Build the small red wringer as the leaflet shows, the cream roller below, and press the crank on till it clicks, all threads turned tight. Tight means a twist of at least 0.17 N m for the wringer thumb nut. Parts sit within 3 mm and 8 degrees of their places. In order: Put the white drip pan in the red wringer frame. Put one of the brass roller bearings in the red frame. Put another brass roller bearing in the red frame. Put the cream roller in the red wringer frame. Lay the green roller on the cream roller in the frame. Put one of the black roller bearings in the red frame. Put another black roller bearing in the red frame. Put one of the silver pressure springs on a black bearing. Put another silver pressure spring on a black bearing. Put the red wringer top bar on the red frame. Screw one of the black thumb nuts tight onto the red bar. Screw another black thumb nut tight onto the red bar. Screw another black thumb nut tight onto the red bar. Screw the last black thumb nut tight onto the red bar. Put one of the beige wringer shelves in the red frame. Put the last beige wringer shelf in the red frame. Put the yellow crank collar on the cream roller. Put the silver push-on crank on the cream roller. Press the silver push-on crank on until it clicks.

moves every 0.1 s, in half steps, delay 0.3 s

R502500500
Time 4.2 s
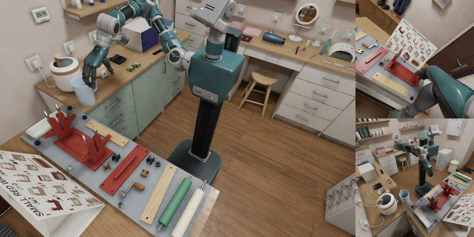C548 R425633420500600500448500415096t515488623i521606624m504606625r487607622l472604602e465587519

hold
R500500500
R496500500496502498500e494516505
R492502501494502497500e489530509
R488506503493502495500e485538510
R484510502491504493500e481546510
R482512498489504491500e477552509
R481514494489502489500e474554505
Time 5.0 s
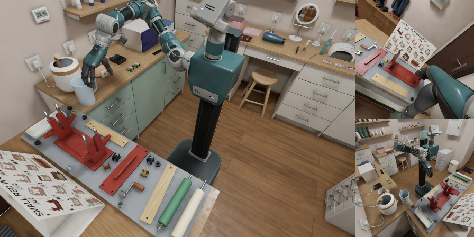C548 R424634421502600496447498415096t515488623i521606624m504606625r487607622l472604602e464590520

R481516490491502489500e468564499
R480518484491500489500e463568492
R483520474489498489500e462566486
R486522465491496489500e459560476
R489520457493494491500e454562467
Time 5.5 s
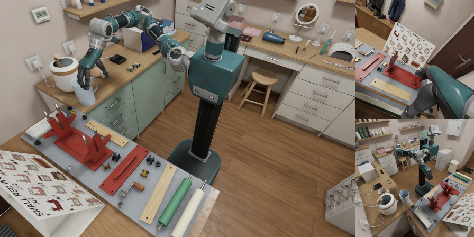C548 R419638419511599487444495417096t515488623i521606624m504606625r487607622l472604602e458604522

R493518451495492492500e453554459
R496512442497490494500e452542451
R499508438500488498500e452530443
R503500435502488502500e453518439
R505494435502488504500
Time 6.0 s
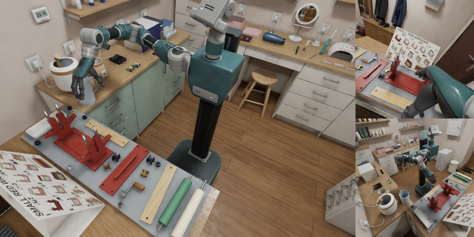C548 R415643407521596481449494414096t515488623i521606624m504606625r487607622l472604602e444622511

R505488437505488506500
R506482441507490509500
R506476445507490511500
R507472451507492513500
R506470459510494515500
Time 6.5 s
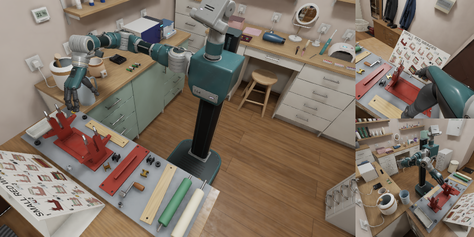C548 R415642392520597486459496409096t515488623i521606624m504606625r487607622l472604602e434625498

R504468465510496515500
R501468472507498513500e494462466
R500472478505498513500e508410497
R500472486505498512500e510420503
R499476490505500512500e507444493
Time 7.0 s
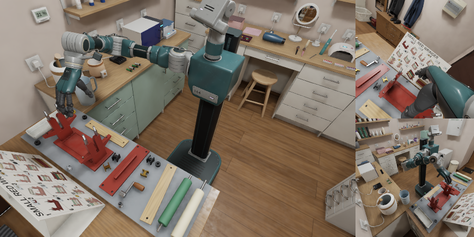C548 R415635380509599495464499407096t515488623i521606624m504606625r487607622l472604602e427624480

R499478492503502510500e506466495
R502492496e502488496
R502494500500500502500
hold
hold
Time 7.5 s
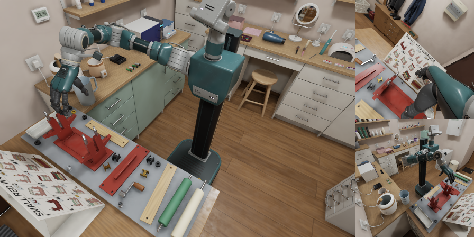C548 R413629377500600500464500407096t515488623i521606624m504606625r487607622l472604602e429609478

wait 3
R506498501
hold
R506498501
hold
hold
R481506512500506500500t500502501i500498501m500498500r500498500l500499501
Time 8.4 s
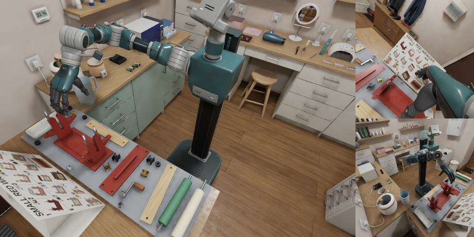C548 R414629377500600500464500407096t515488623i521606624m504606625r487607622l472604602e428609477

R456516525500516498500t500507501i500493501m500492500r500492500l500495503
R428526540502532496500t500505501i500494501m500499500r500494500l500496502
R411532550501550494500t500514503i500493502m500495500r500493500l500494503
R403538553501560494500t500503500i500499500m500498500r500499500l500499500
R401542555499564494500t500503500i500496500m500495500r500496500l500499501
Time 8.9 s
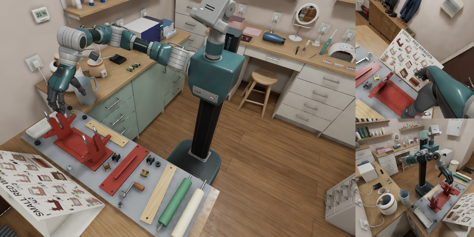C548 R408631380501600500457500410094t515492624i521601625m504602625r488602622l472602604e429610479

R401546553499566494500i500499499m500495500e501512510
R403554551499566494500t500502500m500498500e500506504
R404560547497566494500t500520501i500491501m500494500e497506494
R404570545495566494500t500500499i500499500m500499500e495510487
R408584540496564496500t500508500i500495500m500496500e494508481
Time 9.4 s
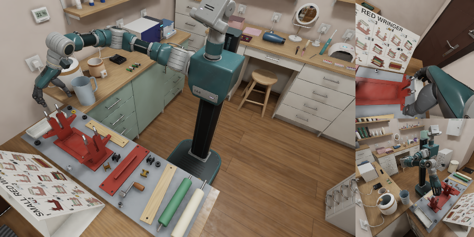C548 R381643394508600497416505446083t515498625i521596626m504597625r488596622l472596606e429615484

R411594536496564498500t500489499i500504499m500501500
R415600531496564498500m500501500
R422604524494562499500
R436600519494558501500
R451590513494554501500i500501500
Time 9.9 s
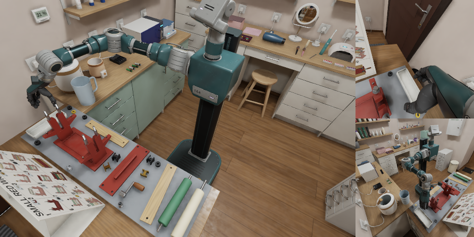C548 R356664405509599488400509501075t515504625i521593626m504594625r488596622l472597606e428617480

R473564507494542501500
R490538503496528502500e496510462
R500514502498514502500
hold
hold
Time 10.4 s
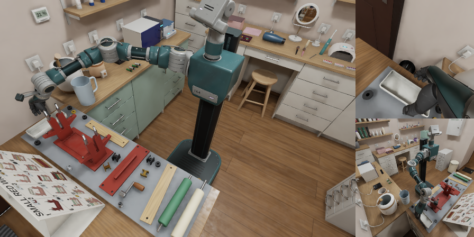C548 R342687409503598479412513545082t515499625i521595625m504595625r488596622l472597606e425622465

hold
R502514498
R502528496
R504534496
R504532498
R504526500
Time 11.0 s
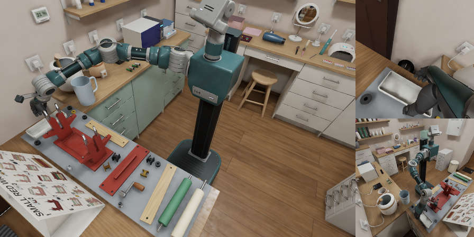C548 R342689409502598479413512548082t515498625i521595625m504595625r488596622l472597606e424622463

R502520500
hold
R504502502
hold
hold
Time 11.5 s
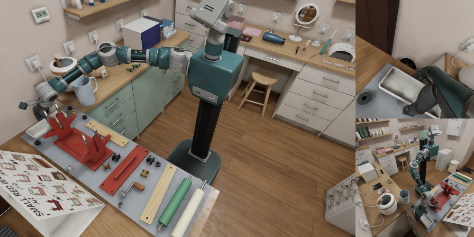C548 R342698408502598479413512548082t515498625i521595625m504595625r488596622l472597606e424626460

Rt500501500i500497500m500497500r500497500
Rt500507500i500491500m500492500r500492500l500496502
Rt500511500i500489500m500489500r500489500l500492503
Ri500495500m500495500r500495500l500492503
Rt500503500i500496500m500496500r500496500l500497501
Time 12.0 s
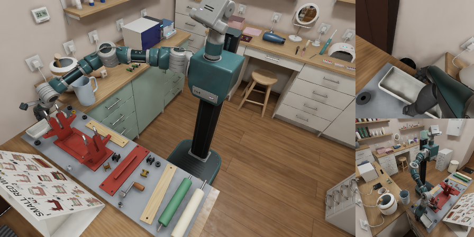C548 R342698408502598479413512548080t515499625i521594625m504594625r488594622l472597606e424626460

Rt500502500i500498500m500499500r500495500l500494500
Rt500509500i500494500m500497500
R504496500498500500500t500517499i500492500m500496499r500498500
R504494500t500518499i500492500
R504474502500498500500t500519499i500490500m500494499l500498500
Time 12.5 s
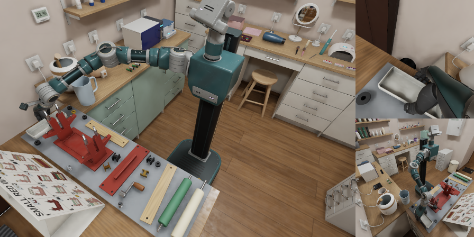C548 R342698408502598479413512548066t515505625i521586625m504586625r488585622l472586609e424626460

R504450502500494500500l500497500
R504420502500484500500
R506400501500472500500r500498500e503468528
R512384497500464500500e505466532
R515378492500462500500e507470527
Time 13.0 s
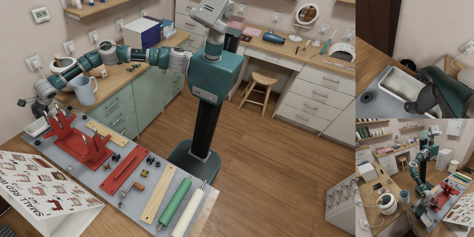C548 R342691408503598478412512545064t516507625i521585626m504586625r487586622l472583609e424624462

R519384490500462500500e506476519
R525394485500464500500e505478512
R532408482500468500500e505478508
R538420478500470500500e507480507
R546434475500472500500
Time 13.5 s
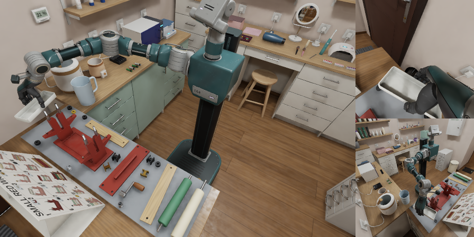C548 R345662406509598481402512515064t516507625i521585626m504585625r487585622l472583609e426616470

R553444470500474500500
R562456463500474500500t498518498i500490499
R573464454500474498500
R589474444500468498500
R604480435500460500500e502492502
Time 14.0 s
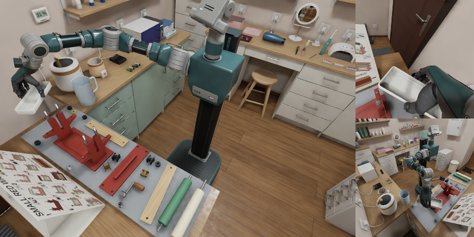C548 R356643399513598484401511489064t516507625i521585626m504585625r487585622l472583609e427611473

R609486430500452500500e502492496
R607492432500446498500e498494486
R594506442500446498500e497504486
R578516455500448500500e497506490
R561528471500454500500e498510496
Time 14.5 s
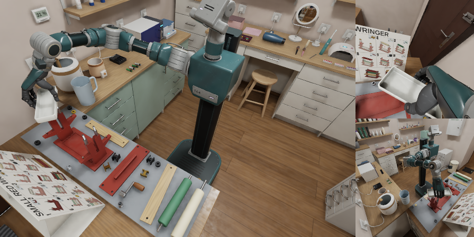C548 R380638383518598490411511455064t515506624i521584625m504585625r487585622l472583609e427610474

R546538483498458498500e498514502
R534558494500464498500
R524578501500470498500
R517602506500478500500
R511616507500486500500
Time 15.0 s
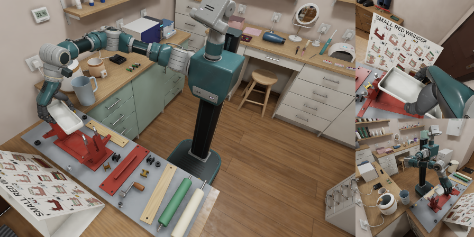C548 R397646374521598499439512422064t515506624i521584625m504585625r487585622l472583609e427611472

R507610505500492500500
R504594504e498520500
R504580502e498514496
R504572502e500514498
R502560502t500518500i500491500e500512496
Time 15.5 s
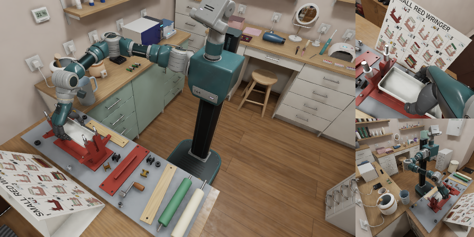C548 R400673375521598503452513413064t515506624i521584625m504585625r487585622l472583609e426619474

R500542500
R502520500
R504506502
Rt499519499
hold
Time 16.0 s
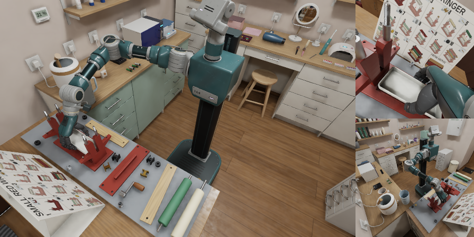C548 R400689375521598503452513413064t515506625i521585625m504585625r487585622l472583609e426623473

R502500500
R502512498498500500500
R504524498496500502500
R504528498496500502500
R502524500
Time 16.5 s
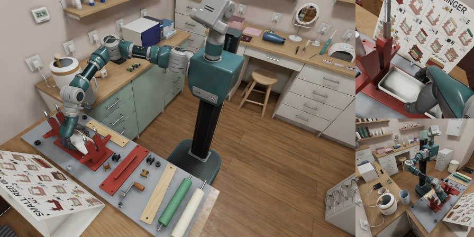C548 R400690375521598502452512413064t515506625i521585625m504585625r487585622l472583609e426623473

R502518500498500500500
R504514502
hold
hold
R502510502
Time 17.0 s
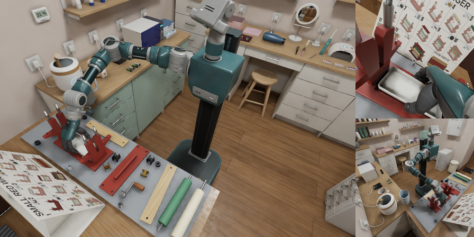C548 R400695374520598499452509413063t515506625i521584626m504584625r487585622l472583609e426625473

R502506504
R502502504
R500500504
hold
R502500504
hold
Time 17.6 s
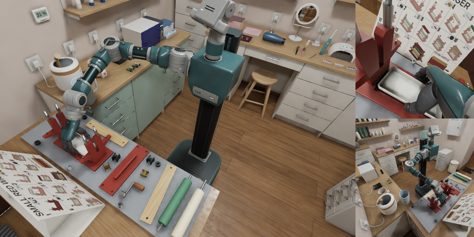C548 R400695374520598499452510413063t515506625i521584626m504584625r487585622l472583609e426625472

hold
Rt499514499i500493499m500497500
Rt500505500i500498500m500499500r500499500l500499500
Rt500499500i500501500m500501500r500501500l500501500
Rt500499500m500501500r500502500l500502500
Rt500498500i500502500m500502500r500503500
Rt500498500i500502500m500503500r500503500l500503500
Rt500496500i500506500m500507500r500506500l500506500
Rm499508501l500509499
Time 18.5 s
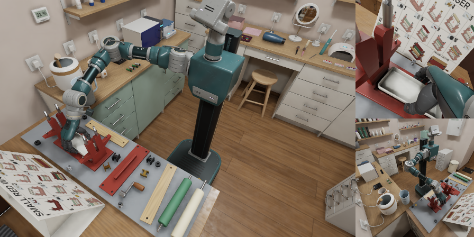C548 R400695374520598499452510413067t515504625i521586625m504586625r487586622l472584609e426625473

Rt500499500m499509501r500504500l500507498
Rm500503501
R504492500i500501500m500499500
R504472500l500501500
R502452500
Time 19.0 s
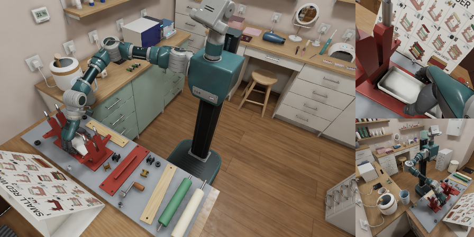C548 R399695375521598500452510413078t515500625i521592626m504594625r487592622l472593608e426625473

R502444500
R502452500
R502470500
hold
hold
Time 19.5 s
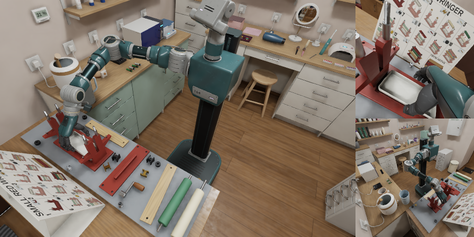C548 R399688375520598500452510413077t515501625i521593626m504593625r487593622l472595607e426623474

hold
R511476489500498502500t500505500i500495500m500494500r500495500l500495502
R520452476500496504500t500511500i500489500m500489500r500489500l500490502e498480484
R530422461501494506500t500511500i500489500m500488500r500488500l500489502
R537406452499492506500t500511500i500489500m500488500r500488500l500488500
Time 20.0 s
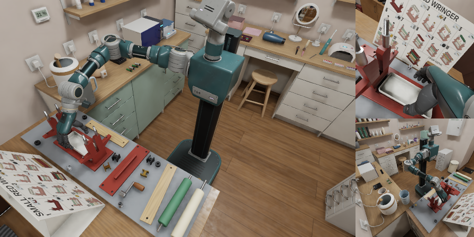C548 R400683374520598500452510413075t515502625i521592626m504592625r487592622l472594608e426622474

R546392445499492506500t500510500i500494500m500495500r500495500l500495500
R552390442499492506500i500495500m500495500r500495500l500496500
R558400445501494508500t500502500i500495500m500496500r500496500l500497500e505454451
R559420453501494508500t500499500i500499500m500499500
R562448463499494506500t500504499i500496499m500498499
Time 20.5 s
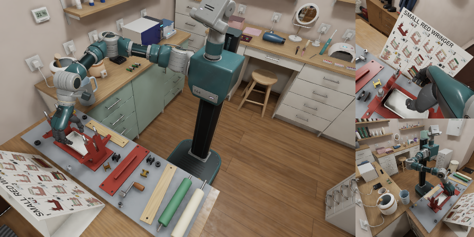C548 R408661362515599500456507410046t515517625i521578626m504578625r487578622l472580609e425616467

R563476473499494506500t500502500i500499500m500499500
R571504482499494508500t500505499i500496499
R585526485499492508500t500510498i500494499m500496499
R597554487499492506500t499499500i500501500m500499500e500500484
R607572488499494506500m500501500
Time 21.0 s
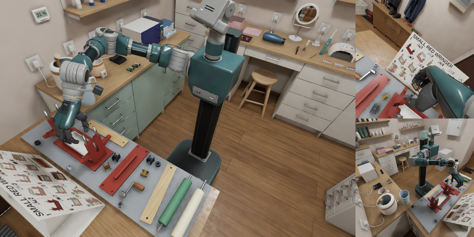C548 R423647352509600501461504408039t516520624i521573625m504574625r487574622l473577609e426607457

R610582490499496506500i500504501m500502501
R608586490498496504500
R606590491498496504500
R604590491e509522431
R595586490500498502500e512526426
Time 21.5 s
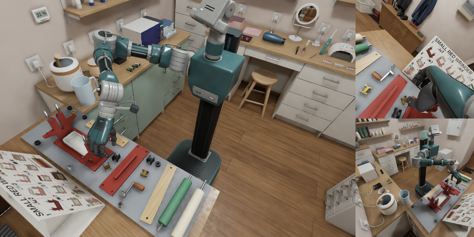C548 R449663348502600500466501406039t515520624i521574625m504574625r487574622l473577609e427608451

R582576491500498502500e513528434
R558560494
R536542498
R518522500
hold
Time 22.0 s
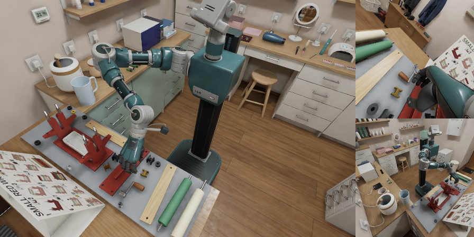C548 R472686345500600500468500405039t514520624i521574625m504574625r487574622l473577609e429614433

hold
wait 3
R500498500
hold
hold
R502500502
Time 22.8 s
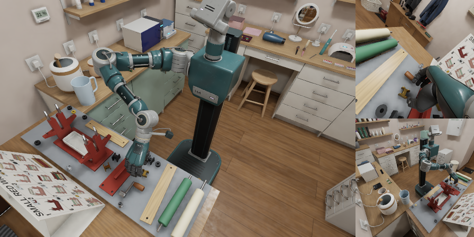C548 R475690345500600500468500405039t514520624i521574625m504574625r487574622l473577609e430617429

hold
R502502502
R502516504500498500500
R503532506
R503538506
R504534504
R504528502
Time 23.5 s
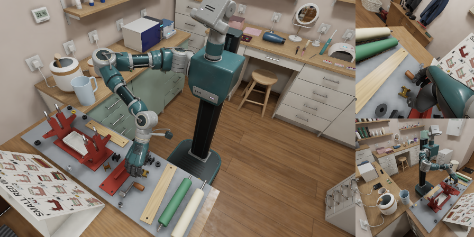C548 R475692345500600500469500405039t514520624i521574625m504574625r487574622l473577609e430618429

R504522502e502508496
R502512502
hold
hold
R502500500
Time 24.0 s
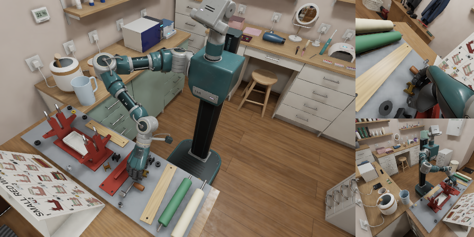C548 R475700346500600500469500405039t514520624i521574625m504574625r487574622l473577609e430623428

Rt504504501i500498501m500503500r501503500l501503500
Rt503503501i501498501
Rt503503501r500503500
Rt503505500i501498500m500503500r500503500l500502500
Rt503506500i501498500m500503500r500503500l500502500
Rt502506500r500503500
Rt501506500i500498501m500502500r500503500l500502500
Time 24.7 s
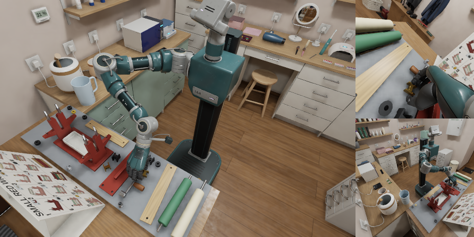C548 R475700346500600500469500405037t517523625i522572626m504577625r488577622l474579609e430623428

Rt501507499i500498500m500502500r500503500
Rt502508499i500498500r500503500
Rt502508499i500496500l499502500
Rt502508499
Rt502508498i499496499
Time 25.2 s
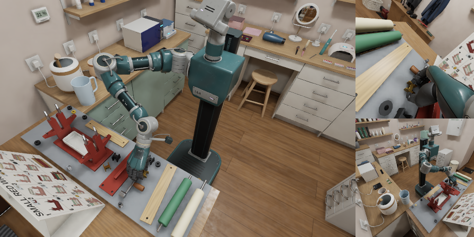C548 R475700346500600500469500405029t520530625i523570627m504580625r488581622l474582609e430623428

Rl500501500
Rl500501500
Rt501506499l500501500
R502494502t500505499m500499499
R502476502
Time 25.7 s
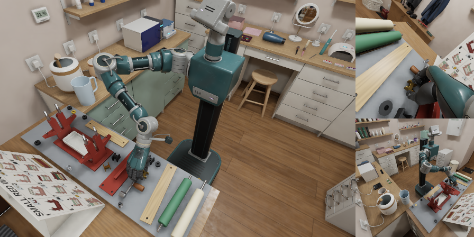C548 R475700346500600500469500405026t522535625i522572627m504581625r488583622l473584609e430623428

R498456504498504502500
R488438517500514502500
R475422531500524500500e490456539
R458404543500536500500
R447394550500544500500
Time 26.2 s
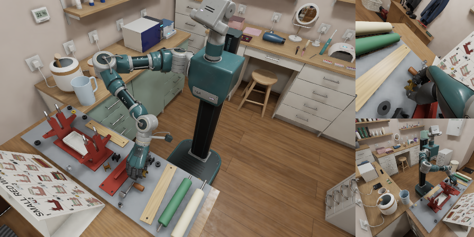C548 R475696346500600499468499405026t522535625i522572627m504580625r488583622l473585609e429621429

R440390555502548500500
R432392556502548500500e497458567
R425398554502550500500e499460566
R421406553500550500500e501472562
R417418549502546500500e500486556
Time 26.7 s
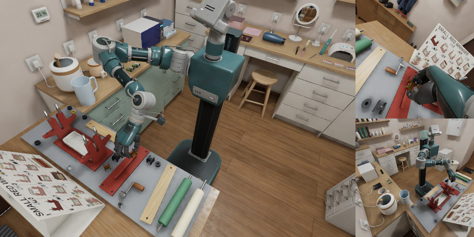C548 R463671357500600499439499421026t522535625i522572627m504580624r488583622l473585609e427610443

R410428544502544500500e501492548
R402440541502544502500e501496544
R394450540502544502500e500500538
R383460539500544502500e500506534
R376468540500546502500e501504524
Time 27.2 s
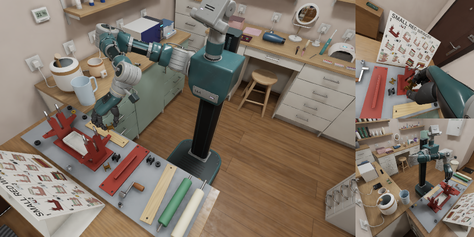C548 R441648371501600499412500453026t522535625i522572627m504580625r488583622l473585609e427603459

R369480538500548502500
R369492534500550502500
R367506534502552502500
R373514534500554502500e497502476
R391524532500554502500e499498468
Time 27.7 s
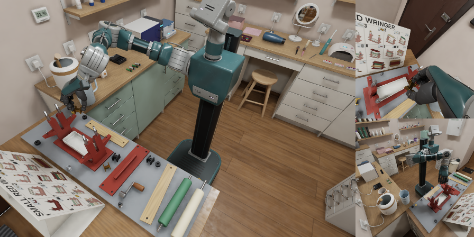C548 R409638381500600499400500493026t522535625i522572627m504580625r488583622l473585609e428604466

R414528525500550502500
R447528516500540502500
R475524509500526504500
R492512505500512504500
R500502502500504502500
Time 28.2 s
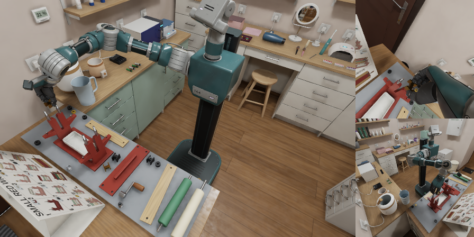C548 R379643390501600499408501539026t522535625i522572627m504580625r488583622l473585609e427605460

hold
R504500500
hold
hold
hold
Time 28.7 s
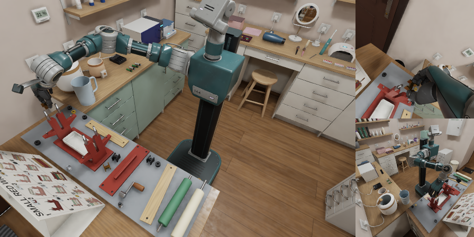C548 R375646391500600500414500550026t522535625i522572627m504580624r488583622l473585609e427606457

R504498502
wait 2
R504500500
R508514501500496502500
R512530501500492502500
R510542503500492502500
R508544501498494502500
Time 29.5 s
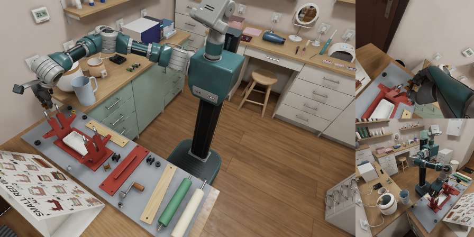C548 R375647391499600500413500550026t522535625i522572627m504580624r488583622l473585609e427606457

R506540501
R506530499500498500500
R504516500
hold
hold
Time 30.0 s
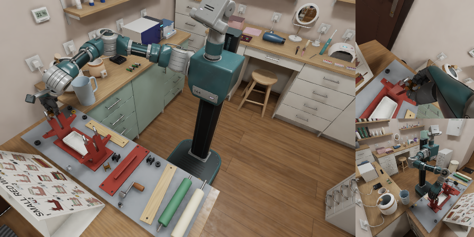C548 R377658391498600499411499545026t522535625i522572627m504580625r488583622l473585609e426610461

hold
hold
hold
R502496500
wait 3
R504500502
R504504502500500502500
R502506502
R502508502
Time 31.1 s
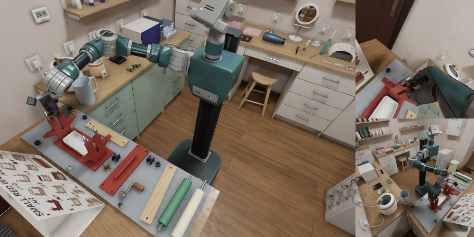C548 R377659391498600499411499545026t522535625i522572627m504580625r488583622l473585609e426611460

R504508502
R504508502
hold
R502502502
hold
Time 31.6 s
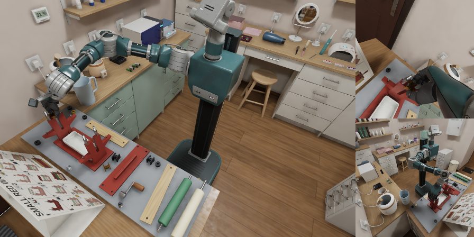C548 R377661391498600500411498545026t522535625i522572627m504580625r488583622l473585609e426612461

hold
hold
R504510500498500502500
R504520502494500505500
R504518504487500507500e498510522
R504508504481500510500e502506536
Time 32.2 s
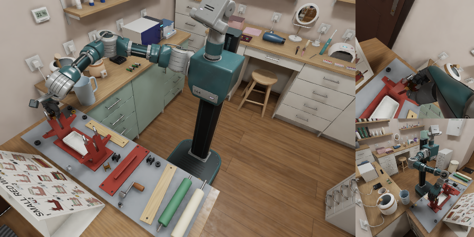C548 R377662391497600499411498545026t522535625i522572627m504580625r488583622l473585609e425612461

R505504506475500515500
R505504506473500515500
R505504506473500515500
R504506504473500515500
R504506504473500515500
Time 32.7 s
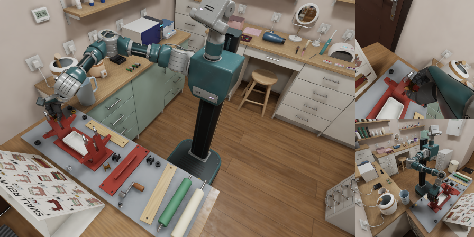C548 R377666391490599487411497545026t522535625i522572627m504580624r488583622l473585609e426614468

R505506506474500517500
R507506505474500517500
R505506506473500515500
R504506504475500513500
R504508504479500512500
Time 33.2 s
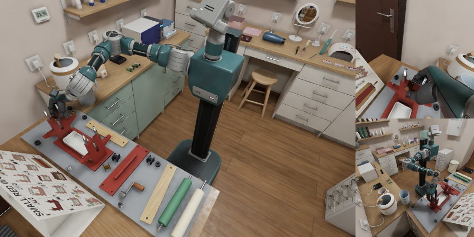C548 R377667392476590464411495546026t522535625i522572627m504580625r488583622l473585609e427620479

R504526502487500507500
R502544502
R502558500
R502558500e497502486
R502542502
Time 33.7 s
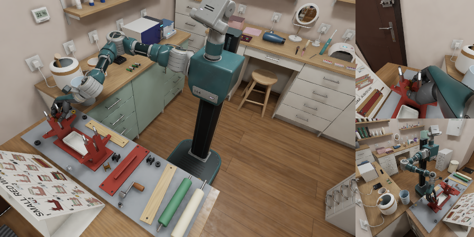C548 R377672392467578447412495547026t522535625i522572627m504580624r488583622l473585609e429624486

R502522502500500502500
R502512502
R502504500
hold
hold
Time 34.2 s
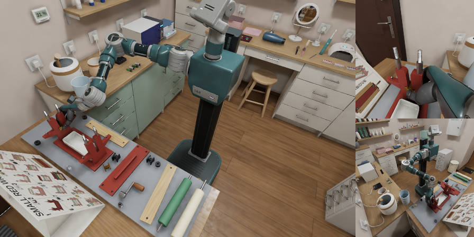C548 R377683392467578447412494547026t522535625i522572627m504580625r488583622l473585609e428625484

hold
Rt502497500i500503500m500501501
Rt504494500i500504500
Rt505492501
Rt504492501i499503500
Rt500495500
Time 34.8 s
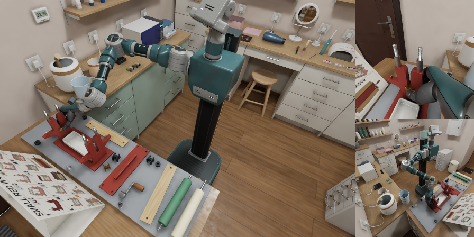C548 R377683392466578447412494547028t523533625i522573627m504580625r488583622l473585609e428625484

Rt498498500i499502500
Rt497499499
Rt497498500i500502500
hold
Rt499497500i500502500
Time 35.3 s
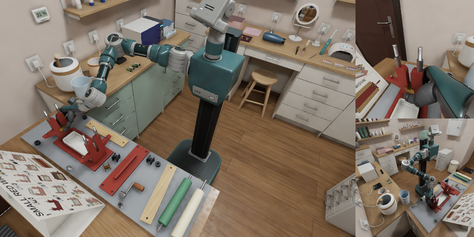C548 R377683391466578447412494547039t525525626i521577627m504581625r488583622l473585609e428625484

Rt500497500
Ri500502500
R504496504t492496499i500496499m500494500r500493500l500493500
R509482511t492495499i500498499m500497500r500495500l500495500
R516464522i500498499
R524450534
R526444537
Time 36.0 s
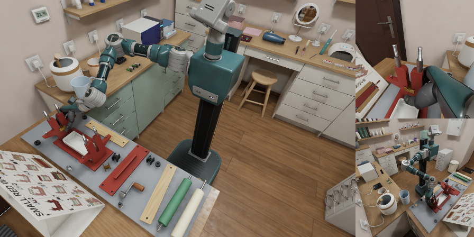C548 R377683392466578447412494547044t522521625i521579627m504580625r488582622l473584609e428625484

R522452532
R516466522
R509482511
hold
hold
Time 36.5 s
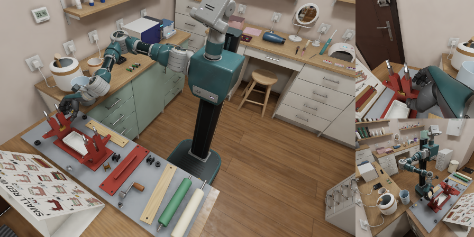C548 R382671400466578447412494547046t515517625i521577626m504578625r488578622l473580609e433626495

hold
hold
R504494502
R504486502e500488502
R502472500e500472500
R502458500e500458500
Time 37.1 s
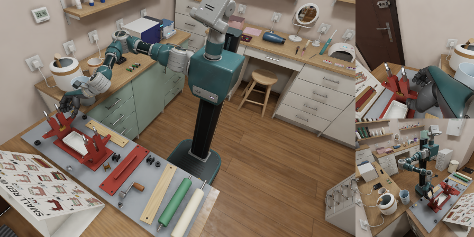C548 R383670401466578447412494547046t515517625i521577626m504578625r488578622l473580609e433626496

R504448500e500454502
R504442502e500454502
R502444502e500456502
R502452500e500456502
R502456500e500456500
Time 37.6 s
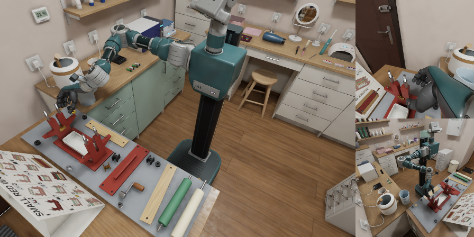C548 R383660401466578447412494547046t515517625i521577626m504578625r488578622l473580609e433619496

R504456500e500456502
R504454502e500456502
R504454502e500456502
R502452502e500456502
R502454500e500456502
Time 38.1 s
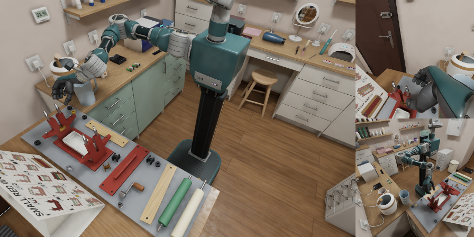C548 R383646401466578447412494547046t515517625i521577626m504578625r488578622l473580609e433604496

R502462500e500456500
R504476500e500464500
hold
hold
hold
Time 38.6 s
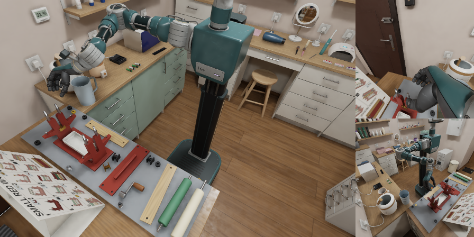C548 R383637401466578447412494547046t515517625i521577626m504578625r488578622l473580609e433595496

hold
hold
B501500500
B509502501
B521505503
B533507505
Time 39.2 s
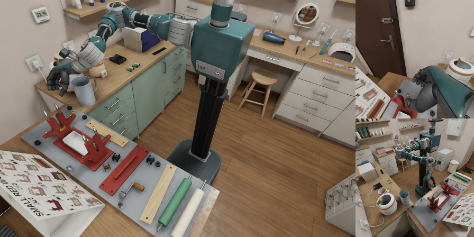C548 R383636401466578447412494547046t515517625i521577626m504578625r488578622l473580609e433593496

B540509506
R499500494 B539509505
B531507504
B517504502
hold
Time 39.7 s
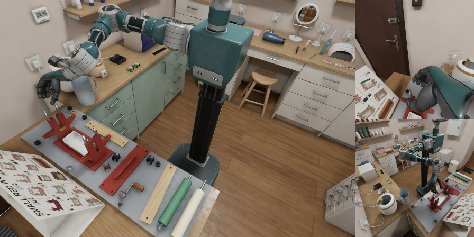C548 R379636384467578447411494546046t515517625i521577626m504578625r488578622l473580609e429592483

hold
hold
hold
hold
hold
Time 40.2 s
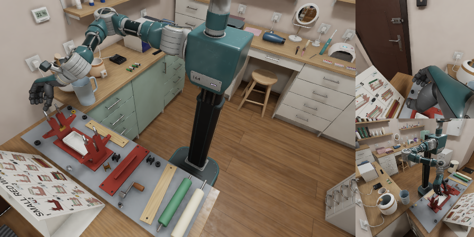C548 R377635379467578446411494546046t515517625i521577626m504578625r488578622l473580609e426593475

hold
hold
R519502486506496497500t500503500i500496500m500497500r500497500l500498500
R537508466511488493500t500505500i500494500m500495500r500495500l500496500
R553512448523478487500m500495500r500495500
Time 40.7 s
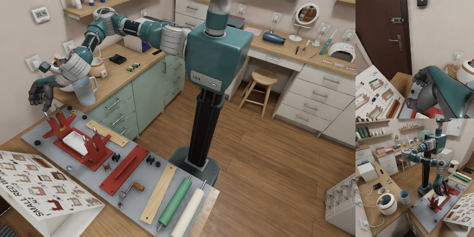C548 R377636378467578447411494545046t515517625i521577626m504578625r488578622l473580609e426593474

R562514441535470484500t500502500m500499500r500496500l500496500
R575516432542466483500t500507499i500496499m500498499
R585522426546464483500t499501500i500500499m500498500e477470400
R596528421549462485500i500501500m500498500e483468379
R600532421547462489500e492470370
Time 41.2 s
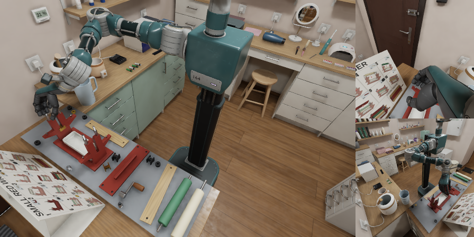C548 R391640365487592462403496525035t516522625i521570626m504573625r488572622l473575609e420589460

R599538429546464493500t500499500e502478369
R592544442544466497500
R580550457540468500500
R567554471536472500500
R557558484534474502500
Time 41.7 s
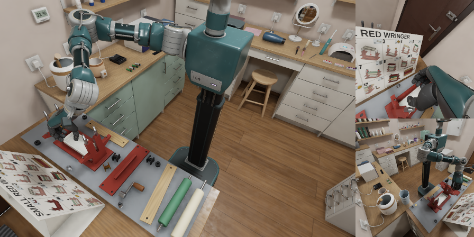C548 R413649348501600499400501495034t515522625i521572626m504571625r488572622l473574609e418582433

R548564495535474504500e522518427
R541576506535472506500e523520435
R538586516535472508500
R531594527533472510500
R524592532529474511500
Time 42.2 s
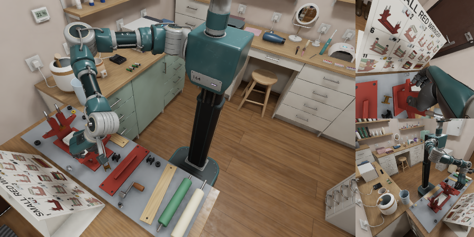C548 R429667344494593535405506468034t515522624i521572626m504571625r488572622l473574609e424586405

R513574529521482510500
R508548519511490507500e514528478
R503524510504496502500l499500500e507508489
Re502504498
R502500500500500500500
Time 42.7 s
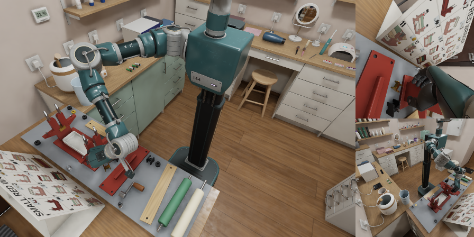C548 R434688351479582553412508452034t515522624i521572626m504571625r488572622l474574609e429597394

hold
R502498502
Rl499501500
Rl498501500
hold
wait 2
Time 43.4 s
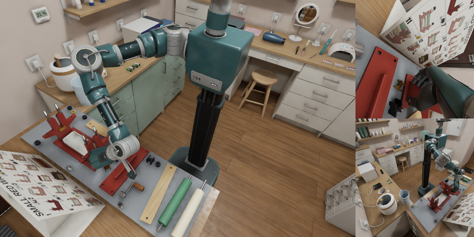C548 R434689351478582554413509452034t515522624i521572626m504571625r488572622l473574609e429597394

hold
Rl498502500
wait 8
R500516500
R500532498498500500500
R500542500
R500538500
R502532502e502534504
R502524502e501532506
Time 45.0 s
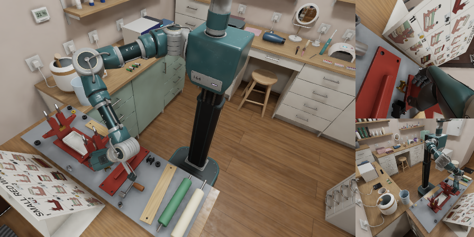C548 R433694351478582553413508452034t515522624i521572626m504571625r488572622l472574609e430600393

R502514504e500520504
Re498506504
hold
hold
hold
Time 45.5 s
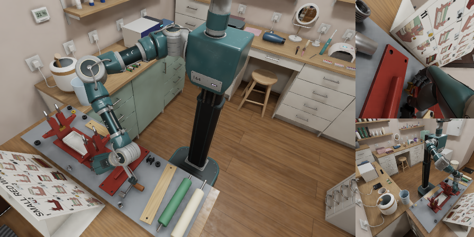C548 R434699351478582553413508452034t515522624i521572626m504571625r488572622l472574609e430606393

Rl499501500
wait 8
Rt504504501i501498501m500503500r500503500l495502500
Rt503503501l494503500
Rt503504501r500503500
Rt503506500m500503500r500503500l493503500
Rt503506500m500503500r500503500l493502500
Rt502507499i501499500m500503500r500503500
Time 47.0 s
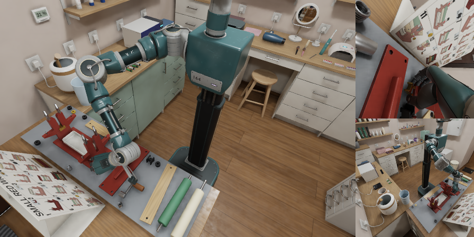C548 R434699351478582553413508452032t518525625i521571627m504574625r488574622l471574609e430606394

Rt502508499i501499500m500503500r500503500l493502499
Rt502508499m500503500r500503500l492502499
Rt502508499m500503500r500503500l492501499
Rt502508498r500503500l493499500
Rr500503500l493498500
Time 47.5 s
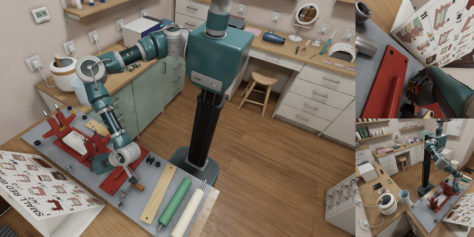C548 R434699351478582553413508452027t521532625i522570627m504578625r488579622l468574609e430606393

Ri500498500r500503500l493498500
R498498502t501506499l493498500
R498482502l493498500
R498460500i500496500l493499499
R497440488i500495499l492501499
R493426477t500504499l491503499
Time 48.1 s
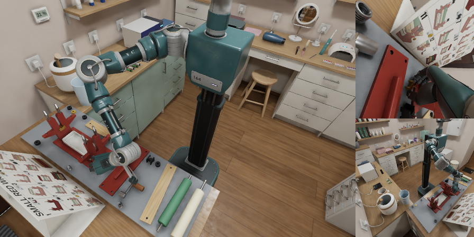C548 R434699351478582553413508451027t522534625i522572627m504580625r488583622l465569609e430606393

R492404463e498446496
R491386455e499438494
R497374456500502500500e502432498
R500374466t502504499l501500501e504438498
R504380481500508500500t503504499e502444504
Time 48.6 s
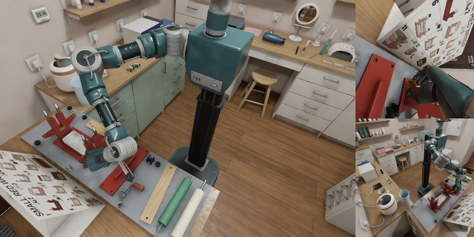C548 R432683346478582553413508452026t522535625i523572627m504580625r488584622l459567608e429597395

R502394496500516500500t504504499e501452508
R499420512502524500500t502504499l501501501e501460510
R495438525502530500500t500504499e505454508
R488454539502540500500t497504499l500502500e505450512
R483462548500550500500e502458516
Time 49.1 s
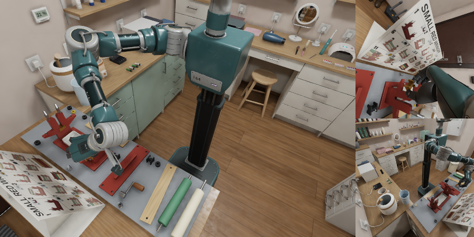C548 R431652339482582554410508457027t525535625i523572627m504580625r488584622l457569609e429581395

R480476554500558500500e498470518
R478488557500560500500e492486521
R478498555502562500500e486504524
R479508551502562500500e484518522
R484516540502556500500
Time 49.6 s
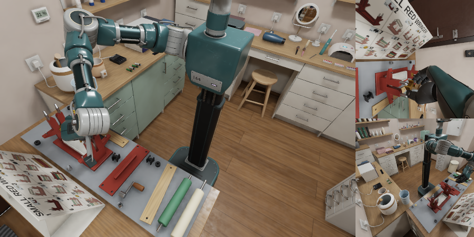C548 R428641350504582557401509495027t523535625i523572627m504580625r488584622l457571609e429570399

R489520529502548500500
R494520519500536502500
R499516510500524502500
R502508504500512500500
hold
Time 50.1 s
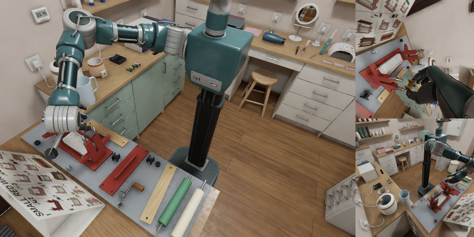C548 R424644361533582548412509546027t523535625i523572627m504580625r488584622l457571609e426573405

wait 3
R502500502
hold
R504500502
hold
hold
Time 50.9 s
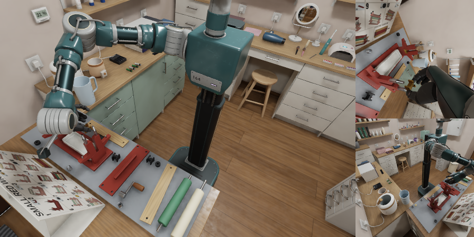C548 R423646362538582543417509555027t523535625i523572627m504580625r488584622l457571609e425576405

hold
R504510500500494500500
R508522497502486500500
R508534497502484498500
R508540495502486498500
R506542497500490500500
R504536500e503516488
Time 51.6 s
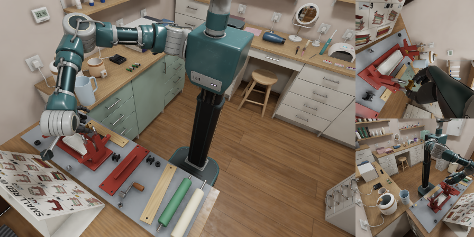C548 R424649362536581546415509552027t523535625i523572627m504580625r488584622l457571609e425577404

R502522502500500500500e503506492
hold
hold
hold
hold
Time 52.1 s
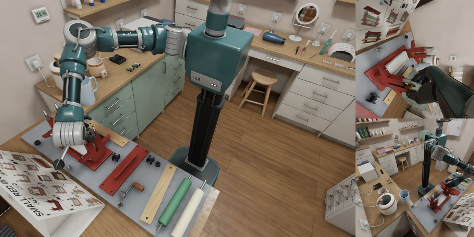C548 R424658361534580549411510545027t523535625i523572627m504580625r488584622l457571609e426581402

R504500502
R504502502500500498500
R502504502502500496500
R502504500
R502506500
R504508500
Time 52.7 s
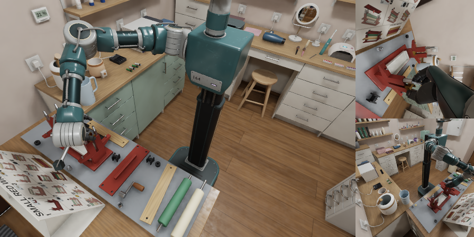C548 R424659361535580549412511545027t523535625i523572627m504580625r488584622l457571609e426581402

R504508502
R502506502
R502502502
hold
hold
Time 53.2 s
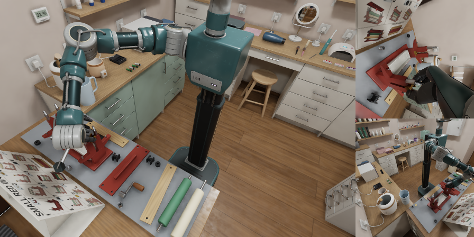C548 R424661361536579549412511546027t523535625i523572627m504580625r488584622l457571609e426582401

R504510502498500502500
R504520502494500505500
R504518504487500507500
R502506504481500510500
R505498506475500513500
R507498505473500515500
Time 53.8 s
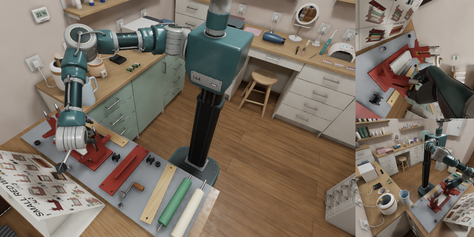C548 R424664361534581547411510545027t523535625i523572627m504580625r488584622l457571609e426583401

R507500505474500517500
R504500504474500517500
R502500504473500515500
R505500506473500515500e492492533
R505500506473500515500
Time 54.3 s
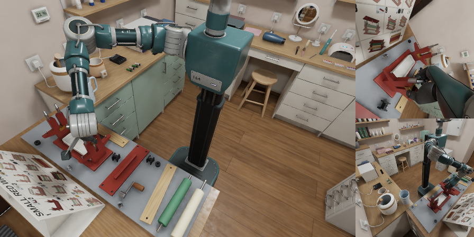C548 R425665362522594528410509543027t522535625i523572627m504580625r488584622l457571609e422581410

R507500505473500515500
R505502506475500515500e490514535
R505502506475500515500e488524539
R505504506473500515500
R505504508474500517500e492524535
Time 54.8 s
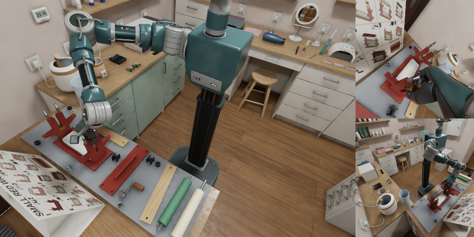C548 R425666362509600504409506541027t522535625i522572627m504580625r488584622l457571609e420580419

R507504507474500517500e492532537
R505502506473500515500e494536537
R505504506473500515500e496538535
R505504506473500515500
R507504505473500515500t501503500l501501500
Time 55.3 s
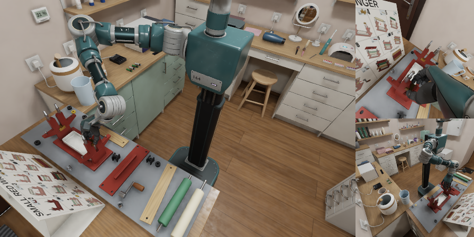C548 R425667362495598481408503540027t522534625i522571627m504580625r488584622l457571609e418586428

R507502505474500517500t501503499
R507506505474500517500t500503499i501498500e501544530
R505506506475500515500t500503499l501501500
R505504506483500508500t501501500e504532522
Rt501503499l501501500
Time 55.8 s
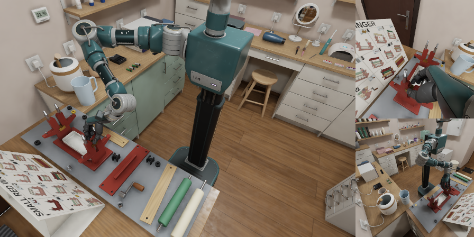C548 R425667363481589458408499540021t523539625i522569627m504580625r488584622l458572609e417593435

Rt501504499l501500500
Rt502494502i499502500l501500500
Rt504495501l501500500
Rt505492501l501500500
Rt502497500i499502500l501500500
Rt498498500i499502500l501500500
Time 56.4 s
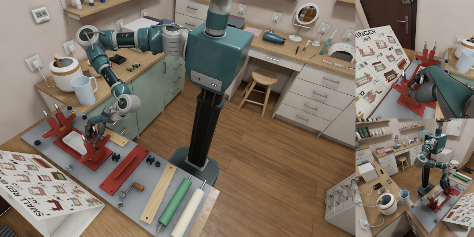C548 R425668363477583449408499540021t525539625i523568627m504580625r488584622l460573609e418600439

Rt497498500l501500500
Ri499502500l501500500
Rt498498500i499502500l501501500
Rt499498500l501501500
Rt499498500i500502500l501501500
Rt499497500l501500500
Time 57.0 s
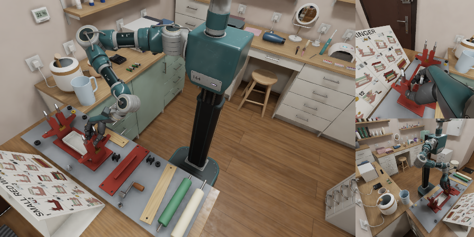C548 R425668363477583449408499540030t525532625i521573627m504580625r488584622l462574609e418600439

Ri500502500l501500500
Rt499497500i500502500l501500500
Rt493495499i500495499m500494500r500493500l504500500
R507484509t491490499i500500499m500495500r500492500l507502500
R513464523t492485499i500506499m500501500r500499500l507508500
R516446536500500498500i500509500m500505500l505508500
R519436542t499492500i500507500l503507500
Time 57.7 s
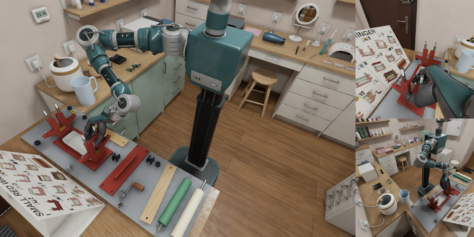C548 R425668363477583450408499540034t521527625i521573626m504578625r488580622l465574609e418600439

R516440535500496498500
R512456519500490498500
R504462502502478498500
R500456486506464497500
R501444474508452495500
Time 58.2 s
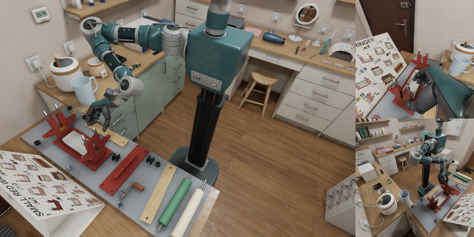C548 R429653372480583449407500537054t515512624i521581626m504581625r488581622l472584609e419595453

R504434463510442495500
R507428457510438497500
R511428455512436499500
R517430452512436501500
R523432451510436501500
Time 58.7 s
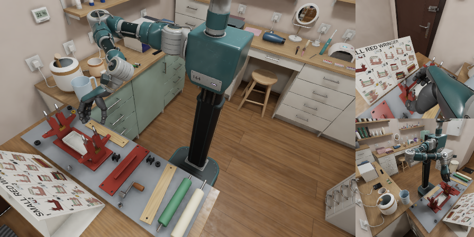C548 R430639365505588452400502493054t515512625i521582626m504581625r488581622l472584609e422592466

R531434452510436503500e495474476
R537438452510438503500
R545442453511438505500
R553450454511438507500
R564456457509440507500
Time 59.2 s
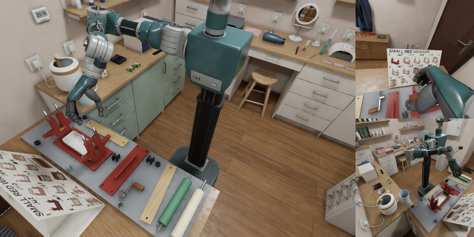C548 R436623354525592470417505445054t515512625i521582626m504581625r488581622l472584609e422588463

R574462458507442507500
R582468459507442509500
R590476460507442509500e502470421
R599486463505444510500e507470419
R605494465503446510500e513472414
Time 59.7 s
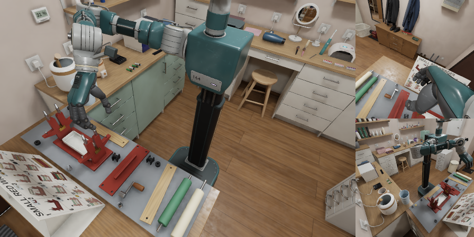C548 R451611343530595494457508410054t515512625i521582626m504581625r488581622l472584609e419580447

R609504464503450510500
R609514466503452510500
R607524468501454510500
R603530471499458508500
R597540471499462506500e531506418
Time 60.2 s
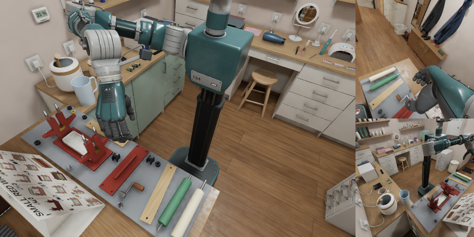C548 R477610333519598512505511401054t515512625i521582626m504581625r488581622l472584609e421572423

R590546472501464506500e536506422
R580554473499468506500
R574560474499472506500
R566568475499474506500
R559576473498474504500
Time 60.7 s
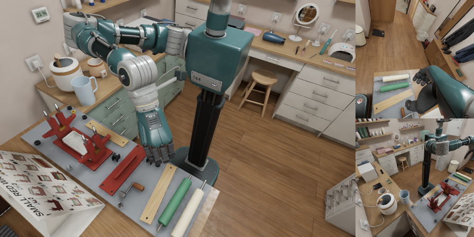C548 R501620325506598517540513409054t515512625i521582626m504581625r488581622l472584609e429572399

R555588472498476504500e536546444
R549598471496476504500e539548448
R545610469496476504500e543558449
R539620468496476504500e543572453
R531626467496476504500e540578463
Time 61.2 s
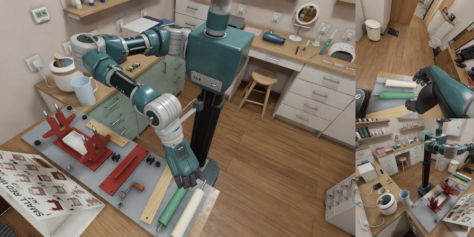C548 R518643316496599517561515422054t515512625i521582626m504581625r488581622l472584609e441583379

R523628469496476504500e545580467
R516618476496474504500e542576475
R510598481494474505500e535566484
R507568487494476505500e527550491
R504542496496480502500e517530494
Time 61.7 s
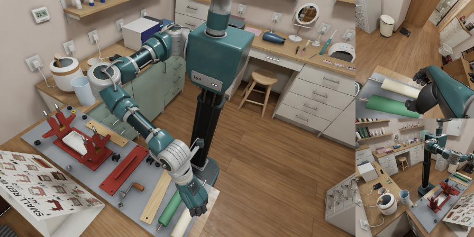C548 R524673308490599514575517436054t515512625i521582626m504581625r488581622l472584609e450598370

R502518500498486502500e510514497
R500508500e504506500
hold
hold
R504518504
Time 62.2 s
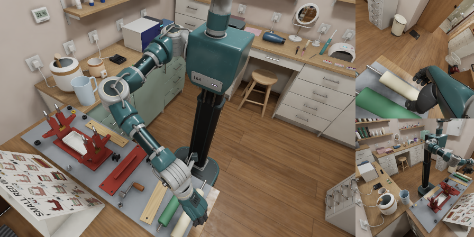C548 R525686305485598509585518450054t515512625i521582626m504581625r488581622l472584609e456609367

R507538505500500502500
R507548507
R505544506
R502536504
R502526502
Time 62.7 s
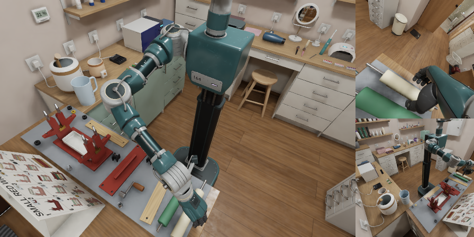C548 R526691306484598509585518450054t515512625i521582626m504581625r488581622l472584609e457612367

R502514502
hold
R502500502
hold
hold
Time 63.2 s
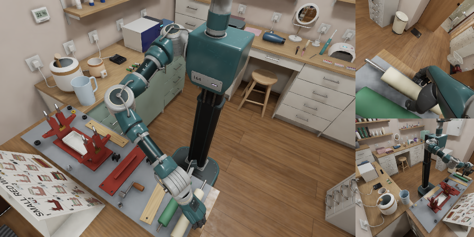C548 R526698306484598509585518450054t515512625i521582626m504581625r488581622l472584609e459617368

hold
Rt500507500i500495500m500494500r500494500l500495500
Rt500513500i500489500m500489500r500489500l500489500
Ri500488500m500488500r500488500l500489500
Rt500503499i500498499m500499499r500495500l500494500
Rt500507498i500500499m500502499r500498499
Rt501514497i500497499m500500499
Rt501517497i500494499r500497499
Rr500498500
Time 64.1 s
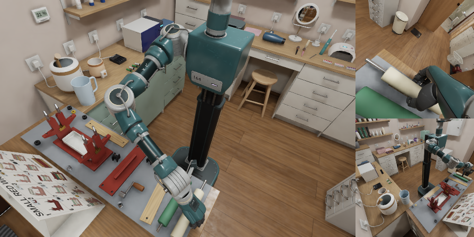C548 R526698306484598509585518450037t515520625i521572626m504572626r488572622l473573609e459617368

R504488500t501517496i500492498m500495499l500497500
R504470500r500497499
R494452505500496502500i500491498m500494499r500496499l500497500e486466498
R477442513500490504500
R454434525501484506500i500490498
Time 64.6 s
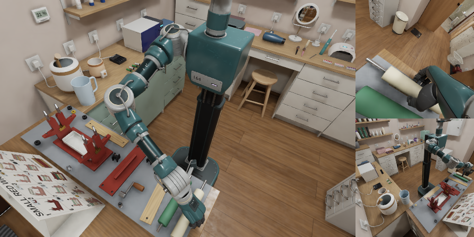C548 R526698306484598509585518450035t515523624i521573625m504573625r488573622l473573609e459617368

R434424537503476508500
R419418547505470510500
R411418552505466510500e438450545
R405422554505466510500e439446551
R402428557503466512500e442450557
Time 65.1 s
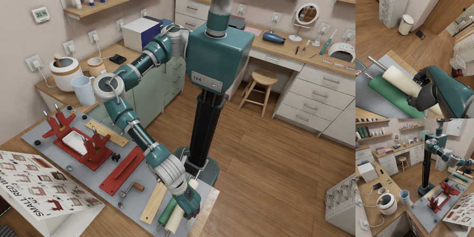C548 R517683311479597508589522460035t516523624i521573625m504573625r487572622l473570609e450607371

R402434561503464512500e444456562
R400434561503464512500e449458568
R398438561501464512500e452464574
R398442563501464512500t499516496e456466577
R396444565500464514500e460472581
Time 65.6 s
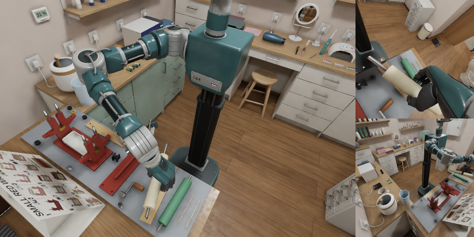C548 R491664326468595502594532490035t516523624i521573625m504573625r487572622l473570609e434594386

R394446566500464514500e463474588
R392450566499464512500e469480590
R392454566497464512500e474484595
R390458566495462513500e479490601
R389462568495462513500e485496602
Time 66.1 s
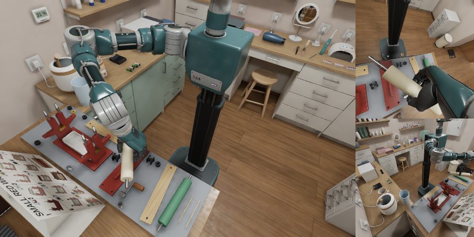C548 R463650342459591490588542520035t516523624i521573625m504573625r487572622l473570609e423585408

R387468569495462513500e491502604
R386474567493460513500e497508605
R388486566493460511500e503516602
R390496564493460511500e508518596
R394510560491462509500
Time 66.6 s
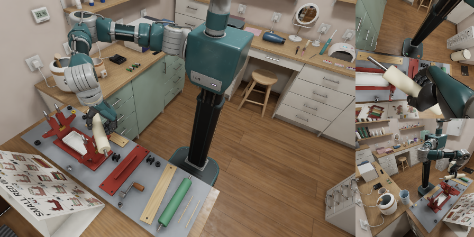C548 R431639361457585469570553548035t516523624i521573625m504573625r487572622l473570609e418584441

R401522553491464509500t498516496m501494498r501496499
R420534545493470507500
R445540530495478507500
R470548517496488504500
R489558507
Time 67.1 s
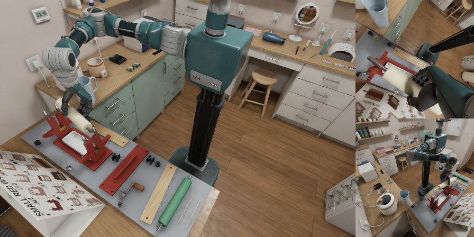C548 R405641374464579450548561563035t516523624i521573625m504573625r487573622l473570609e421588460

R500560504
R502550502
R504532502
hold
R504498502
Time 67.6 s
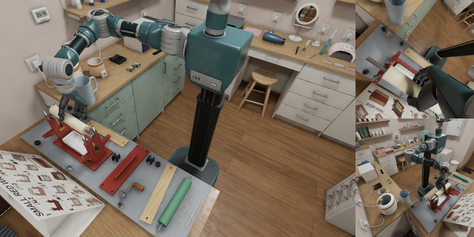C548 R397655378467577445539564566035t515523624i521572625m504573625r488573622l473570609e422592465

hold
hold
hold
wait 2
R504494500
hold
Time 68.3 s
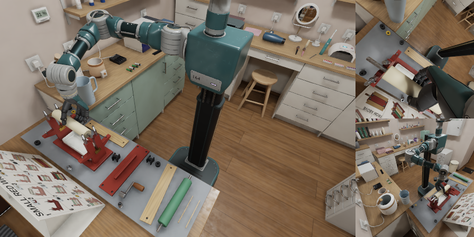C548 R397660378467577445539564566035t515523624i521572625m504573625r488573622l473570609e422592464

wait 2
R502512498500496502500t500516496r500496499
R501528494500494504500
R504546496
R504554500
R502558504
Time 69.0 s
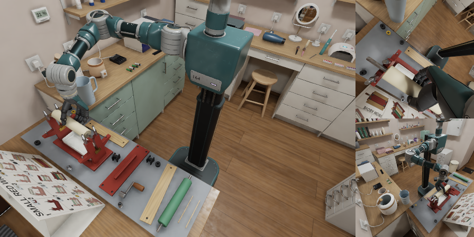C548 R397662378468576444538565566035t515523624i521572625m504573625r488573622l473570609e421593463

R502554502e494504485
R502544502
R500530502
R502520502
R502512502
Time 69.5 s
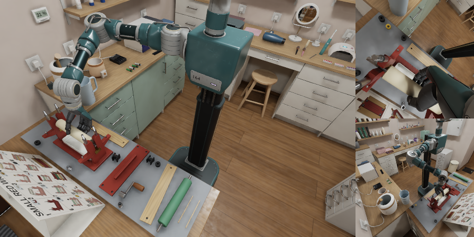C548 R397676377468576444537565567035t515523624i521572625m504573625r488573622l473570609e420594459

hold
R502498502
hold
hold
R502498500t500508498i499495499m500497499r500498500
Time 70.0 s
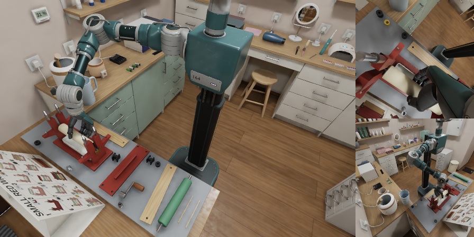C548 R396681377468576444537565567035t515523624i521572625m504573625r488573622l473570609e420595458

Rt501500500i500500501m500499500r500499500
Rt500499500i500501500m500501500r500501500l500501500
Rt500498500i501502500m500502500r500502500l500502500
Rt500498500i500502499m500502500r500503500l500503500
Rt500497500i500502500m500503500r500503500l500504500
Rt500492500i500507500m500507500r500507500l500510500
Rm500506500
Ri500504500l500508500
Rm500501500l500504500
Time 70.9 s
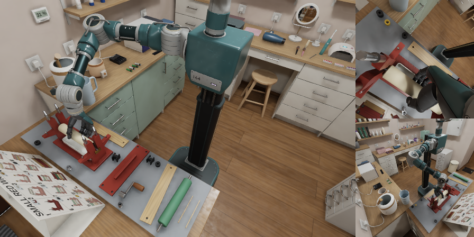C548 R396681377468576444537565567044t516518624i521577625m504578625r488578622l473575610e420595458

hold
hold
R507490509
R515472523
R519458530500502500500t499500500
R521458530502504500500
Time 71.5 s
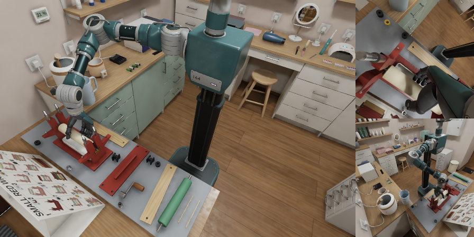C548 R397680377468576444537565567054t516513624i521581625m504582625r488582622l473584610e420595459

R522466522504512498500
R527478509509524493500
R542484501513534491500
R562484495513540489500
R586482493513542487500
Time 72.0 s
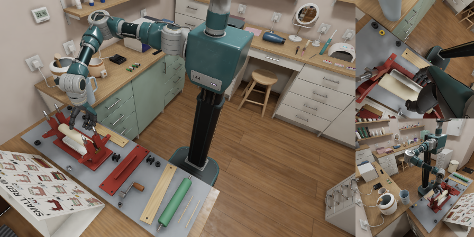C548 R401672384465578447542563565054t515513624i521581625m504582625r488582622l473584610e422594466

R608480490513544487500
R623482483512544485500e487494451
R628486472510544483500e488494441
R626488460508542483500e487496431
R626494452506540483500e492500422
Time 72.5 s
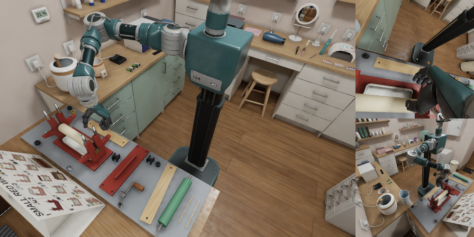C548 R425668382460588474573548548054t515513624i521581625m504582625r488582622l473584610e420593456

R623498443504538483500e495502414
R620502435504536483500e500506405
R617506427502536484500e506510403
R612508420500536484500
R607512414500534484500
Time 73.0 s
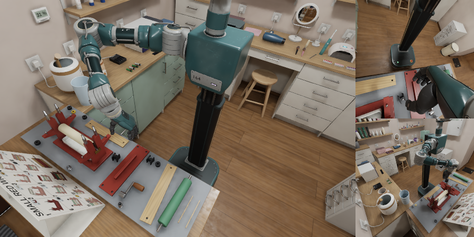C548 R454667371466594492591535524054t515513624i521581625m504582625r488582622l473584610e417593440

R605518412498534484500
R603522410496534484500e532528408
R599524407496536484500e537528414
R594530405494538485500e542532419
R592538406492538483500e544538427
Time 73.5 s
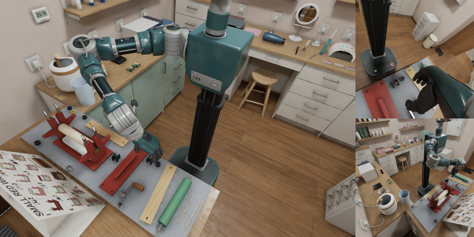C548 R485670347480598503598520491054t515513624i521581625m504582625r488582622l473584610e423598407

R587544412492538483500e545542437
R576548421490536485500e545544447
R558546437491530489500e538540462
R536542460493520493500e526530477
R518528478494510497500e515524490
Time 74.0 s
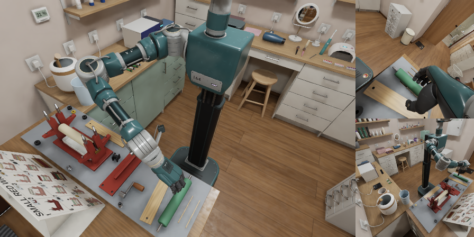C548 R507679326495600504592506461054t515513624i521581625m504582625r488582622l473584610e432606391

R507514491496504498500e506512497
hold
hold
hold
hold
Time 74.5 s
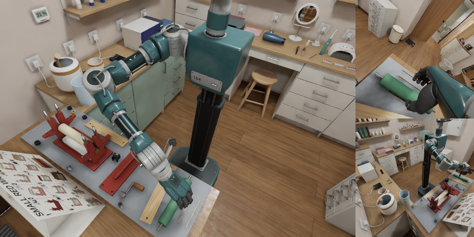C548 R514686318500600500586500450054t515513624i521581625m504582625r488582622l473584610e438612385

hold
R500502500
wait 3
R502518500
R500536498500502500500
R500544498
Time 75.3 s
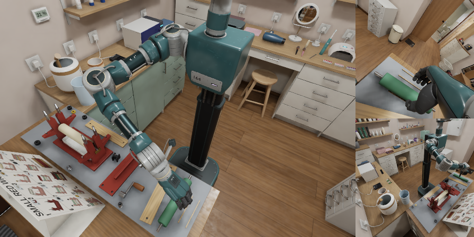C548 R513687318500600500586500450054t515513624i521581625m504582625r488582622l473584610e438612385

R502538500
R504532502
R502524502
R502514502
hold
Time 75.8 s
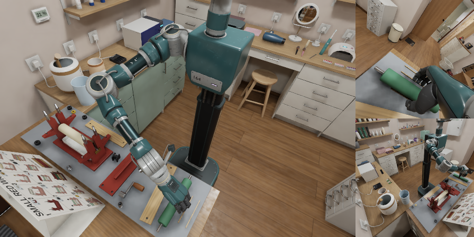C548 R513695317500600500586500449054t515513624i521581625m504582625r488582622l473584610e440617385

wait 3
Rt500503500i500497500m500497500r500497500l500499500
Rt500509500i500492500m500492500r500492500l500493500
Rt500512500i500488500m500488500r500488500l500489500
Rt500502500i500499500m500499500r500494500l500494500
Rt501506499i500498499m500499499r500496500l500495500
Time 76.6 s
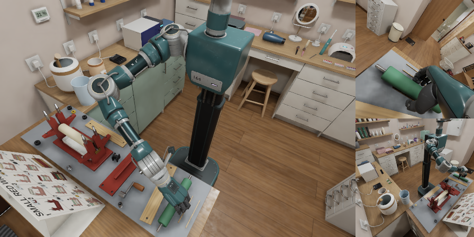C548 R513698317500600500586500449051t515514624i521580625m504580625r488581622l473583610e441619385

Rt501512498i499496499m500499499r500498499
R502498500t502518497i499490499m500495499r500497499l500496500
R502482500t501515497
R498462502500502500500t501515496i500491498m500494499l500497500
R483446508500508502500t500515496i500490498e475460511
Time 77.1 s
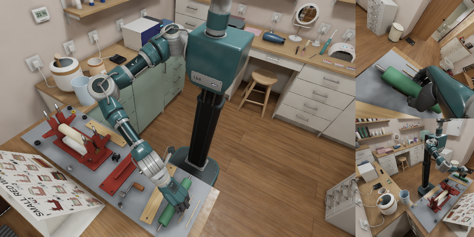C548 R513698317500600500586500449036t515523624i521573625m504574625r488573622l473572610e441619385

R460438518502516504500t500516496i500489498m500494499l500498500e462448524
R435426527503526506500
R417414535505532506500
R406410538505536506500
R402410541507540507500
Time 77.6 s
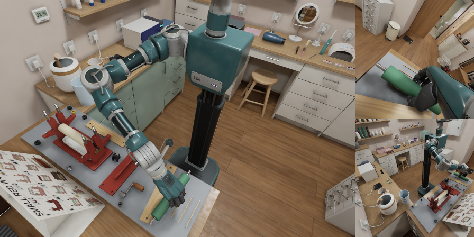C548 R504685321498600501580502440035t516523624i521573625m504573625r487573622l473569610e433609391

R400414543507542507500e457440589
R400416543509542507500e465442588
R396420545511544505500
R395424548511546505500
R391430550511548505500
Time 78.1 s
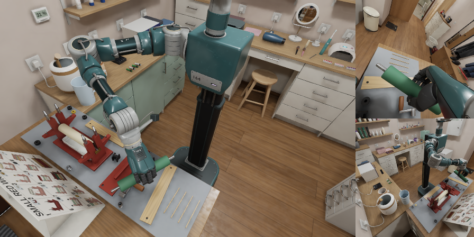C548 R477663332494600508553510416035t516523624i521573626m504573625r487572622l473569610e420593414

R389434552513550505500e493468585
R387440554512552503500
R385446557512552503500t499516496
R382456559514554500500
R378464561514554500500
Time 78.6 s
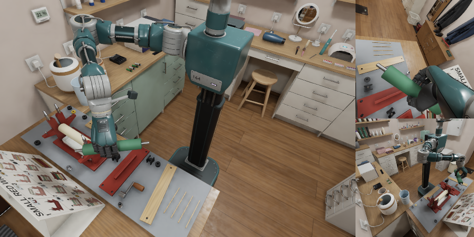C548 R451647345497598518516518403035t516523624i521573626m504573625r487572622l473569610e418587434

R380476565514552498500e508498555
R385488567512548499500
R391506568510540499500
R400522565508532499500
R425536552506520499500
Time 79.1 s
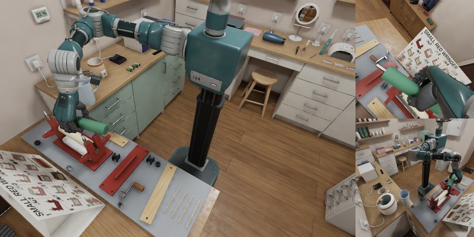C548 R420638362510596528470529409035t515523624i521572626m504573626r487573622l473569610e419585452

R452544537504510500500
R478556518
R494562505500500502500
R502558500
R504544502
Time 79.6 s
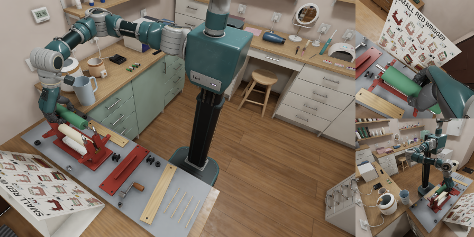C548 R399649376518594530452535419035t515523624i521573626m504573626r487573622l473569610e421590462

R504522502
hold
R504496500
hold
hold
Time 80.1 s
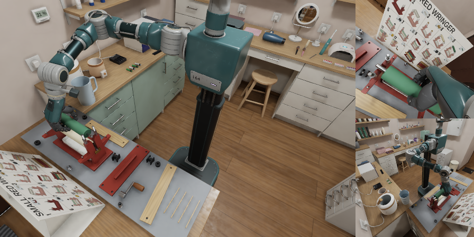C548 R399659376517594530452534419035t515523624i521573626m504573626r487573622l473569610e421592462

R502496500
R502506498
R501524494500498502500
R503538494500496502500e498502484
R504542498e499502488
R504536502e497504494
R504524504m501494498r500498500e500506496
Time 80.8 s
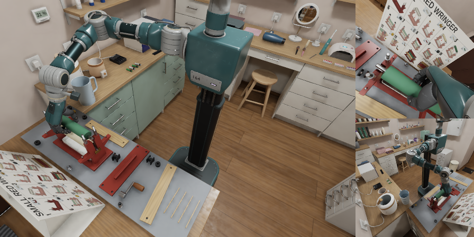C548 R399664375516594530453534418035t515523624i521573626m504573626r487573622l473569610e420592460

R504510502e500504496
Re500502496
R504498500
hold
hold
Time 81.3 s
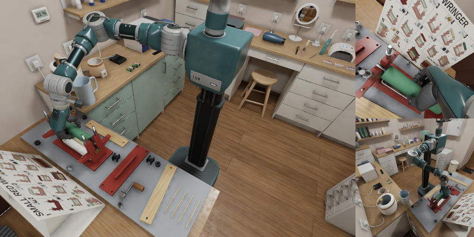C548 R399670375516594530454534418035t515523624i521573626m504573625r487573622l473569610e420593459

hold
R502498502t499508499i500495499m500497499r500499500
Rt500501500i500500501m500499500r500499500
Rt500499500i500501500m500501500r500501500l500501500
Rt500499500i500502500m500502500r500502500l500502500
Rt500498500i500502500m500503500r500503500l500503500
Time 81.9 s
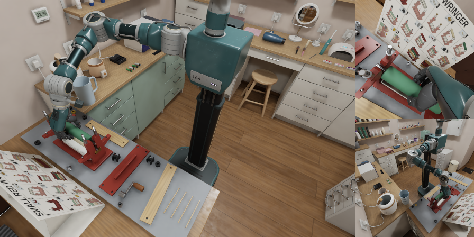C548 R399671375516594530453534418036t515522624i521573626m504573625r487573622l473569610e420593459

Rt500498500i500503500m500503500r500503500l500504500
Rt500495500i500504500m500503500r500504500l500509500
R504500500t500496500i500502500l500509500
hold
hold
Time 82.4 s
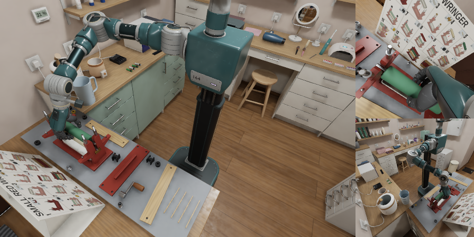C548 R399670375516594530453534418042t515520624i521576626m504577626r487576622l473573610e420593459

R502486498
R497462490
R496446484
R498444484500496500500
R512444485498488500500
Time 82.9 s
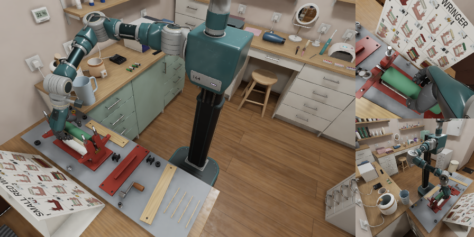C548 R399669374516594530453534418047t515516624i521578626m504578626r487579622l473581610e420593459

R537440488494476503500
R565432489492466503500
R591428488490458503500e506488517
R601438487490456503500e505484512
R597460487492458501500e501494508
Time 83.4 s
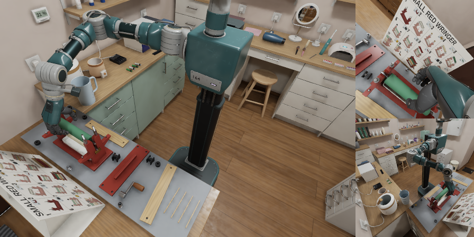C548 R403654370511595529463531412047t515516624i521578626m504578626r487579622l473581610e420591459

R593490490492458499500e500504504
R599518489492456499500e500502498
R608540490490452497500
R614558492488446497500
R616574494487440495500
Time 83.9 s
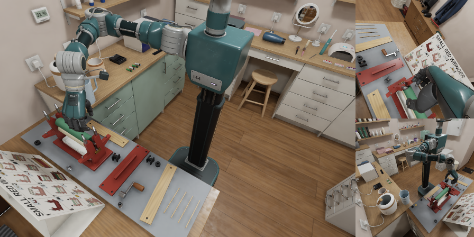C548 R427644367499597523500523403047t515516624i521578626m504578626r487579622l473581610e421589461

R616582495487438493500
R612586496487438491500
R610588496487440491500
R604588497489442491500e492530430
R594584496491446491500e498534422
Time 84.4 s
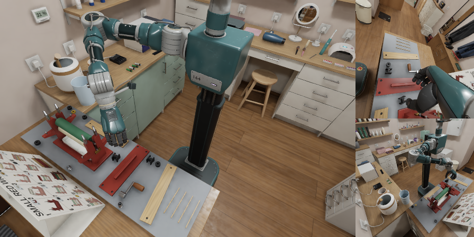C548 R459664363494599509555511417047t515516624i521578626m504578626r487579622l473581610e419593452

R574572496495458490500e501532432
R550554499497472492500e503528453
R528532501498486496500e504522477
hold
hold
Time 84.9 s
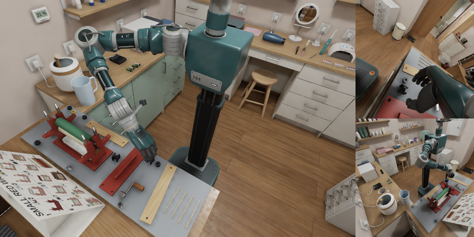C548 R479682362499600501584501445047t515516624i521578626m504578626r487579622l473581610e418600436

hold
hold
R502512500t500505500i500494500m500494500r500494500l500497500
R504524502
R504528502t500502500i500498500m500499500l500496500
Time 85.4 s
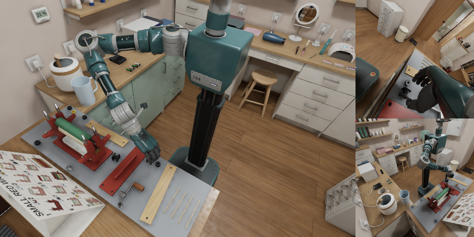C548 R481685362500600500586500448047t515516624i521578626m504578626r487579622l473581610e418602433

R504528502t500507499i500496499m500499499l499496500
R502526502t500501500i500499500m500499500
R504526502t500501500
R504524500i500501500
R502520500
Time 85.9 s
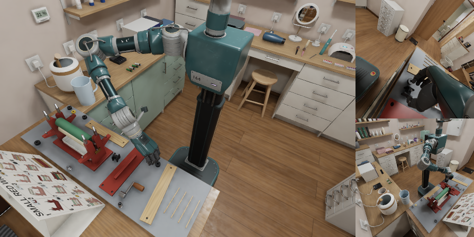C548 R482691362500600500586500448036t515522624i521572626m504574625r487573622l473576610e418605432

R502512502
hold
hold
hold
hold
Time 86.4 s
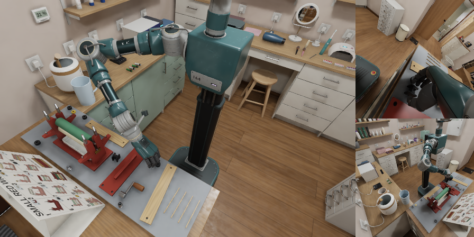C548 R482696362500600500586500448036t515522624i521572626m504572626r487573622l472575610e419608430

R502498500
R504498500
R504498500
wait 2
Rt500505500i500494500m500494500r500494499l500496500
hold
Ri500494500m500494500r500494500l500495500
Rt500504500i500496500m500496500r500496500l500495500
Rt500502500m500499500
Rt501508498i500495499m500498499r500494500l500493500
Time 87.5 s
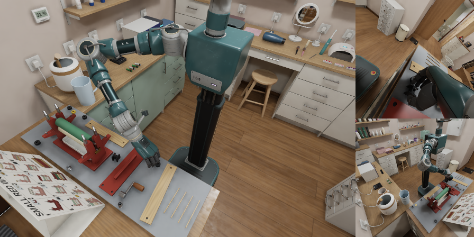C548 R482696362500600500585500448028t515525624i521568626m504568626r487569621l472572610e419608430

Rt501514496i500492497m500496498
Rt501516495i500492497m500495498
R502488502t501516496i499490497m500494498r500498500l500498500
R502470502500498500500t501515496r500498500l500498500
R492454501
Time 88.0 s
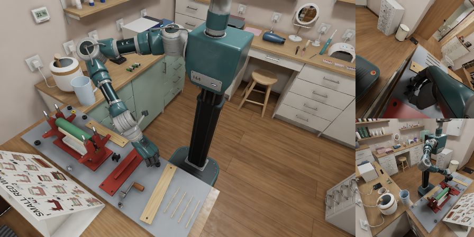C548 R482696362500600500585500448021t515529624i521565625m504565625r487561622l472563610e419608430

R474446501t501514496e493470531
R450434499e495466543
R430420500t501512497i500491498e496462555
R417408499t500511497i500492498m500495499
R411402500t500510498m500496499
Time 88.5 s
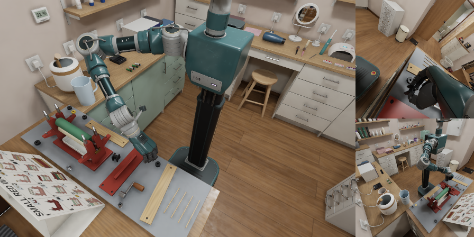C548 R477686362500600500586500449021t515529624i520565625m504565625r487559622l472561610e418602437

R407402500500500500500t500508498i500494498
R407402498t500507499i500495499m500497499
R407402498t500505499i500496499
R405404498t500504499i500497499m500498499e503476514
R407414500t500504499e502474502
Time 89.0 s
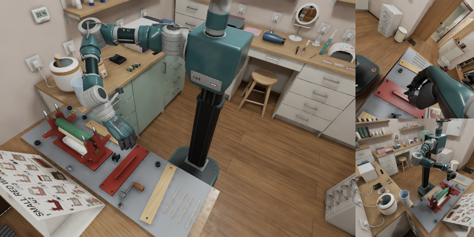C548 R454662362500600499586500449022t515528624i521564625m504565626r487559622l472561610e418594451

R413432499t500503499i500498499
R430460500502498500500t501505499
R446494500t501508498i500496499
R468528499500500502500t501511497i500495499m500497499
R488556499t501512497i500493499
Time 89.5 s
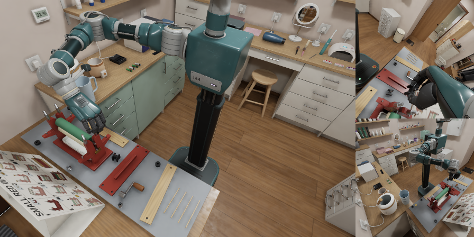C548 R432641362500600499586499449023t515527624i521564625m504565625r487559622l472561610e419589452

R500562500t501512497m500496499
R502554500i500492498m500495499
R502536502t500511498
R504516502t500509498i499494498
R504502502t500507499i499495499m500497499
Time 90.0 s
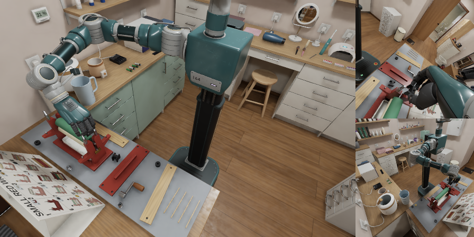C548 R423649362500600500586500449021t515528624i521564626m504565625r487559622l472561610e418592450

Rt500506499i500497499
Rt500504499m501498499
R502502500t500503499i500498499
R504506500m500499499
R506508499i500499500
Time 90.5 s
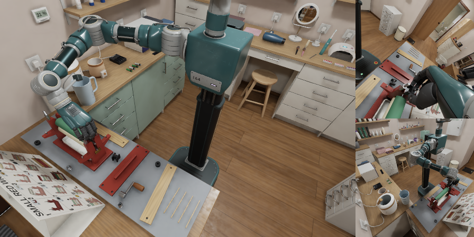C548 R423654362500600499586500449022t515527625i521564626m504564626r487559622l472561610e418593450

R506508501t501507499i500497500m500498500
R504510502502500502500t501511498i500495499m500497499
R504510502t501511497i499494498m500496499
R504510500t500508498
R504510500t500506499i500496499m500497499r500499500
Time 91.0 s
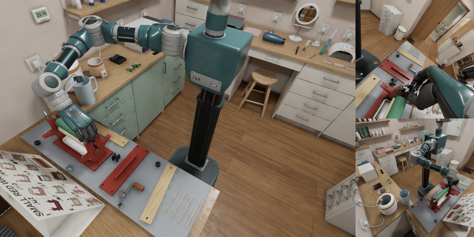C548 R424656362500600499586500449023t515527624i521565626m504565625r487559622l472561610e418594449

R502510502t500505499
R502510502
R502510502t500505499i500497499
R504510500t500504499m500498499
R502510500t500503499i500498499
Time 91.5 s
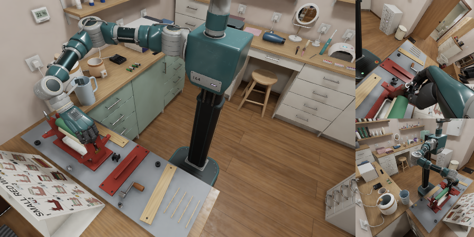C548 R424659362499600500586501449022t515527624i521564626m504565626r487559622l472561610e418594449

R502510502i500498500
R502510502t501506499i500497500
R504510502t501510498i499495499m501498499
R502508502t501511497m501497499
Rt501509498r500498499l500499500
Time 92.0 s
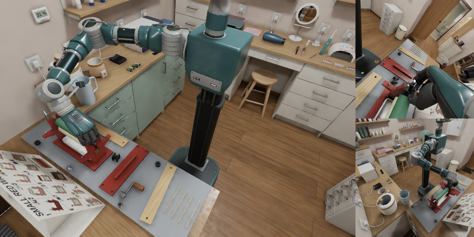C548 R424662362499600500586501449023t515527624i521564625m504564625r487558622l472561610e418595448

Rt500508499i500495499
Rt500507499
Rr501499500
Rt500504499i500498499m500498500r500499500
Rt500500499i499500500m499500500r500499500
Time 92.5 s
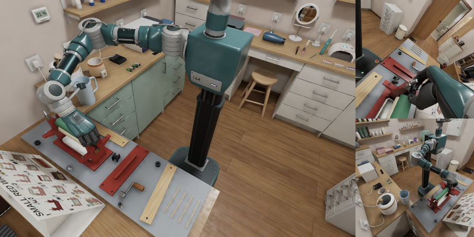C548 R424663362499600500586501450022t515528624i521564626m505565625r487558622l472560610e418596448

Rt500499500i500501500m500501500r500501500l500501500
Rt500499500i500502500m500502500r500502500l500502500
Rt500498500i500503500m501503500r500503500l500504500
Rt500497500i500503500m500503500r500503500l500504500
R504498500t500495500i500505500m500504500r500509500l500508500
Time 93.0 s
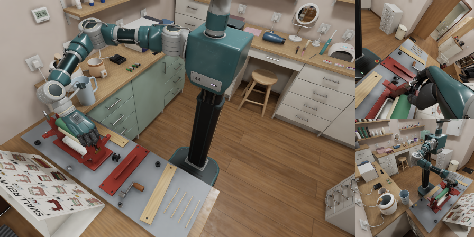C548 R424663362499600500586501449024t515526624i520565626m504565626r487559622l472560610e418596448

Rr500511500l501509500
Rr500508500l500509500
Rt501500500
R504486502e500492502
R504462502t500501500e501486506
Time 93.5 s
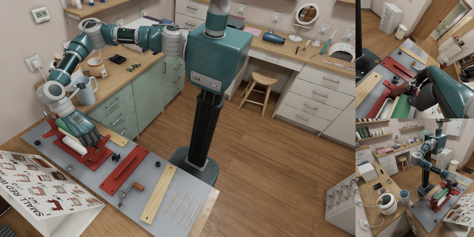C548 R423663362499600500586501449033t515522624i521571626m504570626r487568622l473569610e418596448

R504440500e499482506
R504426500e501484508
R508430499496498500500e501486506
R518448498494496503500e501490508
R538472494489494507500e504492516
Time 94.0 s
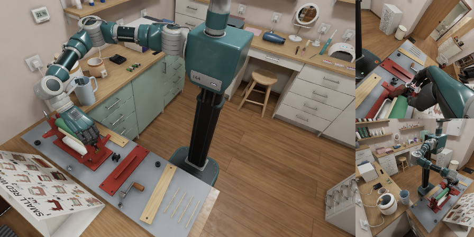C548 R424657362499600500586501449034t515522624i521571626m504571626r487571622l472574610e418593449

R565492489479488510500
R574522494473484513500
R566556501471484513500
R549590511471486511500
R532612521469486509500
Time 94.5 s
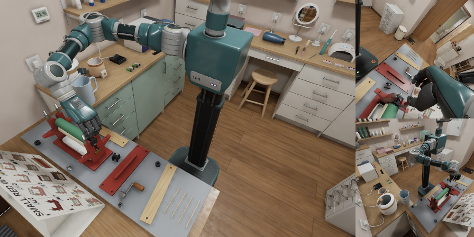C548 R431646360495599491589501454034t515522624i521571626m504571626r487571622l472574610e419591453

R519620524471486509500
R510618521477486509500
R503598514483490506500
R503570508488494503500e499514492
R503540506494498503500
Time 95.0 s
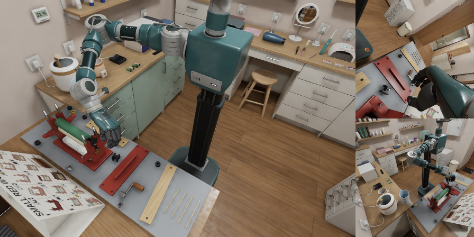C548 R442669361487593464594500466034t515522624i521571626m504571626r487571622l472574610e421597461

R504514502
hold
R502498500
hold
R502508500
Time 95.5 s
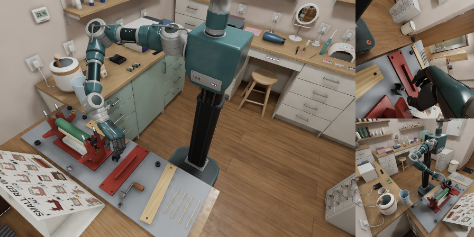C548 R442685363487588455596500471034t515522624i521571626m504571626r487571622l472574610e421601459

R504526500498500500500
R504538500
R504538502
R502534502
R504528502
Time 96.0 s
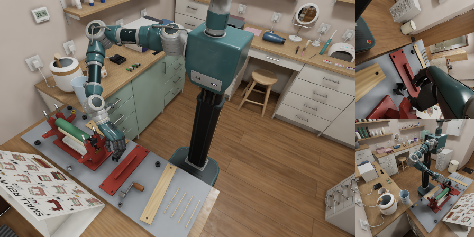C548 R442690363487588455596500471034t515522624i521571626m504571626r487571622l472574610e420603458

R504518500
hold
R502500502
R502498502
hold
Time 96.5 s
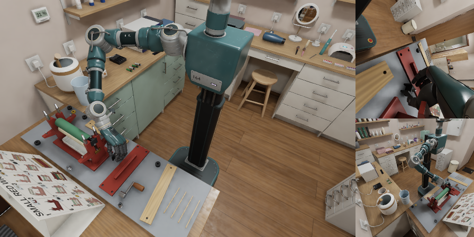C548 R442696362487588455596500471034t515522624i521571626m504571626r487571622l472574610e420605455

Rt500505500i500493500m500494500r500494500l500496500
hold
Rt500505500r500494500l500496499
Rt500502499i500497499m500498499l500495499
Rt501507499i500495499m500497499r500493500l500491500
Rt501514496i500492497m500496498
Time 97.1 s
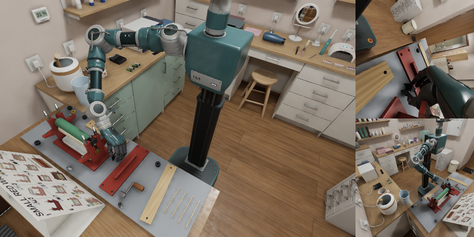C548 R442696363487588455596500471026t515526624i521567626m504567626r487567622l472571610e420606455

Rt502517495i500491497m500495498
hold
R502488500t501515496i500490498l500499500
R504472500i499489497m500495498
R504460500500510500500i499488497m500496499
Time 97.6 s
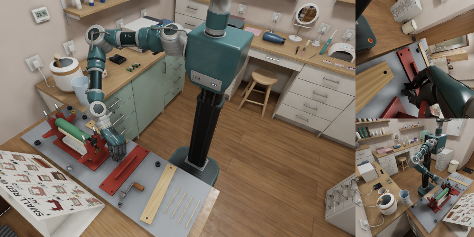C548 R442696363487588455596500471020t515529624i521565625m504564625r487559622l472561609e420606455

R504462500500526502500t501512497i499490497
R502466498500536502500t501509498i500492498m500497500e502474516
R504468496500534500500t501507498i500493498m500498499e500470514
R501470494500532500500t501505499i500494499m500499500
R501472492500532500500t501503500i499495499
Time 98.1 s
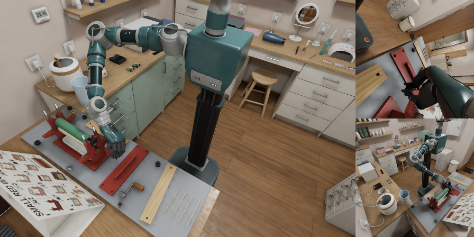C548 R442689363481588457592500460019t515530624i521565626m504563625r487559622l473561609e421601460

R501470492500534500500t501502500i499496499m500500501
R501468490500534500500t501502500m500501500
R499466488500534500500t501502499i500497499
R497466488500534500500t501501499i500498499
R492456483500542500500
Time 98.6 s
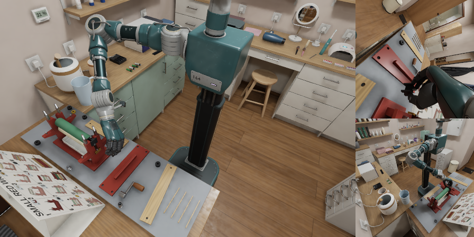C548 R441681361469588464576500435021t515528624i521565626m504563625r487559622l473561609e421597462

R485442473498554500500t501503499
R478430464498562500500t501508499i500495499m500498500
R472424461498564500500t501513497i500493498m500497499e489492455
R465422459500564500500t501517495i499490497m500496498e488486441
R459422458500564500500t501513497i499491498m500497499e487482435
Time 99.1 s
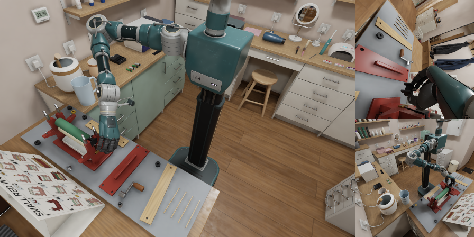C548 R438671357459588477550500413022t515527624i521565625m504564625r487559622l473561609e421598462

R454422461500564500500t501510498r500499500l500499500
R448420463500564502500t501508498i500492498
R443424474502562500500t501506499i500493498m500498499
R440430484502560500500t501504499i500495498
R437440497500556500500t501503500i499495499m500499500
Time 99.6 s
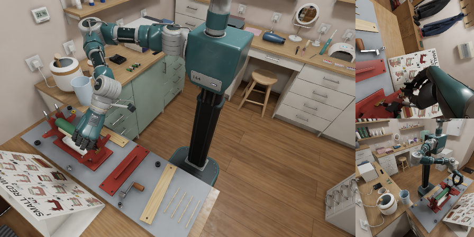C548 R427651348453589502494499400020t515530624i521565626m504563625r487559622l473560609e418594446

R437450509500552502500i499496499
R432458523502552502500t501503499i500497499m501500500e501480488
R432466538502552500500t501503499i500497499m500501500
R429474552500552500500t501502499
R426484564500554502500
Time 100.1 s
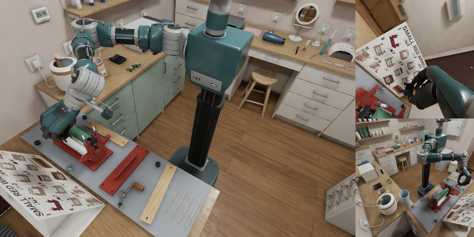C548 R408633346462589527440499420021t515527625i521564626m504562625r487558622l473560609e417589433

R426494574500558502500t501505499m500499500
R430506580502562500500t501507499i500495499
R438514581502562500500t501509499m500498500e500502516
R446518580502564502500t501507499
R454522575502564502500t501505499
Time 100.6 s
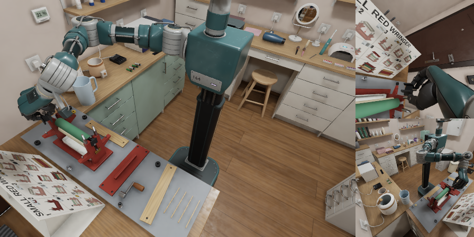C548 R391629361479589541411499454022t515527624i521564625m504563625r487558622l473560609e417588436

R459528571500562502500t500503499i499495499m500499499
R464532562500560502500i499496499
R472534557500560500500t500503499
R480530542502552500500t501503499m500501500
R491528525502540500500i500497500
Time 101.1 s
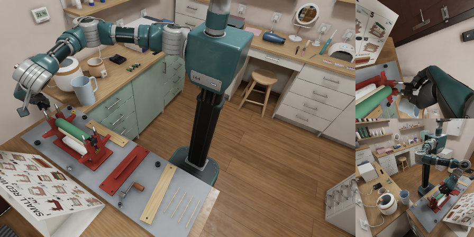C548 R377634381505589546401500511021t515528625i521564626m504562625r487558622l473560609e417590439

R497538510500524502500t501502500
R502552504t501503499i500497499e499502488
R502556504t500503500
R502546502
R504530502
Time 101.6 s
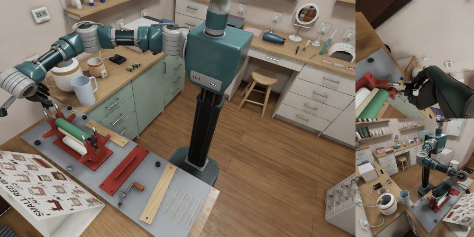C548 R373645391524589540414500551022t515527624i521564626m504563625r487558622l473560609e417594435

Rt501504499m500499500
R504500500
Rt501503499
hold
R502498502502500500500
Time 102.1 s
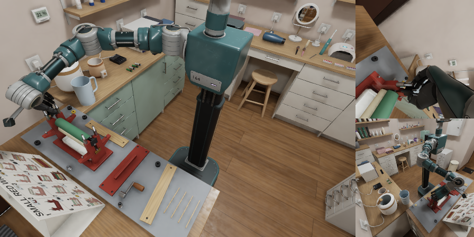C548 R373654391523589540414500551022t515527625i521564626m504563625r487558622l473560609e417595434

Rt500504499
R504500500504500500500
hold
R502500500504502500500t501504499i500496499
R502500500504502500500t501505499
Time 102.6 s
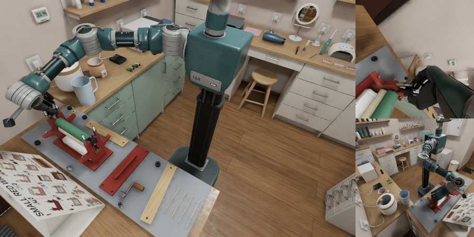C548 R373654391524588541414500551021t515527624i521564626m504562625r487558622l473560609e417596434

R504500498504500500500
R504500500504500502500
R504500500
R504500500504500500500
R502500500504500500500
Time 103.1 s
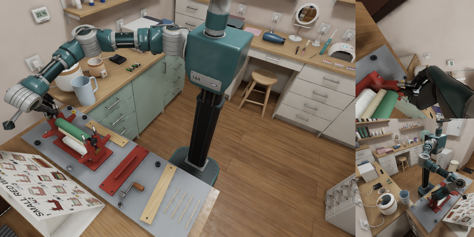C548 R373655390524586544414498551021t515528624i521564626m504562625r487558622l473560609e418596431

R502500500504500500500
R504500500504500500500
R504500500504502500500
R504500500504502500500
R502500500504500500500
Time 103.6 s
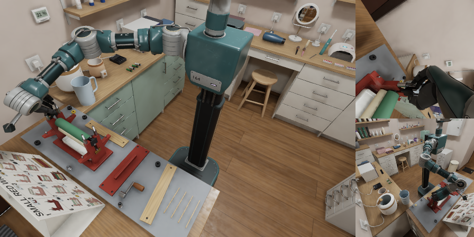C548 R373655390525585547414497551021t515528624i521564626m504562625r487558622l473560609e418596429

R502500500
R504500500504500502500
R504500500
R504502500504500500500
R502504502
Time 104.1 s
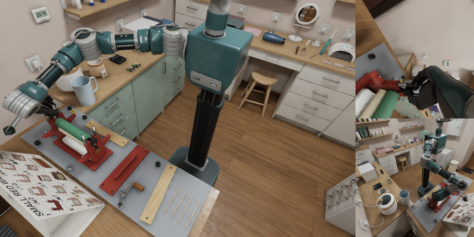C548 R373656390525583549414495552021t515528624i521564626m504562625r487558622l473560609e418597427

R502508502
R504508502
R504508500
R504508500
R502510500
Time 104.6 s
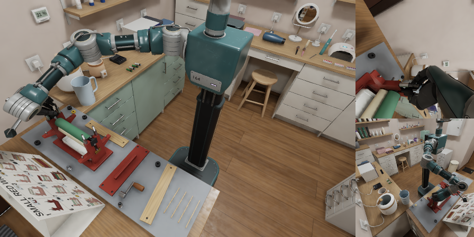C548 R373657390526582552415494552021t515528624i521564626m504562625r487558622l473560609e418598425

R504510502
R504510502
R504510502
R502510500
R504510500r501498499
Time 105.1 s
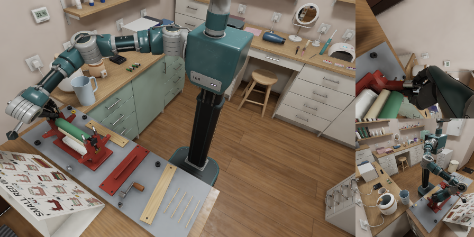C548 R373660390526582552415494552021t515528624i521564626m504562625r487558622l473560609e418599425

R504510500
hold
hold
Rr500499500
hold
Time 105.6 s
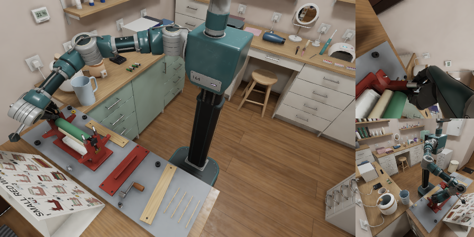C548 R373663390526582552414494552021t515528624i521564626m504562625r488558622l473560609e419601424

Rt501504500
Rt501502500i500498500r500499500
Rt500499500i500501500r500500499
Ri500501500m500501500r500501500l500501500
Rt500498500i500502500m500502500r500502500l500502500
Rt500498500i500502500m500503500r500503500l500503500
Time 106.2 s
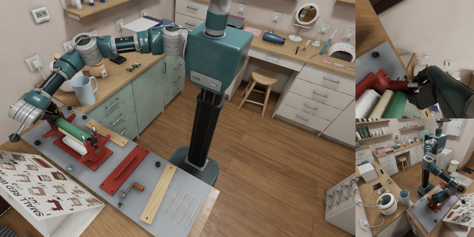C548 R373663390526582552414494551021t515527624i521565626m504562625r488559622l473560609e419601424

Rt500496500i500504500m500505500r500504500l500505500
Ri500505500m500507500r500510500l500509500
Rr500510500l500509500
Rl500509500
hold
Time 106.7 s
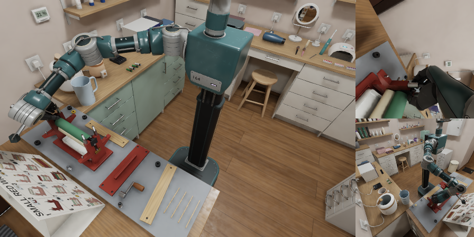C548 R373663389526582552414494551029t515524624i521568626m504566625r488563622l473564609e419601424

hold
hold
R504482502
R504456502
R504432502
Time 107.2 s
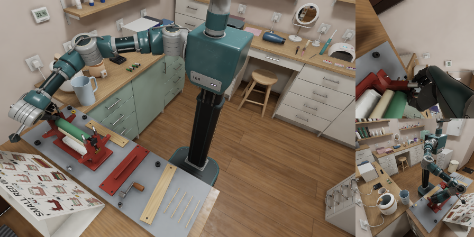C548 R373663390526582552414494552034t514522624i521572626m504571625r488572622l473574610e419601424

R504422502e496454504
R508430497496496502500
R515448490489488507500
R530468477483482508500e497480530
R544478459479480508500e498484520
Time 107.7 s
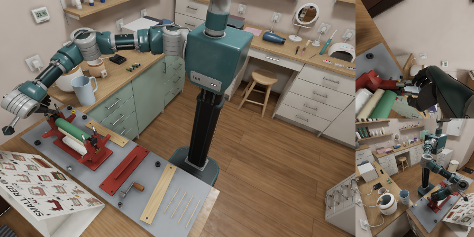C548 R373651390525582552414494551034t514522624i521572626m504571625r488572622l473574610e418595426

R563490433479478508500e500496498
R579500413479478508500e502504480
R590512402479480506500e504506461
R592518400480482504500e508496447
R594524403480482504500e511494436
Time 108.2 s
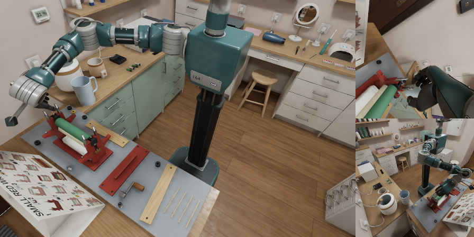C548 R381643380512590541408494539034t514522624i521572626m504571625r488572622l473574610e417589432

R594530405480484504500e513504438
R597538411482484502500e517512434
R598548417484484502500
R598554421484486502500
R599558425486488502500
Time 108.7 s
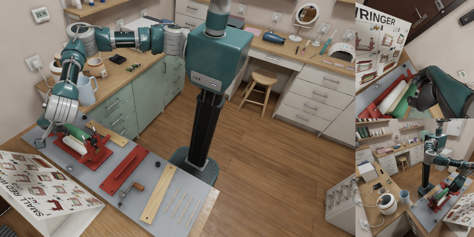C548 R404649353501597525403495523034t514522624i521572626m504571625r488572622l473574610e420589417

R599564429486488500500e535536430
R599568431488488499500e542538427
R599568433488488499500e547542431
R598570435488490499500e555548430
R590570442488490499500
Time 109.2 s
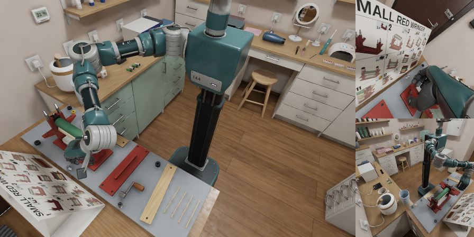C548 R429664331497599512401496511034t514522624i521572626m504571625r488572622l473574610e427597398

R583568447490492501500
R564556461492494501500
R542540475494496501500
R519522488
R508508497
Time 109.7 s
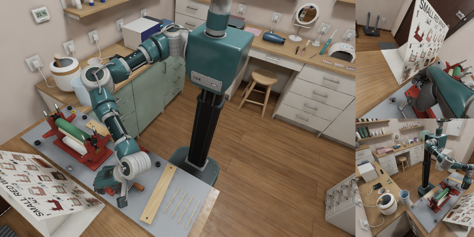C548 R453683314497600503400497502034t514522624i521572626m504571625r488572622l473574610e440609381

hold
hold
R504516500t501502500i500498499r500499500
R506532497500498498500t501504499i500496499r500498500l500498500e510510495
R506538499t501509499i500494499m500498500e512516495
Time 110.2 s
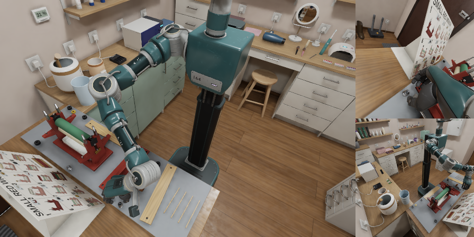C548 R458689310496600500400496501034t514522624i521572626m504571625r488572622l473574610e445614378

R502532500498500500500t500502500i500499500m501500500e510516497
R504528502t500506499i500498500m500498500
R504522502t499496501i500503501m500500501
R504512500m500499500
R502504500t500495501i500502500
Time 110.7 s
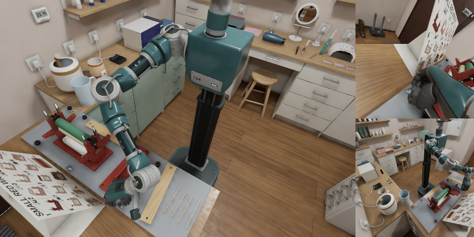C548 R459696310497600500400497500025t516528624i521567625m504570625r488570622l473573610e447617377

hold
hold
hold
hold
Rt500506500i500495500m500495500r500494500l500495500
Rt500512500i500490500m500490500r500489500l500490500
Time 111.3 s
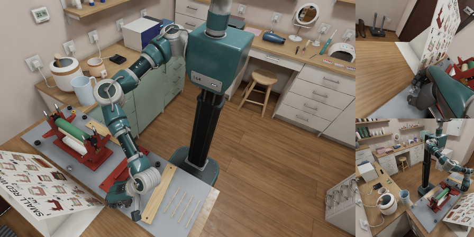C548 R459699310497600499400497500030t515524624i521569625m504569625r488570622l473573610e448619377

Rt500504499i500499500m500500501r500495500l500494500
Rt501509498i500496499m500498500r500495500l500494500
Rt500502500i500497500m500497500r500497500l500496500
Rt500501501i500496501r500496500
Rt499501501i500497501m500495500
Rt500502499i500499499m500500499r500497500l500497500
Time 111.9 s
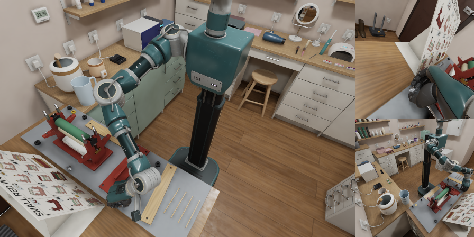C548 R459699310497600499400497500016t516534623i521563625m504565626r488562622l473564610e448619377

Rt501509497i500497498m500500499
Rt501510496m500499499
R502488502t501510497i499496499
R502470502t500508498m500497499
R495454511i499494498m500495498
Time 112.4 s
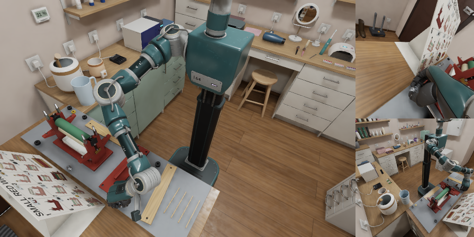C548 R459699310497600499400497500010t516536624i521560625m504562625r488557622l473559610e448619377

R484448524500502500500i500493498r500499500l500499500
R470438543500504500500t500508497
R458422561500506500500m501496499e441450549
R449412572502506500500t500510497r500499500
R446406574502508500500t500511496i499493498m501495498
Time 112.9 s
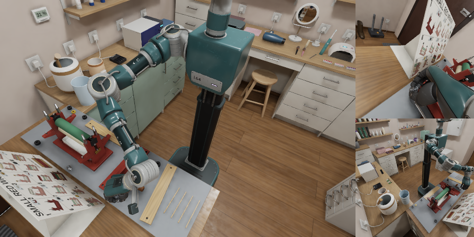C548 R456689313497600499400497501009t516537624i521560625m503561625r488556622l473558610e444614379

R446406576502508500500t501513496i499492498m500494498
R446406578502508500500t501514495i499492497e449446584
R446406578502510500500e457440583
R446406580502512500500
R446414580502514500500e471430590
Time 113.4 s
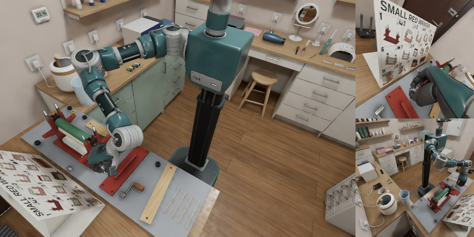C548 R441664334497600499400497508008t516537623i521560625m503561625r488555622l473558610e425598402

R446422580502518500500e481426585
R451444572502518502500e488442576
R462476560502514502500e493468563
R476508539502508500500
R488538519502506500500t500511496i500493498
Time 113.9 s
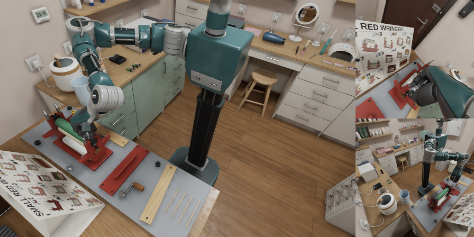C548 R426643355497600500402497521008t516537623i521560625m503561626r488555622l473558610e419582424

R497552506t500508498i500495499m501495498
R502550502500502502500t500508497
R504534502
R504514502
hold
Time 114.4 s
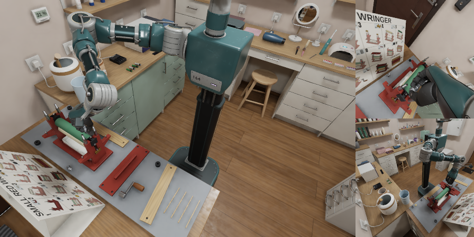C548 R422652361497600501404497526009t516537624i521560625m504561626r488555622l473558610e418584428

R502498500
hold
R504502502
R508504501498500500500
R510508501
R508508501498500500500
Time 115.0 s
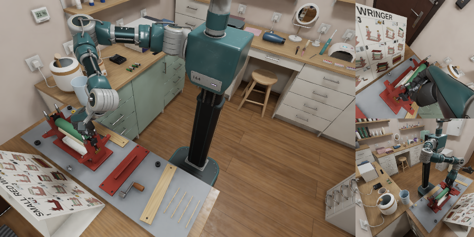C548 R422654361497600501404496526009t516537623i521560625m504561626r488555622l473558610e418585427

R508508501
R506510501
R504510502
R502498502t500509497r500498499
Rt500511497i499494498
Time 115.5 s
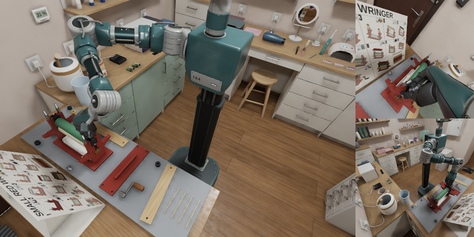C548 R424656361497600500404497526009t516537623i521560625m504561626r488555622l473558610e418586427

R504494500
Rm500494497
Ri500494498
hold
Rt500509496i500495498m501495498
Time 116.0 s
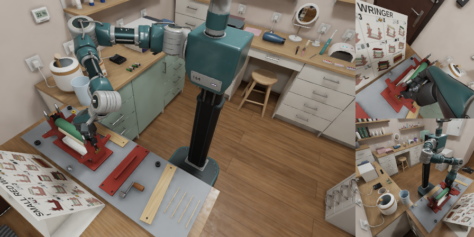C548 R424656361497600500404497526009t516537624i521560625m504561626r487555621l473558610e418586427

R504494502
R504490502
R504490502
hold
hold
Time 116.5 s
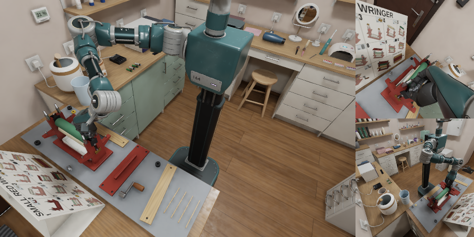C548 R424656361497600500404497526009t516536623i521559625m504560625r488554621l473558610e418586427

hold
R502500502
R502504502498502502500
R502508500
R502510500
R502510500
R504498502t500511497r500501500
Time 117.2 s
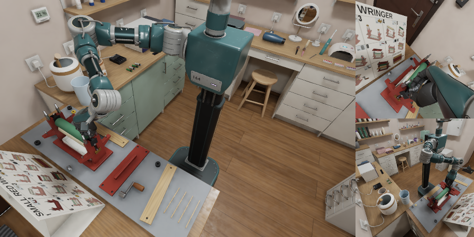C548 R424656361496600499404496527009t516536623i521559625m504560625r488554621l473558610e418587427

Rt500512497
Rr500499499
Rt500512496
hold
R502498500
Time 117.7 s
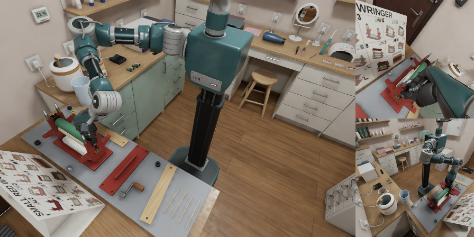C548 R424656361496600499404496527008t516537623i521560625m504561625r488555621l473558610e418587427

R502496500t499508497i499495499r501500500
R504492502
R504488502
Rt500509497r500501500
hold
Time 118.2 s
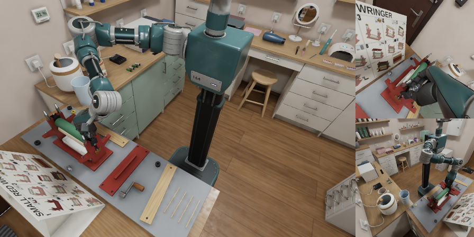C548 R424656361496600499404496527008t516537624i521560625m504561625r488555621l473558610e418587427

hold
hold
R500504502
R500508502500498498500
R500510500
R502510500
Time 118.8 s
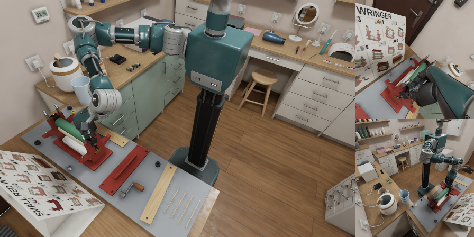C548 R424655361496600499404496527009t515537624i521560625m504561625r488556621l473558610e418586428

R504510500
R504510500
R504510500
R504508500
R502504500
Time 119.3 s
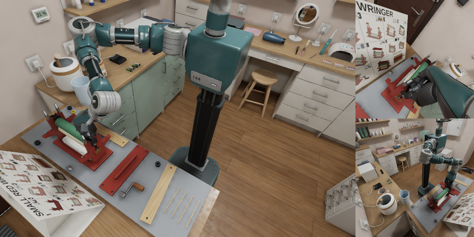C548 R423658361497600499404497526009t515537624i521560625m504561625r488556621l473558610e418588428

R502500500
hold
hold
Rt500507498i500497499m500496498
Rt500502500i500499500m500499500
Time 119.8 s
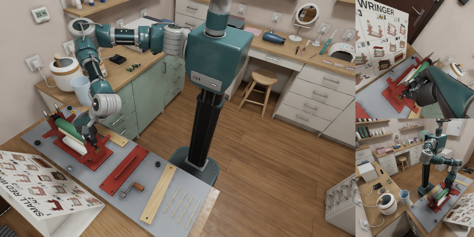C548 R423660361497600499404497526009t515537624i521560625m504561625r488556621l473558610e418588427

Rt500499500i500501500m500501500r500501500l500501500
Rt500499500i500502500m500502500r500502500l500502500
Rt500498500i500502500m500502500r500503500l500503500
Rt500498500i500503500m500503500r500503500l500503500
Rt500494500i500505500m500505500r500508500l500508500
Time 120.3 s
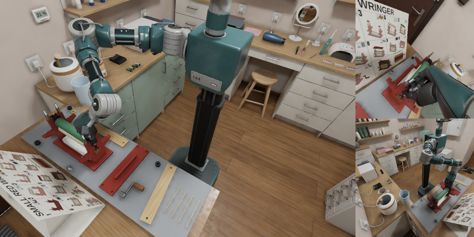C548 R423659361497600499404497526011t515535624i521560626m504562626r488556621l473558610e418588427

Rt500494500r500508501l500508500
Rm500502500l500508500
Rt500497500
R504492500r499501500
R504470500l499500500
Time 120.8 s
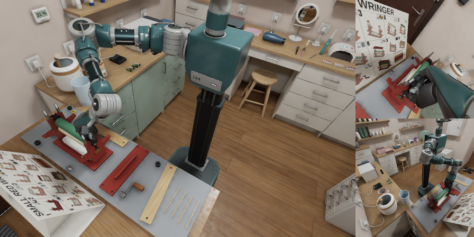C548 R423659361497600499404497526021t515530624i521566626m504567625r488564621l473566610e418588427

R502448502r500501500
R502438504r500501500
R500440500500496500500e502472514
R488456497502484500500
R475470493502470500500
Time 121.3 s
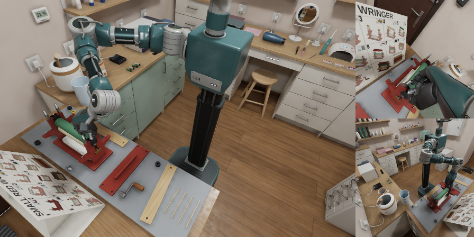C548 R423652361497600499404497526025t515527624i521567626m504567625r488567622l472569610e418585429

R463482490500454500500
R454490487500442502500
R454504487500436502500
R458520484498434500500
R462534484498434500500e504516558
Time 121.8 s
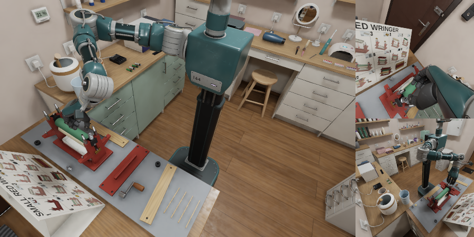C548 R418644359497600499400497506025t515527624i521567626m504567625r487568622l472569610e418583436

R466544486498434502500
R470554485498434502500
R472562487498434500500
R476566486500434500500
R479568488500434500500
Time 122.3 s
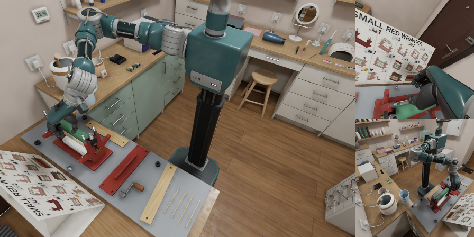C548 R407650355498600498414497449025t515527624i521567626m504567625r487568622l472569610e419586451

R485564488498440500500
R487558487498446498500e497506476
R487554491498450500500
R487550491498454500500
R489550493498456500500
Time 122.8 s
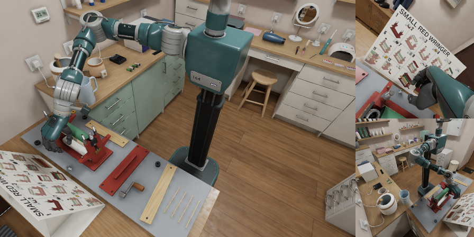C548 R400668351499600498461497408025t515527624i521567626m504567625r487568622l472569610e419591451

R491550491500452502500e501560474
R491554493500448502500
R495550494498452500500
R499532494496464500500
R502516498498480500500
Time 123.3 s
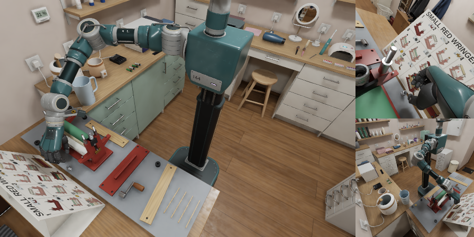C548 R396680349500600497498497400025t515527624i521567626m504567625r487568622l472569610e418598445

R502504502500492500500
hold
hold
R504500500
R504508500
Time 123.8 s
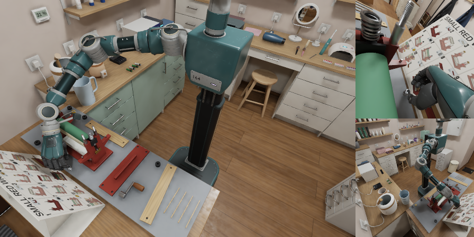C548 R395689348501600497525496403025t515527624i521567626m504567625r487568622l472569610e419607439

R504522500
R504532500
R502536500
R504530500
R502524500
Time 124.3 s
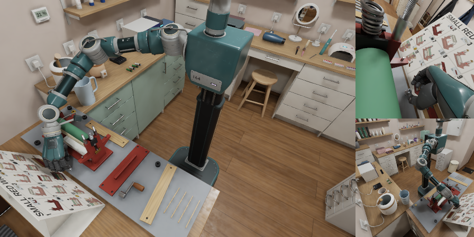C548 R395692348502600497525496403025t515527624i521567626m504567625r487568622l472569610e419608438

R504516500
hold
hold
hold
Rt500504500i500494500m500495500r500495500l500495500
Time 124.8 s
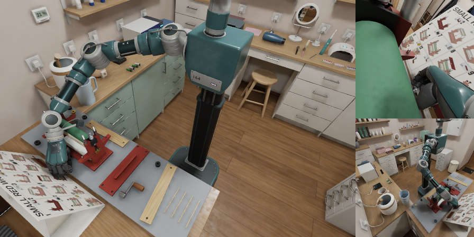C548 R395699347501600496525496403025t515527624i521567626m504567625r487568622l473568609e420613436

hold
Ri500494500m500495500r500495500l500494500
Rt500503501i500495500m500494500r500495500l500496500
Rt500503501r500496500
Rt500504500
R502498502t500504498i500497499r500495500l500495500
Rt501509497i500494498m501498499r500494500l500494500
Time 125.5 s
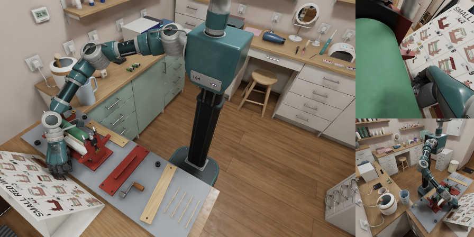C548 R395699347502600497525496403014t515531624i521560626m504561626r487562622l473562610e420613435

R502488502t501510496i500493497m501497498
R502468502t501511497m501496498
R500454504500510500500t501509497i499495498m500497498e492468515
R497452510500524500500i499494498m500496498
R494452519500538500500t501509497
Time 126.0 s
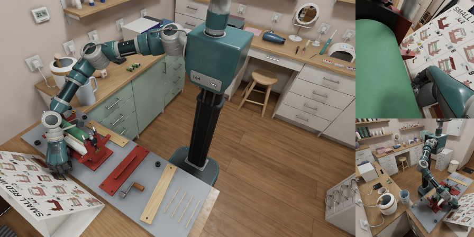C548 R395698347501600497525496403009t515534624i521557625m504559626r487554622l473556610e420613436

R490448523502548502500t501510497
R488444523502552502500t501513496i499492497
R490444523500552500500t501514495i499491497m500495498
R491446525500552498500
R489446525500556500500
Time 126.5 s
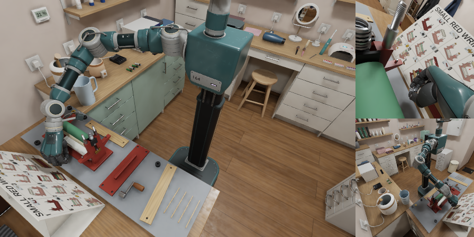C548 R393686351500600497501497400009t516534624i521558625m504559625r487553622l473555610e418602445

R487442528500560500500
R485440530500562502500
R483438532500564502500
R483438532500564500500
R484438534500564500500
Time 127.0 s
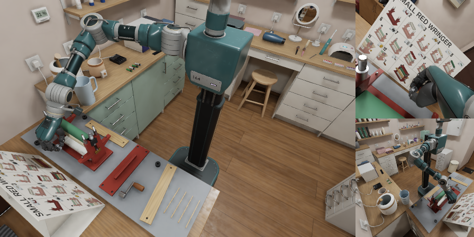C548 R389672357499600497453497412008t516536623i521558625m503559625r487553622l473555610e419593455

R482440536502564500500t500512496
R482442540502564500500
R483444544502564500500
R479444547502566500500
R478450553502564500500
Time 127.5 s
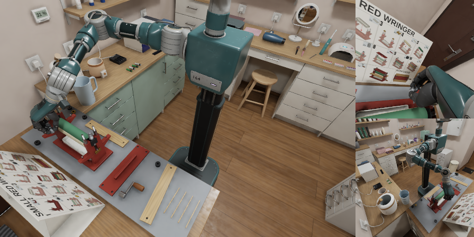C548 R383654367497600498410497457008t515535623i521558625m503559625r487553622l473555610e421591461

R476458561502560500500
R477476565502550500500
R479498565502538500500
R487522546502524500500t500511497
R494544523t500507498i500493498m501496498
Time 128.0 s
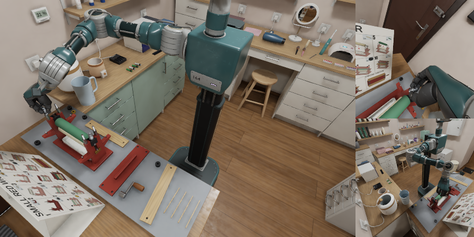C548 R377642381496600500401496512008t515535623i521558625m503559625r487553622l473555610e421590462

R501552506
R504548502500500500500i500494498
R504530502i499495498
R504512502
hold
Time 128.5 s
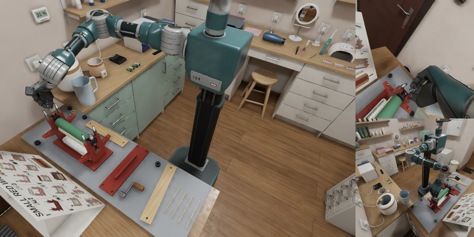C548 R374649389496600501404496526009t515534624i521557625m504558625r487553622l473555610e421591463

hold
hold
R502500502
R502504502498500500500
R504508504
R504510504498502502500
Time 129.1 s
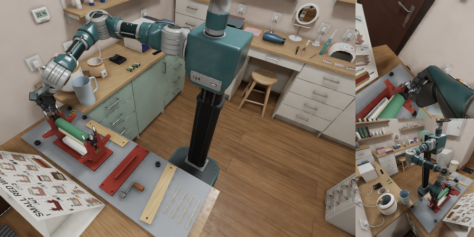C548 R374654389496600501404496526009t515534624i521557625m504558625r487553622l473555610e421592463

R502508502
R502508500498500500500
R502508500
R504510500t501509498i500494498r500498499
R504510500e495496494
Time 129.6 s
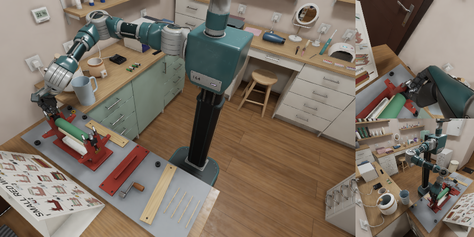C548 R374656390496600499404496527009t515534624i521557625m504558625r487553622l473555610e421593463

R504508498
R504496500t501510497
Rr501498499
hold
R504496502r501497499
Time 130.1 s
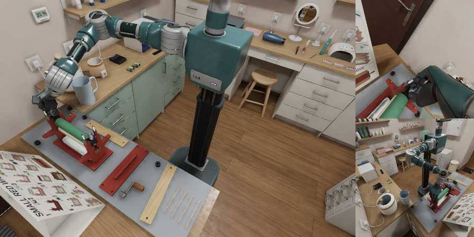C548 R374658389496600499404497527009t515534624i522557625m504558625r487554622l473555610e421592463

hold
hold
R504490500
R504484500t501511496i499493497
R504482500
R504484502t501510497
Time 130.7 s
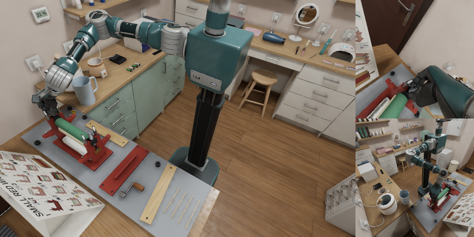C548 R374657390496600499404497527009t515534624i522557625m504559625r488554622l473555610e421592463

Rt501507498i499495498
Rt501508498
hold
Ri500494498
hold
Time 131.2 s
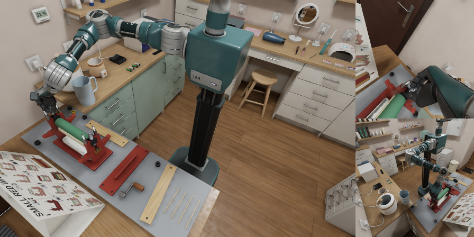C548 R374655390496600499404497527009t515534624i521557625m504558625r488552621l473555610e422592464

R502502500
R502506500
R502508500
R502510502
R502510502
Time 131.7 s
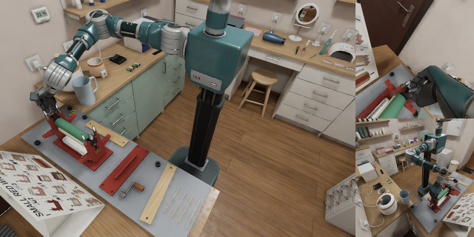C548 R374655389496600499404497527009t515534624i522557625m504558625r488552621l473555610e421592463

R504496502t501510497r500501500
Rt501511496i499494498
Ri499493498m500495498l499499500
Rt501511497
hold
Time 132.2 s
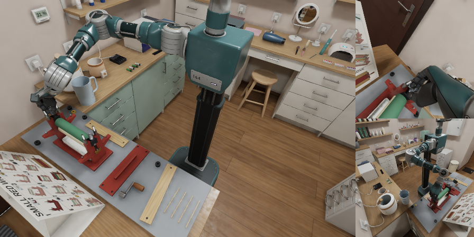C548 R373656389496600499404497527009t515534624i522557625m504558625r488552621l473555610e421592463

hold
R502494502t501509498i499494498m501496499
R502490502
Rt501508498m500497499r500501501
Rt500507498i500495499
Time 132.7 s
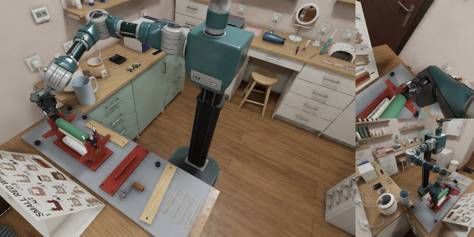C548 R373656389496600499404497527008t515534624i521557625m504558625r488552621l472554610e421592463

Rt500506499i500496499
Rt500504499
Rt500503499i499497499m501499499
R502502502t500503499i499498499
R502506502502500500500
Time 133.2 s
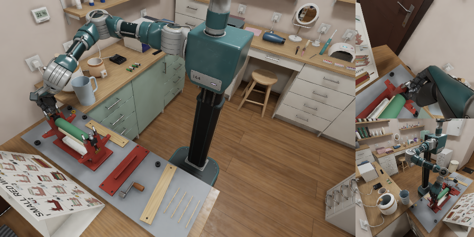C548 R373655390496600499404497527009t515534625i521557626m503558625r488553622l472554610e421592463

R502508502
R504508500t500505498i500497499
R502508500t500507498m500498499
R502508500i500496499m500497499r500499500
R502508500t501509497i500494498m500496499
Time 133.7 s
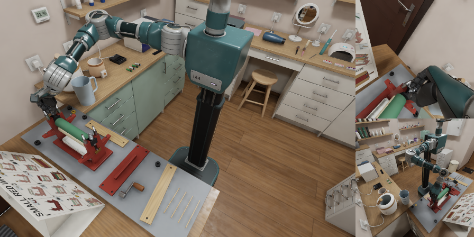C548 R373657390496600500404497527010t515533624i521557625m504559625r488553622l472554610e421592463

R504508500t501510497r500499499
R504504500r500499499
hold
Rt501508498
hold
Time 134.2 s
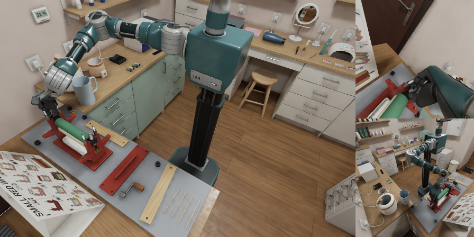C548 R373659389496600500404497527009t515534624i522557625m504558625r488553621l472554610e421593462

Rt500506499i499496499m500497499r499500500
Rt500502500i500499500m500499500r499500500
Rt500500499i500501500m500501500r500501500l500501500
Rt500499500i500501500m500502500l500502500
Rt500498500i500502500m500502500r500502500l500503500
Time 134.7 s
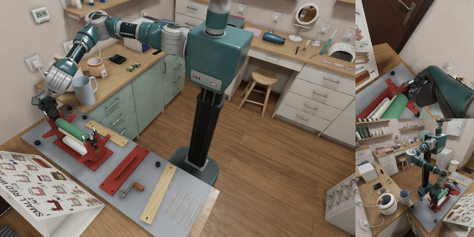C548 R373659389496600500404497527009t515533624i521557625m504558625r487553621l472554610e421593462

Rt500498500i500503500m500503500r500503500l500503500
Rt500495500i500507500m500506500r500508500l500507500
Rt500495500i500508500m500507500r500512500l500509500
Rm500505500
Rl500508500
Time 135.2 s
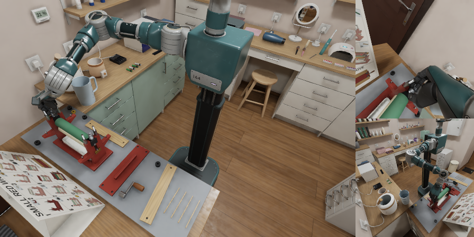C548 R373659389496600500404497527015t515531624i522560626m504562626r487556621l472557609e421593462

Ri499501500
Rr500501500
R502494500
R502474502
R504452502
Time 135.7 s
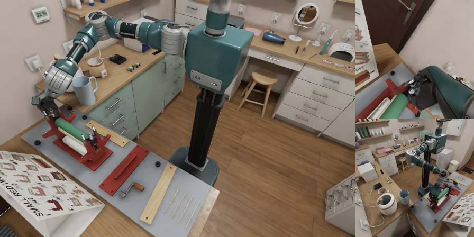C548 R373659389496600500404497527026t515526624i521567626m504567626r487567621l472569610e421593462

R504438502
R506438497
R521448486500504496500
R541462471497508490500
R567470453497508488500
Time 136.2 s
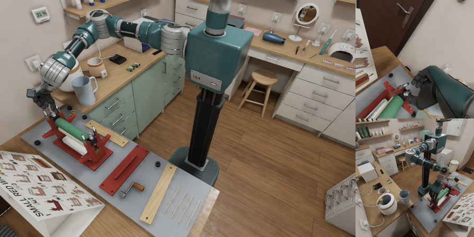C548 R373648389496600500404496527026t515526624i521567626m504567626r487568621l472570609e422591464

R590472438497508488500e488486449
R605476430499508490500e487482439
R611480430499506492500e490480429
R613488429497506492500
R614494433497506492500
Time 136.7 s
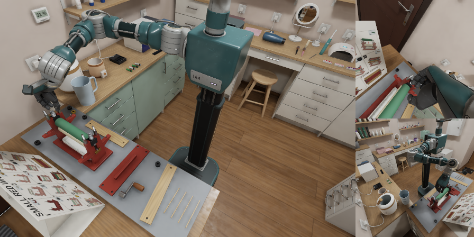C548 R389640378504600497406505533026t515526624i521567626m504567626r487568621l472570609e420589456

R610504440497506490500
R607516446499506492500
R598526453499506492500e504504429
R590536460497504492500e509490435
R581548469497504492500e508498447
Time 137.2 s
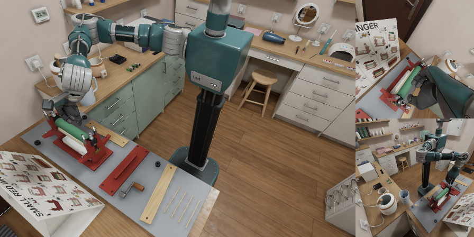C548 R417639360511599494408512538026t515526624i521567626m504567626r487568621l472570609e418586436

R574558478497504494500e507516455
R569574487497506492500e508530459
R566588493497506492500
R560604500495506492500
R555614506495506492500
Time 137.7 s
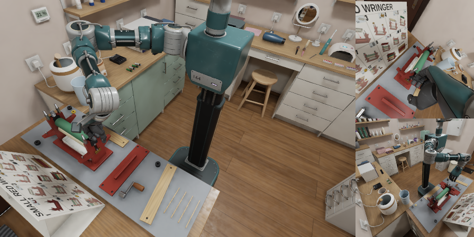C548 R439652351516598492411518542026t515526624i521567626m504567626r487568621l472570609e419587419

R541612510495508490500
R529602509495508490500
R517578506495506492500
R509552505497504494500
R504524504
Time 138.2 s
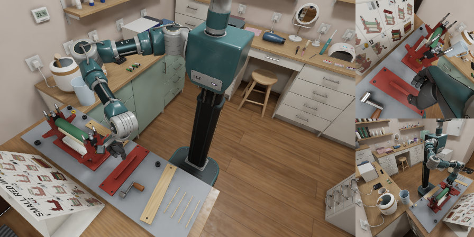C548 R453682351524596486416528547026t515526624i521567626m504567626r487568621l472570609e422604412

hold
hold
R500512500498500502500
R500526498
R502532500498500500500
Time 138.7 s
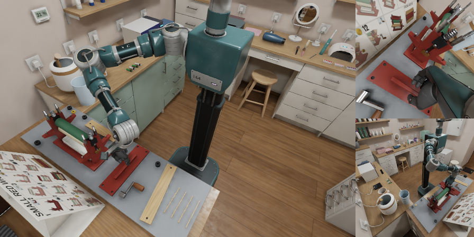C548 R455689352527595485418531548026t515526624i521567626m504567626r487568621l472570609e423608412

R504528500
R502524500
R502520502
hold
R504504500
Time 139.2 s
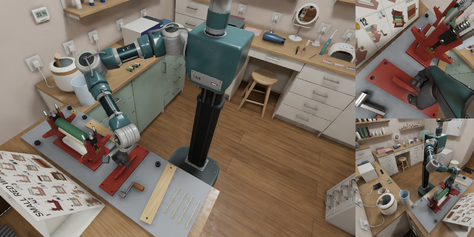C548 R454696351526595484418531548026t515526624i521567626m504567626r487568621l472570609e423611412

hold
hold
Rt500505500i500496500m500495500r500496500l500495500
hold
Rt500505500i500496500m500495500r500496500l500494500
Rt500504500i500497500m500495500r500496500l500494500
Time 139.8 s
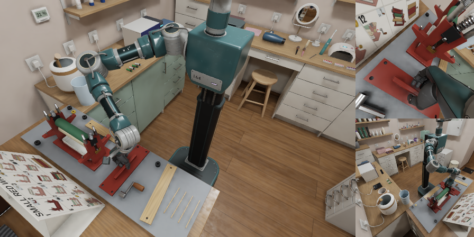C548 R454697351526595483418531548025t515526624i521566625m504567625r487568621l472570610e424612411

Rt500504500i500497501m500495500r500496500l500494500
Rt500502500i500497501m500495500r500496500l500494500
Rt500505498i500500499m500499499r500494500
Rt501513496i500496498m501498498
Rt502521492i500493496m501496497
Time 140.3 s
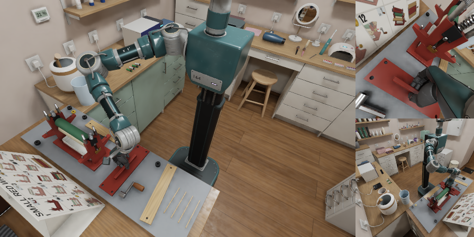C548 R454698351526595484418531548013t515532625i521559625m504560626r487561621l472560610e424612411

Rt502521493i500491497m501495498r501497499
R502490502i500491497m500494498r501496499
R502472502498500500500
R500450504498492500500i499490497m500493497r500496498
R497432510498478500500i499489496r500495498e484456522
R490408521500466502500t500517493i499487495
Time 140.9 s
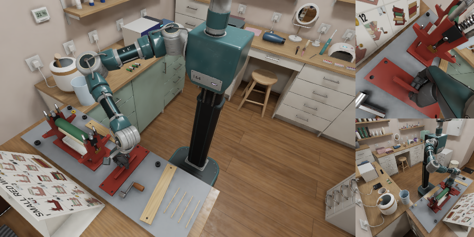C548 R454697351526595484418531548010t516535624i521560625m504560625r487559622l472557610e423612412

R485384528500456502500
R479370530500450500500
R473368533500448500500
R467370532500448500500t499517494
R461380530500448500500
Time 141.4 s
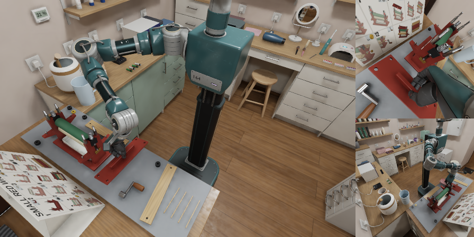C548 R452678355528595489409530528009t517536624i521561625m504559625r487556621l472557610e419601420

R451396527500448500500e502466592
R440416523498446500500e507478588
R428436518498444500500e511490581
R415454517500442500500e512500573
R403472518500440500500t498517493m500495498e513506565
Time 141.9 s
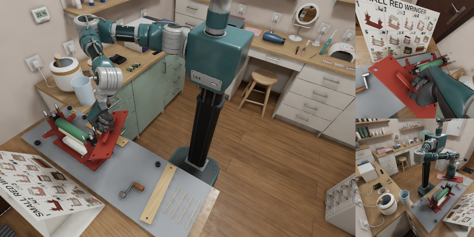C548 R440644365529595504407530478009t517536624i521560625m504559625r487556621l472557610e418587448

R393488520498436500500
R392502524498436500500
R400510525498440500500
R422516521498452502500
R447520514498466502500
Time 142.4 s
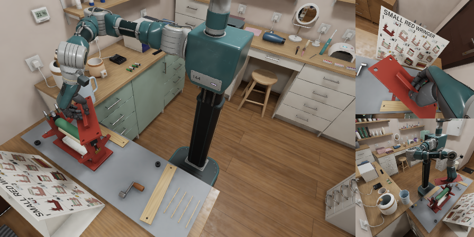C548 R418637370525595517429530437009t516536624i521560625m504559625r487556621l472557610e421588461

R475516509498480502500
R492506505
hold
Rt498516494
hold
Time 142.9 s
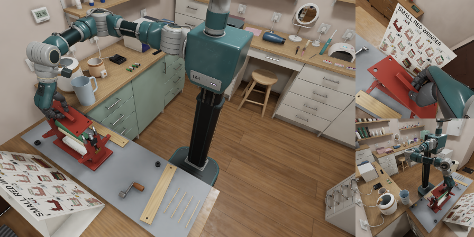C548 R398642375517596524457529414009t516536624i521560625m504559625r487556621l472557610e422590464

hold
hold
hold
R506494499
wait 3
R504496502498498502500
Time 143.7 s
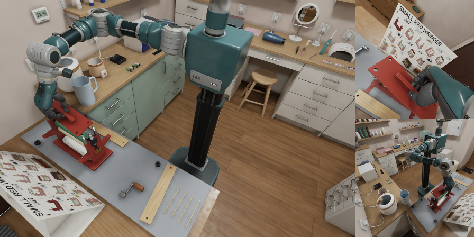C548 R398642375516596524457528414009t516536624i521560625m504559625r487556621l472557610e422590465

R504498502496496504500t497516494i500487495r501498499
R504498504495496507500
R504498504495496509500
R506498501495496509500
R506498499495496507500
R504498502495496507500
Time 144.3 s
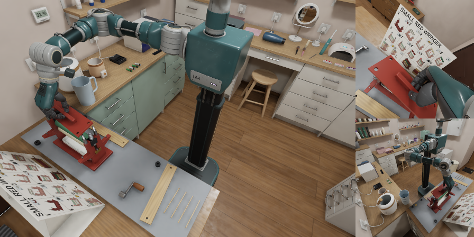C548 R399642375513597522458525413009t516536624i521560625m504559625r488555621l472557610e422590466

R504498502495496507500t496516494i499486495r500500501
R504496502495496509500
R506498501495496509500
R506498501495496507500r500498499
R506498501497494506500
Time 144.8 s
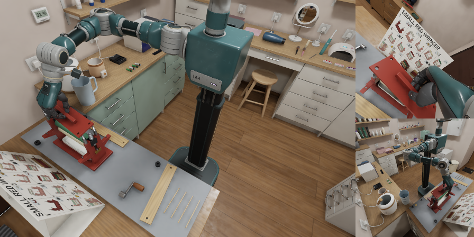C548 R399643375506598518460519410009t516536624i522560625m504558625r488555621l472557610e424591469

R504496502497494506500
R504498502495496507500
R504498502495496507500
hold
R504496502498498502500
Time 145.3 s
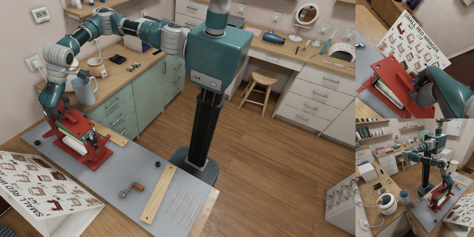C548 R399643375498599514462512408009t516536624i521561625m504558625r488553620l472557610e425592472

hold
hold
hold
R504494500498498502500
hold
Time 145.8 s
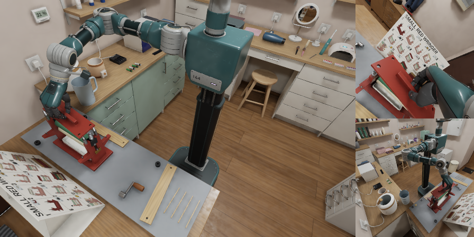C548 R399644375495599512463509408009t516536624i521561626m504558625r488553620l472557610e426592474

R504496500498498502500
R504496500496496502500
hold
R504496502498498502500t495515495i499485494m500497499
R502496502498498504500
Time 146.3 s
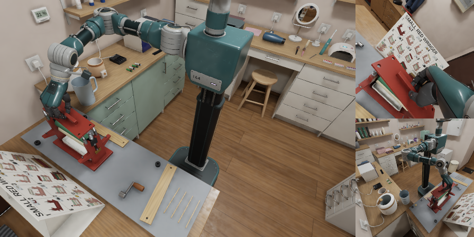C548 R399644375494599511464508407009t516536624i521561626m504558625r488553620l472557610e426592474

R502498502496496504500
hold
R504496502496498502500
hold
R504496500498496502500
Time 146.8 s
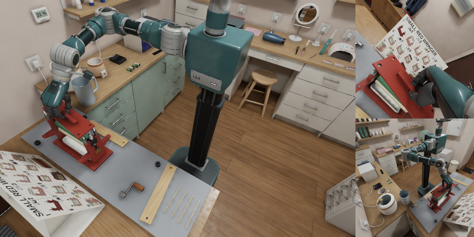C548 R399644375491599508466505406009t516535624i521561625m504558625r488553620l472557610e427592476

R504496500498496502500
R504496500496496502500
hold
R504496502496496502500
hold
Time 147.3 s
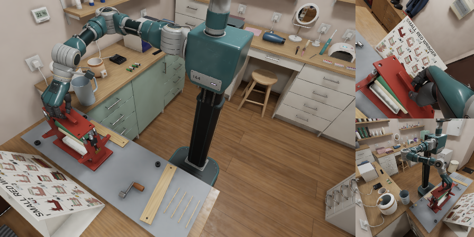C548 R399644375489599506467503406009t516535624i521561625m504557625r488553620l472557610e427592477

R504498502498498504500
R504498500498498504500
R504498500496496502500
R502498502496496502500
hold
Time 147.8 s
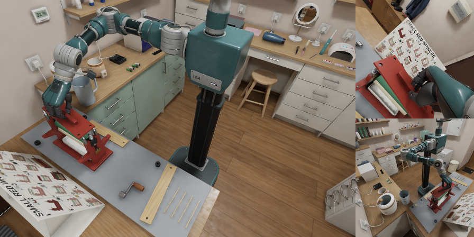C548 R399644375487599504468500405009t516535624i521561625m504557625r488553620l472557610e428592478

R504498500498496502500
R504498500496496502500
R504498502496496502500t494516493m501499499
hold
R502500500498498502500
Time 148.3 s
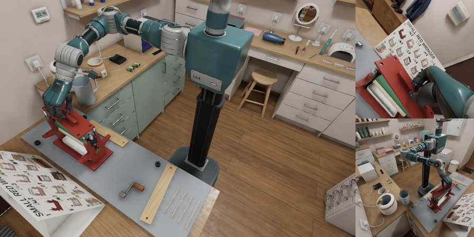C548 R399644375485599501471497404009t516535624i521561625m504557625r488553620l472557610e429593479

R502504500498498502500
R504496502500500500500
R504496502500498500500
hold
R504496500
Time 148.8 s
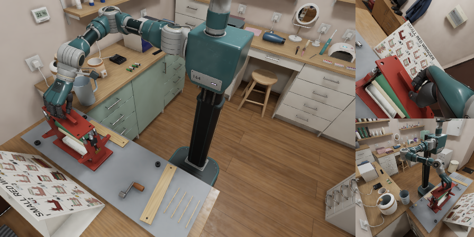C548 R399644375483599500472495404009t516535623i521561625m505557624r488553620l472557610e429593480

Rt494516494i499484493m500499500
hold
hold
R502494500
R502492500
hold
R504492500
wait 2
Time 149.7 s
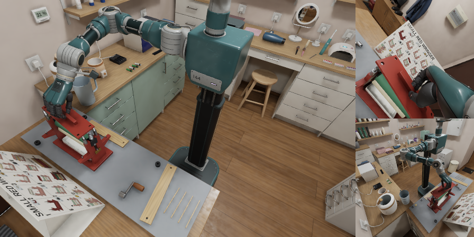C548 R399644375483599500472495404010t516535624i520561625m505558625r488553620l472557610e429593480

hold
R504496500498498502500
R504496500498496502500
R504496502498496502500
R504496502498496502500
R504496500498496502500
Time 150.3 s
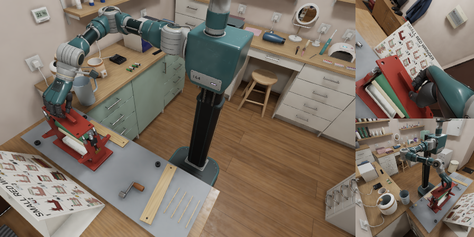C548 R399643375483599499472494404010t516535624i520561625m505558625r488553620l472557610e429593480

R504498500498496502500
R504498500498494502500
hold
R504496500498496502500
R504496500498496502500
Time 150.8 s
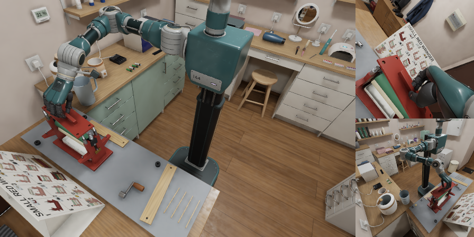C548 R399643375481598498475493404010t516535624i520561625m505558625r488553620l472557610e430593481

R506496501498494502500
hold
R504496500498496502500
R504496500498494502500
R504496500498494502500
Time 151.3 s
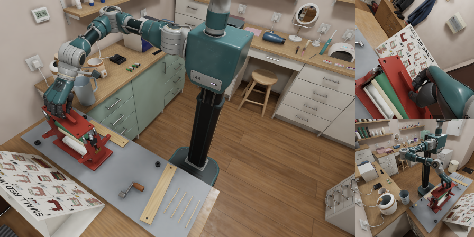C548 R399643375480598496478492403010t516535624i520561625m505557625r488553620l472557610e430593482

R504496500
R504498500496496502500
R504498500496494502500
R504498502
R504502500
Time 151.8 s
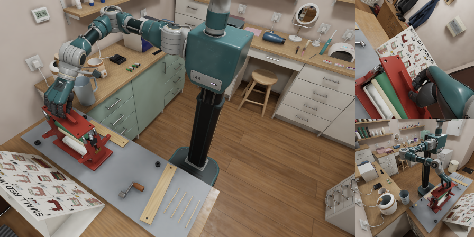C548 R399643375479598494481490402010t516535624i520561625m505557625r488553620l472557610e431593483

R504506500
R504496500
Ri501484494
hold
hold
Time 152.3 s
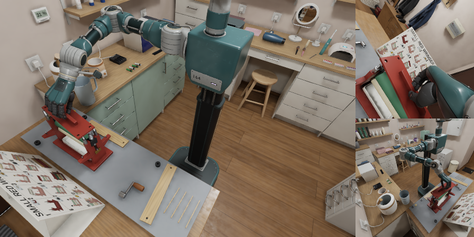C548 R400644375478597492483488402010t517535624i519561625m505557625r488553620l472557610e431593483

Rt502516495i499490496r500496498
hold
hold
R504492500t504518494i500489496m500496498l500499500
R504488500
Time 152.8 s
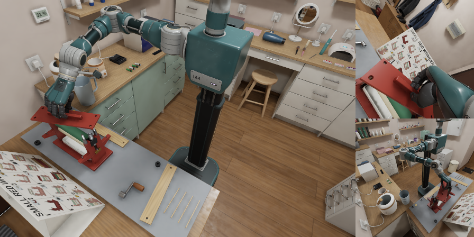C548 R399644375478597492483489402009t510534624i521557624m505559626r487556621l472557610e431593483

R504486500
Rt504519494m499495499r501500500l500499500
hold
R502496502
hold
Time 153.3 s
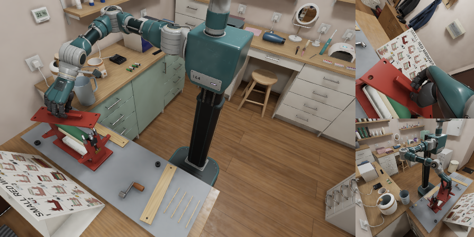C548 R400643375478597492483489402009t511534624i522557624m505559625r488553620l472556610e431593483

R504492502
R504486502500498502500t505518494m501494497
R504484500500494502500
R504490500500494500500
R504494502500494500500
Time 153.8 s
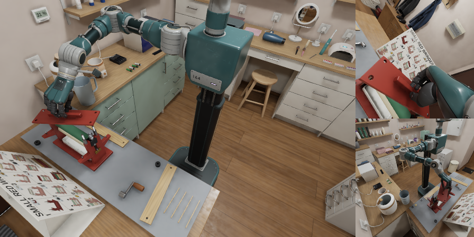C548 R399643375478597492483489402009t512534624i522557624m503559626r488554620l472556610e431593483

R504496502500494500500t505519494
R504496502500494500500
R504496502500494500500
R504496502500494500500
R504496502498494500500
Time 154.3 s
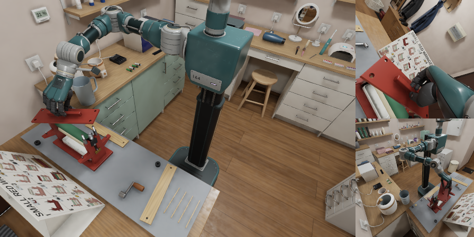C548 R399641375478597491488489401009t513534624i522558625m504559626r488554620l472556610e431593483

R504496500498494500500t505519493i498487495
R504494500500492500500
R504494500500492500500
R504496502500494500500
R506496501500494500500
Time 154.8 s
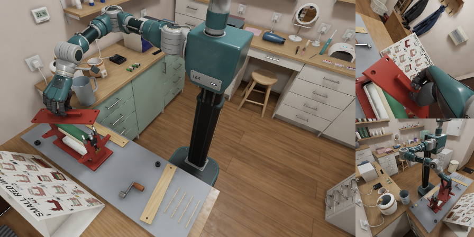C548 R399641375479597489494488401009t514534624i521558625m504558625r488554620l472556610e431593484

R506496501500494500500
R504494502500494500500
R504494502500494500500m500497499
R504494500498494500500
R504496500498494500500
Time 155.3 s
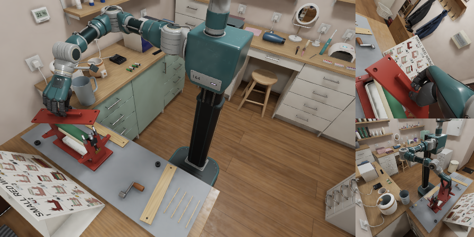C548 R399641375480597488500488401008t515535624i520559625m504557625r488554620l472556610e431593484

R504496502500494500500
R504496502500492500500
R504494502500492500500
R504494500500494500500
R504494500500494500500
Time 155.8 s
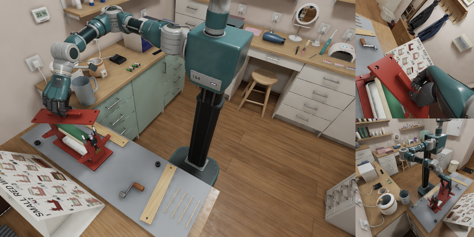C548 R399641376480597487505488401008t516535624i520559625m504557625r488554620l472556610e431593484

R504496500500494500500
R504496502500494500500i500485494m500499500
R506496501500494500500
R506494501498492500500
R506494501498492500500
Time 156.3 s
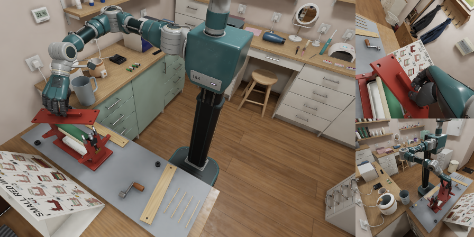C548 R399641375481597486512488401008t516535624i520559625m504556625r488554620l472556610e431593483

R504494500500494500500t501518494
R506496499500494500500
R506496499500494500500
R504496502500494500500t500518494m500496498
R504494502500492500500
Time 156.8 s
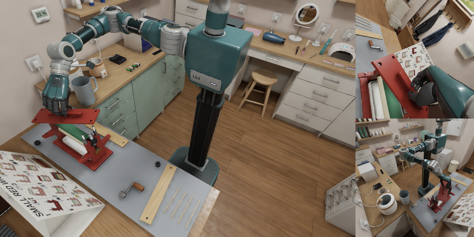C548 R399641376482597484517488402008t517534625i521559625m504556625r488554620l472556610e431593483

R504494502498492500500
R504494500498492500500t499519493m501499500
R504496500500494500500
R504496500500494500500
R504496502500492500500t497519493m500501500
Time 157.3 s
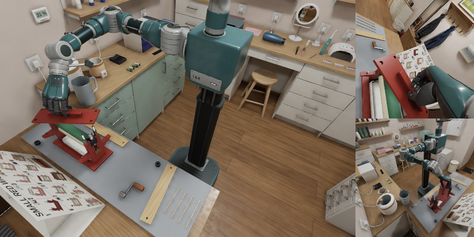C548 R399641376483597483523487403008t518534625i521559625m504553624r488554620l472556610e430593482

R506494501500492500500
R506494501500494500500
R504494500498494498500
R504496500498492500500
R504496500500492500500t496518493m500498499
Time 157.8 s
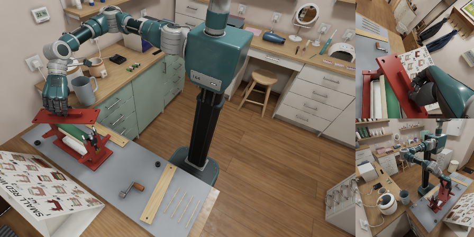C548 R399641376484597482529488405008t518534625i521560626m504554624r488554620l472556610e430593481

R506496499500492500500
R504494500500492500500
R504494502500492500500
R504494500500492500500t494518493
R504496500498492500500
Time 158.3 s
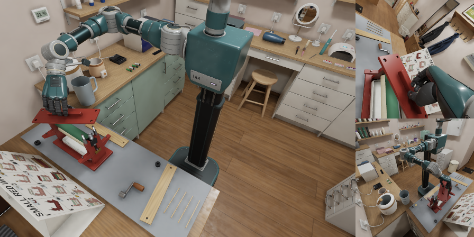C548 R399641376485597481534487407008t519534624i521560626m504553623r488554620l472556610e429593481

R504496500498492500500
R504496502500492500500
R504494502500494500500
R504494500498494500500t493517494i499484494
R504496500498492500500
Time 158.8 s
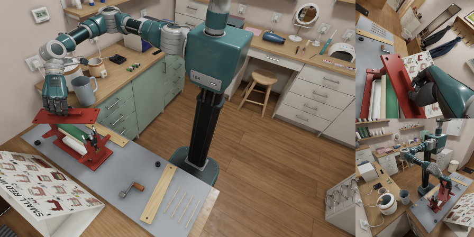C548 R399641376486597480539487409007t519534624i521561626m504552623r488554620l472556610e429593480

R504496500500490500500
R504496500500492500500
R504494500500492500500
R504496502500492500500
R504496502498492500500t492517494
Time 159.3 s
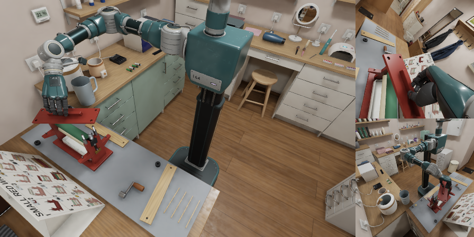C548 R399641376487597479544487411007t519534624i520561626m504552623r488554620l472556610e428593479

R504496500498492500500
R504494500500492500500
R504494500500492500500
R502494500498492500500
R504496500498492500500t490518494i501484494
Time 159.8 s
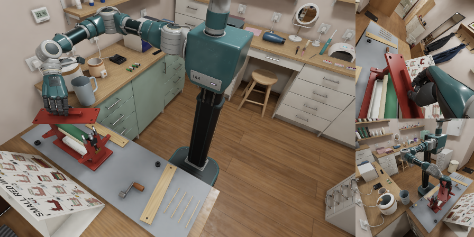C548 R399641376488597478549487414008t519535624i520562626m504552623r488554620l472556610e428593478

R504496500500492500500
R504496500500492498500
R504494500498490498500
R502500502500492500500t501518493i499489497m500498500l500498500
R502504504500492500500t506513495l500497500
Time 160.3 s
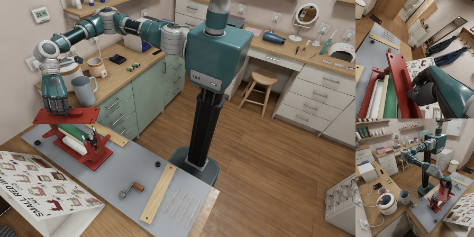C548 R399641376489597478554487417008t520535625i521562626m504552623r488554620l472556610e427592477

R502502504500494500500t503496503i500504503m500500502r499500501
Rt502497503i500499502m500498502r499498501
Rt502498502i500498501m500497501
Rt502506498i500495498m500498499r500497500
Rt502516494i499491496m500495497r500498500
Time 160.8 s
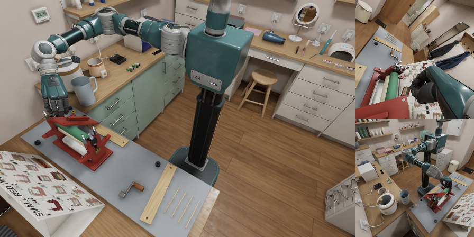C548 R399641376492597476559486421000t513545622i521553624m504553624r488554621l472553610e426592475

Rt502509497i500495498m500498499
Rt501504499i500497499m500499500
hold
hold
Rt501503499m500498499
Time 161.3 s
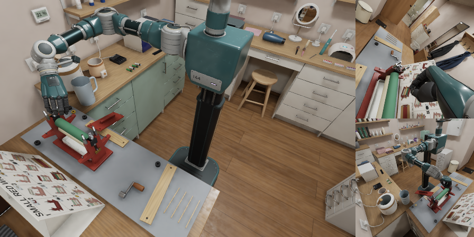C548 R399641376492597477559486421000t514544624i521553626m504552625r487551621l473553610e426592475

hold
Ri500497499
hold
hold
hold
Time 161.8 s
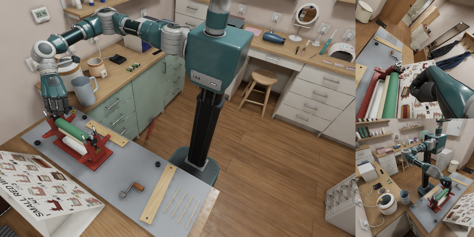C548 R399641376492597477559486421000t514543624i522552626m504551625r487551621l473553610e426592475

hold
hold
hold
hold
hold
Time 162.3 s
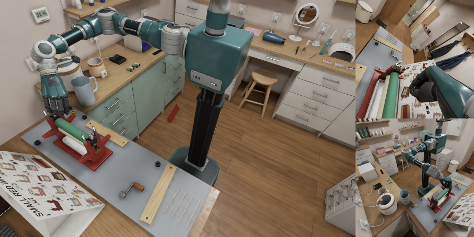C548 R399641376492597477559486421000t514543624i522552626m504551625r487551621l473553610e426592475

hold
Ri499497499
hold
hold
hold
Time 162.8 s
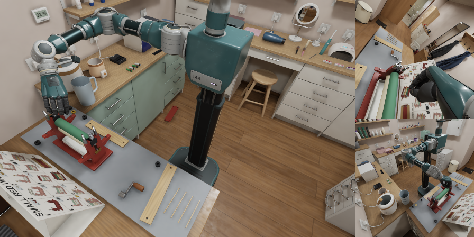C548 R399641376492597477559486421000t514543624i522552626m504551625r487551621l473553610e426592475

R504478504500502500500t501503499i500498499m500499500
R507458509500504500500t501494501i500506501m500507501r499508502l498508501
R515456527502512498500t500478502i501518502m500519502r500520502l497518502
R523470544506520495500t501470501i501525501m500530501r499530500l499528501
R529482559505528493500t500472499i499525499m500523499r501523499
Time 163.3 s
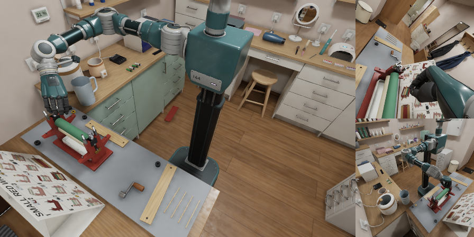C548 R399640376492597477559486420000t514543624i521552626m504551625r487551621l473553610e426592475

R531490567507532493500i499517498m500515498l501514498
R532494571507534493500t500492499m500507499r501507499l502508498
R532496571507534493500
R532494573507534493500e561506564
R532494571507534493500e565508561
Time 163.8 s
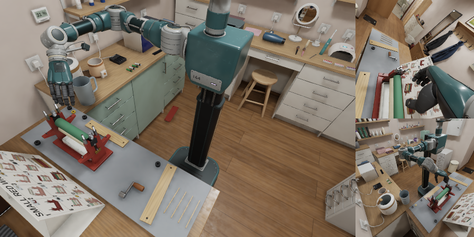C548 R404633388492598482542487410054t515512624i521581626m504580625r487581622l471581611e435593489

R532494571507534493500e569504559
R532496571507534493500e570498553
R532496571507534493500e571496547
R532494569507532491500e573494544
R529494567507532491500e573492538
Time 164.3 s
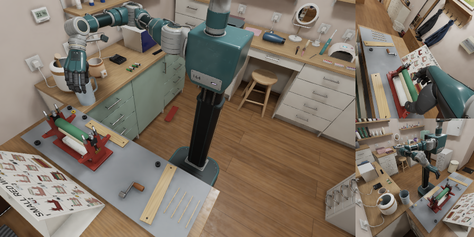C548 R412632408493599491511491401060t515509624i521584625m504584626r488585621l473586609e452594505

R527496561507530493500e568492531
R521498548506522495500e557492522
R515498531504516498500e538496514
R507498513504508498500
hold
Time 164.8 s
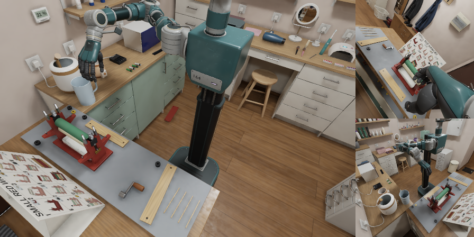C548 R420631426498600498480497402060t515509624i521584625m504584626r488585621l473586609e472592516

hold
hold
R502500498
hold
R500500498
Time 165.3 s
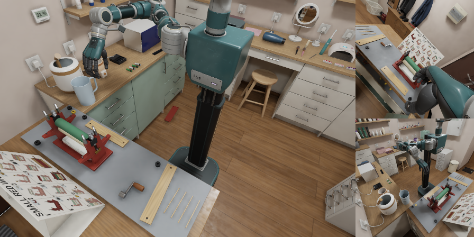C548 R422630431500600500473500404060t515509624i521584625m504584626r488585621l473586609e476591518

R500502496
hold
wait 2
R509502511508500497500
R517504524517500492500
R524508540525500485500
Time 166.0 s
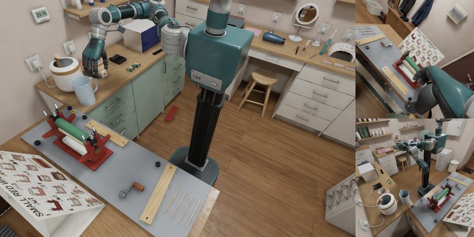C548 R422631430500600500473500404060t515509624i521584625m504584626r488585621l473586609e476591518

R531512549530500483500
R534514555532500480500
R534512555534500480500e500470496
R534512553534500480500
R531512549532500482500
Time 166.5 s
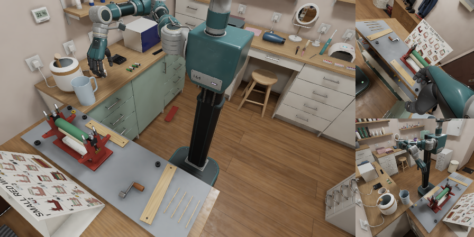C548 R427633439509598516474518405060t515509624i521585625m504584626r488585621l473586609e477586518

R524510538525500485500
R517506526517500490500
R509504513510500495500
hold
hold
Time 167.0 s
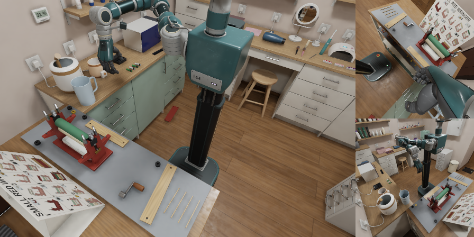C548 R435636454525587542480547414060t515509624i521585625m504584626r488585621l473586609e478578517

hold
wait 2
B499499497
B497498491
B494496483
B491495476
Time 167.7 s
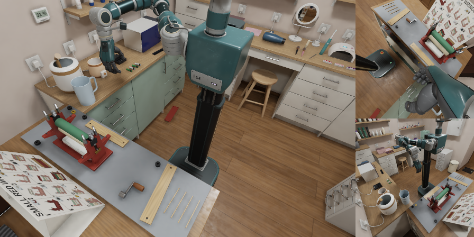C548 R437636456527585545481551416060t515509624i521585625m504584626r488585621l473586609e478576517

B489493470
B487492464
B484491457
B482490451
B480489446
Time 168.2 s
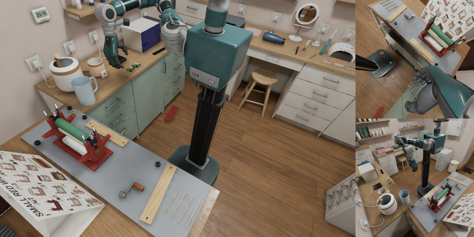C548 R439636469531585543474551418060t515509624i521585625m504584626r488585621l473586609e484577525

B478488440
B476487435
B475486431
B473485427
B471484423
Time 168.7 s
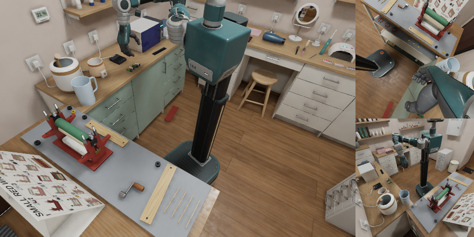C548 R450636501538585536459551425060t515509624i521585625m504584626r488585621l473586609e504577546

B470484420
B470484418
B469483416
B468483414
B467483413
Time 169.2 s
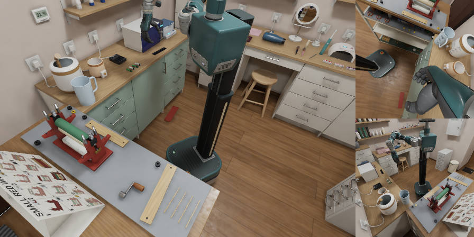C548 R475636541547585524439551439060t515509624i521585625m504584626r488585621l473586609e539577569

B467483413
B468482413
B468483413
B468483415
B469484417
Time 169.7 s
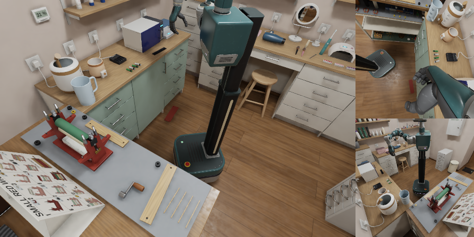C548 R521636580552585507422551463060t515509624i521585625m504584626r488585621l473586609e595576585

B470484419
B471484421
B472485425
B474486429
B476487434
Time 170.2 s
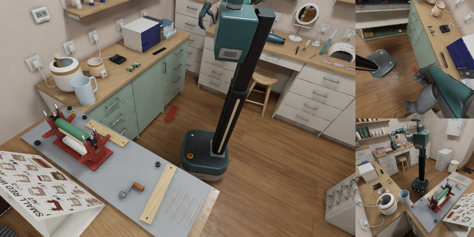C548 R566636597552585492415551486060t515509624i521585625m504584626r488585621l473586609e633576582

B478487438
B479488444
B481489449
B483490455
B486492460
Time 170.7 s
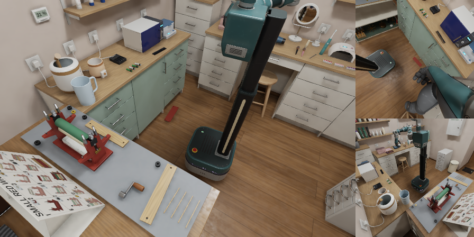C548 R608636602548585479414551508060t515509624i521585625m504584626r488585621l473586609e671577570

B488493467
B491494474
B493495481
B496497487
hold
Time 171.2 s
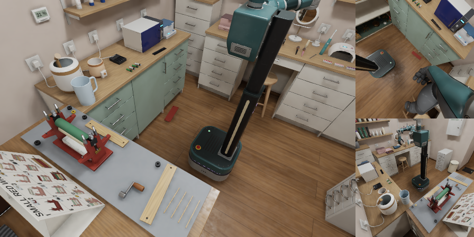C548 R635636599545585472416551521060t515509624i521585625m504584626r488585621l473586609e695577557

hold
hold
hold
hold
hold
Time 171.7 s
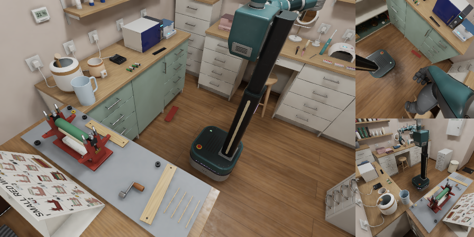C548 R638636599544585471417551523060t515509624i521585625m504584626r488585621l473586609e698577555

R494500501
R485504506500498504500
R471508515503496508500e494498521
R456514525505494513500e489498531
R437518533506490519500e483498546
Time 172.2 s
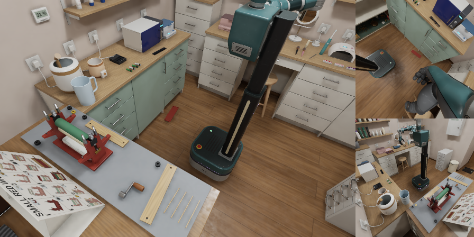C548 R638636599544585471417551523060t515509624i521585625m504584626r488585621l473586609e698577555

R422524539507488523500e478500557
R406528544509490527500e471500566
R392532546509490531500e466506572
R380536547510490537500e462512575
R370542544510490539500e454518579
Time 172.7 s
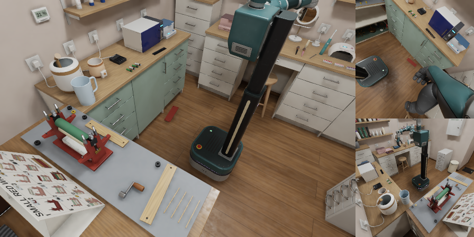C548 R623641608532592478408536518060t515509624i521585625m504584626r488585621l473586609e694576565

R364546541510494541500e445524582
R359550537512496541500e438530581
R359552533512500541500e432534578
R362554525512504541500e425540572
R367558520512508539500
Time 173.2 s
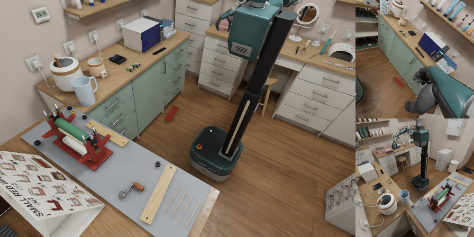C548 R585654622497599489401498512060t515509624i521585625m504584626r488585621l473586609e680581590

R377560513512510535500
R386562506512514533500
R399562499511516529500
R411560494513518525500
R423556490513518523500
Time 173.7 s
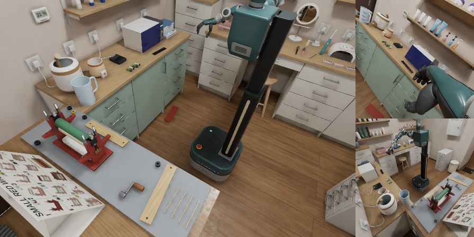C548 R550669628465594499408465517060t515509624i521585625m504584626r488585621l473586609e660595607

R436552487510518519500
R452550483508516515500e452560505
R462542484507516511500
R472536485507514507500
R479526488507510505500
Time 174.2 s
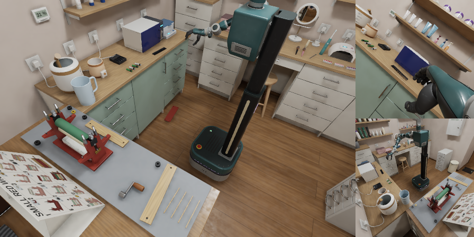C548 R531684628449585513419447526060t515509624i521585625m504584626r488585621l473586609e644610613

R487518491504506504500
R495508494502504502500
R500502496
hold
R500498496
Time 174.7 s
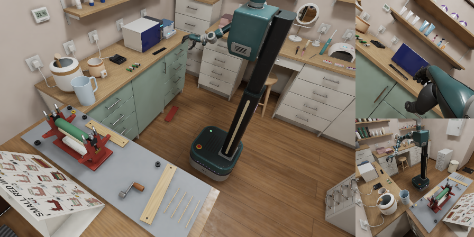C548 R526690626447582521424443531060t515509624i521585625m504584626r488585621l473586609e638617613

hold
hold
hold
R502496496
hold
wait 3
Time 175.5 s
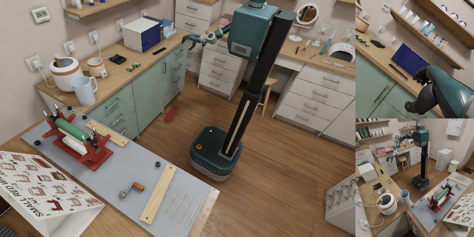C548 R526690626447582521424443531060t515509624i521585625m504584626r488585621l473586609e637617612

R500502498
R500508498e500510500
R502516496e502518500
R502522496e502526500
R500528498e502532500
R500534498e500538500
R500540496e500542500
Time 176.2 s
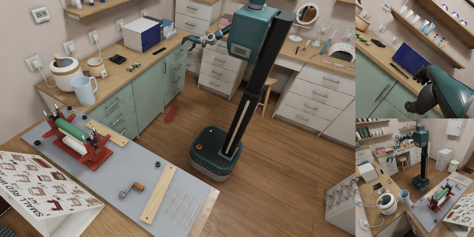C548 R526693625447582521424443531060t515509624i521585625m504584626r488585621l473586609e637619612

R502546496e498546500
R500552498e498550498
R500548498e498548498
R500542496e500542500
R502542498e500542500
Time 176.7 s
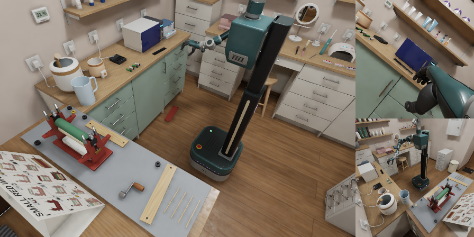C548 R526706626447582521424443531060t515509624i521585625m504584626r488585621l473586609e637632612

R502538498e502542500
R500540498e500544500
R500544498e500546500
R500544498e500546500
R502544498e500546500
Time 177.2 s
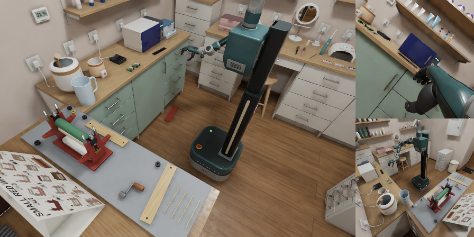C548 R526717625447582521424443531060t515509624i521585625m504584626r488585621l473586609e637643612

R502544498e500546500
R500540498e502544500
R500540498e500544500
R500542496e500544500
R500544498e500546500
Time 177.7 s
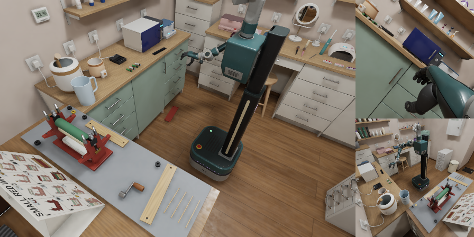C548 R526729626447582521424443531060t515509624i521585625m504584626r488585621l473586609e637655612

R500544498e500548500
R502544498e502546500
R502544498e500546500
R500544498e500548500
R500542498e500546500
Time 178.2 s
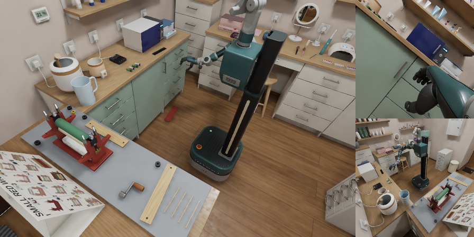C548 R526741625447582521424443531060t515509624i521585625m504584626r488585621l473586609e637668612

R500544498e500546500
R500544498e500546500
R500546496e500548500
R500544498e500548500
R500544498e500546500
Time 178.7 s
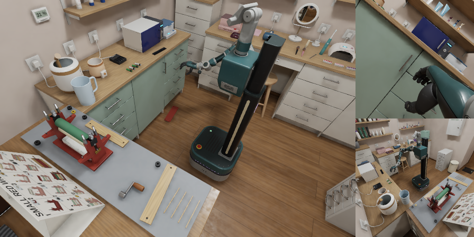C548 R526752626447582521424443531060t515509624i521585625m504584626r488585621l473586609e637677612

R500542498e500544500
R502540498e502544500
R500542498e502546500
R500548498e500548500
R500546498e500548500
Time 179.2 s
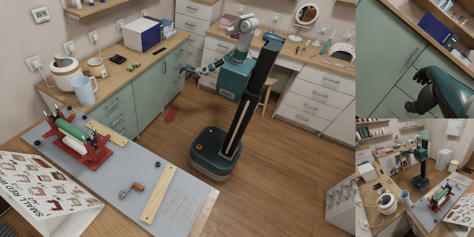C548 R526764625447582521424443531060t515509624i521585625m504584626r488585621l473586609e637689612

R500544498e500546500
R502542498e500546500
R500544498e500548500
R500544498e500548500
R500540498e502544500
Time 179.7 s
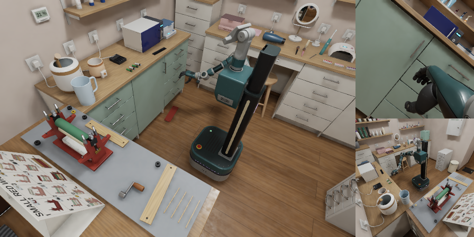C548 R526777625447582521424443531060t515509624i521585625m504584626r488585621l473586609e637702612

R500534498e502540500
R500526498e502534500
R500520498e502524500
R502514498e500516500
R500508498e500510500
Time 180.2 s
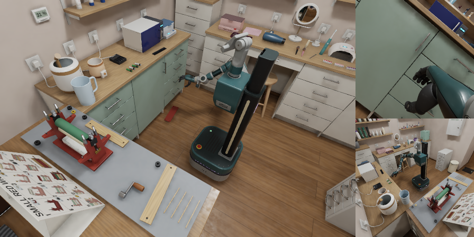C548 R526787625447582521424443531060t515509624i521585625m504584626r488585621l473586609e637713612

hold
hold
hold
R502502500
R502506500e500508500
R500514498e500516500
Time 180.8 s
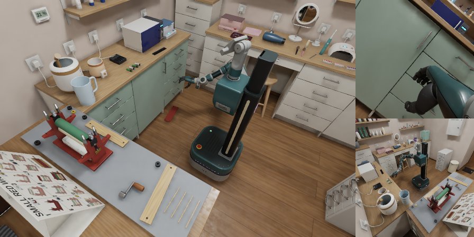C548 R526790625447582521424443531060t515509624i521585625m504584626r488585621l473586609e638717612

R500522498e500524500
R500528498e500532500
R500536498e500538500
R500544498e498544500
R500550498e498548498
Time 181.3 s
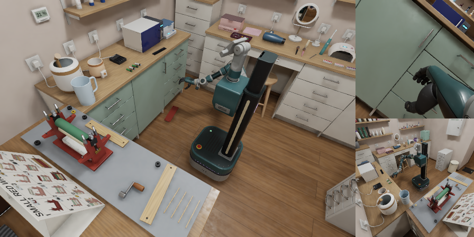C548 R526795625447582521424443531060t515509624i521585625m504584626r488585621l473586609e638722612

R500548498e498546498
R500540498e498542500
R502542500e500544500
R502544500e500546500
R500544500e500546500
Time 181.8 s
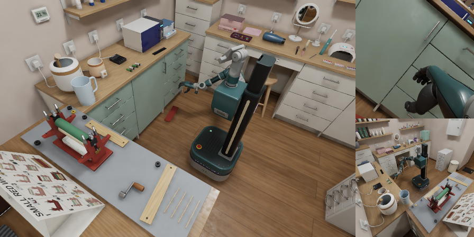C548 R526806625447582521424443531060t515509624i521585625m504584626r488585621l473586609e637731612

R500542498e500546500
R500542498e500546500
R500544498e500546500
R500546500e500548500
R500546500e500548498
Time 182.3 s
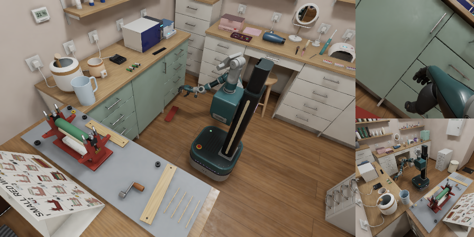C548 R526818625447582521424443531060t515509624i521585625m504584626r488585621l473586609e637743612

R500538498e500542500
R500540498e500542500
R500540500e500544500
R500544498e500546500
R500544498e500546500
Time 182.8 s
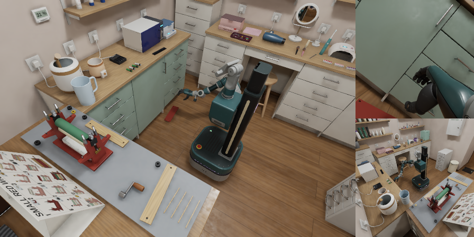C548 R526830625447582521424443531060t515509624i521585625m504584626r488585621l473586609e637755612

R500546498e500546500
R500544500e500546500
R500544500e500546500
R500542500e502546500
R500544500e500546500
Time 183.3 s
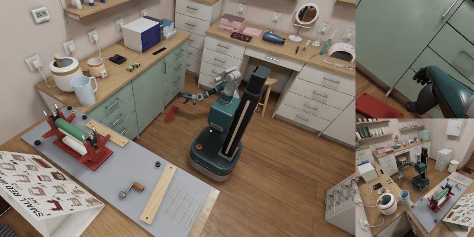C548 R526842625447582521424443531060t515509624i521585625m504584626r488585621l473586609e637767612

R502542498e500546500
R500542498e500546500
R500544500e500546500
R500544500e500548500
R500544498e500548500
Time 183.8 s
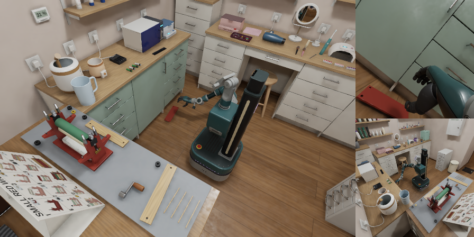C548 R526855625447582521424443531060t515509624i521585625m504584626r488585621l473586609e637781612

R500544498e500546500
R500540500e500544500
R500534500e502540500
R500526500e504534500
R500518498e502524500
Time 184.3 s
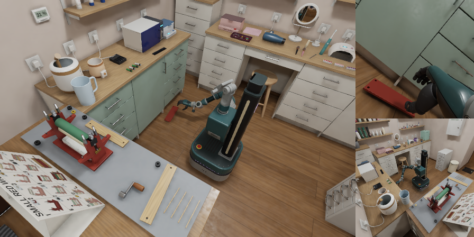C548 R526866625447582521424443531060t515509624i521585625m504584626r488585621l473586609e637791612

R500510498
hold
hold
hold
R492518503502500504500t500503500i500498500m500498500r500498500l500499500
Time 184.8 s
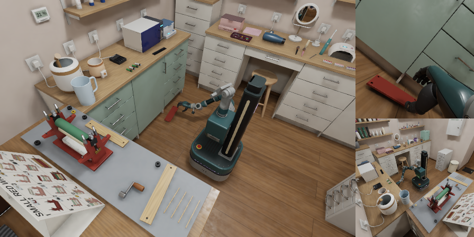C548 R526871625447582521424443531060t515509624i521585625m504584626r488585621l473586609e638798612

R482538504503500508500t500508500i500493500m500492500r500493500l500493500
R474554505503500510500t500513500i500488500m500488500r500488500l500489500
R471556507505500512500t500512500i500488500m500488500r500488500l500489500
R471560507507500513500t500510500i500489500r500489500l500490500
R471560507505500512500t500503500i500495500m500494500r500495500l500496500
R475554507505500510500t500503500i500496500r500497500l500496500
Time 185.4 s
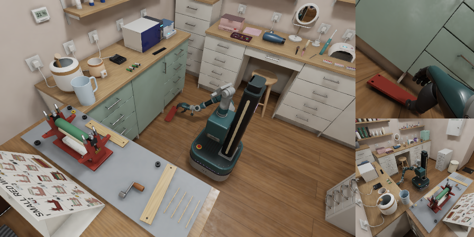C548 R522878626443579523427439530047t515516624i521578625m504578626r488579622l473580609e633805611

R477546507505500508500m500498499r500499500
R483538506503500506500t501512497i499493498m500497498
R487532505t500502500i500498500m500499500e464524488
R490526503i500501500e471518491
R490520503502500502500m500501501e477516490
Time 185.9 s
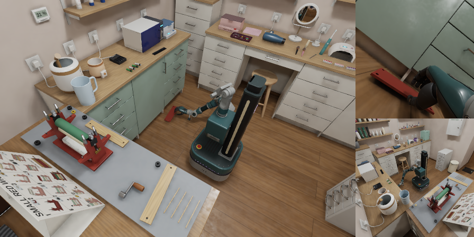C548 R514894629435572526433430526027t515525624i521567625m504568625r488568621l473570609e620820605

R494510503
Rt500499500
hold
hold
hold
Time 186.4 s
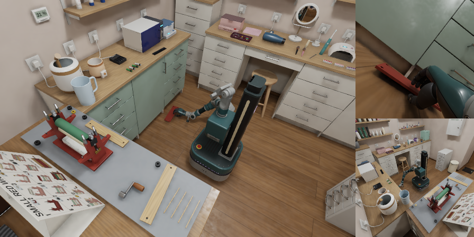C548 R512899629434571526434429526025t515527624i521567625m504567625r488568621l473570609e615823603

hold
R500500502
R500502504
R500500502
hold
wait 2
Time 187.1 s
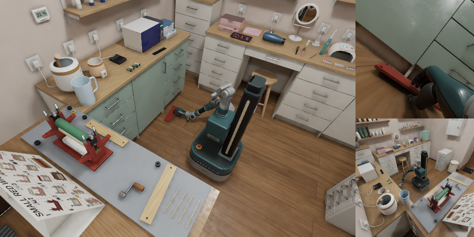C548 R512899630434571526434429526026t515527624i521567625m504567625r488568621l473570609e615823603

R490498503500502500500
R483498506
R477498507
R479498506
R483494506500500502500
R487490505500500504500
R490488505502502504500
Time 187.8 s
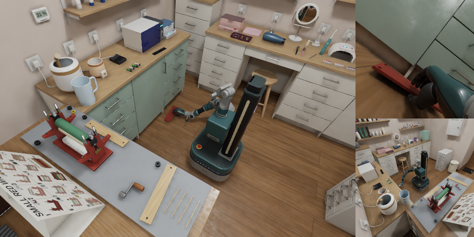C548 R509899631434571527435429526026t515526624i521567625m504567625r488568621l473570609e612824603

R492488503502502504500
R492488501500500504500
R494488503500500504500
R496492500502500504500
R500496500
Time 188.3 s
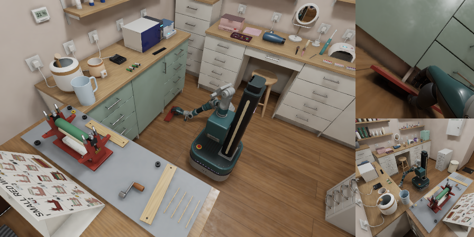C548 R505897633433569528437427526026t515526624i521567625m504567625r488568621l473570609e610824602

hold
hold
R496504500500500502500
R492510503502500504500
R492512505502500504500
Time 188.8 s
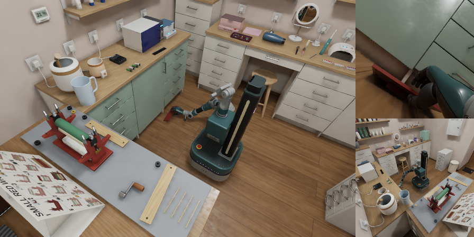C548 R505896633431567528438426526026t515526624i521567625m504567625r488568621l473570609e610824602

R494508505502500504500
R496504502
hold
hold
hold
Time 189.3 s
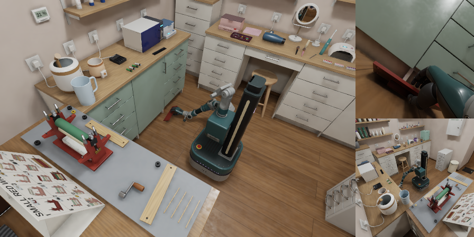C548 R503898634429565529440424525026t515526624i521567625m504567625r488568621l473570609e606827599

hold
Rt500503500i500498500m500497500r500497500l500497500
Rt500505500i500496500m500495500r500495500l500495500
Rt500505500i500496500m500495500l500495500
Rt500504500i500496500m500495500r500495500l500494500
Rt500504500i500496500m500495500r500495500l500494500
Rt500504500i500496500m500495500r500495500l500494500
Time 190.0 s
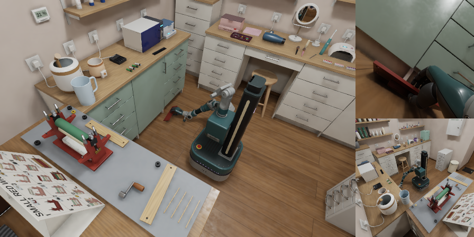C548 R503898634429564529440423525020t515529624i521565625m504564625r488565622l473566610e605827599

Rt500504500i500495500m500495500r500495500l500494500
Rt500504500i500495500m500495500r500495500l500494500
Rt500504500i500495500m500494500r500495500l500494500
Rt499500500i500495500m500500499r500495500
Rt500502499i500499500m500498499r500499500
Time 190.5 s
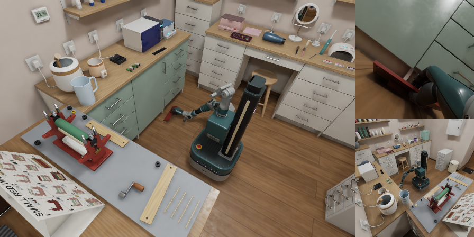C548 R503898634429564529440423525007t515535625i521558625m504557626r488557622l473557610e605827599

Rt501514495i499495497m501496497r500498499
Rt503526490i499490495m501492497r500496498l500499500
Rt504532485i499485493m501490496r501495498
Rl500497499
Rt504530486
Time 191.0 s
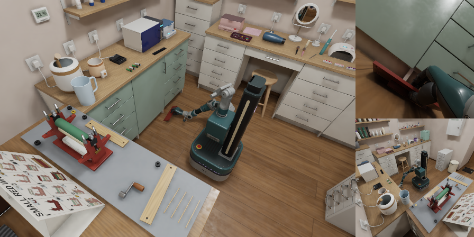C548 R503898634429564529440423524004t515536624i521555625m504556625r487555622l473553610e605827599

hold
Rl501499499
hold
R500496498
R500486498
R502474500
R504460500
R510452497e533470525
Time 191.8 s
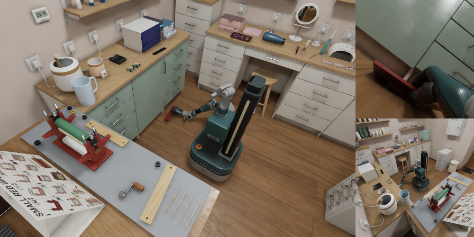C548 R503898634429565529440424524003t515537624i521555625m504555626r488554622l473552609e605827599

R523446491498500500500
R537440488t501528486i498483492
R542440483500500498500
R542440483
R542440483500498498500
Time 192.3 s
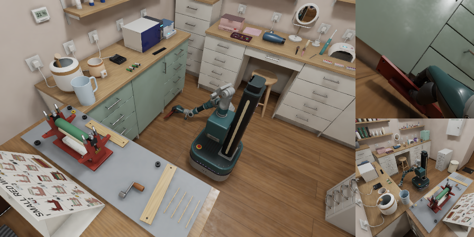C548 R506888632430565529440424525002t517538624i521556625m504554626r488552621l473551609e613821604

R542444483t501526487i502481491
R535452486
R527462489498500500500
R513478495t499528487i496484493r500498499
R506490497500500500500
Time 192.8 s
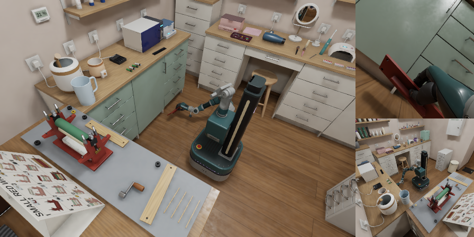C548 R519873628431567528438426525002t518538624i524556625m504554626r488552621l473551609e632809610

hold
hold
R504482500508496501500
R510468497517490504500e509478507
R518452496525484505500t498528487i498482492
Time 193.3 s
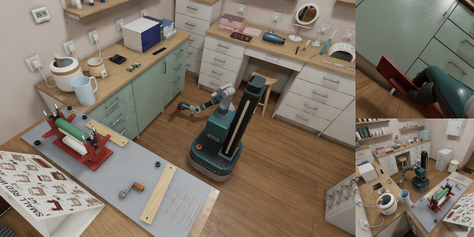C548 R520870627431567528438426526002t517538624i522556625m504554626r488552621l473551609e635807610

R522446496529480505500
R526442495532480503500
R525446491532480503500
R525448489534480502500
R525452489534480500500
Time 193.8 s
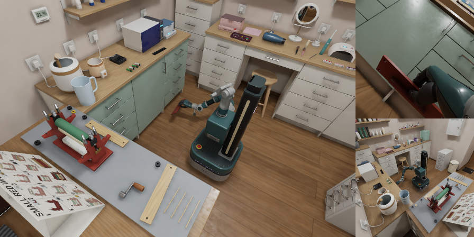C548 R524860626426560531438421504002t517538624i520556625m504554626r488552621l473551609e639801611

R527456491534480498500
R527460491532482499500
R523466491528484497500
R519472492526486497500
R519474494526486497500
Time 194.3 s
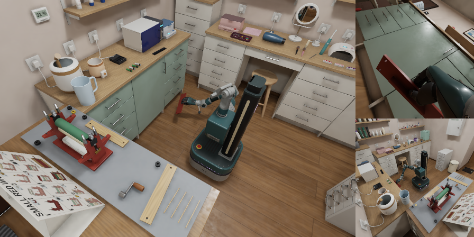C548 R531848624421550535440426469002t516538624i520556625m504554626r488552621l473551609e647791611

R521472494528486497500t498527487m500492495
R521474494528488495500
R519478494528488495500
R520478496530488495500
R520478498531488493500
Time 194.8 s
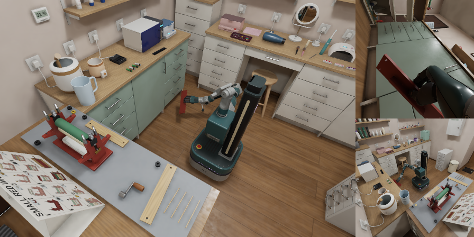C548 R536841622418544536443439444002t516538624i520556625m504554625r488552621l473551609e653784610

R520478498529488493500
R520480498527488493500
R520482500529488493500
R520480502531488493500t497527487
R519480504531490493500
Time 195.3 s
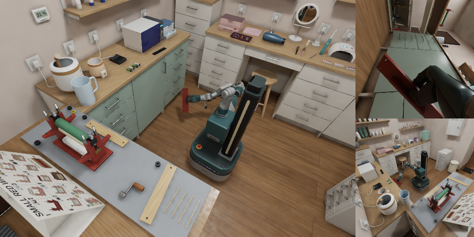C548 R542836621417539538447463424002t516538624i520556625m503554625r488552621l473551609e660777607

R517482506531490493500
R517482506531490493500
R517482506533490492500
R515480508533492492500
R515482510531492491500
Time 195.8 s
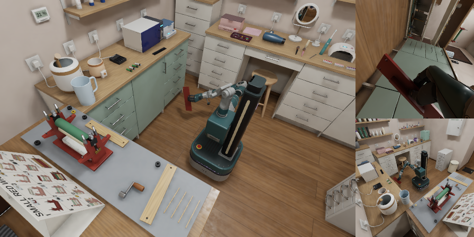C548 R546832622416535541453488413002t516539624i520556625m503554625r488552621l473551609e664773605

R513480511531492491500
R513480513531492491500t496526488
R511480513533492492500
R512478515533492492500e511492491
R510478515531492493500
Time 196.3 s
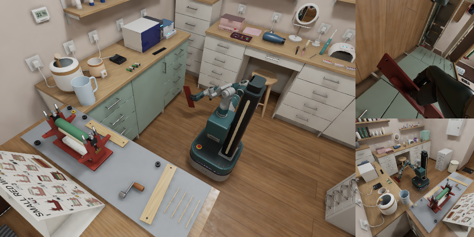C548 R550828625415530544460517410002t516539624i520556625m503554625r488552621l473551609e667768602

R508476517531492493500
R506478515531492491500
R506474515533492492500
R506472515533492492500
R504472516531494493500
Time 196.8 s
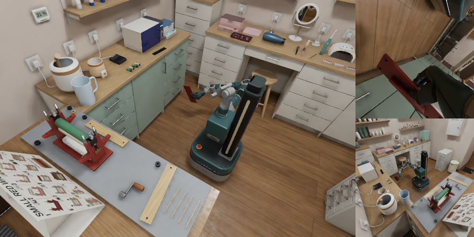C548 R553822630414523545470548418002t516539624i520556625m503554625r488552621l473551609e670764600

R502472516531494493500
R500470518532492495500
R500466518534492494500
R498464518536492494500
R496462517537492492500
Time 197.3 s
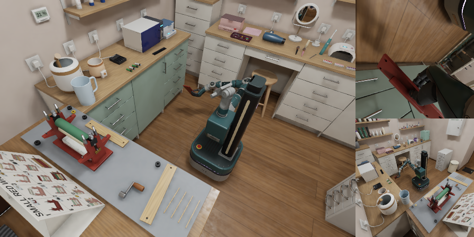C548 R554816634412517545479570432002t515539624i520556625m503554625r488552621l473551609e670760598

R496460517537490492500
R494458515538490494500
R491456513538490494500
R489456511538490494500
R487456509538490494500
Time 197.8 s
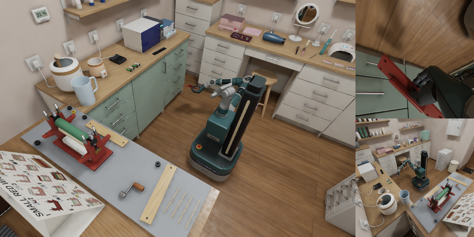C548 R553807639410509542489590457002t515539624i520556625m503554625r488552621l473551609e670754598

R487456509538490496500
R487456507534490496500
R488464503526492497500
R492474501520494498500
hold
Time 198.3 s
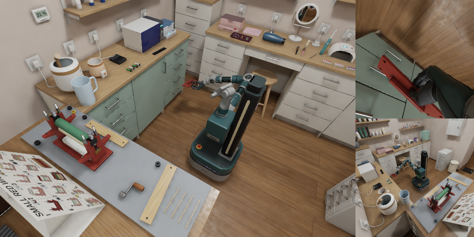C548 R550795642406501534498600491002t515538624i520556625m503554625r488552621l473551609e668748597

hold
R500496498
hold
hold
Rt496526488i500481492r500499500
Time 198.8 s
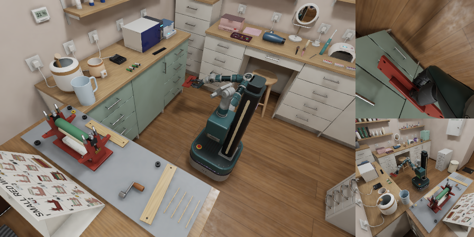C548 R549792642405500532500600500002t515538624i520556625m503554625r488552621l473551609e667746597

Re502512502
Ri498482492
Rt497529487i495489495m501492496r500497499
hold
Rt501529487i500485493r501496498
hold
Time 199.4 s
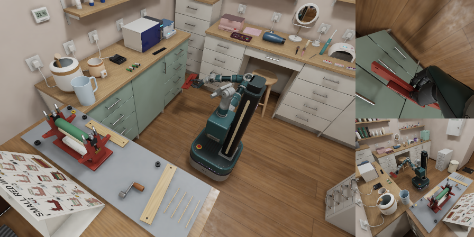C548 R549792642405500532500600499003t512536624i522554625m503554625r487554622l473552609e668748597

R500496498t502527488m501491496
R500490498e500496502
R500484498e500486500
R498476498e498480500
R500472498e500478502
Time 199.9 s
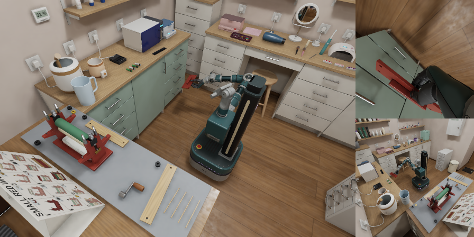C548 R549792642405500532500600499003t512537624i521555625m504555625r488554622l473551609e668747597

R500464498t503528487r500497499l499500500e500470502
R500458496e500462500
R500454498e500460500
R500446498e502458500
R500440498e502456500
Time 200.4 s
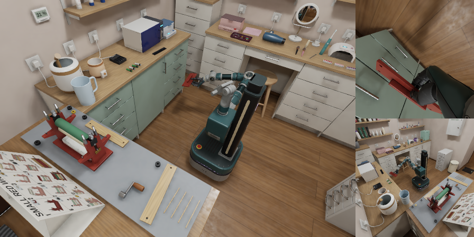C548 R549786642405500532499600500003t512537624i521555625m504555625r488554622l473551609e668741597

R500444498e500456500
R500448498e500456500
R500452498t504528488r500496498e500458500
R498454498e500460502
R500452498e500458502
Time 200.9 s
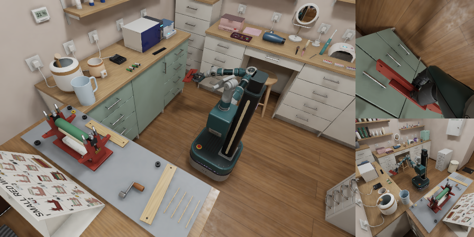C548 R549773642405500532500600500003t513538624i521555625m504555625r487554622l472551609e668729596

R500452498e500456500
R500454498e500458500
R500454498e500462502
R500450498e500460502
R500450498t504528487i499483493m501492497r501497499e500456500
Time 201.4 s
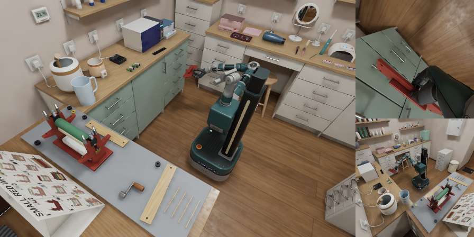C548 R549760642405500532500600499003t513538624i521556625m504555625r487553621l472551609e668715596

R500454498e500458500
R500456498e500460502
R500456498e500460502
R500452496e500458502
R500448496e500456500
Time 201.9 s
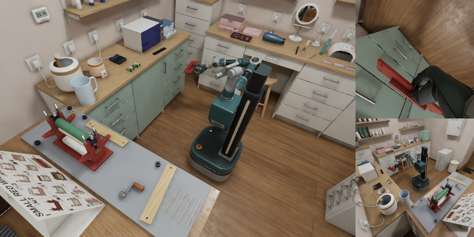C548 R549749642405500532500600499003t514538624i522556625m504555625r487553621l472551609e668706596

R500452498e500456500
R500452498t505528487i498483492e500458500
R500454498e500460502
R500450498e500458502
R500452498e500458502
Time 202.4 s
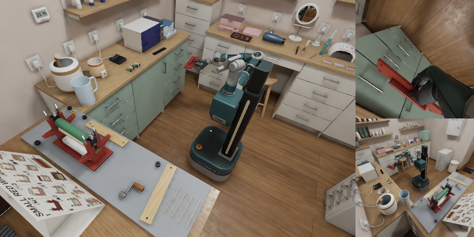C548 R549737642405500532500600499003t514538624i522556625m505555626r487554621l472551609e668694596

R500450498e500456500
R500454496i499481491m500492496e500458502
R500450496e500458500
R498454496e500460502
R500452498t504527487i503480491m500493497r500498499e500460502
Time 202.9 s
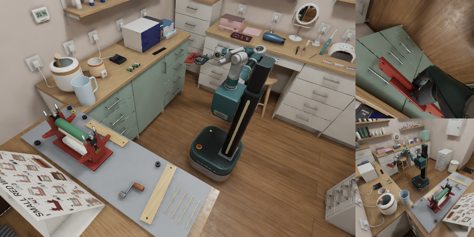C548 R549724642405500532500600499003t515538624i520556625m505555625r488553621l472551609e668680596

R500452498e500458502
R500450498e500456500
R500452496t499527487i495486494r501497499e500458500
R500454496t499529487i494490496r501495498e500460500
R500456496i494488495m500494497e500462502
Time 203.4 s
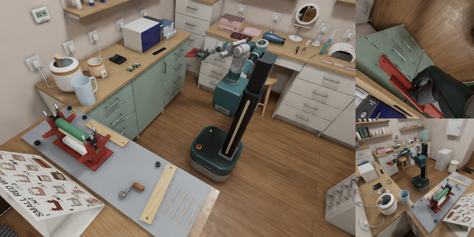C548 R549713642405500532500600499002t518538624i525555625m504554625r487552621l472551609e668670597

R500454498t499527488i497483493e500460502
R500452498t498525488i497479491m501493497e500456502
R500454498502500500500e498456502
R500460496e498458502
R500468496t499523489i503476489e498466502
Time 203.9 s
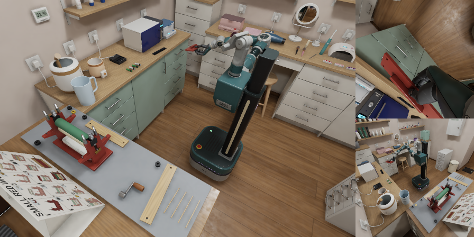C548 R549702642405500532500600499002t518540624i522559626m503555625r488551621l472551609e668659597

R500476496e500476502
R500482496e502486500
R500486496t497524489i500479491e500494500
Ri499482492
Ri500481491
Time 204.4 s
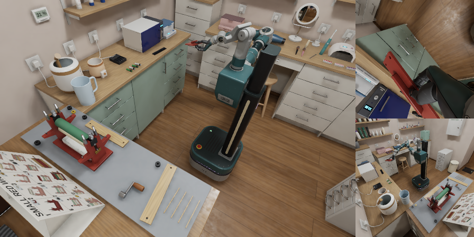C548 R549693642405500532500600500002t517540624i520558626m504554626r488550620l472551609e668648597

R500496498i502478490
Rt497526488i498482492m500494497
Ri497485494r501495498
R500494496
R500488496e500494500
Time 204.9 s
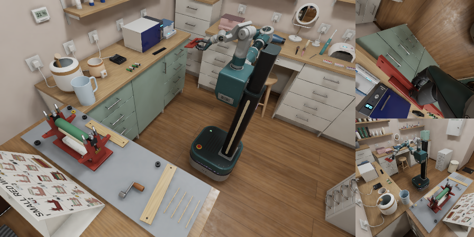C548 R549692642405500532500600500002t517538624i523555625m504555626r488552621l472551609e668647597

R500480496i498482492e500486500
R500470496e500476502
R500462496e500468502
R500454498t498525488i502479490m501494498e500460500
R500448498i503477489e500460500
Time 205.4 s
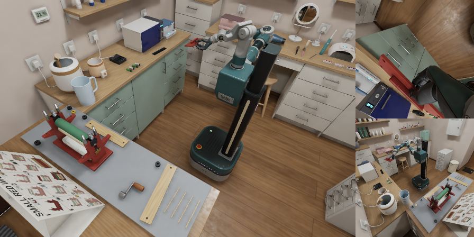C548 R549690642405500532500600500002t516538624i519557625m503555625r488551621l472551609e668644597

R500442498i502478490e502458500
R500444496i498484493r501495497e502456500
R500448496e500456500
R500452496e500460500
R500456496e500462502
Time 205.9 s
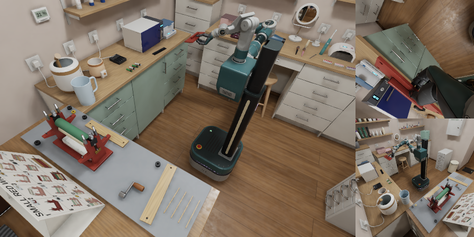C548 R549678643405500532500600500003t515537624i522555625m504555626r488552621l472551609e668635597

R500456496e500462502
R500452496e500458502
R500450496e500456500
R500450496e500458500
R500454496e500462502
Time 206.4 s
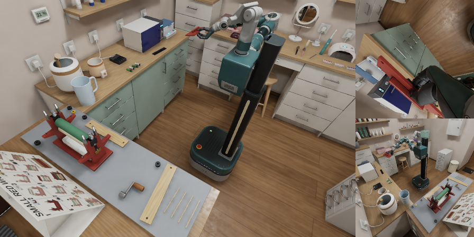C548 R549667642405500532500600500003t516537624i521555625m504554626r488551620l472551609e668623597

R500452498e500460502
R500452496e500456502
R500448496e500456500
R500452496e500458500
R500454496e500462500
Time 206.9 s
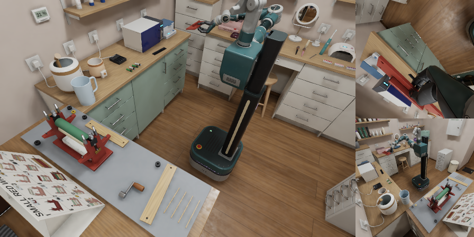C548 R549655642405500532500600500003t516537624i521555625m504554626r488551620l472551609e668611597

R500460496e500464502
R500456496e500462502
R500450496e500458502
R500448496e500458500
R500454496e500460500
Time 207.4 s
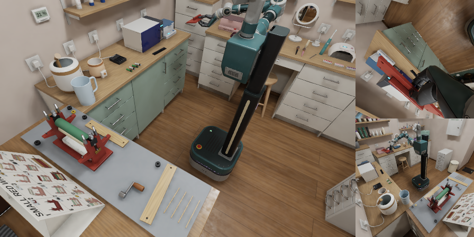C548 R549643642405500532500600500003t516537624i521555625m504554626r488551620l472551609e668600596

R500458496e500464502
R500458496e500462502
R500462496e500460502
R500470496e498466502
R500480496e500482502
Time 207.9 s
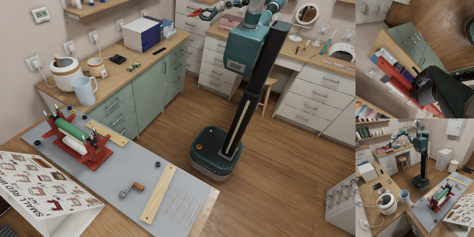C548 R549630643405500532500600500003t516537624i521555625m504554626r488551620l472551609e668586597

R500490496e500496502
Re502502500
hold
hold
hold
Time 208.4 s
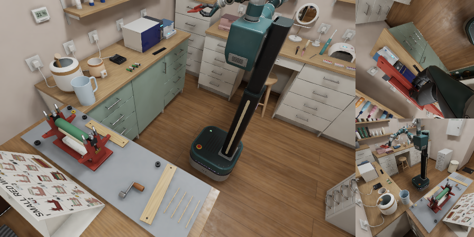C548 R549626643405500532500600500003t516537624i521555625m504554626r488551620l472551609e667581597

Rt497526488r500494497
B500501504
B501504510
B502507518
B504510526
B504512534
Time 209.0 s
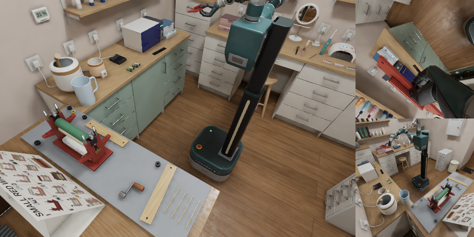C548 R549626642405500532500600500003t515537624i521555625m504554626r488551620l472551609e667581597

Ri499485494r501493496 B505515541
B505517548
B506520555
B506522561
B507524566
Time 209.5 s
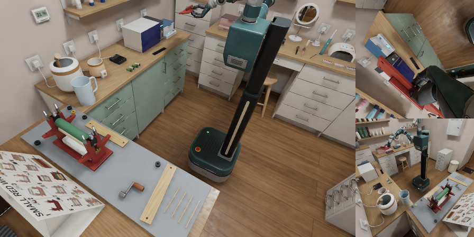C548 R529626632402500522500600500003t515537624i522555625m504554626r487551620l472551609e651581599

B508525570
B508527575
B508529578
B508530582
B508531584
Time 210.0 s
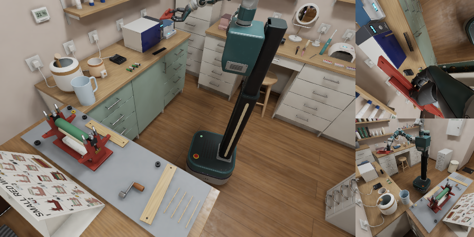C548 R490626602400500499500600500003t515537624i523556625m504554626r487550620l472551609e617581598

B508531585
B508531585
B508531586
B508531585
B508531583
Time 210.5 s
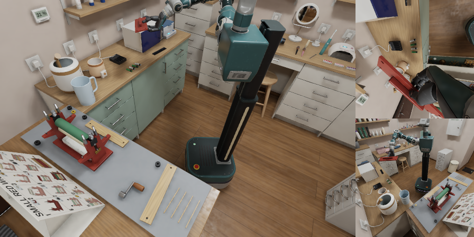C548 R451626551405500469500600500003t515537624i523556625m504554626r487550620l472551609e574581584

B508530581
B508528578
B508526575
B507525570
B507524565
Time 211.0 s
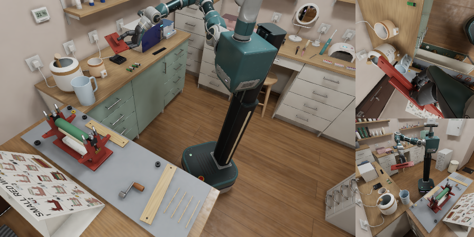C548 R428626488419500442500600500003t515537624i523556625m504554626r487550620l472551609e535581558

Rr502493496 B506522559
B506519553
B505517547
B505514540
B504512532
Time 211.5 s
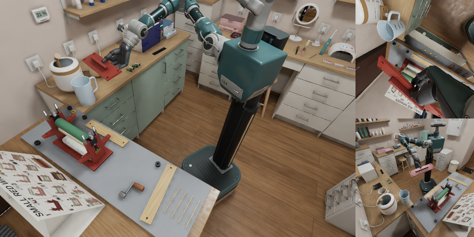C548 R425625434436500423500600500003t515537624i523556625m504554626r487550620l472551609e511581528

B503509525
B502506517
B501503509
hold
hold
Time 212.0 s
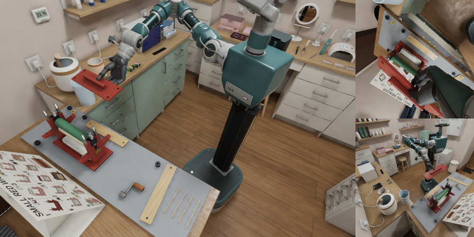C548 R429626404447500415500600500003t516537624i523556625m504554626r488550620l472551609e501581510

hold
hold
hold
R486506485496498504500
R469514471495496509500
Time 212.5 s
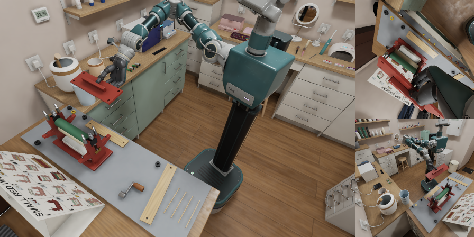C548 R430625402448500414500600500003t516537624i523556625m504554626r488550620l472551609e500581507

R451524459493496511500i497484493m501495498
R443528454493494513500
R439530452492494515500
R439528452492494515500
R441528452492496515500
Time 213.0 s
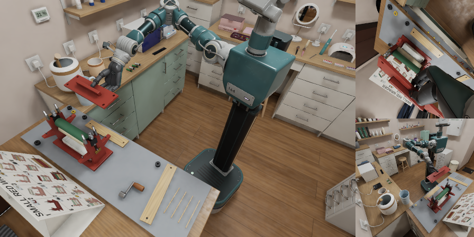C548 R421629395451494413494600497003t515537624i523556625m504554626r488550620l472551609e490598504

R444530452492496515500
R455538459493496513500
R469544471495496509500
R484542486
R498534496
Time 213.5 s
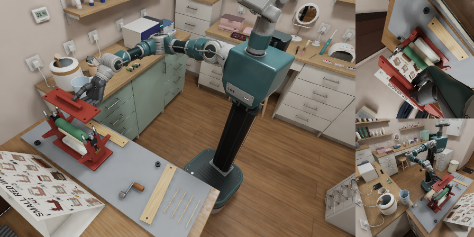C548 R406637384456484411484598490003t515537624i522556625m504554626r488550619l472551609e483628492

R504518500
hold
hold
hold
hold
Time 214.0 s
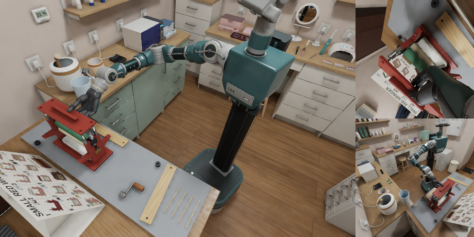C548 R401647380459481411480597488003t515537624i522556625m504554626r488550619l472551609e483637486

R506494499
R506492501
hold
hold
hold
R504504498500502504500
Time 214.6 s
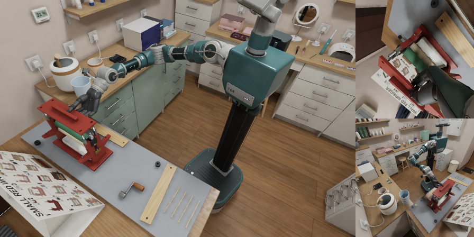C548 R401647381459481411480597488003t515537624i522556625m504554626r488550619l472551609e483636487

R502508498
R502512500
R502510502498502502500t498526489i498483492
hold
hold
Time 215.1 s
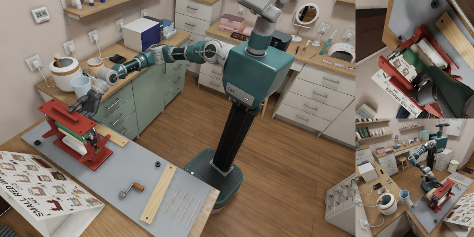C548 R401649380458480411479597488003t515537624i522556625m504554626r488550619l472551609e483637486

R504494498
hold
hold
hold
R504498500498498500500
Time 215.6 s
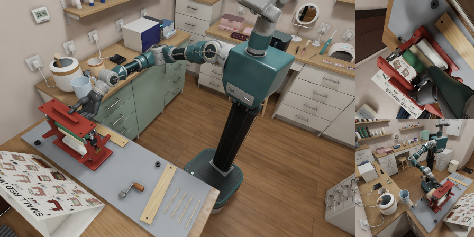C548 R401650380458480412478597488003t516537625i523555625m504554626r488550619l472551609e483638486

R504500500
R504502498498498500500
R504504498
R504504500
R504506502
R504504500
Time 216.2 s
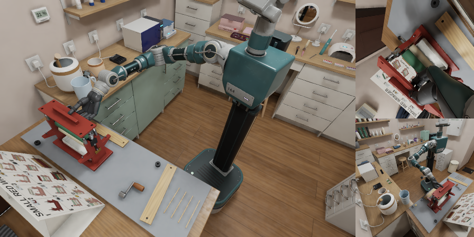C548 R401651380459479411479597487003t516537625i523555625m504554626r488550619l472551609e483638486

R504502500
hold
hold
hold
hold
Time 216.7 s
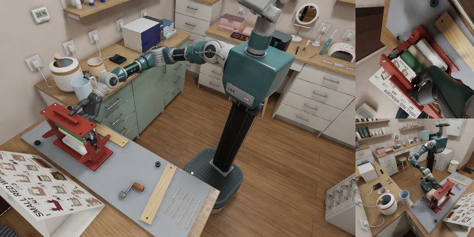C548 R401653380459479411479597487003t517537625i523556625m505553626r488548618l472551609e483639486

hold
R506496501
R506498501
R506500499
R504500500
R504502500
R504502500
hold
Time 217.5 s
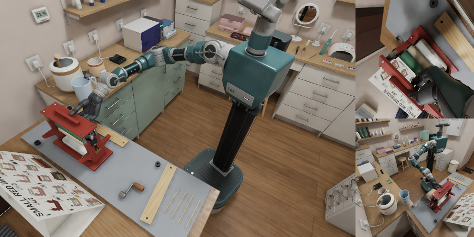C548 R401653381459479411479597487003t517537625i523555625m505554626r488549619l472551609e484639486

hold
Rt497527488i496482492r501496498
hold
hold
R506498497i503484493
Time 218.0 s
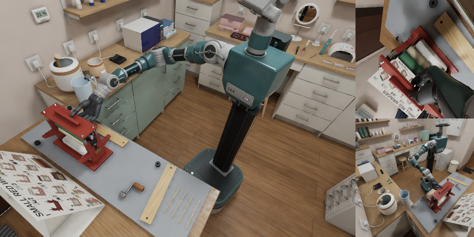C548 R401655381459479411479597487003t517537625i523555625m505554626r488549619l472551609e484640486

R506504497
R506506497
R504506500
R504506500i498483492m500495497r500497498
R504506500
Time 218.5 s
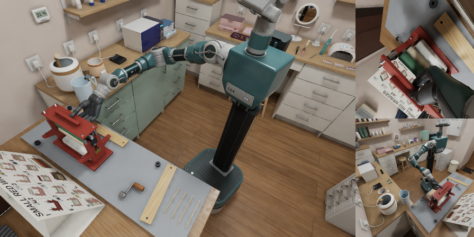C548 R401656380459479411479597487003t516537625i522555625m505554626r489549619l472551609e484640486

R504504500
R504500500500500500500
hold
hold
Rt497528487i494482491m500496498
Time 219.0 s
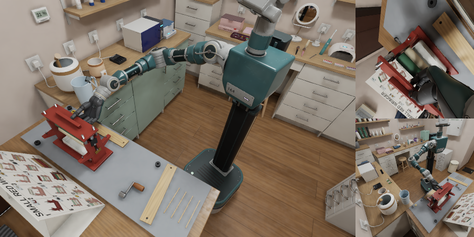C548 R401657380459479411479597487003t517536625i526555625m504553625r489550618l472551609e484641486

R504498500t497522492i494486494m500497499r500498499
Rt499507498i500495499m500499500r500499500
Rt502499500i508500500m501500500r501500500l500501500
Rt501499500i506501500m500501500r500501500l500502500
Rt500498499i501502499m500502499r500502500l500503500
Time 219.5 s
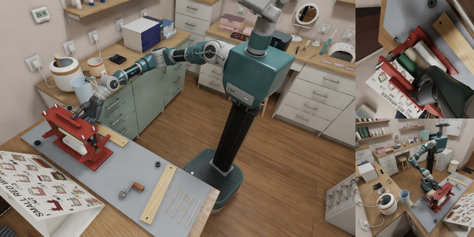C548 R401657381459479411479597487003t515537624i518555625m504554625r488550619l472551609e484641486

Rt500498500i501502500m500503500r500503500l500503500
R502498500t499496500i500504500m500506500r500506501l499506500
Rt499498500i498505500r499507502l500508500
Ri497503500r499507502l500508500
Rt499501500
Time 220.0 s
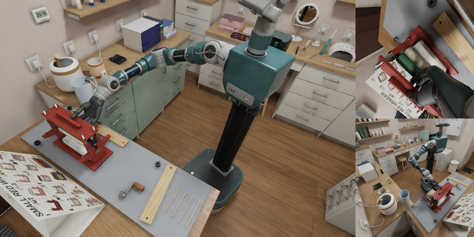C548 R401658380459479411479597487009t517533625i526558625m504556625r489552619l472554609e484641485

Rt499501500i497499501r500503501
R506498501i497499500
R506496503
R509496507
R511496511
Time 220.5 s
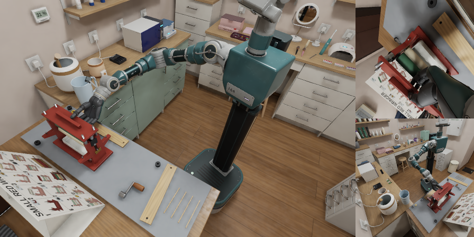C548 R401658380459479411479597487014t516532625i523562626m504561625r488561621l472563609e484641485

R514498519
R517496526
R524496534
R526494539
R531488547
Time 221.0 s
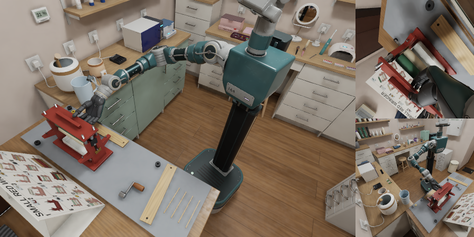C548 R403657383459479411479597487014t515532625i521561625m504561625r488561621l472563609e485639488

R536482554e514410551
R533476545e508398539
R522472520e504430520
R516470502500498500500e511498513
R512468503e522540518
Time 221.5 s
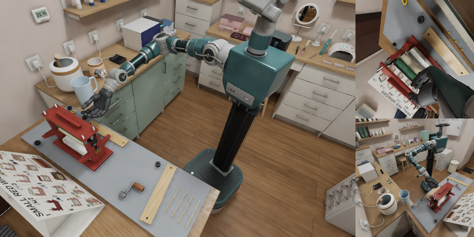C548 R409656395459479411479597487014t515532625i521561625m504561625r488561621l472563609e489623500

R511470513
R512464515
R515442512
R519418510
R519418508
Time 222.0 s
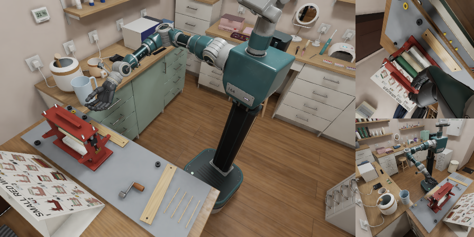C548 R413648399459479411479597487014t515532625i521561625m504561625r488561621l472563609e492618505

R515436506
R508462503
hold
hold
hold
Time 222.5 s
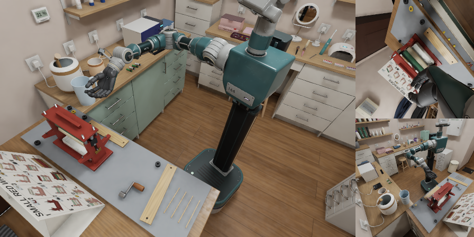C548 R416632402459479411479597487014t515532625i521561625m504561625r488561621l472563609e496624508

R506498499
hold
R504498500 B500499500
B502496502
B504490505
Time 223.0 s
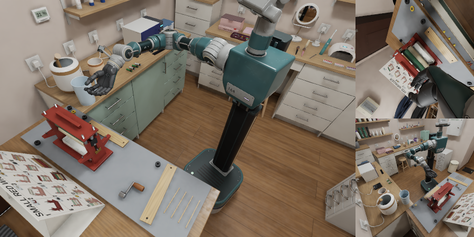C548 R417630402459479411479597487014t515532625i521561625m504561625r488561621l472563609e497625508

B506483509
B509477512
B511471515
B513466518
B515462520
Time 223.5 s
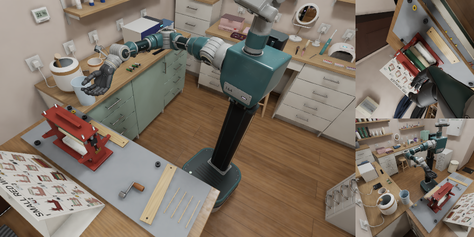C548 R411630401461479410479597486014t515532625i521561625m504561625r488561621l472563609e489625509

B517459522
B518456523
B519454525
B519453525
B519453525
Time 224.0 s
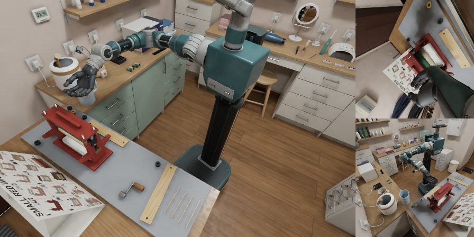C548 R395630397467479408480597485014t515532625i521561625m504561625r488561621l472563609e469625509

B518453525
B518455525
B517457523
B516460521
B514464519
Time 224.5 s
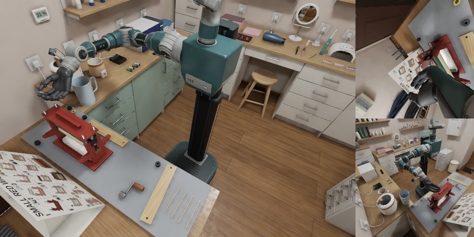C548 R374630389476479405482597483014t515532625i521561625m504561625r488561621l472563609e437625508

B512469517
B510475513
B508480510
B505486507
B503493504
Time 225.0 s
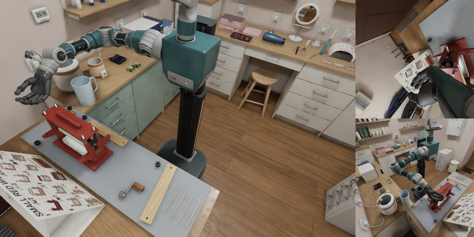C548 R358630382483479404483597482014t515532625i521561625m504561625r488561621l472563609e411625505

hold
hold
hold
hold
hold
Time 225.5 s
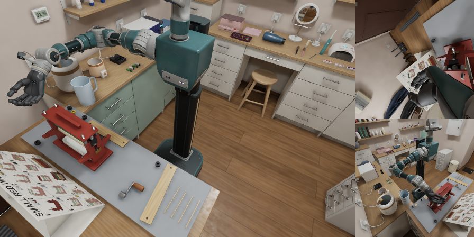C548 R354630380485479403483597482014t515532625i521561625m504561625r488561621l472563609e403625503

hold
hold
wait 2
R506496497498500498500
R509490493493500495500
R511486489489500491500
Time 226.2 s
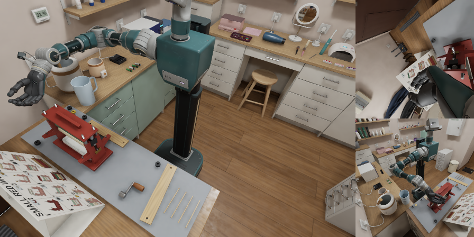C548 R354630380484479403483597482014t515532625i521561625m504561625r488561621l472563609e403625503

R513484487487498487500
R514478484484498484500e497508492
R518474482482498480500e497512490
R518468478480500478500e495510487
R518466478477500474500
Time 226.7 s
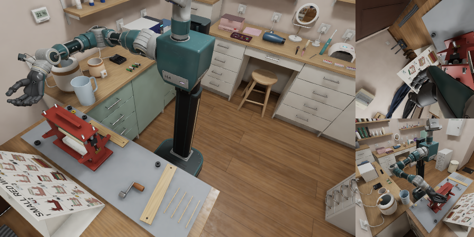C548 R356627377483472405491596473014t515532625i521561625m504561625r488561621l472563609e402625502

R518460476475500471500
R518458476472498467500
R516454476470500465500
R512454479470500461500
R510452479469500459500e494516483
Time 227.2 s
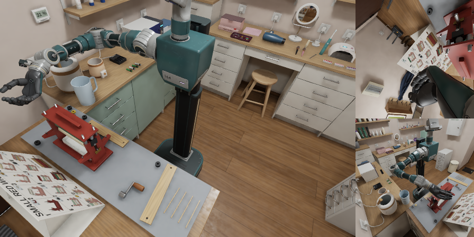C548 R359619372476459412510589456014t515532625i521561625m504561625r488561621l472563609e401625500

R506452481469500455500e492508479
R502452482469502451500
R498454482470502449500
R494458483472504447500
R490464485472504445500
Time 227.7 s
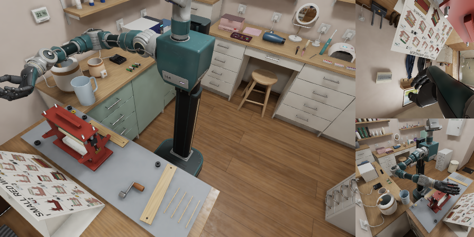C548 R360605366456448427542560432014t515532625i521561625m504561625r488561621l472563609e397625494

R488470485474504442500
R486476485477504440500e489496477
R485482488479506440500e489490477
R485492488483508437500e490488479
R485498490485508437500e492490483
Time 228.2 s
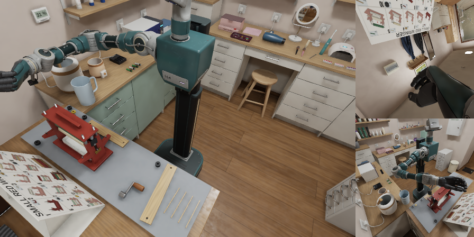C548 R355596362429460441558514420014t515532625i521561625m504561625r488561621l472563609e394623488

R487506491487508437500e492486483
R489516491491510437500e493482487
R491522495495510436500e493478487
R498526496497510438500e493474489
R502530500500512442500e495478490
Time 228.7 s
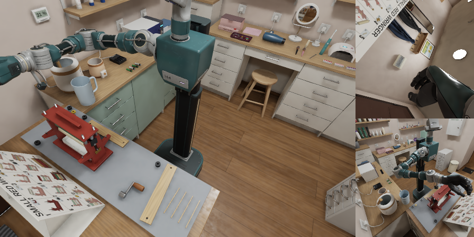C548 R350597360414494449550474418014t515532625i521561625m504561625r488561621l472563609e392620484

R506532503504512445500e495478492
R513536507506512447500e495474494
R517534510509512449500e496474496
R521534512511510451500e498478496
R526534515513510452500e498480496
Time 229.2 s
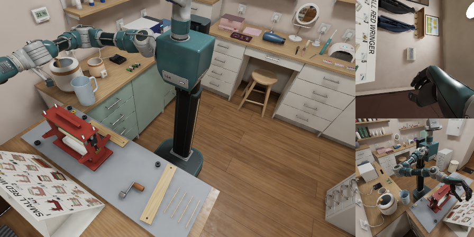C548 R349607359419541458521452415014t515532625i521561625m504561625r488561621l472563609e391615480

R530534517513510454500
R534532520513510456500
R537528522514508458500
R537522524514508462500
R539520524514506464500
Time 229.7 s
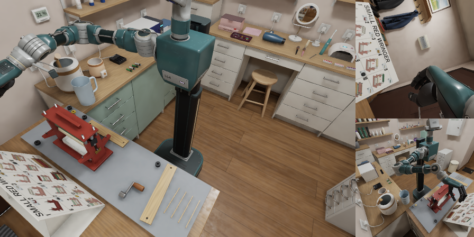C548 R355617362442576471491458410014t515532625i521561625m504561625r488561621l472563609e390609479

R539518524514506466500
R537514524515506468500
R535512524513504472500
R535508522513504474500
R532506521512504479500
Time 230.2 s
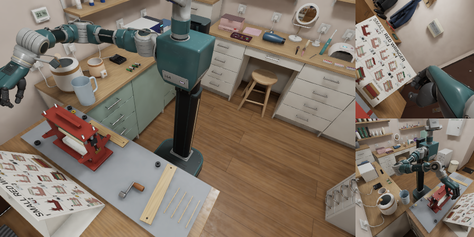C548 R366626370473595486472478407014t515532625i521561625m504561625r488561621l472563609e390608478

R528504519510502481500
R524504518508502483500
R520502514507502487500
R517500510505500491500
R513500509503500494500
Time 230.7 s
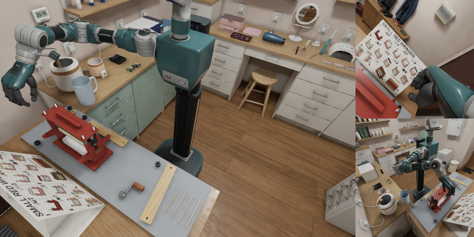C548 R375628375493600496466494406014t515532625i521561625m504561625r488561621l472563609e390608479

R509498505504500496500
hold
R504498500500500500500
hold
hold
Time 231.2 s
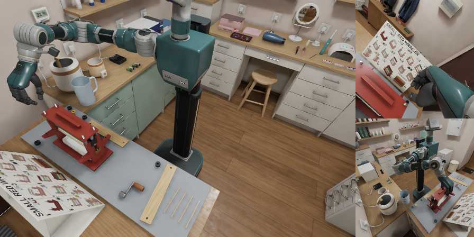C548 R378629378500600500465500406014t515532625i521561625m504561625r488561621l472563609e390608479

hold
hold
R502500502
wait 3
Rt500499500i500503501m500501500
Rt499490502i501513503m500507502r500496497l500499500
Rt499474502i502526503m500522503r501483484l504489495
Rt500462499i502537499m501536501r502476463l508476478
Rt501465496i502529497m502536498r502484457l507477462
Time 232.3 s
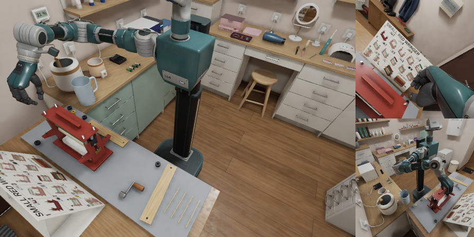C548 R378629378500600500465500406015t515532625i521563626m504562625r488561621l472563609e390608479

Rt501478496i501520496m502525497r501496463l503489460
Rl500499475
Rr500502493l500501488
Rr500500497
Rl500499497
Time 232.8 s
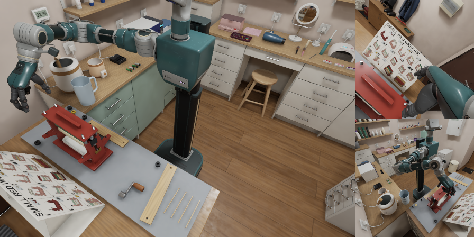C548 R378629378500600500465500406096t515491624i523602625m506602626r490539575l479538573e390608479

R500504498t500511501i500495501m500495500l500500498
R492514497500498500500t500516501i500489501m500489500
R479526496500494500500t500516501i500488501m500488500
R469534495500488500500t500513500i500488500m500488500
R461544494500482500500t500513500i500489500m500488500
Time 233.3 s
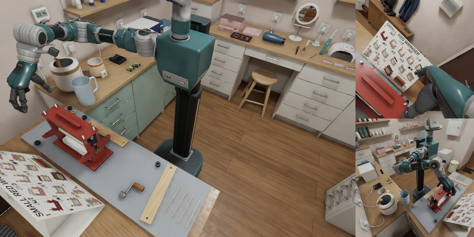C548 R377629377500600500465500406096t515490623i524605625m506605625r490540566l479539560e390608479

R455556495500476500500t499515500i500489500m500488500
R453566497500474500500t500513500i500488500m500488500
R454570503498476502500t500504500i500488500m500488500
R457572509498478502500t500502500i500490500m500493500
R459574512498478500500t500501500i500495500m500494500
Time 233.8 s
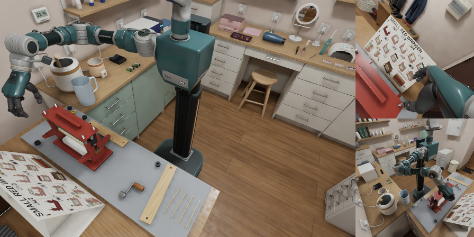C548 R367641376501600500480500402053t515516624i523584626m506584626r490540566l479539560e390611477

R463576510500480500500t500502500i500497500m500496500
R465578508500480502500t500505499i500496499m500496499r500500499
R467578508500480502500t500501500i500499500m500499500
R469578507500480502500
R473576507500480500500e498524464
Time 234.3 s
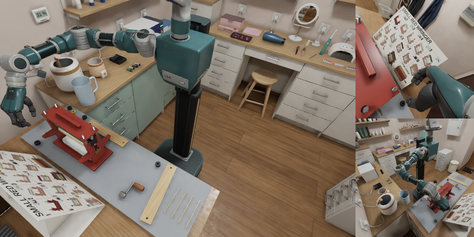C548 R356659378501600500498500400038t515521624i523573626m506573626r490540566l479539560e389615476

R474574505498482500500e500528462
R478564504498484502500
R484556504500486502500
R490540503500490502500
R496528502500494500500
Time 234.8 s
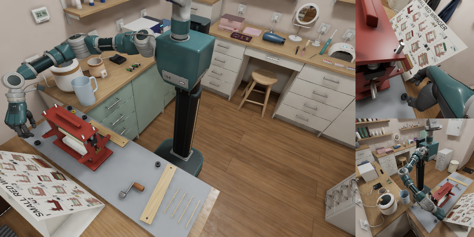C548 R347680379501600500516500401035t515522624i523572625m506572625r490540566l479539560e389622468

R500514500500496500500
R502506500
hold
hold
hold
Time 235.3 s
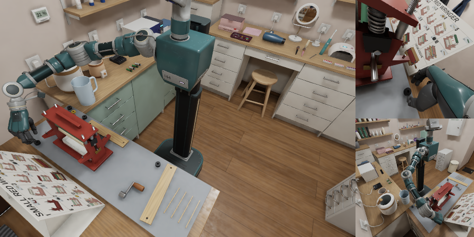C548 R344691380501600500525500403035t515522624i523572626m506572625r490540566l479539560e390627462

R502512500
R502524498
R502530498500498500500
R502528500
R504522502
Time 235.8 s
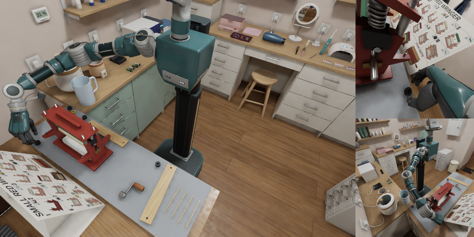C548 R344693379500600500525500403035t515522624i523572626m506572625r490540566l479539560e390628461

R504516502
R502508502
hold
hold
hold
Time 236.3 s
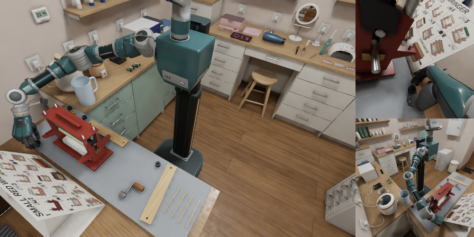C548 R344700379500600500526500403035t515522624i523572626m506572625r490540566l479539560e390631458

Rt500505500i500494500m500494500
R504498502t500511500i500488500m500488500
Rt500511500i500488500m500488500
Rt500507500i500494500m500494500
Rt500502499i500498499m500499499
Rt501509497i499496498m500496497r500501499l500500498
Rt502515495i499493497m500493496r500500497
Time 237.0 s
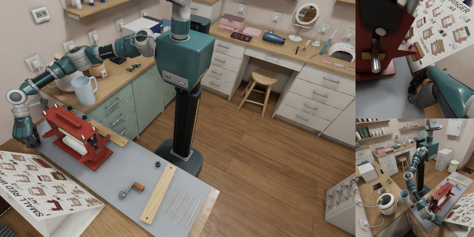C548 R344700379500600500526500403019t515529625i524563626m506563626r490540566l479539560e391632458

Rt502517494i499492497m499492496l501500497
R504486500t502517495i499491497m499492497r500500497
R504466500500498500500t501516495r500500497l501501497
R508440501500490500500
R517420504500476500500r500500497l500500498
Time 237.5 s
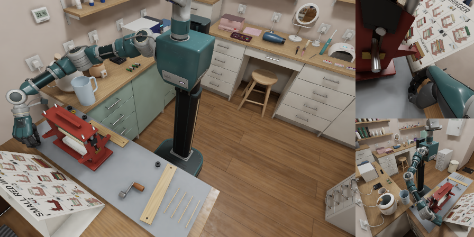C548 R344700379500600500525500403017t515530624i524562625m506562625r490540563l479539557e390631458

R525402505500464500500r500500497l500500498e491462495
R531388507500454500500
R537376506500450500500
R541374508500446500500t502516495r500501498l500501498
R545376509500444500500
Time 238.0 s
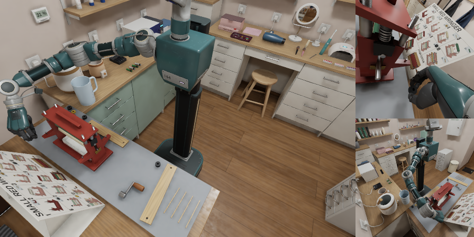C548 R346684380500600500540500408017t515530624i524561625m506562625r490540559l479540554e389625460

R551382509502442498500
R558396512502444498500r499501499l500501499e497462468
R562418513502450500500
R560450518500458500500
R554484514500464498500r500502500
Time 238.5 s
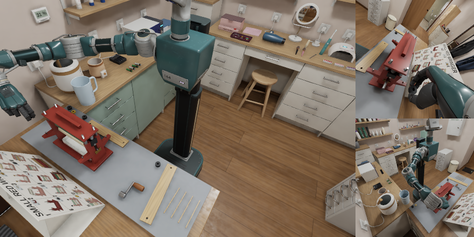C548 R356652382499600499578500438017t515530624i524561625m506562625r490541557l478541551e387616455

R537510510502472498500
R519524504502484498500
R508520501500492500500
R504510502
R504500502500500500500
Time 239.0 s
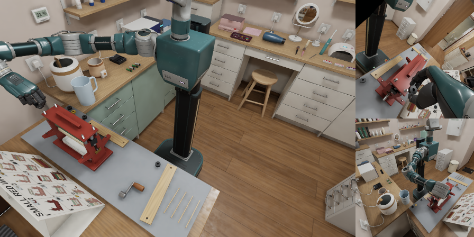C548 R369642385499600500595501470017t515530624i524561625m506562625r490543556l478542551e387613455

R504498502
hold
R504500502
R504504502500500498500
R504506502
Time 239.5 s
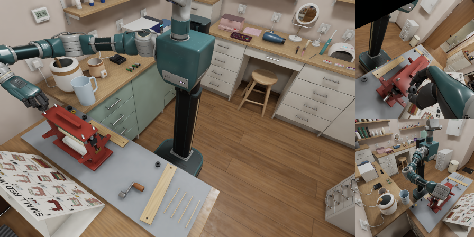C548 R370645385500600500596500473017t515530624i524561625m506562625r490543556l478542551e387614455

R504506500502500498500
R504504500502500498500
R502502502
R502502504
R504502504
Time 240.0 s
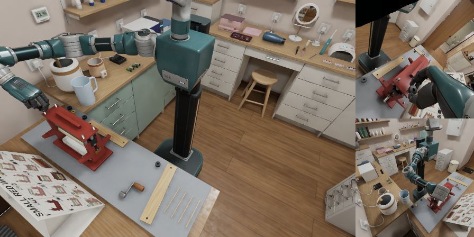C548 R370646385501600500596499473017t515530624i524561625m506562625r490543556l478542551e387614455

R506500501
R508500499
R506500497
R502502498
R500502498
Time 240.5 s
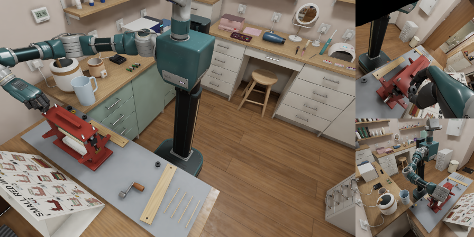C548 R370647385502600501596498473017t515530624i524561625m506562625r490543556l478542551e387615455

R498502500
R500504502
R504506504
R506504503
R504506502t503514496m500493497r500500499
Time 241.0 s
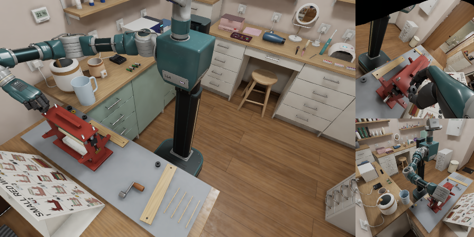C548 R370648385502600501596498473017t515530624i524561625m506562625r490543556l478542551e387615454

R504508502t502511497i498493498m500494498
R504510502
R504508502
R504506502
R504504502t502513497
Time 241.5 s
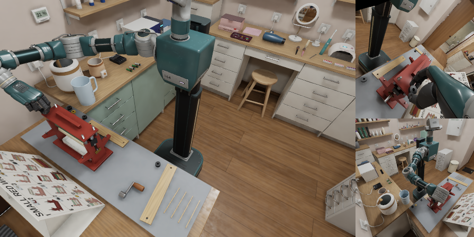C548 R370650385502600501596498473017t515530624i524562625m506562625r490543556l478542551e387616455

Rt502515496i499492498m500494498
Rt502516495m500493497
R504498502t502517495i499491497
hold
R504500502i498491497
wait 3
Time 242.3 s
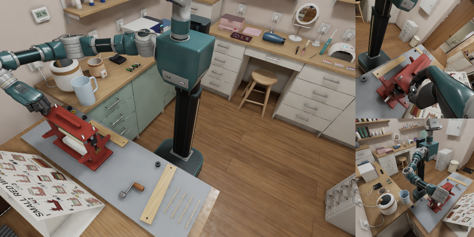C548 R370651385502600500596498473017t515530624i524561625m506562625r490543556l478542551e387616455

R504500502500534504500
R504502500501570506500
R504500502500596504500
R502500500500610502500
R500502500498614502500t503516496i499493498
R500502500498612502500
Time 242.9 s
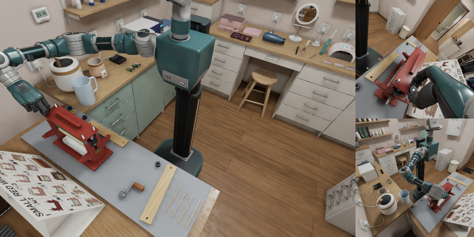C548 R370651385500600501583501444016t515530624i523560625m506562625r490543556l478542551e388616462

R500502500498604502500
R500502500498596502500
R500502500498592502500
R500502500498592502500
R500502500498592502500
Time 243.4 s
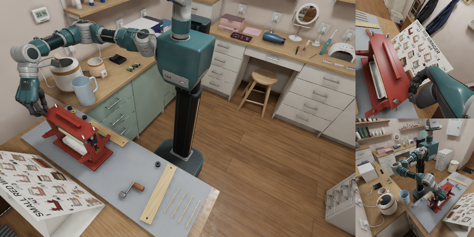C548 R371651385500600501500501400017t515530624i524561625m506562625r490543556l478542551e392611485

R498502500500590502500
R498502500500588502500e486506461
R498502500500566502500
R498500502500532502500
hold
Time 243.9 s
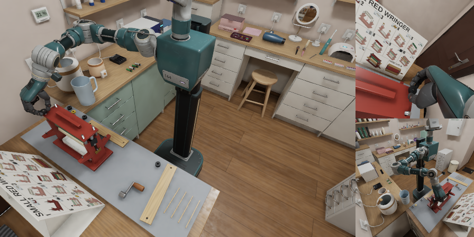C548 R370651384500600500423500437017t515530624i524561625m506562625r490543556l478542551e391611483

hold
R498500498t501511497i499495499m500496499
R495498494t500503499i500499499m500499499
R491498491t500499500i500501500m500501500
R489498487i500503500m500502500
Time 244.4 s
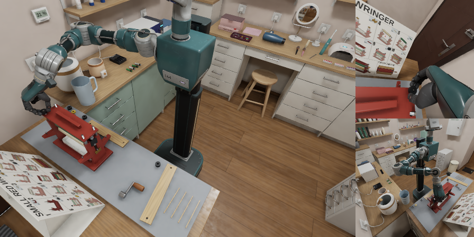C548 R370651384500600500415500448017t516529625i523560625m506561625r490543556l478542551e391611481

R493498487t501502500i500504501m500504501
R497498486t501504499i500504500m500504500
R497498486t501503499i500507500m500506500r500499502l500499501
R497498488t502505498r500498504l500499504
R495498488t502508498l501498506
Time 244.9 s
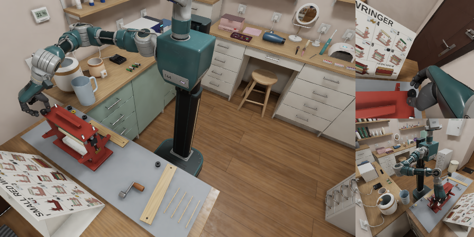C548 R368651382500600501415501448030t514519626i523563625m506564625r490543556l478542551e390612478

R493498491t502511498r500499506
R491496491t502513498l500500502
R489496493t500515498r500499504l500500502
R488496497t499515498r500499503
R486496502t497513498r500500502
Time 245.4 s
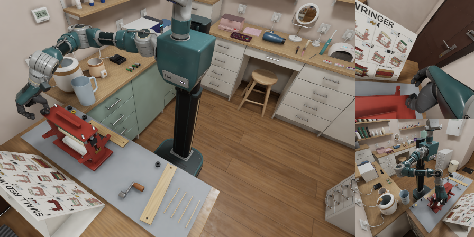C548 R367651379500600501415501448037t517517625i523569625m506569625r490541562l479540556e389613475

R487496505t495508498r500500502l500500502
R487496507t494504499
R491498509t494499500
R495498509t496496501
R497498510t497494502
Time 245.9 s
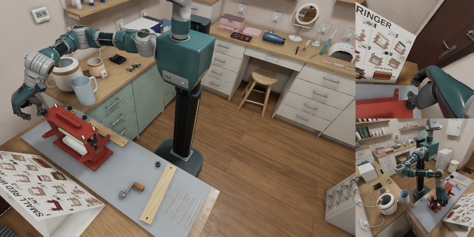C548 R364651379500600501414500448021t517533622i523569625m506569625r490540566l478540559e389613475

R499498512t498492502l501499500
R502498514t499491502
R505500513t500491502
R509500513t500489502
R511500513t501489502
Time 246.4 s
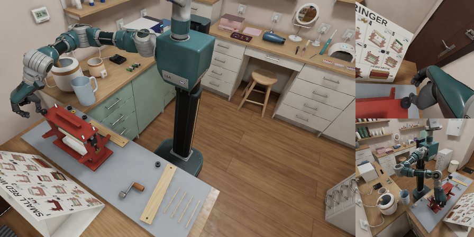C548 R362650382500600500414500448023t513531623i523569625m506569625r490540566l479539559e390613477

R515500510t502489502
R517500506t504490501
R516498502
R516498500t505495500
R516498498t505497500
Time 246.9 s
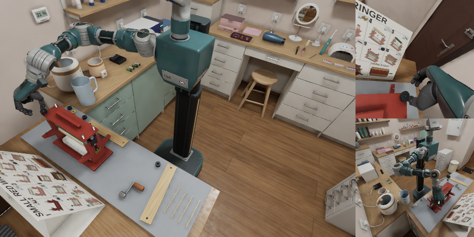C548 R364651385500600500414500448032t511522625i523569625m506569625r490540566l479539559e391612481

R514498497t505500500
R512498495t503503500
R512500495t502504500
R512500495t502505500
R509498493t503506500
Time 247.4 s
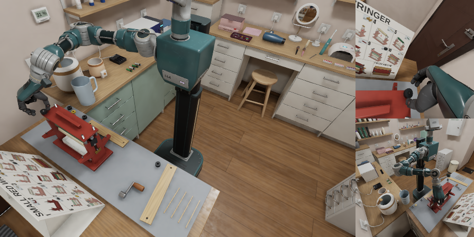C548 R366651384500600500415500448037t516516625i523569625m506569625r490540566l479539559e391612481

R507498489t502507499
R505498489t502507499
R503498490t502508499
R501498490t502509499
R499498488t502510499
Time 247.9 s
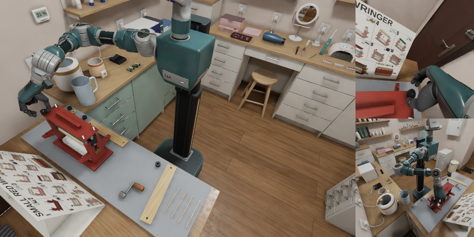C548 R368651383500600501415500448035t515518625i523569625m506569625r490540566l479539559e390612479

R495498490t502511498
R493498493t501511498
R491498493t499511498
R489498495t497510498
R488496497t496508499
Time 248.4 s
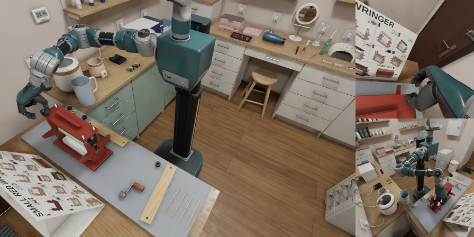C548 R368651380500600501415500448033t519520625i523569625m506569625r490540566l479539559e389613476

R488496501t495506499
R488496503t494503499
R489498507t493500500
R489498509t493497500
R489498513t494495501
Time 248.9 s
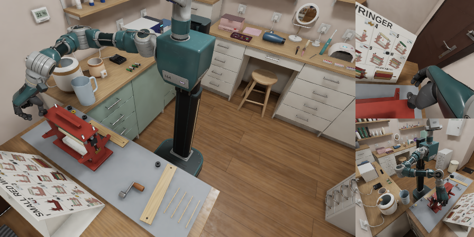C548 R365651378500600500415500448023t519531623i523569625m506569625r490540566l479539559e389614475

R492500515t495493501
R496500515t495491501
R502500514t496490501
R505500513t499490502
R508500515t501490502
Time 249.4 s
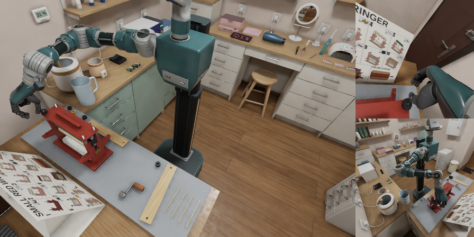C548 R362651381500600500414500448024t512530623i523569625m506569625r490540566l479539559e390613477

R509500513t502490502
R513500511t503491501
R515500508t505492501
R515500506t505494501
R514500502t506496501
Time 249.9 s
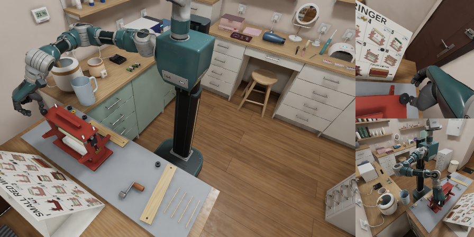C548 R362651384500600500415500448030t510523624i523569625m506569625r490540566l479539559e390612480

R516498500t506498500
R516498498t506500500
R514498497t505502500
R513498495t504503500
R511498493t504504500
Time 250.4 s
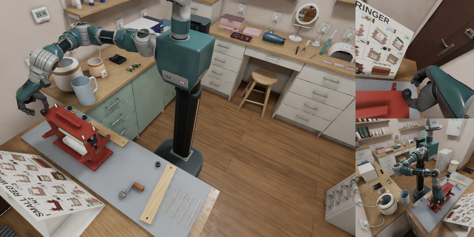C548 R365651385500600501415500448036t514518625i523569625m506569625r490540566l479539559e391612481

R511498491t504505500
R509498489
R507498489t504506499
R505498489t504507499
R501498490t503508499
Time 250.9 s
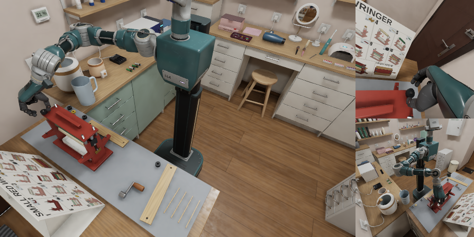C548 R368651383500600501415500448035t515519625i523569625m506569625r490540566l479539559e390613479

R499498488t502509499
R497498490
R495498492t500510498
R495498494t499510498
Rt497510498
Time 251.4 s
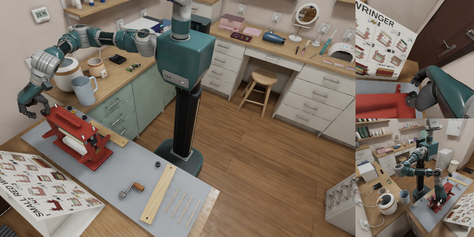C548 R368651381500600501415500448034t518520625i523569625m506569625r490540566l479539559e390613477

hold
Rt495507499
R498496502t494506499
R494496501t493505499
R492496499
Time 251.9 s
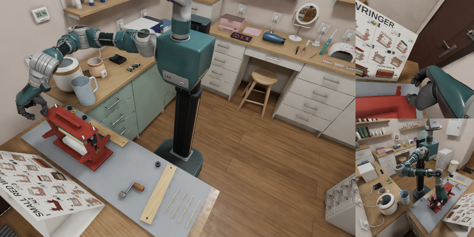C548 R368651379500600500415500448029t520525624i523569625m506569625r490540566l479539559e389614476

R488498499t492504498
R486498500
R484498502t491503499
R485498506t490503499
R485498512t489501499
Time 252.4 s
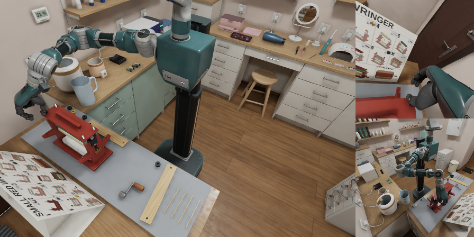C548 R367651378500600500415500448028t519526624i523569625m506569625r490540566l479539559e389614475

R487498513t490498500
R492498515t492494501
R496498515t496492501
R500498514t499492501
R503498512t502493501
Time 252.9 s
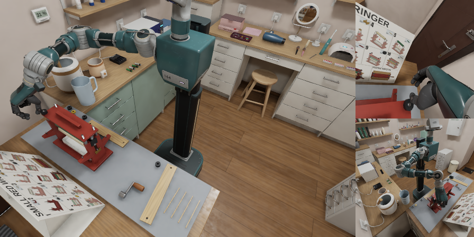C548 R362651380500600500414500448023t509531623i523569625m506569625r490540566l479539559e389614476

R505500512t504494501
R507500511t505495501
R509498511t506496501
R513498509t506497501
R515498506t506497501
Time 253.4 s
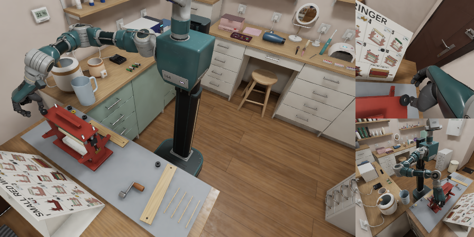C548 R362651383500600500414500448031t510523624i523569625m506569625r490540566l479539559e390613479

R517498504t506497501
R516498502
R516498498t506497501
R515498494t506499501
R515498492t506500500
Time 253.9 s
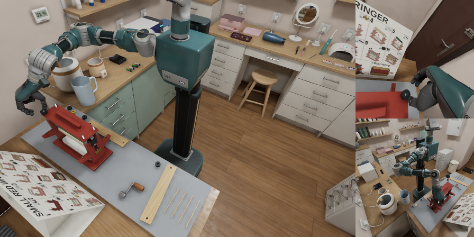C548 R364651385500600500414500448032t512522624i523569625m506569625r490540566l479539559e391612481

R513500493t506502500
R511500493t506503500
R509498491t505504500
R507498489t504505499
R505498489t503506499
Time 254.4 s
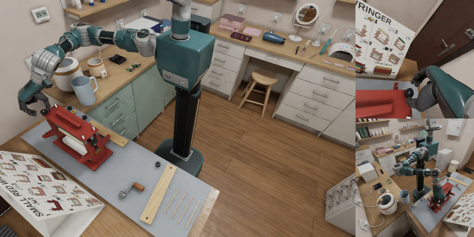C548 R367651384500600500415500448035t515519625i523569625m506569625r490540566l479539559e390612480

R503498490t502507499
R501498488t502508499
R499498488t501509499
R495496490t500509499
R493496493
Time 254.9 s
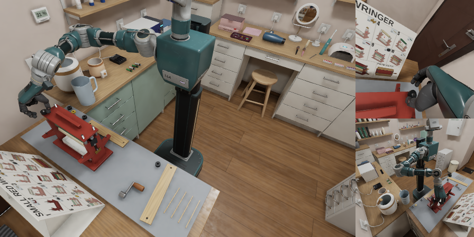C548 R368651382500600501415500448035t518519625i523569625m506569625r490540566l479539559e390613478

R491498493t498509498
R489498493t496509498
R488496497
R486496500t494506499
R486496503
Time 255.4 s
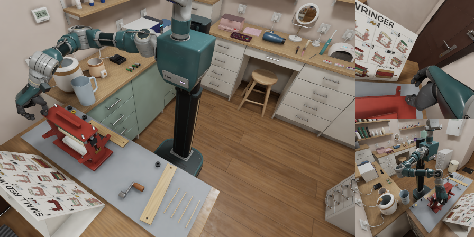C548 R367651379500600500415500448030t520523625i523569625m506569625r490540566l479539559e389614476

R487498505t492502499
R487498509t492499500
R489498513t492496500
R494498515t494494501
R498498514t495492501
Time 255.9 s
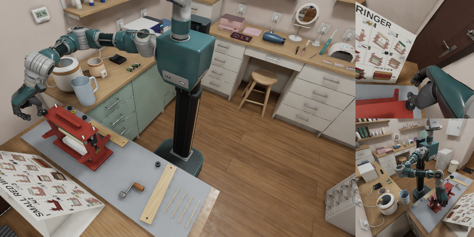C548 R364651379500600500415500448022t516532623i523569625m506569625r490540566l479539559e389614475

R502500514t498491501
R503500514t500491501
R507500513t501490501
R509498511t503491502
R511498509t504494501
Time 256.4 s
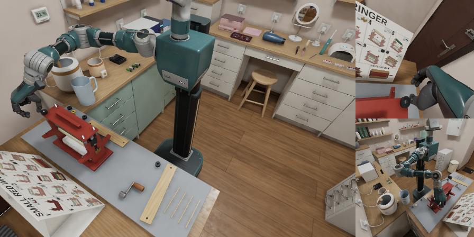C548 R362651382500600500414500448026t510528623i523569625m506569625r490540566l479539559e390613479

R513500509t505494501
R517500506t505494501
R516498502t505495501
R516498498t506496501
R516498496t506497501
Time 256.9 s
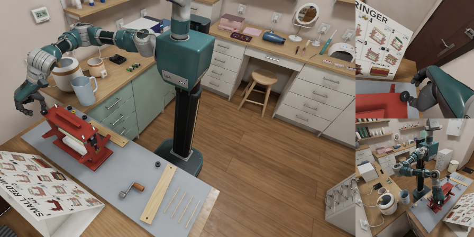C548 R363651385500600500414500448032t512522624i523569625m506569625r490540566l479539559e390613481

R514498497t505501500
R512498495t504503500
R511498493t504505500
R512498495500496500500t503506500
R516498502500472500500t502507500
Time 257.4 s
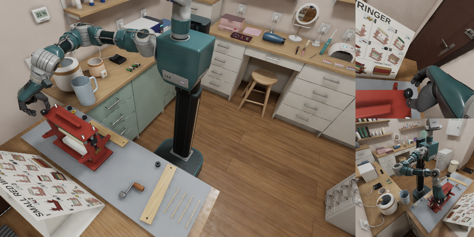C548 R367651385500600500415500448037t515517625i523569625m506569625r490540566l479539559e391613481

R523498510500444500500t501507499
R517498512500424500500t500505499
R509498507500412500500t497501499
R502496502500408498500
R500498500500408498500
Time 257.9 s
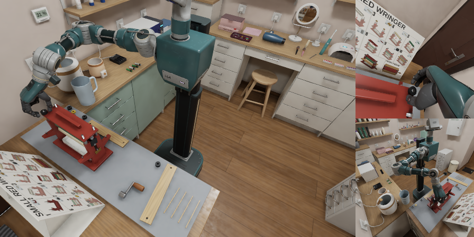C548 R371651384500600501432500427029t518524625i523569625m506569625r490540566l479539559e392611484

R500498500498412498500
R502498502498422498500
R502496502498446500500e491504477
R504498502498474500500
hold
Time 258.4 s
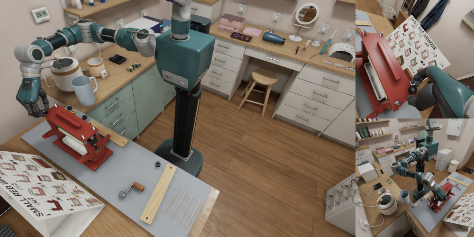C548 R370651385500600501505501400029t515524624i523569625m506569625r490540566l479539559e392611487

hold
R502498500t500499500
Rt500504500i500495500m500496500
R504500498
Rm500496500
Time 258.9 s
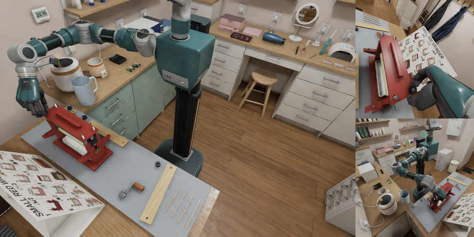C548 R371651385500600500523500403029t515524624i523569625m506569625r490540566l479539559e392611484

Rt500503500i500495500m500496500
Rt500503500i500495500m500496500
R504498500500502500500t500499500i500495500m500496500
R502498502500520500500t500506499i500497499m500498499
R502498502500538500500t502520494i499492497m499492497r500500497l500501498
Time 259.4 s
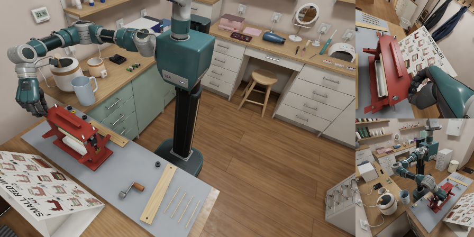C548 R371651385500600500523500403020t515528624i524563626m506564625r490540566l479539559e391611484

R502498504500546502500t504533487i498487494m499487493l501500497
R502498502500548502500t504533486i497485494m499485493r500500497
R502498500500548502500t504526490i497487495m500486494r500500497l501500497
R502498500500548500500t503522492i498488496m500487495r500500497
R500498502500548500500t504525490i498487495m499485493r500500497l500500498
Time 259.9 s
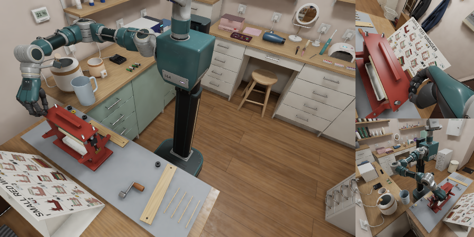C548 R371651385500600500497500400015t515532624i524560625m506563625r490540564l479539557e393610487

R500498502500548500500t504523492i498489497m499487495r500500497l500500498
R500498502500548502500t505524491i497489496m499486494l500500498
R500498502500548502500t506528489i497487495m499484493r500501497l500501498
R500498502500548500500t507531487i497485494m499482492
R500498504500550500500t508532486m499481491l500501499
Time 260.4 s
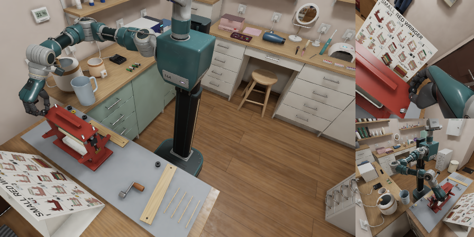C548 R371651385500600500455500411015t513531624i524560625m506563625r491540560l479539554e393609489

R500498504502550502500r499501499l500501499
R500498504502548502500t510532486
R500498504502536500500
R501498506502524500500t512533485m497480490r500502499l500501499
R501498506502518500500e495494488
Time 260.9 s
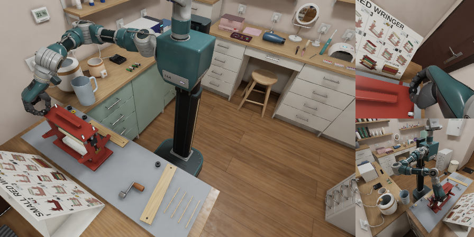C548 R371651384499600500422499438014t511532623i524558625m508564625r490541557l479541552e392611484

R502498502500498500500t514533485e502500500
hold
hold
hold
Rt514533485
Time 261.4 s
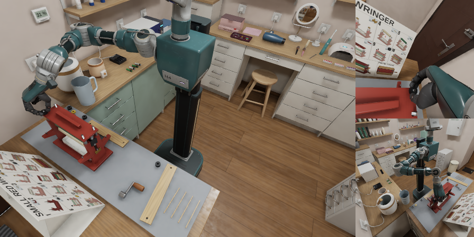C548 R371651384500600499415499447014t511532624i524558625m508564625r490543556l478542551e391612481

Rt511526490i498490496m497484493
Rt504509498i499497499m499494498
Rt499500500i500501500m501500500
Rt499499500i500502500m501501500
Rt500499500i500502500m500502500
Rt500498500i500502500m500502500
Rt500495499i500506500m500505499r500499501l500499501
Rt502491500i500512500m499508500r500497503
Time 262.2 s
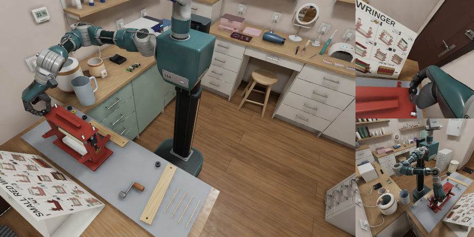C548 R371651384499600499415499447018t512529624i524559625m509565626r490543556l478542551e391613481

Rt502494500i500513500m498505500r500498506l501498505
Rt502497501i500507500r500499504l501499504
R504494500t501500500i500501500r500500503l501498504
R504478500t501500500r500500502l500499505
R504460502500498500500t501500500r500500502
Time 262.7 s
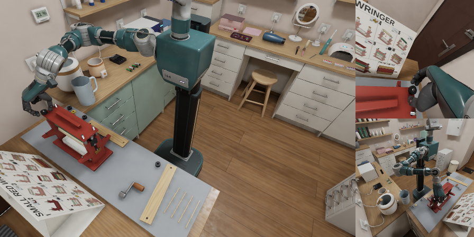C548 R371651384500600500415500448035t513522624i524571625m507573626r490540559l478541552e391613481

R505462513500490500500r500500502
R507474527500480500500r500500502
R511484549500464500500r500500502
R513488569500450500500r500500502
R517492583500442498500e554450609
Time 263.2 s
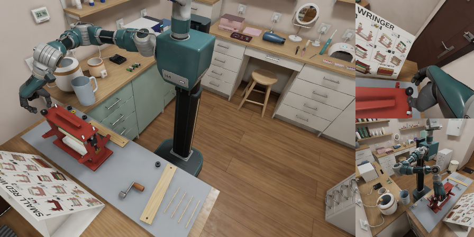C548 R371645385500600500416500445036t515522624i524572625m506572626r490540563l478539559e391611482

R520496588500436498500e564454606
R522502588500434498500
R521506586500434498500
R525518582498434498500
R528530575498436498500
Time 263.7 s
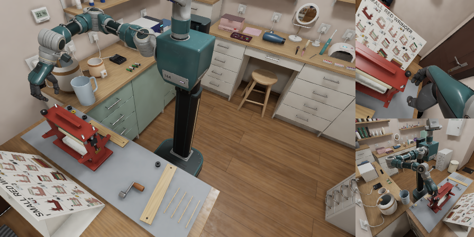C548 R374643403500600501449500414036t515522624i524572625m506572626r490540566l478539560e402601505

R529544561500442498500
R529558547500446498500
R527576527500448498500
R524586514500448500500
R514586500502446500500
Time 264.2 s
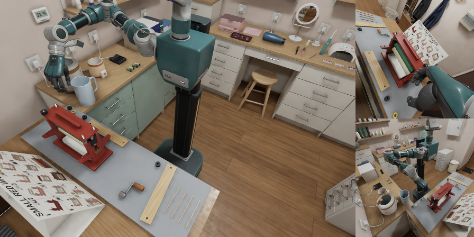C548 R381649423500600500503500400036t515522624i524572625m506572626r490540566l478539560e415596519

R506576495500444500500
R501564492500440500500
R501554494500436500500
R501544494500434500500
R500538496500434500500
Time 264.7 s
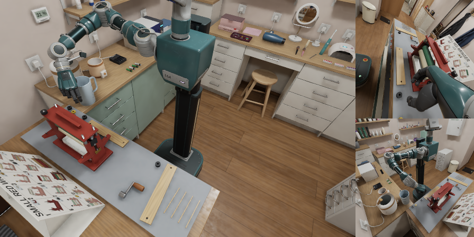C548 R385670426501600500550500413036t515522624i524572625m506572626r490540566l478539560e409600514

R500534496500434502500
R502532498500434502500
R502528498500434500500
R502526500500434500500
R502524500500438500500
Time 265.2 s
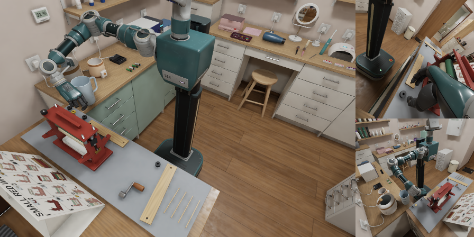C548 R384682425500600500590500456036t515522624i524572625m506572626r490540566l478539560e398607499

R504520500500446502500
R504514500502460502500e488508467
R504510500502472500500
R502504500500486500500
hold
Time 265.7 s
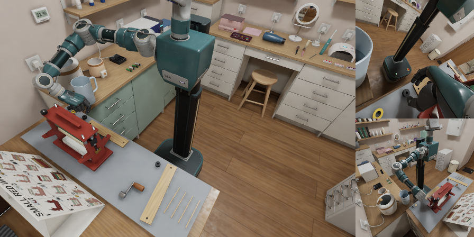C548 R384689425500600500599500512036t515522624i524572625m506572626r490540566l478539560e392613486

R502498502
hold
R502500500
R502514500
R500526500
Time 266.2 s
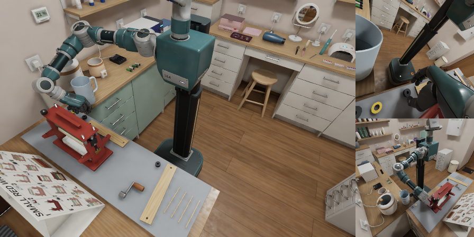C548 R384691425500600500597500525036t515522624i524572625m506572626r490540566l478539560e391613483

R500532500500500502500
R502530500
R502526500
R502518502
R502510502
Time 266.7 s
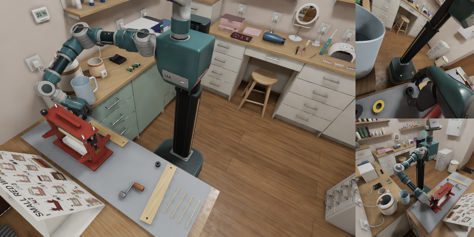C548 R384696424500600500597500525036t515522624i524572625m506572626r490540566l478539560e391614482

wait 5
R502498500
hold
hold
R504498500t500505500i500495500m500494499
Rt500511500i500490500m500488499
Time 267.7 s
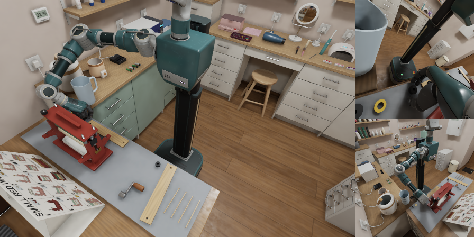C548 R384700424500600500597500525036t515522624i524572625m506572626r490540566l478539560e391616480

Rt500512500i500489500m500488500
Rt500501500i499500500m500499500
Rt501506498i499499499m500498498r500500499l501500499
Rt501511496i499497499m499496497r500500497l501500497
Rt501514496i499494499m499494498
Ri499493498m500493498r500500497
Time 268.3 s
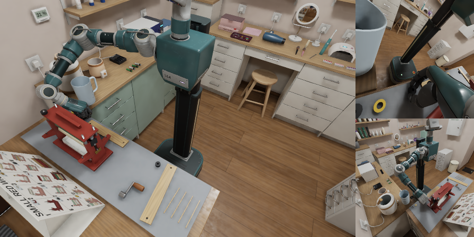C548 R384700424500600500597500525019t515529625i524563625m507563626r490540566l478539560e391616480

R502486500500498500500t501509498i499494498m500494498r500500497l501501497
R502466500t501508498
R510446495500496500500r500500497
R519432486500492500500i499496499r500500497l500500498
R533420466500488500500
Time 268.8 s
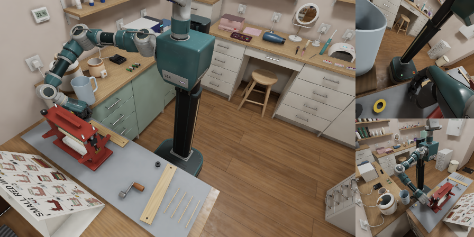C548 R384698424500600500597500526017t515531624i523563625m506563625r490540561l479539555e391615481

R547410451500488500500t500510497i499495499r500501498l500500498
R558406437500490500500t500512496i499494498l500501498e491486471
R561406431500492500500t500514496i499493498m500494498r499501499
R562408425500494500500m500493498r499501499
R564412423500494498500t501514496l500501499
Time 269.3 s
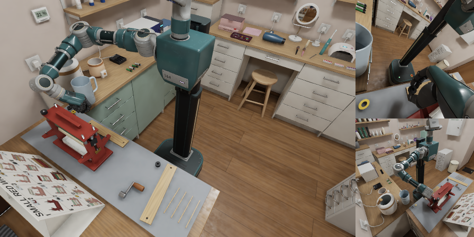C548 R391678416499600500594501533017t515531624i523564625m506563625r491540558l479540553e390612479

R561416417500494498500m500493497r500501499
R559420411500496500500
R554426404500496500500t501511497i499494499m500494498r500501499e499478398
R549432398500494500500t501509497i499495498m500495498r500501499e506474389
R543442393500494500500t501509498i499495499e517478381
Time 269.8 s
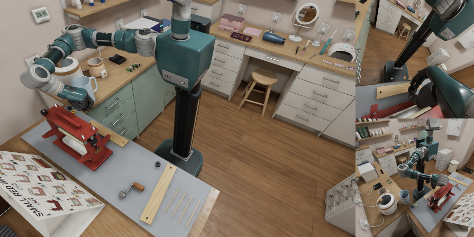C548 R405657397500600500592501538017t515532624i523563625m506563625r490542557l478541551e387610465

R536456389500492500500e527480378
R529476396500490500500t501512497i499494499m500494498
R523500413498490500500t501514496i499493498
R516520440498492500500m500493497
R507530471498494500500
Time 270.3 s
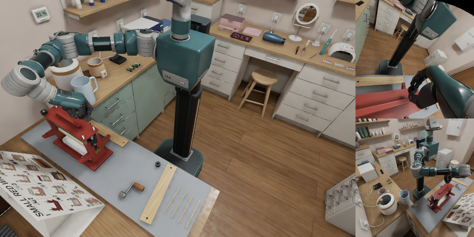C548 R416640370500600501590500543017t515531624i523563625m506563625r490543556l478541551e390604434

R503526494t501511497i499494498m500494498
R502514502t500509497i500496498m500496498
hold
hold
hold
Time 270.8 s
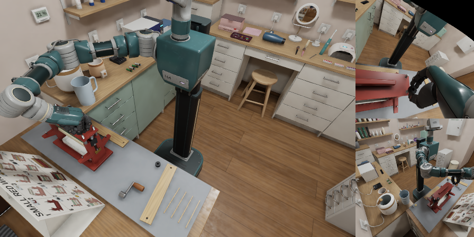C548 R419644356500600500587500549017t515531624i523563625m506563625r490543556l478541551e395606420

hold
hold
hold
R504500502
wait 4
R504500502502500502500
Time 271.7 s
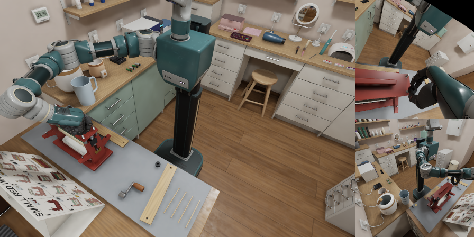C548 R419645356500600500587500549017t514531624i524563624m506563624r490543556l478541551e395606420

R504502502
R506504499502500502500
R504504502504500502500t502509498i499495499
R504504502
hold
R502502502
R502502504
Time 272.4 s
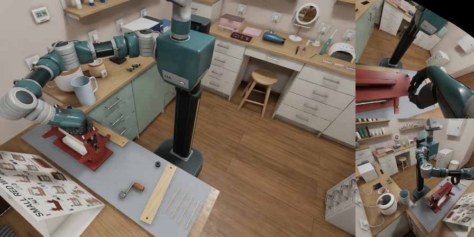C548 R419646356499600502587500549017t514531624i524563624m506563624r490543556l478541551e396606419

R504502504
R506500501
R506500499
R506502497
R502502496
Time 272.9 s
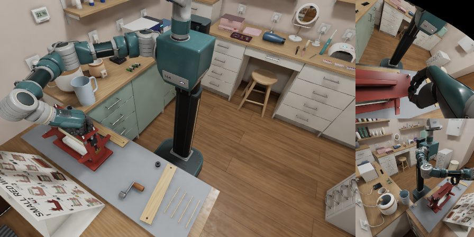C548 R420647356499600503587500549017t515531624i524563625m506563624r490543556l478541551e395607419

R500502498
R498502502
R500502504
R502502504
R504504502
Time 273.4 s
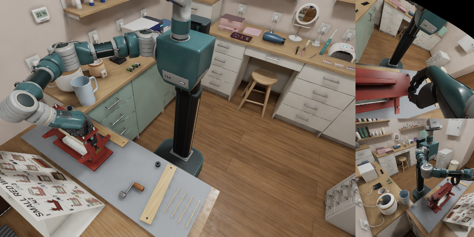C548 R420647356499600503587500549017t515531624i524563625m506563624r490543556l478541551e396607418

R504508502
R504510502
R504510502t500509497m500496499
R504508502
R502508502
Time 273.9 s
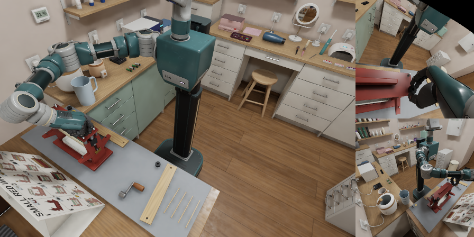C548 R420649356499600503587500549017t515531624i524563625m506563624r490543556l478541551e396608419

Re502494496
R502504502t500511497i498494498m500495499
R502498502t501513496i498493498m500494498
hold
hold
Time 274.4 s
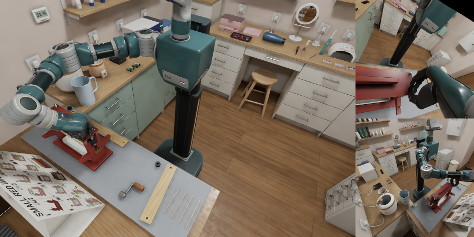C548 R420651356499600503587500549017t515531624i524563625m506563625r490543556l478541551e396608419

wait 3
R502500502498530500500t500508498i499495499m500496499
R502502502494562501500
R502502504494586503500t500509498i499494498
R502502504498598502500t501511497m500495498
R502502502498604500500t503512497i499493498m500494498e474500591
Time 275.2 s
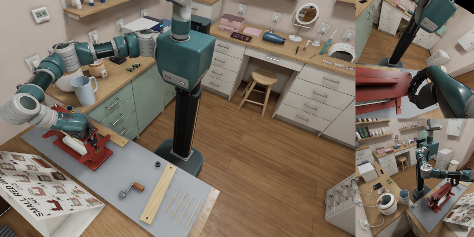C548 R420650356499600502591500542017t515531624i523563625m506563625r490543556l478541551e395608421

R502502502498606500500t504513496
R502502502498606502500
R504502502498606502500
R504502502498600500500e495482563
R504502504498592500500
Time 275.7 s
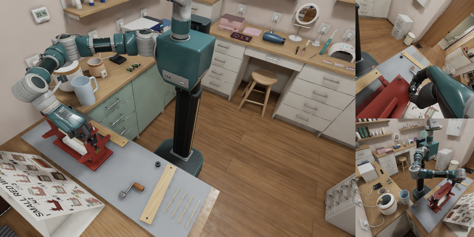C548 R420650356499600501591501458017t514531624i523563625m506563625r490543556l478541551e388609443

R504502502498588502500
R504504502500588502500
R506502501500590502500e498508486
R506502501500596502500
R506502501500598502500
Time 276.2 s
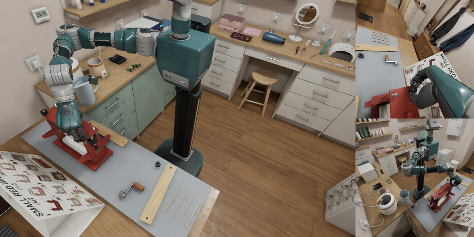C548 R420650356499600500526501403016t514532623i523563625m506563625r490543556l478541551e387605457

R506502501500590502500
R506502501500572502500
R504502502500542502500
R504502502t503511497m500493497
hold
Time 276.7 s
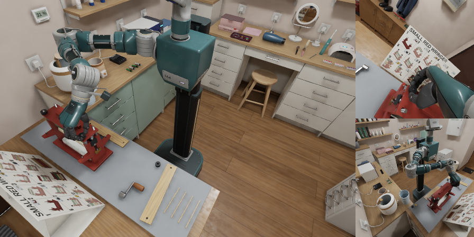C548 R420651356500600500446500416016t514532623i523563625m506563625r490543556l478541551e387606447

hold
R499502494t501508498i499494498m500495498
R497500486t500502500i500498500m500499500e503494492
R494500483t500501499i500502500m500501500
R494500481t501501500i500504501m500503501
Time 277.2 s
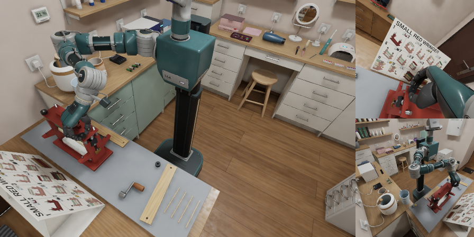C548 R420651356499600500431499427016t515532624i523563625m506563625r490543556l478541551e388606442

R496502482t501503499i500505500m500504500
R498502484t502505499i500504500m500504500
R500502486t503507498i500503500m500504500
R498502486t504510498
R497500486t504512498
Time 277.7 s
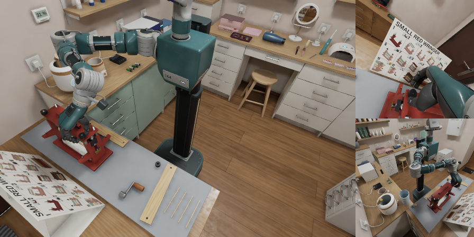C548 R419650353500600500431500427029t512520625i523565625m506564625r490543556l478541551e389605440

R493500489t502514498
R491500491t500515497
R489498493t497513497
R489496495t496510498
R490496497t495505499
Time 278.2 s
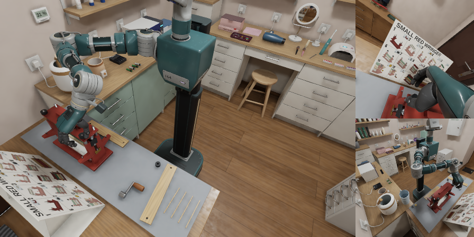C548 R419651350500600500431500427031t518522624i523567625m506568625r490543556l478541551e389606437

R490498501t495500500
R492498501t498493502i500501500m500501500r500498502l500498502
R492498505t500491502r500498506l500498505
R493500507t501490502
R493500513t500490502r500501504
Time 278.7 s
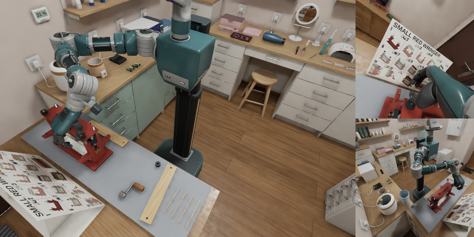C548 R415651349499600500431500427018t514535622i523567625m506568625r490543556l478541551e389606439

R496500517t498489502r500500502
R500500518t497488502l501500501
R506502517t497488502
R510502517t497487502
R514502515t499486502
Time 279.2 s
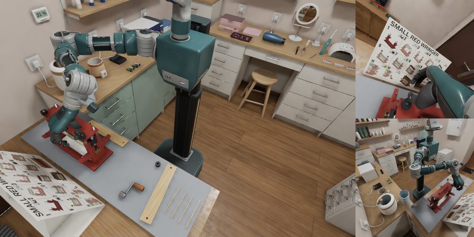C548 R413650350499600500431499427023t517531623i523568625m506569625r490541562l478539556e388606441

R517502512t501486502
R517502508t503489501
R517502506
R516502502t505497500
R516500500t505500500
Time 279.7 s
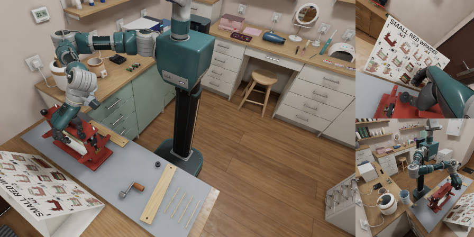C548 R413650354499600500431499427031t511522624i523568625m506569625r490541563l479539556e388606444

R514500498t504504500
R514500498t503506500
R514500497t503508500
R512498495t503508499
R509498491t503509499
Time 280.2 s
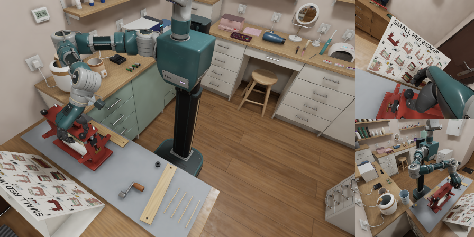C548 R417651354499600500431500427038t514516625i523568625m506569625r490541563l479539556e388606442

R507498489t502509499e503492492
R505498489t502510499
R503498488t502511498
R501498488t502512498
R497498488t501513498
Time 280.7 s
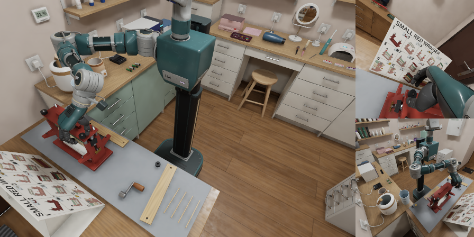C548 R419651353499600501432500427035t515519625i523568625m506569625r490541563l479539556e389606440

R495498490t499512498
R493498493t497511498
R491498493
R489498495t495504499
R490498497
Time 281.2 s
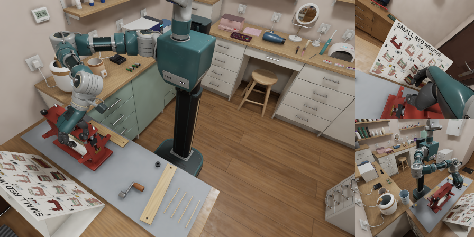C548 R419651350499600500431500427027t519527624i523568625m506569625r490541563l479539556e389606437

R490500499t494498500
R490500501t496495501
R490498505t497494501
R491498507t497493501
R493500511t497492501
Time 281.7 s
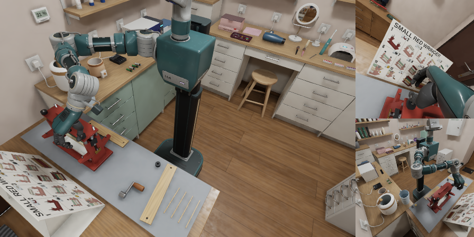C548 R416651349499600500431500427020t515534622i523568625m506569625r490541563l479539556e389606438

R494500515t498491501
R498500516t498490501
R502500516t498489502
R508500515t499489502
R512500515t500488502
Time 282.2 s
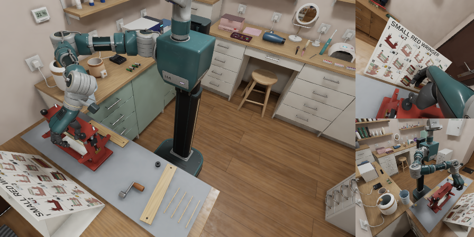C548 R413651350499600500431500427023t514531623i523568625m506569625r490541563l479539556e388606441

R513502513
R517502510t503490501
R517500508t504492501
R517500504t505495501
R516498500t506498501
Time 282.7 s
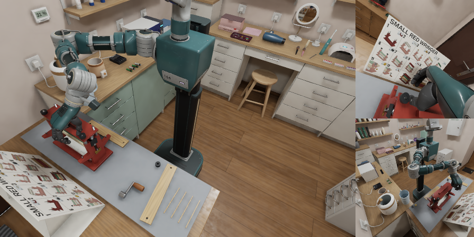C548 R413651353499600500431499427029t511525624i523568625m506569625r490541563l479539556e388606444

R518498500t506501501
R516498498t506503500
R516498496t506505500
R513500493t505506499
R511498491t505507499
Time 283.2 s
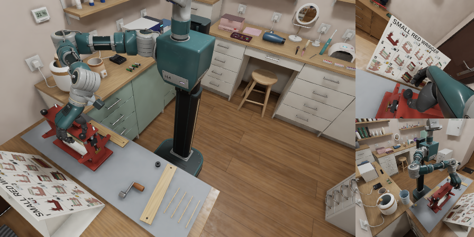C548 R416651355499600500431500427036t513517625i523568625m506569625r490541563l479539556e388606443

R509498491t504508499
R507498489t503509499
R505498487t502510499
R503498488t502511498
R499498488t501512498
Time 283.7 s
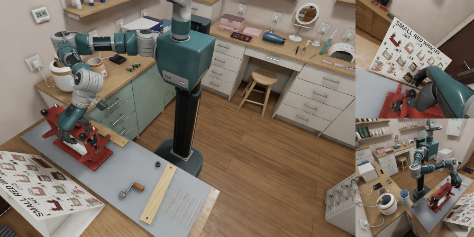C548 R419651353499600501431500427035t516519625i523568625m506569625r490541563l479539556e388606440

R497498488t499512498
R495498490
R495498492t496508498
R496498496t495506499
Rt494503499
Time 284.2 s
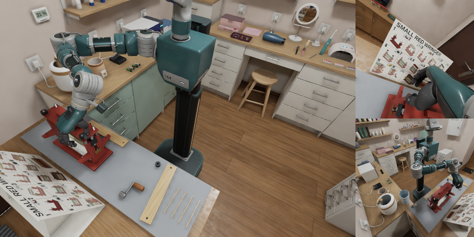C548 R419651350499600500431500427029t520525624i523568625m506569625r490541563l479539556e389606438

Rt494501500
Rt494498500
Rt493497500
Rt493496500
R496498500t492495500
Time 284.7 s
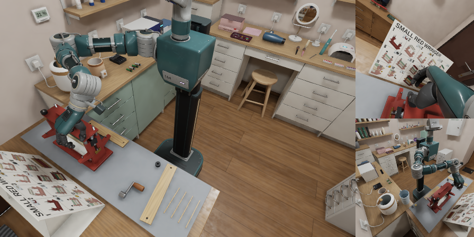C548 R418651349499600500431500427022t518532623i523568625m506569625r490541563l479539556e389606437

R492498499t492494500
R488498501t492493500
R486498503t491494500e499494508
R487498507t490494501
R489498509t490493501
R491500513t491492501
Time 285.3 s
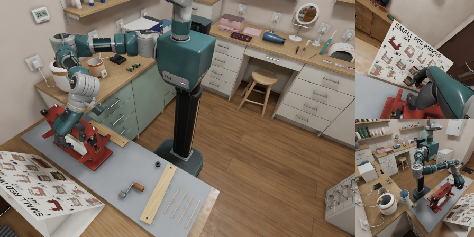C548 R417651348499600500431500427025t517528623i523568625m506569625r490541563l479539556e389607437

R494502515t493490501
R498502516t496489501
R502502514t499490501
R505500513t502491501
R507500513t504493501
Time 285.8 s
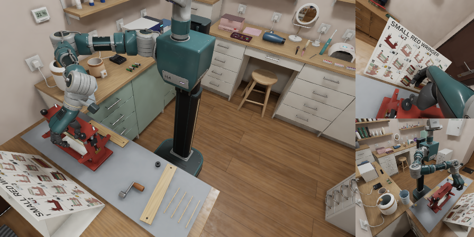C548 R413651350499600500431500428025t509529623i523568625m506569625r490541563l479539556e388606441

R511500513t505494501
R513498511t506498501
R513498507t506500501
R513498505t507502501
R514500502t507502501
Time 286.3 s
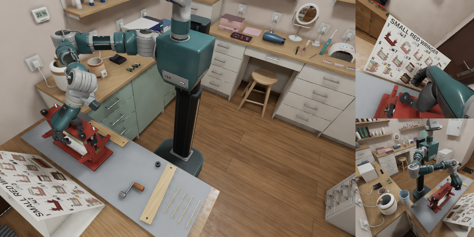C548 R413651353499600500431500427034t509519624i523568625m506569625r490541563l479539556e388606443

R518500500t507503500
R518500498t507503500
R515498494t508504500
R513498493t508505499
R511498491t508507499
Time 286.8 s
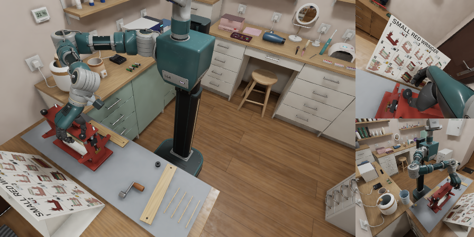C548 R416651355499600500431500427033t511521625i523568625m506569625r490541563l479539556e388606443

R509500491t507509499
R507498489t505510498
R505498489t502511498
R503498488t500510498
R499498488t499510498
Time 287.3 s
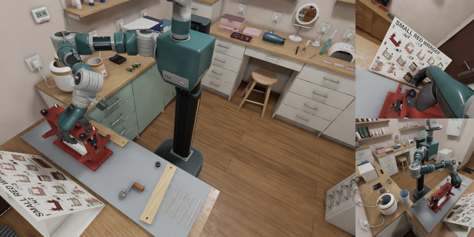C548 R419651353499600500432500427033t518520625i523568625m506569625r490541563l479539556e389606440

R497498488t498509498
R495498490t497510498
R493498491t496510498
R491500493t495505499
R491498495t494502500
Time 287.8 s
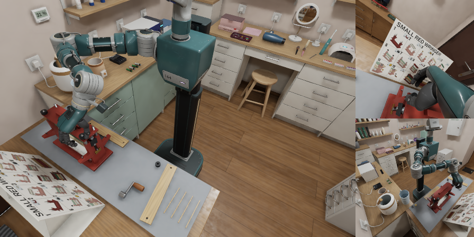C548 R419651350499600500432500427029t520525624i523568625m506569625r490541563l479539556e389606438

R490498497t494500500
R490500499t494497501
R490500501t496495501
R490500505t496493501
R491500509t496493501
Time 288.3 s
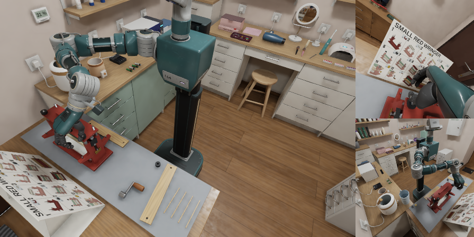C548 R417651349499600500431500427020t516533623i523568625m506569625r490541563l479539556e389606438

R493500511t497492501e498494516
R495500513t498491501
R500500514t498491501
R504502516t499490501
R506502517t499489502
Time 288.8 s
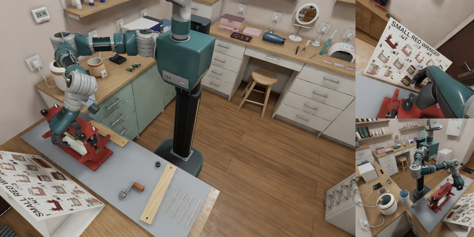C548 R413651349499600500431500427023t513531623i523568625m506569625r490541563l479539556e388606440

R510500515t501489502
R515500512t503490502
R517500510
R515500506t505496501
R516498502t506498500
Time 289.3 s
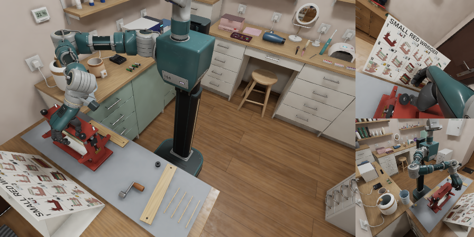C548 R412651353499600500431499427028t511526624i523568625m506569625r490541563l479539556e388606443

R518498502t507499500
R518498498t507502500
R514498497t505504500
R513498495t505506500
R516498496500496500500t506507499
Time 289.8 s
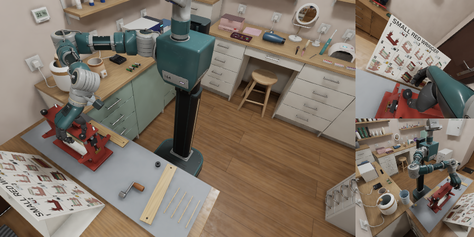C548 R416651355499600500431500427036t514518625i523568625m506569625r490541563l479539556e388606443

R520498502500474500500t507508499
R523498512500446500500t507508499
R515498512500424500500t503507499e489500570
R507498509500410498500t498502500l500500501
R500500504500408498500t496499500i500501500r500500502l500500502
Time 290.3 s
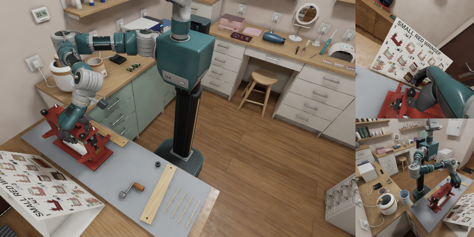C548 R419651354499600501437500422032t517522624i523568625m506569625r490541563l479539556e388606443

R500500502500410498500t496497500
R502498500500418498500r500500502l500500502
R502498500500428498500r500500502
R502498502498454498500l500500501
R502496502498480500500
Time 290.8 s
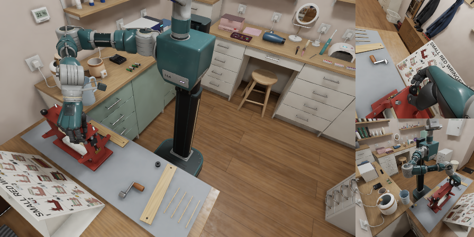C548 R421651356499600501516501401029t516525624i523569625m506569625r490541564l479539558e387607456

hold
R504500500
Rm500499500
Rt500503500i500496500m500496500
R504500500
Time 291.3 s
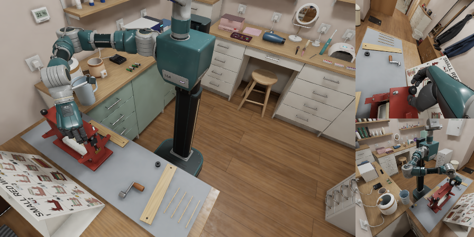C548 R420651356499600500543501410030t515525624i523569625m506569625r490540566l479539559e387608456

Rm500496500
Rt500502500i500496500m500496500
Rt500498500i500496500m500496500
R502498500500502500500m500496500
R502498500500516500500i500496500m500501500
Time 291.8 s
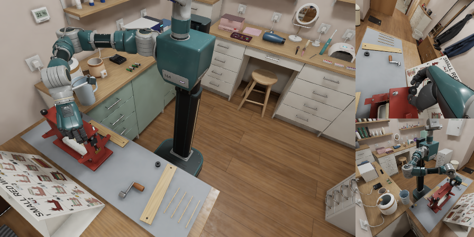C548 R421651356499600500543501410024t515527624i523566625m506565625r490540566l479539559e387608456

R502500502500534500500i500496500m500501500
R504500502500544500500i500496500e499490508
R504498502500548502500t501509499i500497499m500495499r500500499
R502498502500548502500t502522494i498491496m499488495r500500497l500500498
R502498500498548500500t503532488i497485493m499483492l501500497
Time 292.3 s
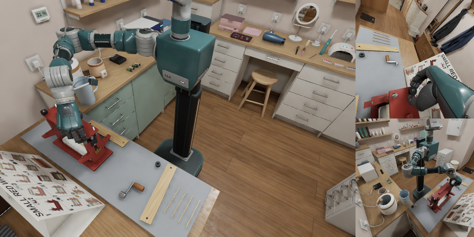C548 R421651356499600500532501405022t515525624i524561625m506563625r490540566l479539559e387608456

R502498502498548500500t503525491i498488495m499485493r500500497
R500498502500548502500t503526490i498487495m499484493r500500497l501501498
R500498500500548502500t504527489m499482492l501501498
R500498502500548502500t504529487i497486494m499481491r500500497l500500498e503494472
R500498502500548500500t505530487r500500497l500500498
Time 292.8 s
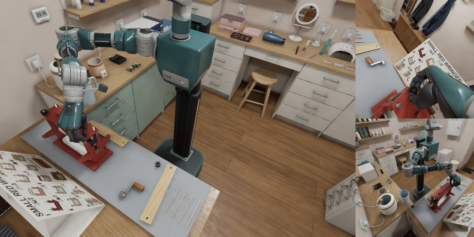C548 R421651356499600500489500401014t515531623i523558624m506562625r490540563l479539557e387606455

R500498502500550500500t506529488l500500498
R500498504500550502500r500501497l500501498
R500498504500548502500
R500498504502538500500
R500498504502526500500t510529488r499501499l500501499e507492473
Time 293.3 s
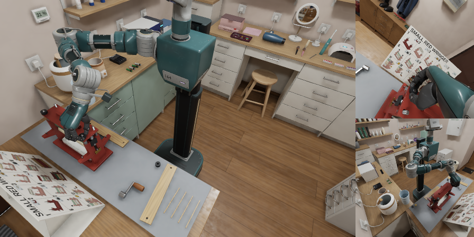C548 R421651355500600500448500414014t512531623i523557624m504563625r491540559l479540554e387606447

R500498504502520502500
R501498506500518502500
R502498502500494500500t512529488m501480490r500501499l500500499
hold
hold
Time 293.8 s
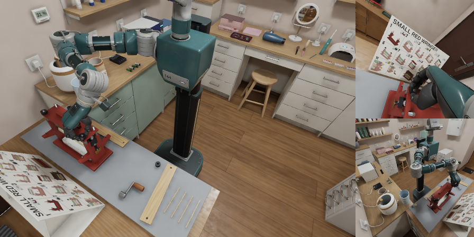C548 R421651355499600500424499434013t510532623i523556624m504563625r490542557l478542552e389605438

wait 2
Rt507519494i498492497m502487494
Rt501503499i500499499m501498499
Rt500499500i500501500m500501500
Rt500499500i500502500m499501500
Rt501498500i500502500m499501500
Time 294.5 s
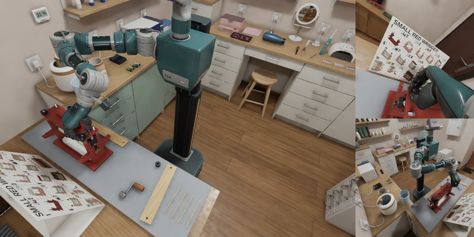C548 R421651355499600499427499431014t510531623i523557624m503562625r490543556l478542551e389605440

Rt501498500i500502500m499502500
Rt502493500i500510500m501507499r500499502l500499502
Rt503493501i500513501m503507500r500499504l500499503
R504500502t503495501i499513501r500497505l501498506
Rt503498501i500505501m503502500r500499506l500500504
R504492502m502501500l500500502
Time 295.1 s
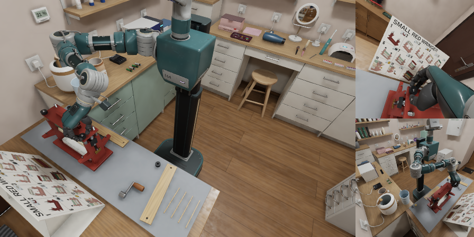C548 R421651355499600500427499431026t511525623i524564624m502568625r490542557l478541552e389605439

R504472502r500500504l500500502
R510458499500498500500i500499500
R524462495500492500500r500500502
R545478491500480500500l501500502
R575494486500468500500r500500501
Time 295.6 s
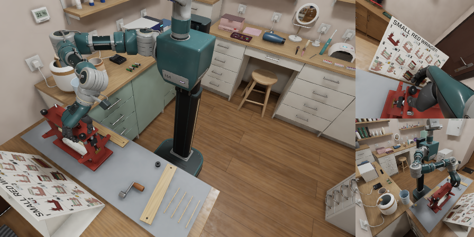C548 R421648356499600500427499431035t515522624i524572625m506572625r490540564l478540557e389603439

R599514481500460500500e513500456
R612536480500458500500l500499501
R615554482500458498500
R613570486500460498500
R610582492500462498500
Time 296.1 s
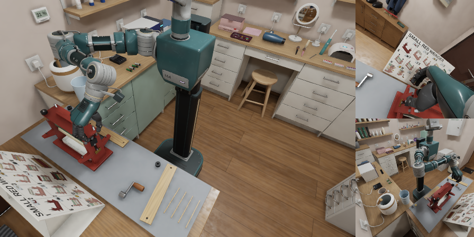C548 R438646352499600500446499416035t515522624i524572625m506572625r490540566l479540559e392603429

R609588500500460500500e530548446
R606590509500458500500e531550454
R603590519500456498500e530554465
R598588528500454498500e527556473
R586580533500454498500
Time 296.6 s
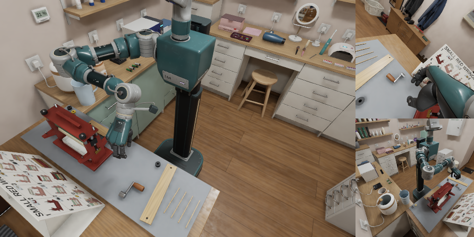C548 R464664349500600500477500403035t515522624i524572625m506572625r490540566l479539560e398612415

R570570531500460500500
R547556521500472500500
R526536513500484500500
R511518507
R504504502
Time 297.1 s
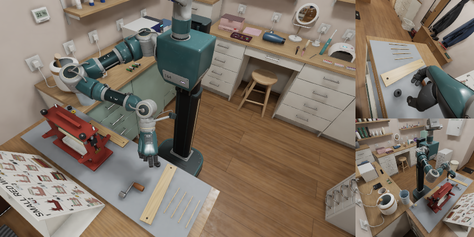C548 R488686355500600501517501401035t515522624i524572625m506572625r490540566l479539560e405626407

hold
hold
R502514502498498500500
R502528504498496500500
R503534506e501514506
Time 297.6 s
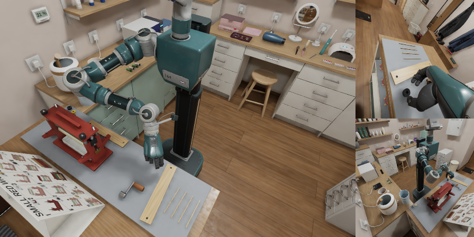C548 R491691357500600501524501403035t515522624i524572625m506572625r490540566l479539560e407629407

R502532504
R502528502
R502522502
hold
hold
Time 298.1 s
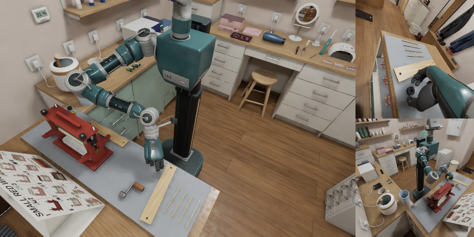C548 R491698357500600500525500403035t515522624i524572625m506572625r490540566l479539560e407632408

hold
Rt500506500i500494500m500494500
Rt500511500i500488500m500489500
Rt500512500i500488500m500488500
Rt501503499i500498499m500498499
Rt501508498i499498499m500497498r500500498l500501498
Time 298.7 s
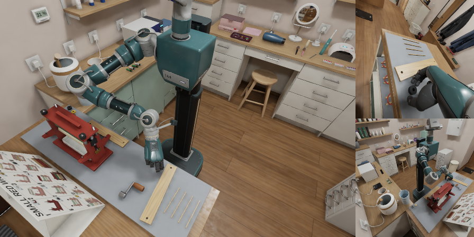C548 R491700357500600500525500403025t515526624i524567626m506567626r490540566l479539560e407634409

R502502502t501515495i499495498m500494496r500500497l501500497
R502492502t501516495i499493498m500492497l501501497
R502472500500498500500t500510497i499494498m500493497r500500497l501501497
R494458501500492500500m500493498r500500497
R480458502500480500500i499495499l500500498
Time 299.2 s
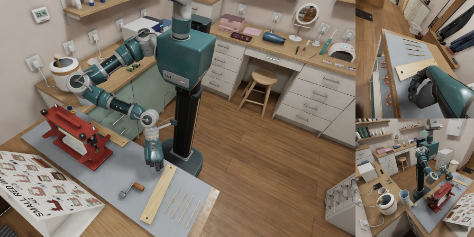C548 R491700357500600500525500403017t515531624i524563625m506564625r490540564l479539558e407634409

R464456506500464500500i499496499r500500497l500500498e459424529
R451446509500450500500t500511497l500500498e450396542
R445440510500444500500i499495498r500501497l500501498
R447440510502446500500t500513496i499494498m499492497l500501498
R451444507502450498500t501515496l500501498
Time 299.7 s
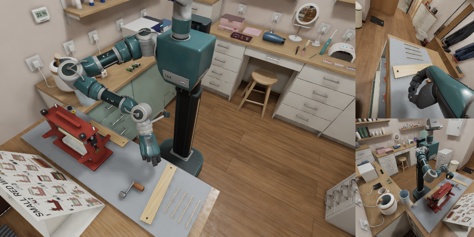C548 R485689358500600500544500410017t515531624i524562625m507564625r490540560l479540554e402624412

R454450505500454498500t501516495i499494498m499491496r499501498
R456454503500456500500l500501499
R456454505500456500500e481508544
R451448509502448500500r500502499
R441442512502440500500
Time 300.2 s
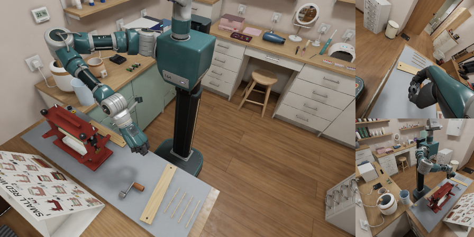C548 R471675361500600499579500439016t515531624i523562625m506563625r490541557l478541551e394596423

R437436511500436500500
R437436513500436500500
R437436513502436500500e502494496
R435436511502436500500e506484485
R433436509502434500500e510482477
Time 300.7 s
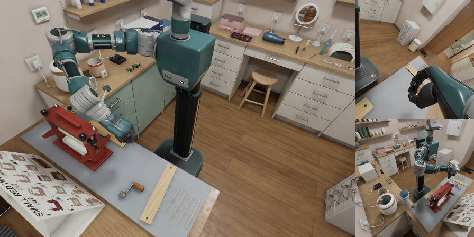C548 R456660363500600499599500484016t515531624i523562625m506563625r490543556l478542551e391599433

R433438511500436502500e510480479
R431448511500438502500e511480475
R433462511500440504500e512480477
R444482506502450504500e512486477
R462502502502462504500
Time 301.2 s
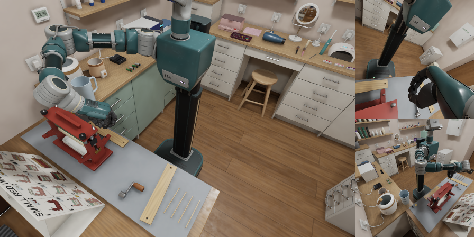C548 R438644366502600498591499541016t515531624i523562625m506563625r490543556l478542551e392596430

R478522500502476504500t500515495
R492530501t499513496i500495499m500493497
R500522500500496502500t499510497i500496499m500494498
hold
hold
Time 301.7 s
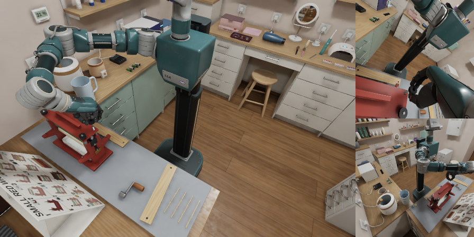C548 R426643367501600500572499570016t515531624i523562625m506563625r490543556l478542551e394594426

R502498502
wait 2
R502500502
R502502502500502500500
R502506502
R500506502
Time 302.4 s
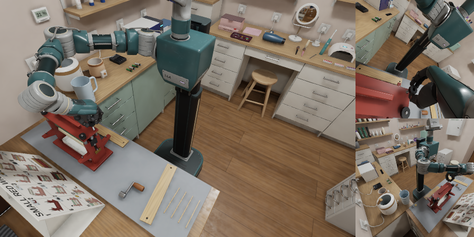C548 R426645367501600499571500571017t514531624i524562625m506564625r490543556l478542551e394595425

R500504502
R500502504
R502502504
R504502504t502510497m500493497
R506502501
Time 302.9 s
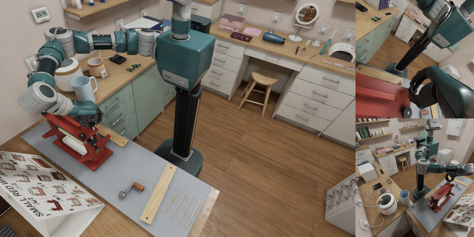C548 R426646367501600500572500570017t514531624i524562625m506564625r490543556l478542551e393596426

R508502499
R506502497
R502502496
R498502498
hold
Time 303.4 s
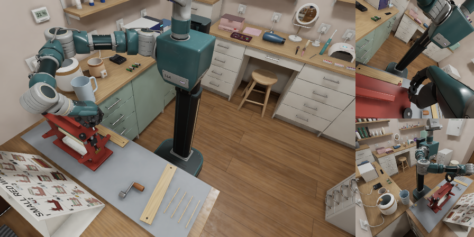C548 R426647368501600500572500570017t515531624i524562625m506564625r490543556l478542551e393596426

R500502502
R502504502
R504506502
R504508502t500511497i499496499m500493497
R502510502
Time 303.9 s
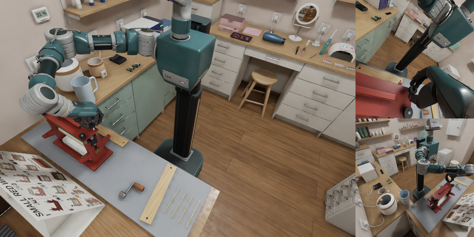C548 R426648367501600499571500570017t515531624i524562625m506564625r490543556l478542551e393597426

R502510502
R502508502e500498500
R502506502
R502504502
Rt502513496i499494498m500491497
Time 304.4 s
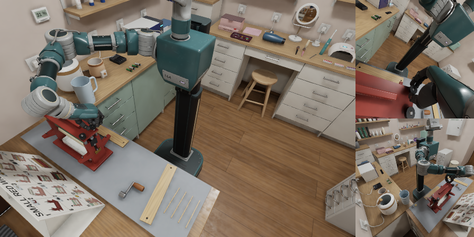C548 R426651367501600499572500570017t514531624i524562625m506564625r490543556l478542551e393598426

Rt502515496m500490497
R502500502
hold
Rt502515495
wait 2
R502500502
R502500502500512500500
R502502502502538502500
R504502504500566504500
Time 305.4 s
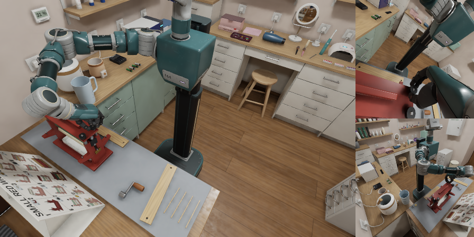C548 R426651367501600499571500570016t514531624i524561625m506564625r490543556l478542551e393597426

R504502504500586504500e479500565
R504502504500598502500t503514496
R504502504500604500500
R504502504498600500500e486498592
R504502504498588500500
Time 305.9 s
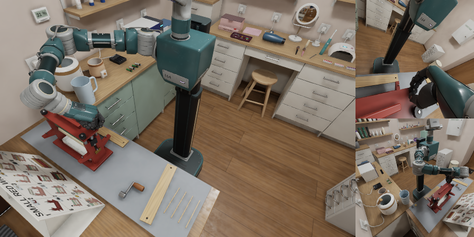C548 R426651368499600500599501517016t514531624i524561625m506564625r490543556l478542551e389598439

R506502501498566500500
R504502502500534500500
R504502502500512500500
R504502502500502500500
hold
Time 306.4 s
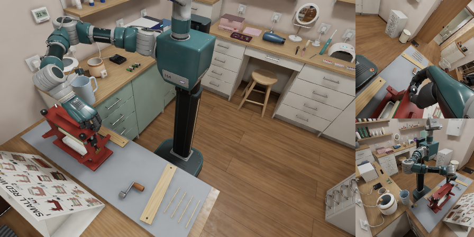C548 R426651368499600500589501454016t514531624i524561625m506563625r490543556l478542551e387597455

R506500501t501509498i499497499m500495498
R512500497t500501500i500499500m500499500
R515498494t500499500i500501500m500501500
R521498494t500500499i500502500m500502500
R522500496t500501499i500504500m500504500
R520500498t501503499i500504500m500504500
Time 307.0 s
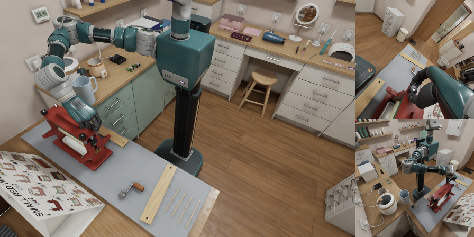C548 R427651367499600500587501452018t514529624i524561625m506563625r490543556l478542551e387597456

R518500502t501504499i500504500m500504500
R518500502t502507499
R518500502t503510498
R518500500t504513498
R518500498t503515498
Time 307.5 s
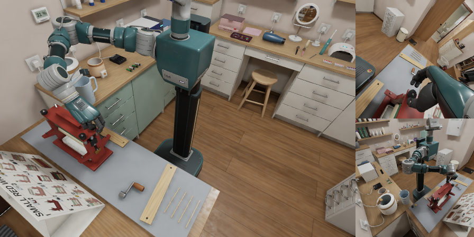C548 R430651367499600500587501452033t512518625i524565625m506567625r490543556l478542551e387597454

R518500496t502517497
R517500494t500519497
R515500490t497518497
R511498489t496512497
R507498487t494506498
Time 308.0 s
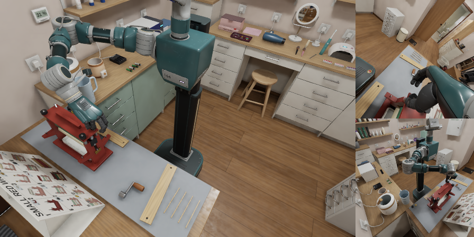C548 R432651367499600500587501451034t519518625i524566625m506569625r490543556l478542551e387597453

R507500489t498495501i500502500m500501500r500498504l501498502
R505500491t499490503i500502501r500499504l500499503e501494492
R503498492t500489503i500502501r500498507l501498506
R499498490t500490502l500500503
R495500490t499491502r500499504l500500503
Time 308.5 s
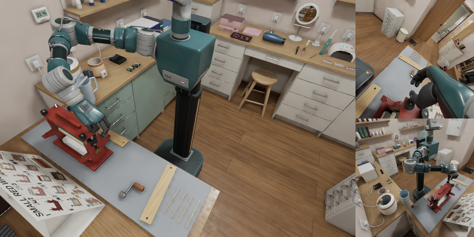C548 R435651364499600500588501452017t515535621i524567625m506569625r490543556l478542551e388597450

R491502491t499491502l500500502
R489502493t498490502
R488502497t497489502
R486502502t497488501l501499500
R486502503t498487501
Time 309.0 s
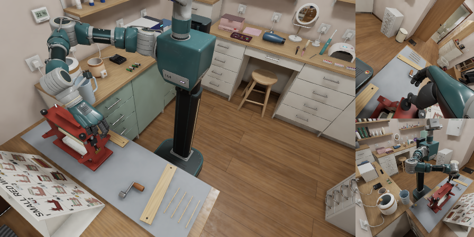C548 R434651361499600500588501452025t517530624i524569626m506569625r490540564l478540557e388596448

R489502507
R491500509t502490501
R493500511t503493501
R497500510t504497501
R499500510t504500500
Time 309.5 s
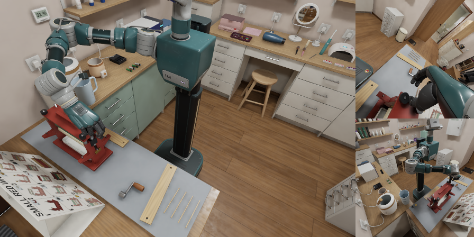C548 R431651361499600500588501452032t512522624i524569626m506569625r490540564l479539558e388596449

R499498510t503503500
R501498510t503505500
R503498510t503506500
R505498512t503507499
R507500511t504507499
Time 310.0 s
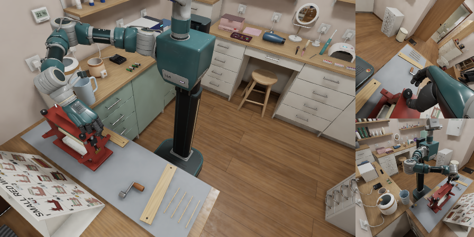C548 R429651364499600500588501452037t514517625i524569626m506569625r490540564l479539558e387597452

R509500511t504508499
R511498509t504508499
R513498507t504509499
R515498506t504510498
R517498504t504511498
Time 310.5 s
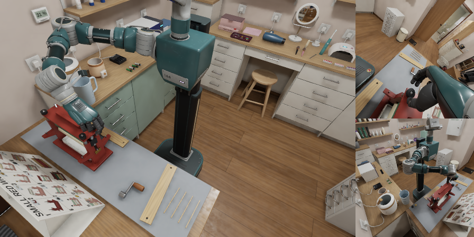C548 R429651366499600500588501452035t514519625i524569626m506569625r490540564l479539558e387597453

R516498502t503513498
R518498498t501513498
R518498496t499513498
R515498494t497513498
R513500493t495511498
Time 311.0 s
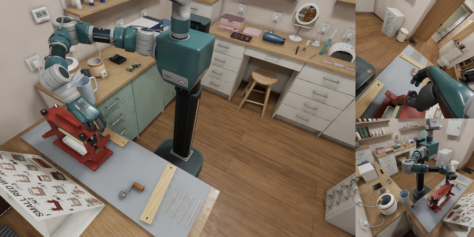C548 R431651367499600500588501452034t518520625i524569626m506569625r490540564l479539558e387597454

R511500493t494506498
R509500491t493502499e501494492
R507498489t494498500
R505500489t495495501
R505500489t497493501
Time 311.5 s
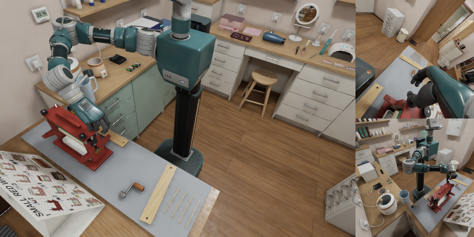C548 R434651366499600500588501452020t518534622i524569626m506569625r490540564l479539558e388596452

R503500490t497492501
R499500490t497491502
R497500490t497490502
R493500491t498490502
R491500493t498490501
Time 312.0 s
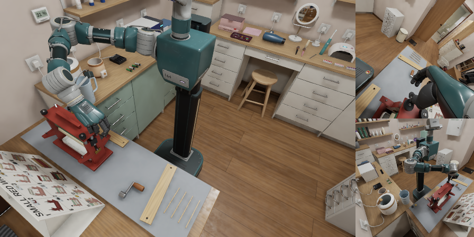C548 R435651363499600500588501452022t514532623i524569626m506569625r490540564l479539558e388596449

R489502495t499489501
R488502499t499489501
R488502503t500489501
R488500505t502490502
R491500507
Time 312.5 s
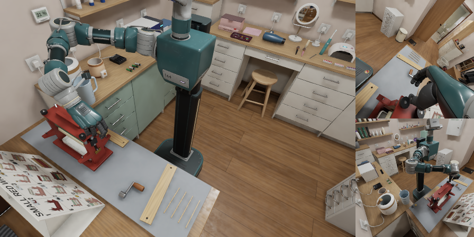C548 R433651361499600500588501452027t513527623i524569626m506569625r490540564l479539558e388596448

R493500509t504495501
R495500511t505498500
R499498510t505501500
R499498510t504503500
R501498510t504505500
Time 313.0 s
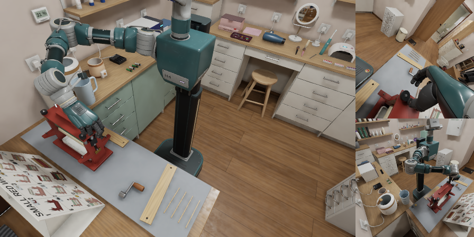C548 R429651362499600500588501452037t513517625i524569626m506569625r490540564l479539558e388597450

R503500512t504506500
R505500512t504506500
R507498511t504507499
R509498511
R511500511t505508499
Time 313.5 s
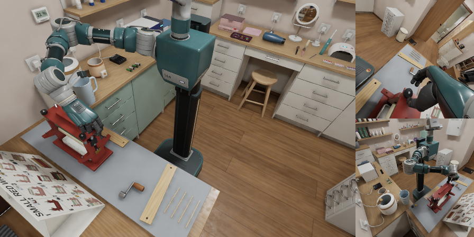C548 R428651364499600500588501452035t514519625i524569626m506569625r490540564l479539558e387597452

R513500509t505509499
R513498507t505510498
Rt504511498
Rt503512498
Rt502512498
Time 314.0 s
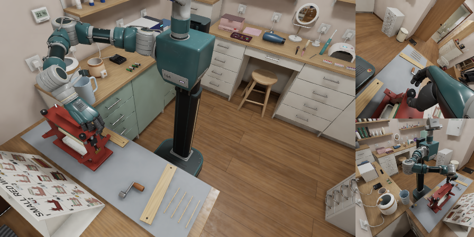C548 R429651366499600500588501452035t515519625i524569626m506569625r490540564l479539558e387597454

Rt501513498
Rt500514498
hold
R510498499t499514497
R514498498t499515497
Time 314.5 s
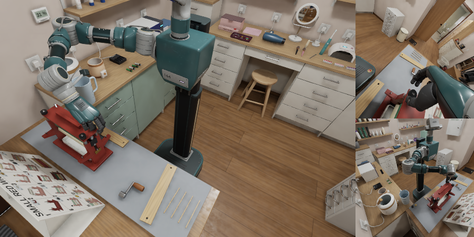C548 R429651367499600500588501452033t518521625i524569626m506569625r490540564l479539558e387597454

R518498498t498515497
R518498498
R518498496t496516496e502492496
R517498492t495515496
R515498490t493512497
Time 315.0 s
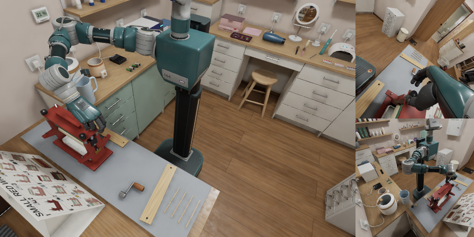C548 R430651368499600500588501452032t518522625i524569626m506569625r490540564l479539558e387597454

R509498491t493505498
R507498491t493500500
R509500493t496495501
R509500493t499490502
R507498491t501489502
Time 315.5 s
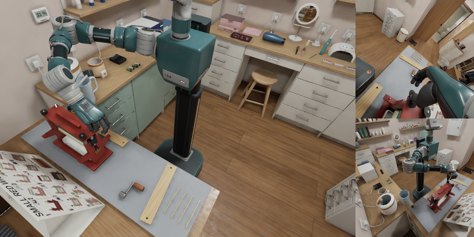C548 R434651366499600500588501452016t515538621i524569626m506569625r490540564l479539558e388596452

R503498490t501488502
R499500488t501489502
R495500488t499489502
R493502491t498489502
R491502493t497488502
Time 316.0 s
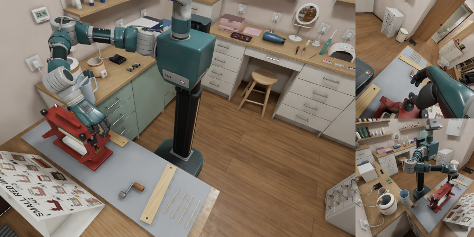C548 R435651364499600500588501452023t515531623i524569626m506569625r490540564l479539558e388596450

R487502495t497488502
R486502500t497488502
R486502502t498487502
R487502505
R489502509t502490501
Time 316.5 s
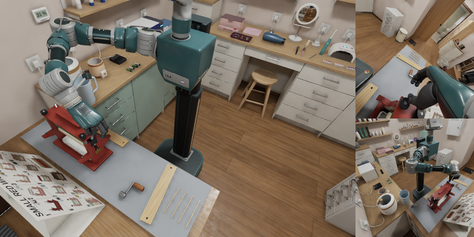C548 R433651361499600500588501452026t515528624i524569626m506569625r490540564l479539558e388596448

R493500509t504494500
R497500508t504498500
R499498508t503502500
R499500510t503505500
R499498510t503506499
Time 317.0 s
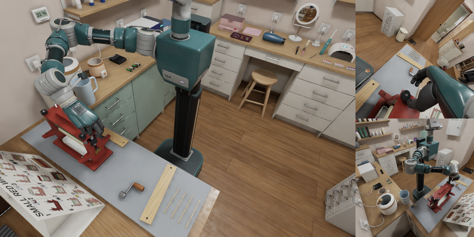C548 R429651362499600500588501452039t513515625i524569626m506569625r490540564l479539558e388597450

R501498512t503507499
R505498512t503506499
R507498511t504506499
R509498511t505507499
R511498511t505508499
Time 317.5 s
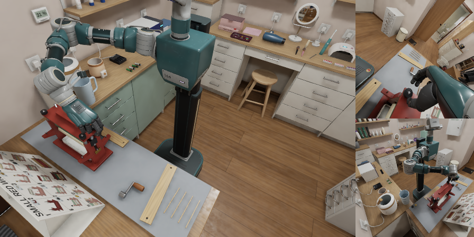C548 R428651364499600500588501452035t513519625i524569626m506569625r490540564l479539558e387597452

R513498509t505509499
R515498506t505510499
R515498504t505511499
R516498502t504512498
R516498500t502513498
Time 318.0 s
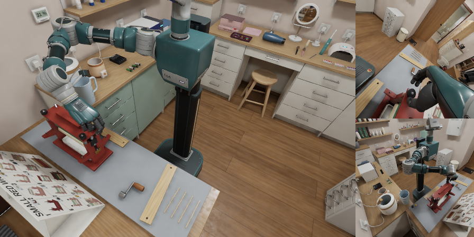C548 R429651366499600500588501452035t514519625i524569626m506569625r490540564l479539558e387597454

R518498498t500514498
R516498496
R515498494t496512498
R513498493t494509498
R511498491t493505498e501490494
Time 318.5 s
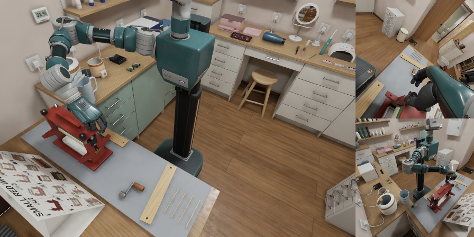C548 R432651367499600500588501452030t521524625i524569626m506569625r490540564l479539558e387597454

R509500489t493501499e501492492
R507500489t494497500
R507500491t496494501
R505498491t498493501
R501500490t498492502
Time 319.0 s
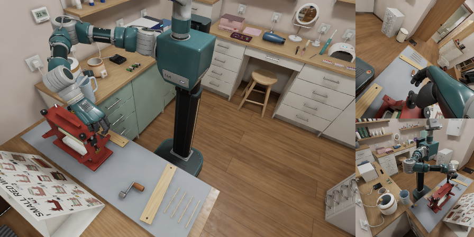C548 R434651365499600500588501452019t515535622i524569626m506569625r490540564l479539558e388596451

R499500488t499491502
R495500488t498490502
R493500491t498490501
R491502495t498490501
R490502497t499490501
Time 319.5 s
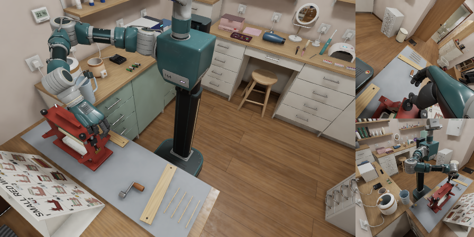C548 R435651362499600500588501452024t514530623i524569626m506569625r490540564l479539558e388596448

R488502499t500490502
R488502503t501490502
R489500507t501490502
R491500509t503492501
R493500509
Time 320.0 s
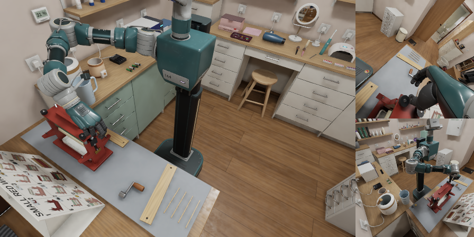C548 R432651361499600500588501452028t513527624i524569626m506569625r490540564l479539558e388596448

R495500511t505496500
R497500512t505499500
R499500512t505501500
R501500510t504504500
R503498510t503505499
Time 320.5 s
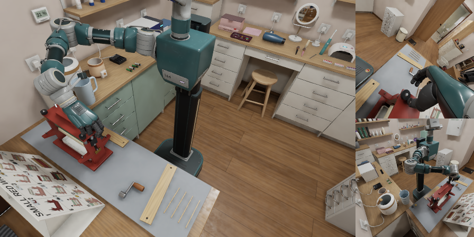C548 R429651362499600500588501452037t513517625i524569626m506569625r490540564l479539558e387597451

R505498510t503506499
R507498511t503507499
R502498514500482500500t503507499
R490496517500454500500t504508499e502500480
R487498511502428500500t503508499
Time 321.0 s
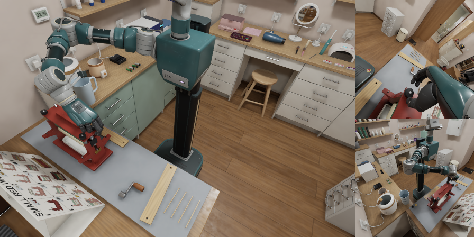C548 R428651365499600500588501452035t514519625i524569626m506569625r490540564l479539558e387597453

R494498505502412500500t501504500
R500500500502402500500t498499501r500500501l500500501e515506414
R502500500500398500500
R504498500502406500500t498497500r500500502e524494421
R502498500502418500500l500500501
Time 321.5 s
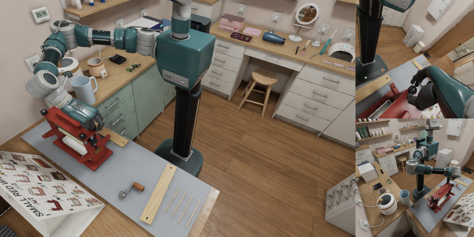C548 R426651368499600500600501496027t518527624i524569626m506569625r490540564l479539558e388598444

R502498500502444502500t499499500
R502500500500474502500
hold
hold
Rt500501500i500499500
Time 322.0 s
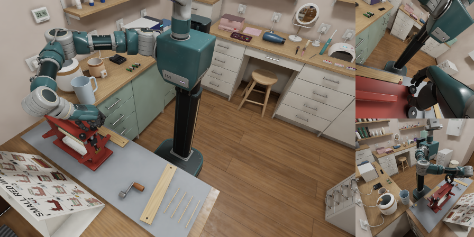C548 R426651367500600500575500566030t516524624i524569626m506569625r490540566l479539559e393598426

R504500502t500506500i500494500m500495500
hold
R504498504t500505500i500494500
R504498502t500505500i500494500m500495500
Rt500500499i500494500m500495500
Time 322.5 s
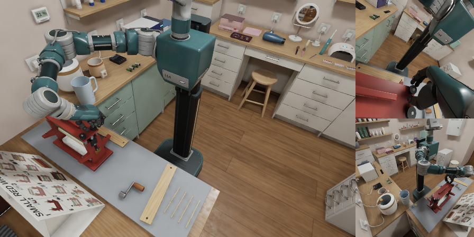C548 R426651367499600500573501568025t515527625i524566626m506567625r490540566l479539559e393598425

R504500500500502500500t500501500i500498500m500499500
R504500500500518500500t501514496i498493497m500495497r500500499l500500499
R502500500500538500500t503528490i497488495m499490495r500500497l500500497
R502498502500546500500t504536484i497483493m499484493l501500497e488500534
R504498502500548500500i497483493m499484493r500500497
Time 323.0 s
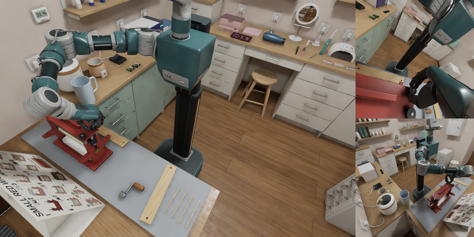C548 R426651368499600500574501567019t515528625i524561626m506563626r490540566l479539559e393598426

R504498502498548500500i497482493r500500497l501501498
R504498502498548500500m499483492l501501498
R504498502500548500500r500500497l500500498e490496539
R504498500500548500500r500500497l500500498
R504498500498546500500t505531487i496485494m500485493l500500498
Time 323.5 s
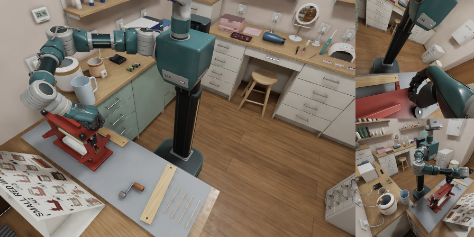C548 R426651368499600500596501526014t514532624i524559625m506563625r490540561l479540555e390599437

R504498500498546500500t506526490i497488495m500488494r500501497l500501498
R502498500500548500500t506524491i497489496m500488495l500501498
R502498500500548502500t508528489i497487495m499486494
R502498500498548502500t508531487i496485494m499484493r499501499l500501499e497496543
R502498498498548500500t509534485i496483493m499483492
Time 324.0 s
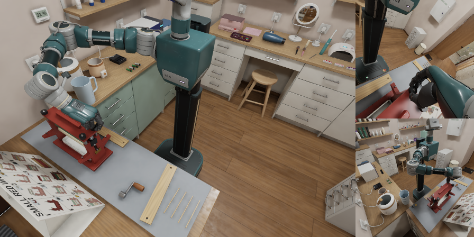C548 R426651368500600500599501488014t512532624i524559625m506563625r490541558l479540552e388598445

R502498498498548500500r500501499
R502498498498546500500t511533485m500483492r500502499
R502498498498536502500
R502498496500524502500
R500498496500518500500t514533485e501492512
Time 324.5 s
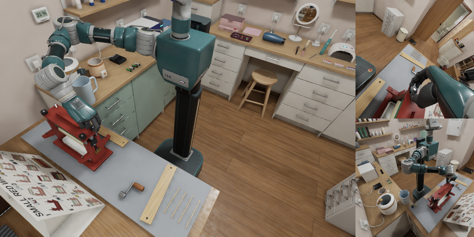C548 R427651368500600500583500444013t510533624i524558625m505563625r490542556l478542551e387598458

R500498498498518500500
R504500500500496502500
Rt516534484
hold
hold
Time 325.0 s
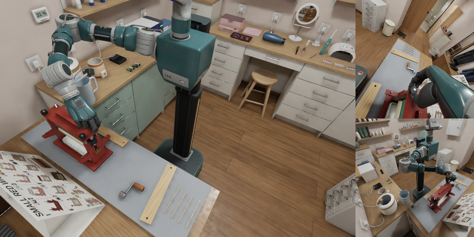C548 R427651368500600500573500432013t509533624i525558625m506564625r490543556l478542551e387597461

R502500500500500500500
Rt511523492i497489496m500488495
Rt503506499i499497499m500497499
Rt500499500i500501500m500501500
Rt500499500i500502500m500501500
R502500500t501499500i500502500m500502500
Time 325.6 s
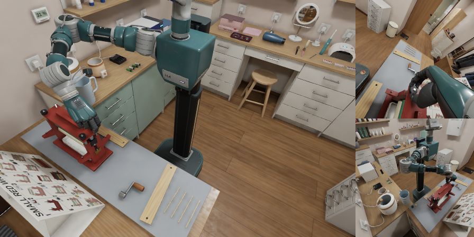C548 R427651368500600501577500436014t510532624i525558625m506563625r490543556l478542551e387597459

Rt501498500i500503500m500502500
Rt503493500i500509500m500507500r500499502l500499501
Rt505490500i500514500m500509500r500500504l500498504
Rt504493500i498512499m500506500r500499505l500499503
Rt503497500i499505500m500501500r500497505l501499505
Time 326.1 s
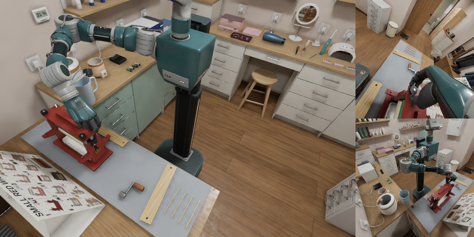C548 R427651368500600501577501436020t509529624i525561625m506566625r490543556l478542551e387597459

R504492502i499500500r500497504l501499504
R504474502t501501500r500498503l501499504
R503458506500502500500r500500502
R496458519500508500500i500499500r500500502l500500502
R484472536500518500500
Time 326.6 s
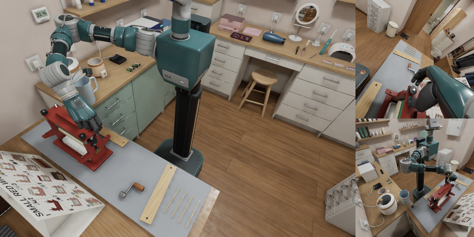C548 R427649368500600501577501436036t514521624i524573625m506572625r490540563l479539558e387596460

R462490562500536500500r500500502
R443506585500550500500
R426520598500558500500
R420530601500562500500
R418538597500564500500
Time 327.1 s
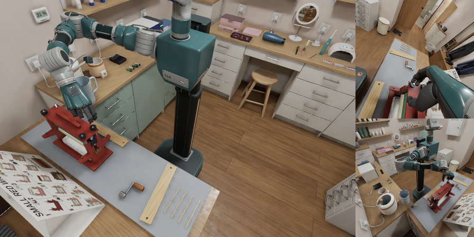C548 R421644377500600501563501422035t515522624i524572625m506572625r490540566l479539560e389597471

R418540595500566502500
R419542591502566502500e571542599
R423542589502564502500e572538585
R424544583500564500500e568528569
R426546578500566502500e560520554
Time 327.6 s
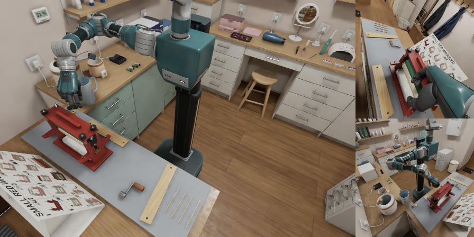C548 R399653404500600499510499400035t515522624i524572625m506572625r490540566l479539560e403610506

R430548574502566502500
R435546565502564502500
R440546557502564502500e524506518
R445548550500566502500e515510508
R448548544500566502500e504512500
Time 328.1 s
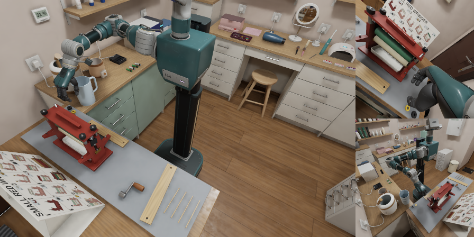C548 R379665425501600499452500412035t515522624i524572625m506572625r490540566l479539560e420616523

R454550535500566502500e491512491
R459550527502564500500e478512480
R464552522502564500500e469508473
R469548515502560502500e460494468
R475546511502552502500e454476465
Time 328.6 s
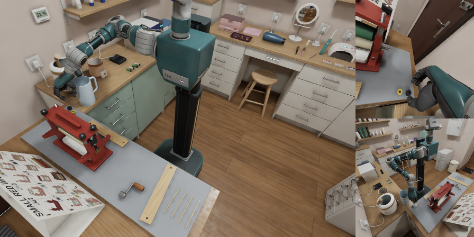C548 R365678438500600499411500455035t515522624i524572625m506572625r490540566l479539560e423619525

R485538506502536502500e456470463
R492530503500524502500e467474469
Re484486486
R502502500
hold
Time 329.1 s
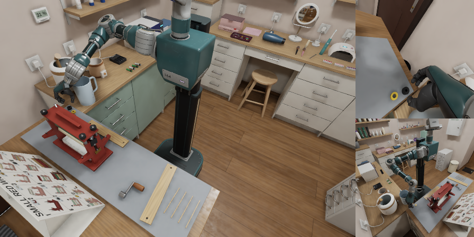C548 R358690441500600500400500499035t515522624i524572625m506572625r490540566l479539560e412615516

hold
R502512496e489490489
R499526494502500498500e478480478
R499532494e478480478
R500528496500500500500e479484476
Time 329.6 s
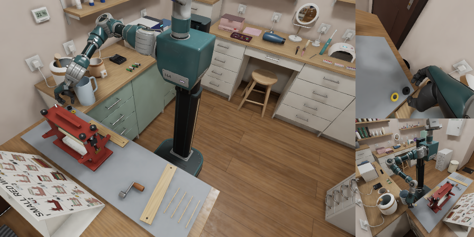C548 R358691441500600499400500501035t515522624i524572625m506572625r490540566l479539560e411614516

R502524500e486486485
R502518500e489490487
R504510500
hold
hold
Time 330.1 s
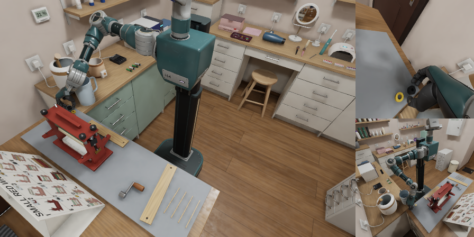C548 R358699440501600500400501501035t515522624i524572625m506572625r490540566l479539560e406610510

hold
Rt500505500i500495500m500495500
Rt500510500i500490500m500489500
Rt500511500i500489500m500488500
Rt500501500i500499500m500499500
Rt501505498i499499499m500499498r500501499l500500499
Rt501512496i499497498m500496497r500500497l501500497
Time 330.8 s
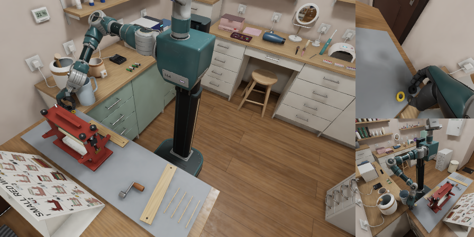C548 R358700440501600500400501501027t515526624i524567625m506568625r490540566l479539560e405609509

Rt502517495i499492498m500491497
Rt501514496i499492498r500500497
R502488500r500500497l501500497
R502468500500498500500r500500497
R504456498500490500500r500500497
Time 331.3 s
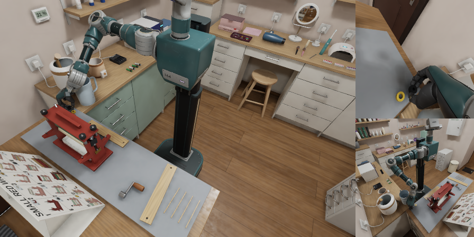C548 R358700440501600500400501501017t515532623i523563625m506564625r490540564l479539557e405609509

R507456493500476500500r500500497l500500498
R511458487500462500500
R512454481500448500500
R514452476498440500500r500501498l500501498e530496531
R515450474498436500500e525494525
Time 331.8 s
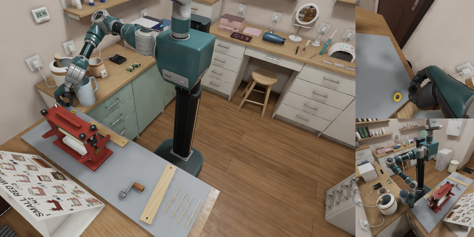C548 R358692439501600500400501492017t515531623i523562625m506563625r490540560l479539554e409609514

R515452474500434500500e516490516
R513452472500434500500r499501499l500501499e507486509
R513454470498436500500
R515454470498436500500
R515456470500434500500r500502499l500501500
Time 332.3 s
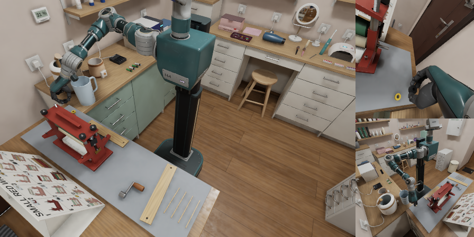C548 R362680433500600500418501443017t515531623i523562625m506563625r491540557l479540552e415607520

R515456470500434498500e482510482
R517458468500434498500e478518478
R517458468498434500500
R517458468500434500500
R517458468500434500500
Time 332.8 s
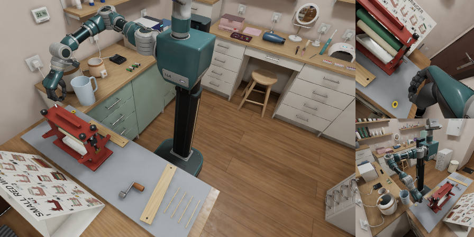C548 R364668426500600500464501407017t515531623i523562625m506563625r490542556l478542551e413606518

R515458468500434500500
R515460468500434498500
R517460468500434498500
R517460468500436500500
R517462468500436500500
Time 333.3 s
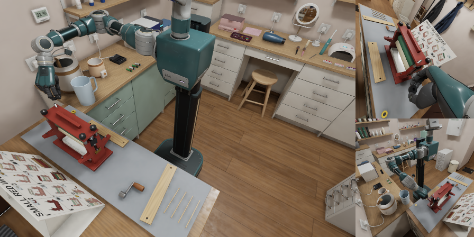C548 R368658418500600500523500403017t515531623i523562625m506563625r490543556l478542551e405607508

R517464468500436500500
R516468466500436500500
R516468464500436500500
R518472464500436500500e477480414
R518476464500436500500e481480416
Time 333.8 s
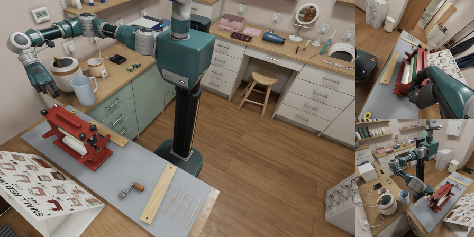C548 R371648409500600500574500432017t515531623i523562625m506563625r490543556l478542551e394605491

R518484466500444500500
R515496470500454500500
R512508481500468500500
R509522489502482500500
R506522497
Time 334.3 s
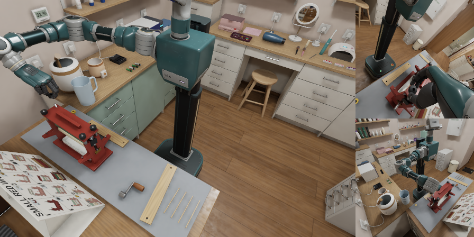C548 R375641399501600500599499483017t515531623i523562625m506563625r490543556l478542551e388601470

R504512500500498502500t500513496
hold
hold
hold
hold
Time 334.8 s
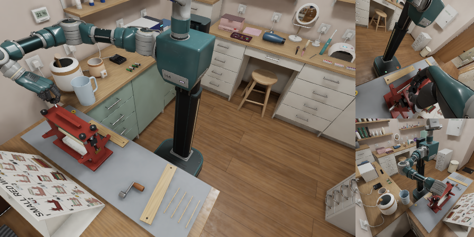C548 R376645396501600501600499499017t515531623i523562625m506563625r490543556l478542551e387602464

R502502502500500498500
R502504502
R504504502502500498500
R504504502
R502502502
hold
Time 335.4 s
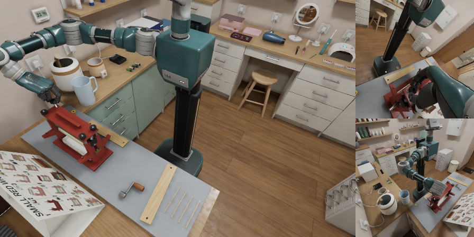C548 R376646396501600500600499499017t515531623i523562625m506564625r490543556l478542551e387602464

R504500504
R506502501
R508502499
R506502497
R502500496m500491496
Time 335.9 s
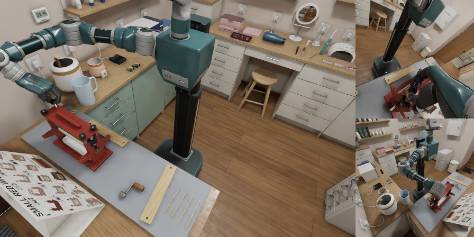C548 R376647396502600501600498499017t515531623i523562625m506564625r490543556l478542551e387602464

R500500498
R500502502
R500504504
R502504504500502500500
R504504502
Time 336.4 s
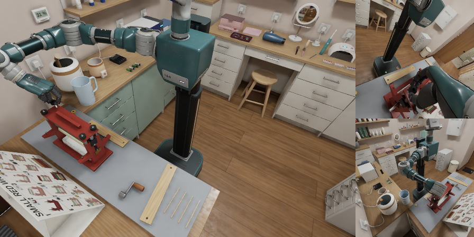C548 R376647396502600501600498500016t515531623i523562625m507563625r490543556l478542551e387603463

R504506500500500500500
R504508500
R504510502
R502508502
R502506502
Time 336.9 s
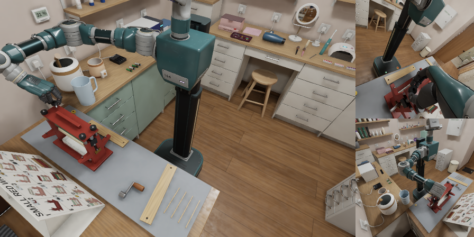C548 R376649396502600501600498499016t515531623i523562625m507563625r490543556l478542551e387603464

R504504500
hold
R502502500
hold
hold
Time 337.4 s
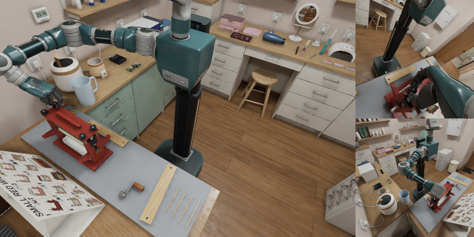C548 R376651396502600501600498499016t515531623i523562625m507563625r490543556l478542551e387604464

R504504502498532504500
R504504502499566506500
R504504502499592506500t501512497i499495499m499492497
R504504500500606502500
R504504500498614500500
R504504500498614500500
R504504500498608500500
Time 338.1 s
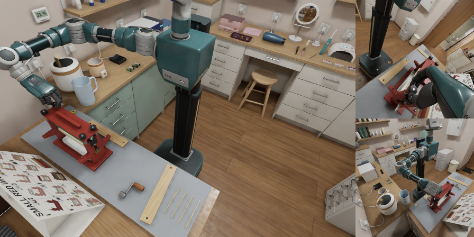C548 R377651396499600501592501460016t514531623i523562625m507563624r490543556l478542551e389605475

R504504500498600500500
R504504498498594500500
R504504498500592500500
R504506498500590500500
R504506498500590502500
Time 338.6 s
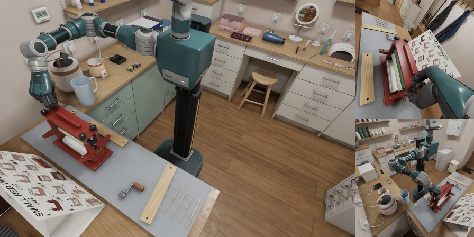C548 R377651396499600500519501402017t515531624i523561625m506563624r490543556l478542551e397606496

R504504498500590502500
R502506496500596502500
R502506496500602500500
R502504496500602502500
R502504498500594502500
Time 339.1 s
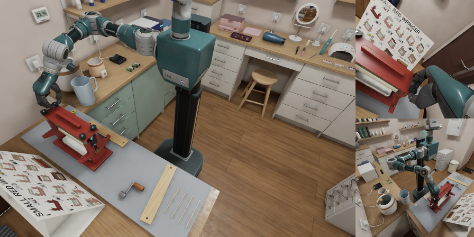C548 R377651396499600500441500419016t514530624i523561625m506563624r490543556l478542551e398606498

R502504498500570502500t503514496i500497499m500494498
R502504498500536502500
hold
hold
R496498500t504511497i500498499m499494498
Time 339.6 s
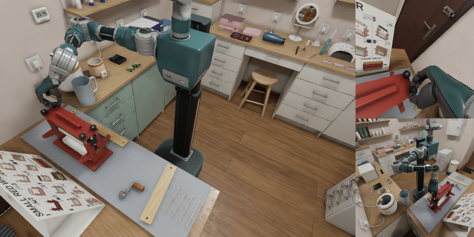C548 R377651395499600500401499487016t513530624i523561625m506563624r490543556l478542551e391607482

R488494501t501504499i500499500m500498499
R484494498500502500500t499500500i500501500m500501500
R481496496t499501499i500502500m501503500
R485498492t500503499i500503500m500504501
R491500491t501506498i500503500m500504500
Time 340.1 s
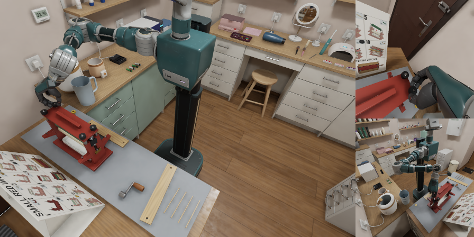C548 R376651395499600500400499491018t514528624i524560624m506561624r490543556l478542551e390607480

R491500491t502507498i500504500m500504500
R491498493t503510498
R489498493t504513498
R487498495t503516498
R486498500t502519498
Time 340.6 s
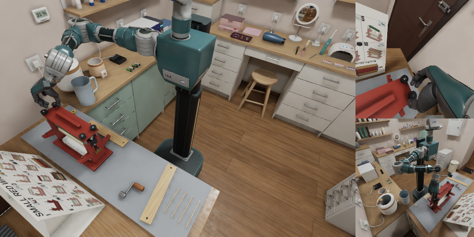C548 R373650394499600500400499492034t510516624i524564624m506566624r490543556l478542551e390607479

R484500504t500520497
R485500508t497519497
R489498511t495512497
R493498511t495503499i500501500
R497498510t499492502i500502501m500501501r500498503l500500503
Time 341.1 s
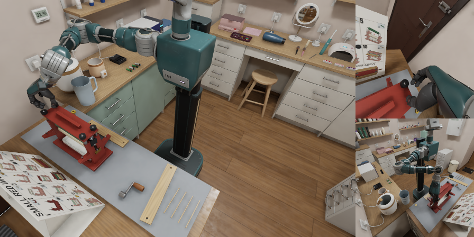C548 R371650392499600500400499492027t518525624i524566624m506568625r490543556l478542551e390607478

R499498510t501489503i500503501r500498506l500499504
R501498512r500499504l501497505
R503500514t501493502r500500503l501498504
R507500513t500492501r500500502
R511500513t500492501l500500502
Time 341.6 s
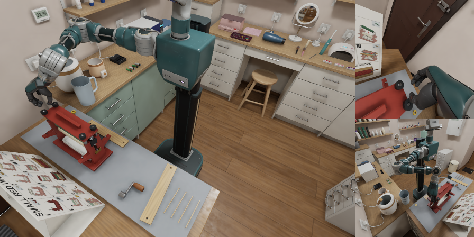C548 R367650395499600500400499493023t514531623i524568625m506569625r490541560l478541554e391607481

R513500511t499491501r500500502
R517500508t499489502r500500502l500500501
R519500506t499488502
R520500502t500487502
R520500498t501487502
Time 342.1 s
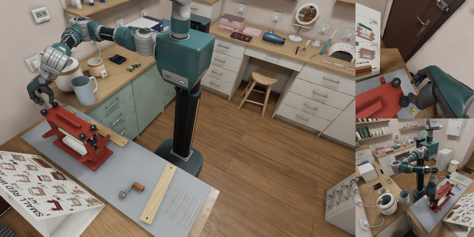C548 R368650398499600500400499493024t516530623i524569625m506569625r490541563l478539558e391607484

R517500494t502490501
R515500492
R513498491t504498500
R509498491t503502500
R507498491t503504500
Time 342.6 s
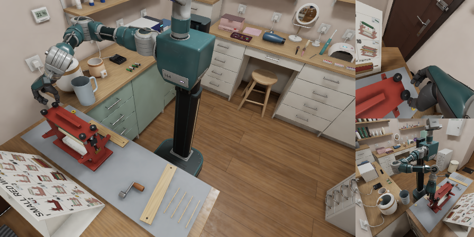C548 R372650399499600500400499492035t512518625i524569625m506569625r490541564l478539558e391607484

R507498491t503506500
R505498489t503507499
R503498490t503508499
R499498490t503509499
R497498490t503510499
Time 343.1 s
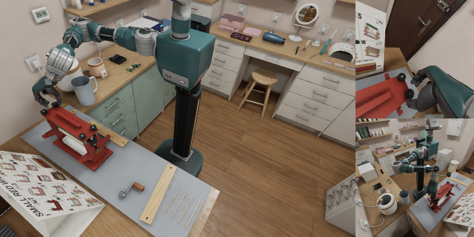C548 R374650396499600500400499492037t514517625i524569625m506569625r490541564l478539558e391607481

R495498490t503511499
R491498491t503513498
R489498495t502513498
R488498497t500514498
R488498501t498512498
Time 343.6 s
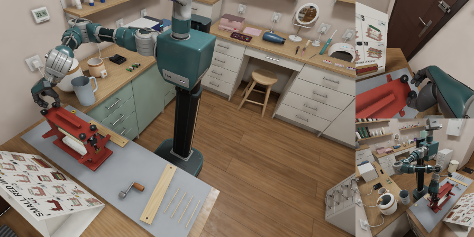C548 R374651394499600500400499492036t516518625i524569625m506569625r490541564l478539558e390607479

R488498503t496510498
R490496505t495506498
R491498507t494503499
R491498509t494499500
R493498511t497494501
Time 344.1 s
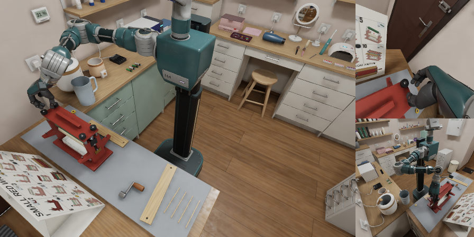C548 R371651392499600500400499492024t520530624i524569625m506569625r490541564l478539558e390608478

R497498510t500492502
R499500512t501492502r500499501
R502500514t500491502
R506500515t499491501
R510500515t497490501
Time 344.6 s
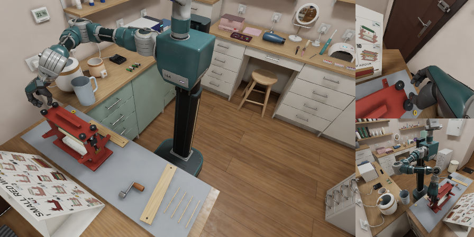C548 R368650395499600500400499493023t515531623i524569625m506569625r490541564l478539558e390607480

R513500513t497490501
R517500510t496488502
R521500508t497487502
R521500504t499486502
R520500500
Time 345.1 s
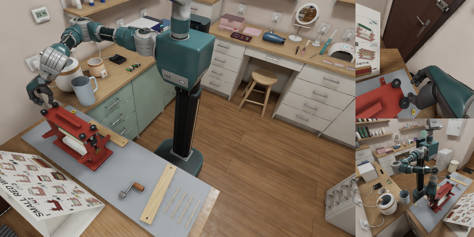C548 R368650398499600500400499493024t516530623i524569625m506569625r490540565l478539558e391607484

R516500496t503492501
R515500494
R513500493t504500500
R511500493t503503499
R509500493t503505499
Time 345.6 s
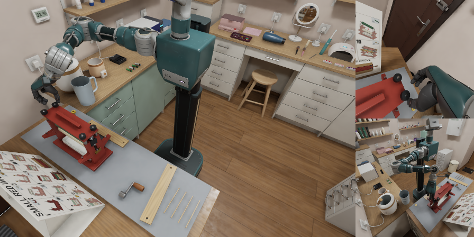C548 R371650399499600500400499492037t512517625i524569625m506569625r490540565l478539558e391607484

R507498491t503506499
R505498489t503507500
R503498490t503508500
R501498490t503509499
R499498490t504510499
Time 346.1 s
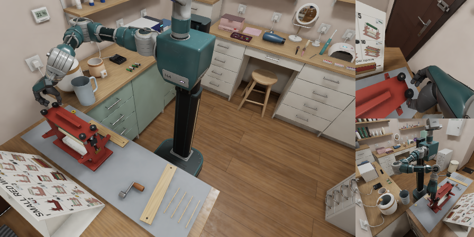C548 R374651397499600500400499492037t514517625i524569625m506569625r490540565l478539558e391607482

R495500490t504511499
R491500493t504512498
R489498495t502513498
R490498497t500513498
R488498499t498513498
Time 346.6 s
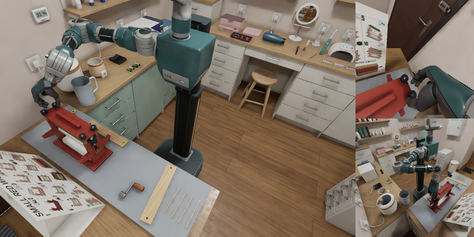C548 R374651394499600500400499492035t516519625i524569625m506569625r490540565l478539558e390608479

R490498501t496510498
R494498503t495507498
Rt494503499
Rt494500500
Rt494497501
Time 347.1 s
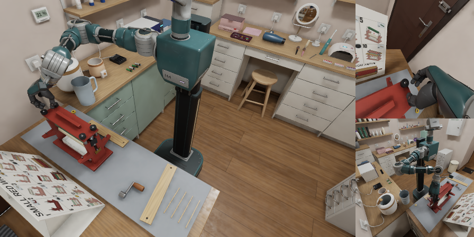C548 R371651392499600500400499492023t519531623i524569625m506569625r490540565l478539558e390608478

Rt494495501
Rt493494501
R499498506t493492501
R495498509t492491501
R493500511t492490501
R494500515t491491501
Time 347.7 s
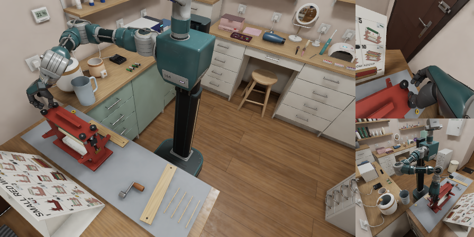C548 R370651392499600500400499493021t517533623i524569625m506569625r490540565l478539558e390608478

R494500517t491490500
R498500518t491490500
R502500518t492489500
R506500517t494489501
R510500515t496488501
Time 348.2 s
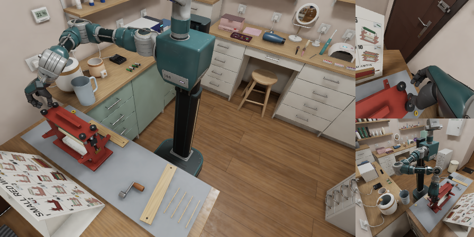C548 R368650394499600499400499493025t515529624i524569625m506569625r490540565l478539558e390608480

R513500513t499489502
R515500510t501491501
R515500508t503493501
R515498504t505497501
R514498502t505501501
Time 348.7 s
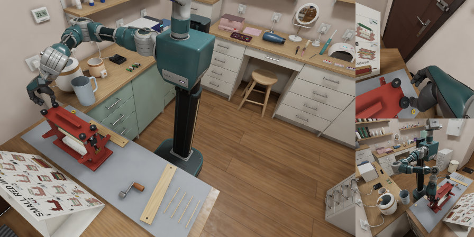C548 R368650398499600500400499493032t508522624i524569625m506569625r490540565l478539558e391607483

R514500500t505503500
R514500498t506504500
R513498495t506504500
R513498491t506503500
R511498489t506503500
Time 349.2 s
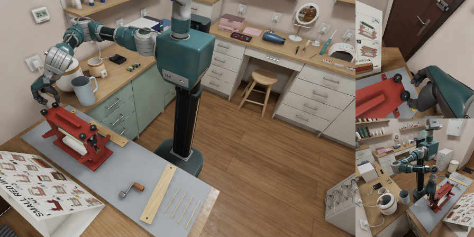C548 R371651399499600500400499492035t511518625i524569625m506569625r490540565l478539558e392607484

R509498489t507504500
R507498487t508505500
R505498487t508506499
R500498486t508508499
R498498486t507509499e497494492
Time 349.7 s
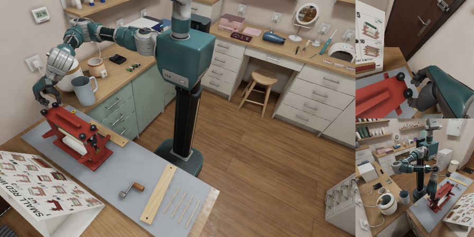C548 R374651397499600500400499492034t512520625i524569625m506569625r490540565l478539558e391608482

R495500488t505510499
R493498493t502511498
R491500495
R492498497t498510498
R490498499t497509498
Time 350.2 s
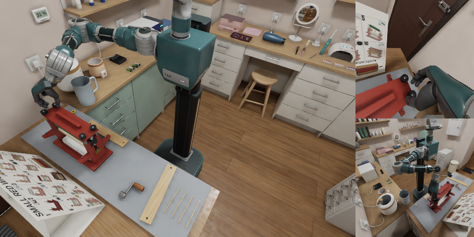C548 R374651394499600500400499492033t519521625i524569625m506569625r490540565l478539558e390607479

R490498499t495507499
R490498501t494505499
R490498503t494503499
R491498507t493501500
R491498511t493499500
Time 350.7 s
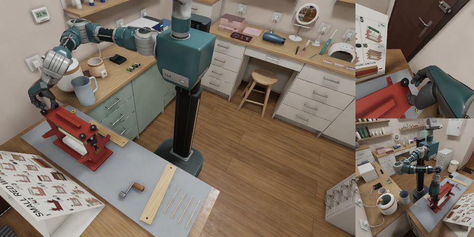C548 R371651392499600500400499492025t520528624i524569625m506569625r490540565l478539558e390607478

R491498513t493497500
R494498515t493495500
R500498516t495493501
R503498514t498494501
R505500513t500493501
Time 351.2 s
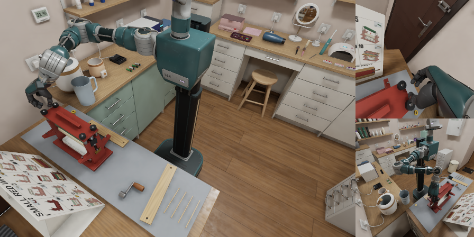C548 R368651394499600500400499493023t514531623i524569625m506569625r490540565l478539558e390607481

R507500513t500492501
R511500513t500491502
R515500508t501491502
R517500506
R519500504t502492501
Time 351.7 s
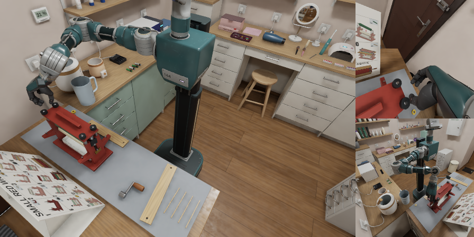C548 R368651398499600500400499493026t512528623i524569625m506569625r490540565l478539558e391607484

R520500500t503492501
R520500496t504491501
R515500492t505494501
R511498493t505497500
R511498491t506498500
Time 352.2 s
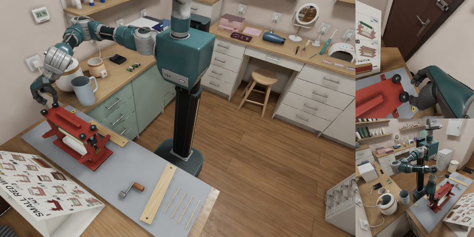C548 R371651399499600500400499493030t511523624i524569625m506569625r490540565l478539558e392607485

R513498489t507500500
R511498487t508501501
R509498489500494500500t506504500
R515498492500468500500t505506500
R524500497500436500500t504508499
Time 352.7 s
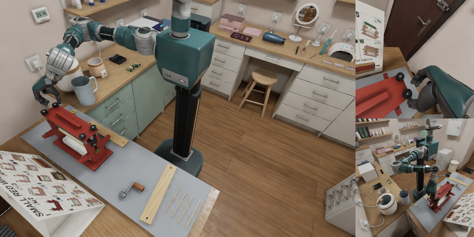C548 R373651398499600500400499492036t513518625i524569625m506569625r490540565l478539558e391607483

R520500502500410498500t500506499
R511498505500396498500t497502500l500500501e535492581
R502496504498398500500t496500500e531494565
R500496500498406500500i500501500r500500501
R502496498498410500500
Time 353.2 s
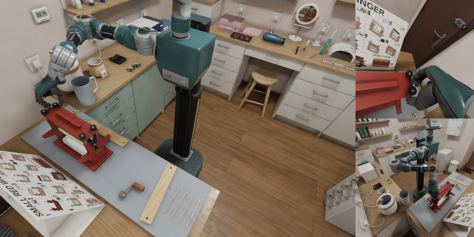C548 R377651395500600501412500453030t519524624i524569625m506569625r490540565l478539558e394606491

R502498500498412498500
R500498500498412498500
R500498500498410498500
R502498500500404500500
R504498500500402500500
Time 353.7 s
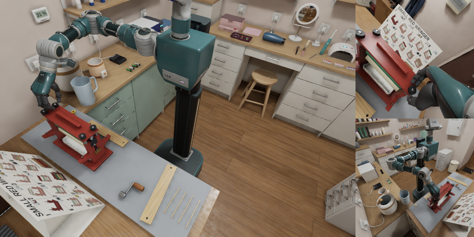C548 R377651396499600501478501402030t515524624i524569625m506569625r490540566l478539559e399605500

R504498500500408500500
R504498500500428498500
R502498502500460500500
hold
hold
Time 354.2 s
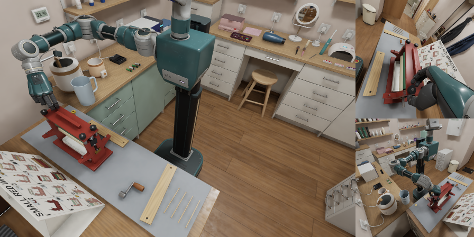C548 R377651396499600500558501419030t515524624i524569625m506569625r490540566l478539559e393607488

R504498502
Rt500505500i500496500m500495500
hold
Rt500505500i500495500m500494500
Rt500505500i500495500m500494500
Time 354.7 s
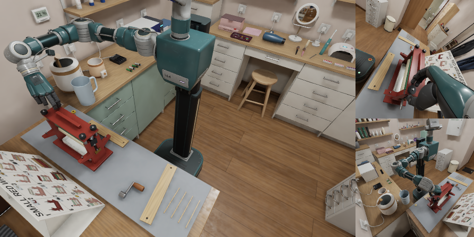C548 R377651396499600500571501430030t515524624i524569625m506569625r490540566l478539559e391608484

Ri500495500m500494500
Rt500499500i500495500m500500499
R504500502t500505498i500498499m500496498
Rt501519493i499493497m499490495r500501498l501500498
Rt503532488i498488495m499484493r500500497
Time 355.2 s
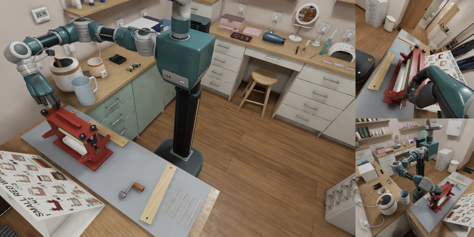C548 R377651396499600500571501430019t515529625i524563626m507563627r490540566l478539559e391608484

Rt502526491i498490497m499487495l501501497
Ri498489496m500487494r500500497
Rr500500497l500500498
Rt502526490m500486494r500500497l500500498
Rr500500497l500500498
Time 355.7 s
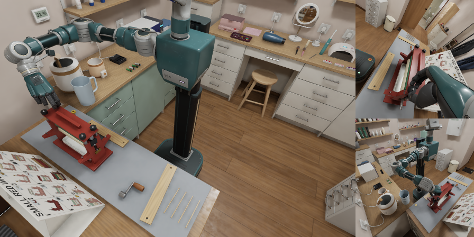C548 R377651396499600500571501430016t516531624i524562625m506562625r490540563l479540557e391608484

R504498502500508500500t502527489i498488496r500500497l500501498
R504498502500524500500t502528489m499485493l500501498
R504498502500540500500t503530488i497487496m498484493r500501498l500501498
R504498502500548500500t504533486i497486495m498482492r500501498l500501498
R502498500498548500500t506533485
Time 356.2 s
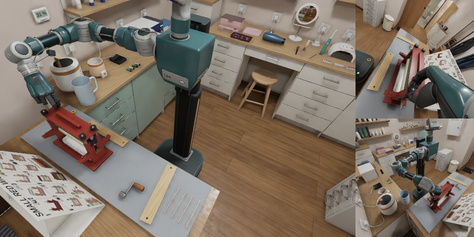C548 R377651396499600500568501427016t515531624i524561625m507562625r490540559l479541554e392608485

R502498498498548500500t508533485i497486494m500482491r499501499
R502498498500548500500l500500499
R502498500500548502500
R502498500500548502500t510533485r500502499
R502498500500548500500
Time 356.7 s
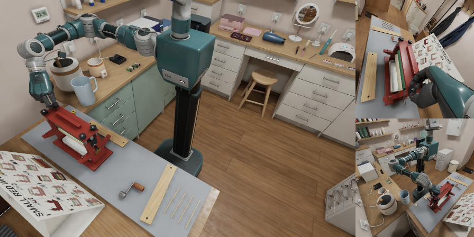C548 R377651396500600500532500405014t511532624i525560625m506562626r490541557l478542551e395606493

R500498500498544500500
R500498500498532500500t513532485m498481490
R500498500500522500500
R502500500500500500500t516532485
hold
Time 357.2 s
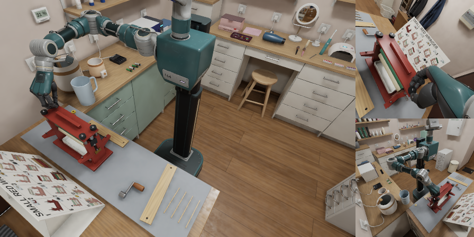C548 R377651396499600500490500400013t509533623i524560624m507563626r490543556l478542551e399604500

hold
hold
Rt516532485i496485494m501482491
Rt515529487i497486494m501483492
Rt507514496i498494498m501492497
Rt499500500i501500500m501500500
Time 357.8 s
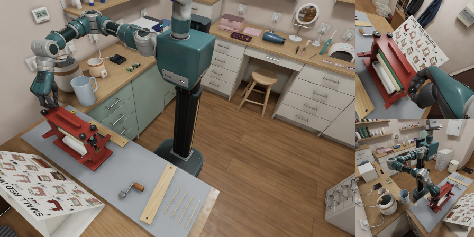C548 R377651396500600500491500400013t510533623i524560624m504562625r490543556l478542551e399604500

Rt500499500i500501500m500501500
Rt501499500i500502500m499502500
Rt501499500i500503500m499502500
Rt501497500i500504500m499504500
Rt504494500i499507500m501504500r500498504l500499504
Rt505495501m502503500r500499503l500499503
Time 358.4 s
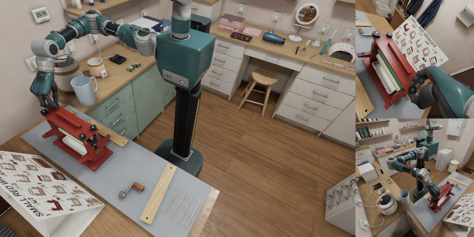C548 R377651396500600500491500400017t508530624i525561625m504563625r490543556l478542551e399604500

Ri499503501r500498507l501498506
Rm502501500r500500504l500500503
R504488502t501501500r500500504l500500503
R504474500t501501500r500500502l500500502
R504468500r500500502
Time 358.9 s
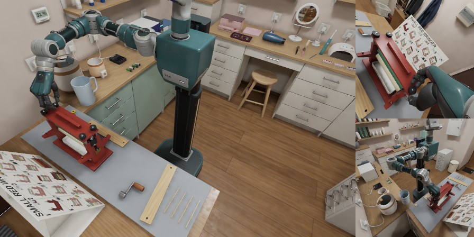C548 R377651396500600500490500400029t514524625i524569625m505568626r490541561l478540555e399604500

R504472500
R502480502r500500502l501500501
Rr500499501
Rr500499501
Rl500499501
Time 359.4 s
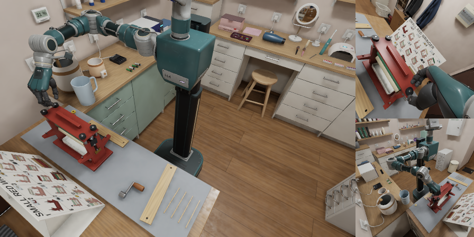C548 R377646396499600500490500400029t515525625i524569626m506569626r490541564l478540558e399604500

hold
Rt501498500i500503500m500499499
R504498500t500489502i498514502m499488491
Rt500476501i495526501m499476472
Rt500468499i495531499m500478459
Rt500473497i494524496m501488461
Ri495513497m501499478
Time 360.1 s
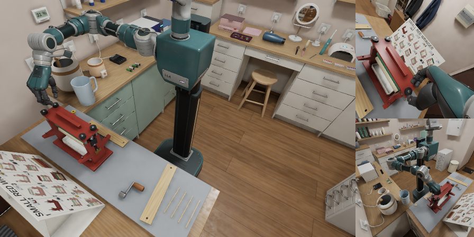C548 R377645396500600500490500400032t515522625i524573626m506566623r490540566l478539559e399604500

Rm500500490
hold
Rt501500500i500499500
R509502507t501506501i500494501m500500499
R518506516502502500500t500511501i500490501
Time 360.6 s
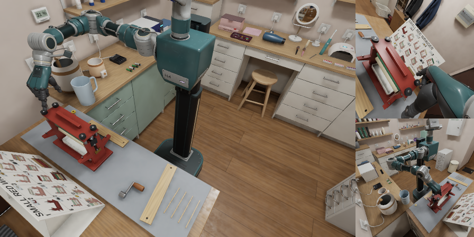C548 R377645396500600500490500400071t515489623i515605624m506544577r490540566l478539559e399604499

R527510527506508499500t500514500i500490500
R534514535508514499500t500512496
R537518544512516499500t500511490i500492491
R540524554514520498500t500513483i500489484
R536528552512518499500i501489483
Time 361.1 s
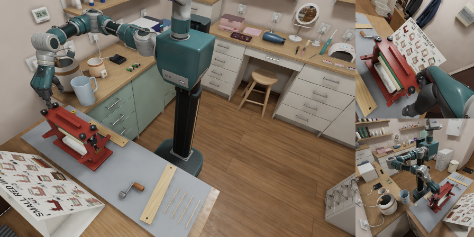C548 R380646399500600502488501401055t515499624i515593626m506544575r490540566l478539559e400603502

R529530545510514497500t501511491i501491489
R526534531508510497500t501511497i501490496
R526540519506508497500t501506499i500498499
R531546505506508497500t500505498i501495498m500500498r500500499l501500499
R535550492506508499500t500498500i500497500m500499500r500500501l501500500
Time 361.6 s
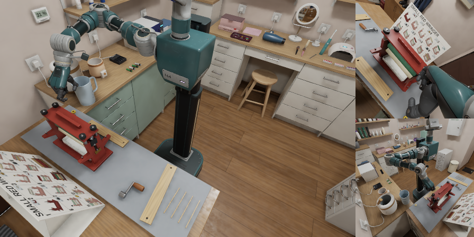C548 R389654413503599512472512405027t516518607i516576608m506544575r490540566l478539559e408599512

R542556483506510499500t500499500
R548560475506510497500t500500501i500497501m500500501r500500501l500500501
R551562470506510497500t500504500
R553562468508510497500t501507498i501493497m500500498r500500498l500500499
R553562466508510497500t501500500i500499500m500500499r500500499l500500499
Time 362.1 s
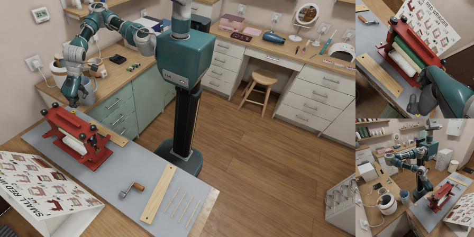C548 R398667412506598517465518408019t517522606i517569607m506543574r490540566l479539559e403601507

R552562464506510497500t500501500i500498500
R549558467506510499500t500499501i499503502m500500501r500500501l500500501
R545554471506510499500
R537548474504508500500e482532448
R530542479502506500500
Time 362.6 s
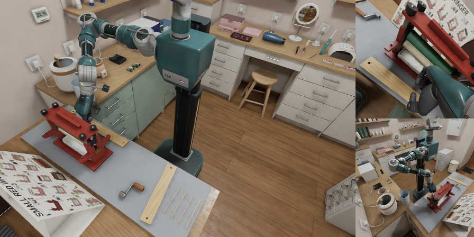C548 R410682404511597521458524412014t517526606i517566607m506543573r490540565l479539559e395609494

R521530486502504500500
R515524494
R510512497
hold
R502500500
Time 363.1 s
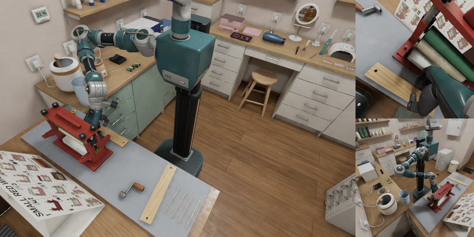C548 R419694398514596524452528417014t517527606i517568608m506543574r490540566l479539560e391618480

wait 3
Rt501493508
Rt501491509
Rt500490509
Rt499493506
Rt499494505
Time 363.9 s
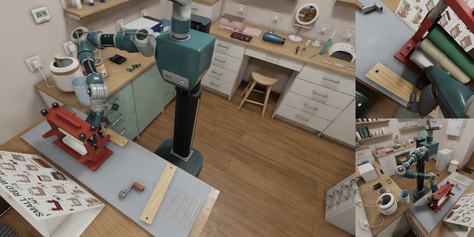C548 R420696397514596524452528417015t517526608i517568608m506543574r490540566l479539560e391619479

Rt499495504
Rt499496503
Rt499496503
hold
Rt500499501
Rt500498501
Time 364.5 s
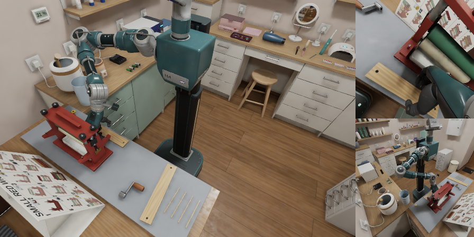C548 R420696397514596524452528417029t517511620i517568608m506543574r490540566l479539560e391619479

hold
Rt500497501
Rt500497501
hold
Rt499497501
hold
Rt499495500
Rt499495500
Rt500497500
Rt500501500
Rt500501500
Rt500493499
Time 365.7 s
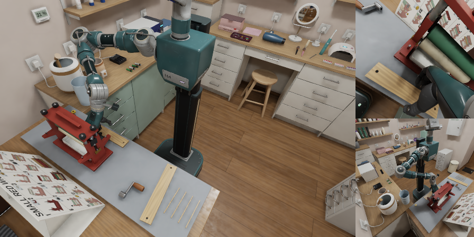C548 R420696397514596524452528417042t515499624i517568608m506543574r490540566l479539560e391619479

R502508500t501493499
R502522500500502498500t501495500
R502528500t500499500
R502524500t498496499
R504514500498500500500t498498499
Rt499501500
R502500502
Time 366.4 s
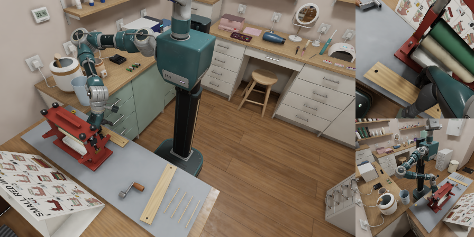C548 R420700397515596524452528417047t515494624i517568608m506543574r490540566l479539560e391621478

Rt500499500
Rt500499500
R502500500t500501500
R502502500t501504501
R502504502t500503500
R502506502t500497499
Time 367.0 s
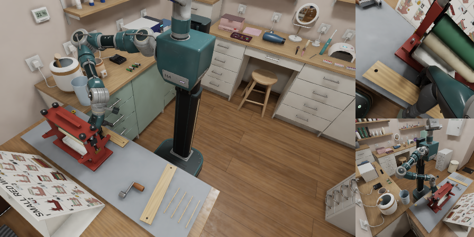C548 R420702397515596523452528417048t514492624i517568608m506543574r490540566l479539560e391621478

Rt499497499
R504504500t502500500
R504504500t502503501
R502504500
R502504502t498497499
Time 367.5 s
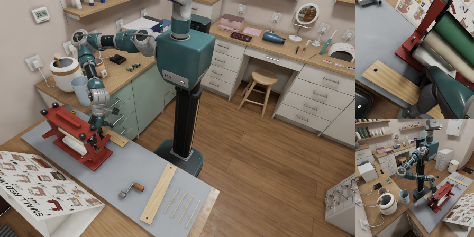C548 R420703397515596523452528417048t514493623i517568608m506543574r490540566l479539560e391621478

R502506502t498497499
R502498500t500499500
R502498502t502503501
Rt502504501
Rt500502500
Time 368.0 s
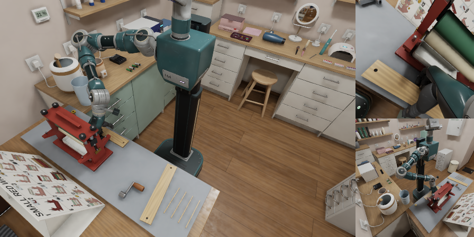C548 R420704397515596523452527417047t514493623i517567608m506543574r490540566l479539560e391622477

Rt498496499
Rt498497499
R504500502t500499500
R507500507t500501500
R509500513t499498500
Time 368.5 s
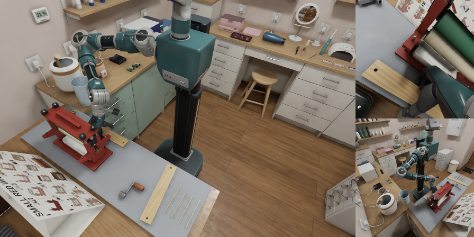C548 R420704397515596523452528417048t514493624i517568608m506543574r490540566l479539560e391622478

R512500515t499498500
R512500515t500501500
R512500515t500503500
R509500513
Rt499497499
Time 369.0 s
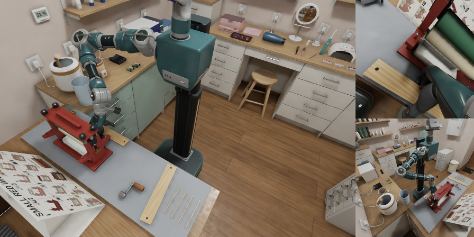C548 R421704399515596523452528417049t514492624i517568608m506543574r490540566l479539560e391621479

Rt500498500
R502500502t502500500
Rt502503501
Rt500502500
R502502502t498497499
R502504502t499498499
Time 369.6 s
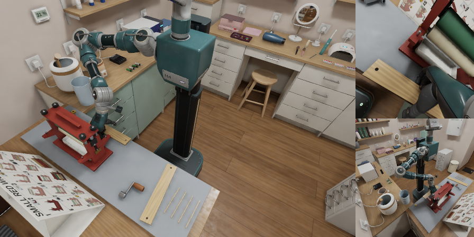C548 R422704401515596523452528417048t515493624i517568608m506543574r490540566l479539560e392621480

R502506502t501501500
R502498502t502502501
Rt500498500
Rt500498500
R504500500t499500500
Rt500504500
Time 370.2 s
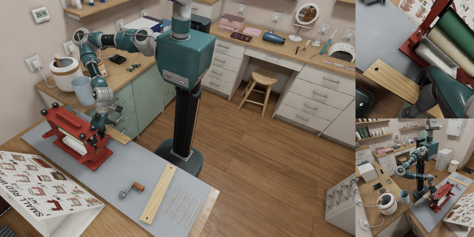C548 R422704401515596523452528417048t515493624i517568608m506543574r490540566l479539560e392621481

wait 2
Rt499504501
Rt500517503
hold
Rt500517502
Rt499517501
Rt504517501
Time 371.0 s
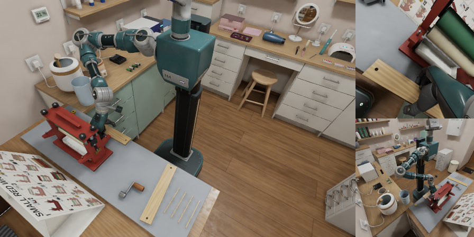C548 R422704401515596523452528417033t514508626i517568608m506543574r490540566l479539560e392621480

Rt504517501
Rt504517500i500499500
Rt504518500
Rt503518499
Rt501517499
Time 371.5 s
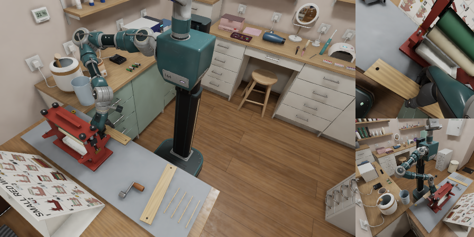C548 R423703401515596524452528417028t515514628i517571609m506543574r490540566l479539560e392621481

Rt500517499
hold
R500500500t499516499
R500498500t498516499
R500496498t497516498
R502490498t496515499
R502468500t497513499i501493499
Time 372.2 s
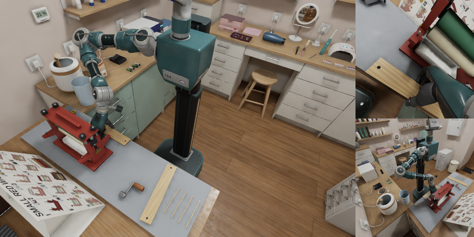C548 R423703401515596523452528417027t514516628i516573609m506543574r490540566l479539560e392620481

R502442502502500500500t499511499i501492498
R502410500
R500386498504500498500
R497368494
R495362492504500498500
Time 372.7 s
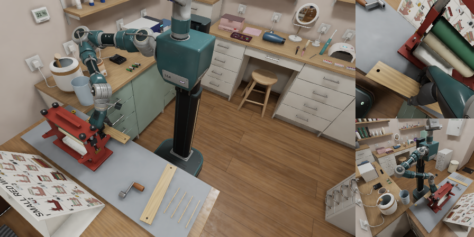C548 R422697401515596524452528417026t510519628i516575610m506543574r490540566l479539560e392618482

R493364491504500498500
R491372487506500497500
R486382483
R482394482504500498500e491482471
R476406479504500498500
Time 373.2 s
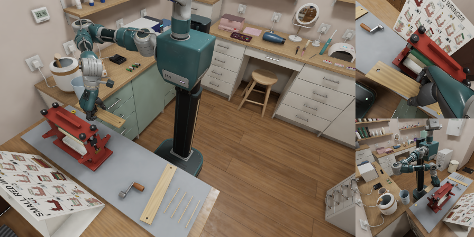C548 R420664400516595526452531418026t510519627i516575610m506543574r490540566l479539560e392610485

R473420475504500498500
R469436471
R464448468502500500500
R460466462502500500500
R457482456502500500500
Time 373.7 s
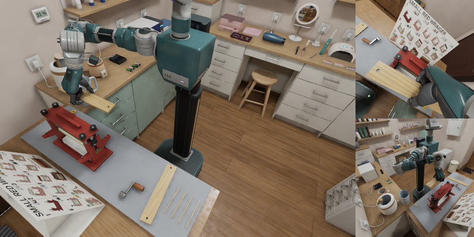C548 R414637395518594529453534419026t510519627i516575610m506543574r490540566l479539560e389607476

R450502449
R445520442e496502462
R440540426500500500500e497504454
R438554412
R454564406502500500500
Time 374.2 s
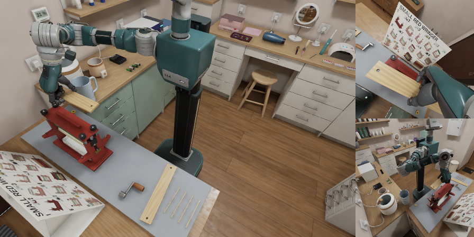C548 R402630384519593531453536419026t510519627i516575610m506543574r490540566l479539560e387606465

R472570410
R483580421504500500500
R487592435506500499500
R491594455506500499500
R495588476506500497500
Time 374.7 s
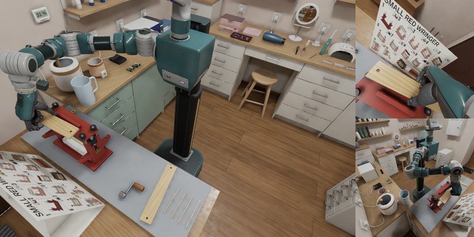C548 R388646360521592533454539420026t510519627i516575610m506543574r490540566l479539560e388611443

R502574502504500498500e504522498
R512558521504500500500
R520538532502502500500
R520524532
R512510521
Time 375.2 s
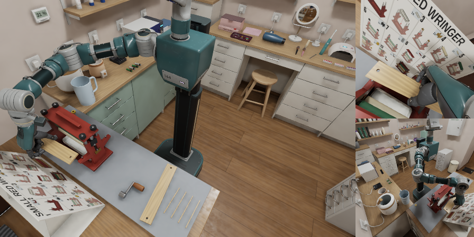C548 R386668353523589539455545423026t510519627i516575610m506543574r490540566l479539560e390618438

R507502507
hold
hold
R507500505500502500500
R509500509498506498500
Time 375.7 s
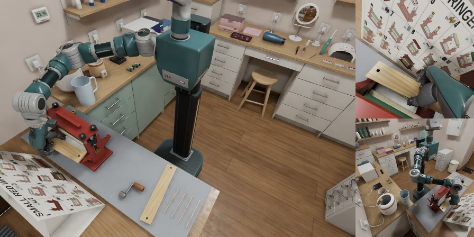C548 R389673358524589539455546423026t510519627i516575610m506543574r490540566l479539560e389620442

R509502511496508498500
R509502511494508499500
R509502511496506498500
R509500509496504498500
hold
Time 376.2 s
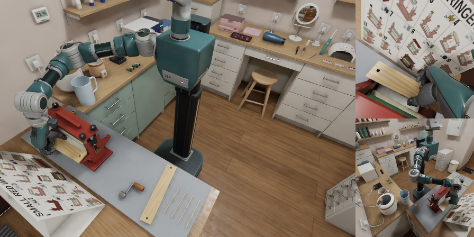C548 R390673359526589537453545424026t510519627i516575610m506543574r490540566l479539560e389620444

R504498502500502500500
hold
hold
R502502502498500502500
R502504504498502502500
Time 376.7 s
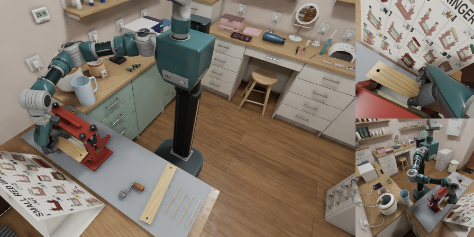C548 R391674361528590533450543425026t510519627i516575610m506543574r490540566l479539560e389621447

R502504504498502502500
R502504502496500502500
R502504502496500502500
R502504502496500502500
R504502502
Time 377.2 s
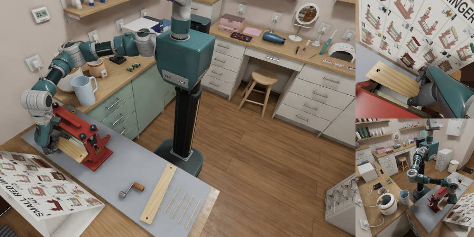C548 R391675361527591532449542425026t510519627i516575610m506543574r490540566l479539560e389621448

R504502502496500502500
R502502502
R502502502496500502500
R502500502496500502500
R504500502496500502500
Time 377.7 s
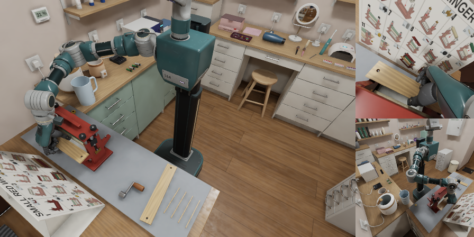C548 R391676361526592529448539424026t510519627i516575610m506543574r490540566l479539560e388621450

R504500502496500502500
R504502502
R502502502498500502500
R502502500496500502500
R502500500496500502500
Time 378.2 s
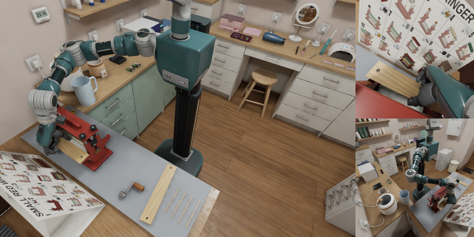C548 R391677361524593526448535422026t510519627i516575610m506543574r490540566l479539560e388622451

R504500502496500502500
hold
hold
hold
Rt509496499
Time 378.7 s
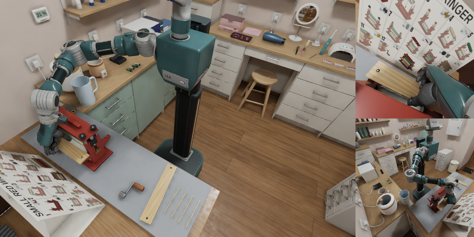C548 R391678361522595524447532421026t510518627i516575610m506543574r490540566l479539560e388622453

hold
hold
Rt505501500
R504498504t502503499i501496499
Rt499503499i501497499
hold
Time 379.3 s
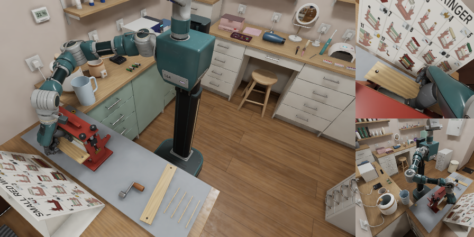C548 R391678361522595523447532421029t518513627i516572609m506543574r490540566l479539560e388622453

hold
hold
Rt496486499i501497499
Rt497487499i500498500
Rt498488499
Rt499493499i500499500
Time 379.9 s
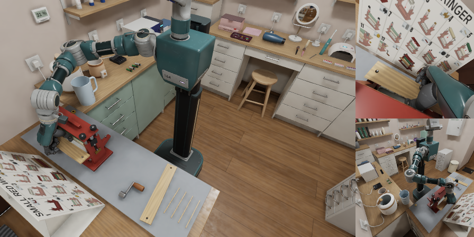C548 R391678361522595523447532421028t518515626i517573609m506543574r490540566l479539560e388622453

Rt501494499
hold
Rt501492499
hold
Rt500492499
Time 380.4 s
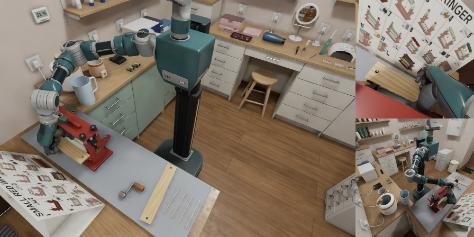C548 R391678361522595524447532421038t516505625i517572609m506543574r490540566l479539560e388622453

hold
hold
R502488498t501493499
R499476490
R492466481t500494499
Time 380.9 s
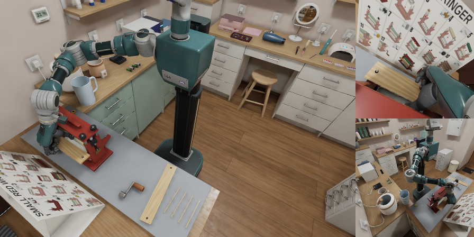C548 R391678361522595524447532421038t516504625i517572609m506543574r490540566l479539560e388622453

R489464471t501495499
R496468460500498500500t502497499
R509476453500494500500t501498499
R534482444500486502500t499499500
R558486437500478502500t498500500e513494438
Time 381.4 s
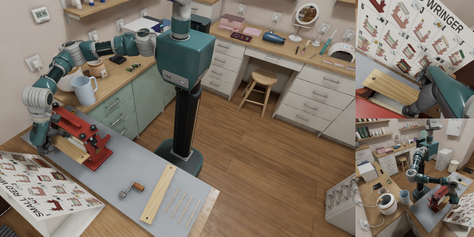C548 R389670355522595524447532421045t517497624i517572609m506543574r490540566l479539560e389620447

R582494439500468502500t498500500
R597500445498462502500
R613510452498454502500
R624514456498448502500
R629518464498444502500
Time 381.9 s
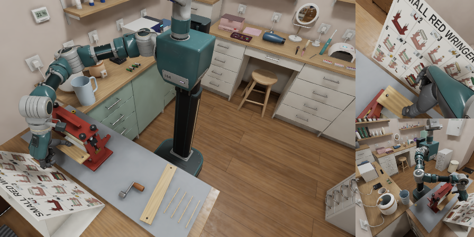C548 R401668341516595528463532413046t516496624i517572609m506543574r490540566l479539560e391620433

R632520470498442500500e534514440
R632522474498440500500e538512440
R632524476498440500500
R631528482498442500500
R631530484498442500500
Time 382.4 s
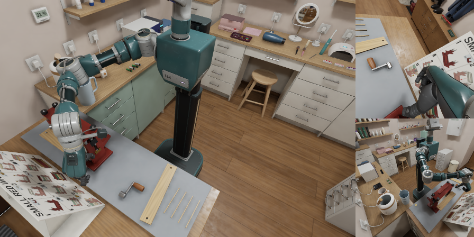C548 R433673330500595531509531405047t515496624i517572609m506543574r490540566l479539560e399624417

R629532488498440500500
R630536494498440500500e564520443
R629540500498440500500e567520449
R623544503498442498500e569524454
R612548508498446498500
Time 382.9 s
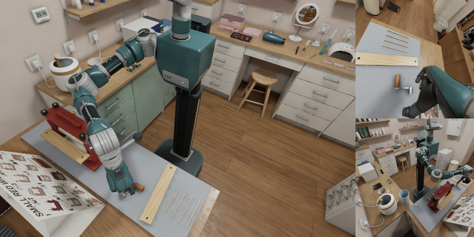C548 R467681325483595525557530424047t515496624i517572609m506543574r490540566l479539560e412629400

R594548510498454498500
R566542511498466498500
R537534508498478498500
R515518504498488500500
hold
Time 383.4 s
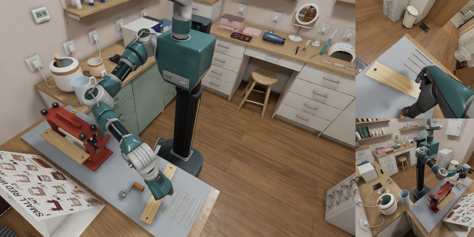C548 R496694325474596512587529460046t516496624i517572609m506543574r490540566l479539560e432636388

R502498502500500500500
hold
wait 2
R500500502
R498500502
hold
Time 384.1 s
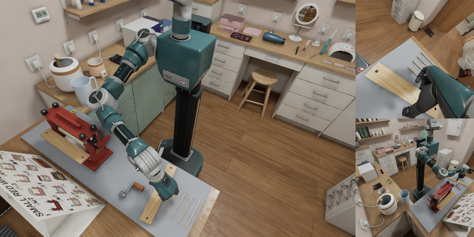C548 R498696326474596510589528465047t515496624i517572609m506543574r490540566l479539560e433638388

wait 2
Rt500508497i500496498
Rt500515490
Rt500519483
Rt500515485
Rt500511491i500499500
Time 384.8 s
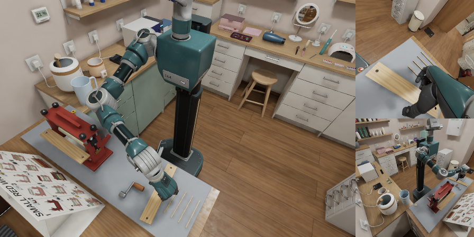C548 R498696326474596510589528465045t516498624i517571609m506543574r490540566l479539560e433638388

Rt501509497
Rt500500499i500499500
Rt500502499i501495498m500500498r500500498l500500498
Rt503496504i500500501m500500501r500500499l501500500
Rt503498504i500501500m500500501r499500500
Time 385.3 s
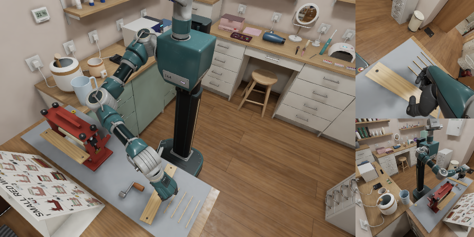C548 R497696326474596510589528465020t516521607i517568608m506543574r490540566l479539560e433638388

Rt503497505r500500501l500500501
Rt503497504i500501500
Rt503497504
Rt502498504
Rt500498503
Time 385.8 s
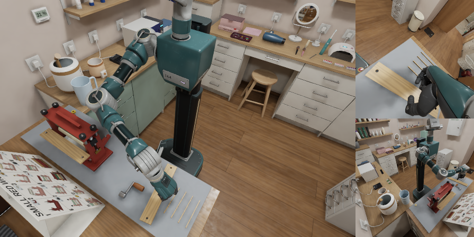C548 R497696326474596510589528465021t519519611i517568607m506543574r490540566l479539560e433638388

Rt500498503
hold
Rt500498502
Rt500499502
Rt500498502
hold
Rt500498502
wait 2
Rt500498501
Rt500499501
Rt499496500
Rt499496500
Rt500497500
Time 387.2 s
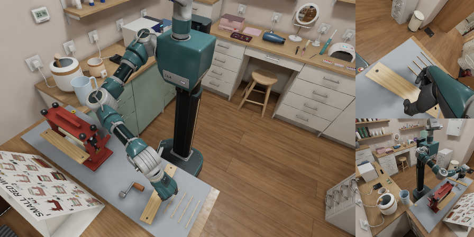C548 R497696326474596510589528465030t522510621i517568608m506543574r490540566l478539560e433638388

Rt501500501
hold
Rt501500501
hold
Rt501498501
hold
Rt501498501
Rt499497500
Rt497494500
Rt497494500
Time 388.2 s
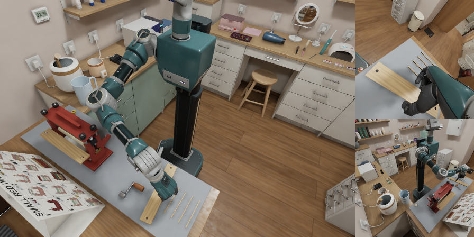C548 R497696326474596510589528465035t523505623i517568608m506543574r490540566l478539560e433638388

Rt499497500
Rt500499501
R502502500t500499501
R502512502t497496500
R504526504t497495500
R504530504
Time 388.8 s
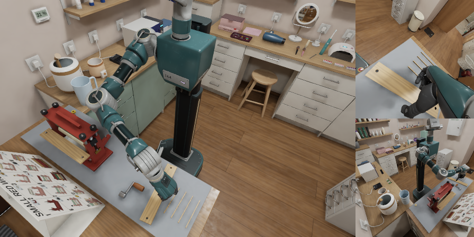C548 R497696326474596510589528465041t521499623i517568608m506543574r490540566l478539560e433638388

R504526502t497496499
R504516502498500500500t497496499
Rt498498500
Rt498498500
hold
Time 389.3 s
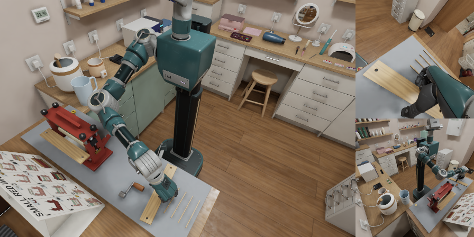C548 R498702326474596510589528465047t517494624i517568608m506543574r490540566l478539560e434641388

Rt499502500
R500502502t500504501
R500504502
R502506502t500499500
R502504500t500498499
R502504500t500501500
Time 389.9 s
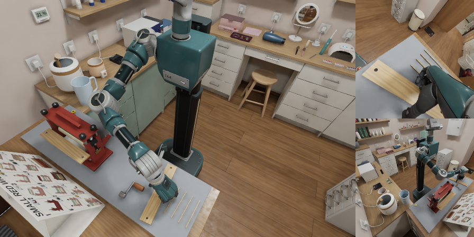C548 R498703326474596510589528465048t514492623i517568608m506543574r490540566l478539560e434641389

R502506502t500502500
R502500502t499498500
Rt500498500
Rt501500500
Rt501503500
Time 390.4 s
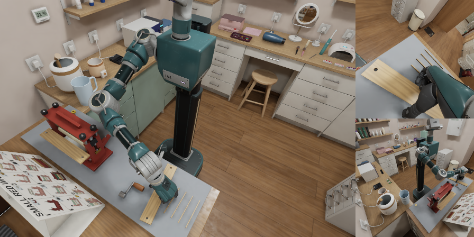C548 R498703326474596509589528465046t514494624i517567607m506543574r490540566l478539560e435642389

Rt500503500
Rt499497499
Rt502501501
Rt501503500
Rt500517503
Rt497517503
Rt497517502
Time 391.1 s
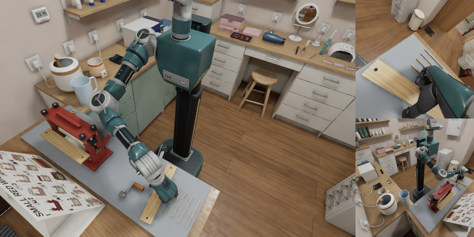C548 R498703326474596510589528464046t516494624i517567607m506543574r490540566l478539560e435642389

Rt499517501
Rt503517501
hold
Ri500498500
Rt504513500i500497499
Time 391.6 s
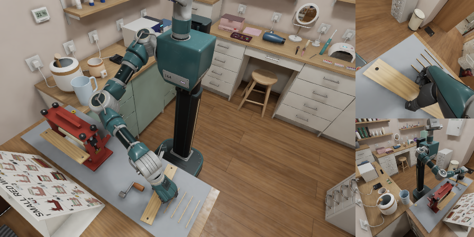C548 R498703326474596510589528464030t513510627i517568608m506543574r490540566l478539560e435642389

Rt505513500
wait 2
R504500502
R504498502
R504496502
R502492502
R500480502
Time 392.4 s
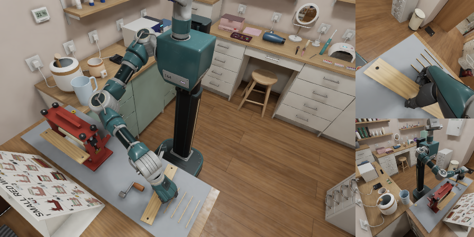C548 R498703326473596510589528465029t515512628i517570608m506543574r490540566l478539560e435641389

R497470506500498500500t494511499
R482464520500490502500t492511499
R462460536500480502500
R442452557502470504500t495511499i501494498
R427446572503462506500t500511499
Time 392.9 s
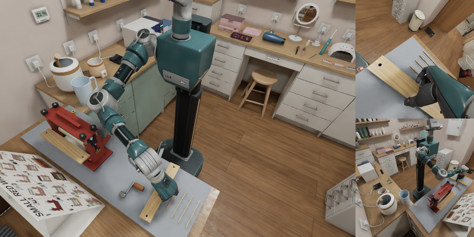C548 R497697328473596509590529467028t514515628i516572609m506543574r490540566l478539560e432639389

R418444581503456506500t503510500e421464549
R415442586503454506500e421460555
R415442588501454506500e424462562
R417444587501454506500e431462566
R417446589503454508500
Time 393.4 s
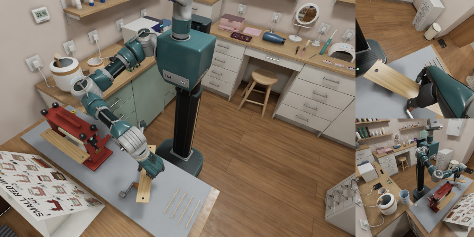C548 R479685344468595500595532496027t511515627i517572609m506543574r490540566l478539560e417633398

R415448590501454508500
R411458590501454506500
R407470589501454506500
R398484583499454506500
R392494576499454506500
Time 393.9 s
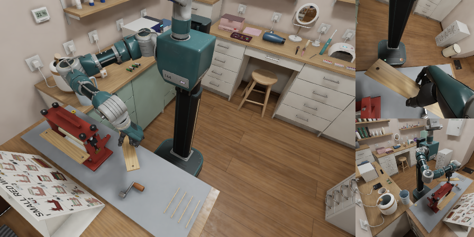C548 R457671367465593485586538534027t513515628i517572609m506543574r490540566l478539560e399623417

R385506571499456506500e472476628
R384512565498456504500e483476625
R391514554498460504500e494482609
R404514543498466504500e500484591
R428512524498476504500
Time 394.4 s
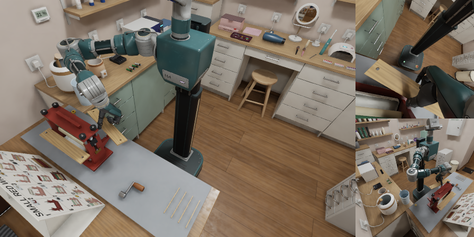C548 R425670388472590467561543567027t513515628i517572609m506543574r490540566l478539560e387616454

R451508509498484502500
R478504502
R494500501
hold
hold
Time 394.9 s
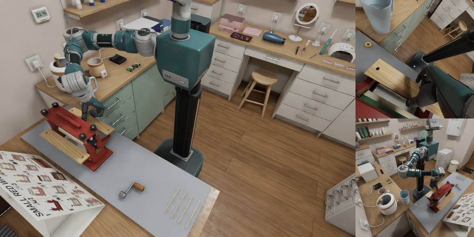C548 R409673394477589461545545577027t513515628i517572609m506543574r490540566l478539560e388614468

hold
hold
hold
R504498500
hold
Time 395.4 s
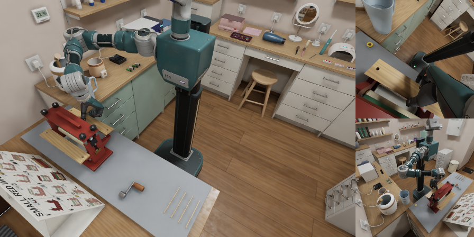C548 R408673394477589461545545577027t513515628i517572609m506543574r490540566l478539560e388614468

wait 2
R499504494502500502500
R497508486502502502500
R496510482502504502500
R497506486502504502500
R499502494
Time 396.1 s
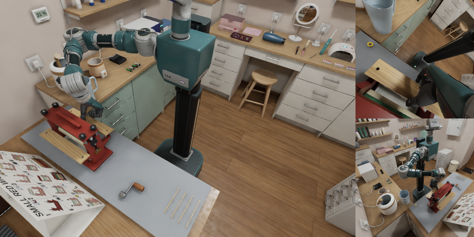C548 R408673393476589462545545577027t513515628i517572609m506543574r490540566l478539560e388614467

hold
hold
hold
R504502500
R502504500502502498500
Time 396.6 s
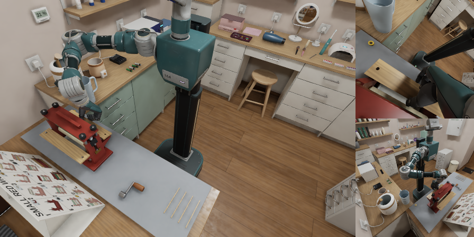C548 R407675391475590463547544577027t513515628i517572609m506543574r490540566l478539560e388615464

R502504500
R502504500502500498500
hold
R502502502504500500500
R502502502504500500500
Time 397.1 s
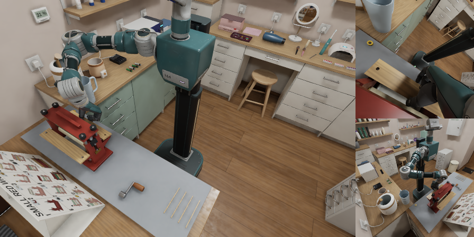C548 R407676391476590464548543577027t513515628i517572609m506543574r490540566l478539560e388616463

R502504500504500498500
hold
R504500500502500498500
R504500500504500500500
R502502500504500500500
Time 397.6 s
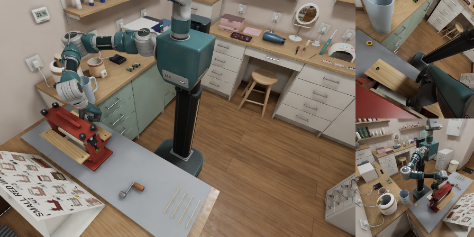C548 R407677391478592467548540578027t513515628i517572609m506543574r490540566l478539560e388616462

R502502500504500498500
hold
R502500502502500500500
R502500500504500500500
R502502500504500498500
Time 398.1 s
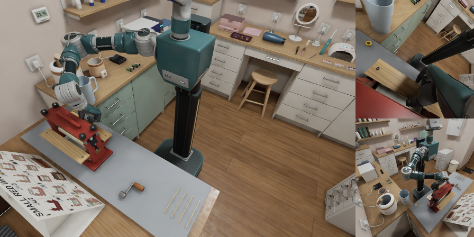C548 R407678391479593469549537579027t513515628i517572609m506543574r490540566l478539560e388617461

hold
hold
hold
hold
hold
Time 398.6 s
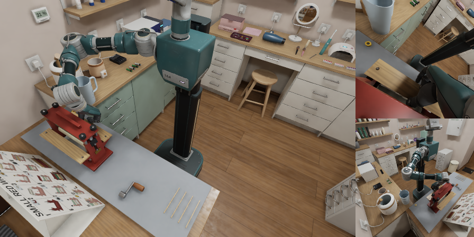C548 R407678391480594471549535580027t513515628i517572609m506543574r490540566l478539560e388617459

hold
hold
hold
hold
hold
hold
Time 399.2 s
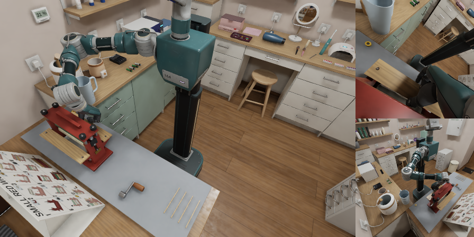C548 R407678391480594471549535580027t513515628i517572609m506543574r490540566l478539560e388617460

hold
R504498500502500500500
hold
R502498502500500500500
R502498502t506497499
Rt508496499
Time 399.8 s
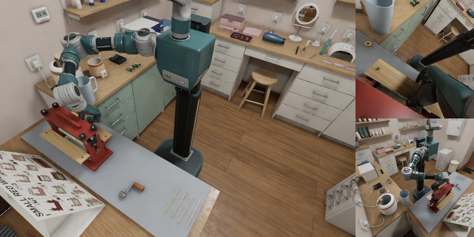C548 R407678390481594472549534580027t513515628i517572609m506543574r490540566l478539560e388617459

hold
R502500500t504501499
Rt501499499
Rt497500499
Rt496499499
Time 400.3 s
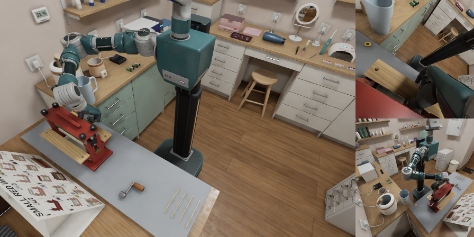C548 R407678391481594472549534580030t520511627i517570608m506543574r490540566l478539560e388617459

hold
Rt499499499
hold
hold
R504492504
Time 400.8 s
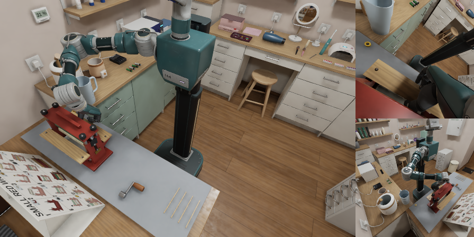C548 R407678391481594472549534580031t517510625i517569608m506543574r490540566l478539560e388617459

R507484509
R510474515
R514470519
R514474521
R514480519
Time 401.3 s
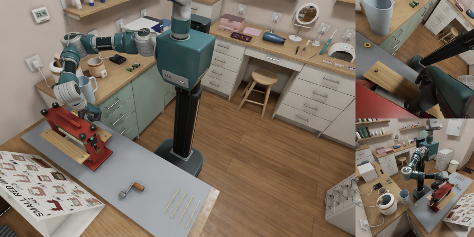C548 R407676392481594472549534580030t518510625i517566607m506543574r490540566l478539560e388616460

R509488511
hold
hold
hold
Rt500502498i498513504
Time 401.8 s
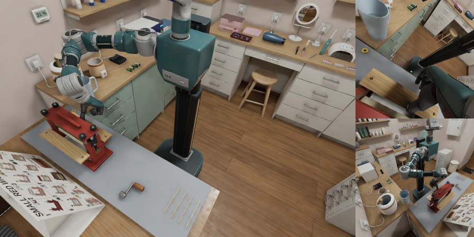C548 R410671396481594472549534580030t518510625i517566607m506543574r490540566l478539560e388614464

Rt498497494i498520513
Rt497493499i498524518
Rt498486502i499518513
Rt499484503i500516504
Rt501486500i501512499
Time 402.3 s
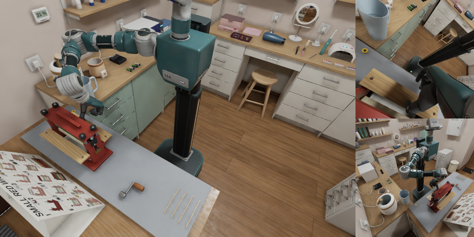C548 R410671396481594472549534580038t517510621i515582616m506543574r490540566l478539560e388615464

hold
Rt500495499i500505499
hold
Rt499498500
hold
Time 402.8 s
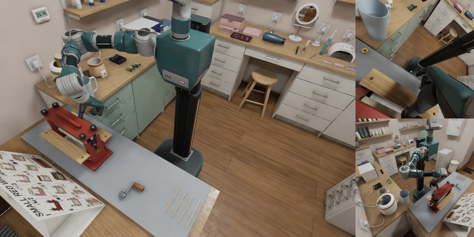C548 R410671396481594472549534580068t516490623i516604624m506543574r490540566l478539560e388615464

R502500502500502500500t500507501i500491502
R502500504500512500500t500513502i500485502
R501498506502526500500t500514501i500483497
R499498506502540498500t500511501i500488493
R497500506502552496500i500489485
R495500509504560496500t500502499i501489486
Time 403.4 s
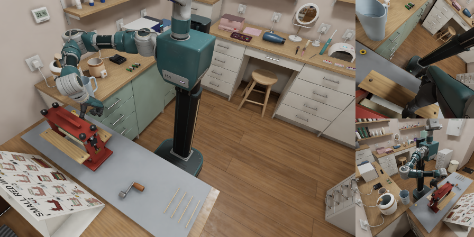C548 R409671397478594474557534575055t515498624i515591625m506543574r490540566l478539560e388615465

R495500511504562496500t500499497i501490490
R495500513502562496500t500503494i501491496
R493500513502562496500t500509487i500498499
R493498513502564496500t500512483i500497499
R493500513500564496500t500510487i500498500
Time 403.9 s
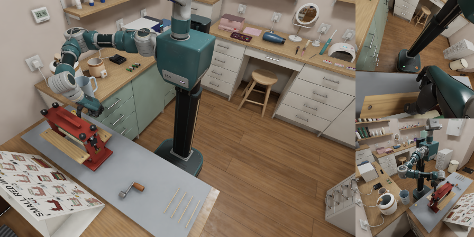C548 R408672399473596488586529542040t515504624i516575608m506543574r490540566l478539560e388614469

R491500513500562496500t501509493
R489500513498562496500t500499501i500498500
R490500515497564494500t501503499i501495498m500500498r500500498l500501498
R490500517497564494500t501503499i500500499m500501500r499500500l501500500
R488500517498562496500t500502498i500499500r499500500
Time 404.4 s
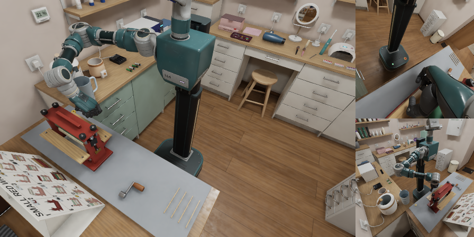C548 R405672403475597505596525487023t516519607i517571608m506543574r490540566l478539560e390613479

R488500519498562496500t500506498i500497500m500500499r500500499l500500499
R488500519496562496500t500502500i500501501m500500501r500500501l500500501
R486500522496564496500
R484502524496564498500m500500501r500500501l500500501
R483502526494562499500e532478555
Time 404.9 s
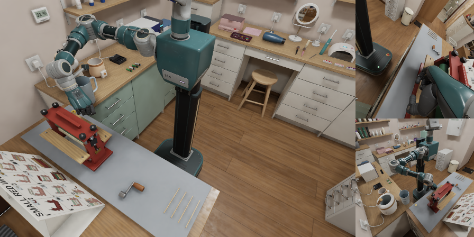C548 R401672408487598515570520431016t516524606i517567607m506543573r490540565l478539559e396607495

R483502528494562499500e536478556
R481500530494564501500e538480552
R478502535496564500500
R474502539494562501500
R469504548494560501500
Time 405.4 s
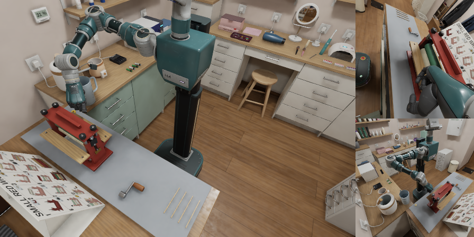C548 R397673415497599515521515403018t517524607i517570608m506544574r490540566l478539560e405601509

R462504554494558501500
R456506557496552502500
R452510557498546502500
R453514547498546502500e524494521
R455518535496550504500e513506511
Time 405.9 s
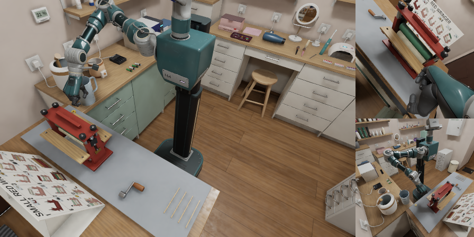C548 R387674428504599509468510406018t517524607i517570608m506544574r490540566l478539560e416594520

R462522516496556504500e498516500
R464530506498562504500e485524494
R467536495498564504500e474538485
R467540493497564506500e467538475
R467544495499564508500
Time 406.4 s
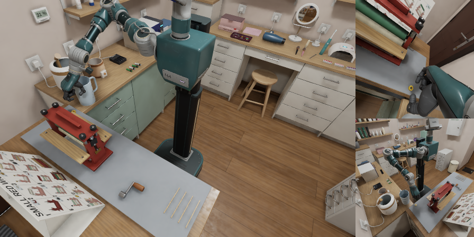C548 R377679436505600505432507427018t517524607i517570608m506544574r490540566l478539560e419594522

R472544497499562506500
R475542497499558506500
R482538498501552506500
R492528499500538504500
R498518500500524502500
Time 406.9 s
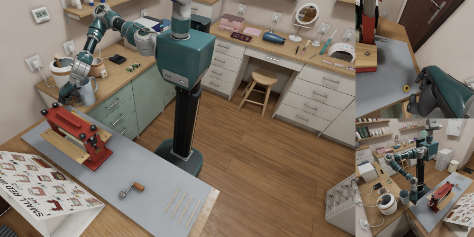C548 R368690435503600500403502476018t517524607i517570608m506544574r490540566l478539560e410603515

R502508500500512502500
hold
hold
R502502502
R502518500
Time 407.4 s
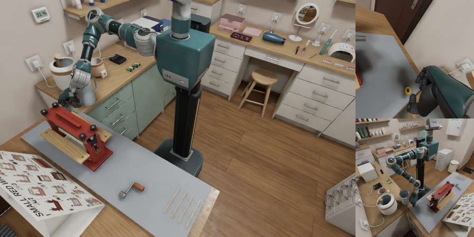C548 R365696435500600500400500501018t517524607i517570608m506544574r490540566l478539560e403606507

R502534500
R502540500
R502534498
R504520500500502500500
hold
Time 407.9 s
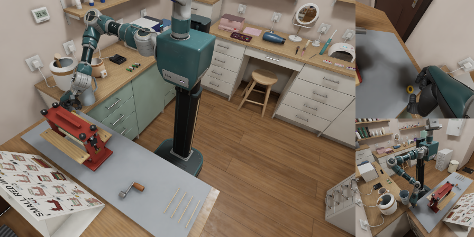C548 R365702435500600500400500501018t517524607i517570608m506544574r490540566l478539560e401607504

hold
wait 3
R500498500
hold
hold
hold
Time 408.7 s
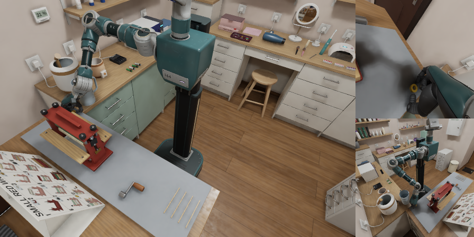C548 R366704435500600500400500502018t517524607i517570608m506544574r490540566l478539560e400607502

hold
R502502500
R502504500
R502504502
R502504502
R504504500
R504506500
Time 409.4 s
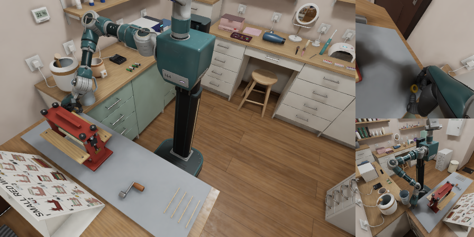C548 R365705435500600500400500501018t517524607i517570608m506544574r490540566l478539560e400607502

R502498500i500501500
hold
hold
hold
hold
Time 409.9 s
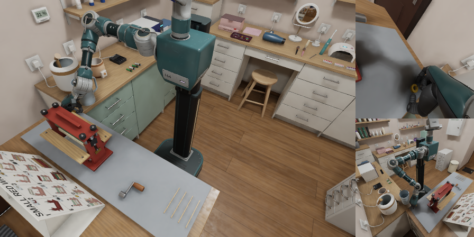C548 R365705435500600500400500502018t517524607i517570607m506544574r490540566l478539560e400607501

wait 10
Rt501503500i500498500
R504500500t501505500i500495501
hold
Ri500495500
R504500502i501495500
Rt500501500i501495500
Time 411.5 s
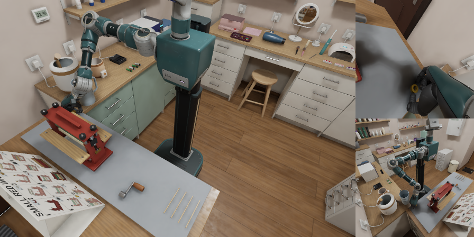C548 R365706435500600500400500502016t517526607i517569608m506543574r490540566l478539560e400607501

Rt500502500i501495500
Rt500503500i500497500
Rt500501499i500498499
Rt500504497i500495497m500500497r500500497l501500497
R502502500t501507496i502492496
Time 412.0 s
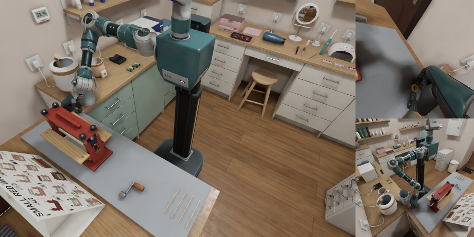C548 R365705435500600500400500502010t518529607i518563608m506543574r490540566l478539560e400607501

Rm500500497r500500497
Rt501508497i501491497m500500497r500500497l501501497
Rm500500497
Rm500500497r500500497
Rm500500497r500500497l500500498
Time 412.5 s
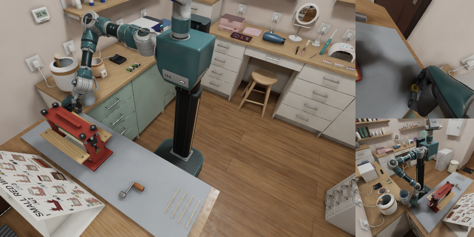C548 R365706435500600500400500502007t517530606i519562607m506543571r490540563l479539557e400608501

hold
R502498502m500500497r500501497l500500498
R502478502
R498456500500500496500m500500497l500501498
R493440491496504480500
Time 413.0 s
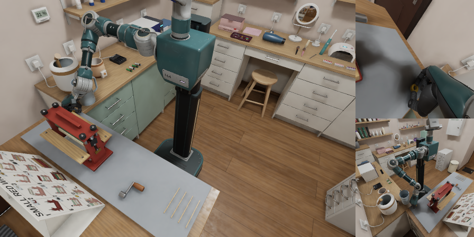C548 R365706435500600500400500501007t517531606i518562608m506544567r490540559l479540554e400607501

R488438483490508463500m500501498r500501499
R485444471484508449500
R482454464482508444500
R481466456480510442500m500501500r499501499l500501500
R483478454477510440500
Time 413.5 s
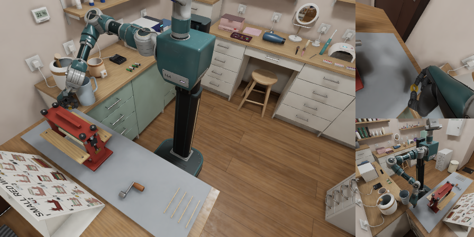C548 R364695433514599497401514504007t517531606i518562608m506544563r490541557l478541551e403606506

R485484451475510440500
R487488451476510442500
R488494449476512444500
R490496449476512444500
R490496447472510445500
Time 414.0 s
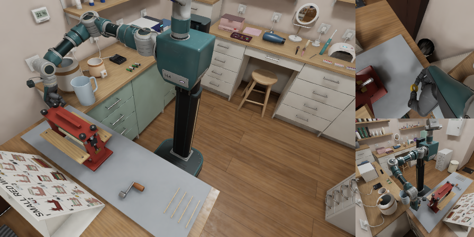C548 R360686420564573474425567503008t517531606i518562608m506545563r490542556l478542551e396608494

R494496448470510445500
R503498449473510451500
R511498457477510456500
R521498468482508468500
R522498480488504479500
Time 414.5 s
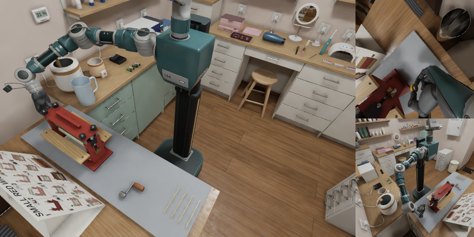C548 R358684407585530456463592490008t517531606i518562608m506545563r489542556l478542551e390615477

R517498492493502489500
hold
R504498502
hold
hold
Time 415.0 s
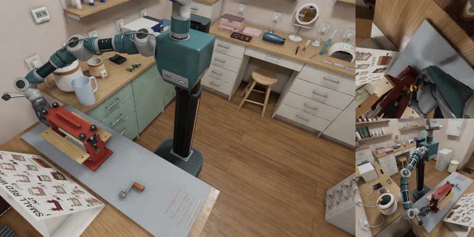C548 R361683399586500450487597477008t517531606i518562608m506545563r489542556l478542551e389623467

hold
R506498501
hold
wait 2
R514498497502496502500e502510500
R523496491502494504500
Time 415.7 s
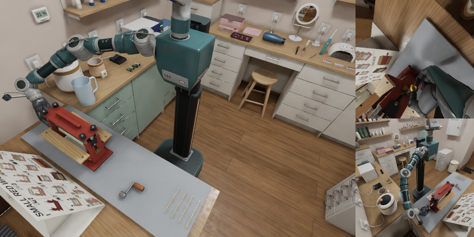C548 R361683399586500450487597477008t517531606i518562608m506545563r489542556l478542551e389623467

R525496489502494504500
R521496490500494504500
R513498495500496502500
hold
hold
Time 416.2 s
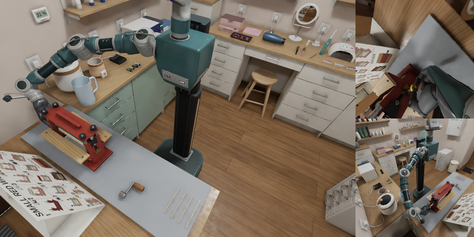C548 R364682397588502452486597478008t517531606i518562608m506545563r489542556l478542551e389623469

hold
R506498499
R508498499
R506500499
R506500501
R506498501
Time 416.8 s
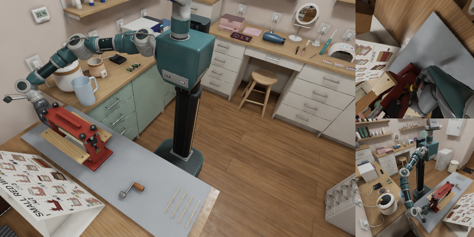C548 R366683397589503454486597478008t517531606i518562608m506545563r489542556l478542551e389623469

R508496501
R506494499
R506494497
R504496496
R504498496
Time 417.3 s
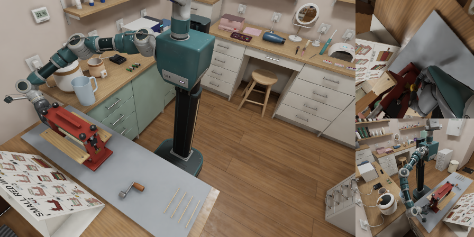C548 R366683396589503454486597478008t518531606i518562608m506545563r489542556l478542551e389622470

R506500497
hold
R508500501
R510498501
R512498499
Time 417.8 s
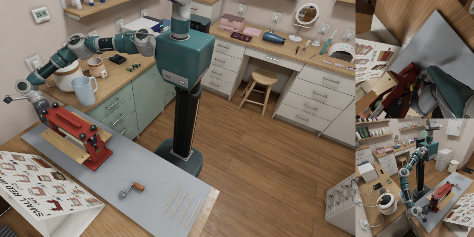C548 R367682396589503454486597478008t517531606i518562608m506545563r489542556l478542551e389622469

R512498497
R512498495
R512498497
R512498497
R512498497
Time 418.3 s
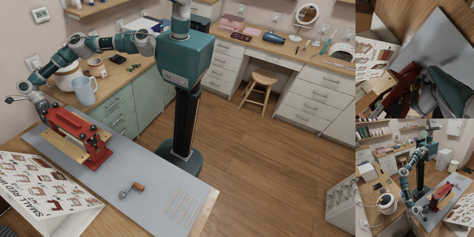C548 R369682395589503454486597478008t518531606i518562608m506545563r489542556l478542551e390622471

R510498497
R510498497t501507497i502491495r500501500
R510498497
R508498497
R506498499
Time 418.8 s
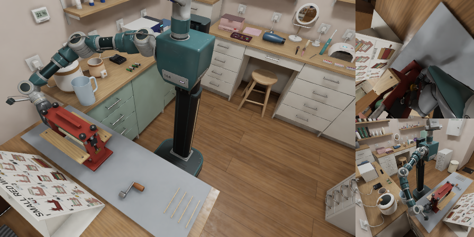C548 R371682394589503454486597478008t518531606i518562608m506545563r489542556l478542551e390622472

hold
hold
hold
Rt501503499i501495498
Rt500500499i500499500
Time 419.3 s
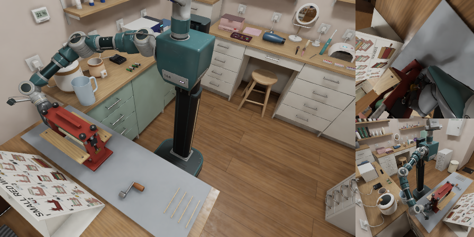C548 R372682393589503454486597478008t518531607i518562608m506545563r490543556l478542551e390621472

Rt500499500i500501500
Rt500498500i500502500
Rt500497500i500502499
Rt500497500i500503500
Rt499496500i499503500
Rt499498500i499503500m500499504r500498503l501498502
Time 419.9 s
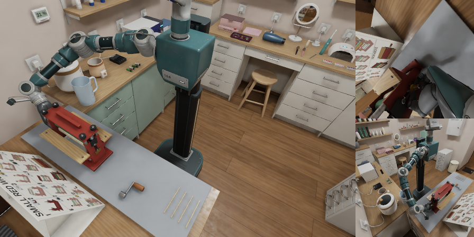C548 R371682393589503454486597478011t518529607i518564608m506545563r490543556l478542551e390621472

Rm500499506r500497504l500499503
Rt500501500r500498507l501498505
R495498507m500500506l500499504
R478498516m500500505r500500504
R466498522m500499505l500500502
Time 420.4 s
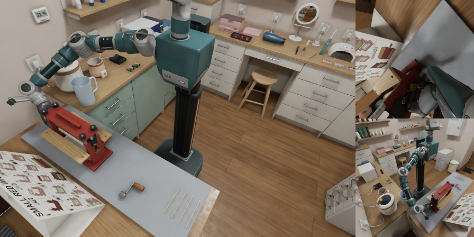C548 R372682393589503454486597478015t517526607i517568608m506544567r490541559l478541553e390621472

R468498520r500500502
R479498514r500500502l501500502
hold
hold
R504498502
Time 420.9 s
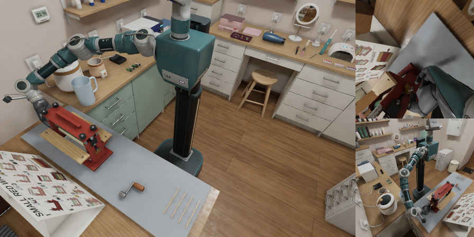C548 R364682397589503454486597478014t517526607i517568608m506543574r490540565l478540558e389623469

R502498502
hold
Rt500499501i500501502m500500501
Rt501494509i500509511m499501512
Rt500480517i501523517m499514535
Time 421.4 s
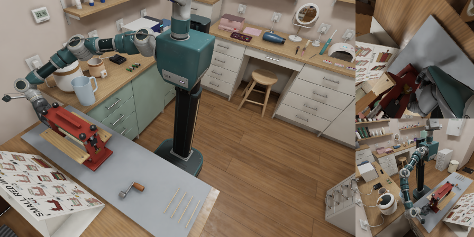C548 R364682398589503454486597478014t517526607i517568608m506543574r490540566l479539559e389624468

Rt499469516i504532514m499537547
Rt500470508i505524506m501558538
Rt498480500i504512500m501544518
Rt498490498i504506499m501528502
Rm501513499
hold
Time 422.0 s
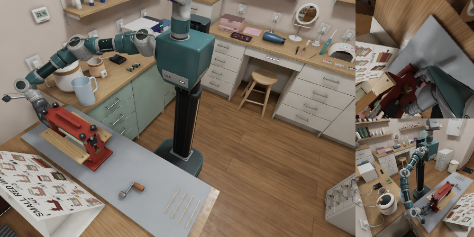C548 R364682398589503454486597478085t517494625i521601626m505586626r490540566l479539559e389624468

Rm500504500
R507494507502494502500t500505502i500494501m500491500
R510486517502484504500t500511502i500489501m500488500
R516476535503470510500t500511501i500489500m500488500
R524464554503456514500t500512500m500488500
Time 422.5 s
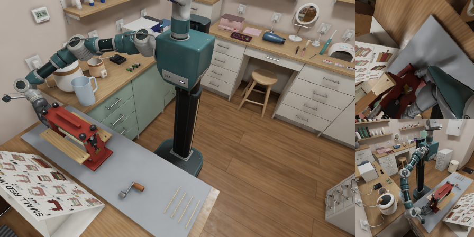C548 R364682398589503454486597478096t515488623i524604625m507606625r490540566l479539559e389624468

R534452571504446516500i500494499m500488500
R545444580502444518500i500490500m500488500
R552444573500446518500t500503498i500488500m500488500
R557450558500450514500t500508500i500489500m500488500
R559456540499454512500t500512500i500489500m500495500
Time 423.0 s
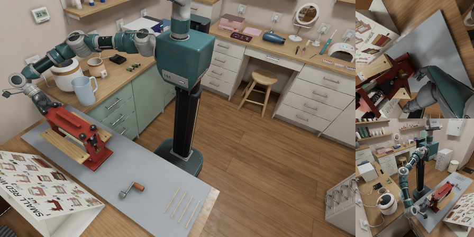C548 R368676410598512483484596477071t515503626i524591625m506588625r490540566l479539559e389618471

R563462523498454514500t500512500i500495500m500496500
R569464509496450515500t500511500i500496500m500498500
R576466494494446515500t500502500i500497500m500496500
R580470481490442515500t500499500i500498500m500499500
R583474471488440515500t500499500
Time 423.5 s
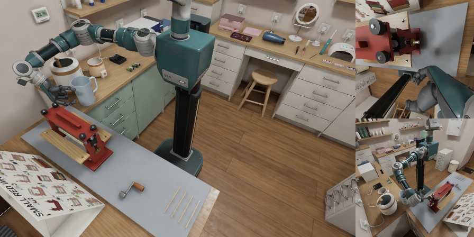C548 R383664425593527526482593469045t515514624i524574626m506575625r490540566l479539559e392611485

R582478463487440513500t500507499i500497499m500498499r500500499
R582480459487440511500t500503500i500501500m500501500r501500500
R582484455485438510500t500503500i500499500m500499500
R581486453483438510500i500502500m500501500r500500501e487502435
R579488453481438508500e489496433
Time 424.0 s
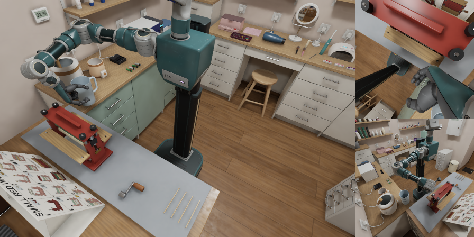C548 R402658421563543565490588453038t515518624i524571625m506572625r490540566l479539559e391610482

R577490451480440504500i500501500m500501500e492498426
R575492452480440502500e496508424
R575494450480440500500e499506420
R575496450480440498500e503506419
R573496450479440496500
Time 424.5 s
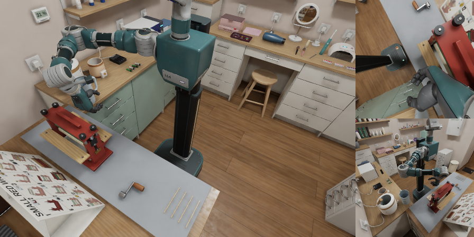C548 R420655409516558580514579440036t515521624i524572625m506572625r490540566l479540559e387610464

R569498448479440494500
R567502449481440492500
R567504449483440490500
R565506447483438488500
R560508445484438486500
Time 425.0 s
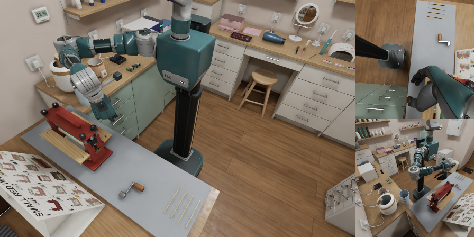C548 R437654394475572565548567444036t515521624i524572625m506572625r490540566l479540559e389612441

R558510445486440485500
R556514444488440483500
R554518442488440483500
R550522438490440481500e533516450
R546526439494438481500
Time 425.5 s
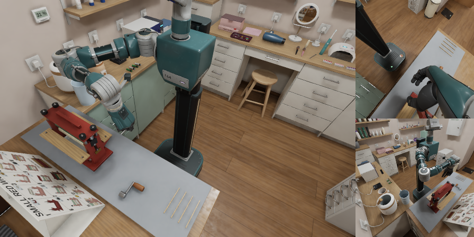C548 R452657378455583533580554472036t515521624i524572625m506572625r490540566l479540559e395616421

R541530437496438480500
R539536435498438480500
R537540432500438478500
R533546430502438480500
R526554427504438481500
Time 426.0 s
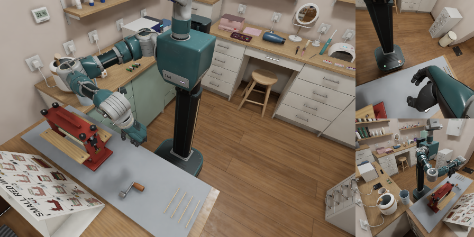C548 R464663360461592502591538518036t515521624i524572625m506572625r490540566l479540559e405622407

R522560425506438481500
R519564430508440481500
R513564436508444485500
R507556451507454489500
R505540469503468494500e557494468
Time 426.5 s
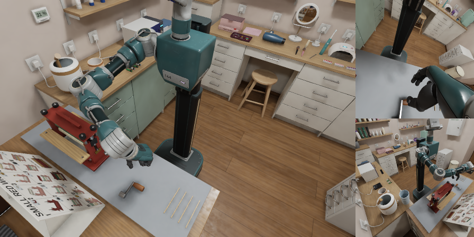C548 R472677340482598489572521566036t515521624i524572625m506572625r490540566l479540559e421629393

R502524486502482496500e532490482
R500508496
hold
hold
hold
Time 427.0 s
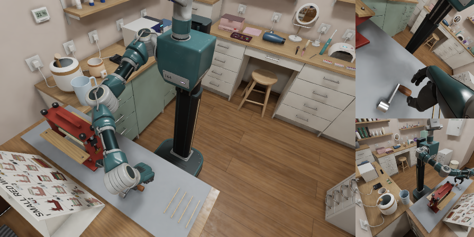C548 R475690329495600491546510588036t515521624i524572625m506572625r490540566l479540559e437630383

hold
hold
R500500500
hold
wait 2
R500514504500498502500e504496498
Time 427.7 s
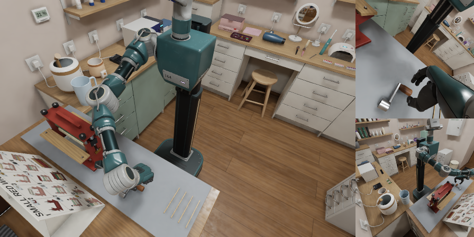C548 R474690328496599491545510589036t515521624i524572625m506572625r490540566l479540559e437630383

R499530506500496502500e506496495
R501536506e508504497
R500534504
R500530504
R502522502
R502512502
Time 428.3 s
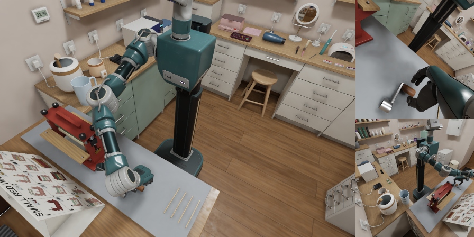C548 R474695329495599491544510589036t515521624i524572625m506572625r490540566l479540559e438630382

hold
hold
Rt500503500i500497500m500498500
Rt500509500i500492500m500492500
Rt500512500i500488500m500488500
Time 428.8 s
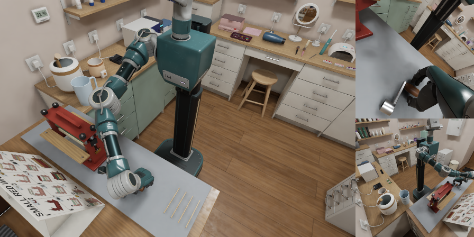C548 R474700329495599491544510589036t515521624i524572625m506572625r490540566l479540559e439632382

Rt500503500i500497500m500497500
Rt501508498i499496499m500497499r500500499
Rt502517494i499493497m499494496r500500497l500500498
Rt503527490i498487496m499488495
Ri498487496r500500497l501500497
R502494502i498486495m500488495r500500497
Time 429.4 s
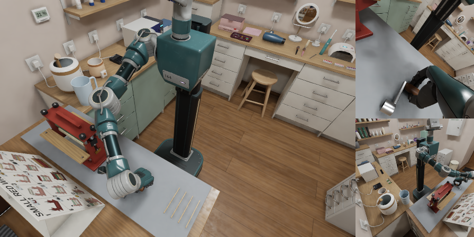C548 R474700329495599491544510589020t515529624i524564625m506565625r490540566l479540559e439632382

R500478500r500500497l501501498
R498456498498502500500r500500497l500500498
R483436496498512500500r500500497l500500498
R467420495500524500500
R445404496502536500500t502525490i498487496r500501497l500501498e447454516
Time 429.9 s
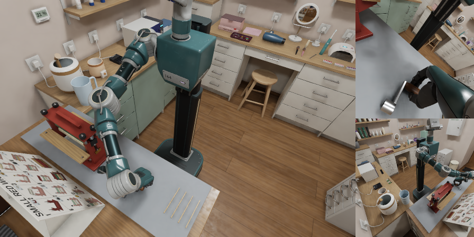C548 R474699329495599491544510589016t515532624i523563625m507563624r490540562l479540556e439632382

R431394497500544500500e436446523
R422396502500546500500
R418404507500548500500t503525490r500501499l500501498
R415414511500548500500
R413424517500546500500
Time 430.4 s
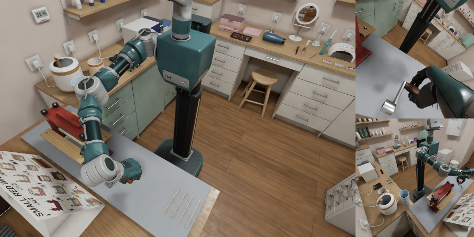C548 R460674328493599492567511573016t515532624i523563625m507563624r490541558l479541552e423619388

R410436524500546500500r499501499e441472553
R406442526500546502500e444468558
R401448533500548502500
R396456539500550500500
R388462544500552500500
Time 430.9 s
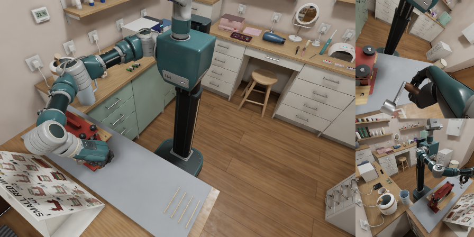C548 R436654333490599496592511538016t515532624i523563625m507563624r490542556l478542551e406611403

R383466549500554500500e454486579
R381474553500556502500e458482579
R381480555500556502500
R381488557500558500500
R382492559500560500500
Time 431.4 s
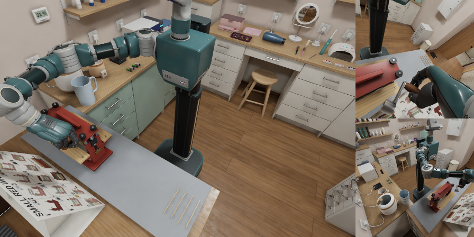C548 R406643344490599501599510492016t515532624i523563625m507563624r490542556l478542551e393607424

R384500561500560502500
R388506562500560502500e485498568
R398514559500558502500e489496562
R409518556500556500500
R421526551500556500500
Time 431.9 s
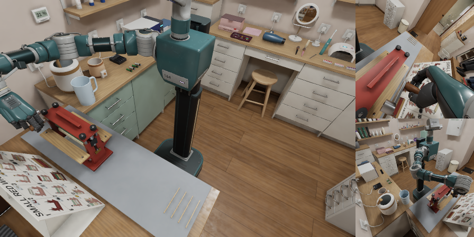C548 R378641359491599505584510446016t515532624i523563625m507563624r490542556l478542551e388607440

R427530550500556502500
R437536549500556502500
R447544546500558502500
R455554545500560502500
R463560544500562502500
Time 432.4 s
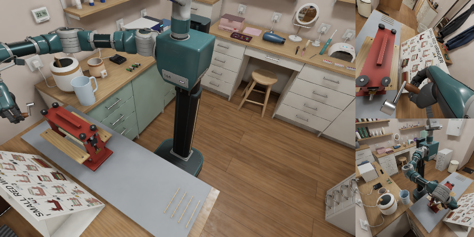C548 R351648375496599510540510409016t515532624i523563625m507563624r490542556l478542551e387609459

R472568541500564502500
R482574538500564502500
R495574531498560502500
R507568523498552500500
R516552514500538500500e504500518
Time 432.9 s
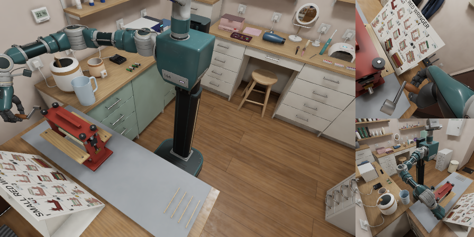C548 R341663385501599511491511401016t515532624i523563625m507563624r490542556l478542551e388611471

R517536506500526500500e501496506
R514516500500514500500
hold
hold
hold
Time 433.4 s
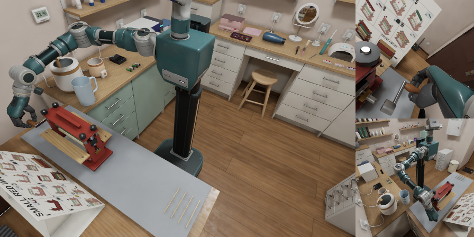C548 R342679390505599509452510413016t515532624i523563625m507563624r490542556l478542551e390612479

hold
R506498501500502500500
R508500501498504500500
R510500501498504498500
R510498501
R508498501500504498500
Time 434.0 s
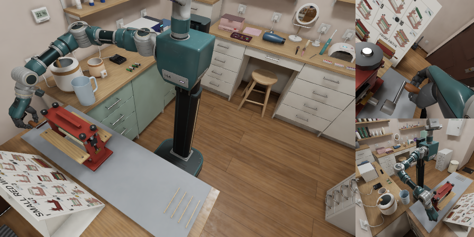C548 R343680390506599509449510414016t515532624i523563625m507563624r490542556l478542551e390612479

R508500501500504498500
R510500501498504498500
R508500501
R506500501
R506500501
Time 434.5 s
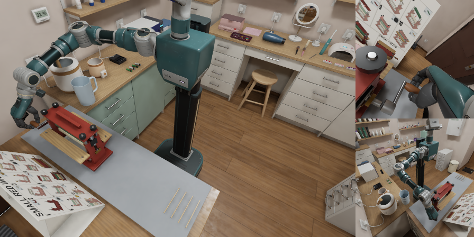C548 R345680390508599507447510416016t515532624i523563625m507563624r490542556l478542551e390612480

R506498501
R506496501
R506494499
R506494497
R506496495m499489496r500501499
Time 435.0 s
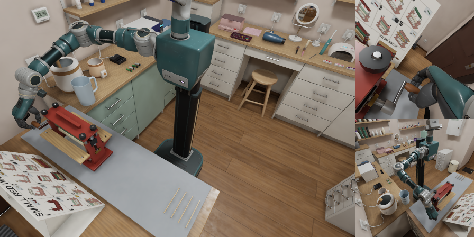C548 R346680390508599507446510416016t515532624i523563625m507563624r490542556l478542551e391612481

R506498495
R504500498
R504500500
R506498501
R510498499
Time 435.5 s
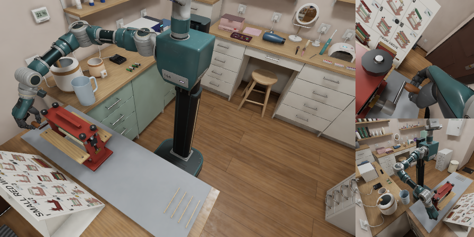C548 R346680390508599507446510416016t515532624i523563625m507564624r490543556l478542551e390612480

R510498499
R508498499
hold
hold
R504498500
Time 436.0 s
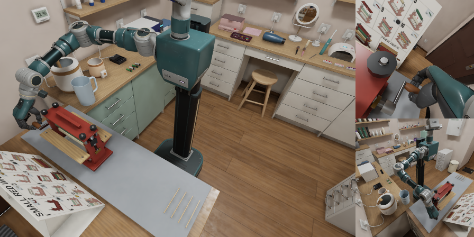C548 R347680389508599507446510416016t515532624i523563625m506564624r490543556l478542551e390612480

R508498497
R512498495
R513498495
R513496495
R513496495
R513496495
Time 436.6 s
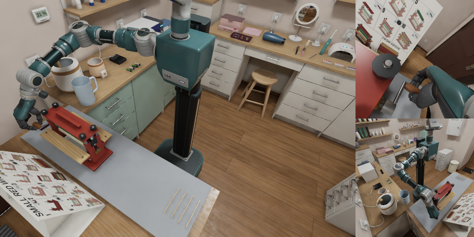C548 R348680389508599507446510416016t515532624i523563625m506564624r490543556l478542551e390612480

R515498494
R504498502
hold
hold
hold
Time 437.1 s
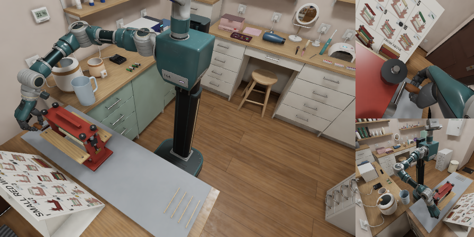C548 R350680387508599507446510417016t514533624i523563625m506564625r490543556l478542551e390612480

hold
hold
R500496504502500500500
R496496504
R496496504502502500500
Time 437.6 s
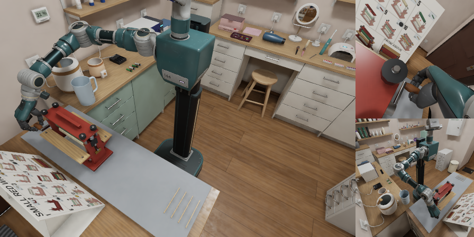C548 R350680388508599507446510416016t514532624i523563625m506564625r490543556l478542551e390612480

hold
hold
R500496504500500500500t503519494i499490497m499491497
Rt501507498i500496499m500497499
Rt500499500i500501500m500501500
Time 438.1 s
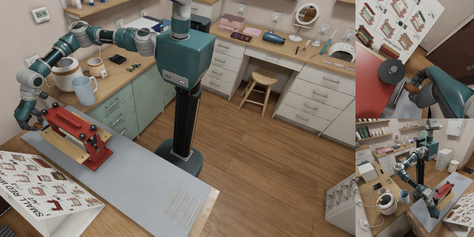C548 R349680388508599507446511417016t515532624i523563625m507564625r490543556l478542551e390612480

R500498504t500499500m500501500
Rt500498500i499502500m500502500
Rt500498500i499502500m500502500
Rt500495500i500504500m500504500r500499501l500499501
Rt500495500i500504500m500504500r500499502
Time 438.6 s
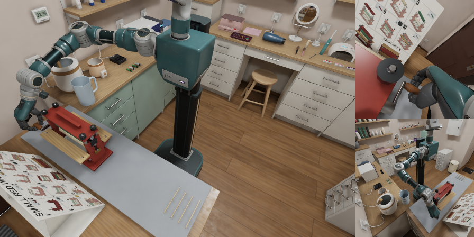C548 R349680388508599507446511417021t515530624i524565625m507566625r490543556l478542551e390612480

Ri501502500r500498506l500499504
Rm499500500r500499504l501499504
Rm500499500l501499506
Rm500499500r500498503
R504496502r500498504l500499504
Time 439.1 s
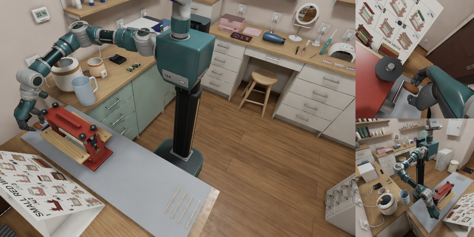C548 R349680389509599507446511417030t515525624i524569625m507570625r490541559l478540553e390612480

R508480503498500496500l500500502
R511468507495500492500r500500502
R511480513495500490500r500501501l501500501
R512504519495500488500r500501501
R508526517493500487500r500501501
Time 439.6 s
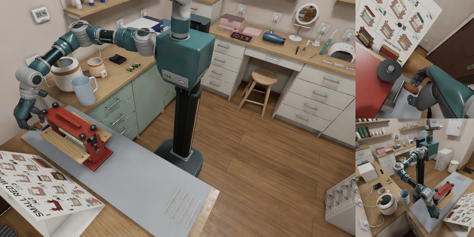C548 R350677389511599506446511417030t515525624i524569625m506569625r490539564l478539559e391611482

R508542517490500485500
R508546519491502487500
R510548521493502489500
R517544526495500492500
R522538532
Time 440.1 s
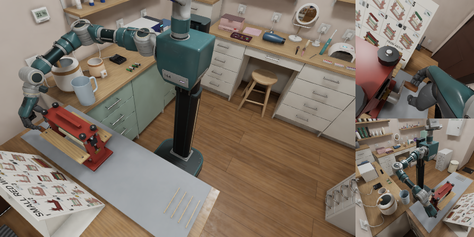C548 R352682392522598500447511416030t515525624i524569625m506570625r490540566l479539560e392611484

R524528536
R522518532
R514508519
R507502507
R504500502
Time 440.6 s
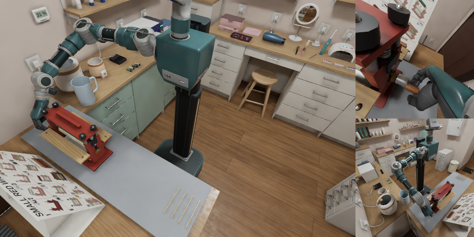C548 R356692400526596497447511416030t515525624i524569625m506570625r490540566l479539560e393612488

hold
Rm500499500
hold
hold
hold
hold
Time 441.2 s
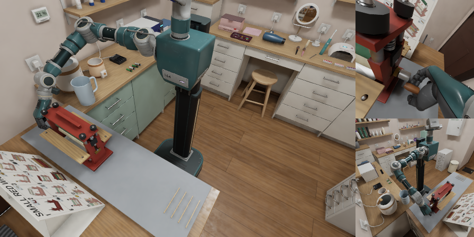C548 R357693401526596497447511416030t515525624i524569625m506570625r490540566l479539560e394611490

hold
R506500503496498502500m499499500
R507500507492498505500
R507502509488498505500
R507502511488498505500m500498500
R510500515492498505500
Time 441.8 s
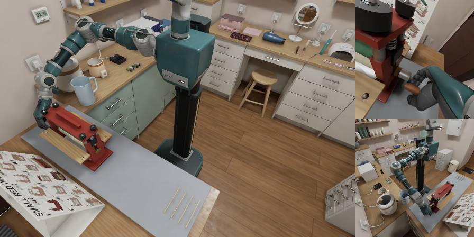C548 R358693402525597495448509415030t515525624i524569625m506570625r490540566l479539560e394611491

R510498515494498505500
R507498509
R504498502
R499500488m501500499
R491500477
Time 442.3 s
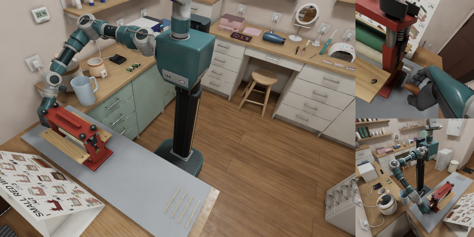C548 R359694405521597488449501414029t515525624i524569625m506569626r490540566l479539560e396609495

R489500473
R491500477m500501500
R497500486
R500496498
R497486508
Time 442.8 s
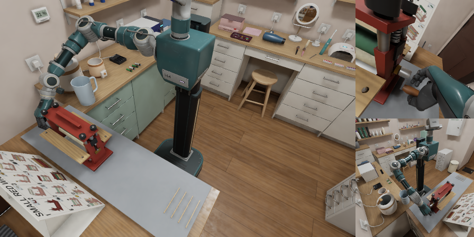C548 R357695400521597488449501414030t515524624i524569625m507569625r490540566l479539560e395610492

R492472517
R482454520
R470440521
R464434522
R466436522
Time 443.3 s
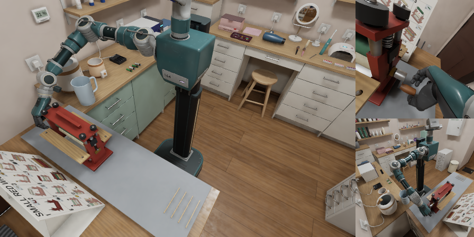C548 R353690402521597488449501414030t515524624i524569625m507569625r490540566l479539560e395609493

R474448517
R483462512
R493478507
hold
R502498500
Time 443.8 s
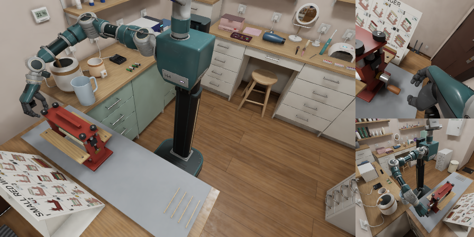C548 R345676407521597488449501414030t515524624i524569625m507569625r490540566l479539560e396607496

hold
R506502497
R519514492
R532532482498500498500
R542546477
R544552475
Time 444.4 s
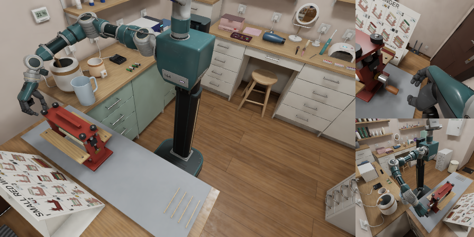C548 R345675407521597488449501414030t515524624i524569625m507569625r490540566l479539560e397607496

R534548482
R525542489500502500500
R517536492
R517534494
R519526504
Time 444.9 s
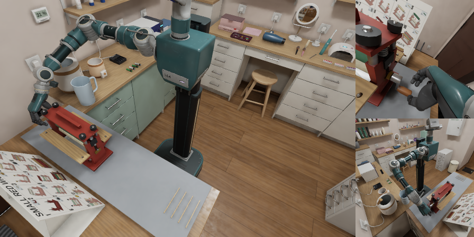C548 R354688401522597487449500414030t515524624i524569625m507569625r490540566l479539560e395609493

R522514518
R523498530
R524488536
R522482532
R519482526m500499500
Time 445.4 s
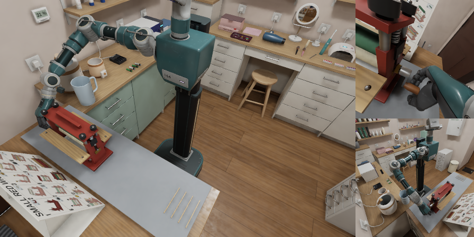C548 R359694404522597487449500414030t515524624i524569625m507570625r490540566l479539560e396609495

R514486515
hold
hold
hold
Ri499500500
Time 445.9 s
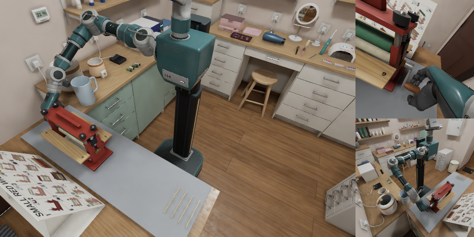C548 R362691409522597487449500414031t515524624i524570626m507570625r490540566l479539560e399605500

R502498500m499498500
R497502490500500502500
R490506481
R487510475500498502500
R487510475m501500500
R491508475m501501500
R489506477
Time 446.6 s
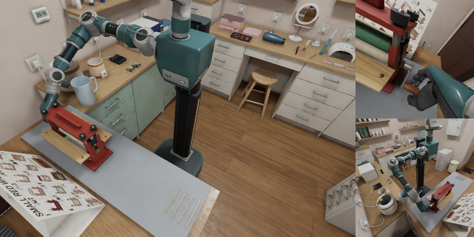C548 R360692407522597487449500414030t515524624i523570626m506568625r490540566l479539560e397607497

R489504477m500501500
R492502479
R497500486t500501500
hold
hold
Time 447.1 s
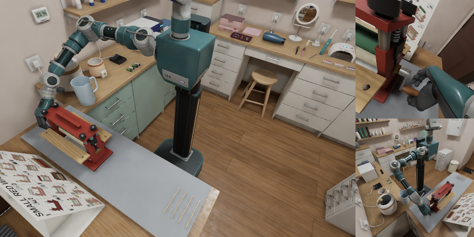C548 R357694401521597487449500414031t515523624i523570626m507569625r490540566l479539560e395611492

hold
hold
R497498490
R490496479500502500500
R487492471e489508473
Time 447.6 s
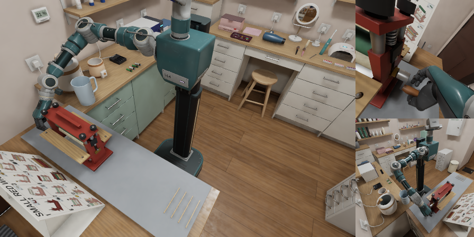C548 R356695399521597487449500414031t515524624i523570626m506569625r490540566l479539560e394612491

R489488473e491502477
R491486477
R494488483t500502500
R497490490
R502494500
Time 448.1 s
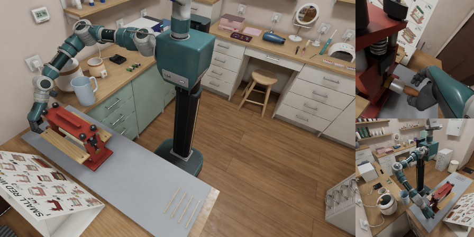C548 R352693394521597487449500414032t515523624i523570626m506569625r490540566l479539560e393613487

R509500513t500502500
R517502524t500501500
R522506532
R522510534t500499500
R522508534i501499500
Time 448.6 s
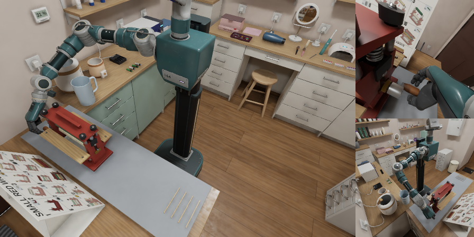C548 R352692394521597487449500414030t515525624i523570626m506569625r490540566l479539560e392613486

R519504526
R514502517
hold
hold
Ri499500500m500499500
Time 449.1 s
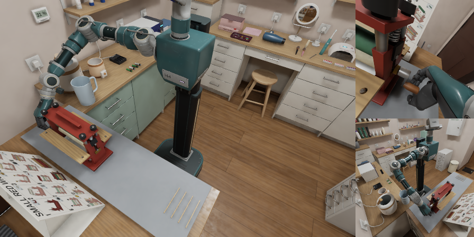C548 R357694401521597487449500414030t515524624i524569626m506570626r490540566l479539560e395610492

hold
R504494500t500498500i499502500m500502500
R498482498498500498500t500493500i500507500m500507500
R494464497495500494500m500508500
R496442498493498487500m500505500
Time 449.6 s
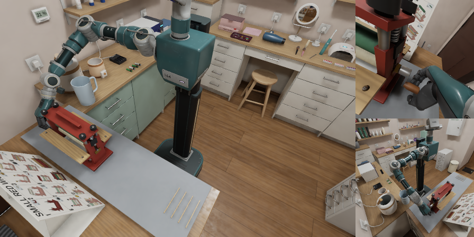C548 R357694402521597487449500414031t515524624i523570626m506570626r490540566l479539560e395610493

R500428500490498481500m500501500
R506436497487500475500
R512450495485500473500
R515464492485500473500
R517472492485500475500
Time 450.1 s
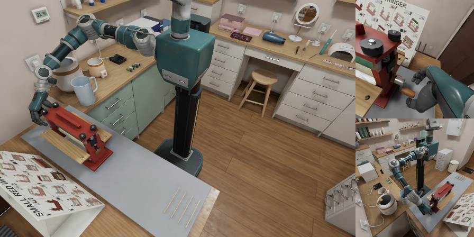C548 R356682401531593481449500414044t515518624i524577626m506577626r490540566l479539560e396608495

R519478492485500475500
R517480492485500475500
R517482492485500475500
R519484492485500475500
R519484494485500475500
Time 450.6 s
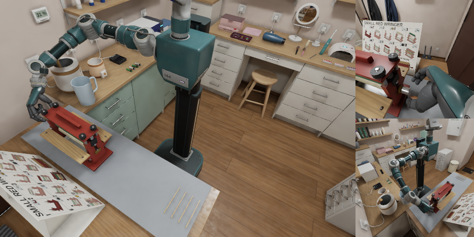C548 R360674399552580469449500414044t515517624i524577626m506577626r490540566l479539560e396608495

R519484492487500475500
R515488492490500481500
R513492493493498489500e499512492
R508494497495500492500e502514498
R506496501497500494500
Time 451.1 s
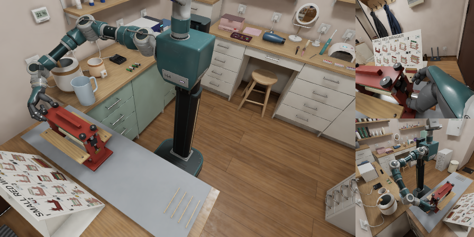C548 R365669396568561460449500414044t515517624i524577626m506577626r490540566l479539560e395610493

hold
hold
hold
R504498500500504500500
R504496500500506500500
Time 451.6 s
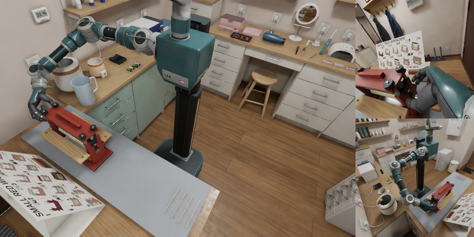C548 R366668395571557459450500414044t515517624i524577626m506577626r490540566l479539560e395611493

R504496502500508500500
R506494499500508500500e503496512
R506496499500508500500e505498508
R506496499500508500500e503502508
R504496500500508500500e505508513
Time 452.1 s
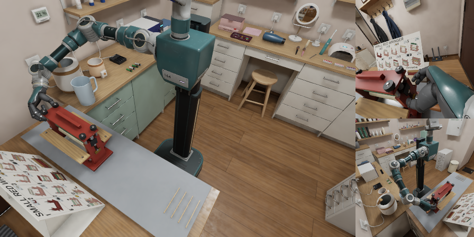C548 R366667395569557456446501416044t515517624i524577626m506577626r490540566l479539560e396611494

R508498499500508500500e508520515
R506496499500510500500
R504492502500512500500
R503492506500512500500
R506490503498510500500
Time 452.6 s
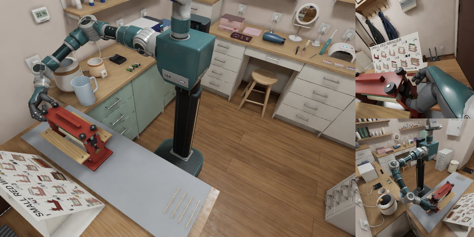C548 R367667394567557452441501419044t515517624i524577626m506577626r490540566l479539560e397611496

R508492499498510500500
R510492497e509516511
R510492495e504514504
R508494495500502500500
hold
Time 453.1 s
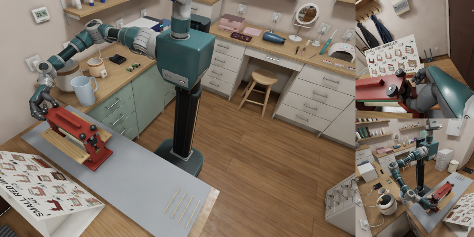C548 R367666394562556445433501426044t515517624i524577626m506577626r490540566l479539560e401617501

hold
R504496500t502500500
R502494498e500506498
Rt503500500e502510500
R502496498
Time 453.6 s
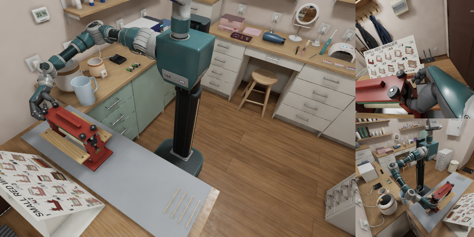C548 R367665394561556445433501426045t513517624i524577626m506577626r490540566l479539560e401619502

Re500512496
Rt503501500
R504498500
Rt503501500
hold
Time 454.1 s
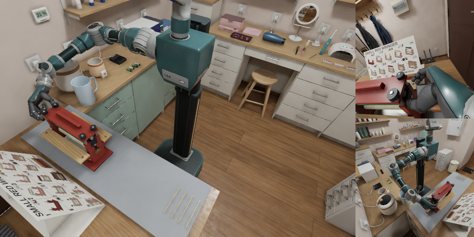C548 R366665393562556445433501426045t514517624i524577626m506577626r490540566l479539560e401620502

hold
R504498500e500506498
R502498498e502512498
Re502516498
R502498500
hold
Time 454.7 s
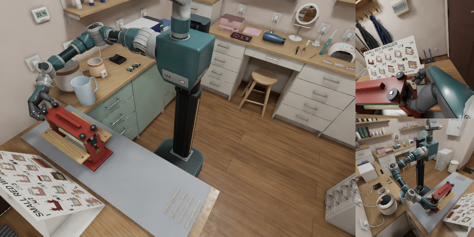C548 R366665393562556445433501426045t515517624i524577626m506577626r490540566l479539560e401621502

Re502506500
R504498500
hold
hold
hold
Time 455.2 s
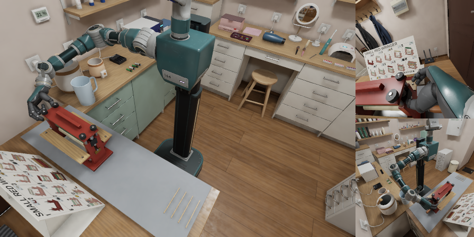C548 R366665392561556445433501426044t516517624i524577626m506577626r490540566l479539560e402623501

R504500500
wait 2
R504498500t500501501
hold
R500498504
R497498508t500501500
R491494513
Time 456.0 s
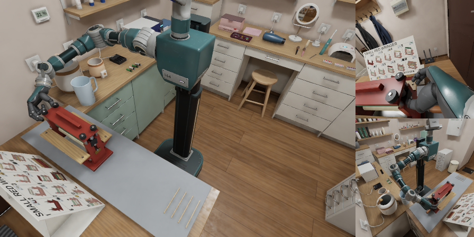C548 R366665392562556445433501426045t516517624i524577626m506577626r490540566l479539560e401623501

R488490515
R491492513t499499500
hold
hold
hold
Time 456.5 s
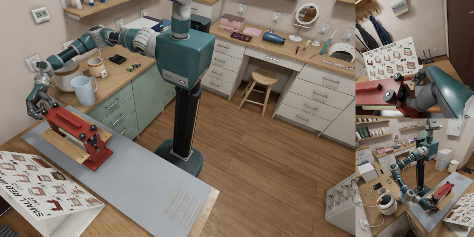C548 R364664394561556445433501426043t516518625i524577626m506577626r490540566l479539560e402624501

R504502502500494500500
R506504503500490502500e497512490
R504506504500490502500
R506508503500488500500e498522486
R506506503500488500500e496518484
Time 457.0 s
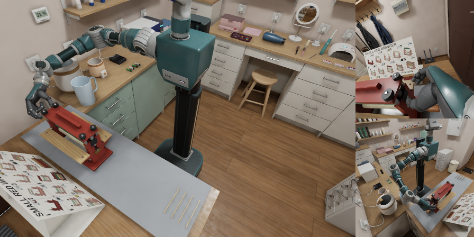C548 R363664395563556447435501424044t515517625i524577626m506577626r490540566l479539560e402624501

R506508503500488500500
R506508503500488500500
R506506503500488500500
R506506503500488500500
R506508503500488500500
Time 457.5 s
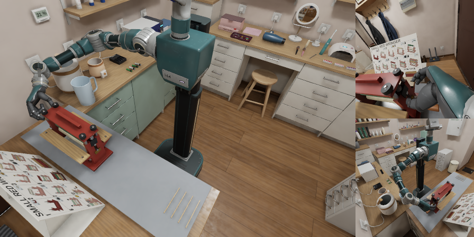C548 R364667396569557454444501417044t515517625i524577626m506577626r490540566l479539560e400628497

R508508501500490500500
R510508501500492500500
R514506498500494502500
R514502498
R512500499
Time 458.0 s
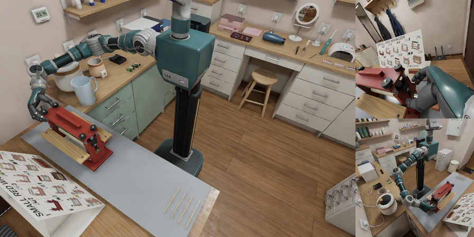C548 R365669396573556461452501412044t515517625i524577626m506577626r490540566l479539560e400631494

hold
R504498502
hold
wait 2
R506498499
hold
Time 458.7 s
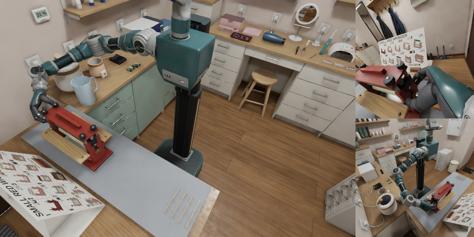C548 R367670396573557462454501411044t515517625i524577626m506577626r490540566l479539560e400632494

R506498501
R506498503
R507500505
hold
R504498504
hold
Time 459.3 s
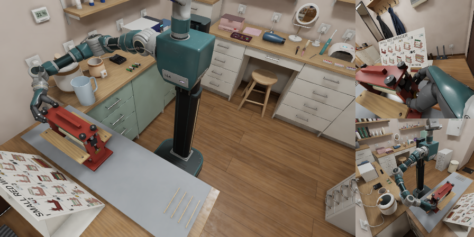C548 R368670396573557462453501411044t515517625i524577626m506577626r490540566l479539560e400632494

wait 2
R504498502
R506498501
hold
R506498501
R506498503
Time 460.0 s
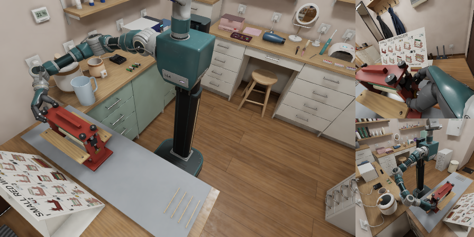C548 R368670396573557462453501411044t515517625i524577626m506577626r490540566l479539560e400631495

hold
Rt500500499i500499499
hold
hold
Ri501498500
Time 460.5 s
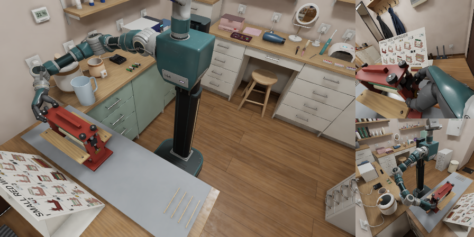C548 R369670397573557462453501412044t515518625i523577625m506577626r490540566l479539560e400631495

hold
R504498504
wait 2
Ri500498500
R506498503
hold
Ri500497500
hold
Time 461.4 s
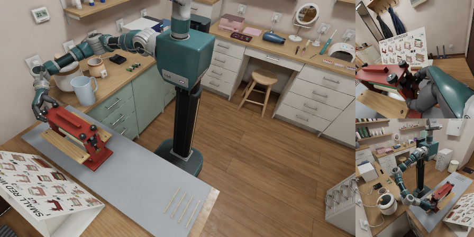C548 R369670397573557462453501412044t515517624i524577625m506577626r490540566l479539560e401631496

Ri499496500
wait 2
R506498503
hold
Ri501498500
hold
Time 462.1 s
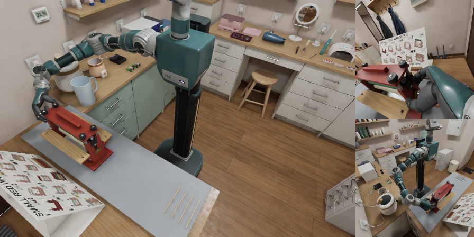C548 R369670397573557462453501412044t515517624i523576626m506577626r490540566l479539560e401631496

hold
R502498500
R496496498i501498500
R488492499500502498500
R482490502498504498500i500501500
R486488502498508498500i500502500
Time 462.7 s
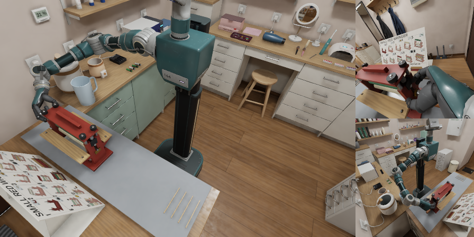C548 R369670397573557462453501412043t515518624i524575626m506577626r490540566l479539560e401631496

R494488499498512496500
R500488498498512496500
R502488498496512496500
R502488496496514496500e509506513
R502488498498514496500e511512513
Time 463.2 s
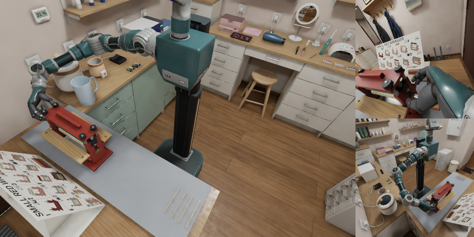C548 R365668397572554456448501415044t515518624i524576626m506577626r490540566l479539560e400631495

R502488498498514496500e509510511
R502488498498514496500e507504511
R504488496497512494500e507502511
R504488496495512494500e507502511
R504490496496512496500e509504511
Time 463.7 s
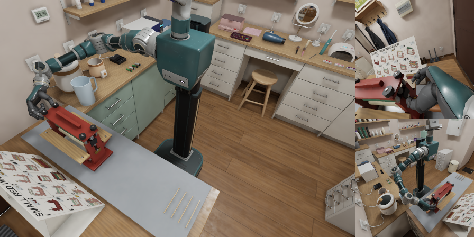C548 R364665395568550446438501422044t515518624i524576626m506577626r490540566l479539560e403632499

R506490495498512496500
R509490493498508498500
R513492491
R512494495
hold
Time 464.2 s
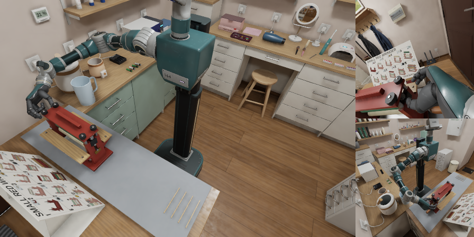C548 R364662394563546438429501429044t515518624i524576626m506577626r490540566l479539560e405632502

hold
hold
R504498498
R506498497
R506496497
R506496497
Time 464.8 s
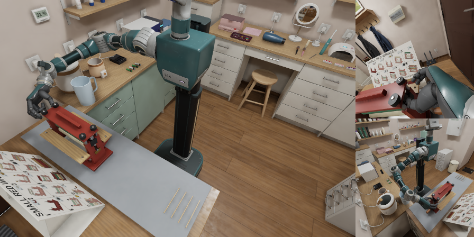C548 R365661392563546437429501429044t515518624i524576626m506577626r490540566l479539560e405631503

R508496497
R508496497
R506498497
R504498496
R502498496
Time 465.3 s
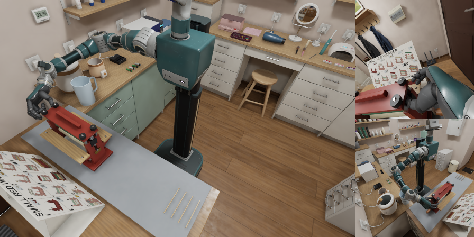C548 R366661391563546437429501429044t515518624i524576626m506577626r490540566l479539560e405631502

R502498496
hold
hold
hold
R504498500
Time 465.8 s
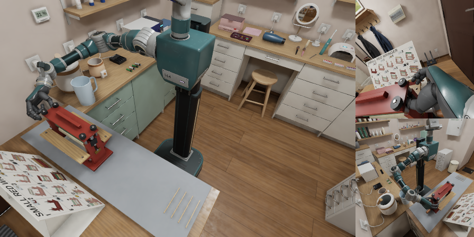C548 R366661390563546437429501429044t515518624i524576626m506577626r490540566l479539560e404631502

R504498498
R504498498
hold
R504498498
hold
hold
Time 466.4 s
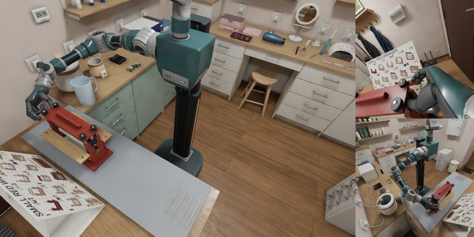C548 R366661390563546437429501429044t515517624i524576626m506577626r490540566l479539560e404631501

R504498500t500500501
hold
hold
hold
hold
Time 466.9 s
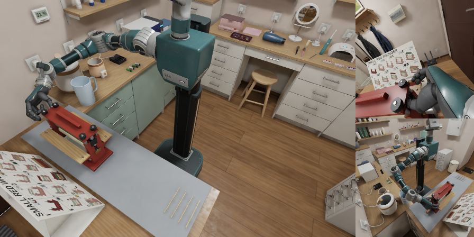C548 R366661389563546437429501429044t515517624i524576626m506577626r490540566l479539560e404631501

R506500497
hold
hold
R506500497
R508500497t501500500
Rt501500499
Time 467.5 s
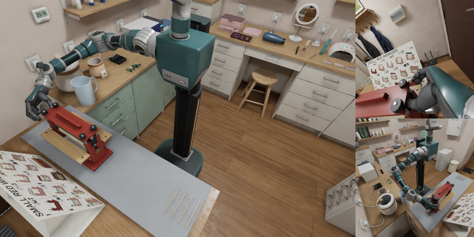C548 R366661389563546437429501429044t515517625i524576626m506577626r490540566l479539560e404631501

R508502497
hold
hold
hold
R504500502
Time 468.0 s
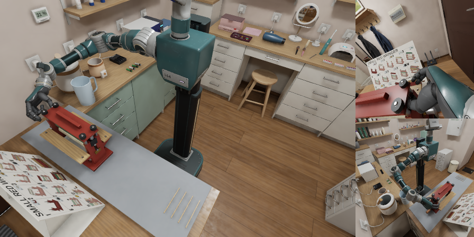C548 R367661389563546437429501429045t514516624i524576626m506577626r490540566l479539560e403631501

R501500506t502502501
R493500511
R488498515
R486498516500498500500
R490502515500494500500t499499500
R495504513500490502500
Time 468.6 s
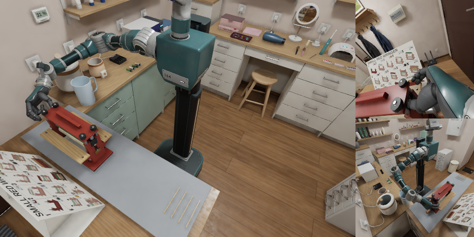C548 R365661390563546437429501429043t516518625i524576626m506577626r490540566l479539560e404631501

R503506510500486502500e493500487
R507508507502486502500
R507506505502488502500
R505508508500488502500
R505508508500486502500
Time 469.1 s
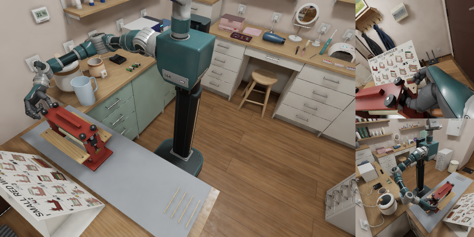C548 R363662393567546442434500425044t515517625i524576626m506577626r490540566l479539560e403632499

R505508508500486502500
R507508505502488502500
R507508505502488502500
R507506505500488502500
R507506505500490500500
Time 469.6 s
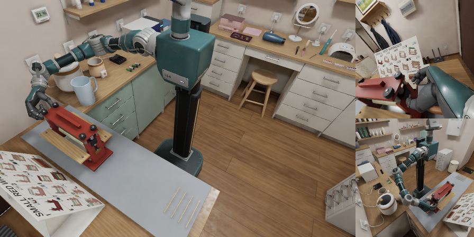C548 R364665395573548452445500417044t515517625i524576626m506577626r490540566l479539560e401634495

R505504506500492500500
R504502504
R504498502500498502500
hold
hold
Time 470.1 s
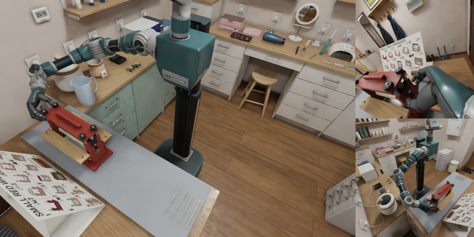C548 R365667396577549459452500412044t515517625i524576626m506577626r490540566l479539560e400636491

Re501512494
Re509534489
Re516552482
R504500502e520558478
Re519558470
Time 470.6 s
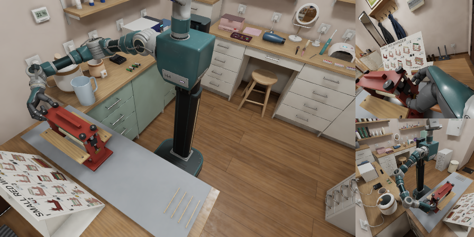C548 R365667396577549459453500412044t515517625i524576626m506577626r490540566l479539560e400636491

Re518556464
R504496500e518550462
R500482504505500506500e509528473
R495464507507502513500e495498492
R489444509510502521500
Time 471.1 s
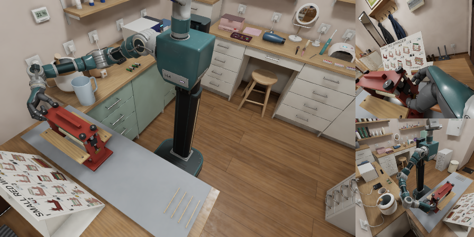C548 R365667396577549459452500412044t515517625i524576626m506577626r490540566l479539560e405650486

R487432511515502527500
R493428507517504528500
R504434502515504531500
R515440494515502531500
R525444489517500530500
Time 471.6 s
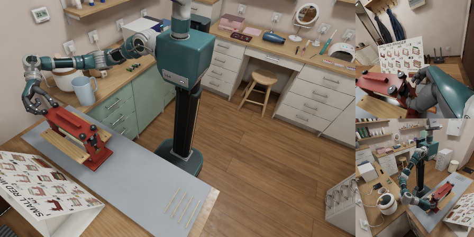C548 R362657398569562462451501413044t515517625i524576626m506577626r490540566l479539560e404649485

R533448484517500530500
R538454482518500532500
R542462479518498532500
R546466475518498532500
R549474471518500532500
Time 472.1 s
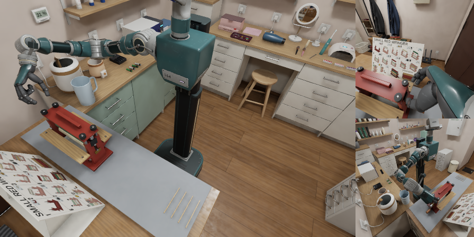C548 R366642396545585474449501414044t515517625i524576626m506577626r490540566l479539560e399633491

R553482470517500530500e484432498
R553492472517500528500e486472479
R551498470515500527500e485518455
R552502464515500527500
R556502462517500530500
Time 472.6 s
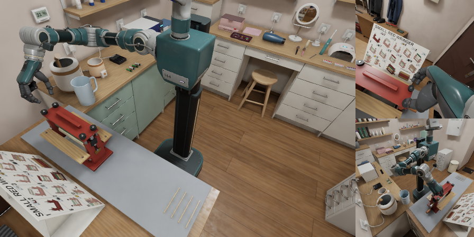C548 R376636390521597489449501414044t515517625i524576626m506577626r490540566l479539560e395619492

R562500461518498532500e485526413
R564502463518498532500e490522407
R562502463518500532500e495522398
R562504461520500532500e497506398
R562504461520498532500e499484401
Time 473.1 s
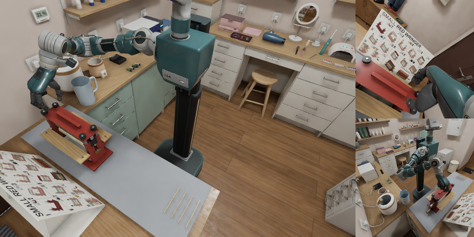C548 R388636381495600504449501414044t515517625i524576626m506577626r490540566l479539560e391626473

R562504463518498532500e504474405
R561504465517500530500e499446418
R557502468515500527500e498410430
R551504470515500525500e505390433
R553506470517498526500
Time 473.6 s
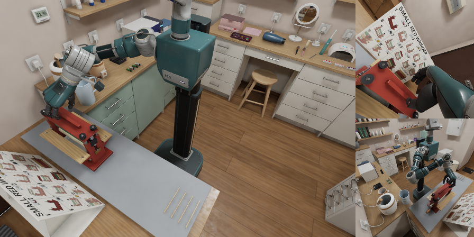C548 R403637372466592521449501414044t515517625i524576626m506577626r490540566l479539560e390626446

R551506470517500526500e532388420
R542504475512500521500e537402434
R529502485508500515500e531436454
R515502494e518472478
Re504492496
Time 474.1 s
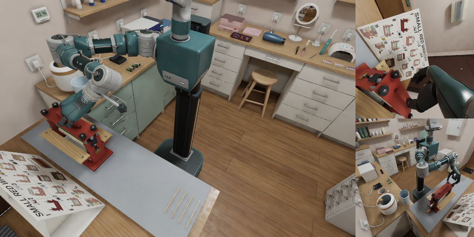C548 R415638363445577533450501414044t515517625i524576626m506577626r490540566l479539560e393599424

R502500502500500500500
hold
Ri500501500
Rt515507500i500510500m500504501r500500502
Rt540526493i502534495m500517502r500500517l500499504
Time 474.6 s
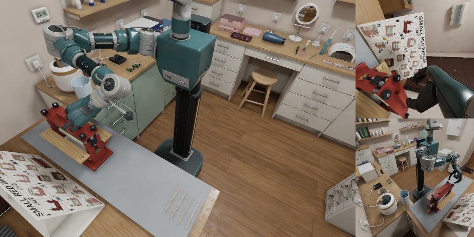C548 R418638361440571536449501414044t515517625i524576626m506577626r490540566l479539560e398591418

Rt552548478i502552484m499551495r496527548l496507528
Rt538564461i502551476m498568479r491578547l487539544
Rt503566454m498552479r493598517l479576525
Rt491542468r496577488l483576499
Rt484522484i500507493m499510491l494544486
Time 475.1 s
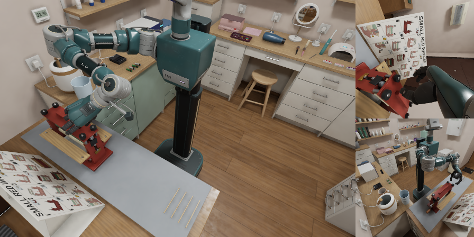C548 R418638361440571536449501414048t553538620i526607622m506596628r490540586l481539567e398591418

Rt492504500i501500500m500497502r500510492l500509494
Rt495493510i502491508m500450521r502478514l501492506
Rt490485517i502477518m501400502r505423512l507460514
Rt481479517i502478516m501401460r507399475l516427492
Rt479483510i500480512m500439442r506425441l517431460
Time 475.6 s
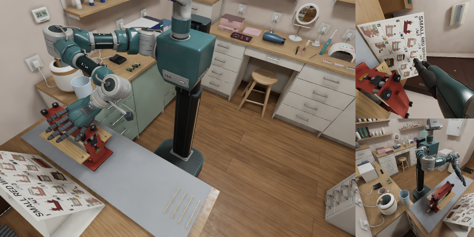C548 R418638361440571536449501414028t558603574i527640600m504651605r482640602l459617591e398591418

Rt484491503l518462453
Rt493497499i500494503l507495469
Rt498497501m500500493l499500489
R506500501m500501495l499501497
R525502509502498504500m500501496r500500499l500500498e513478487
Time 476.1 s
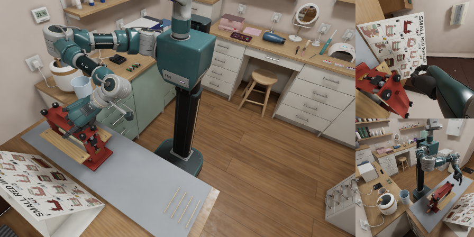C548 R418638361440571536449501414000t535581594i529612620m505539572r490537565l479537566e398591418

R548506519503498508500e529452471
R567508527505498512500e551432452
R578514532505496513500e568430440
R578520536508496515500e583438433
R570530537508498517500e587456430
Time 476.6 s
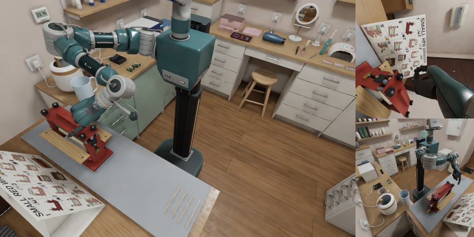C548 R423639363438569536450501413000t533578595i529610621m505540564r490538559l478538555e401586415

R548546531508498519500e581486433
R525560525510498519500e568506440
R505560524510498515500e554510456
R492548521507498511500e537506472
R486532516e517504488
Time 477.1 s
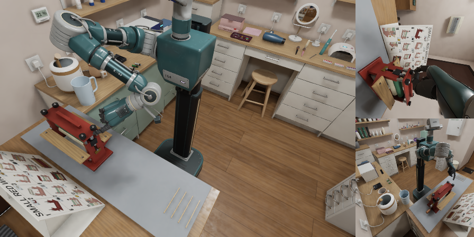C548 R440646372427556538453499412000t533578595i529610621m505540564r490538558l478538555e421573397

R485518512
R491506507500500500500
hold
hold
hold
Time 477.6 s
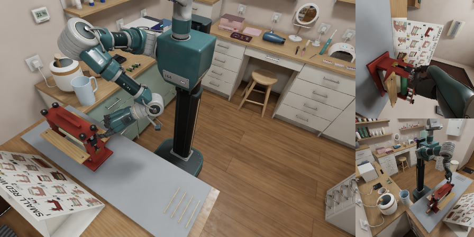C548 R437657376422548540454500411000t533578595i529610621m505540564r490538558l478538555e429575390

R502500502
hold
R496504504
R490506505
R488506505
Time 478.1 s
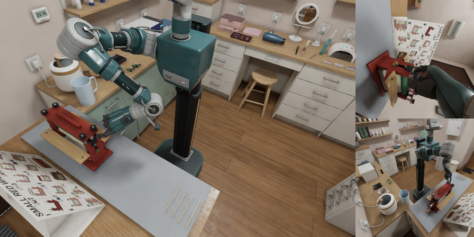C548 R437657377422548540454500411000t533578595i529610621m505540564r490538558l478538555e428575390

R490506505
R494504505
R498500502
R498498502
R498500502
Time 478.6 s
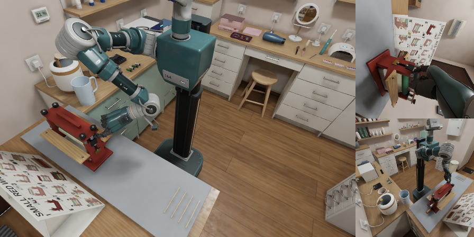C548 R434659378422548540454500411000t533578595i529610621m505540564r490538558l478538555e427576391

R498500502
hold
R500498500
R498500500
hold
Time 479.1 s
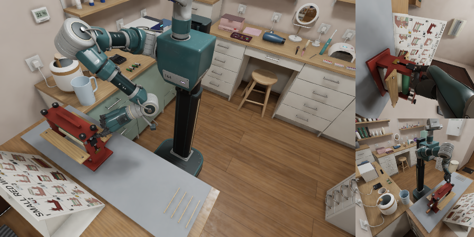C548 R433659378422548540454500411000t533578595i529610621m505540564r490538558l478538555e426575392

R500500502
hold
hold
hold
R502498500
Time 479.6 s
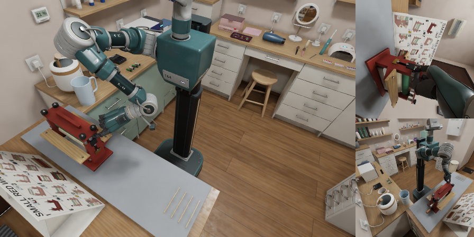C548 R432659378422548540454500411000t533578595i529610621m505540564r490538558l478538555e425575392

hold
R500498500
R500498500
hold
hold
hold
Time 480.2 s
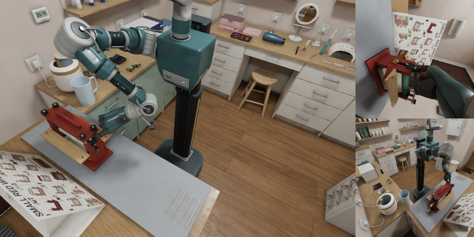C548 R432659378422548540454500411000t533578595i529610622m505540564r490538558l478538555e425575393

R506500501i499500500
hold
R506498503
R506498503
R508498501
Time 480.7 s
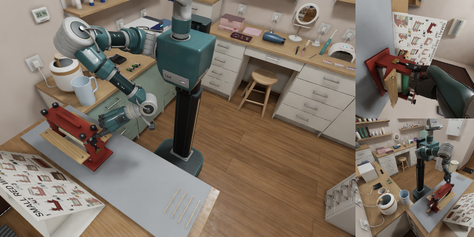C548 R432659378422548540454500411000t533578595i529610622m505540564r490538558l478538555e425575393

R508498499i501500500
R510498499
R512496497
R518494496
R523490493
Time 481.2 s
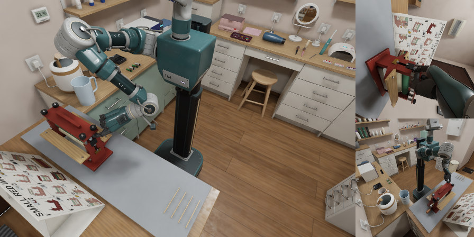C548 R433658378422548540454500411000t533578595i529610622m505540564r490538558l478538555e426575392

R525488491
R517490494
hold
hold
hold
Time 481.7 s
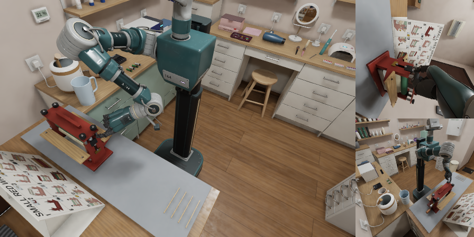C548 R438656376422548540454500411000t533578595i529610622m505540564r490538558l478538555e428575390

hold
R495508487
R485518471
R478522464
R478522466e498508498
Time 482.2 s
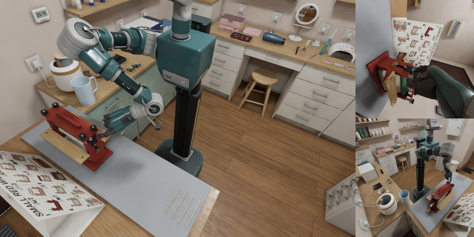C548 R437657375422548540454500411000t533578595i529610622m505540564r490538558l478538555e429575390

R480518480
R483512494
R488506503
R495502507
R499500506
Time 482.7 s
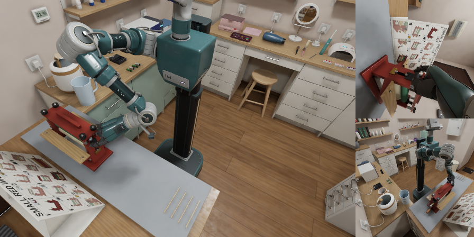C548 R431662368422547541454500411000t533578595i529610622m505540564r490538558l478538555e427578390

R503500506
hold
R504500504
R504500504
R505500506
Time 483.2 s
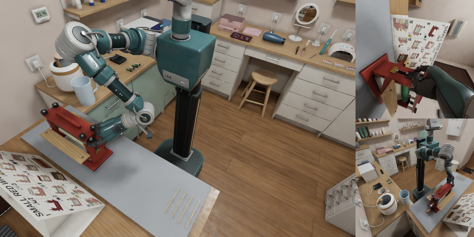C548 R430663370422548540454500411000t533578595i529610622m505540564r490538558l478538555e426578391

hold
hold
Ri499499500
hold
R504498500
R506496495i500498501
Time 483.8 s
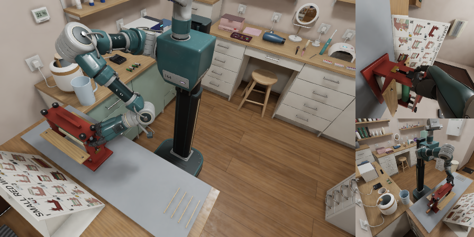C548 R430663370422548540454500411000t533578595i529611621m505540564r490538558l478538555e426578391

R511494489
R520484480
R527470473498500496500i500501500
R525448471493504489500
R516428476490506483500e482448538
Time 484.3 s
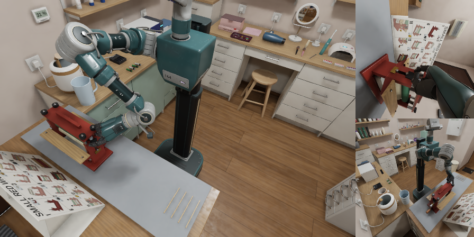C548 R431662369422548540454500411000t533578595i529609622m505540564r490538558l478538555e428577390

R510420479488506479500e475444549
R508422479487506477500e470450554
R506436483490504481500
R507456487493502487500
R505478493
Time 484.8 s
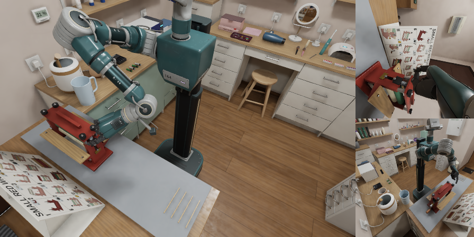C548 R436648362429559539451499413000t533578595i529610622m505540564r490538558l478538555e425568397

R504492498
hold
hold
hold
Rt500493508i499499501m500499504r500500501
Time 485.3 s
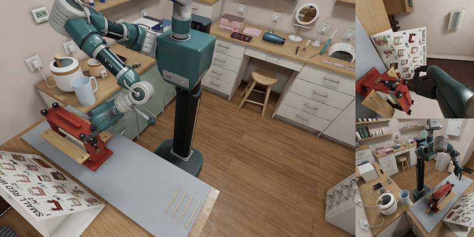C548 R437639359436568537449499414000t533578595i529610622m505540564r490538558l478538555e421563404

Rt497473523i496498501m500501523r500495511l501498503
Rt490438531i494496502m499526552r498509546l501497526
Rt485424522i494496502m499559555r498541562l498520550
Rt486438508m499558537r496569550l493559546
Rt490463497m500540511r497558521l492564524
Rt495483496m500520500r500530501l496549499
Rr501514497l500518495
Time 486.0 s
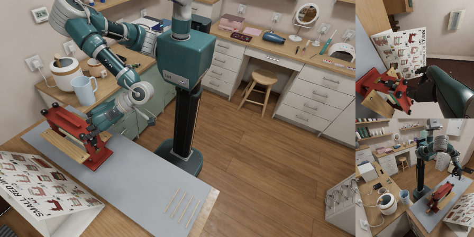C548 R437639359436567537449499414043t525526626i523607623m505560614r489542602l479534581e421563404

Rr501508498l501506497
Rt500499500l500503498
hold
hold
hold
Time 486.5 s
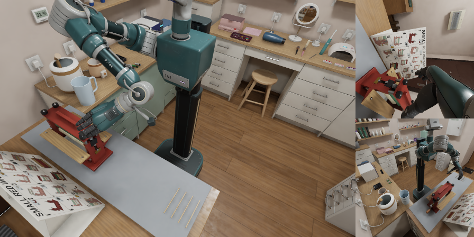C548 R437639359436567537449499414096t515488623i521606624m504606625r488605622l472601604e421563404

hold
hold
hold
hold
hold
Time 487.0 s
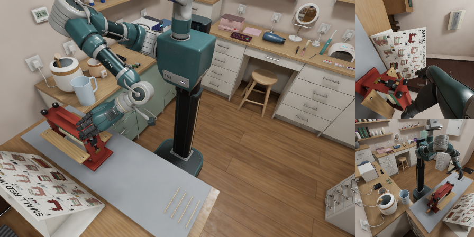C548 R437639359436567537449499414096t515488623i521606624m504606625r488607621l472601604e421563404

hold
hold
hold
hold
hold
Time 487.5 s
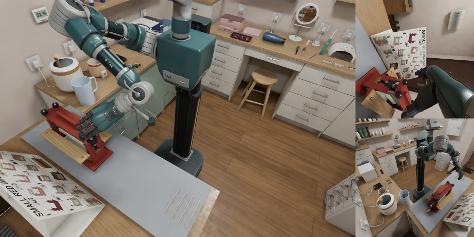C548 R437639359436567537449499414096t515488623i521606624m504606625r488607621l472601604e421563404

done
